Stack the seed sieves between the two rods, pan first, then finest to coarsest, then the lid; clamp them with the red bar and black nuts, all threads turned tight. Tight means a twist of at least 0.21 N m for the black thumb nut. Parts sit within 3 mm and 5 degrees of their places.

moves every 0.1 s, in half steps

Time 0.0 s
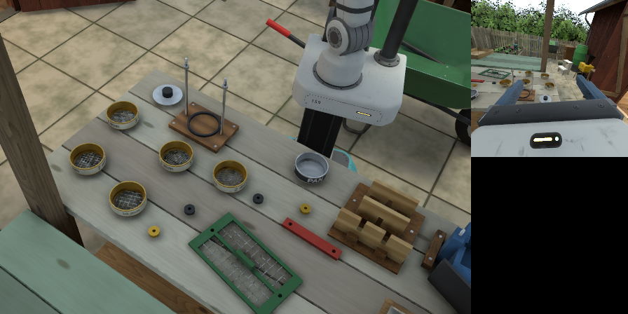C551 R519690596437506422423477560110e593628578

hold
R502504489496496495500
R507514470493492486500
R511526446490486478500
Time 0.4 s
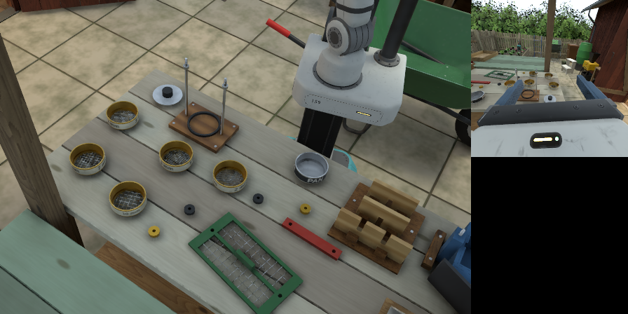C551 R520692592441508420420484558110e593628578

R516536423490478472500
R519542409495472472500
R523548399503468478500
R526548396509466484500
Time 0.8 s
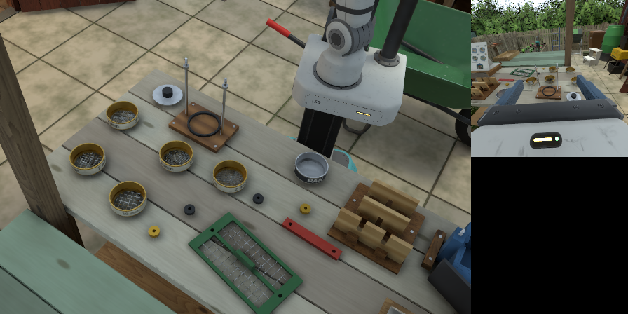C551 R524701573460516410408500540110e591627574

R526548398513466489500
R527550400517464494500
R527550400518462498500
R530550401522462501500
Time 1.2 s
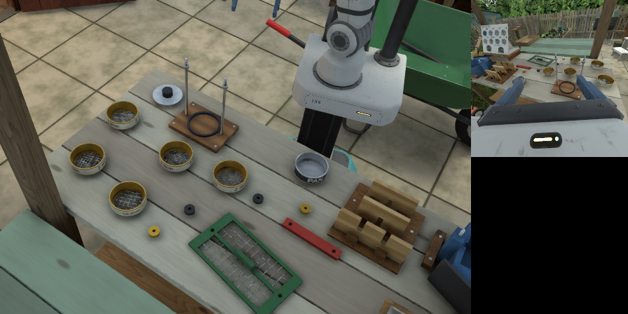C551 R530712551486528405401501515110e590626569

R530552403522462501500
R533552404522462501500
R533552406520462502500
R533550406520464502500
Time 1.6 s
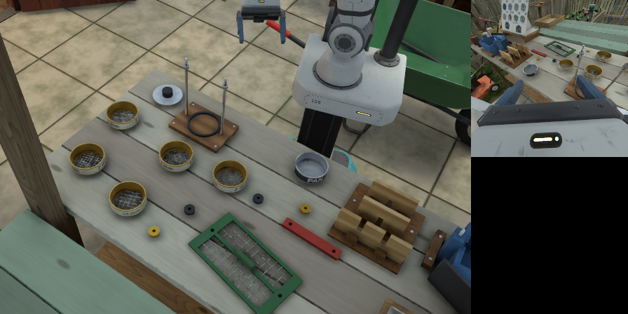C551 R538722531511542410401499487110e589626564

R536552407520464502500
R537552409520466504500
R535550410520470504500
R537548409519472506500
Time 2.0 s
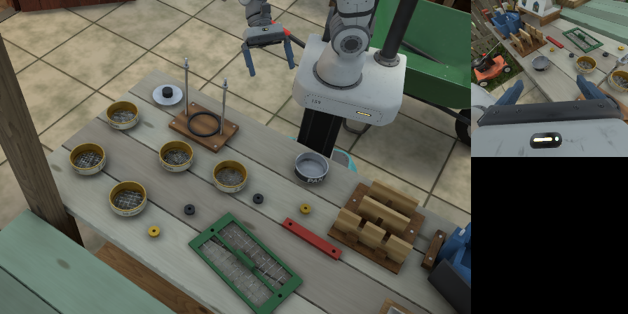C551 R546733512530554422407501464110e586627558

R539550410517472507500
R540550412515474507500
R542548412513476508500
R544548411512478511500
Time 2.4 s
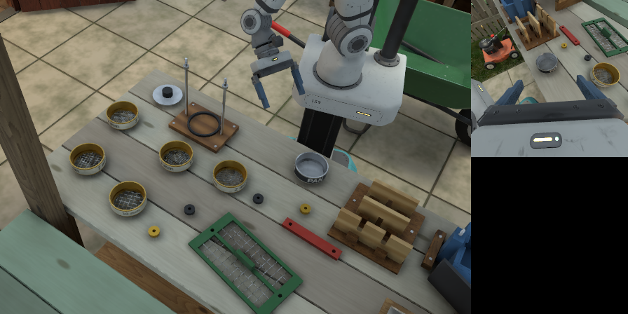C551 R555744494541565435415501447110e581628550

R544548413512480511500
R542546418510482509500
R537542424507484508500
R530532439506488504500
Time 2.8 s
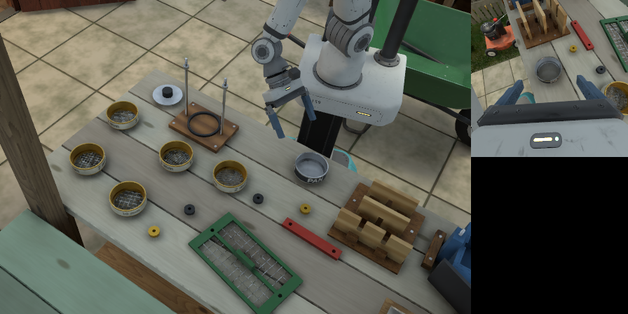C551 R564753477544571446423500436110e578630539

R519522457503492503500
R509510478
R503504490500500500500
hold
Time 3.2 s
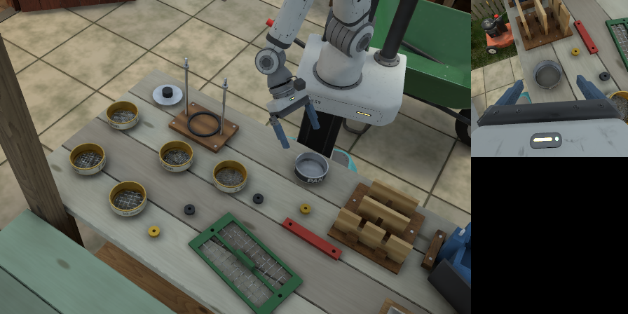C551 R567756473545573448425500434110e577632534

hold
hold
R498498501
hold
R500498500e511506509
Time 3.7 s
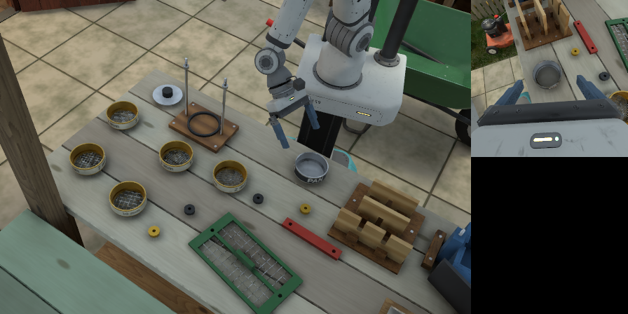C551 R566755473545572448424500435110e576632534

Re518512515
Re523516518
Re524518519
R500498500e526522521
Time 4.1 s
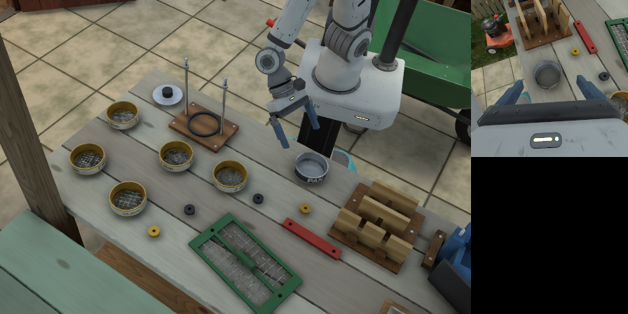C551 R566755473545572448424500435110e581635537

Re529526524
Re532530525
Re532532525
Re532534525
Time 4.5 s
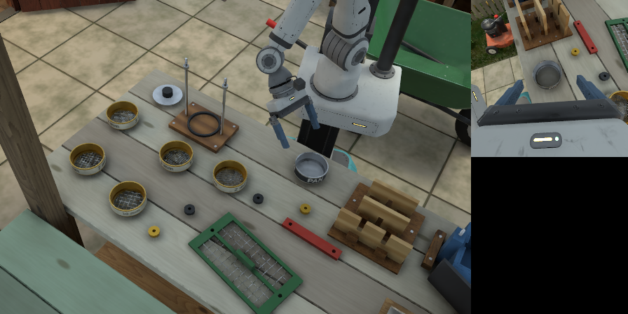C551 R566755473545573448424500435110e587641542

Re532536525
Re531538523
Re529538522
R500500500e527538523
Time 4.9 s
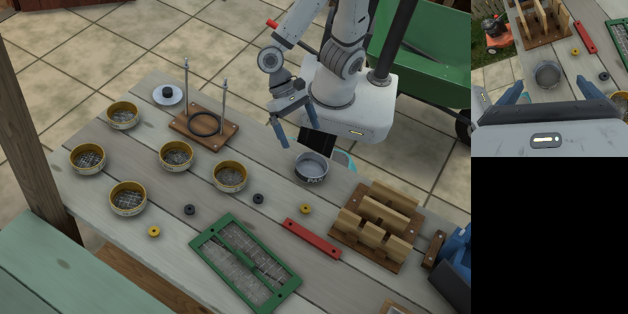C551 R566755473545573448424500434110e593648547

Re526538521
Re523534518
R500500500e518530515
Re515526512
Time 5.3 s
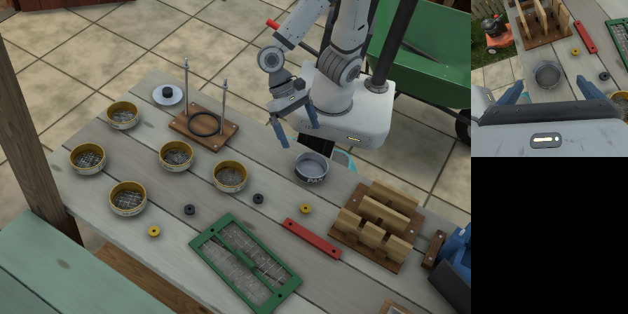C551 R566755473545573448424500434110e598656551

Re512524511
R500502500
Re506512504
hold
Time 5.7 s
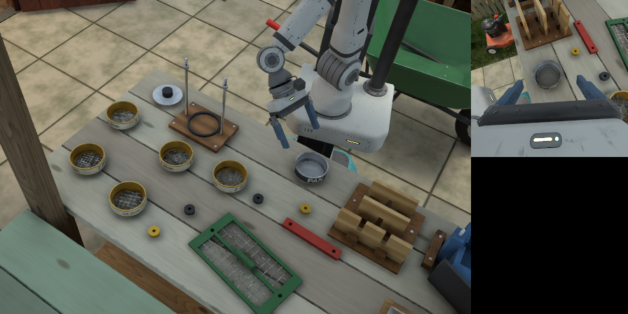C551 R566756473545573448424500434110e600659553

hold
hold
hold
R505514496
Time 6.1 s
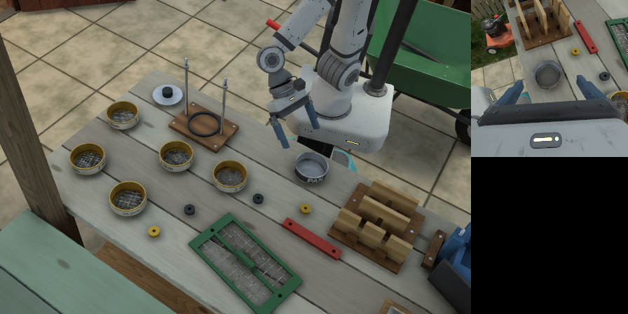C551 R566756473545572448424500434110e600660553

R511530494
R516548490500498500500
R519558487
R522562484500498500500
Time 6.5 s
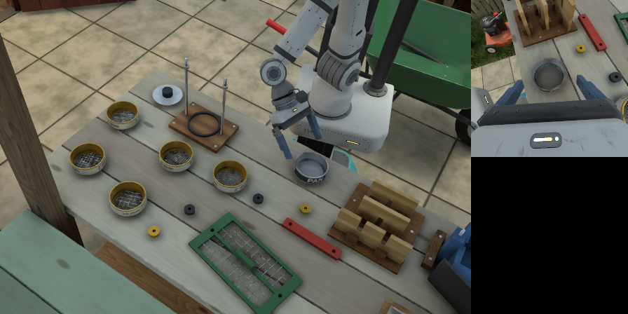C551 R570766471546572448425500434110e596660549

R523560481500498500500
R526556476500498500500
R526548472500498500500
R522536478
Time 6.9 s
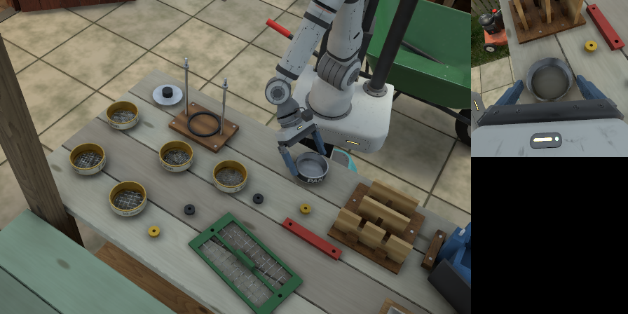C551 R576777466547572449426500432110e590662541

R514524485
R508512493
hold
hold
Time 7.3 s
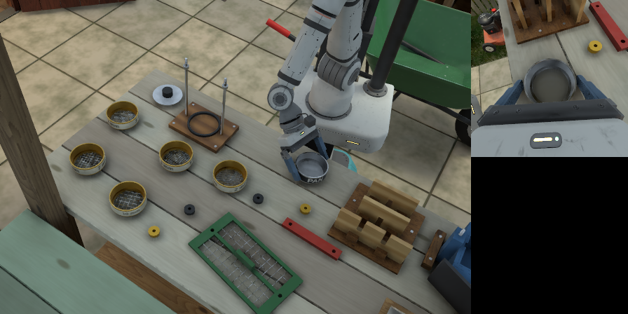C551 R577779465547572449426500432110e588663538

hold
R498500501500498500474
hold
hold
hold
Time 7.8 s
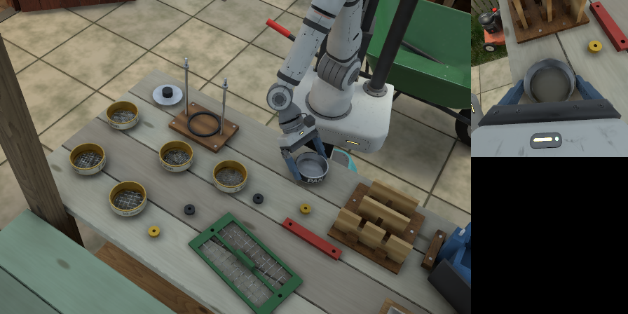C551 R577779465547572450427500432098e588663538

hold
hold
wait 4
R499496498
R499484498
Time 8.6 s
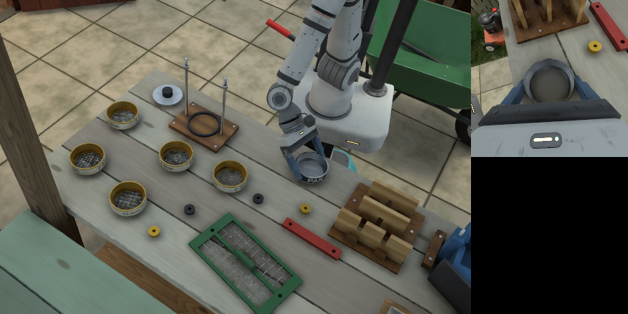C551 R577779464547572450427500432095e588663538

R498472501500502500500
R487468511500508500500
R470472523500518500500
R448474541500530500500
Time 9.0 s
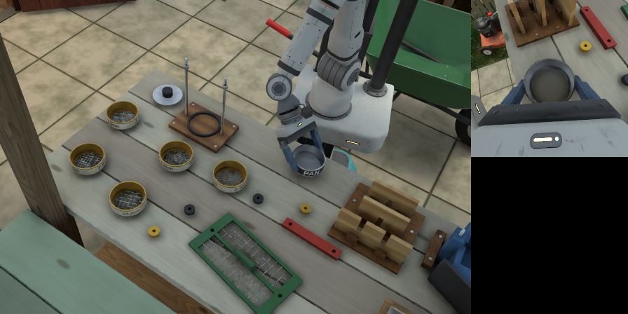C551 R572773467542573446421500439095e592661543

R432474553500540500500
R420476563500546500500
R413480568500548500500
R412484570500550500500
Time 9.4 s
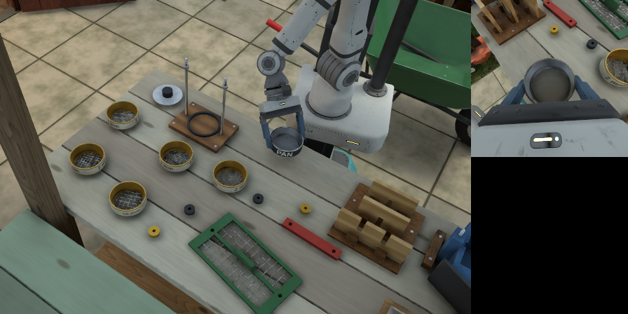C551 R555768481523572435405500467095e599660553

R410486571500550500500
R411488573501550502500
R411492575501548502500
R412498577500548500500
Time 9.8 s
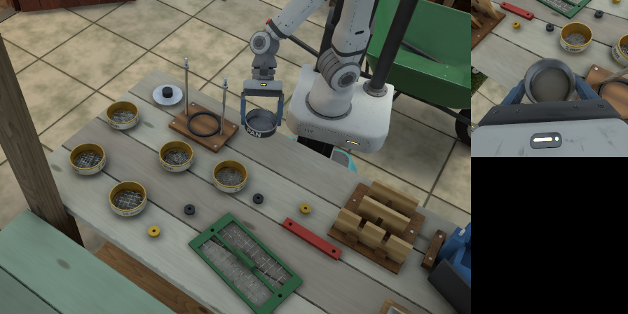C551 R537766496499572431400500502095e603660556

R413502579500550500500
R413508580502550499500
R416512582503550501500
R423516577500548500500
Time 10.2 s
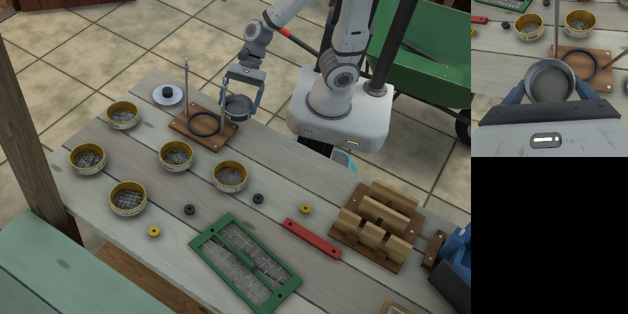C551 R521767510478572434405500532095e601660557

R435518569500544500500
R452516550502532499500
R469512532503522501500
R484506516
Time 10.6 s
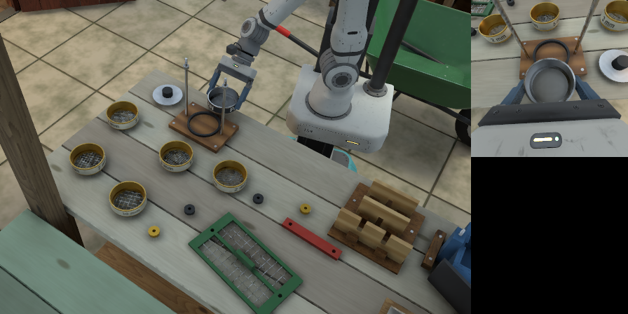C551 R510771521462572442416500555095e597660557

R496502506500504500500
hold
hold
R490502484
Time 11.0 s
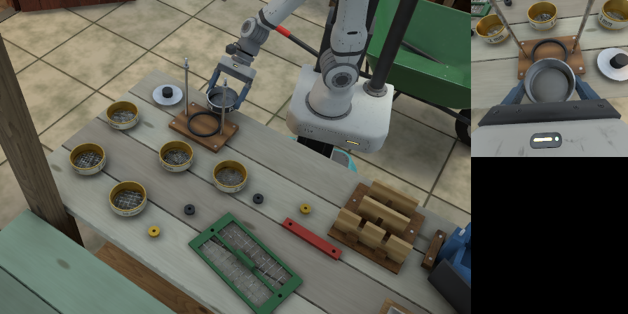C551 R509771521462573443417500555095e597660557

R477502470
R464504455
R458504447
R457504443
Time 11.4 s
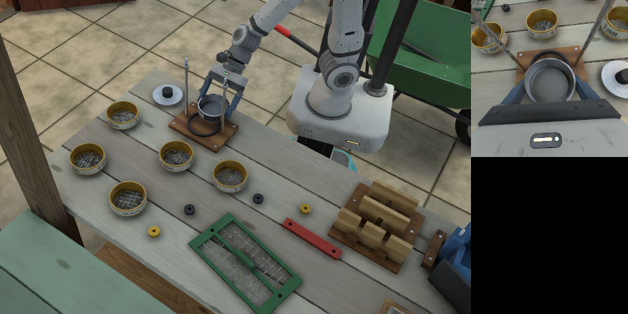C551 R502772511462573443417500555095e589661555

R460502446
R471500459
R480500473
R491504486
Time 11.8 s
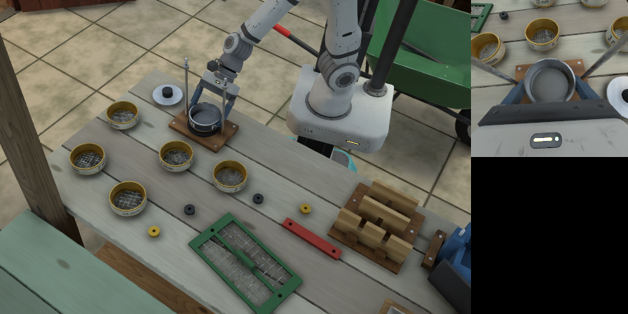C551 R497773503462573443417500555095e583662552

R496510495
R499514498
R500514500
R500508500
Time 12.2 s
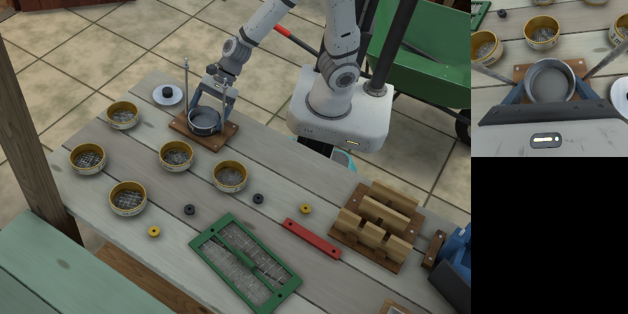C551 R496775503462572443417500555095e580663551

hold
R500502500
hold
R500502500500500500510
R500502500500500500505
hold
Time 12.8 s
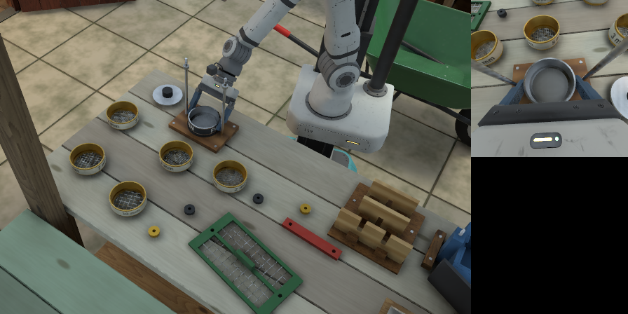C551 R496776503462572442417500555102e580663551

hold
R501498502
R506486511
R515472520500498500500
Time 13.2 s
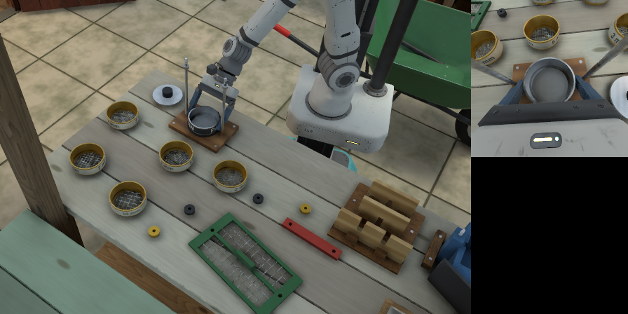C551 R497775504462572442417500555100e581663552

R533456529500496500500
R551448527500492500500
R575450510501480502500
R594458491501470502510
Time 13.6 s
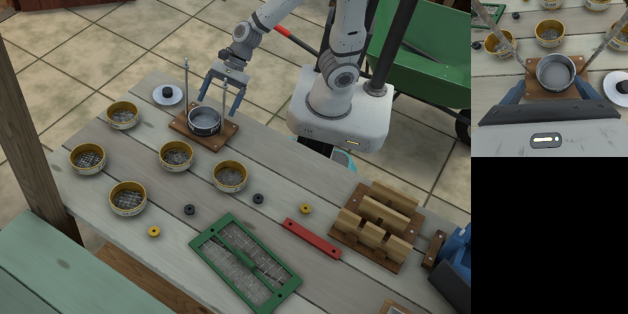C551 R507765508466572440413500549100e596660556

R604476471501464497500
R605488455501460496500
R592502437501462496500
R575508422499470498500
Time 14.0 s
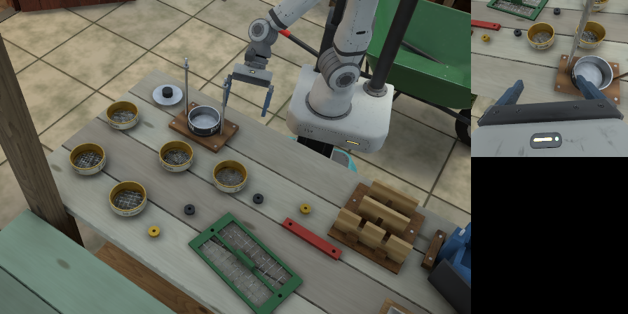C551 R528761500483573434403501525110e608660558

R542512407496486499500
R509516397494502502500
R478520393492516503500
R461522399494526502500
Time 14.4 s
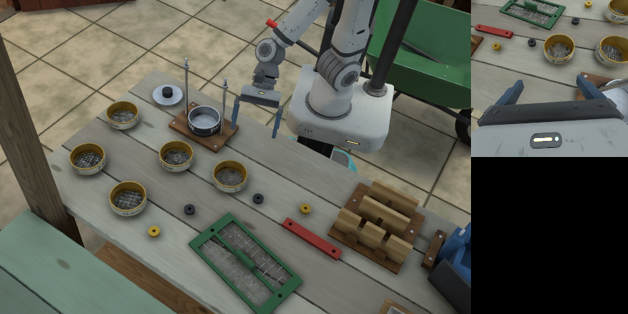C551 R532765480483571431403500524110e602660555

R453522412496530501500
R454524429498528501500
R464520449498518501500
R476512466498510501500
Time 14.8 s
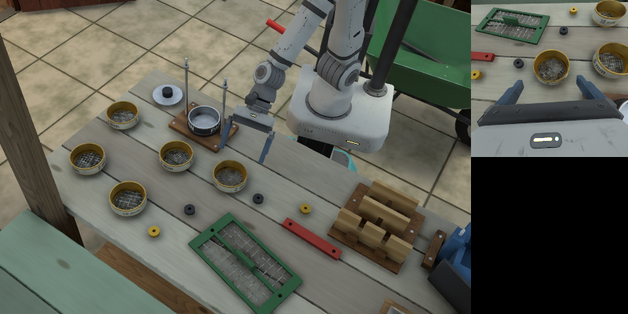C551 R523769465471570434409500541110e591661546

R488504483
hold
hold
hold
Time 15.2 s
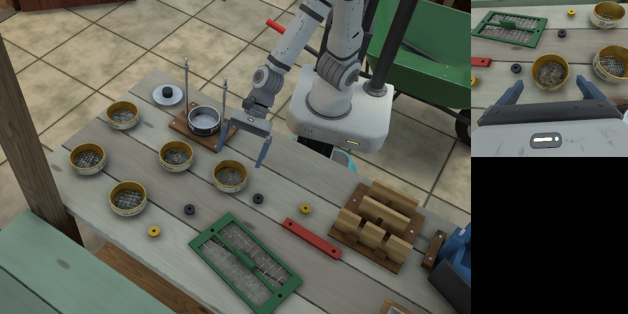C551 R522770463469569435409500542110e590662544

R492510490
R486522477
R479536463
R479540458
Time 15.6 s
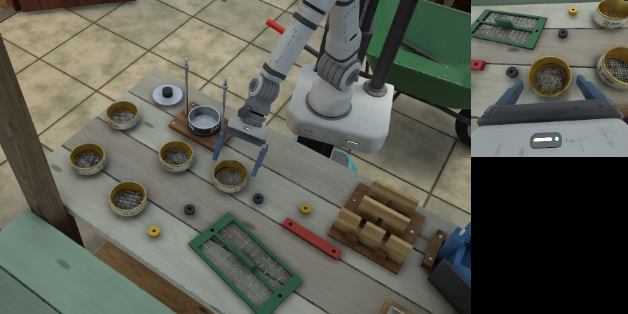C551 R519774458469569435409500542110e584663539

R482536466
R488524477
R495510491
R499502496
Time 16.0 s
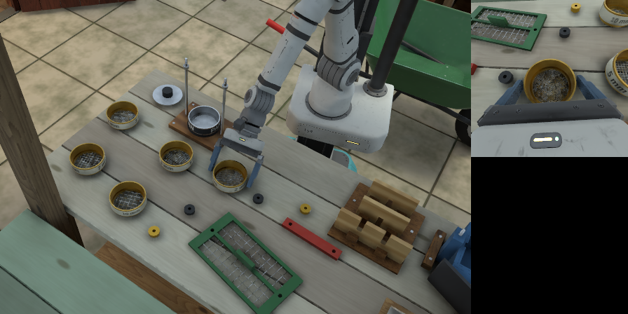C551 R517780453469569435409500542110e578666532

R500500500
hold
hold
R500498500500500500474
hold
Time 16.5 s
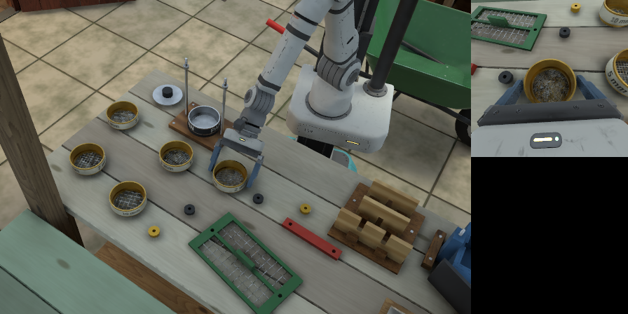C551 R517780453469569435409500542110e578666532

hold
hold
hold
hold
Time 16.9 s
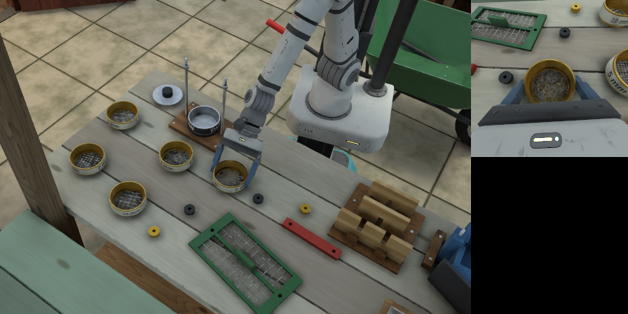C551 R517780453469569435409500542095e578666532

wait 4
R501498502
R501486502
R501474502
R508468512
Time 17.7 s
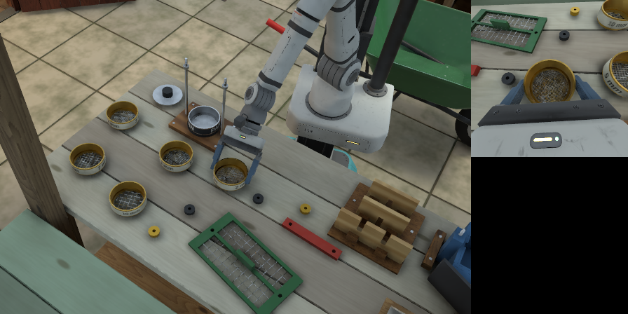C551 R517776453469569435409500542096e580666534

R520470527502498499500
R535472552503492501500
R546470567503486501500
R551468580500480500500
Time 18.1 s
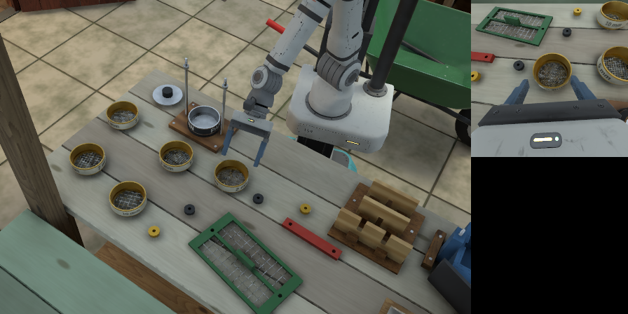C551 R525770465474569433407500536083e589662543

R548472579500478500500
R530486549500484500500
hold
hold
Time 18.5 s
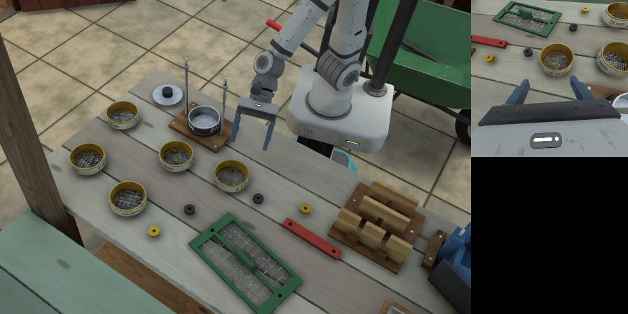C551 R529767473480569430404500527084e596660551

hold
hold
R492504488500506500526
R481510475500510500500
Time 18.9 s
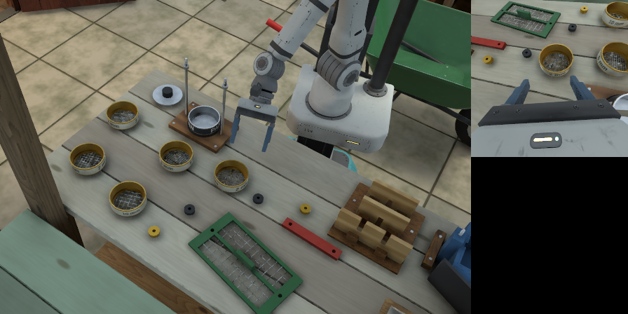C551 R528768472479569431404500530084e596660551

R471516459500516500500
R466520450500518500500
R469522452500518500500
R472524457500512500500
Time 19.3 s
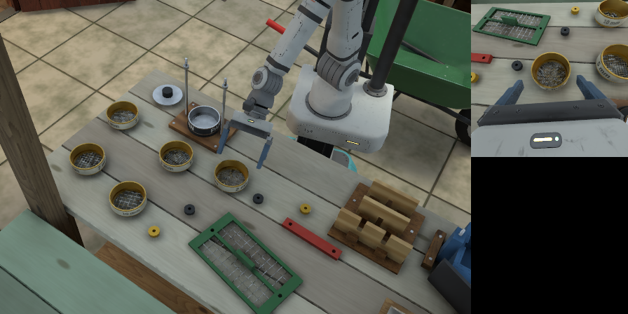C551 R522772462471569434409500541110e589662543

R476530460500506500500
R478536461
R483532468
R490520478
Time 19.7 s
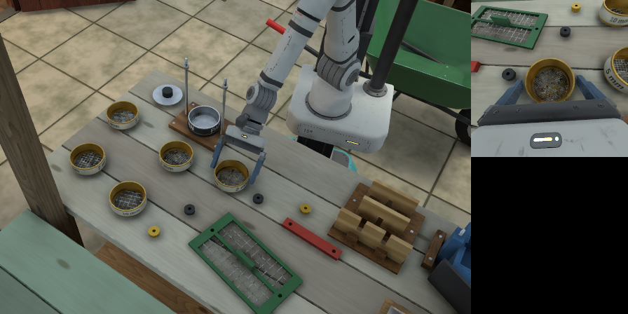C551 R518779454470570435409500542110e580665534

R497510491
hold
hold
hold
R498500501500502500474
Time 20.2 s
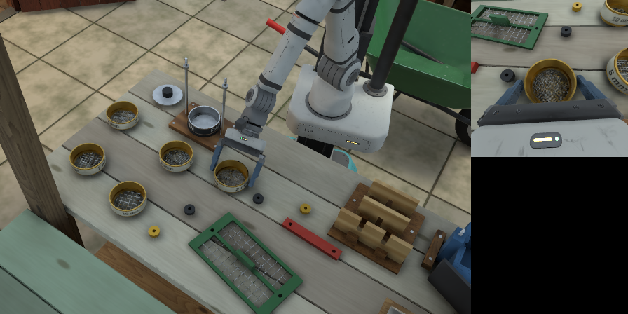C551 R518780453470569435409500542110e579666533

hold
hold
hold
hold
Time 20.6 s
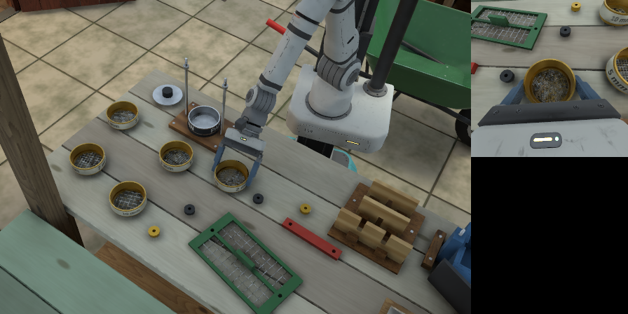C551 R518780453469569435410500543095e579666533

hold
hold
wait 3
R500490500
R500476500
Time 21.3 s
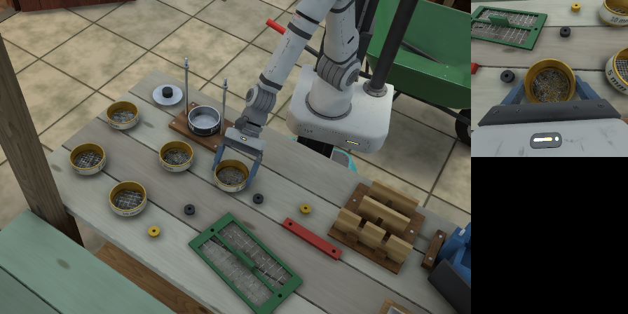C551 R518779453469570435410500543095e579666533

R508466510498498501500
R520466529498494501500
R536466551500488500500
R551466574500480500500
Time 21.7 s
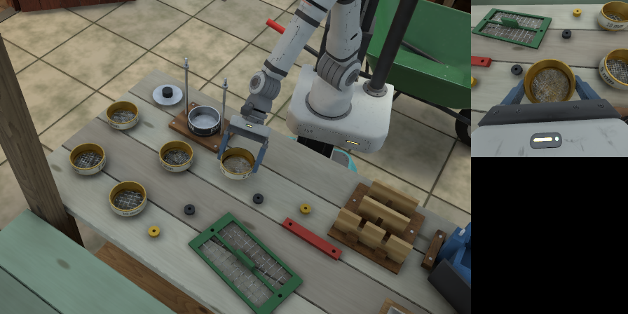C551 R523771461473569433407500537095e586663540

R554466589500476500500
R551468599502474499500
R540472605504476499500
R525476610504480499500
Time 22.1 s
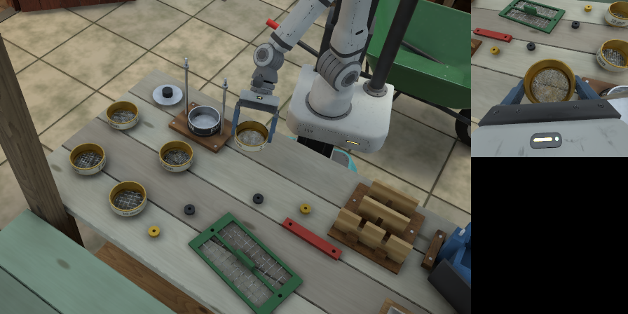C551 R532765482485570430402500520095e600660554

R502478611
R478480609502504499500
R453484603500520500500
R430490598498536501500
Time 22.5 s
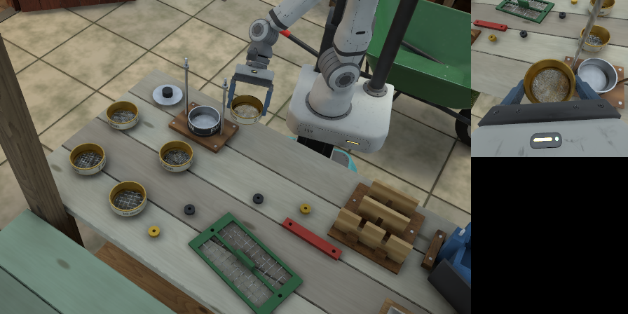C551 R526761504481570431404500527095e608660558

R419500589497542503500
R420510580499544503500
R433514563500536500500
R452512544502526499500
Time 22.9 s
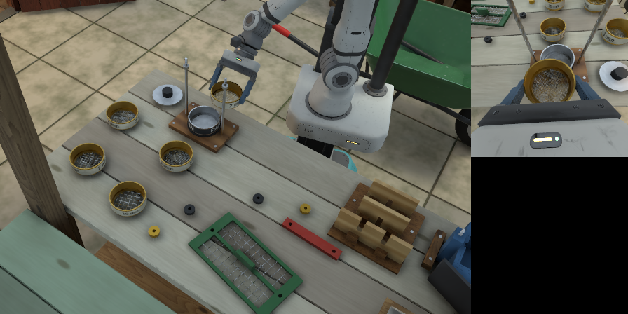C551 R511763519463569438414501551095e603660557

R470508525502514499500
hold
hold
hold
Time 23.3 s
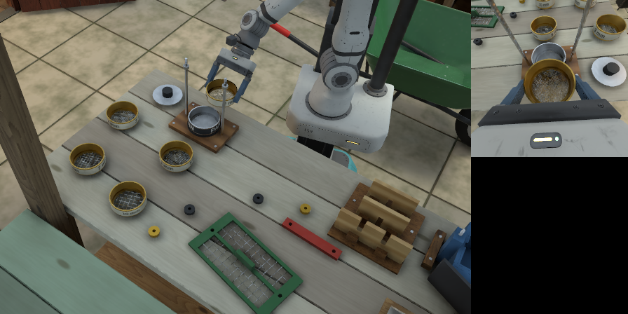C551 R508763521461569440416500555095e601660557

R489500487
R480502471
R469504453
R462504445
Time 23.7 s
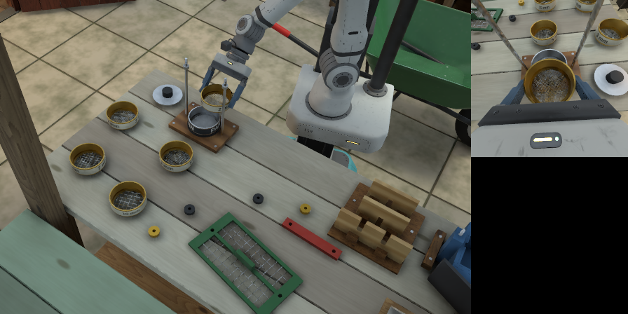C551 R504764514461570440416500555095e597660556

R461504442
R462502445
R473500458
R483502474
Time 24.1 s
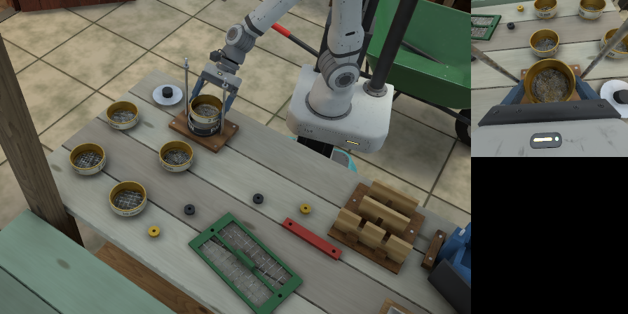C551 R497765504461570440416500555095e589661554

R492506488
R496512495
R500514500
R500514500
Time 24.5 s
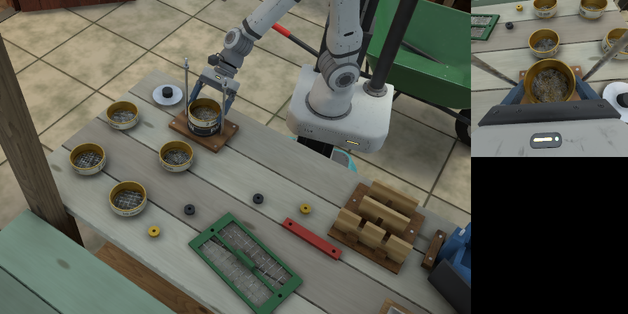C551 R496768503461569440416500555095e586661553

hold
hold
hold
R501500502500500500510
R500500500500500500504
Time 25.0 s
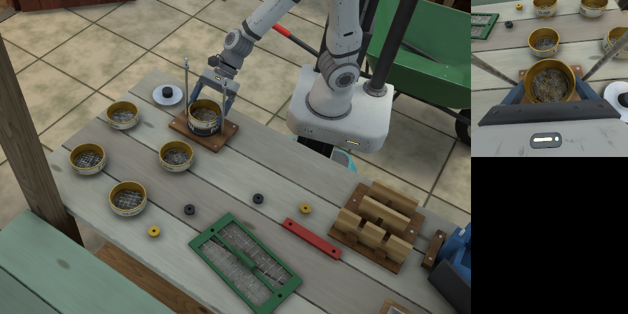C551 R496768503461569440416500555097e585662553

R500500500
hold
R504494507
R512482517
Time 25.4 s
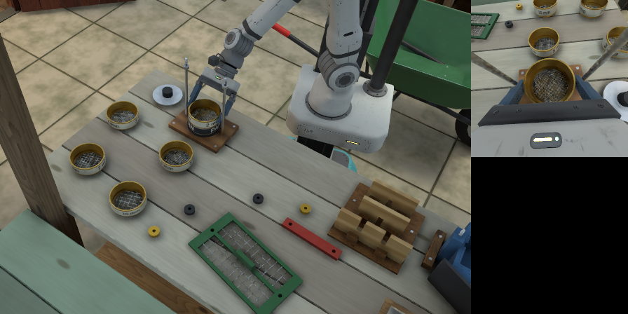C551 R497768504461569440416500555099e586662553

R516466528498500501500
R513454538498496501500
R495452548498490501500
R466458556498482501500
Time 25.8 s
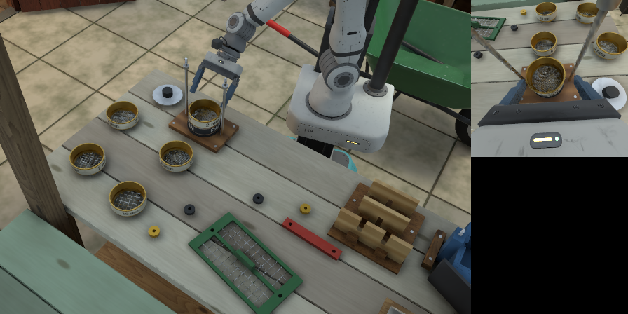C551 R498758512463568437414500551099e593660556

R440474561498482501511
R422492563500486500500
R414508557501492502500
R407520549
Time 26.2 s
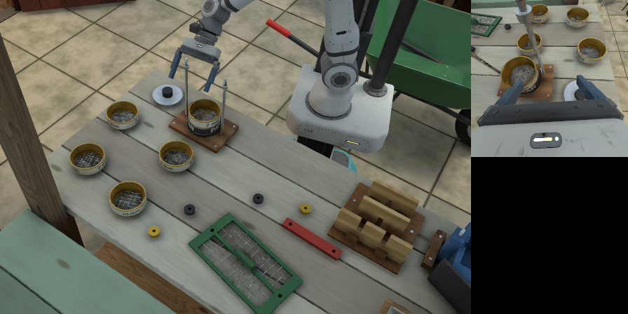C551 R481758524469568433409500542110e579663558

R402530534499504503500
R398534516499510503500
R398534497499516503500
R397530476496520501500
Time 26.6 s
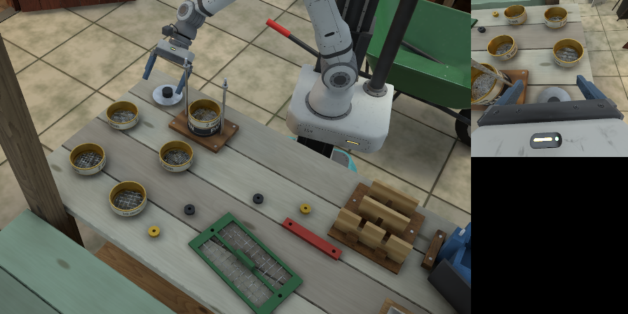C551 R460765527463567435413500549110e560670560

R407526462496522501500
R417520456496524501500
R436514461499520503500
R455510473499514503500
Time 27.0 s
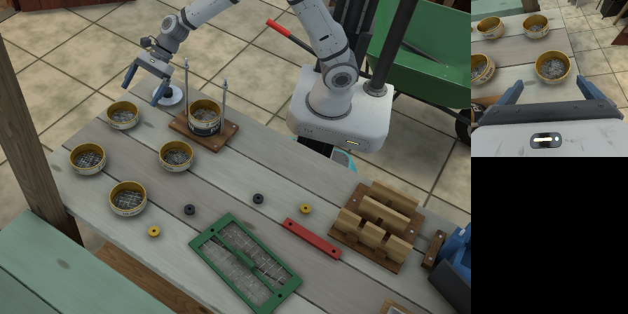C551 R444769519455566440421501561110e549676556

R474506486501510502500
hold
R499500496
hold
R500500500
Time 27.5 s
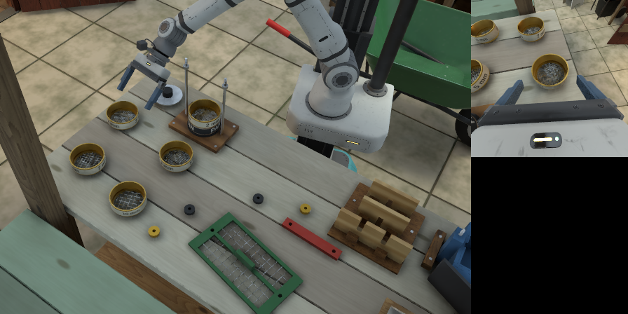C551 R442770517452565441423500563110e548678555

R494506496
R485516486
R474530473
R466538463
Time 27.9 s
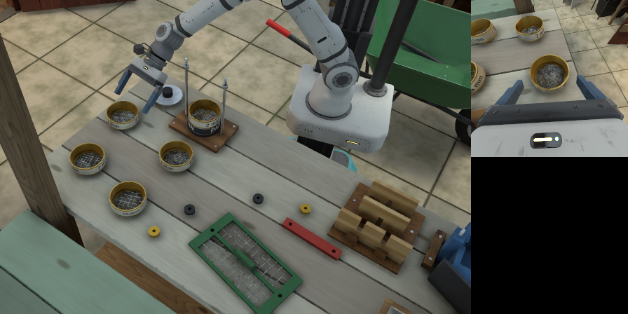C551 R439773514452565441423500563110e544680554

R468540462
R475532470
R485518482
hold
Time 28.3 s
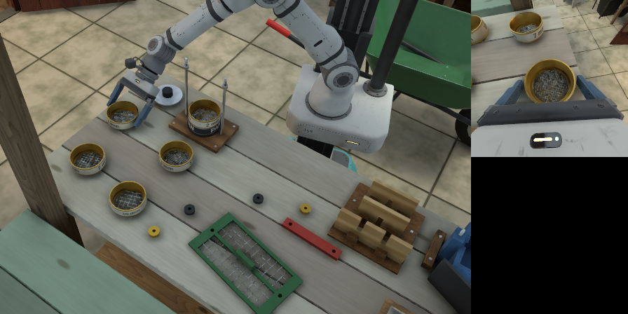C551 R434780508452565441422500563110e538686550

hold
hold
hold
R500500500500500500474
hold
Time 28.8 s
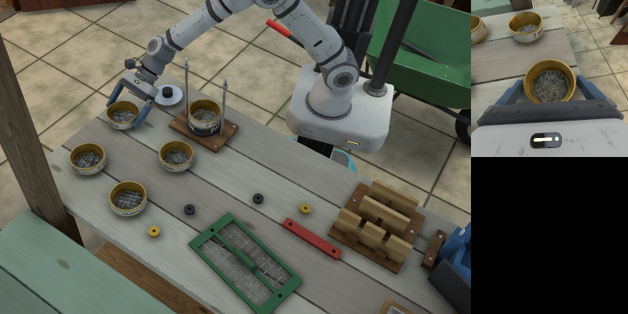C551 R434780508452565441423500563109e538686550

hold
hold
hold
hold
R500498500
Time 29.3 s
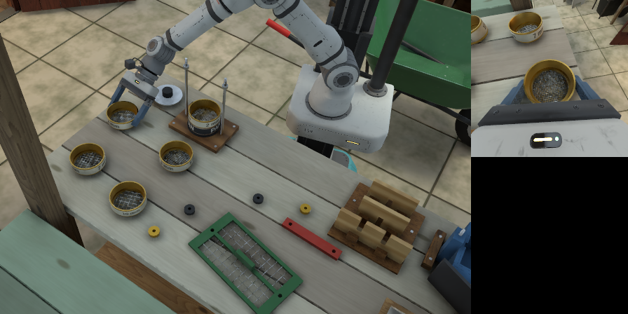C551 R434780508452565441423500563094e538686550

R500484500
R503470503
R518462511
R537464521
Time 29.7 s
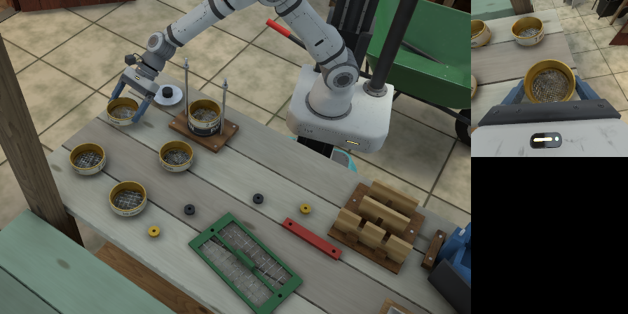C551 R435775509452565442423500563094e541683551

R559464537499500498500
R576464548
R584464554499502498500
R586466555502504499500
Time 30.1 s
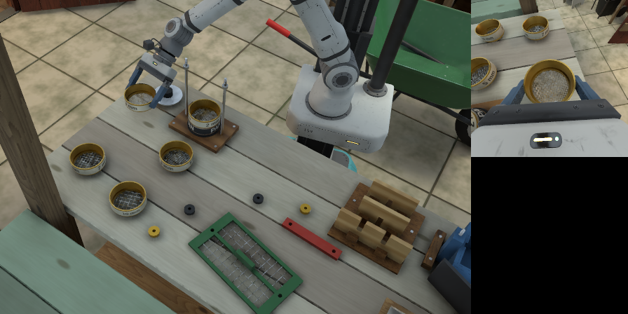C551 R447769517452565441423501564094e554674555

R590466552503504501500
R592464547501504502500
R596464539
R599464530
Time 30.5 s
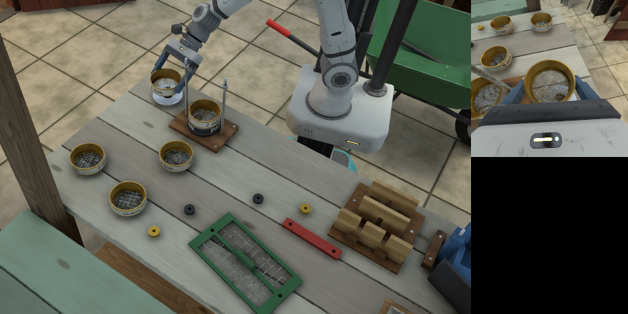C551 R468760528449565443425499566094e573665558

R602468514498496501500
R605472498498492501500
R606482483499490498500
R606492470499488496500
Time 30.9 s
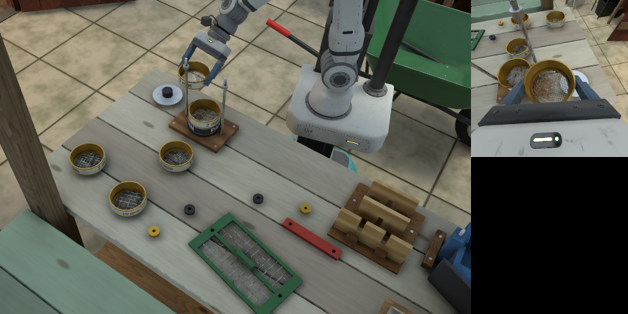C551 R489754529452564441423500563094e593660558

R595504463499486498500
R580510462500486500500
R557512470502490499500
R537510479502492499500
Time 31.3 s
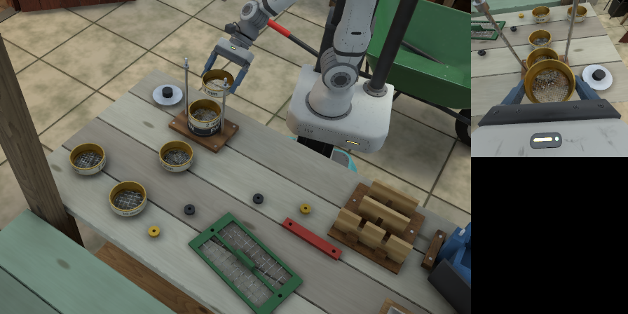C551 R506756523457565437418500557094e606660557

R518506490
hold
hold
hold
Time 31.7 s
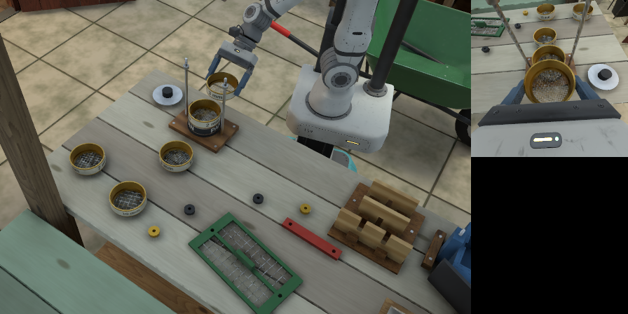C551 R509756521458565437416500555094e607660557

R491500486
R479502469
R469504452
R462504445
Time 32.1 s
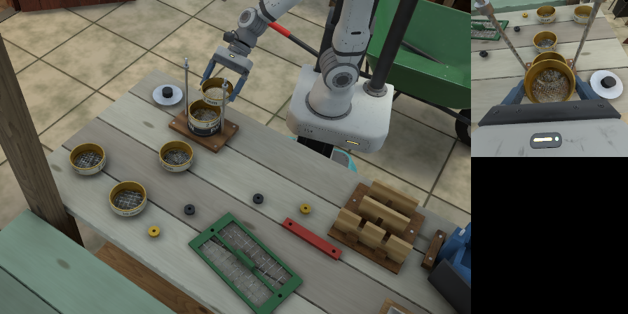C551 R504757514459566437416500555094e602660557

R462502443
R463500447
R473500458498500501500
R483502474
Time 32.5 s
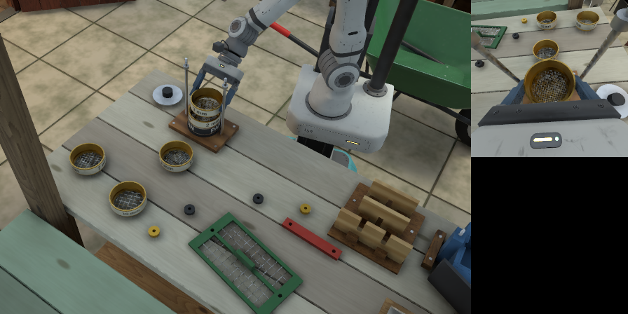C551 R497758504459565437416500555094e594660555

R492506488
R496512495
R499514498
R500514500
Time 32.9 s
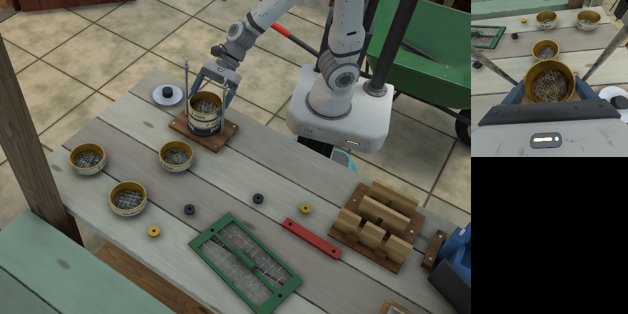C551 R497760503458565436416500555094e591661554

hold
hold
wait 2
R498500501500500500510
R498500501500500500505
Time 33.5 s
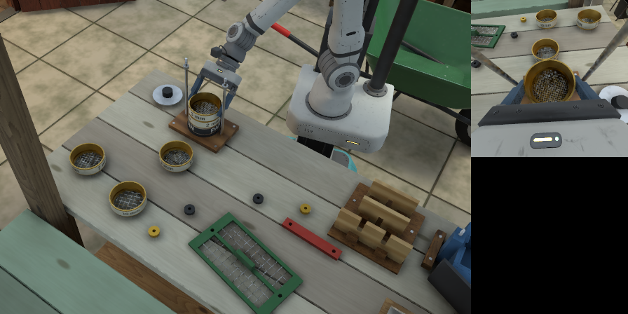C551 R496761503458565436416500555094e590661554

hold
hold
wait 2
R503498501
R508488512
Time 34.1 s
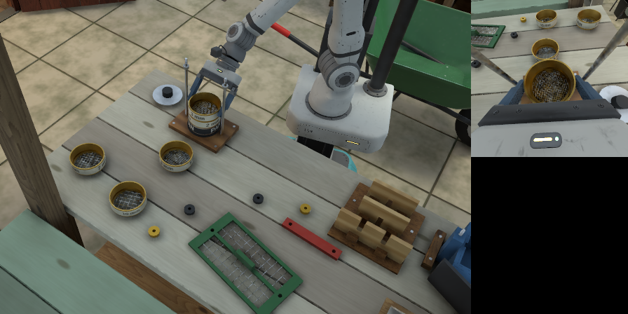C551 R497761503458565436416500555099e590661554

R518474521
R533458529
R551448525502498499500
R571444503502496499500
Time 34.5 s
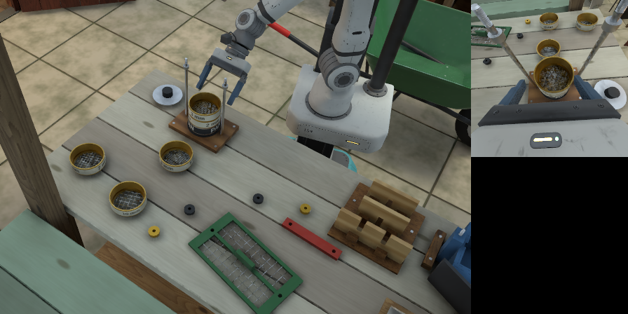C551 R505752508459566437416500554099e603660557

R586450479503494497511
R593464457503494497500
R593478445503494497500
R584496429501498496500
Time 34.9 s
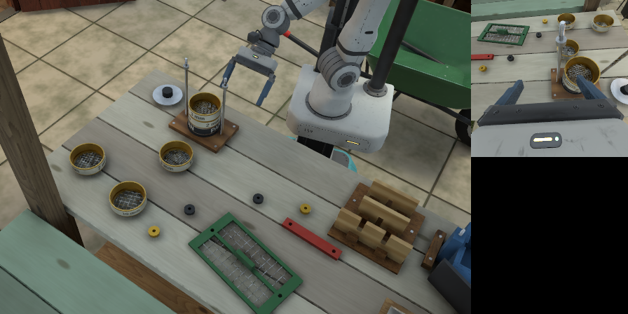C551 R524745499462568437414500551110e623661563

R565510418499504496500
R533524411497516499500
R500530407496528499500
R463536411496538501500
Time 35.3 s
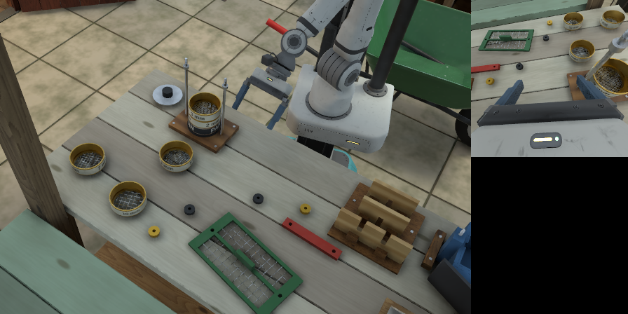C551 R529750481454567442422502563110e619661568

R435538421495548504500
R415540436498558505500
R404540455499564504500
R397544478500568506500
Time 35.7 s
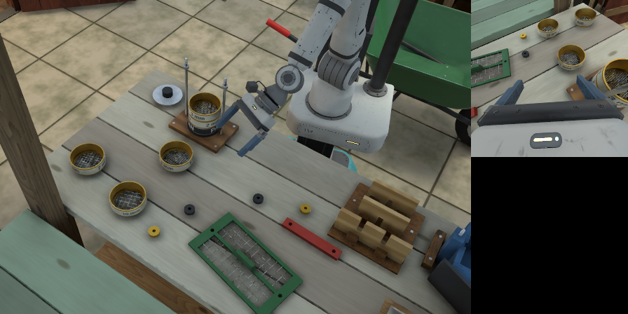C551 R512758468432565465454500589110e599660549

R397548495500568506500
R403546508501562502500
R415542517500554500500
R437532520500538500500
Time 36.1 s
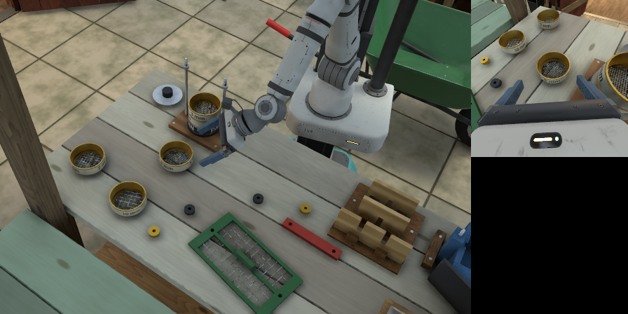C551 R494768470423563495494500600110e583666529

R461522516500522500500
R482510508499510498500
hold
hold
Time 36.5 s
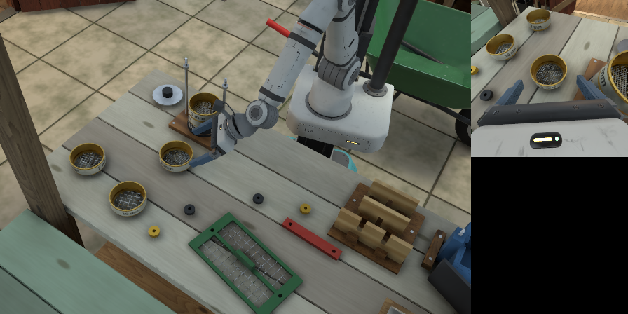C551 R490769471423564500501500600110e579668525

hold
R485512499
R468524498
R453538497
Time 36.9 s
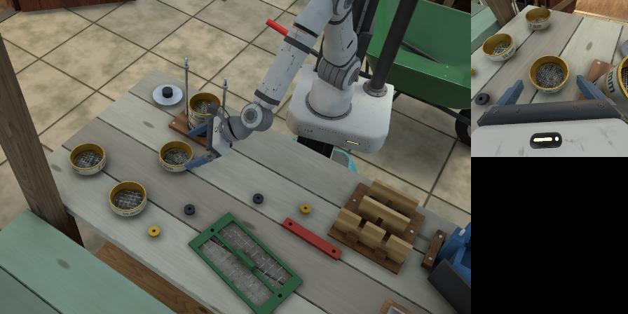C551 R486773471423564501501500600110e576670523

R449542499
R456536500
R468524500
R485510501499500503500
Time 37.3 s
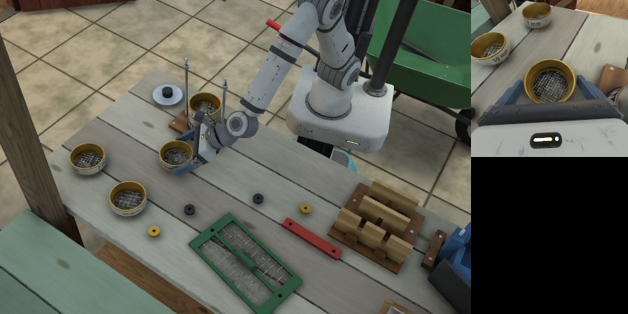C551 R478780470423564501501500600110e569675518

R494504500
hold
hold
R502498499500500500474
hold
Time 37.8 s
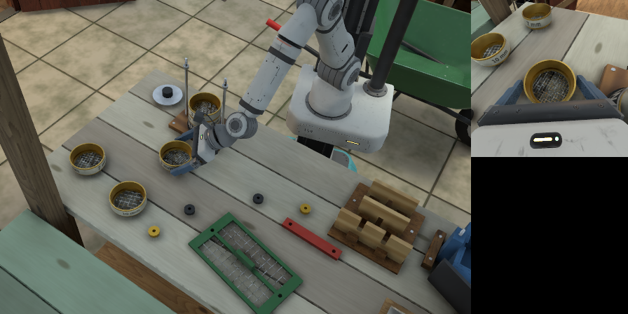C551 R477780470423563500501500600109e568675518

hold
hold
hold
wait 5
R500498500
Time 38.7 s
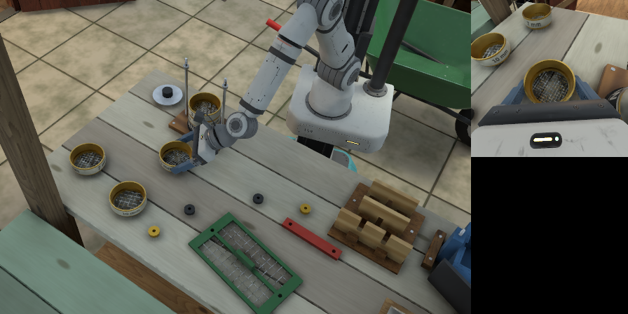C551 R477780470423563500501500600094e568675518

R500486500
R502470499
R519464494500496500500
R540464486502488499500
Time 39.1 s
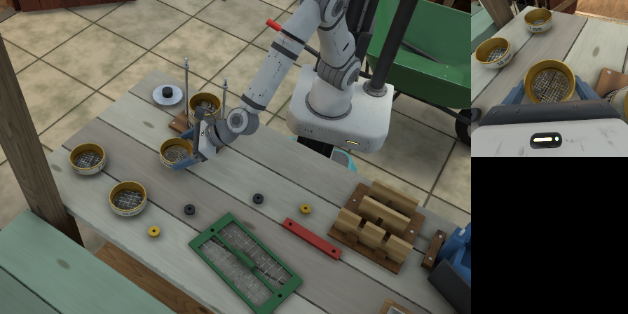C551 R479775470423563500500500600094e571673520

R565460480503478501500
R583454478503468501500
R595452482502458499500
R600452489501452496500
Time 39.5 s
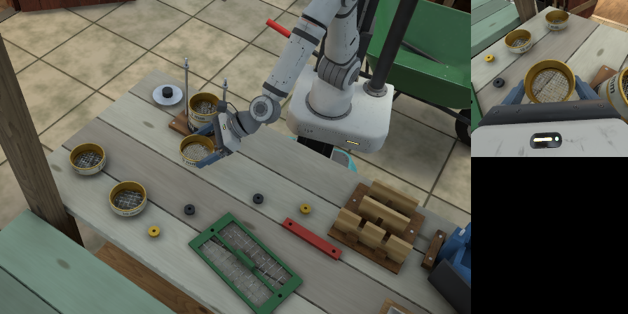C551 R495766466424563484478499598094e583666530

R602450503500446494500
R603450516500442494500
R598454532501438496500
R590458547501438496500
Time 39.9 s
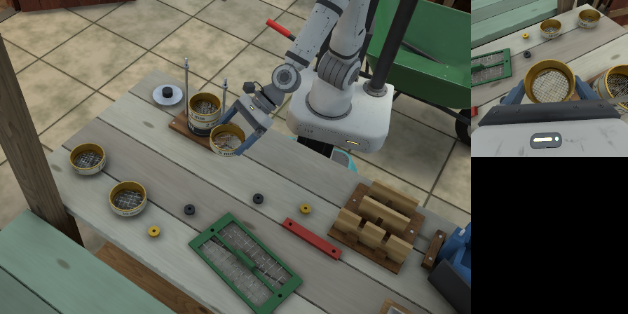C551 R516756469439566456441500581094e600660551

R579464564501442497500
R566468577501446497500
R545474588502454499500
R524478600502464499500
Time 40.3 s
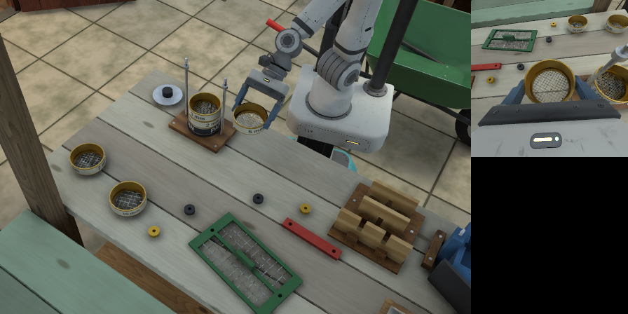C551 R529748484461566436415501553094e619661566

R495484603501478502500
R470492603
R447498598500502500500
R432504593498510501500
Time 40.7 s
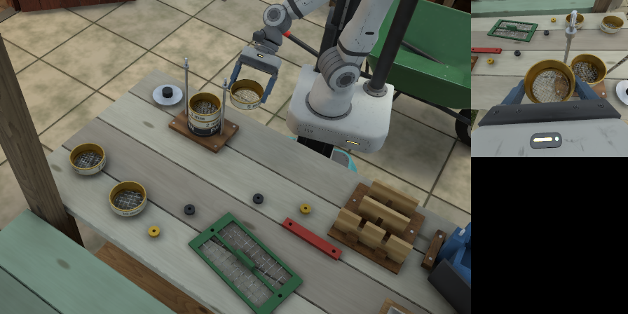C551 R525746505467566432410500544094e625662561

R429512582498514501500
R431514570497516503500
R445514550497514503500
R463510534499512503500
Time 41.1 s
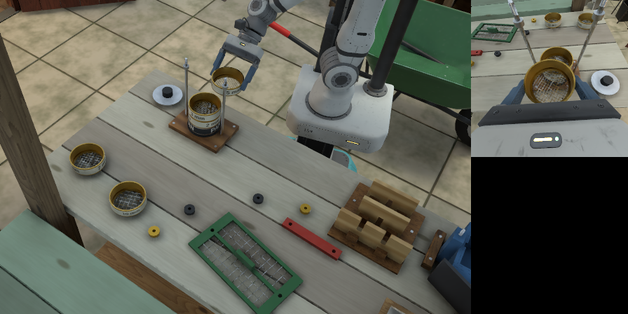C551 R511749519460564434415500553094e614660557

R481506517
hold
hold
hold
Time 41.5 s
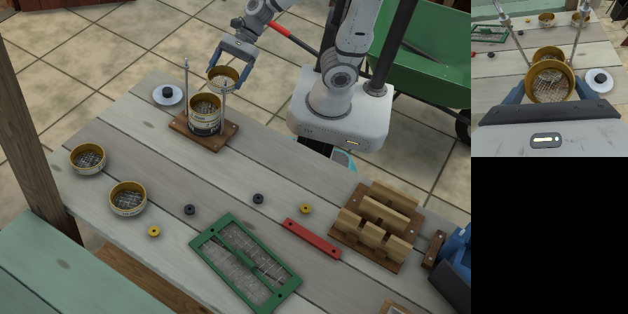C551 R509749521457563436417500555094e612660557

R491500486
R479502469
R467504454
R460502446498500501500
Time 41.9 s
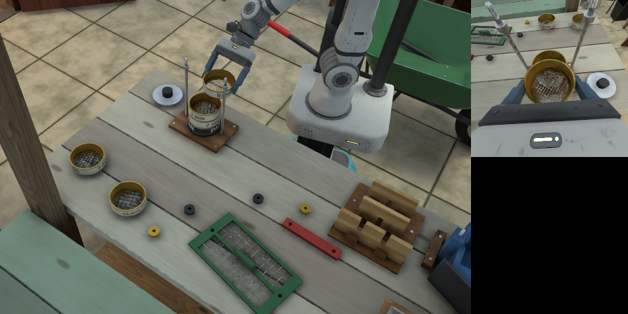C551 R505750516458564436417500555094e608660557

R460502444
R463500447
R471500459
R483502474
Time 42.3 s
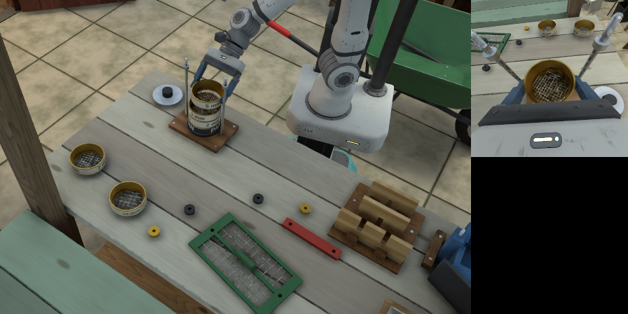C551 R498751505458563435417500555094e599660556

R492506488
R496510495
R499514498
R500514500
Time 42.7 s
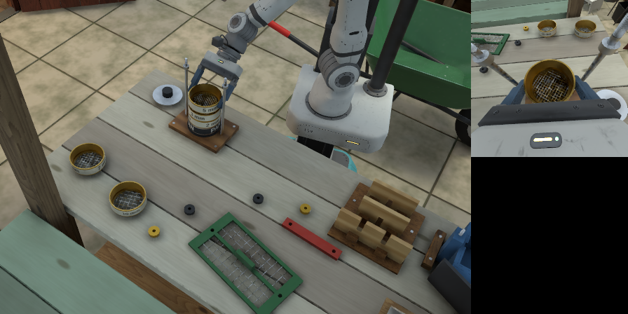C551 R496753503457563435417500555094e596660555

R501508502
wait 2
R500500500500500500500
hold
R499500498
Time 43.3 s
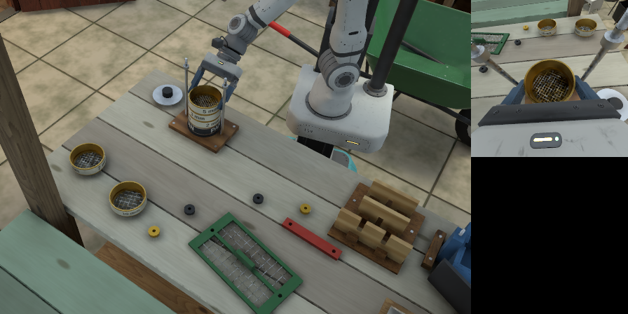C551 R496754503458563435417501555094e595660555

R499502498500500500510
R499502498500500500506
hold
hold
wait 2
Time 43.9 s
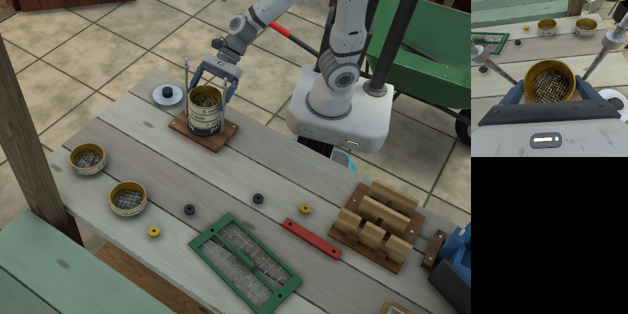C551 R496754503458563435417501555100e595660555

R501496502
R508486512
R515474526
R523462547502506499500
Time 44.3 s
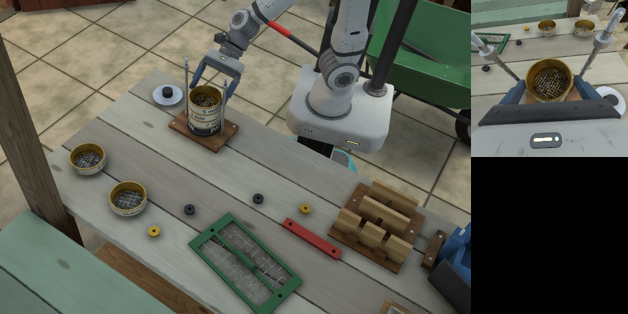C551 R498750507457563435417501555100e599660556

R520456565502514499500
R493458578501530502500
R462464585499546503510
R429470583496556506500
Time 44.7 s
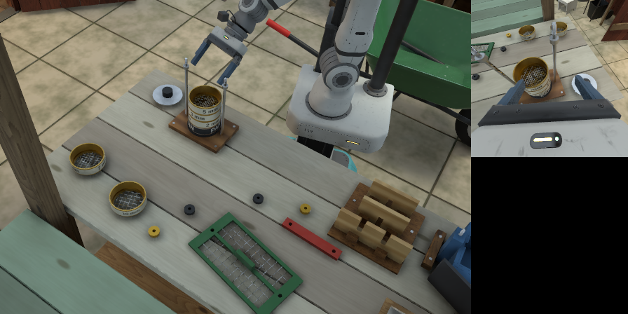C551 R495742523442562447433500574107e610660557

R410474577494560508500
R397480569494560508500
R392482560496558508500
R390482544498554507500
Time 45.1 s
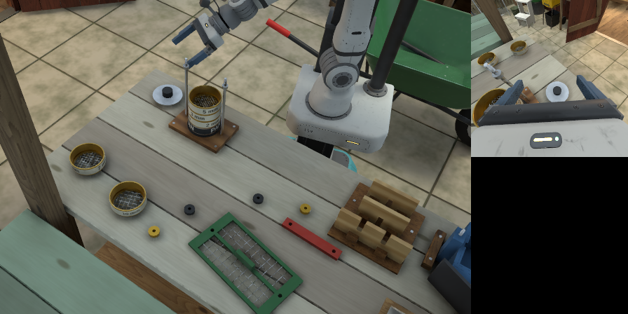C551 R474738536422557474468500595110e604660557

R388484526498548507500
R386488501499538504500
R391494478500530500500
R402496453499520498500
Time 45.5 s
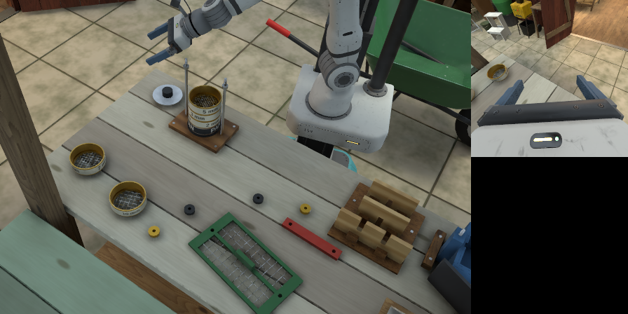C551 R451736535417555494493501600110e585662554

R412500433501512496500
R423504418501506496500
R433510409500502494500
R444518403500500494500
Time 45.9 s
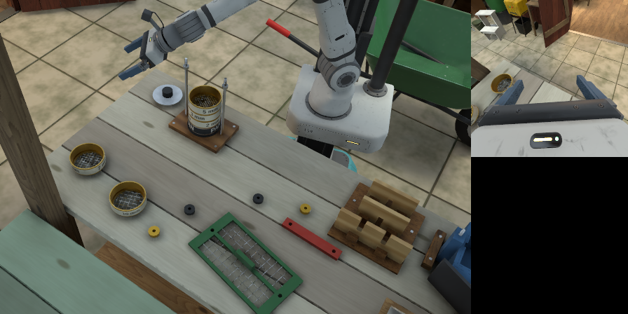C551 R436738518419559498497500600110e569667546

R454524402500498494500
R466534400499496492500
R476542400499494492500
R483554402501494491500
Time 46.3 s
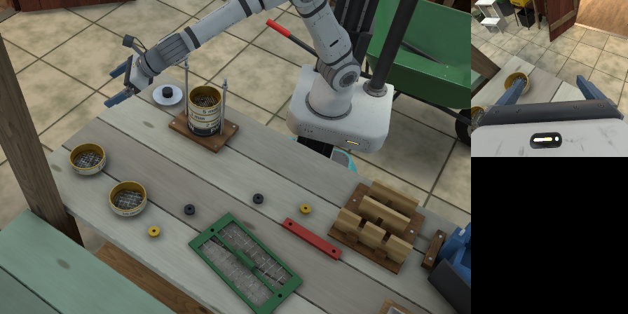C551 R430746497423564496495500600110e557674536

R487564405502492493500
R490570410501490496500
R492572416500486500500
R493568424499480503500
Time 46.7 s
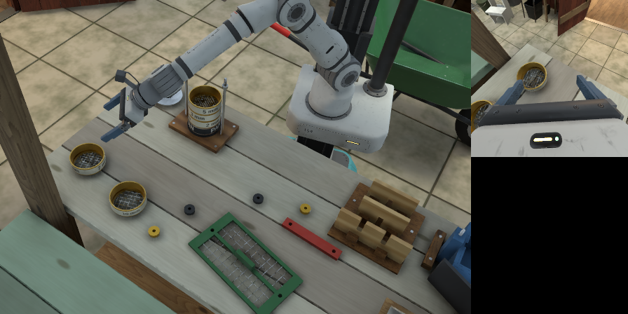C551 R428761478425566491487499599110e548683527

R493562430498476505500
R497544448498478505500
R501528466498482505500
R501510485
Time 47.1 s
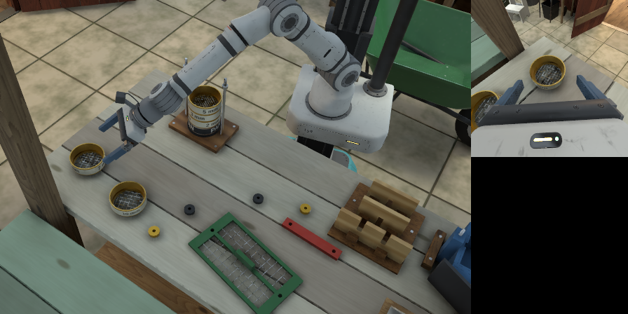C551 R428769469425563479473500596110e544688522

R501504496
hold
hold
R485512494
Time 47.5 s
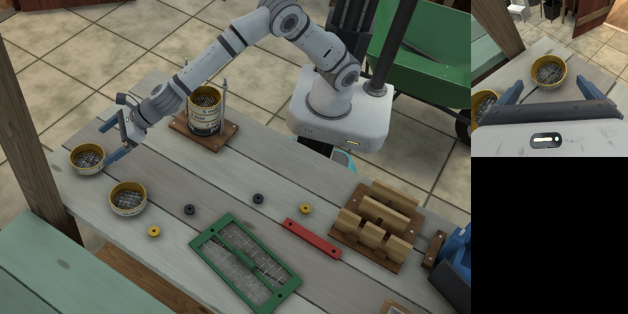C551 R428770468425563478473500596110e544688522

R471526489
R454540484
R450542483
R456536488
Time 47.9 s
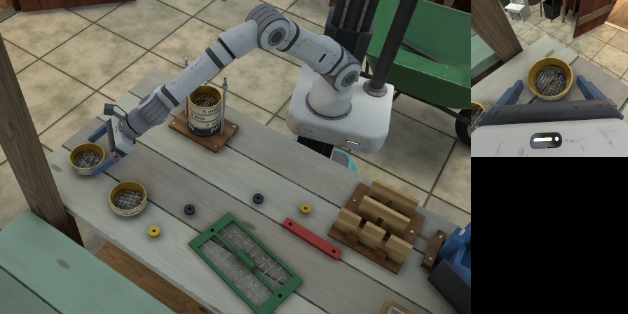C551 R419778465425563479473500596110e537697519

R468526492
R484510497
hold
R500498500
hold
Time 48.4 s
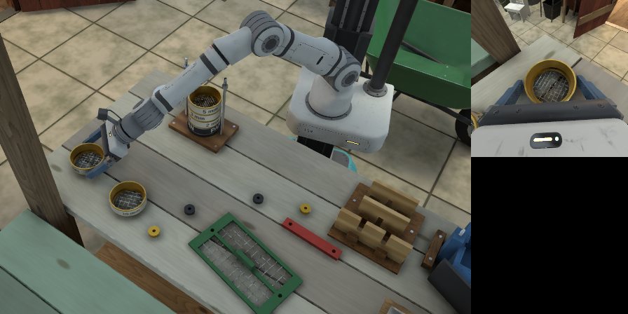C551 R416780464425563479473500596110e534702518

R500500500500498500474
hold
R500498500500500500500
R500498500
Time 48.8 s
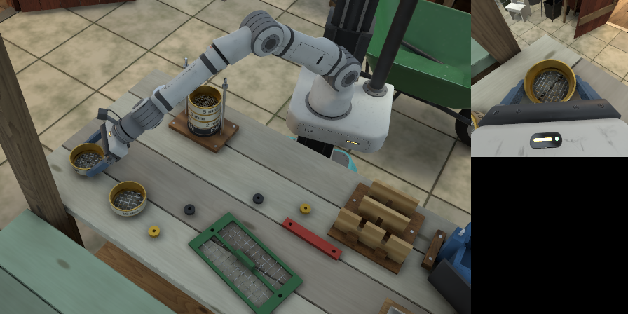C551 R416780464425563478472500596094e533701518

hold
hold
R500496500
R500480500
R501458504
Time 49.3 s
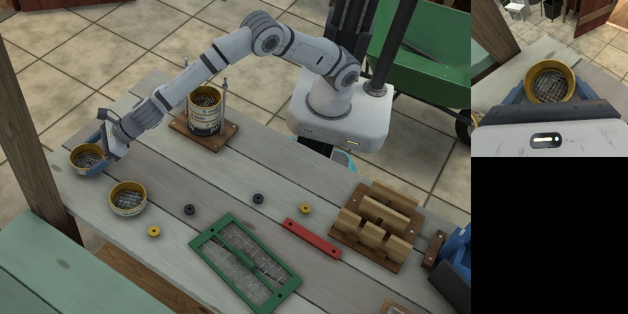C551 R416779464425563478472500596094e534701518

R500432519499502503500
R496414537498506505500
R492410558498508507500
R493412572497508510500
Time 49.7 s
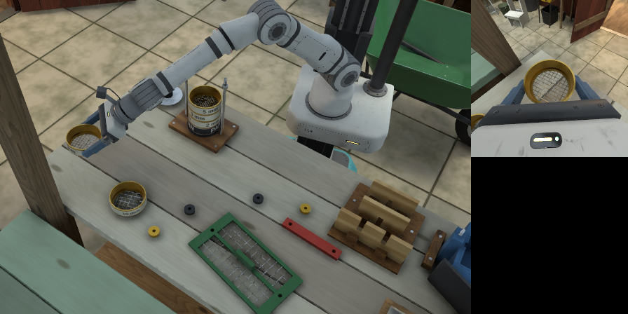C551 R415763471423560480475501597094e538693523

R493420585498508513500
R497426590499506515500
R503434594498502513500
R512438595498498513500
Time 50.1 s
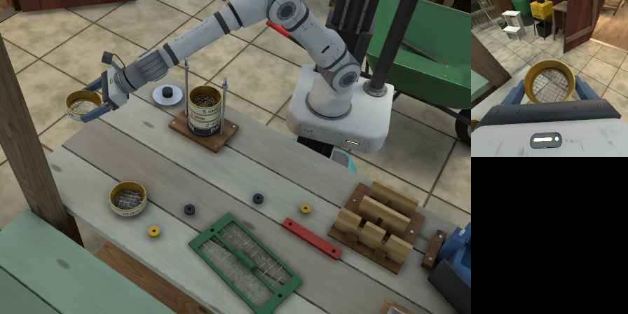C551 R414748489417552482479500598094e544684533

R527446597498494511500
R537458591499490509500
R545474576501486504500
R547490556502486499500
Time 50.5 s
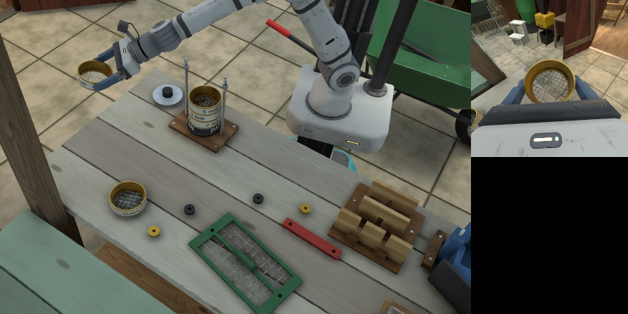C551 R420738508415547475472500596094e554674544

R547496545502486495500
R559498548502484493500
R578502556503480490500
R597506555505476490500
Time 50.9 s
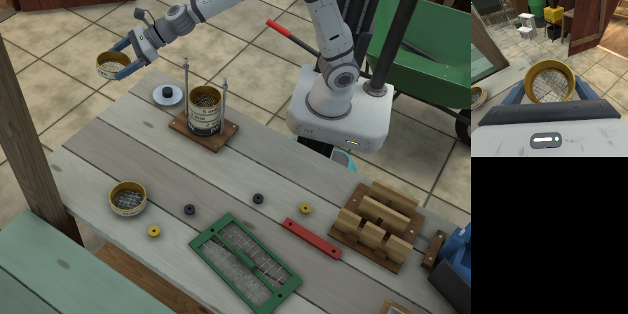C551 R432738518421550466461500592094e564669551

R605508548506476487500
R609510541506476487500
R611508534504476488500
R612506525505476490500
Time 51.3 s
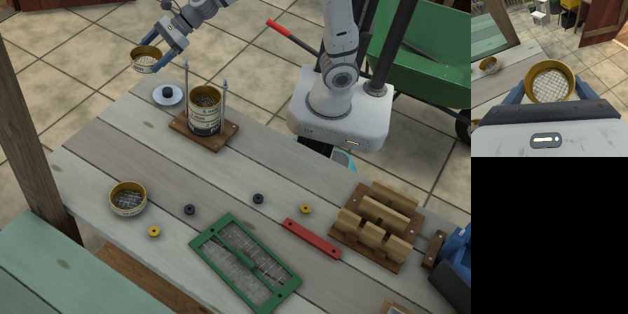C551 R455739528432558455445500584094e579663556

R615504515506474492500
R616502507504474494500
R616500498503474497500
R614500488504474499500
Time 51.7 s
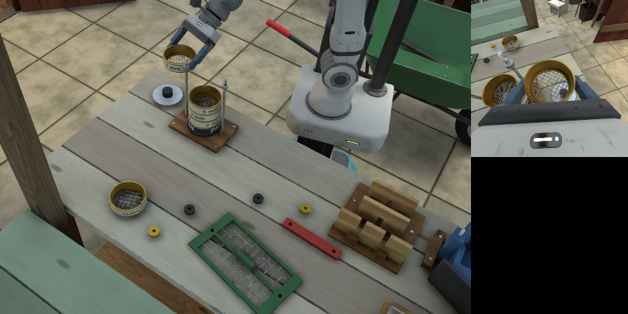C551 R479739530443562446432501573094e596660558

R614504476502474499500
R607506467502476499500
R595512461500478500500
R572512465500482500500
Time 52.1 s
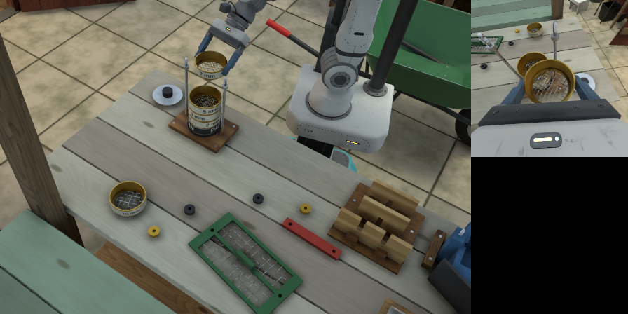C551 R502741525453563438420500560094e612660557

R548510473500486500500
R525506485
R508502493
hold
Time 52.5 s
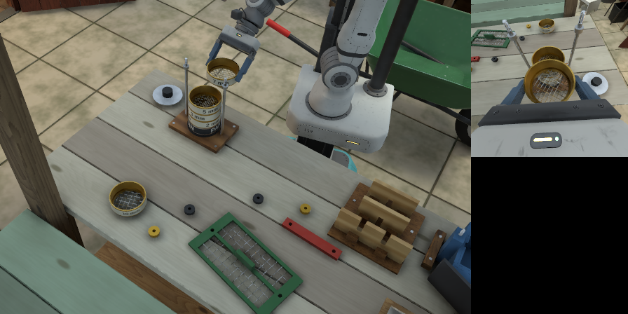C551 R508742521457563435417500555094e616660557

R500498500
hold
R493500492
R483502476
R474502460
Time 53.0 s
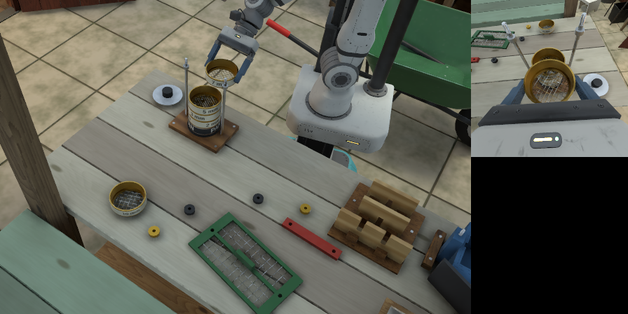C551 R507743519457563435417500556094e615660557

R465502448
R462502443
R461502442
R469500453
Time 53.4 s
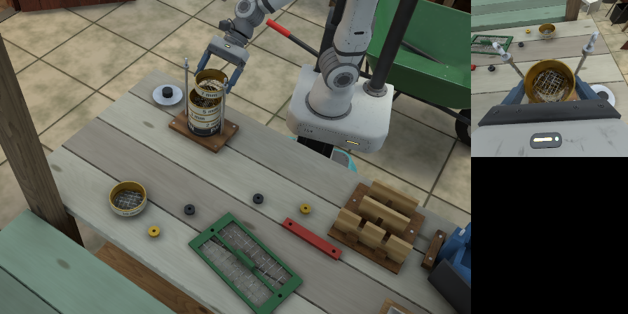C551 R500743508457563435417500555094e606660557

R478500467
R488504483
R495510491
R499514498
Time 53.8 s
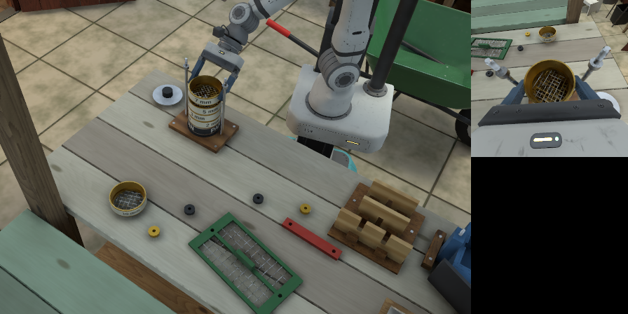C551 R496745503457563435417500555094e601660556

R500514500
R501512502
hold
hold
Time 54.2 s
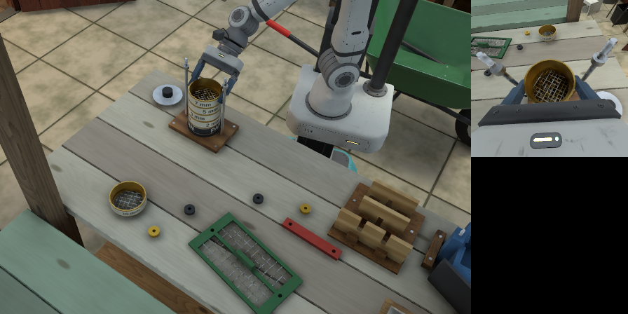C551 R497747503457563435417500556094e600660556

R500500500500498500500
hold
hold
R500500500500500500510
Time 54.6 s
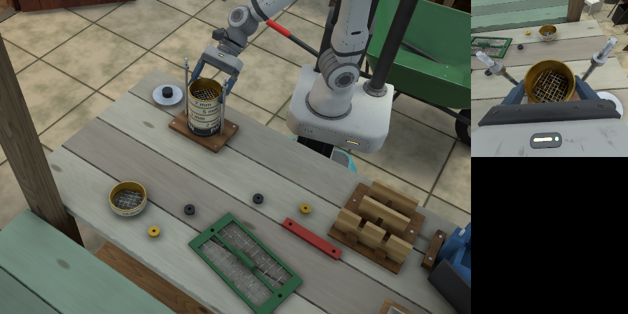C551 R496747503457563435416500555094e600660556

R500500500500500500506
hold
hold
hold
R504492507
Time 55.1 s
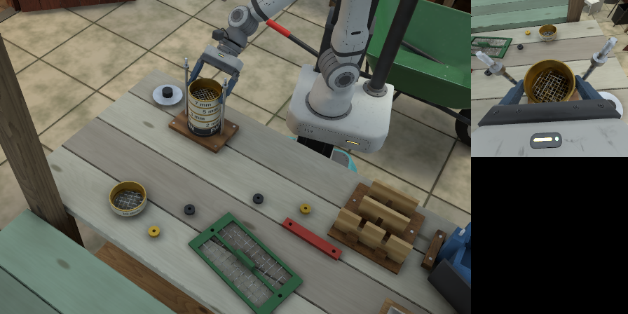C551 R496747503457563435416500555100e600660556

R513480521
R522458535
R526436544501498502500
R514416540499494503500
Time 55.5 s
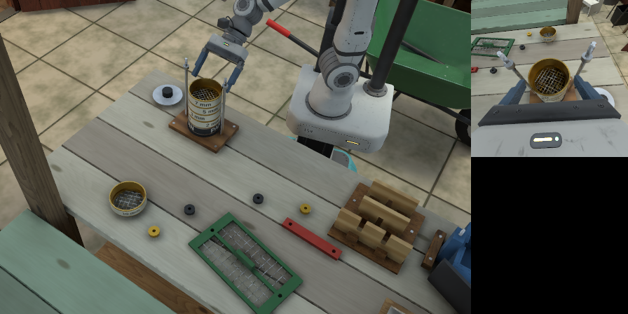C551 R500739509458562434416500554100e609660557

R492402526499490503510
R468404500500486500500
R452418476500484500500
R440446449500486500500
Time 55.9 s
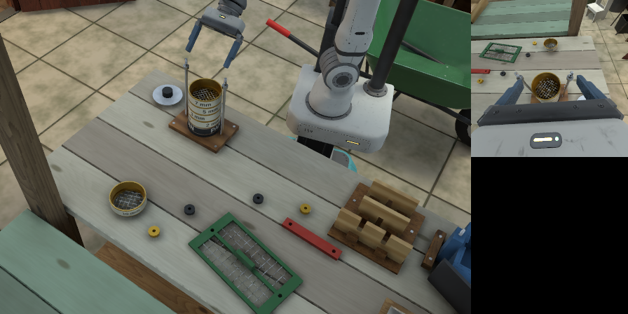C551 R495720510463562431412499547110e608660557

R433476428500488500500
R436504412500490500500
R441524408500490500500
R447540408500492500500
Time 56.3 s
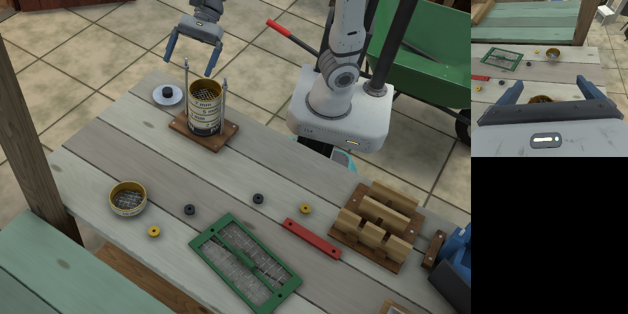C551 R483719493469563428408500539110e591661554

R452550409500492500500
R457558411502492499500
R460564414502492499500
R459570417502492499500
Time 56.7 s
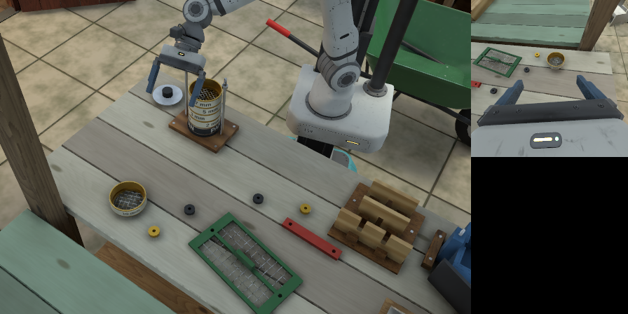C551 R474731475474564428406500533110e574665546

R458572419502492499500
R457576424502492499500
R457578430502492499500
R455580435500492500500
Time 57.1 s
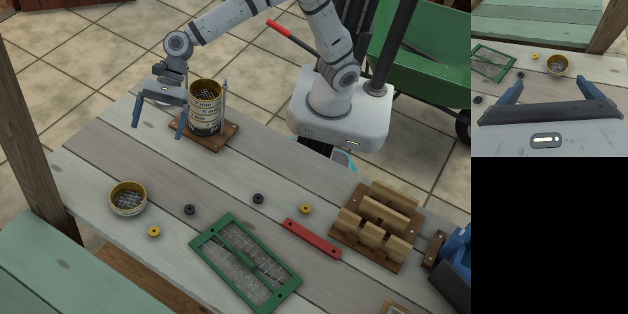C551 R465746459479566427404500527110e558674537

R451580438498494501500
R453580444496498501500
R458576451494502502500
R467562465496504501500
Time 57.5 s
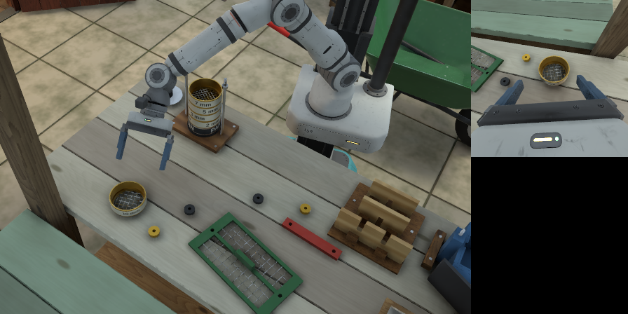C551 R456763446481564426403500525110e544686528

R480542477496506501500
R490522489
hold
hold
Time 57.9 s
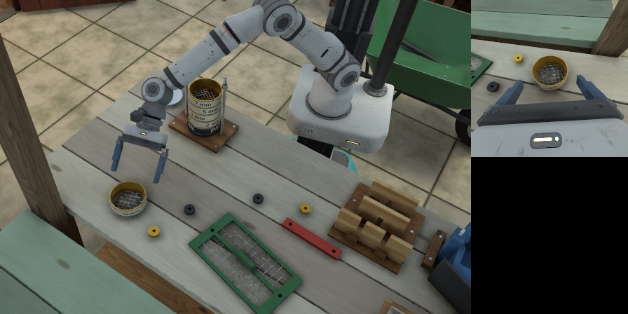C551 R453769443479563425404500528110e541690525

hold
R500500500
hold
R497508492
R493520479
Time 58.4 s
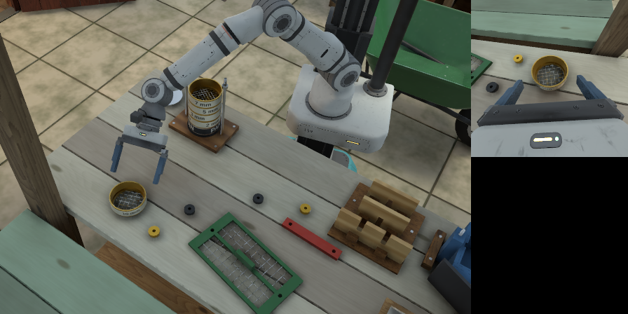C551 R453770442478563425404500528110e540690525

R488534464
R484542453
R486540454
R490530463
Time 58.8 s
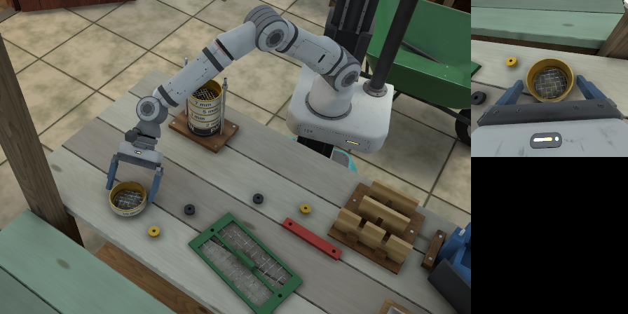C551 R450779433479563425404500528110e536698519

R493516479
hold
hold
hold
hold
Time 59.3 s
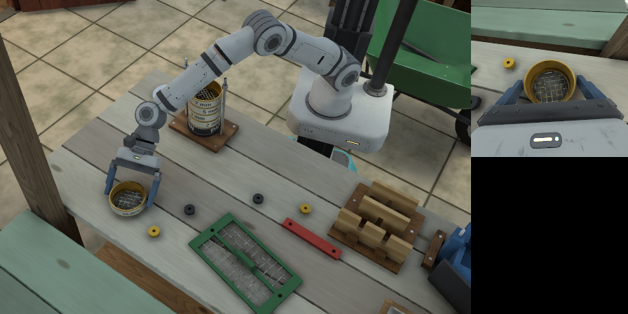C551 R449780431478563425404500528110e535700517

R500500500500500500474
hold
hold
hold
hold
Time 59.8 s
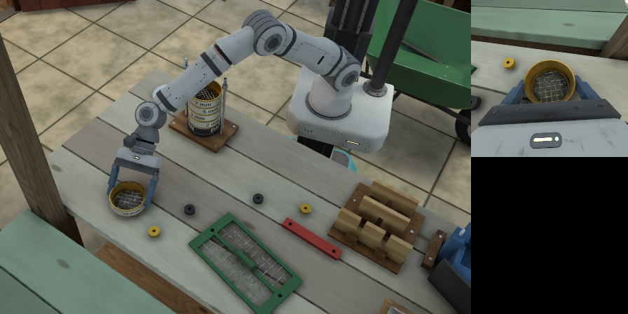C551 R449780431478563425404500528095e535700517

hold
hold
R500488500
R501470502
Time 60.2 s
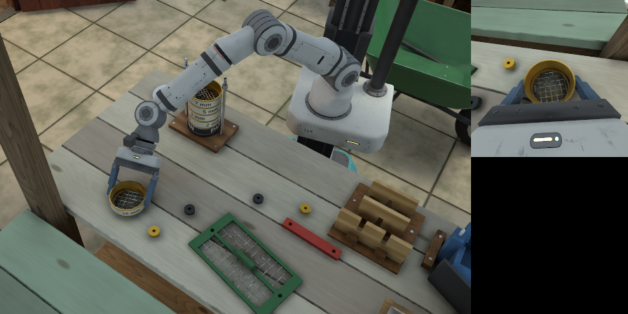C551 R449779431478563425404500528095e535700517

R506444511
R512426528502500499500
R518414547504498499500
R525414559
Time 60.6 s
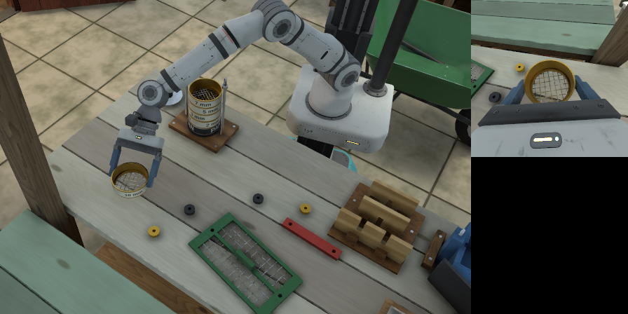C551 R452763438479564426404500527095e540692522

R530418568502498499500
R535422571501498497500
R535424572
R535426572502498499500
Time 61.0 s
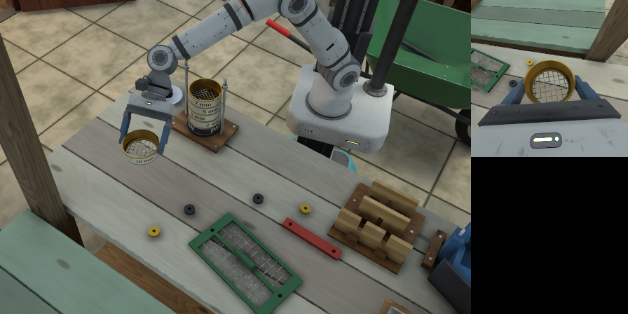C551 R458747453480565426404501526095e550680532

R538428574
R540428575500498500500
R543432576
R541434577500498500500
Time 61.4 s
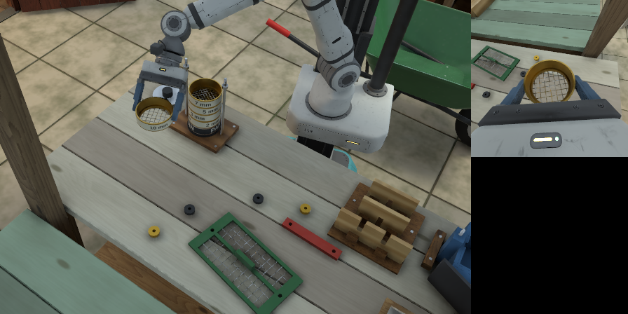C551 R467733469481565426403501525095e562671541

R544436578
R546438579498498501500
R547444581497498503500
R548448583
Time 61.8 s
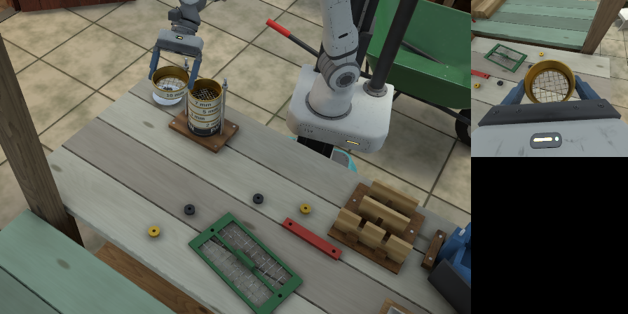C551 R476720486481563425403499524095e575664550

R550454584498500501500
R555460587496500501500
R558472588496502501500
R561482587496504501500
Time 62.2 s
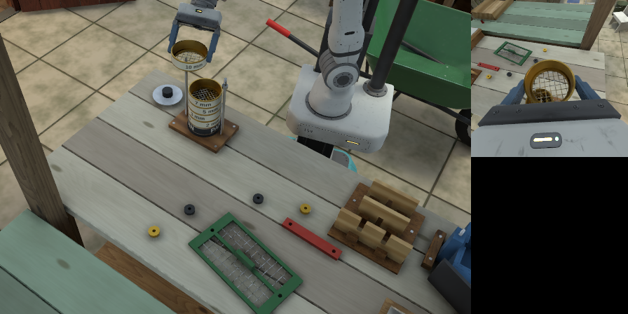C551 R487713504479561424403499526095e590661556

R565498584498508501500
R567514578497512499500
R566540564497518499500
R560566547499524498500
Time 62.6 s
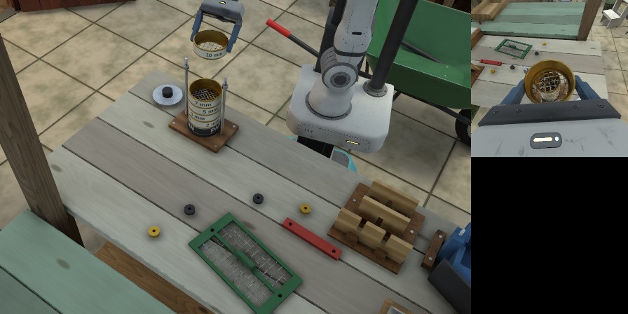C551 R501717519471559425407500536095e607660557

R551580527501528497500
R538584512505530496500
R524570502505524496500
R514548497506516498500
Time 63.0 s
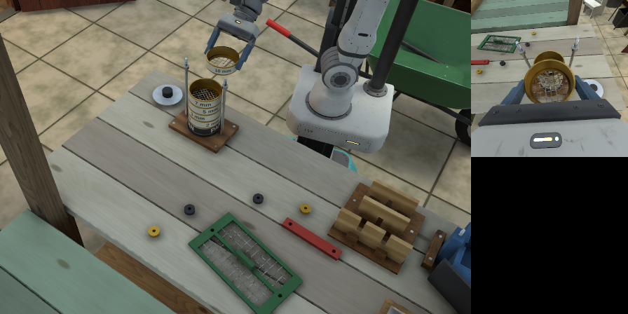C551 R508733522459562433415501552095e618660556

R508526497504510499500
R504510499
hold
hold
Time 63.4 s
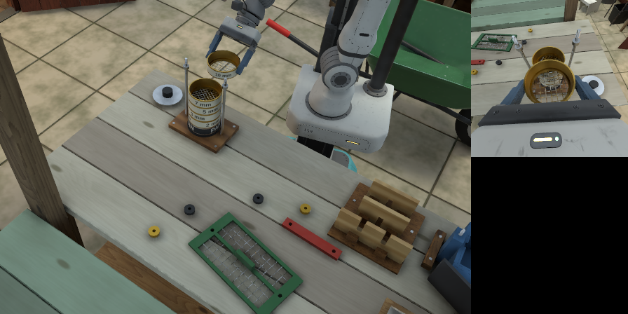C551 R508735521457563435417500555095e620661557

R499500498
R491500486
R480502473
R469504458
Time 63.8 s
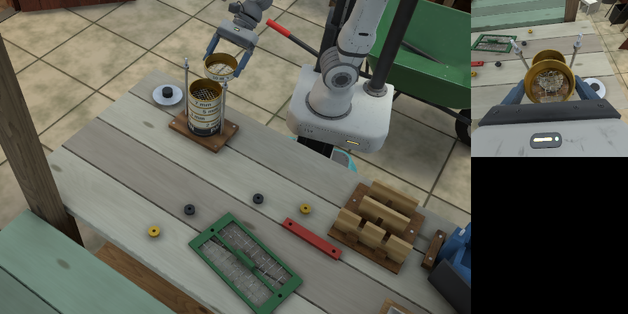C551 R506736517458563435416500555095e618660557

R463506447
R462506443
R465502447
R473500458
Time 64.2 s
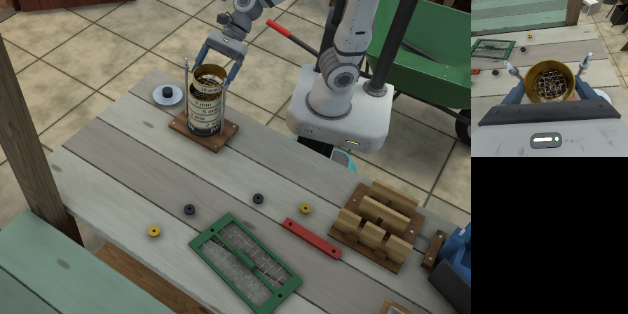C551 R498737506458563435416500555095e608660558

R480500473
R488504485
R496510493
R499514498
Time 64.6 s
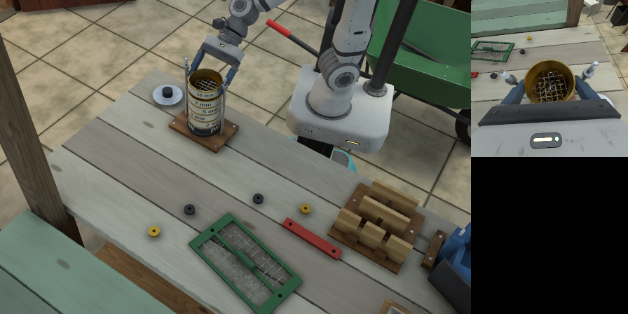C551 R496738503457563435416500555095e604660557

R500512500
R500508500
hold
hold
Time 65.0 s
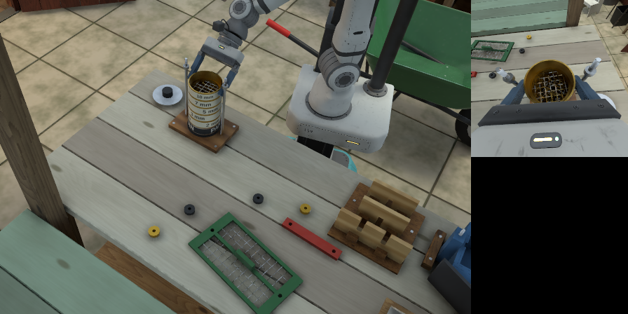C551 R496740503457563435416500555095e604660557

R500500500500500500510
R500500500500500500505
hold
hold
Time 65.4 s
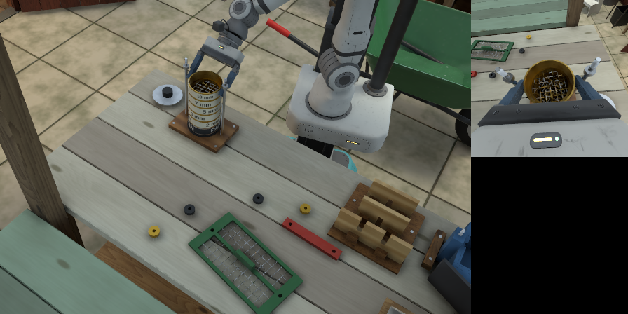C551 R496740503457563435417500555100e604660557

R501498502
R506490513
R517480524
R524478532502496499500
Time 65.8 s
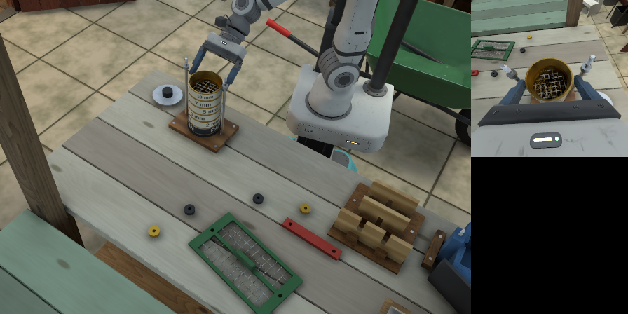C551 R499737506457563435416500555100e606660557

R522486539502492499500
R516512552502486499500
R510538566502482499500
R489556572
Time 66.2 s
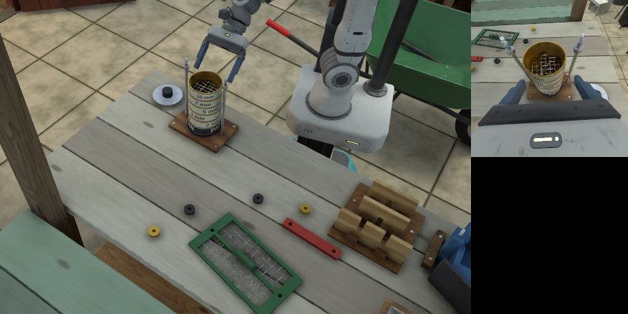C551 R501741518464564432411500546100e607660557

R463562572500500500500
R445566568502512499500
R433566563502520499464
R430566560501522497500
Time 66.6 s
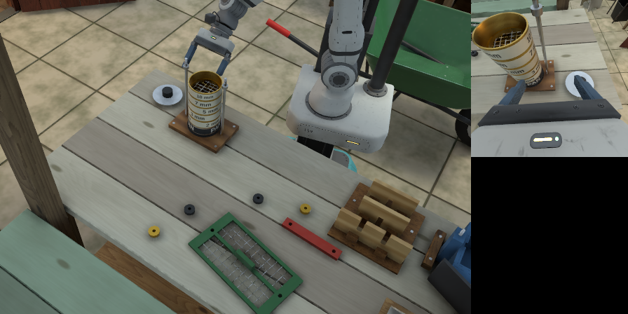C551 R489755532459564435416500554100e591661559

R430564560501522497500
R437560556502520499500
R445550549501516502500
R461538534500512500500
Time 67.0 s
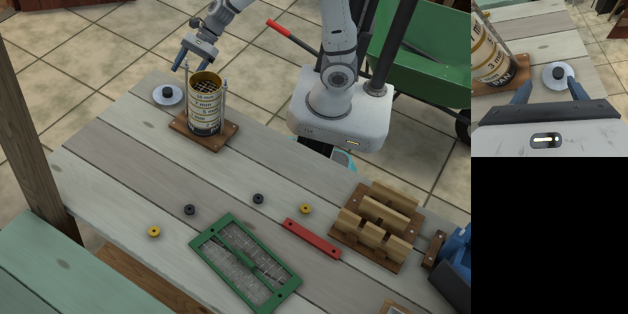C551 R477767543451564441423500564067e574665563

R474524522502510499500
R489510510
hold
hold
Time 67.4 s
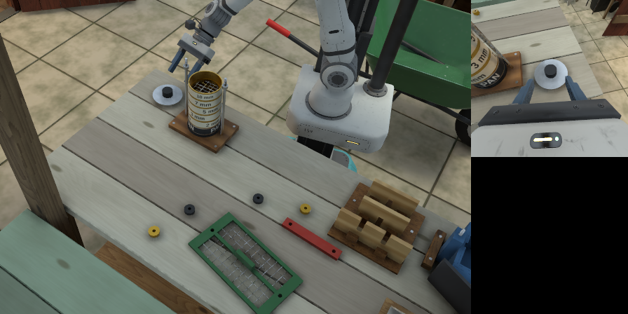C551 R474769545450565443425500566064e571666564

R499500498
hold
hold
R490510491
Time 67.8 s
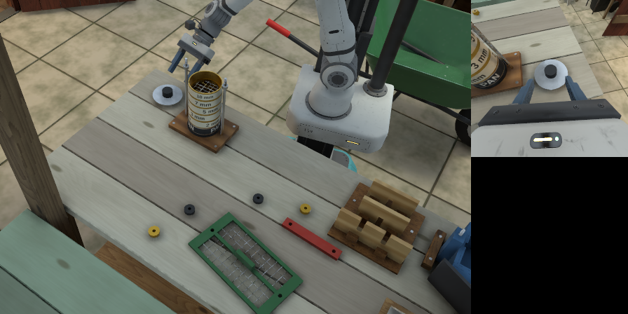C551 R474769544450565443425500566064e571666564

R478522480
R466536469
R463538466498500501482
R469534471
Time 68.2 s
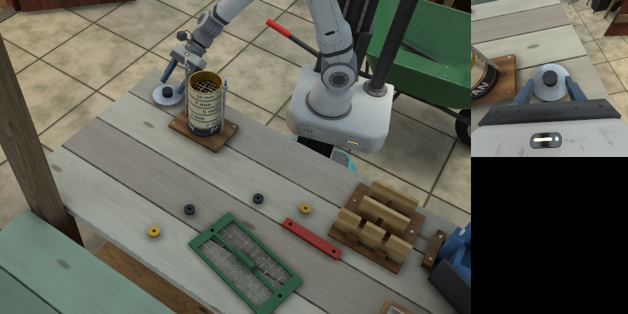C551 R467776538450565443425501566063e562669563

R478524480
R490510489
hold
R500500500
hold
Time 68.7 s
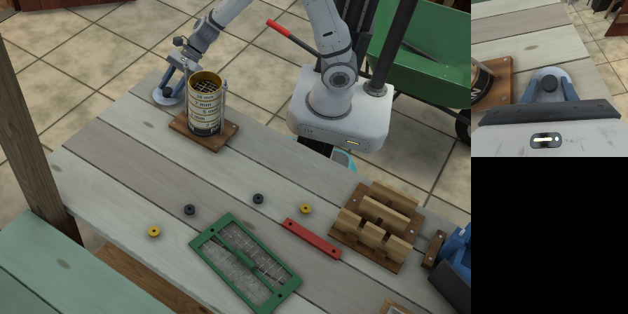C551 R465779536449564443425500566046e558671562

hold
hold
R500500500500500500476
hold
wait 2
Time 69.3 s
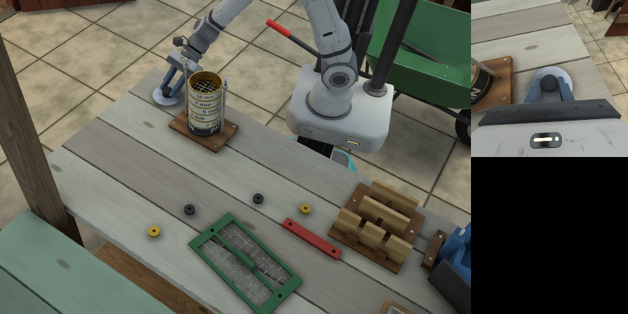C551 R465779536449564443425500566033e558671562

hold
hold
R502490499
R502472499
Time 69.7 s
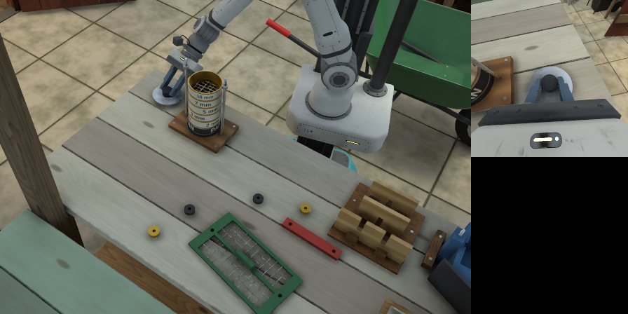C551 R466778536450565443425501566032e559671562

R513448500500498500500
R531428498500492500500
R554416496501488502500
R568414496500486500500
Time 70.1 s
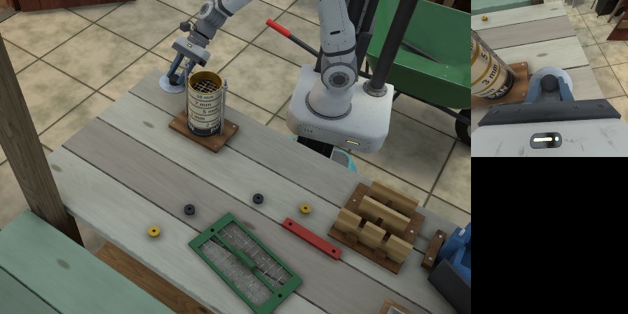C551 R473762535452564440422500562032e571666561

R576416493500482500500
R578416494500480500500
R578416494500480500500
R578416494500482500500
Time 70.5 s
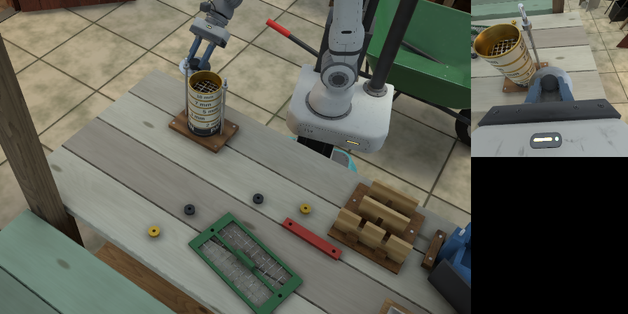C551 R489745535461565435414500551032e591661559

R576418489500482500500
R578418480499480498500
R571430465499480498500
R556448449500480500500
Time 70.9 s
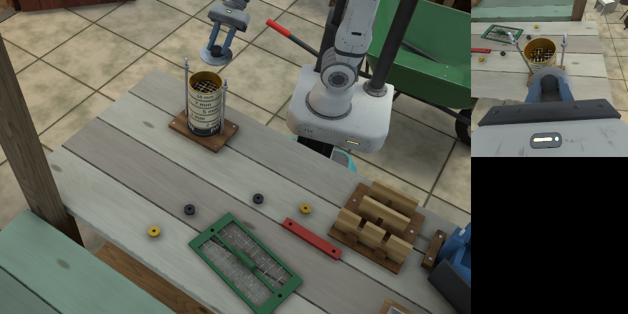C551 R505729530470565430408500540032e608660556

R538468445500482500500
R520486453500486500500
R507496470498492501500
hold
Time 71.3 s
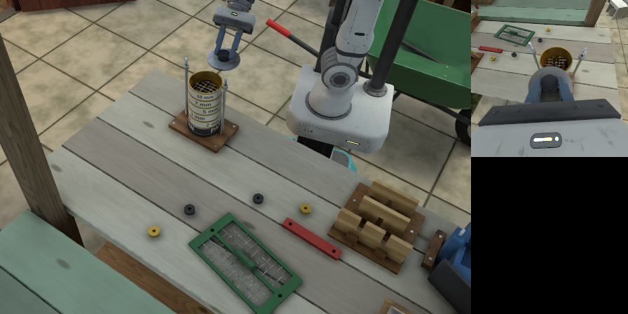C551 R509727521476565428405500532032e612660556

hold
hold
R490502484
R481504469
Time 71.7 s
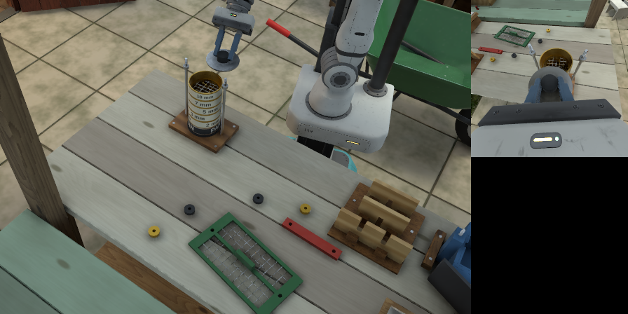C551 R507727519476565428405500532032e612660557

R469506453
R464506445
R461506442
R462504445
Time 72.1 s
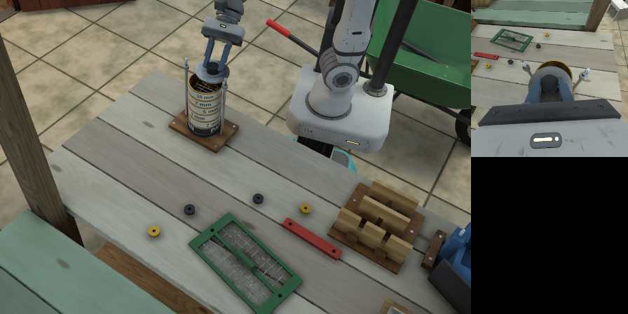C551 R500729508476565428405500532032e604660557

R471500459
R482502472
R491506486
R496512495
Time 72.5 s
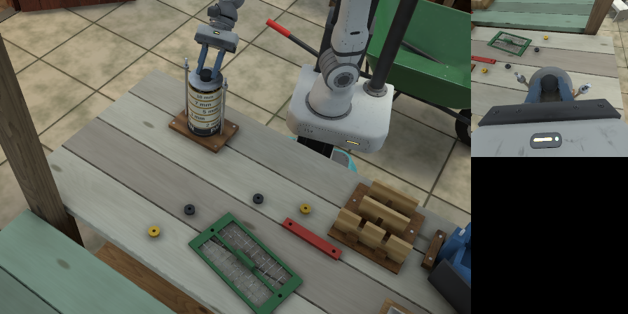C551 R497730502476565428405500532032e599660556

R500514500
R501512502
R500508500
hold
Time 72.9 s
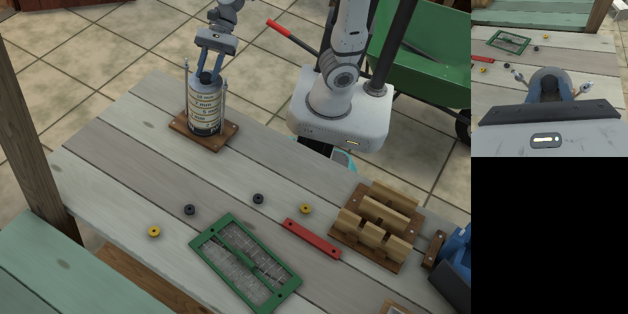C551 R497732502476565428405500532032e598660556

hold
hold
R500500500500500500517
hold
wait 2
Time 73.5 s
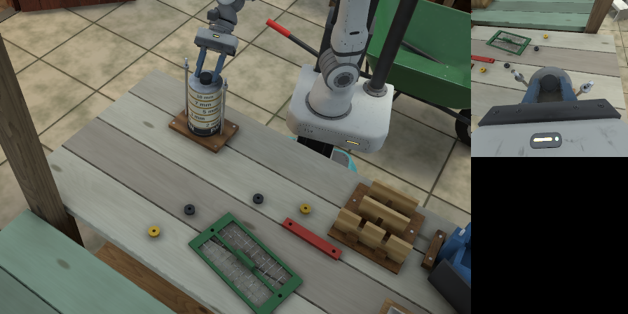C551 R497732502476565428405500532045e598660556

hold
hold
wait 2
R503494508
R507482521
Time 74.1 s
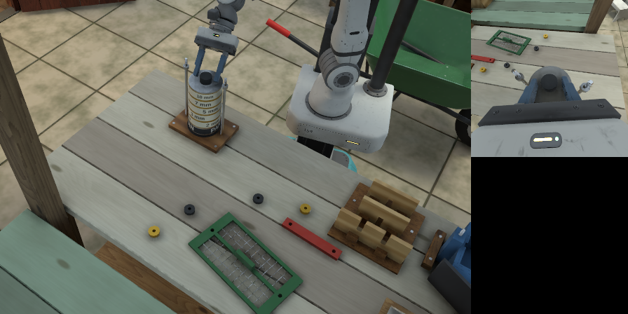C551 R497731503476565428405500532049e598660556

R515468525500496500500
R520456516500492500500
R526450491500482500500
R538446457498468501500
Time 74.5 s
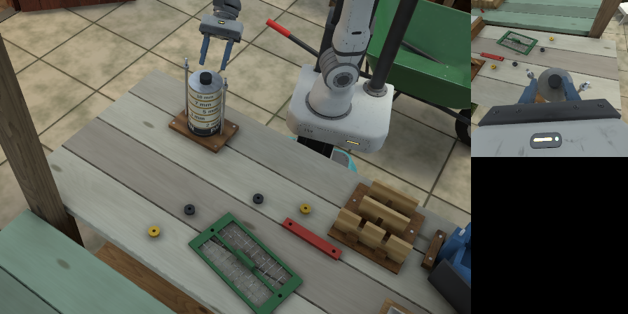C551 R502722505482564426403500523049e603660557

R545454428498458501506
R550470411498454501500
R554490403498452501500
R555508403497454499500
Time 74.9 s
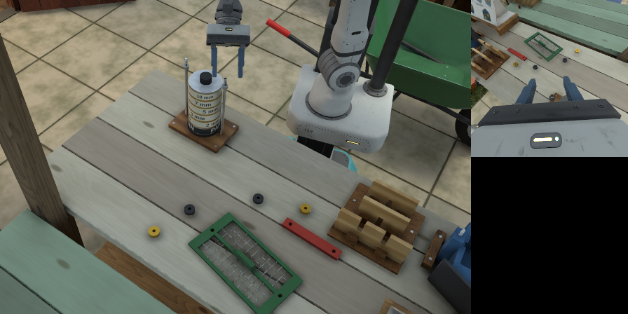C551 R513717486507564423401499490055e599660556

R555524407497456499500
R554536410497460499500
R552546412497464499500
R550554417497466499500
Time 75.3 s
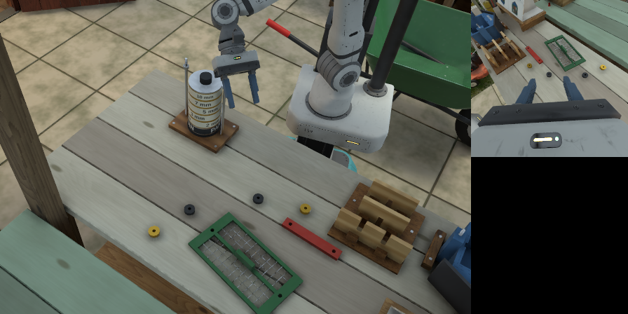C551 R524725468529563427407500463055e590661550

R549558422497468499500
R548560424497470499500
R548562424499470498500
R549564426499472498500
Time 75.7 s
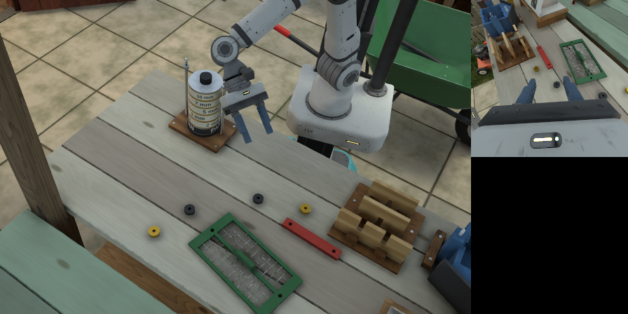C551 R535738452545562435418500443055e581664541

R547564429497472499500
R547564429497474499500
R547562429497474499500
R549562426497474499500
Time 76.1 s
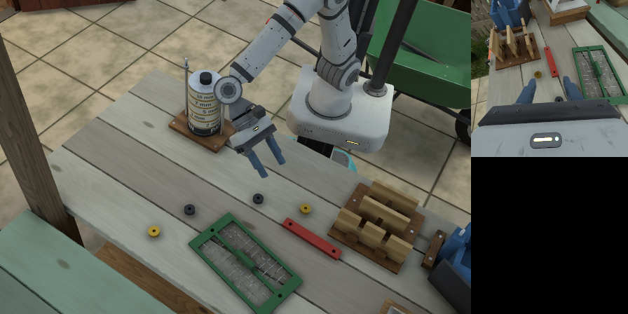C551 R544750439556561443428500430055e573669528

R547562427497474499500
R547562427499476498500
R544558432499476498500
R542552437500478500500
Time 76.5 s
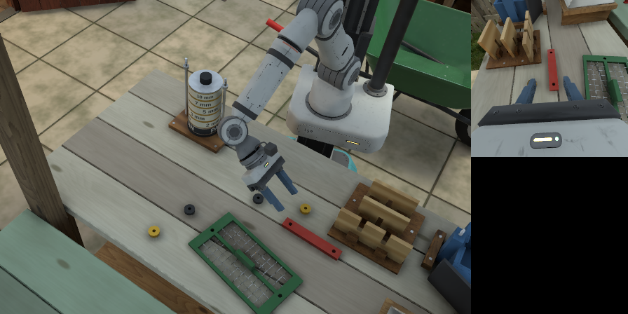C551 R556764422567559455444500417055e567678513

R532542451500484500500
R522530467500490500500
R513516483498494501500
hold
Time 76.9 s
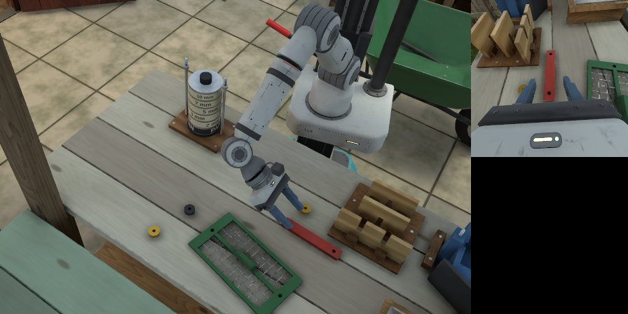C551 R560770416570559460451500413055e566684504

hold
hold
hold
R509508495
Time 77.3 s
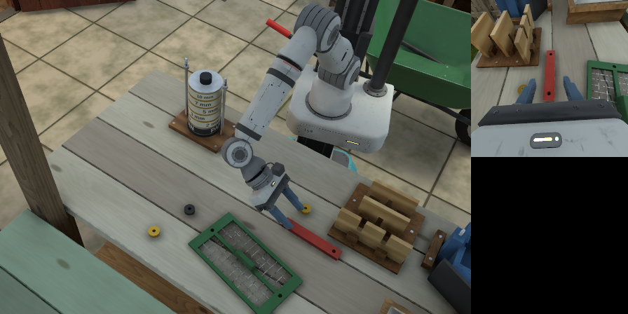C551 R560770416570559460450499413055e566684504

R519518487
R533530480
R538536476
R542538475
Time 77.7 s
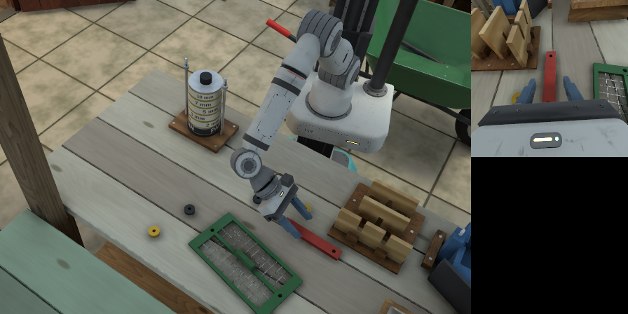C551 R567776412570559460451500413055e567686500

R540536476502500499484
R532526483
R520516489500500500500
R509508495
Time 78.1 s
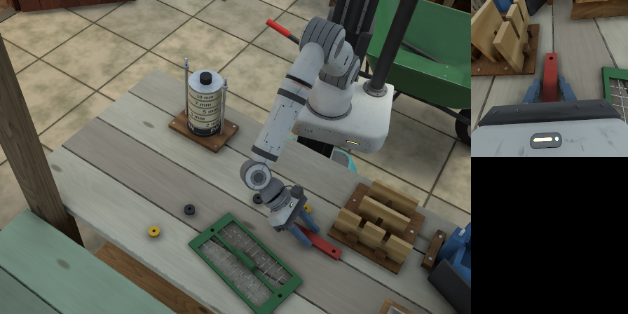C551 R573781409570560461451500413039e569688496

hold
hold
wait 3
R500498500500500500476
hold
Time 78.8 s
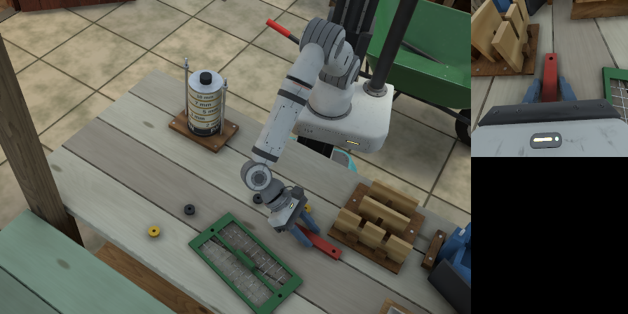C551 R573781408570560460451500413035e569689496

hold
hold
hold
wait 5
R501490502
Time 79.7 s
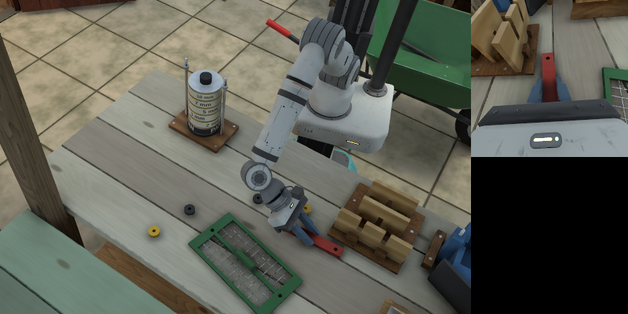C551 R573781408570560460451500413027e569689496

R501474502
R488456508499494498500
R467448520499486496500
R445452542497474499500
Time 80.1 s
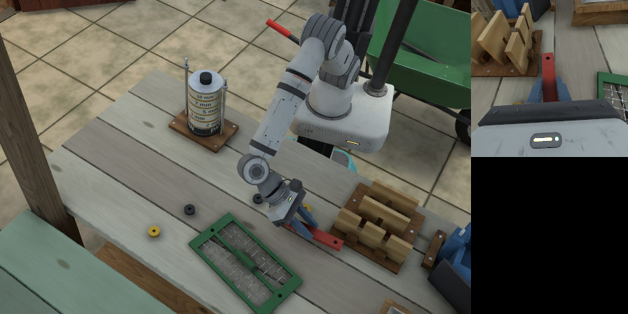C551 R570774410572559463455500411027e569687499

R436464566498460501500
R437476587499448503500
R442488602500438506500
R454494611499432509500
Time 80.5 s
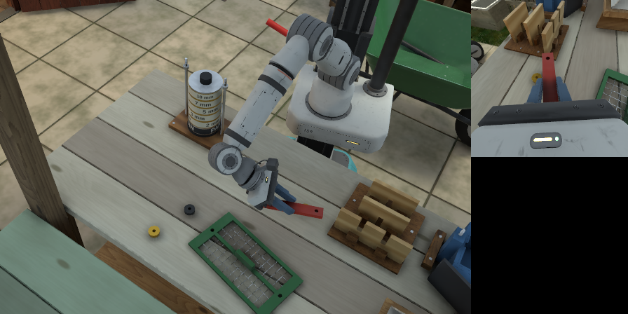C551 R557768427579560489487498401027e561690500

R464494612501430508500
R472492609503430508500
R478488603503428508500
R484482596502428506500
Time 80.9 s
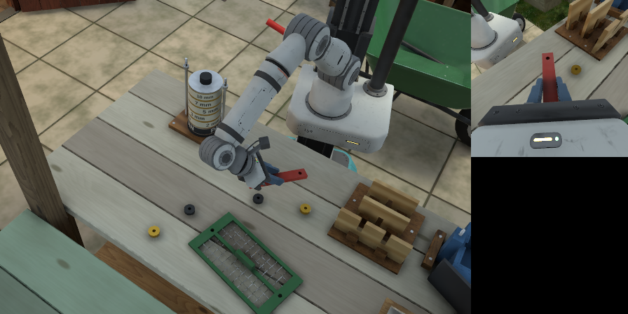C551 R550766449572564526536498407027e561690501

R486478589503428503500
R484472584503428503500
R485466579503426501500
R485460573504426501500
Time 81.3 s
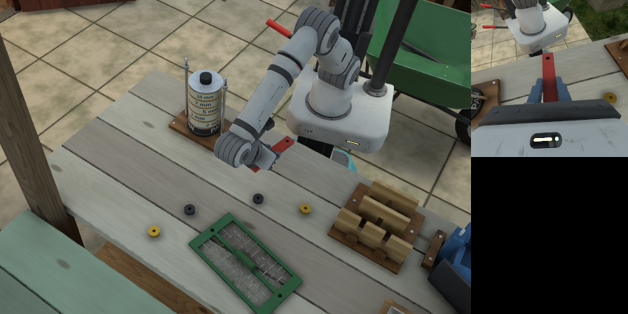C551 R546761466549565558577500436027e567684503

R482454570504426501500
R478450565504428499500
R475446562506428498500
R470442559506426498500
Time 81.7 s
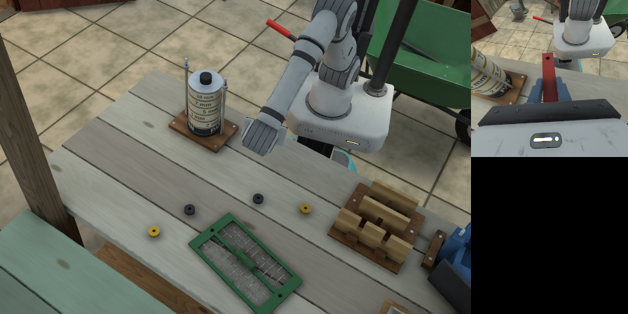C551 R541750480514563577598501481027e577676510

R467438558504426499500
R461434558504426499500
R454432556502428499500
R449430555502428499500
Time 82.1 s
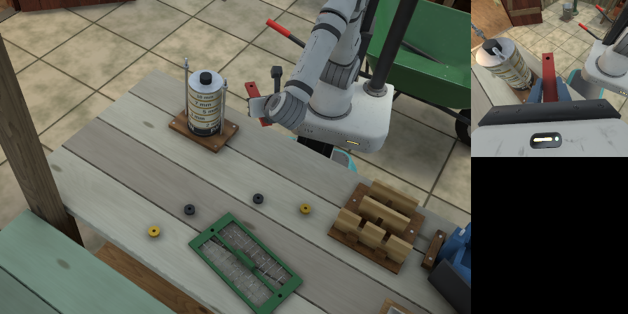C551 R533737492475561575595500532027e588666525

R448426558501428502500
R451428555501432502500
R459434546501438502500
R469448534501450504500
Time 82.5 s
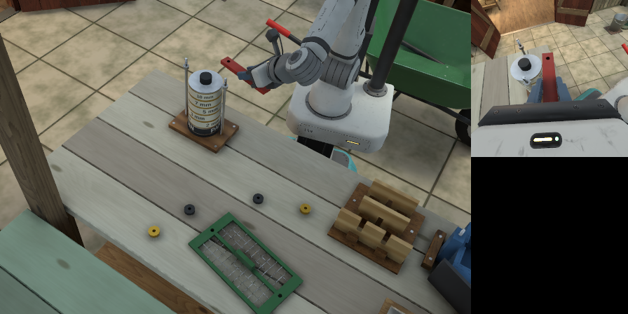C551 R522722503443561555569500572027e600660549

R482464521501464504500
R491480511503480501500
hold
R500498500500498500500
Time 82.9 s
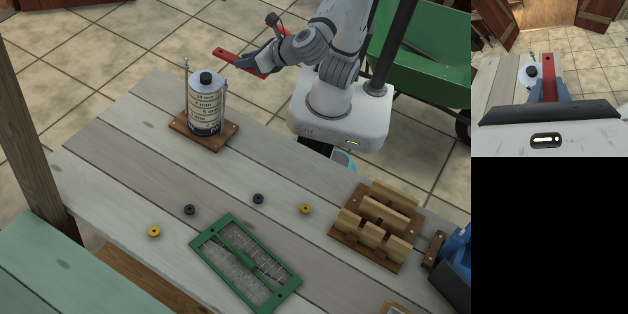C551 R520717506433560545556500583027e606660558

hold
hold
R483502500
R465502497
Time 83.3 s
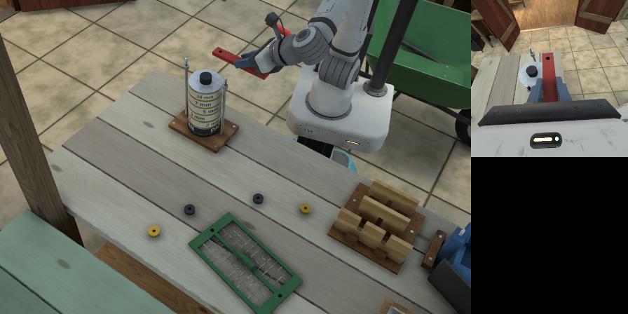C551 R519717506433560544555500583027e605660558

R446502495
R435500497501502502500
R431502496
R433502496
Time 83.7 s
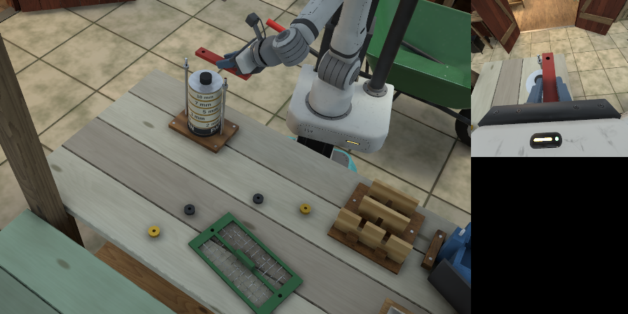C551 R506718505434560545556500583027e600660551

R444504498
R460506499
R476508498
R487508498
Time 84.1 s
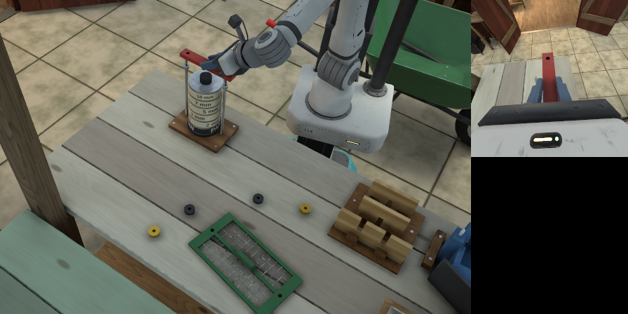C551 R497719504433559545556500583027e596661546

R494512500
R498514501
R502514499
R502512499
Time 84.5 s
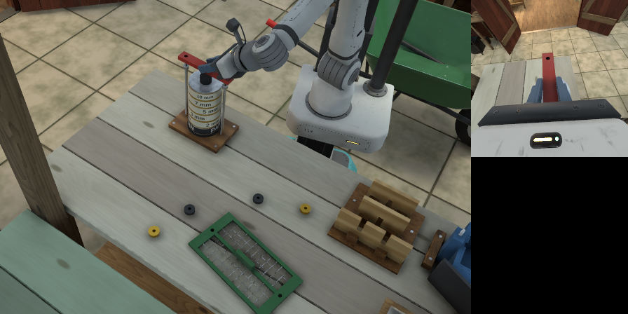C551 R496722504433559545556500583027e595661546

R500512500
R500512500
hold
hold
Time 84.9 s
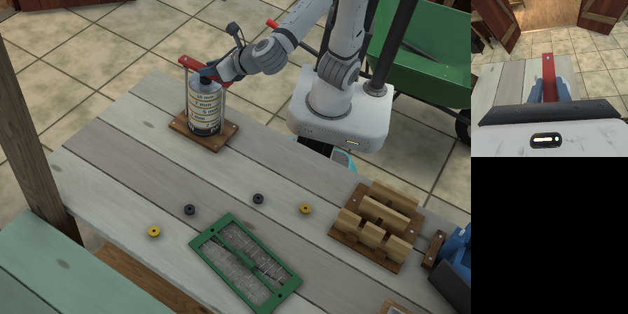C551 R496724504433559545556500583027e595661545

hold
R500500500
R501502502
R501504502
R500508500
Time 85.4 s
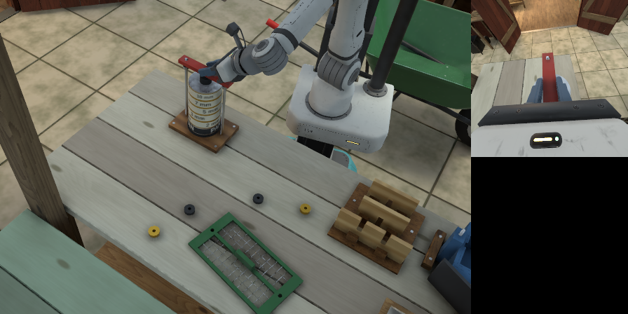C551 R496725504433559545556500583027e595661545

R500510500
R500512500502500499500
R501510502
hold
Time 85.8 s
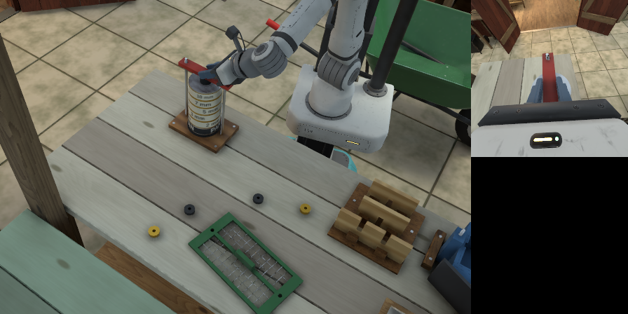C551 R496727504433559545556499583027e594661544

hold
R500502500500500500517
hold
hold
hold
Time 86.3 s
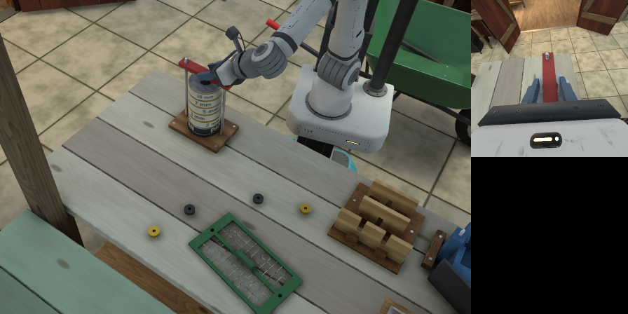C551 R496727504433559545556499583044e594661544

hold
hold
R502498499
R505484496
R511468490
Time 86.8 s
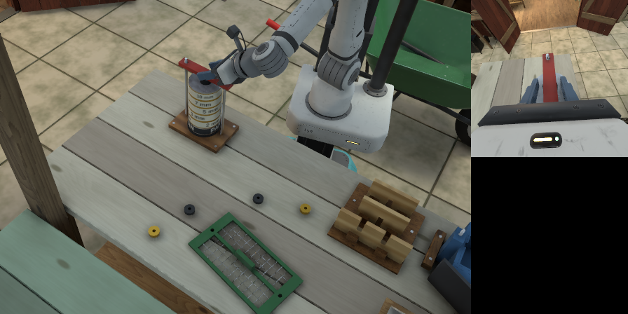C551 R497725504433559545556499583044e594661545

R522454478497496497500
R530450464496492493500
R541458440490484484500
R550478417485474474512
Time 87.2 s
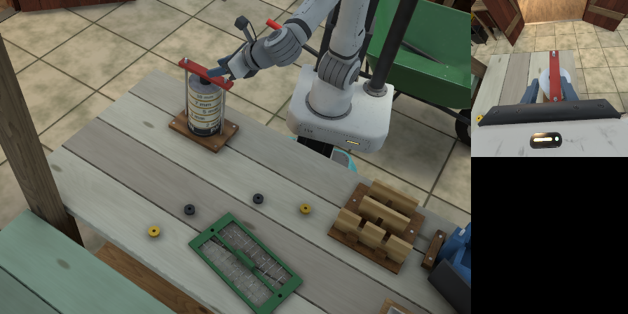C551 R504716494435567537549499587044e597660547

R554502405482468466500
R554522403483466463500
R550544405485466463500
R548562412487468462500
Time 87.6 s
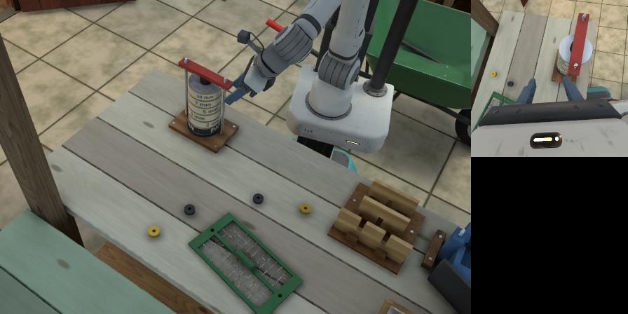C551 R516722475449585515527499596056e597661545

R545574421490472463500
R539582428492474465500
R537588435495476466500
R534588440495478468500
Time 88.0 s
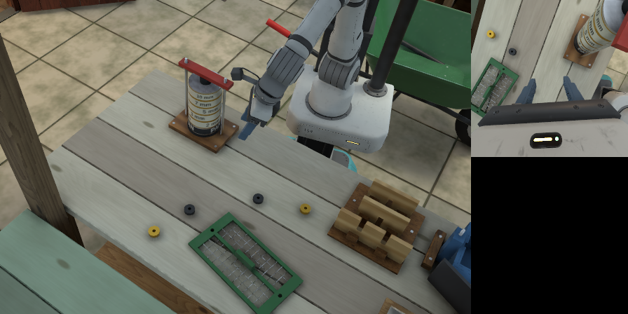C551 R524739460470595504509499600056e592662537

R534588440496478470500
R534588440497476473500
R534586440500476475500
R535584442500476477500
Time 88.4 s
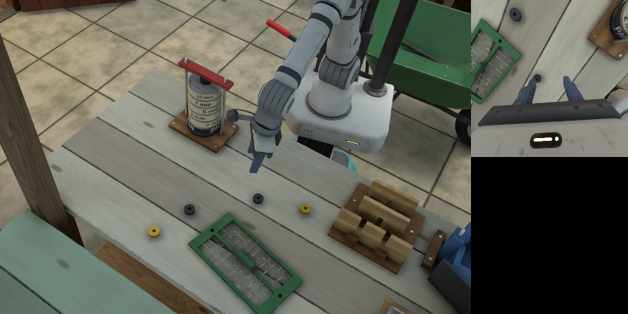C551 R532757448489599500492499600056e586667525

R530576445500476481500
R528566452500478483500
R520548466501484489500
R514532478502490493500
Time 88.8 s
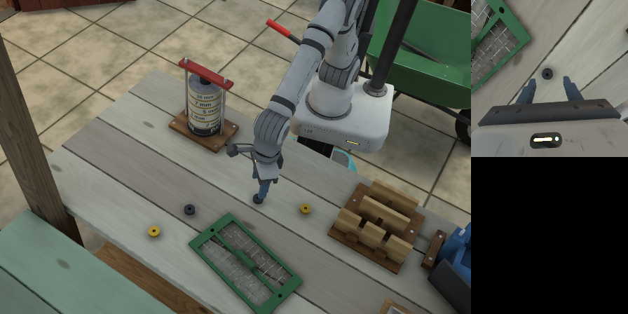C551 R537770439499600500478500598056e580672515

R508514491
hold
hold
hold
hold
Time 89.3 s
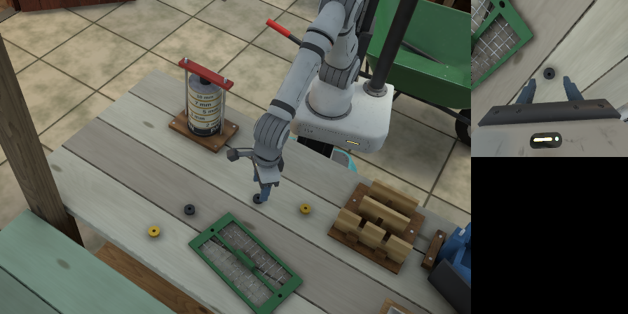C551 R538771438500600500477500597056e580673513

R500514500500498500500
R500528500
R499544498499496498500
R500548500499496498485
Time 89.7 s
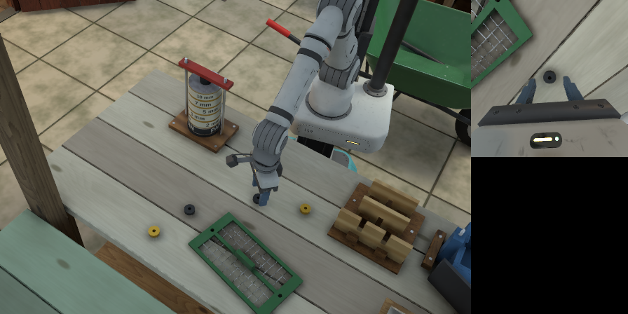C551 R538778438501600500475500597056e579675511

R500542500500498500500
R500528500
R500514500
hold
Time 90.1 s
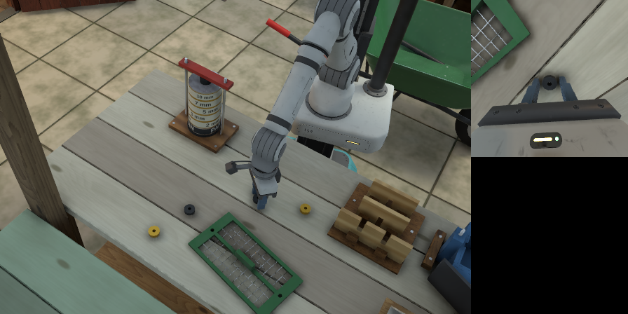C551 R537783438500600500475500597041e577676509

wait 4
R501500502500498500477
hold
R500500500
hold
hold
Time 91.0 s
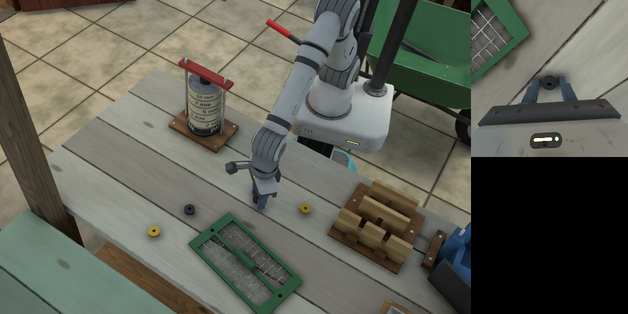C551 R537783438500600500474500597041e577676509

hold
hold
hold
hold
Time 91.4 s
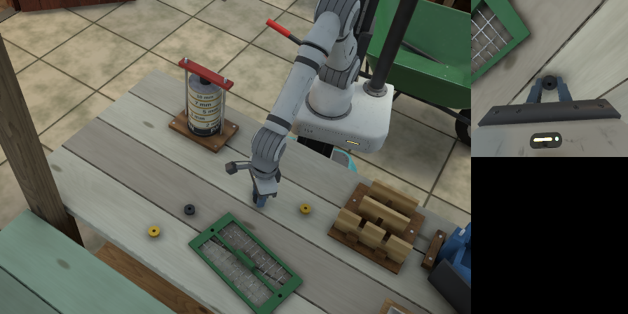C551 R537783438500600500474500597028e577676509

hold
R500490500
R501472502
R497450510500502500500
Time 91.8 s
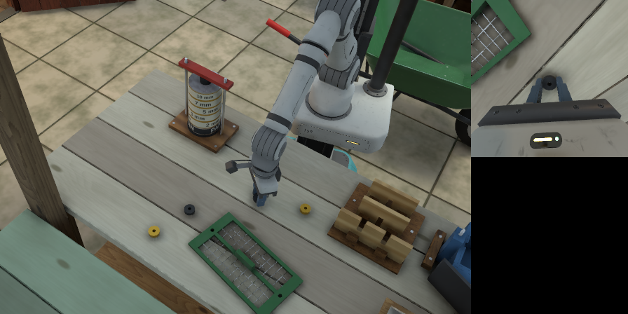C551 R537781438500600500474500597028e578676510

R493430522
R488418538500504500500
R485412554500506500500
R483414563500506500500
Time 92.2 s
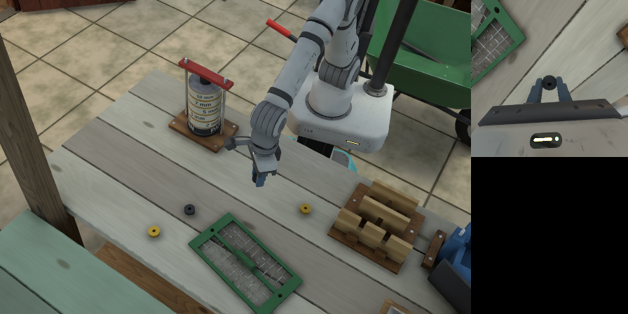C551 R535765445500600500477500597028e581670519

R482416565500504500500
R483418567502504499500
R482420570502506499500
R481420568502506499500
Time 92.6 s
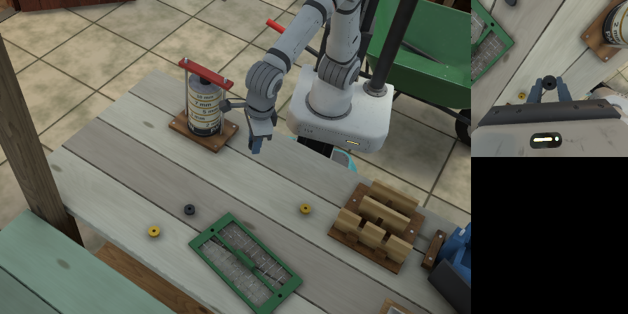C551 R531747459500600500480500598028e586665532

R481418568500506500500
R479420568500506500500
R480422570500508500500
R476426572502508499500
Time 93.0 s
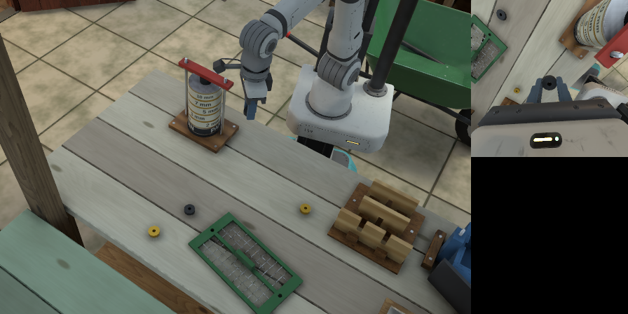C551 R526731473501600499485501599028e591662542

R471432576503508501500
R467446577501506502500
R464464574500504500500
R466482560502504499500
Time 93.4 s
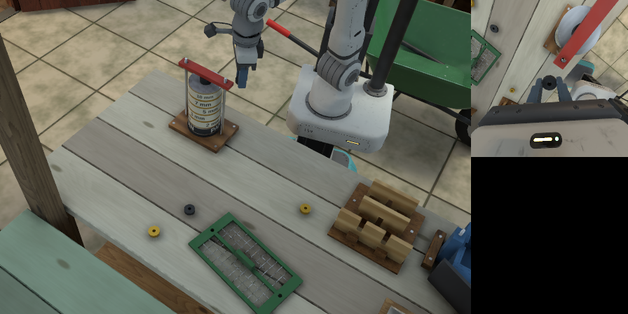C551 R520719489500600499489501599028e593661548

R472496541
R484502522
R492502509
hold
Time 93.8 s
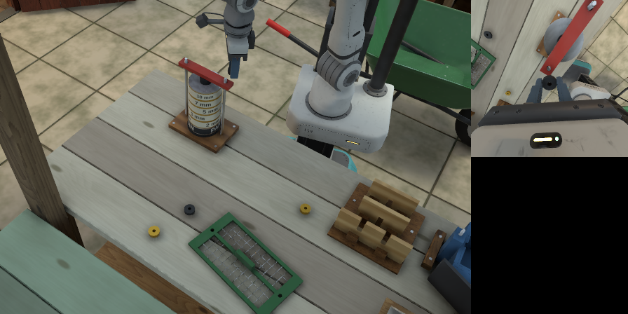C551 R515719495500600500491500600028e593661549

hold
hold
R487506498
R472512499
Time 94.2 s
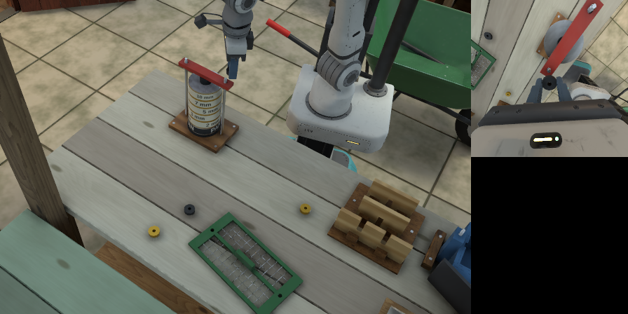C551 R514719495500600500491500600028e592661548

R472516499
R485516499
R497516499
R500516500
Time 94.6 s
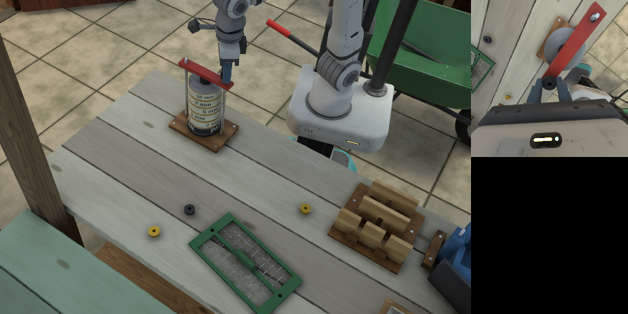C551 R511723495500600500491500600028e589661546

R500514500
R500512500
R500508500
hold
hold
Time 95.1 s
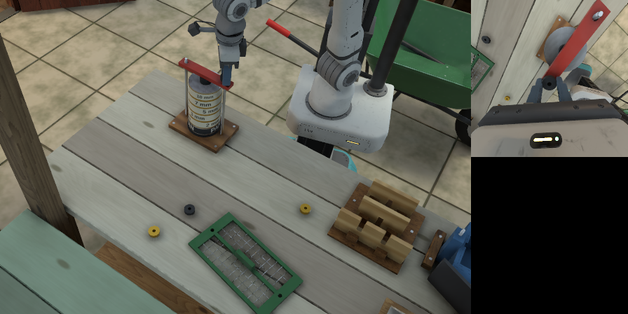C551 R511725495500600500491500600028e589661546

R500504500500546500500
R500504500500590500500
R500504500500612500500
R500504500498614501500
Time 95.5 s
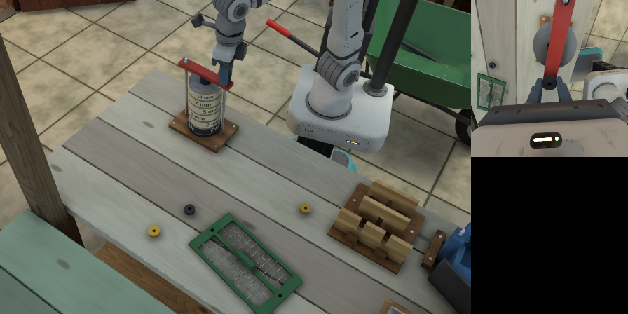C551 R511725495500600500540500592028e589661546

R500504500497614499500
R500504500497614499500
R501504502499614498500
R501504502499614498500
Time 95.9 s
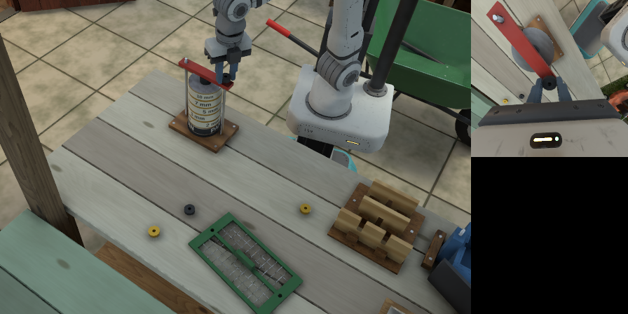C551 R511725494500600499594500534027e589661547

R501504502499616498500
R500502500499616498500
R500502500499614498500
R500502500499614498500
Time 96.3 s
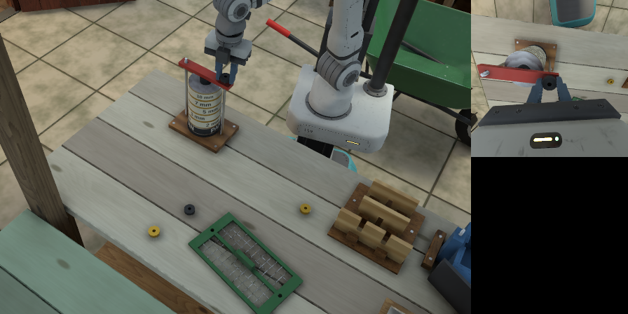C551 R511725495500600500589500455027e589661547

R500502500497614499500
R500502500497614499500
R500502500497614499500
R500502500497614499500
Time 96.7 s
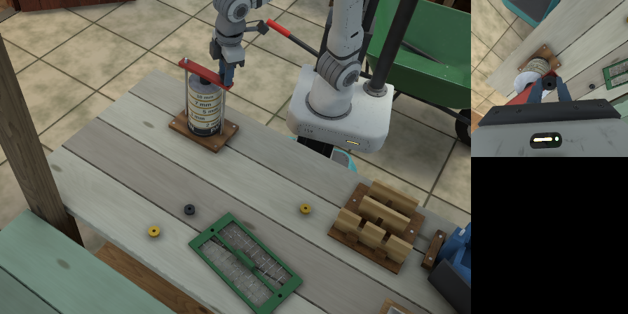C551 R511725495500600500529501404027e589661546

R500502500497614499500
R502502499497614499500
R500502500497614499500
R500502500497614499500
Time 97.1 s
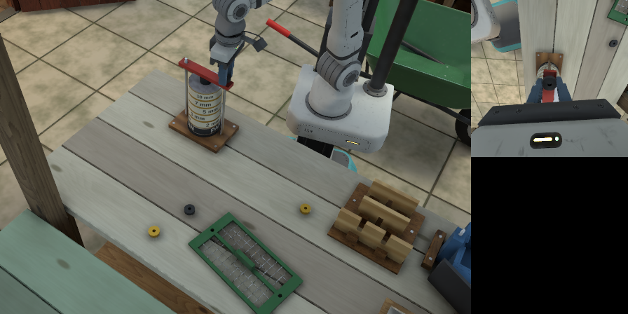C551 R511725495500600501450501413027e589661546

R500502500498616501500
R500502500498616501500
R500502500498614501500
R500502500498614501500
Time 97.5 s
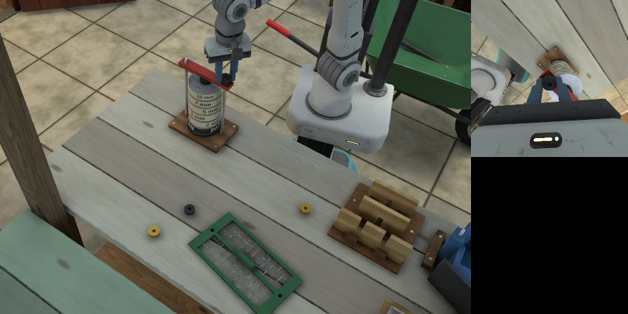C551 R511725495500600500403500477027e589661546

R500502500498614501500
R500502500498610501500
R500502500498592501500
R500502500498568501510
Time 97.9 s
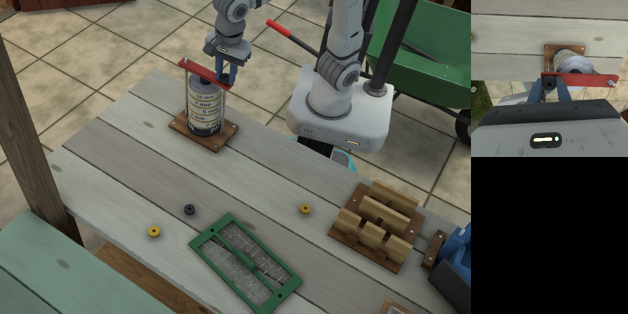C551 R511725495500600500413500550027e589661546

R500502500500540500500
R500502500500514500500
R500502500500464500500
R502500499500418500500
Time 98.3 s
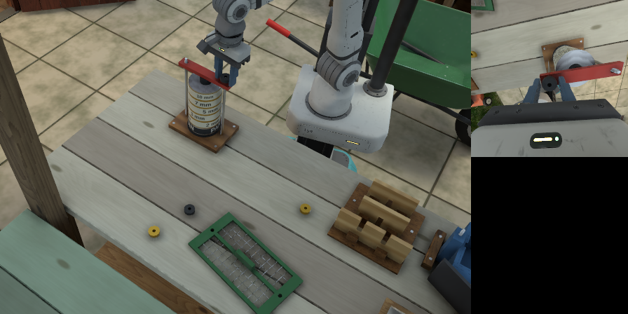C551 R511725495500600500417500556037e589661546

R500500500500394500500
R500500500500390500500
R500498500500390500500
R500498500500388500500
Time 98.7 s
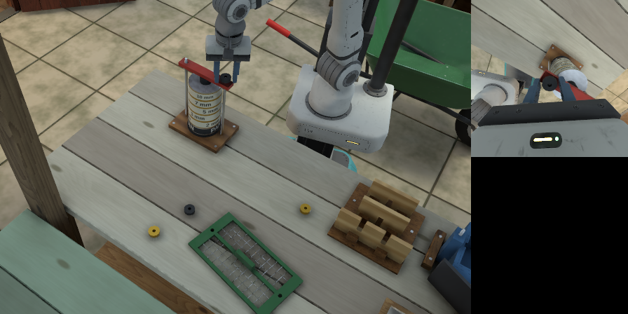C551 R511725495500600500402500482037e589661546

R500500500501388502500
R500500500501390502500
R500500500502390499500
R500500500502388499500
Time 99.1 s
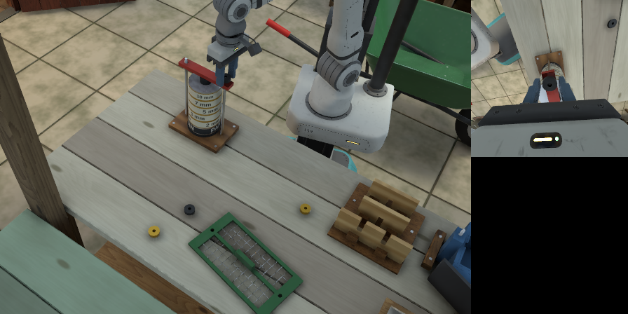C551 R511725495500600500444500417037e589661547

R500500500500388500500
R501498502500390500500
R501500502501390502500
R500500500501388502500
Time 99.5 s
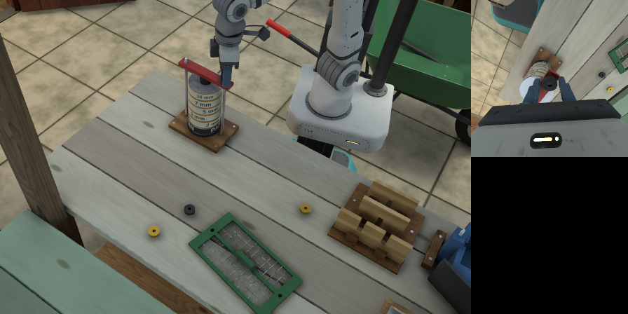C551 R511725495500600500520500402037e589661547

R500500500503388501500
R500500500502390499500
R499500498502390499500
R500498500500388500500
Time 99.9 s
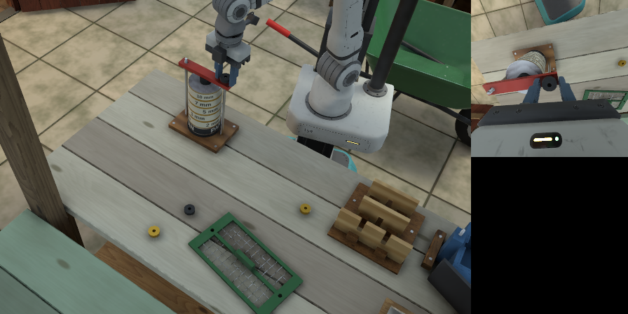C551 R511725495500600500584500446037e589661546

R500500500501388502500
R500500500501390502500
R500500500500390500500
R500500500502388499500
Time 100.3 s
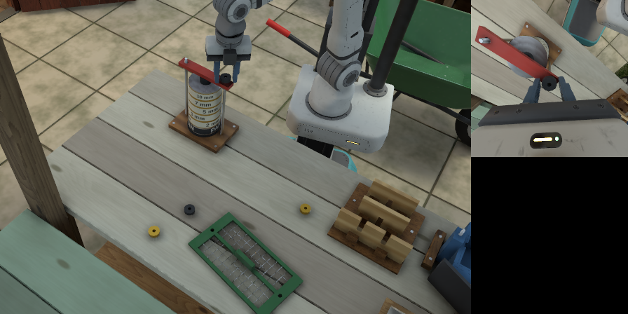C551 R511725495500600500597500523037e589661547

R500500500503388501500
R500500500501388502500
R501500502500390500500
R501500502500396500481
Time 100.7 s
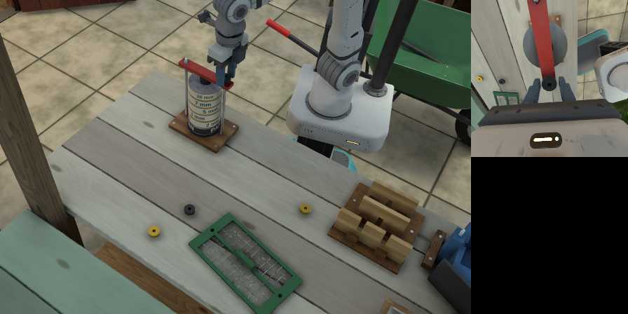C551 R511725495500600500559500581037e589661547

R500498500500428500500
R500498500500466500500
R500500500500490500500
hold
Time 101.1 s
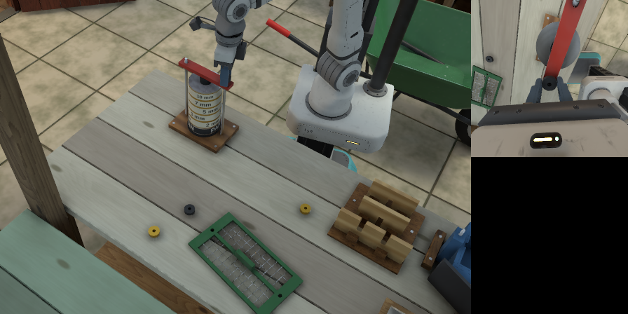C551 R511725495500600500520500598029e589661547

hold
hold
hold
R500500500500546500500
R500500500500592500500
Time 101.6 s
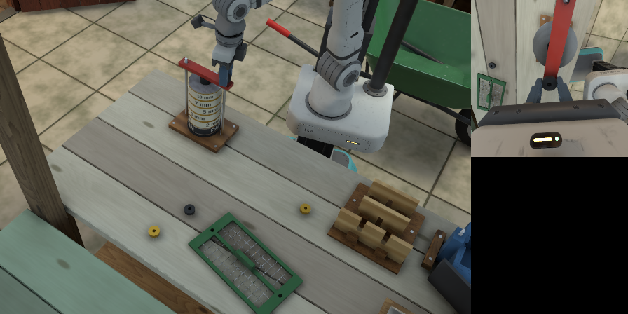C551 R511725495500600500540500592029e589661547

R500502500500614500500
R500502500500616500500
R500502500497616499500
R501502502497616499500
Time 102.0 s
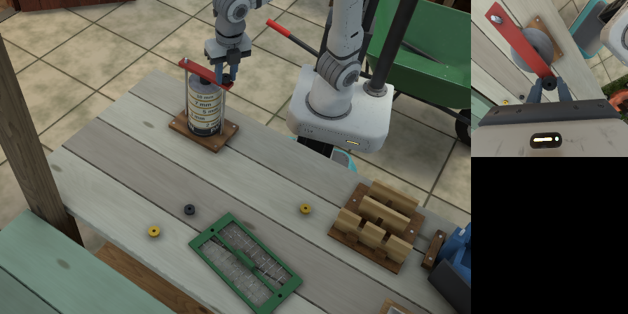C551 R511725494500600500595500533029e589661546

R501502502499616498500
R501502502500616500500
R501502502500616500500
R501502502499616498500
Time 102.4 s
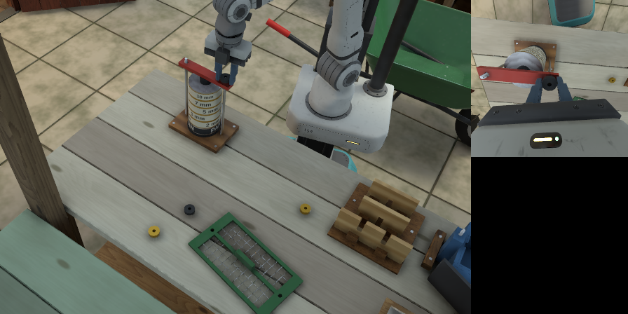C551 R511725494500600500588500452029e589661547

R501502502499616498500
R503502501497616499500
R503502501497616499500
R503502501497616499500
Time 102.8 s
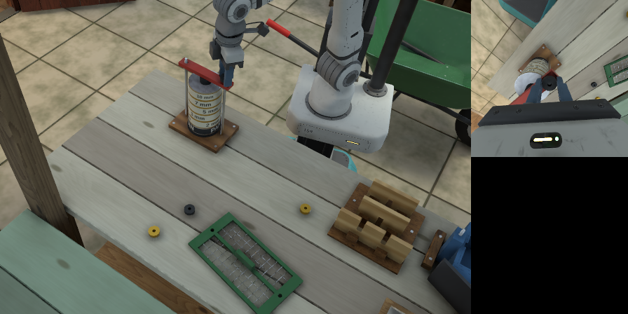C551 R510725495500600500523500403029e589661547

R503502501499616498500
R502500499499616498500
R502500499497616499500
R502500499497616499500
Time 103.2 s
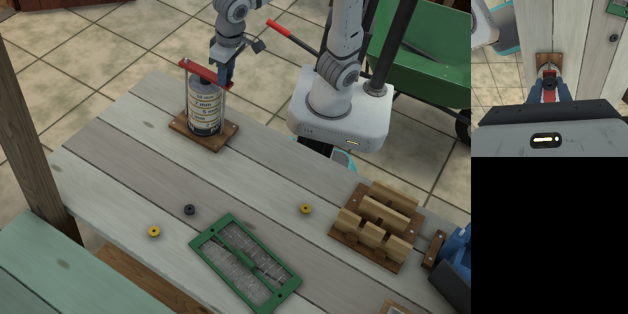C551 R511725495500600500444500417029e589661546

R502500499497616499500
R502500499497616499500
R502500499498616501500
R502502499498616501500
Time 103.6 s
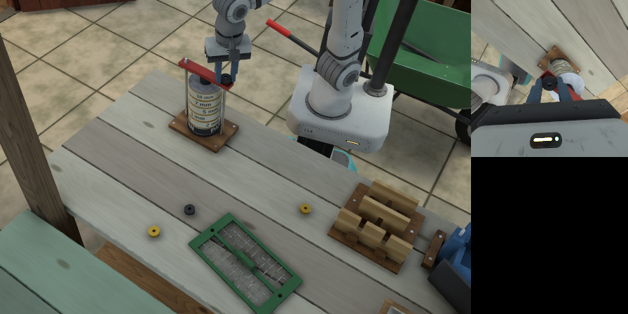C551 R511725495500600500401500486029e589661546

R502502499498616501500
R500500500498612501500
R500500500499592498500
R500500500499566498510
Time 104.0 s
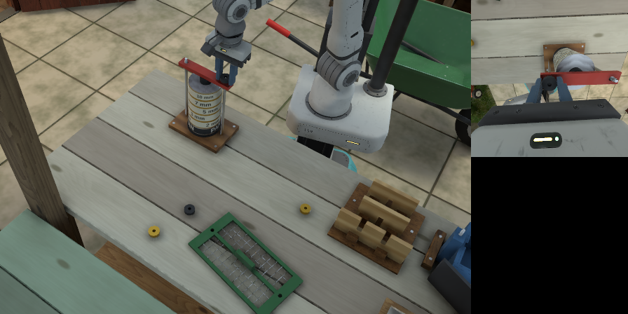C551 R511725495500600500416500555029e589661546

R500500500500540500508
R500500500498514501500
R500500500500464500500
R500500500500418500500
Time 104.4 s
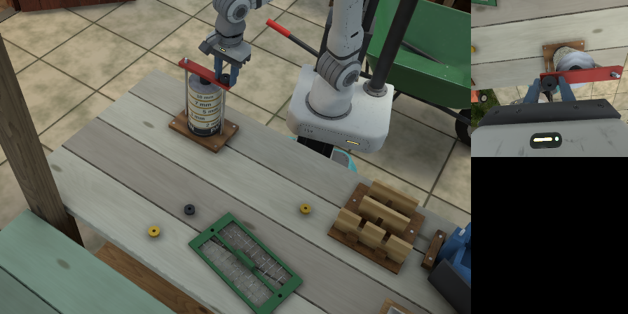C551 R511726495500600500413500549037e589661547

R500500500500394500500
R500500500500388500500
R500500500501388502500
R500500500501388502500
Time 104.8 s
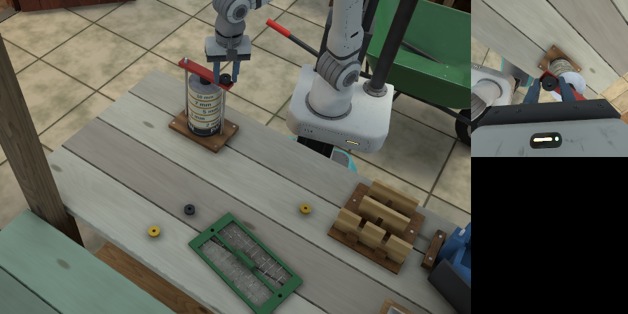C551 R511726495500600500404500472037e589661547

R502500499503390501500
R500500500502390499500
R500500500502388499500
R501498502500388500500
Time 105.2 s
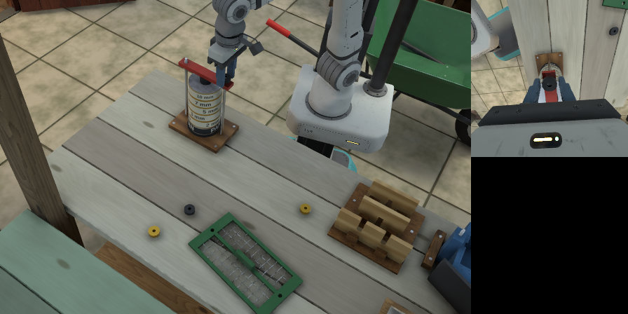C551 R511726495500600500453500412037e589661546

R500498500500390500500
R500500500500390500500
R500502500501388502500
R500500500501388502500
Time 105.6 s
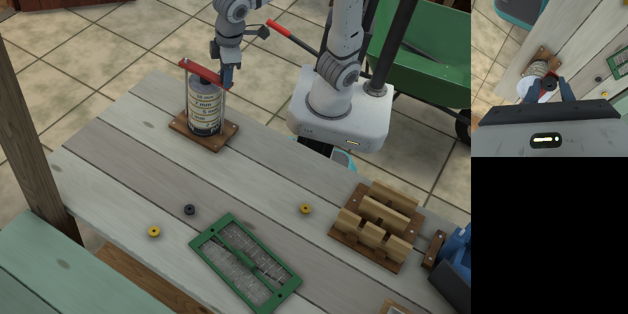C551 R511726495500600499530500405037e589661547

R500498500503390501500
R500500500502390499500
R500500500502388499500
R500500500500388500500
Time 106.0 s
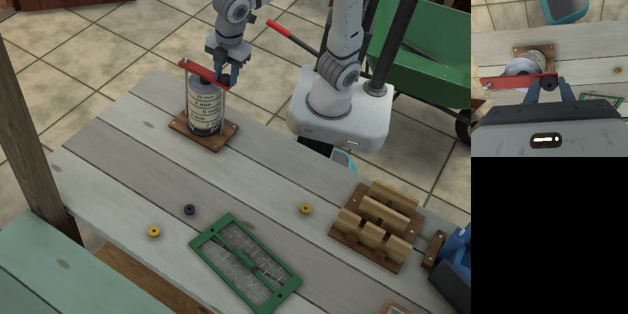C551 R511726495500600500590500455037e589661546

R500500500501390502500
R500500500501390502500
R500498500501388502500
R500500500500388500500
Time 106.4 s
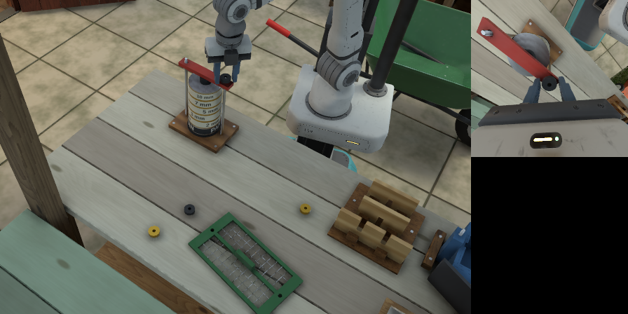C551 R511726494500600500594500533037e589661547

R500500500502390499500
R500500500503390501500
R500500500501388502500
R501498502500394500481
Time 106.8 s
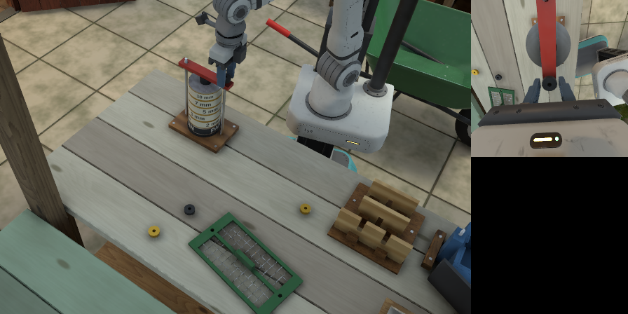C551 R511726495500600500542500591037e589661547

R501498502500430500500
R500500500500466500500
hold
R500500500
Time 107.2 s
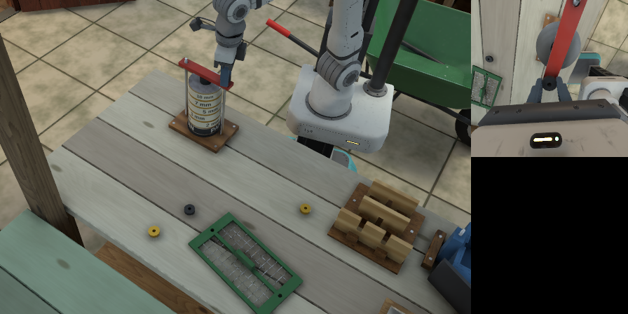C551 R511726495500600500519500598027e589661547

hold
hold
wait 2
R500500500500546500500
R500500500500592500500
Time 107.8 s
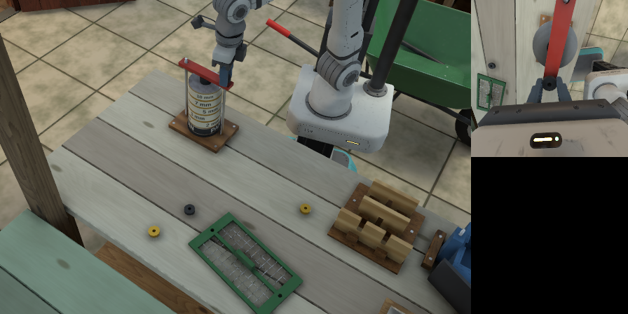C551 R511726495500600500540500592027e589661547

R500500500500614500500
R500500500499616498500
R501500502497616499500
R501500502498616501500
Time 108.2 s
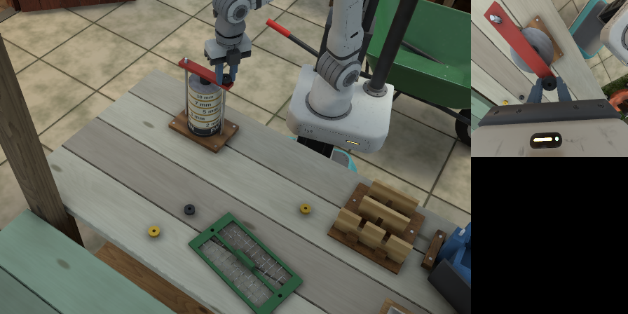C551 R511726494500600500595500533027e589661546

R501500502498616501500
R501500502499616498500
R501500502497616499500
R501500502498616501500
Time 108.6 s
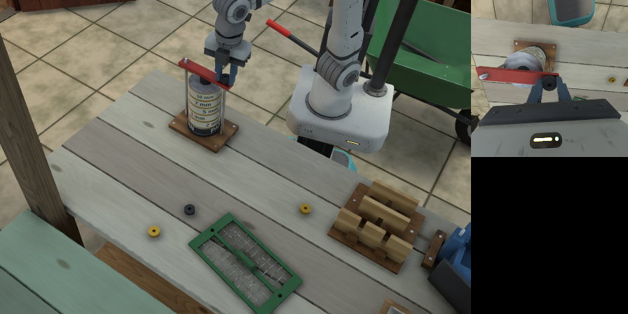C551 R510726494500600500588500452027e589661547

R501500502499616498500
R503500501499616498500
R503500501497616499500
R503500501497616499500
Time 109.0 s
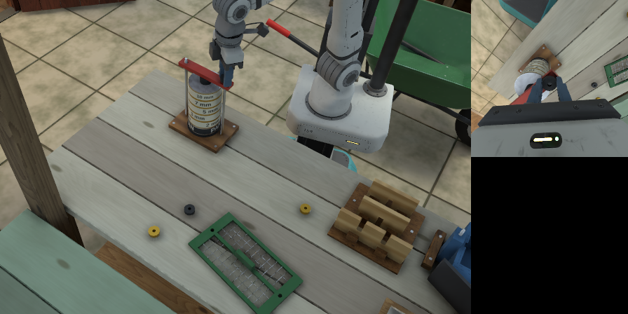C551 R510726495500600500523500403027e589661546

R503500501497616499500
R503500501497616499500
R502500499497616499500
R502500499497616499500
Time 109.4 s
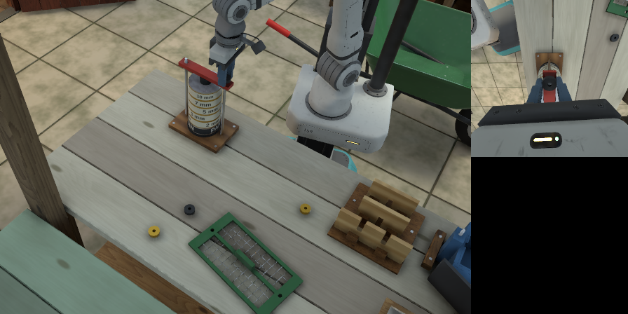C551 R510726495500600501444500417027e589661546

R502500499497616499500
R502500499497616499500
R502500499497616499500
R502500499498616501500
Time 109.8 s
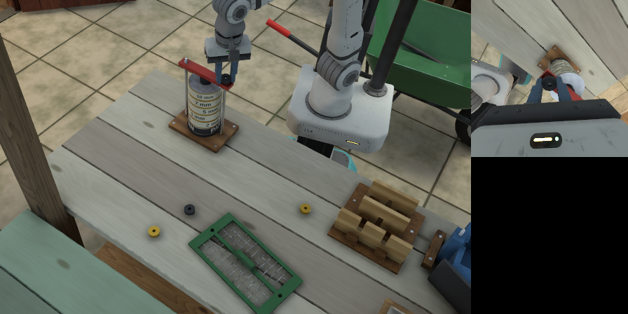C551 R511726495500600501401500486027e589661546

R502500499498616501500
R502500499498612501500
R500500500498592501500
R500500500498566501510
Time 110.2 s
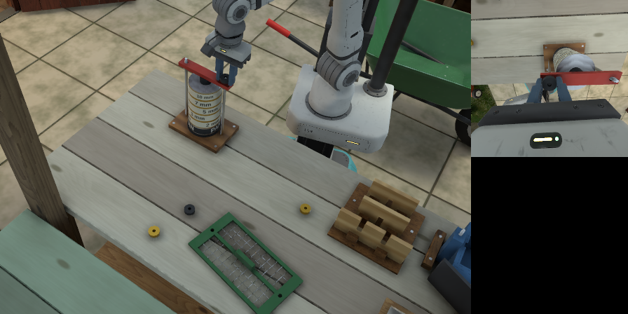C551 R511726495500600501416500555027e589661546

R500500500498540501500
R500500500498514501500
R500500500500464500500
R500500500500416500500
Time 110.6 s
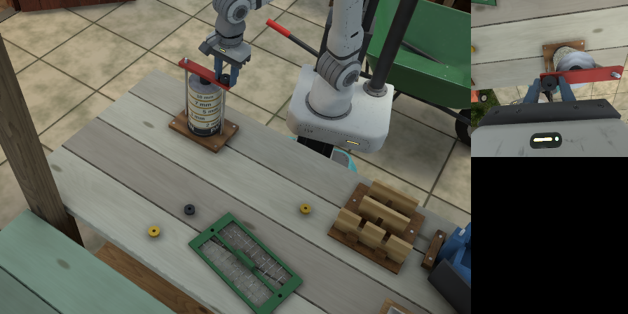C551 R511726495500600500413500549037e589661547

R500500500500394500500
R500500500500390500500
R500500500501388502500
R500500500501388502500
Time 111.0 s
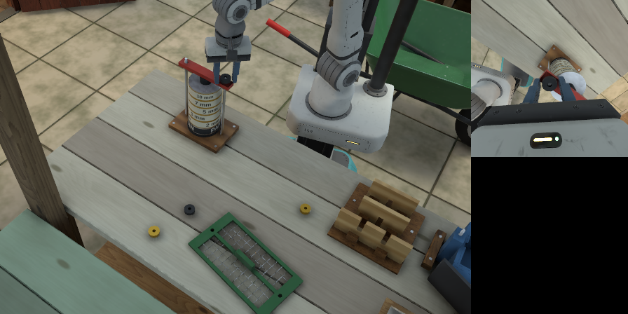C551 R511726495500600500404500472037e589661547

R500498500500388500500
R500498500502390499500
R500500500503390501500
R502500499501388502500
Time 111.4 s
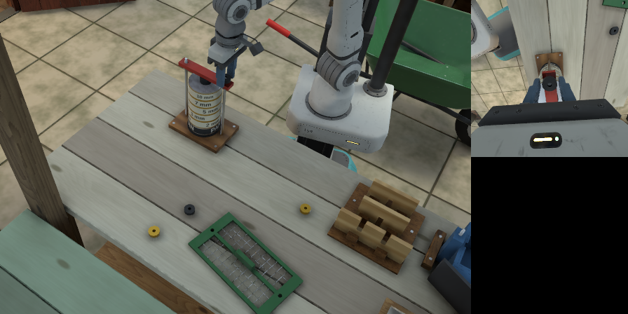C551 R511726495500600500453500412037e589661547

R500500500500388500500
R498500501502390499500
R500500500502390499500
R502500499500388500500
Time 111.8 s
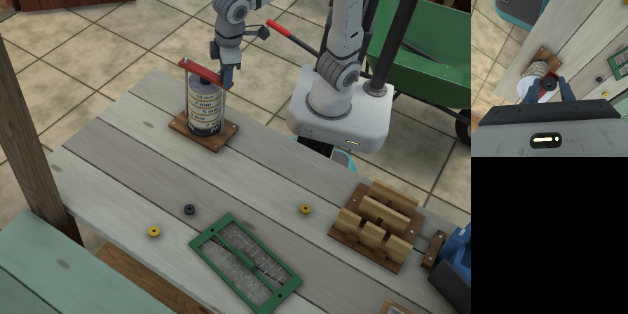C551 R511726495500600500530500405037e589661546

R500500500500388500500
R500500500501390502500
R500500500501390502500
R500498500501388502500
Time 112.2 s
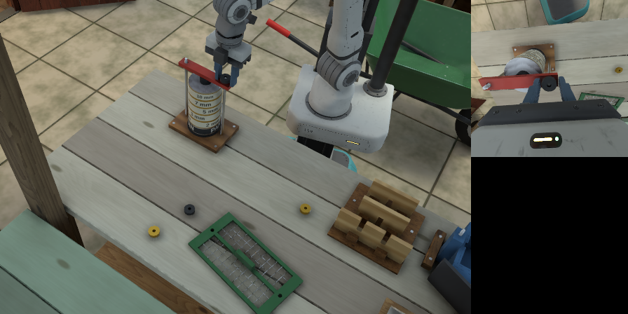C551 R511726495500600500589500455037e589661547

R500500500502388499500
R500500500502390499500
R500500500501390502500
R500498500501388502500
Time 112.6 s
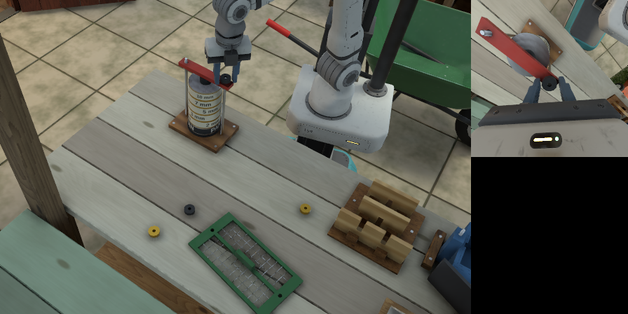C551 R511726495500600500594500533037e589661547

R501498502501388502500
R500500500502390499500
R500500500502390499500
R500500500500396500481
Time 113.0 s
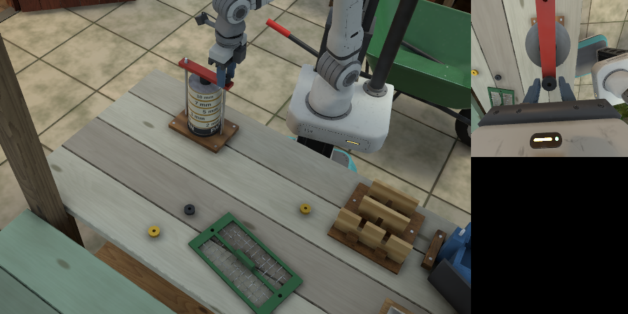C551 R511726495500600500543500590037e589661546

R500500500500428500500
R500500500500466500500
R500500500500490500500
hold
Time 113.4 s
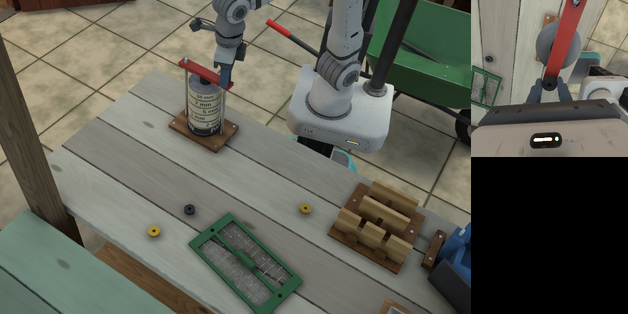C551 R511726495500600500520500598029e589661546

hold
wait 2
R500500500500546500500
R500500500500592500500
R500500500500614500500
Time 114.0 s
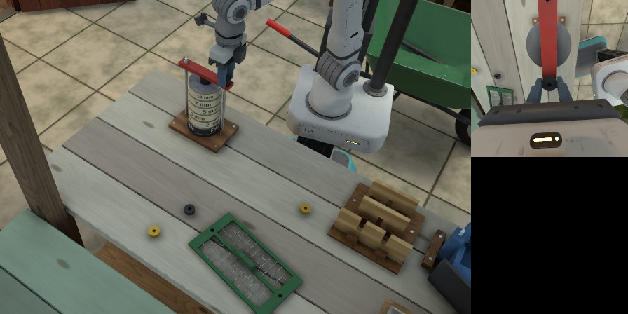C551 R511726495500600500558500582029e589661546

R500500500498614501500
R500500500498616501500
R501500502498616501500
R501500502498616501500
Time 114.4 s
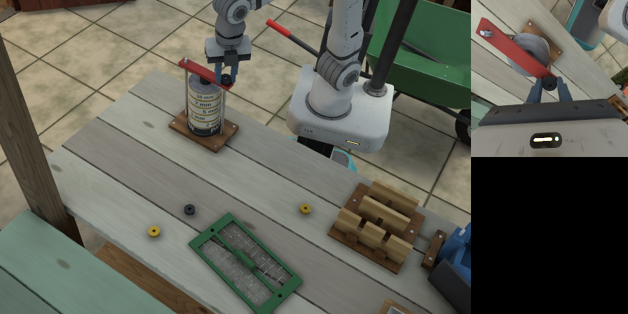C551 R511726494500600500599500513029e589661546

R501500502497616499500
R501500502499616498500
R501500502499616498500
R501500502499616498500
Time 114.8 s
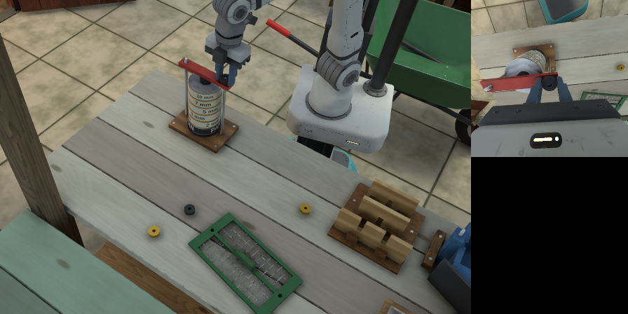C551 R511726494500600500576500435029e589661547

R503500501499616498500
R503500501497616499500
R503500501497616499500
R503500501497616499500
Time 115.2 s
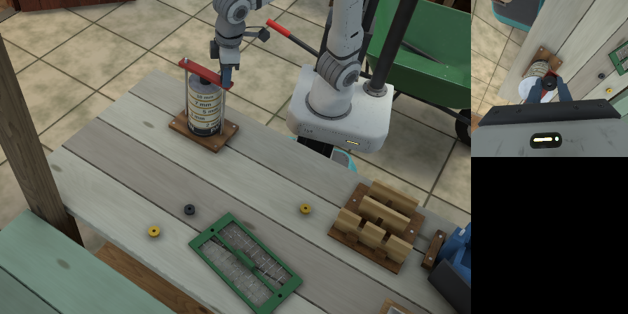C551 R510726495500600500503500400029e589661547

R502500499497616499500
R502500499497616499500
R502500499497616499500
R502500499497616499500
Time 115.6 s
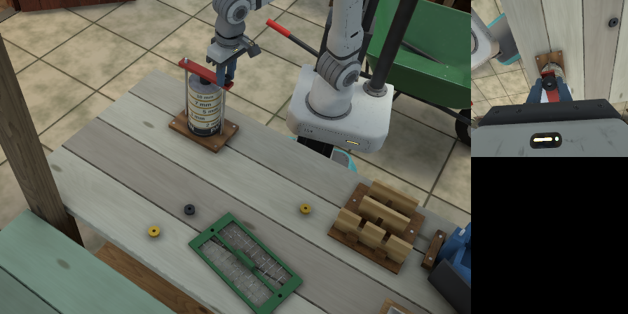C551 R511726495500600500428500431029e589661546

R502500499497616499500
R502500499498616501500
R502500499498616501500
R502500499498616501500
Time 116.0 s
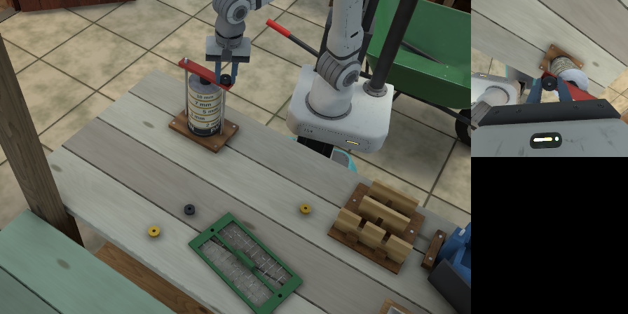C551 R511726495500600500400500507029e589661546

R500500500498612501500
R500500500500592500500
R500500500500566500510
R500500500500540500508
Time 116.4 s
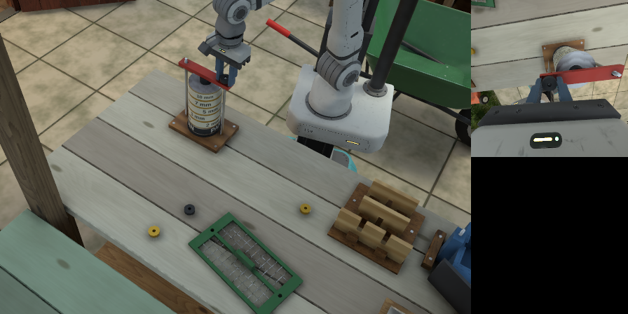C551 R511726495500600500421500561029e589661546

R500500500500514500500
R500500500500464500500
R500500500500416500500
R500500500500394500500
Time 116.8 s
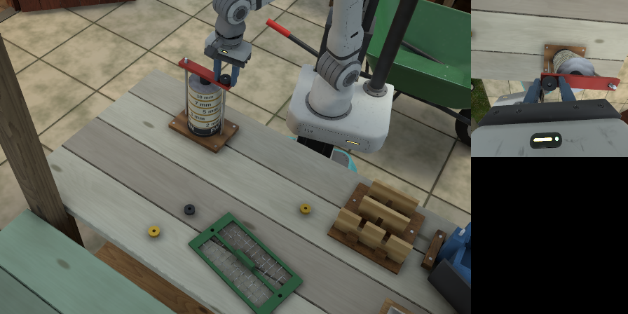C551 R511726495500600500405500531037e589661546

R500500500500390500500
R500500500500388500500
R500498500500388500500
R500498500501390502500
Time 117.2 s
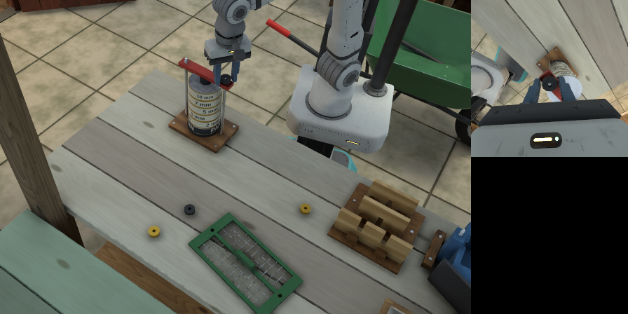C551 R511726495500600500411500454037e589661547

R500500500503390501500
R500500500503388501500
R500500500502388499500
R501500502500388500500
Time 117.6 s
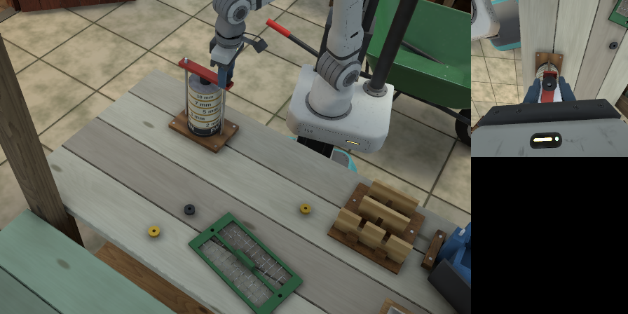C551 R511726495500600500472500404037e589661546

R500500500500390500500
R500500500500390500500
R500500500502390499500
R500500500503388501500
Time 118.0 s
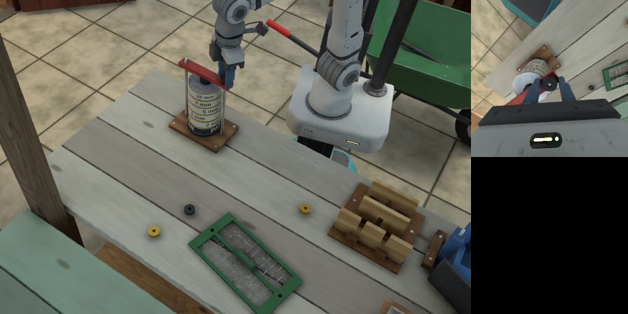C551 R511726495500600500548500413037e589661546

R500500500501388502500
R500498500500388500500
R500498500500390500500
R500500500501390502500
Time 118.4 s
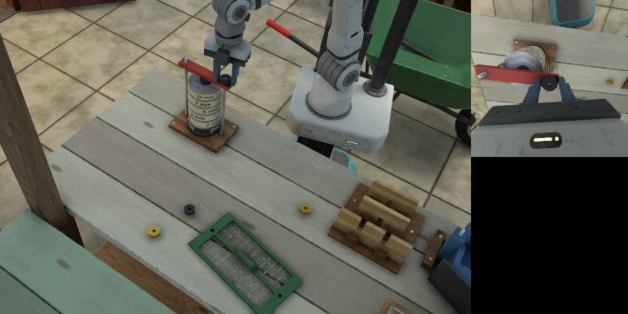C551 R511726495500600500597500474037e589661546

R500500500501390502500
R500500500503388501500
R500500500502388499500
R502500499500388500500
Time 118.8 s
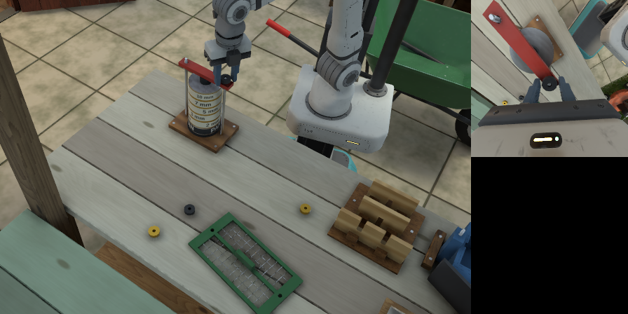C551 R511726495500600500586500551037e589661546

R501500502500390500500
R500500500501390502500
R500500500501396502481
R500498500501428502500
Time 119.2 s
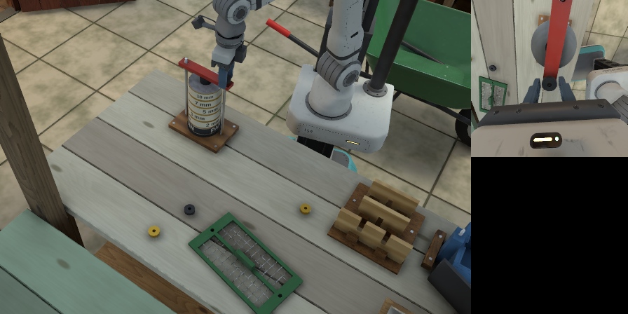C551 R511726495500600500528500596033e589661547

R500498500500466500500
R500500500500490500500
R500500500500498500500
hold
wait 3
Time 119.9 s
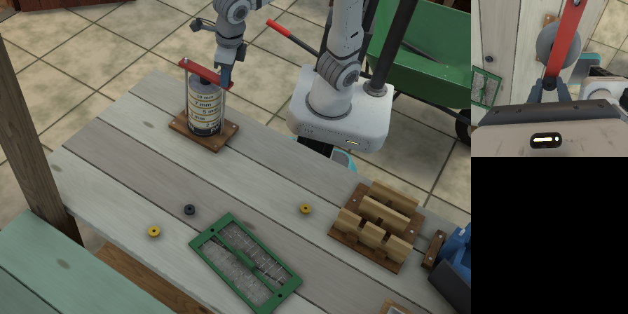C551 R511726495500600500519500598027e589661547

R500500500500546500500
R500500500500592500500
R500500500499614498500
R500500500497616499500
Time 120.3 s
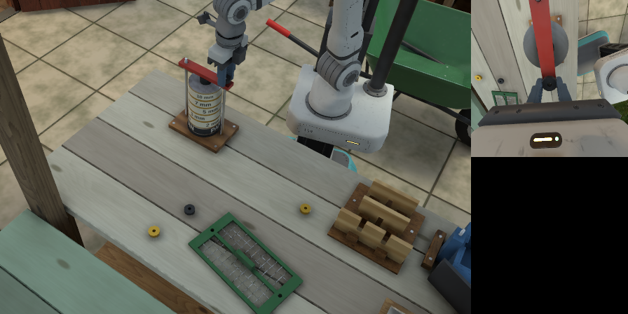C551 R511726494500600500566500575027e589661546

R501500502497616499500
R501500502497616499500
R501500502500616500500
R501500502500616500500
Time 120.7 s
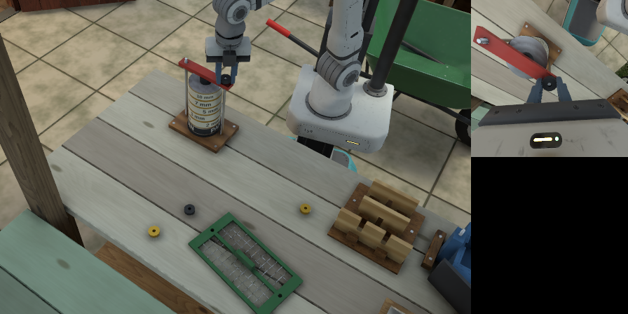C551 R511726494500600500600500502027e589661546

R501500502497616499500
R501500502497616499500
R501500502499616498500
R503500501499616498500
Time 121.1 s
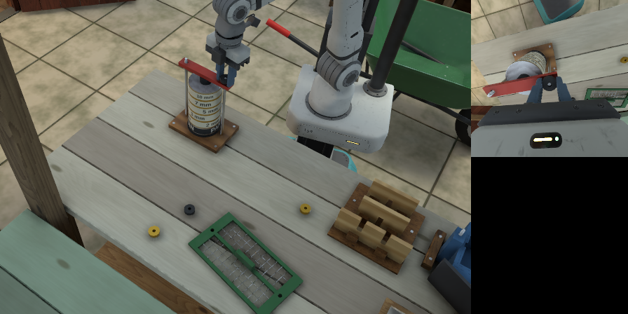C551 R510726494500600500569500427027e589661546

R503500501499616498500
R503500501497610499500
R503500501497584499500
R503500501497556499500
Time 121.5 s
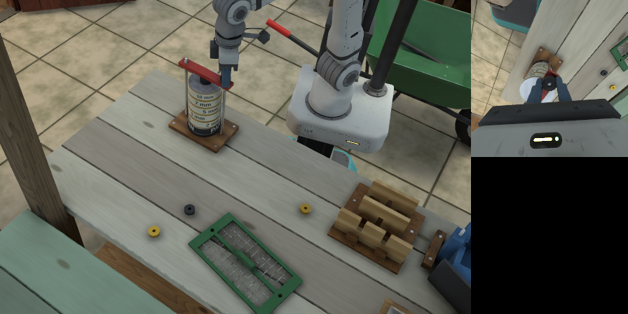C551 R510726495500600500501500400027e589661546

R502500499497542499500
R502500499497540499500
R502500499499538498500
R502500499497542499500
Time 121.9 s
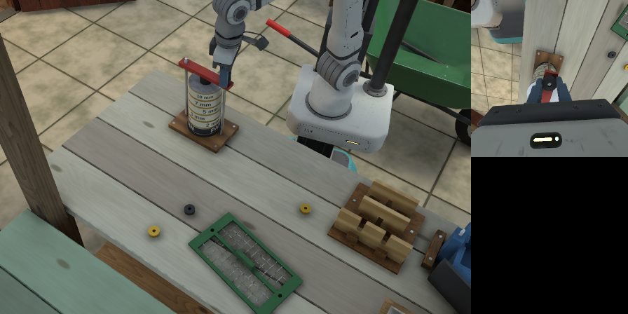C551 R510726495500600500472500404027e589661546

R502500499497568499500
R502500499497590499500
R502500499498572501500
R502500499498540501500
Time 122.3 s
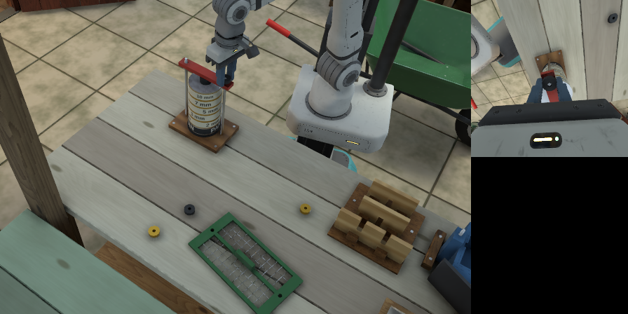C551 R510726495500600500429500430027e589661546

R502500499498522501500
R502500499498518501500
R502500499498516501500
R502500499498518501500
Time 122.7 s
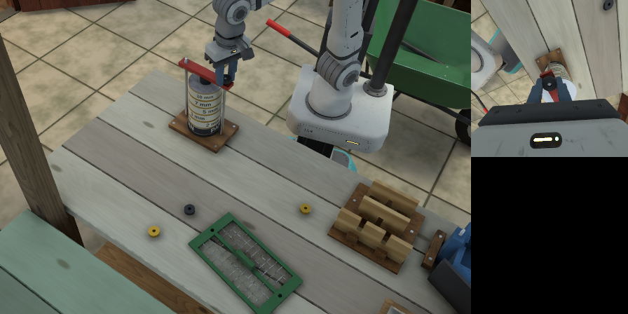C551 R511726495500600500419500441027e589661546

R502500499498530501500
R502500499498544501500
R502500499498550501500
R502500499498552501500
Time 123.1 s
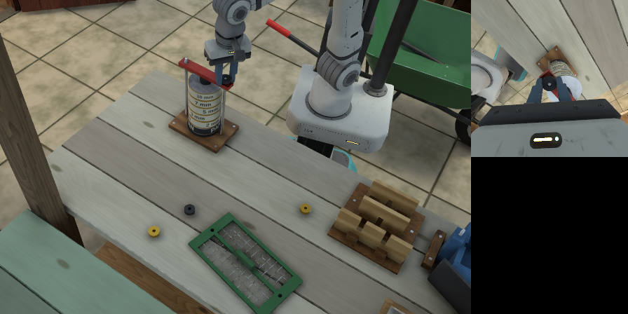C551 R511726495500600500406500466027e589661546

R502500499497552499500
R502500499497550499500
R500500500500500500500
hold
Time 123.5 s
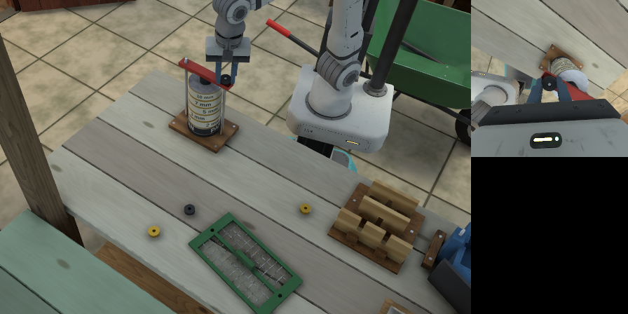C551 R511726495500600500401500490027e589661547

hold
hold
hold
R500500500500500500500
R500500500500506500500
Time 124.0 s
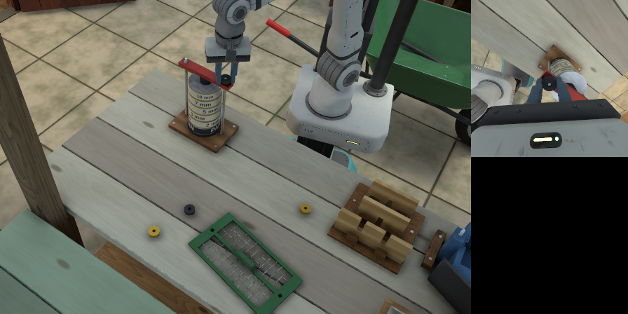C551 R511726495500600500401500484027e589661546

R500500500500512500500
R500500500500512500500
hold
hold
R500500500500502500519
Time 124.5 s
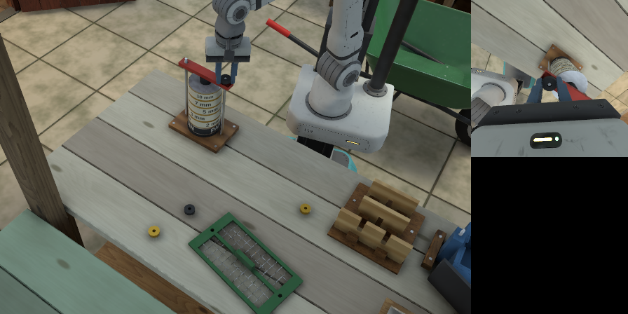C551 R511726495500600500401500490027e589661546

hold
hold
hold
hold
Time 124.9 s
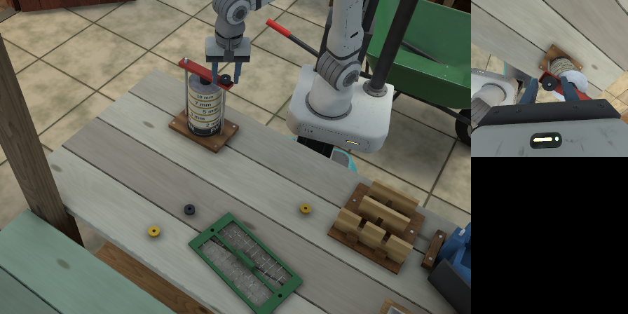C551 R511726495500600500400500490046e589661546

hold
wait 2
R500496500
R500482500
R502468499
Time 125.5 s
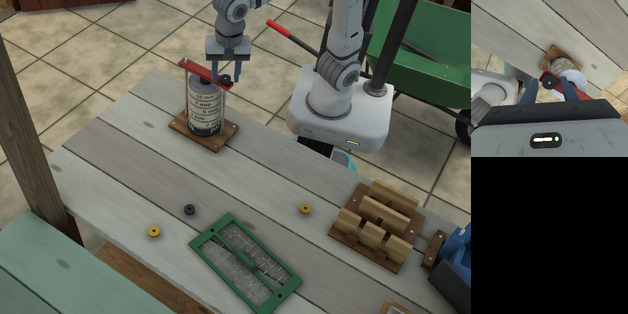C551 R511724495500600500400500490046e589661546

R502464493500498500500
R502470482500492500510
R501486460500478500500
R499504437499466498500
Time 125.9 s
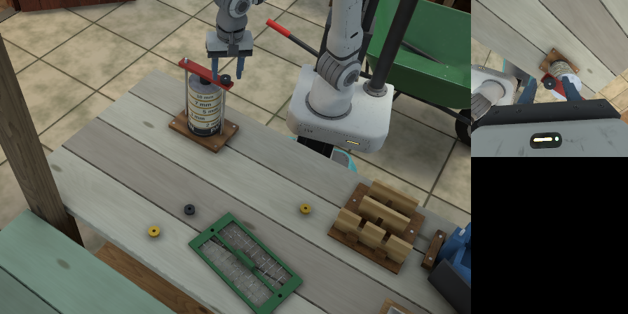C551 R511719489500600500402500480056e588662545

R492526416499458498500
R485542408500454500500
R480556410501454502500
R475562415501456502500
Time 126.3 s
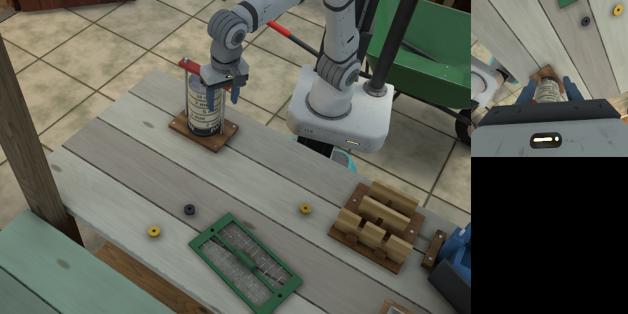C551 R508729470500600501414501450056e579666535

R471566421499458503500
R468570424498460501500
R467572429500462500500
R465574429500464500500
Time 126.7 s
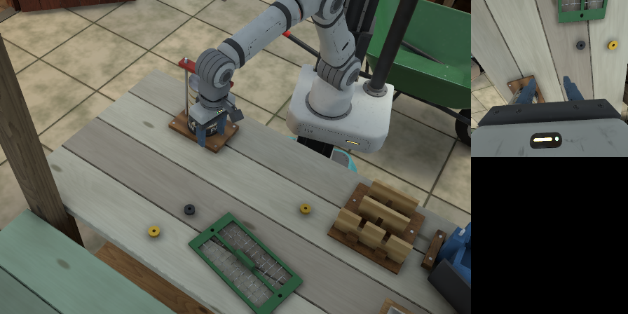C551 R502744455500600501431501427056e569673522

R467574429500464500500
R467574429498464501500
R468572426498464501500
R473570427498464501500
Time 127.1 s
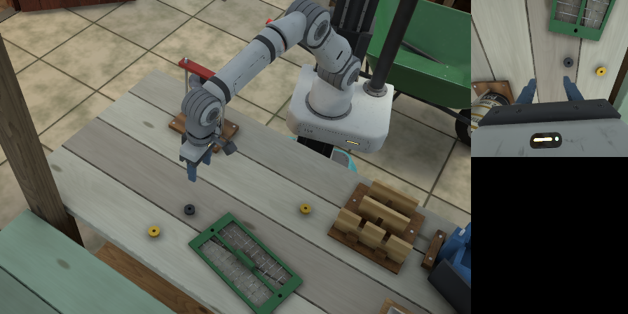C551 R496759439500600500453500412056e560684509

R475564433500466500500
R477558440500472500500
R483542457498480501500
R490526472498486501500
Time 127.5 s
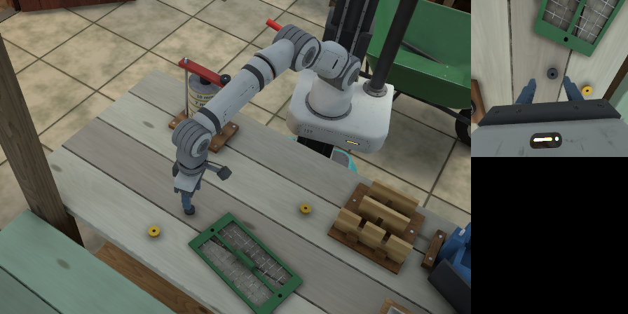C551 R492770428500600500470500405056e553697499

R494510489
R499504496
R500500500501500502500
hold
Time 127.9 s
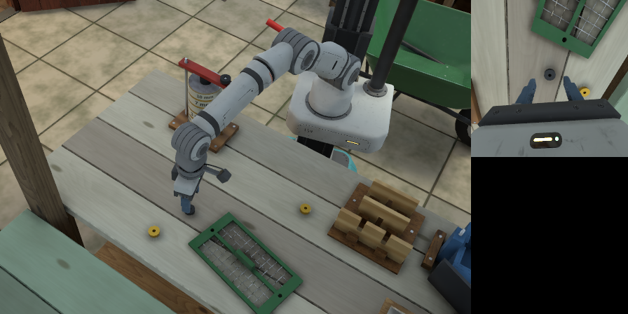C551 R492771427500600500472500404056e553699497

R500498500500500500500
R499500503
R499512503500506500500
R498528501500512500500
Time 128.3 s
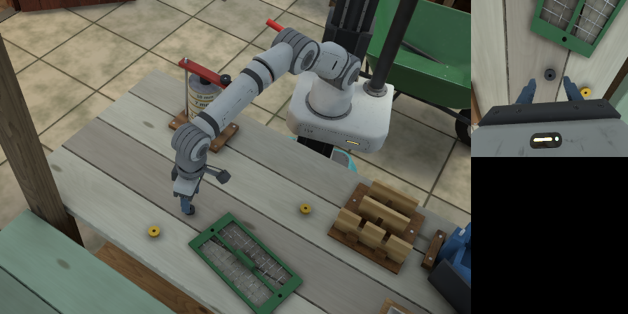C551 R491773427500600500469500405056e552699497

R497544499500518500500
R496552501500520500485
R498544501499516498500
R500528500498508501500
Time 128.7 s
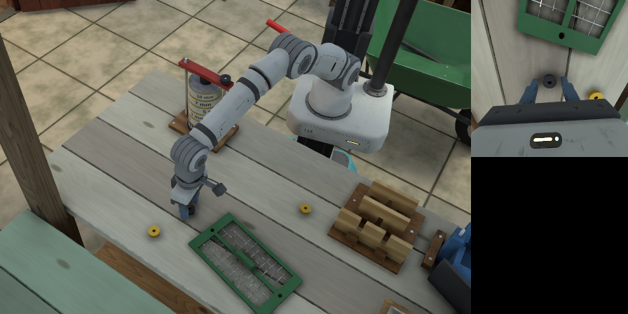C551 R491782427501600500458500409042e551701496

R500512500498504501500
hold
R500500500
hold
hold
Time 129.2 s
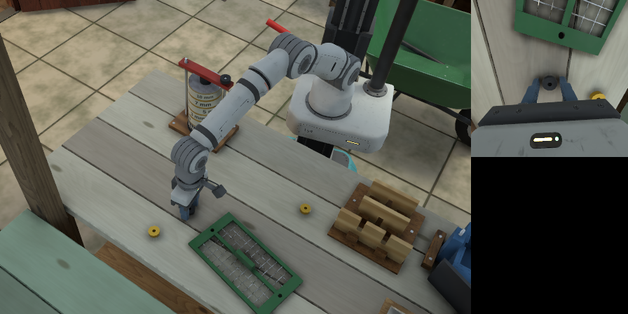C551 R491783427500600500457500410041e551701496

hold
R500498500500500500477
hold
hold
hold
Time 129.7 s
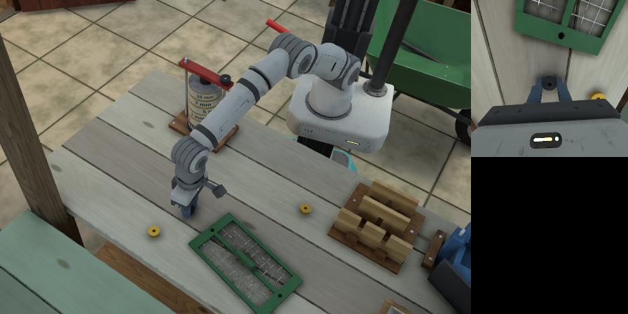C551 R491783427500600500457500410027e551701496

hold
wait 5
R500498500
R501482502
R500460506500494500500
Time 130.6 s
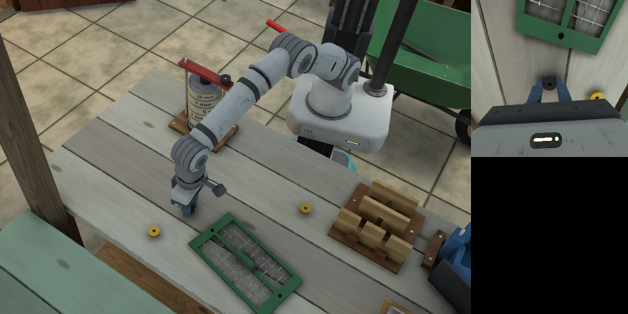C551 R491781427500600500458500409027e551701496

R497436522500476500500
R495422542502456499500
R495418561502436499500
R496420575502424499500
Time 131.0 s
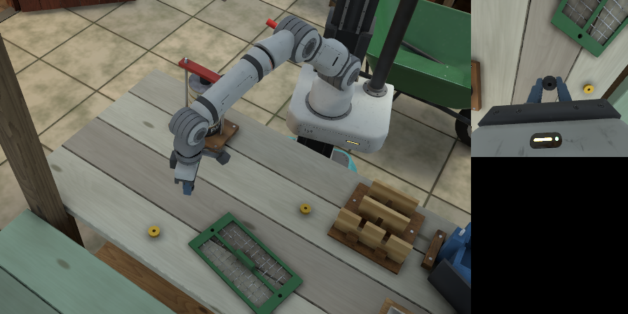C551 R490765437500600500492500400027e553693503

R495424584500418500500
R496426586500416500500
R498428585501418502500
R496430588503420501500
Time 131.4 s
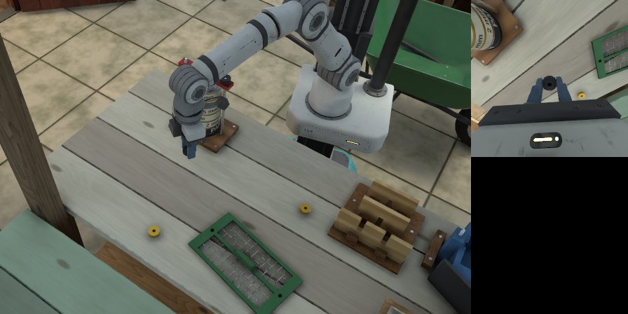C551 R489750455500600499549499413027e558682515

R496430588503424501500
R496430588500426500500
R498432587500428500500
R497432590503430501500
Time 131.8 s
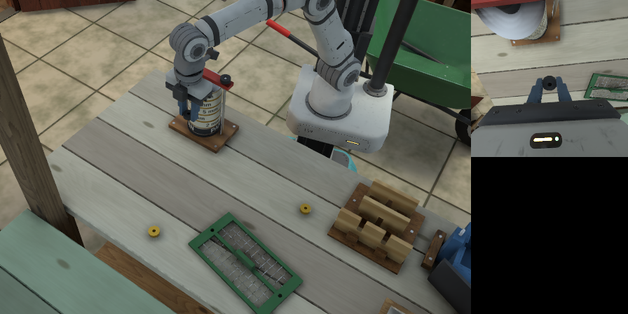C551 R488735473500600499586499450027e563674527

R497434590503430501500
R498436592503428501500
R496440594503424501500
R497448596502422499500
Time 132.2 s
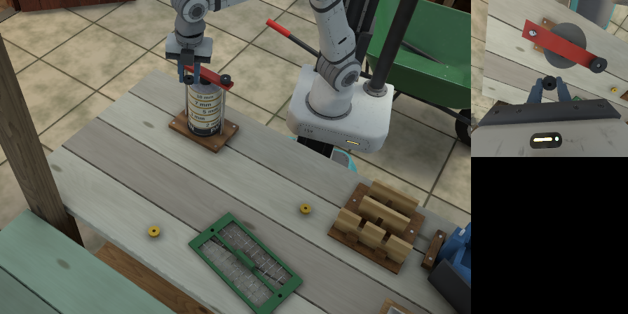C551 R486722492500600500600500500027e568669536

R495464590502426499500
R496478580502432499500
R496492556501448502500
R495500535500466500500
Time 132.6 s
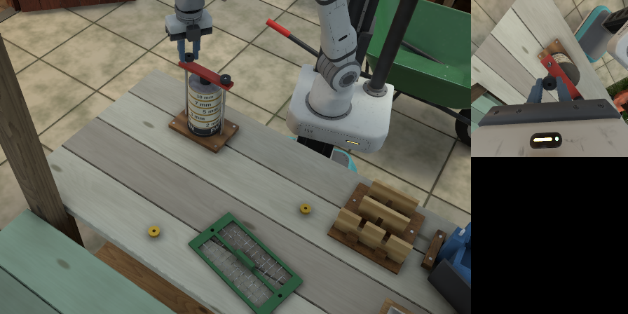C551 R485718507500600499591500542027e572666543

R498502518500484500500
R498502505502494499500
R500500500
hold
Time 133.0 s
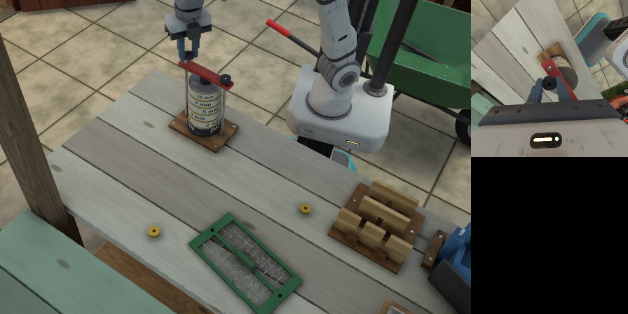C551 R485719509501600500589499546027e572666544

R499500503
R494502515
R488508525
R489514525
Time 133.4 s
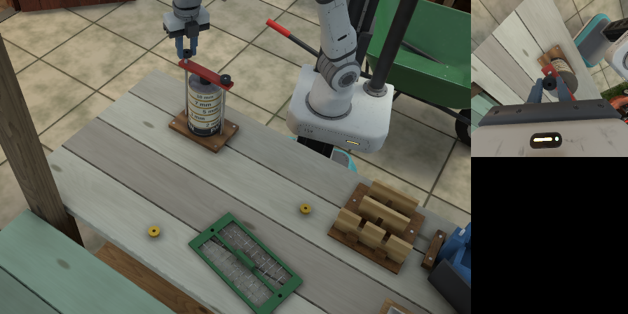C551 R483720512501600500589500546027e571666544

R494516515
R499516504
R498514501
R500514500
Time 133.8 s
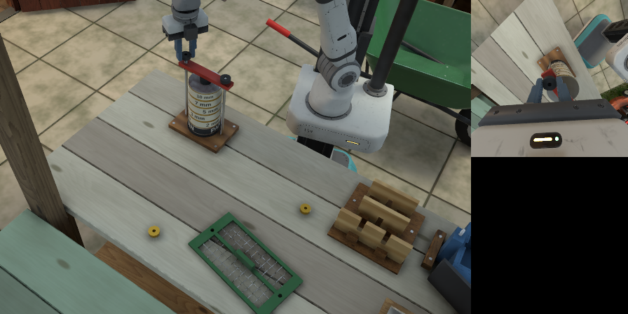C551 R483723513500600500589500546027e571666545

R500514500
hold
hold
hold
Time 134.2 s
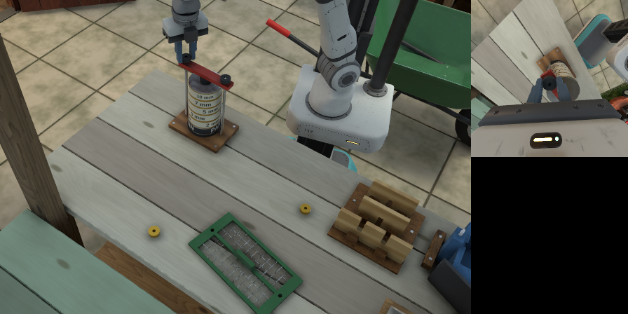C551 R483725513501600500589499546027e571666545

R500500500498544501500
R500500500498588501500
R498500501498608501500
R498500501498608501500
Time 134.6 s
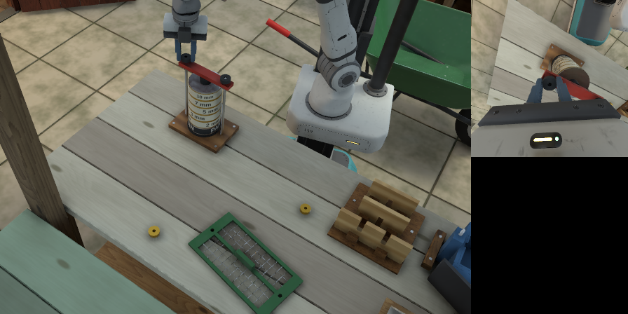C551 R483725513501600500599499489027e571666545

R498500501498610501500
R498500501498610501500
R498500501498610501500
R498500501498610501500
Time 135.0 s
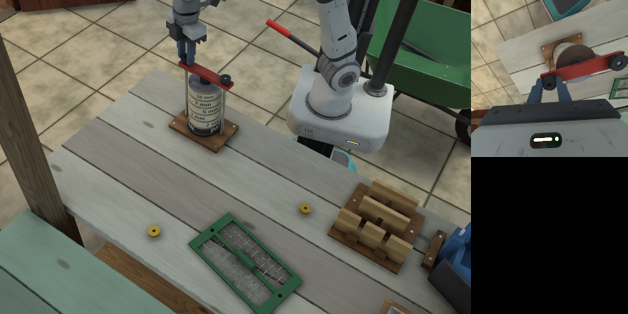C551 R483725513500600500562500422027e571666545

R498500501498610501500
R496500501498610501500
R496500501498610501500
R496500501498610501500
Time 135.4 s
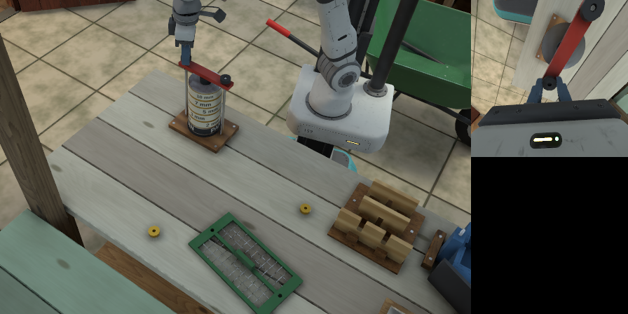C551 R483725513500600500488500401027e572666545

R496500501498610501500
R496500501498610501500
R497500503498610501500
R497500503498610501500
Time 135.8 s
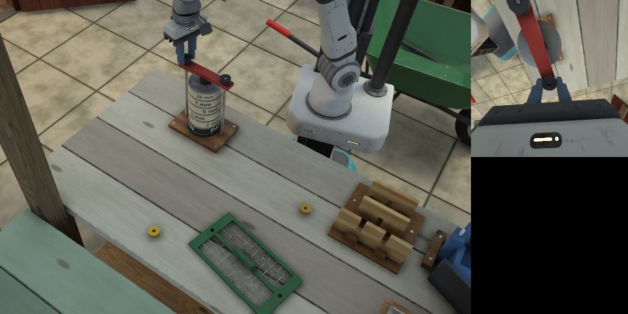C551 R483725513501600500421501439027e571666545

R497500503498610501500
R497500503498610501500
R497500503498610501500
R499500503498610501500
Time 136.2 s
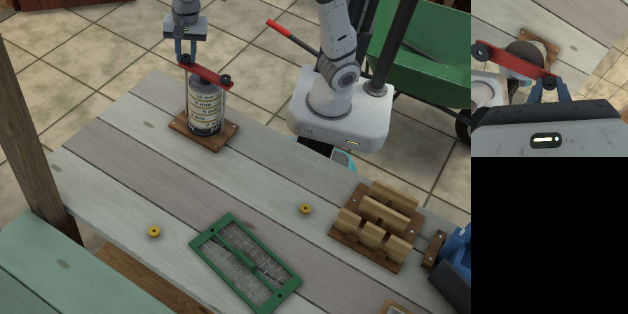C551 R483725513501600500401501513027e571666545

R499500503498610501500
R499500503498608501500
R499500503500590500500
R499500503500566500510
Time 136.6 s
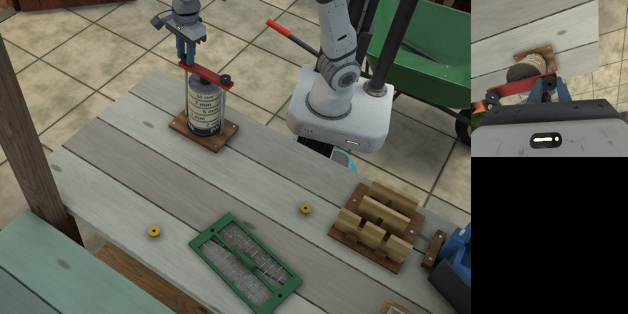C551 R483725513500600500432500573027e571666545

R499500503500540500500
R499500503500514500500
R501500502500462500500
R502500499500414500500
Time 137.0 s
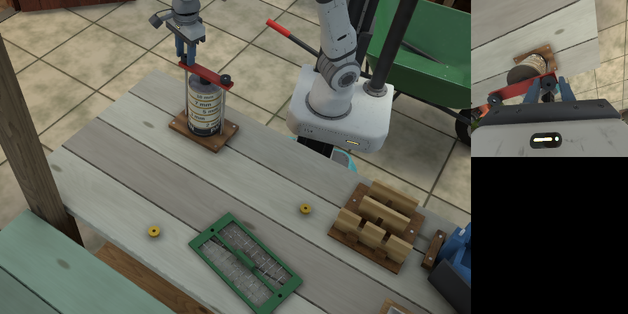C551 R483725513500600500427500568037e571666545

R500500500500390500500
R500500500500388500500
R500500500501388502500
R500500500501386502500
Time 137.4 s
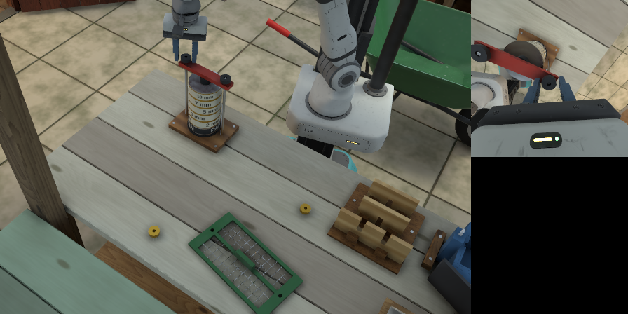C551 R483725513500600499400500494037e571666545

R500500500503386501500
R500500500502386499500
R502500499502386499500
R501500502500386500500
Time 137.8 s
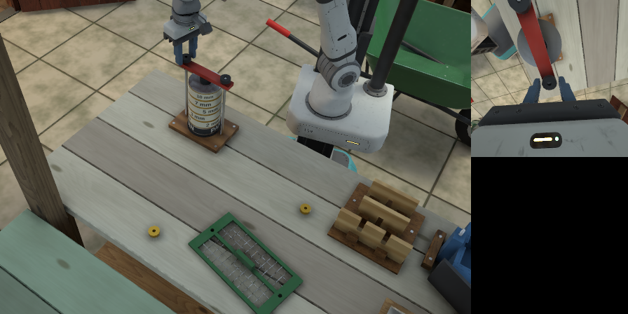C551 R483725513500600500436500423037e571666545

R500500500500386500500
R500498500500386500500
R500500500503386501500
R500500500503388501500
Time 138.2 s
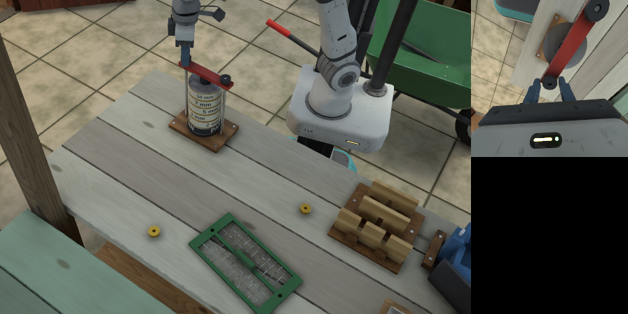C551 R483725513500600500513500401037e571666545

R500500500500388500500
R500500500500386500500
R501500502500386500500
R500498500503386501500
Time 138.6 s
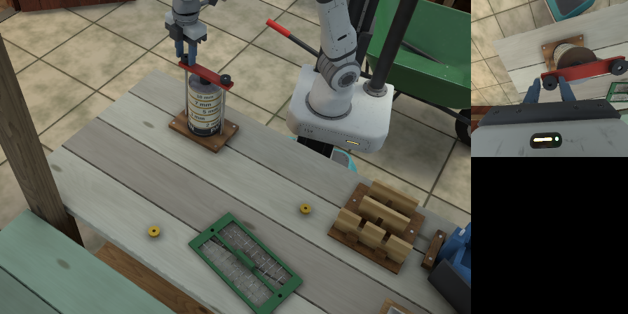C551 R483725513500600499581499441037e571666545

R500498500503386501500
R500500500500386500500
R500500500500388500500
R498500501500388500500
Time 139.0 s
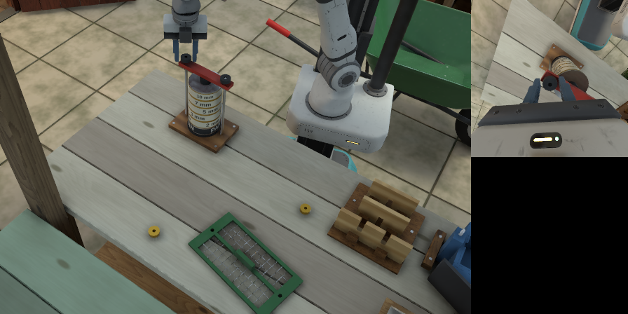C551 R483725513500600499598500518037e571666545

R500500500503386501500
R500500500503386501500
R502500499501386502500
R500500500500386500500
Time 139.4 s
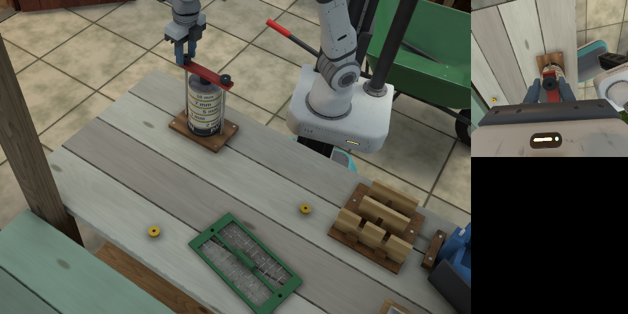C551 R483725513500600500554500584037e571666545

R501498502500386500500
R500500500500394500481
R500500500500428500500
R500500500500466500500
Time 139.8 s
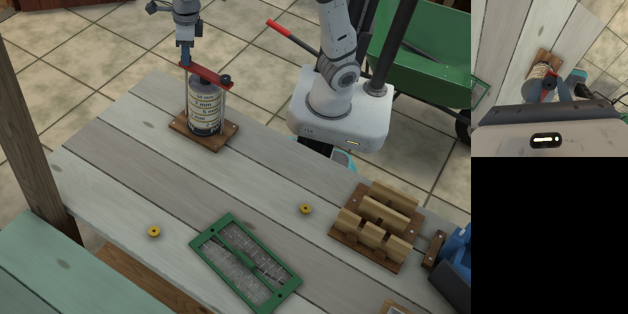C551 R483725513501600500494501600029e571666545

hold
R499500503500498500500
hold
hold
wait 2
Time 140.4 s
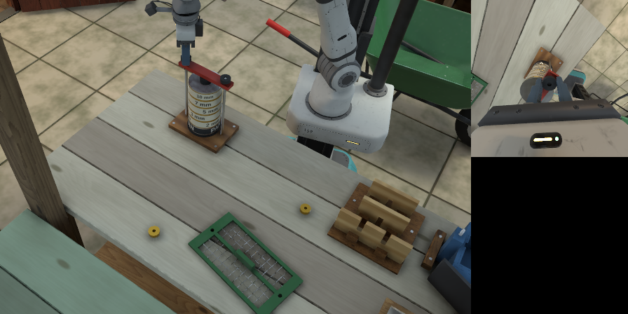C551 R483725513501600499491501600028e571666545

R499500503500544500500
R499500503500588500500
R501500502500610500500
R501500502500612500500
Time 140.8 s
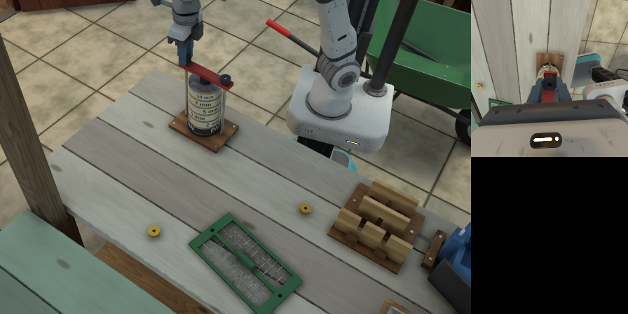C551 R483725513500600500549500587027e571666545

R500500500500610500500
R500500500500610500500
R500500500497610499500
R500500500497610499500
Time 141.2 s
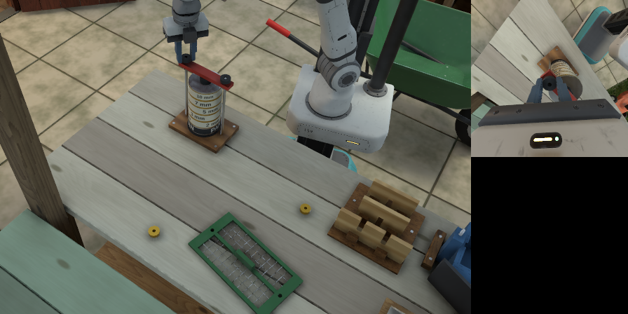C551 R483725513500600500596500527027e571666545

R500500500498610501500
R498500501500610500500
R498500501499610498500
R498500501498608501500
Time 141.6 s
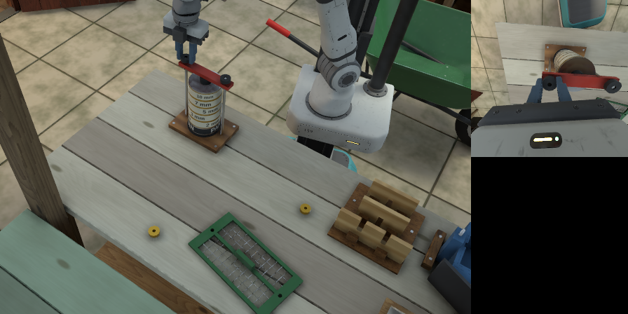C551 R483725513500600500587500451027e571666545

R498500501498608501500
R498500501498610501500
R498500501498610501500
R496500501498610501500
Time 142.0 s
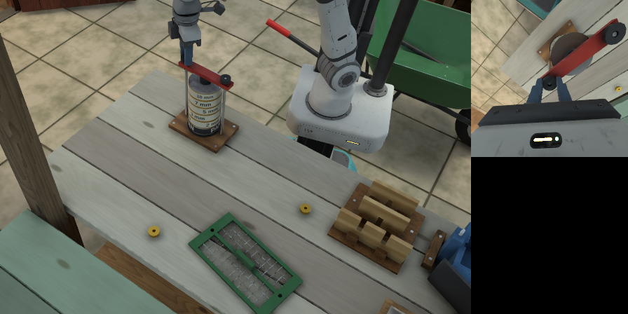C551 R483725513500600500527500404027e571666545

R496500501498610501500
R496500501498610501500
R496500501498610501500
R496500501498610501500
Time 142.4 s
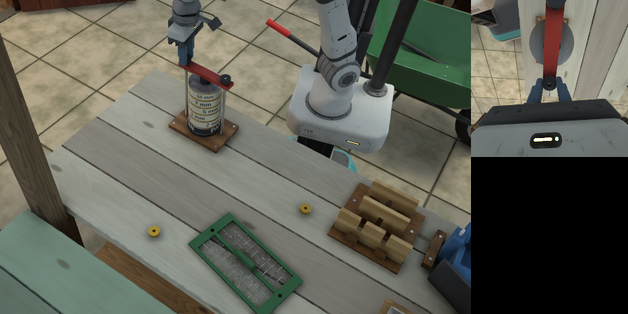C551 R483725513501600501450501413027e571666545

R497500503498610501500
R497500503498610501500
R497500503498610501500
R497500503498610501500
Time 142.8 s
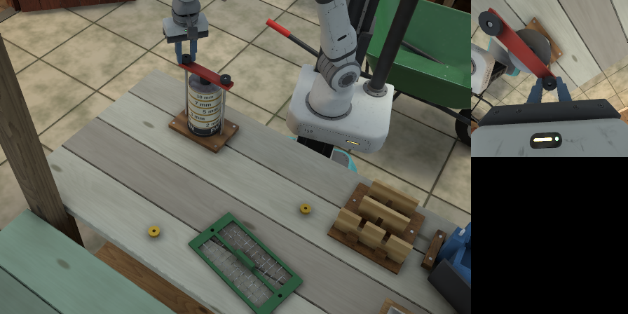C551 R483725513501600500403501474027e571666545

R497500503499610503500
R499500503499610503500
R499500503498610501500
R499500503500606500500
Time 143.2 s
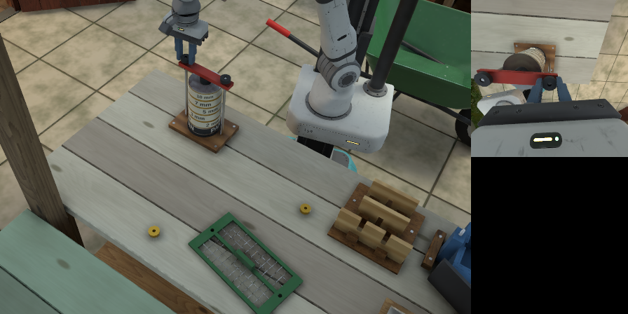C551 R483725513501600500413501550027e571666545

R499500503500588500500
R499500503500566500510
R499500503500540500500
R499500503500514500500
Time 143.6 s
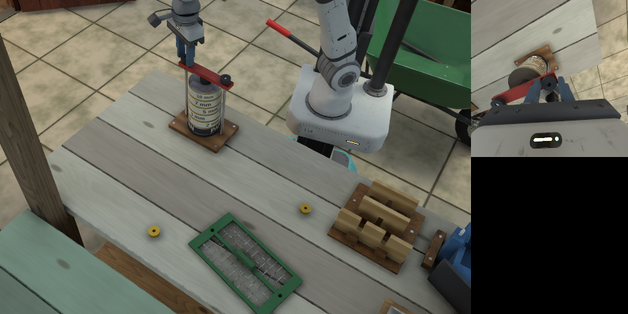C551 R483725513500600500441500581037e571666545

R501500502500464500500
R502500499501418502500
R500500500501394502500
R500498500500388500500
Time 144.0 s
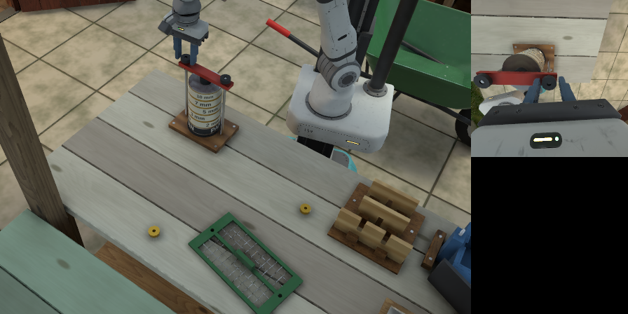C551 R483725513500600500407500536037e572666545

R500500500502388499500
R500500500502388499500
R502500499500390500500
R500500500500390500500
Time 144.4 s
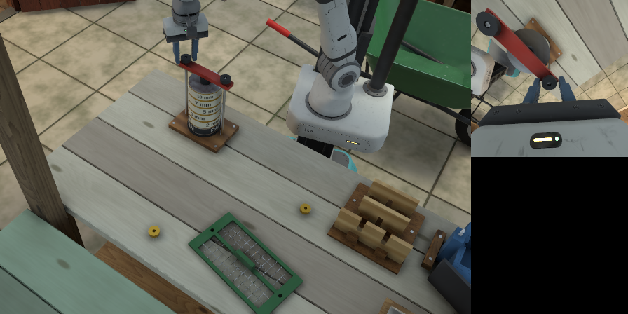C551 R483725513500600500409500458037e571666545

R500500500501388502500
R500498500501388502500
R500498500502390499500
R500500500502390499500
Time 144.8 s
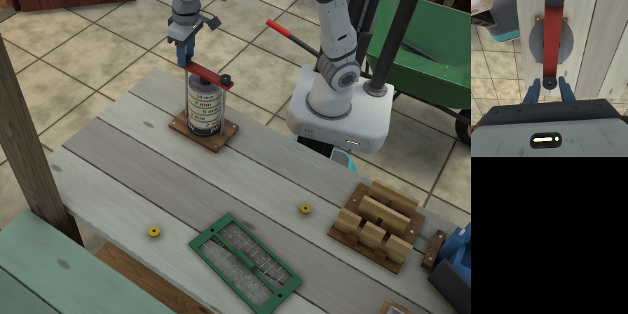C551 R483725513500600500467500406037e571666545

R500502500500388500500
R500500500500388500500
R500498500501390502500
R500500500503390501500
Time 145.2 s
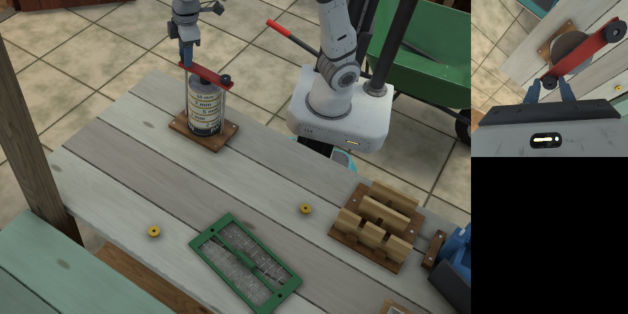C551 R483725513500600500545500411037e571666545

R501500502502388499500
R500500500502388499500
R500500500500390500500
R500498500500390500500
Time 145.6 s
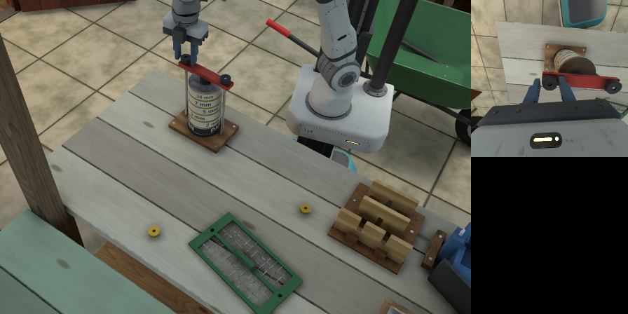C551 R483725513500600500595500470037e571666545

R500498500500388500500
R500500500501388502500
R500500500501390502500
R500500500501390502500
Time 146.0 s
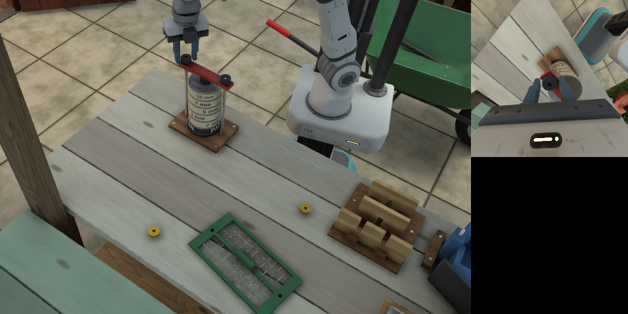C551 R483725513500600500588500547037e571666545

R500500500502388499500
R500500500502394499481
R500500500500428500500
R500500500500466500500
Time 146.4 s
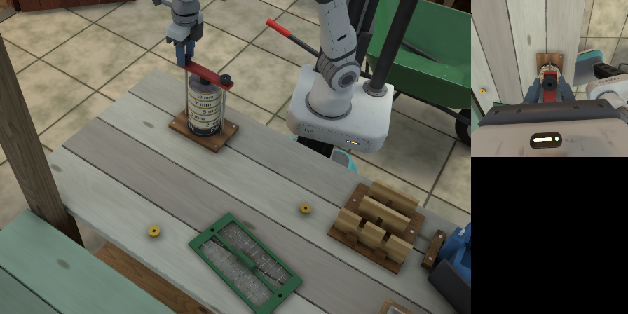C551 R483725513501600500544500590032e571666545

hold
hold
hold
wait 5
R503498501500546500500
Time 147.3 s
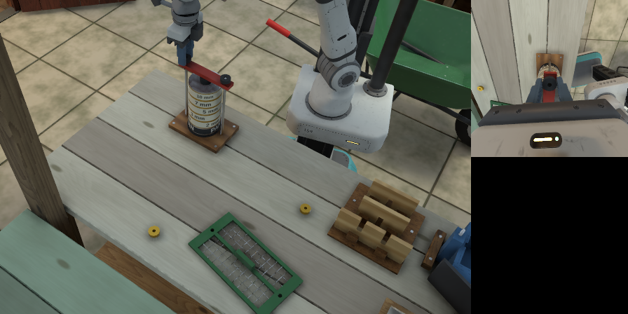C551 R483725513500600500545500589029e571666545

R503498501500592500500
R503498501498614501500
R500498500498616501500
R500498500500616500500
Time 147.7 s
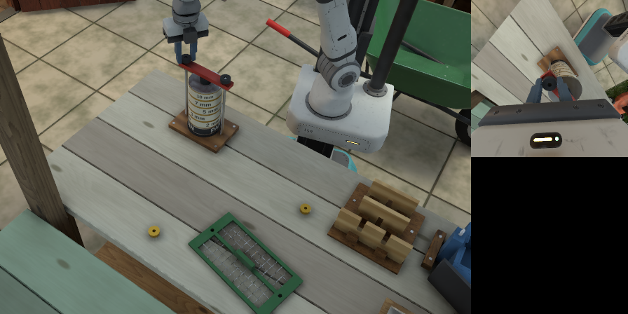C551 R483725513500600500596500529029e571666545

R500498500500616500500
R500498500498616501500
R500498500498616501500
R498498501498616501500
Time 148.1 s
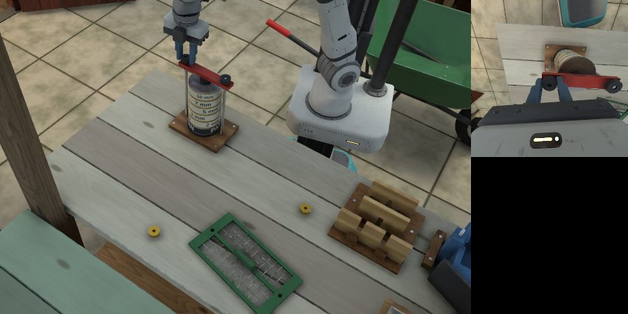C551 R483725513500600500586500449029e572666545

R498498501498616501500
R498498501498616501500
R498498501498616501500
R498498501497616499500
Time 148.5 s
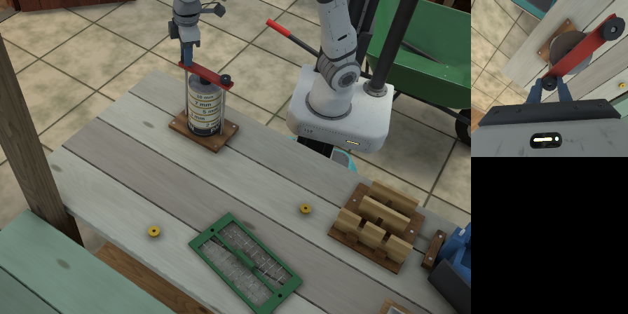C551 R483725513500600500520500402029e572666545

R496498501497616499500
R496498501498616501500
R497498503498616501500
R497498503498616501500
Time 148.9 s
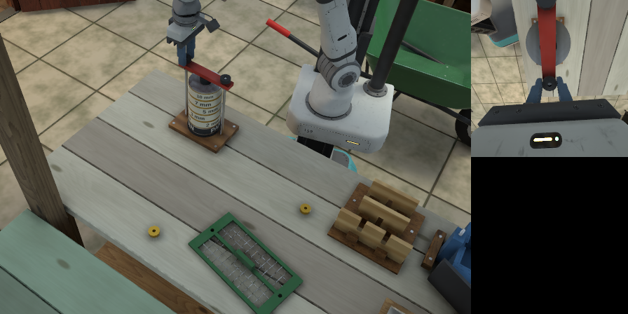C551 R483725513501600500441500419029e571666545

R497498503498616501500
R497498503501616502500
R498498505500616500500
R499498504500616500500
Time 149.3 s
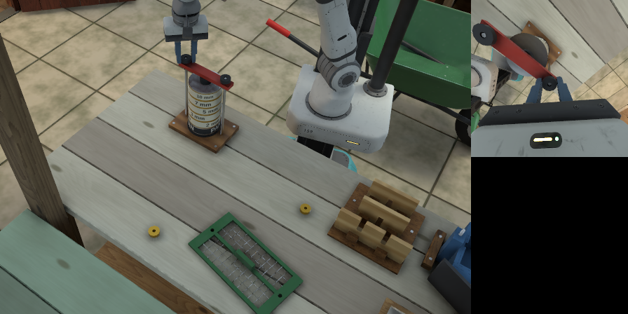C551 R483725513501600499401501489029e571666545

R499498504500616500500
R499498504500616500500
R499498504500612500500
R499498504500592500500
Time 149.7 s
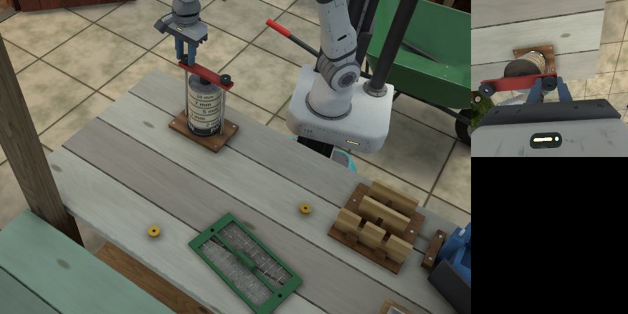C551 R483725513500600500423500564029e571666545

R501498504500568500510
R501498504500542500508
R501498504500514500500
R501498502500462500500
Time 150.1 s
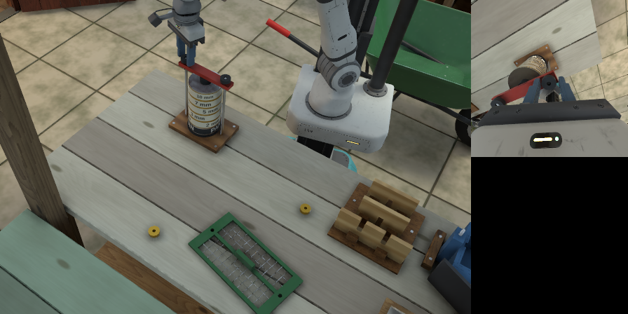C551 R483725513500600500439500579037e572666545

R500500500500414500500
R500500500502392499500
R500500500502388499500
R499500498500386500500
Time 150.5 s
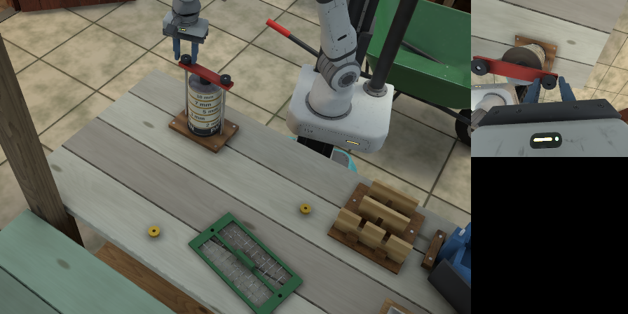C551 R483725513500600500401500515037e571666545

R500500500500386500500
R501500502501386502500
R500500500501386502500
R500500500502386499500
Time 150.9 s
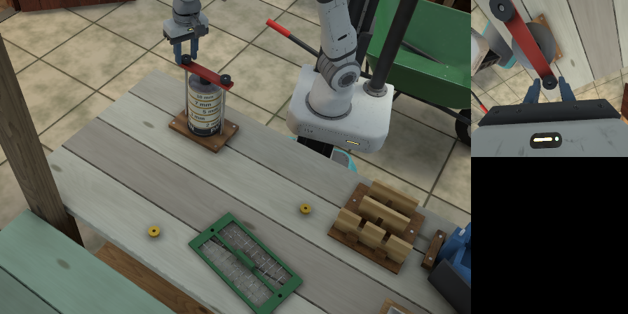C551 R483725513500600500422500438037e572666545

R500500500502386499500
R500500500500386500500
R502498499500386500500
R500500500501388502500
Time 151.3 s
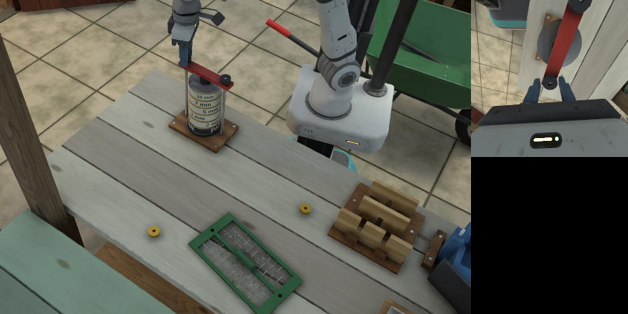C551 R483725513500600500492500400037e571666545

R500500500503388501500
R500500500502386499500
R500500500502386499500
R500500500500386500500
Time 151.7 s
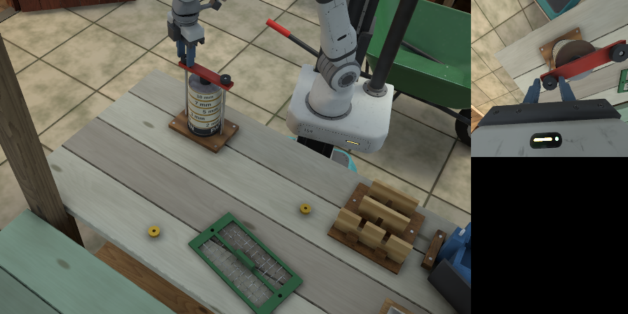C551 R483725513500600500567500426037e571666545

R501498502500386500500
R500498500501386502500
R500500500501386502500
R500500500502386499500
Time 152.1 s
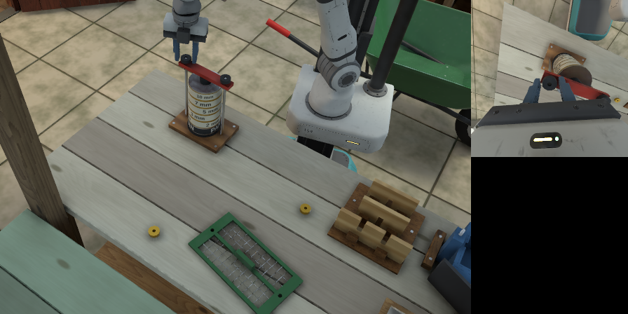C551 R483725513500600500600500499037e572666545

R500500500502388499500
R499502498500388500500
R502500499501386502500
R501498502501386502500
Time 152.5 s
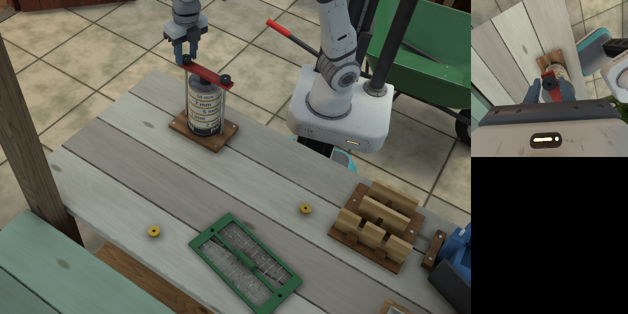C551 R483725513500600500577500564037e571666545

R500498500500386500500
R498500501500386500500
R498500501501394502481
R500500500501428502500
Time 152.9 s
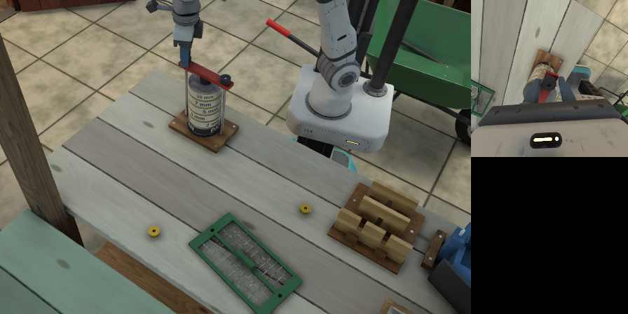C551 R483725513500600500500500600037e571666545

R502500499500466500500
R500500500500490500500
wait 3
R501500502502500499500
hold
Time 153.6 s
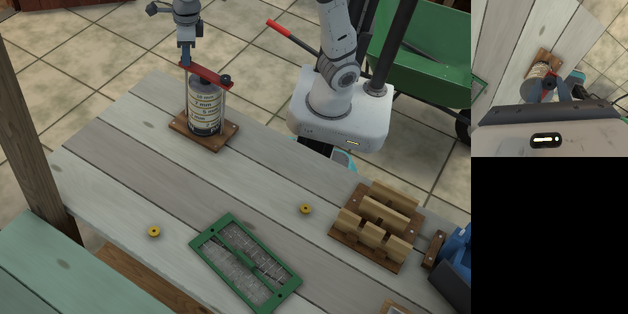C551 R483725513500600500491500600028e572666545

hold
R501500502500544500500
R501500502500588500500
R501500502499608498500
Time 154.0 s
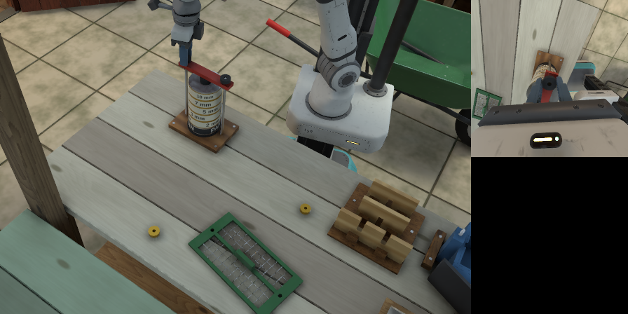C551 R483725513500600500530500595028e572666545

R501500502499610498500
R501500502500610500500
R501500502500610500500
R501500502500610500500
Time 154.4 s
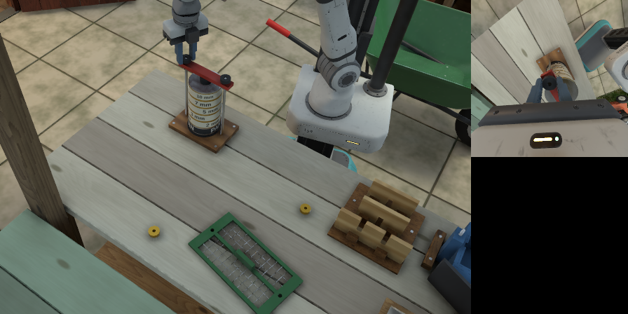C551 R483725513500600500589500546028e571666545

R501500502498610501500
R501500502498610501500
R501500502500610500500
R499500503499610498500
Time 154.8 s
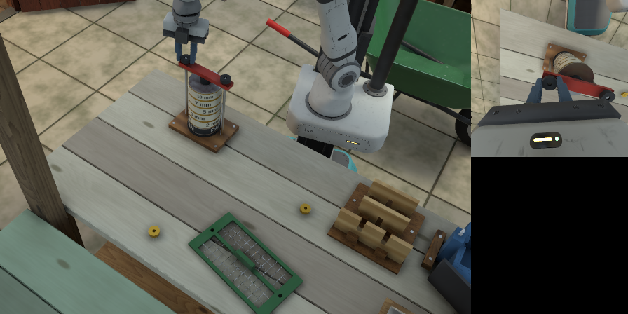C551 R483725513500600500595500469028e572666545

R499500503499610498500
R499500503500610500500
R499500503500610500500
R499500503500610500500
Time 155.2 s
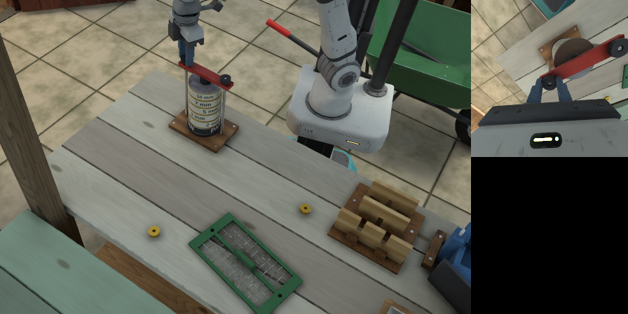C551 R483725513500600500545500411028e572666545

R499500503498608501500
R499500503498608501500
R499500503499610498500
R499500503499610498500
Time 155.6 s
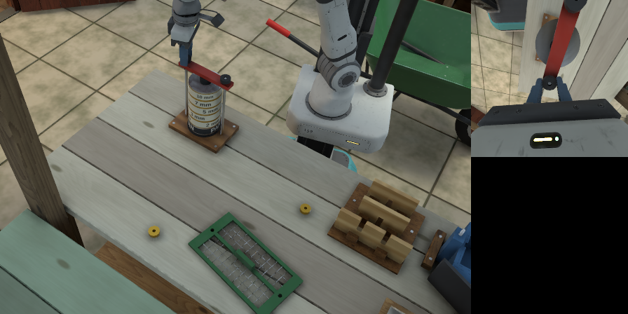C551 R483725513501600500468500405027e571666545

R499500503500610500500
R501500502500610500500
R501500502500610500500
R501500502498610501500
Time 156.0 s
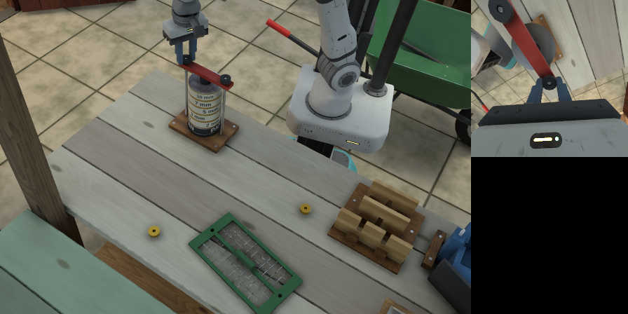C551 R483725513500600500410500456027e571666545

R501500502498610501500
R501500502500610500500
R501500502500610500500
R499500503500610500500
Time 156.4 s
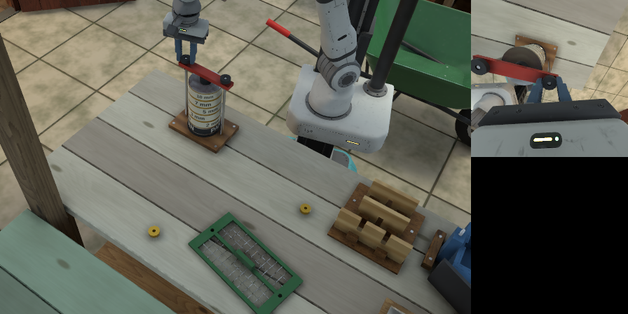C551 R483726513500600500405500532027e572666545

R499500503500606500500
R499500503498588501500
R499500503498566501510
R499500503500540500500
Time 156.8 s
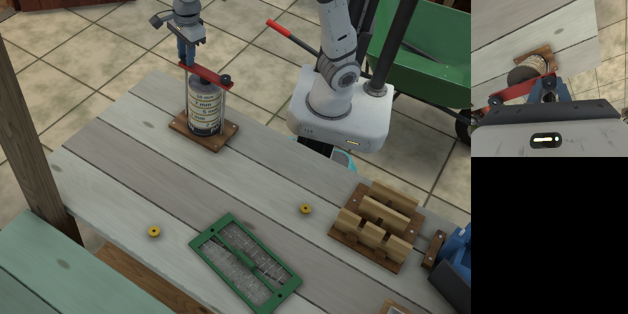C551 R483726513500600500438500579029e572666545

R499500503500512500500
R500500500500464500500
R501500497500418500500
R499500498500394500500
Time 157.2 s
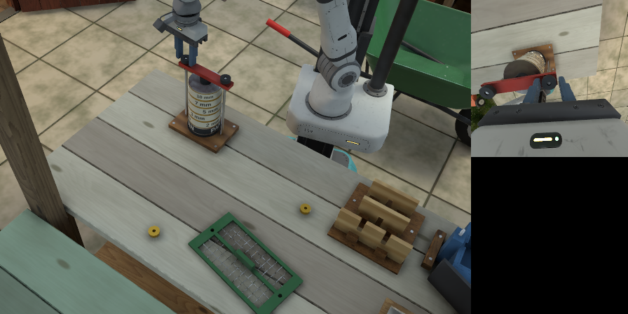C551 R483726513500600500415500553037e572666545

R500500500500388500500
R500498500500388500500
R500498500500388500500
R500500500502390499500
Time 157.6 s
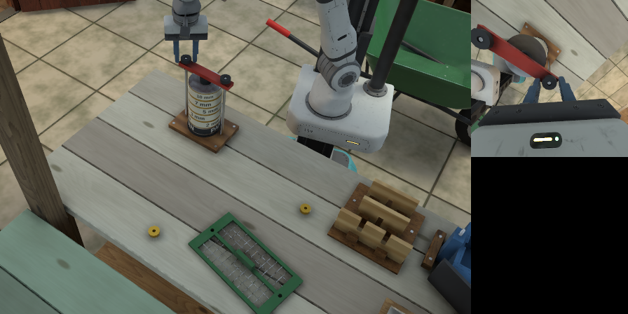C551 R483726513500600500403500476037e571666545

R500500500503390501500
R500500500501388502500
R500500500500388500500
R500500500500390500500
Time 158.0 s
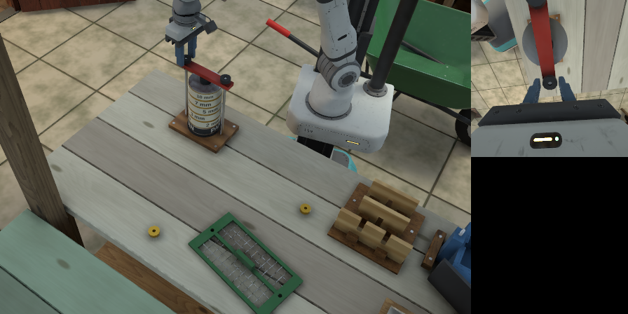C551 R483726513500600500449500414037e572666545

R500500500502390499500
R501500502502388499500
R500500500500388500500
R500500500500390500500
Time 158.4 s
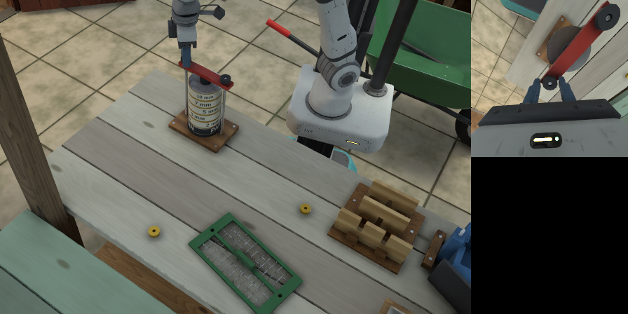C551 R483726513501600499527499404037e571666545

R500498500501390502500
R500500500501388502500
R500500500503388501500
R500500500502390499500
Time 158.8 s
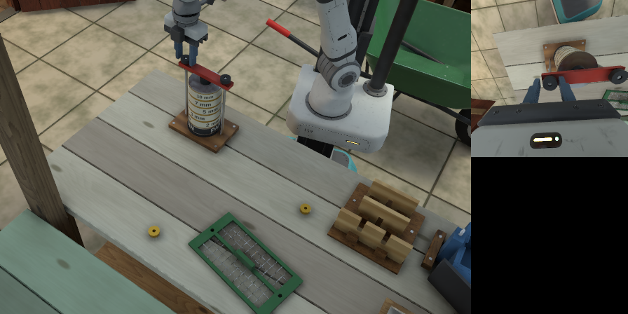C551 R483726513500600500588500452037e572666545

R500500500500390500500
R500500500500388500500
R500498500501388502500
R500498500503390501500
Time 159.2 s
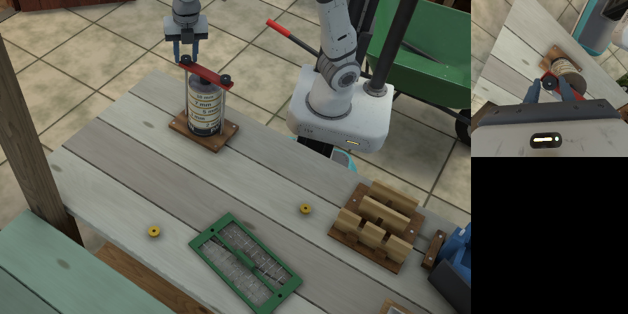C551 R483726513500600500596500529037e571666545

R500500500502390499500
R500500500500388500500
R500500500500396500481
R501500502500430500500
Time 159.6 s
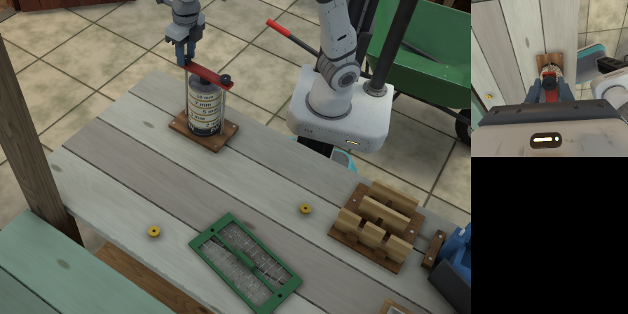C551 R483726513500600500550500587030e571666545

R500500500500466500500
R501500502500488500500
hold
hold
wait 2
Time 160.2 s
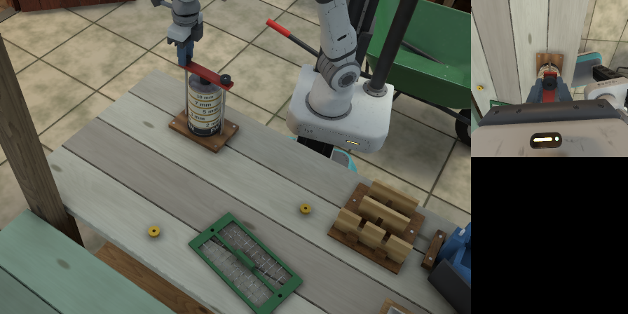C551 R483726513501600500542500591029e571666545

R501500502500546500500
R501500502500592500500
R501500502500612500500
R500500500500612500500
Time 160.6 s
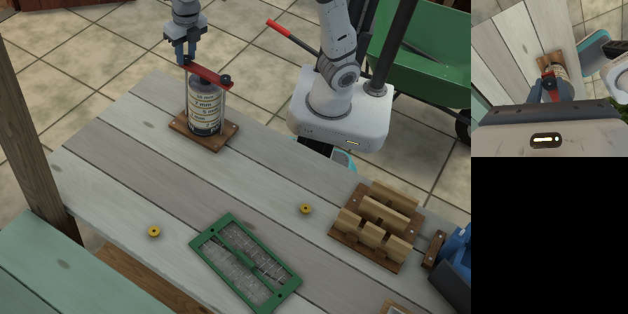C551 R483726513500600500581500559029e571666545

R500500500498612501500
R500500500498612501500
R500500500498612501500
R500500500498612501500
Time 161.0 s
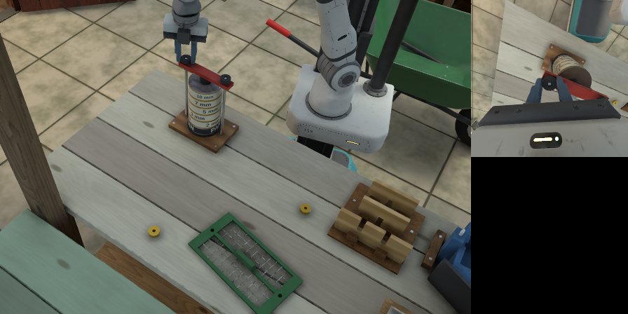C551 R483726513500600500598500482029e571666545

R500500500498614501500
R498500501500608500500
R498500501499582498500
R498500501500556500500
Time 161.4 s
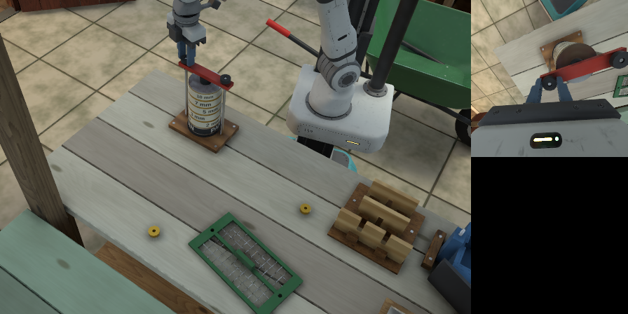C551 R483726513500600500562500421029e571666545

R498500501498542501500
R498500501498538501500
R498500501500536500500
R498500501500536500500
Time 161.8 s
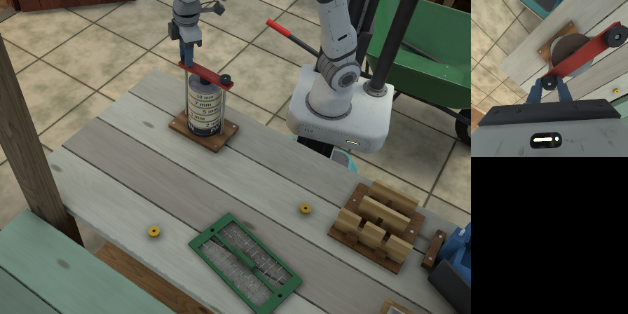C551 R483726513500600500537500407029e572666545

R498500501500536500500
R498500501500538500500
R496500501498538501500
R496500501498536501500
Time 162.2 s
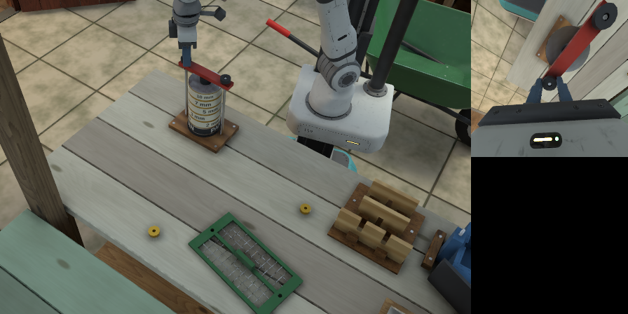C551 R483726513500600500510500401029e572666545

R497500503500536500500
R497500503500538500500
R497500503500538500500
R497500503500536500500
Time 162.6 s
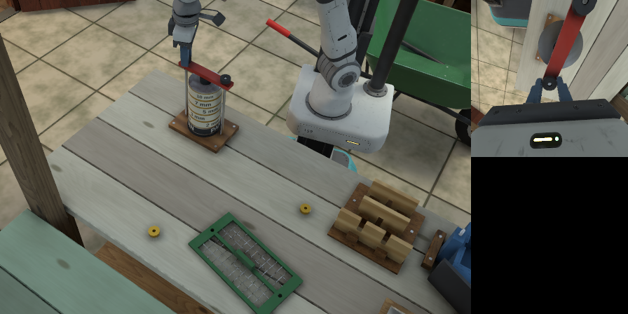C551 R483726513500600500483500401029e571666545

R497500503500536500500
R497500503500538500500
R497500503500538500500
R497500503498542501500
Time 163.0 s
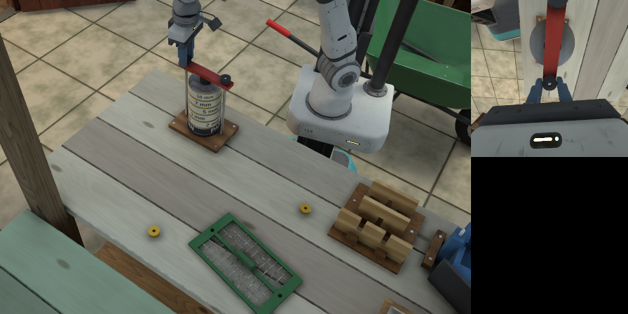C551 R483726513501600500458500409029e571666545

R497500503498566501500
R497500503500590500500
R497500503500586500500
R499500503501568502500
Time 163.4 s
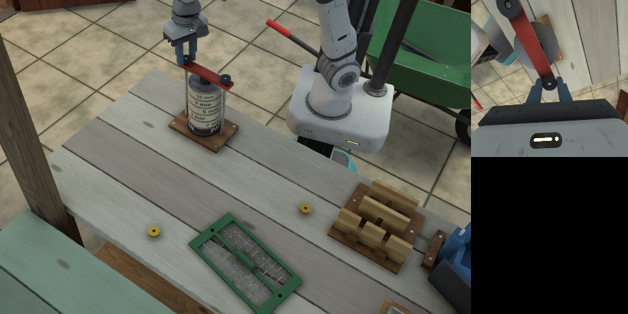C551 R483726513501600499417500444029e571666545

R499500504501558502500
R499500504500556500500
R499500504500556500500
R499500504500556500500
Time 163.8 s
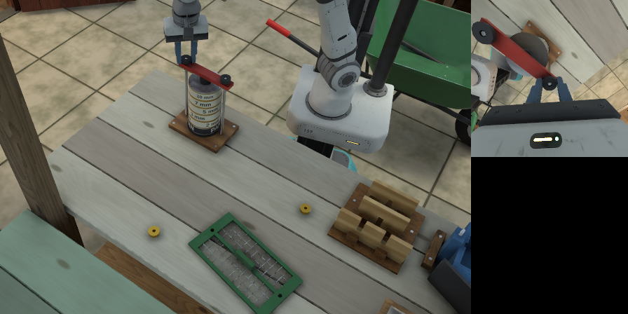C551 R483726513500600500402500482029e571666545

R499500504500556500500
R499500504500552500500
R501500502500540500500
R500500500500526500500
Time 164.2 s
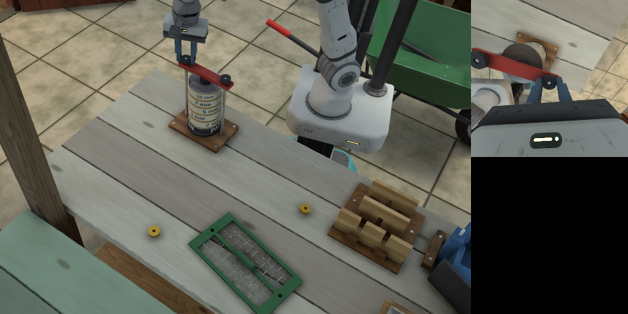C551 R483726513500600500402500517028e571666545

R499500498500520500500
R498500501500518500500
R498500501500518500500
R498500501500520500500
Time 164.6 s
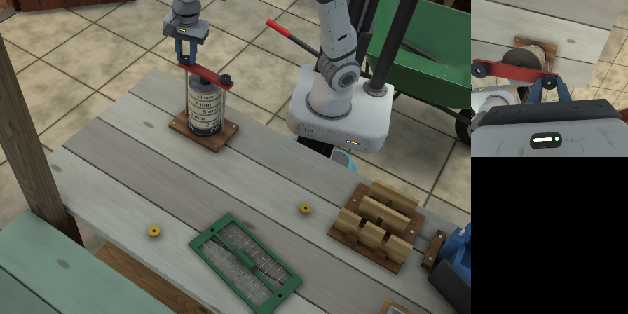C551 R483726513501600500405501530027e571666545

R497500499500520500500
R500500500500496500500
hold
hold
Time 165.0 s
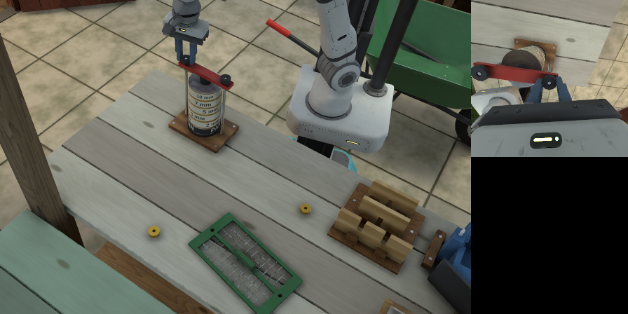C551 R483726513501600500405501533027e571666545

hold
hold
R500500500500506500500
R500500500500512500500
R500500500500512500500
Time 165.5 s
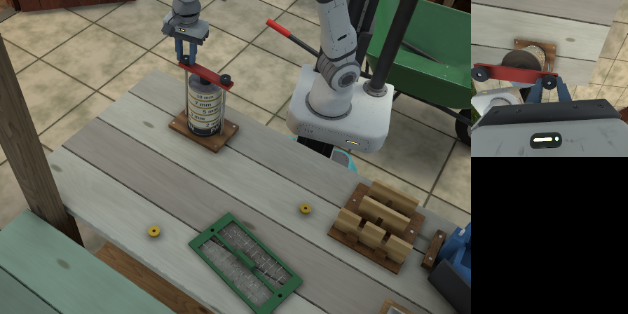C551 R483726513501600500407501536027e571666545

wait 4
R498500501
R498502501
hold
hold
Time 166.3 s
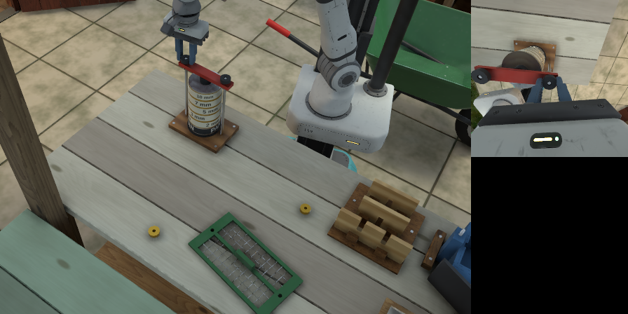C551 R483726513501600500407501538027e571666545

R498502501500512500500
R498502501500522500500
R498502501500518500500
hold
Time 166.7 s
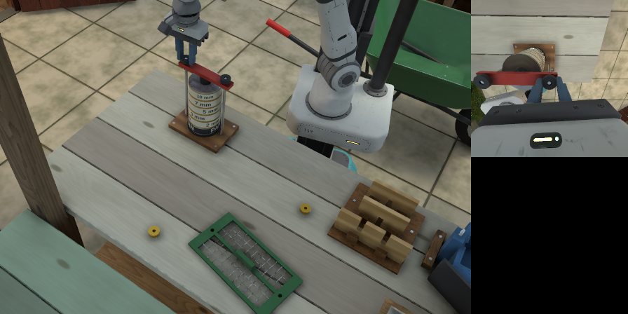C551 R483726513501600500411501546027e571666545

hold
R498502501500504500519
hold
hold
hold
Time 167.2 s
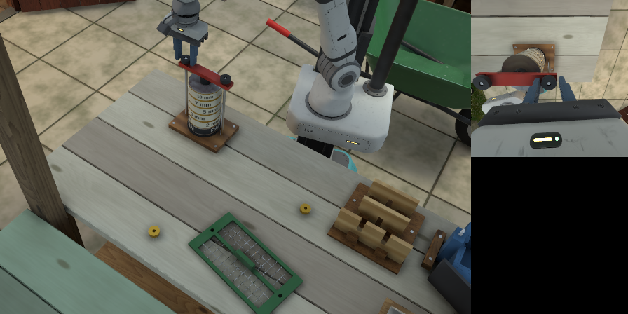C551 R483726513501600500412501547042e571666545

hold
hold
R500496500
R500482500
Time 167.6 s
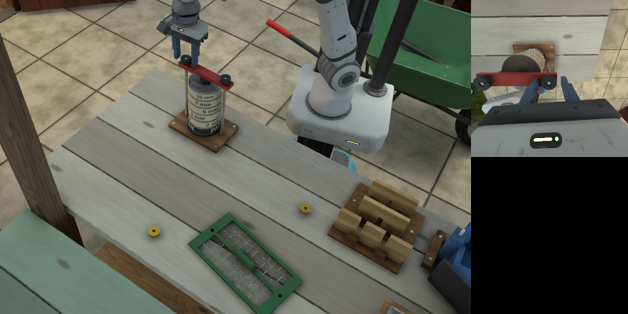C551 R483726513501600500412501548046e571666545

R502464499
R511448502
R524440509500500500539
R549450519
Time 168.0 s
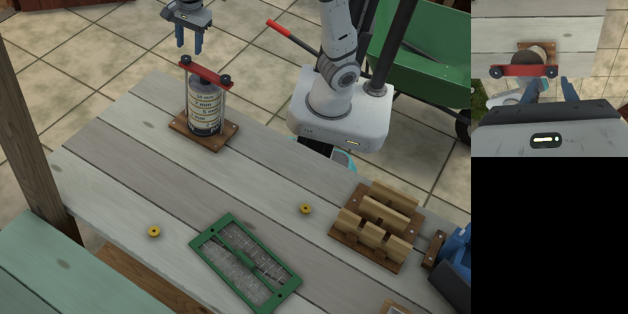C551 R485716514501600500412501548046e573665546

R572464526
R582474529
R577478527
R555486519
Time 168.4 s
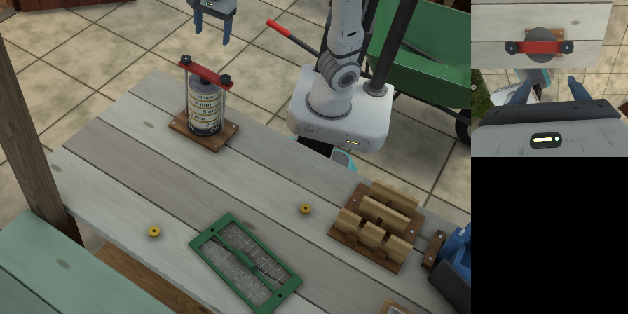C551 R502710520500600500412501548080e588661551

R536490513
R516494505
R507498502
hold
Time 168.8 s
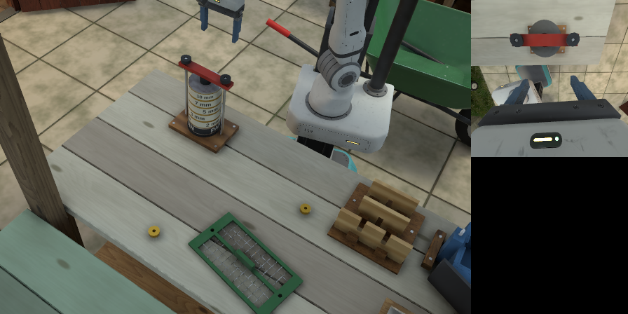C551 R505709521501600500412501548085e593660553

hold
hold
hold
hold
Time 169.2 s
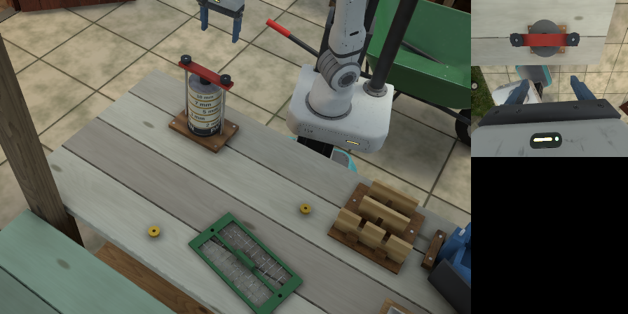C551 R505709522501600500412501548085e593660553

hold
hold
hold
hold
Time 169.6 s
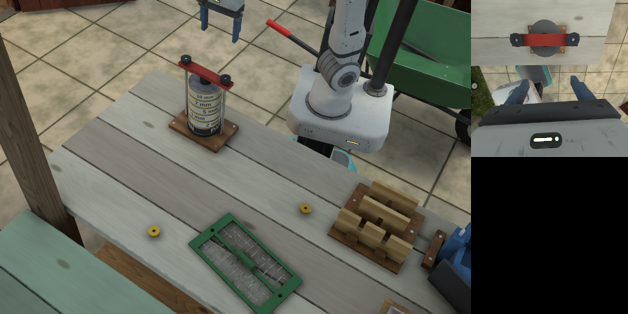C551 R505709522501600500412501548085e593660553

done
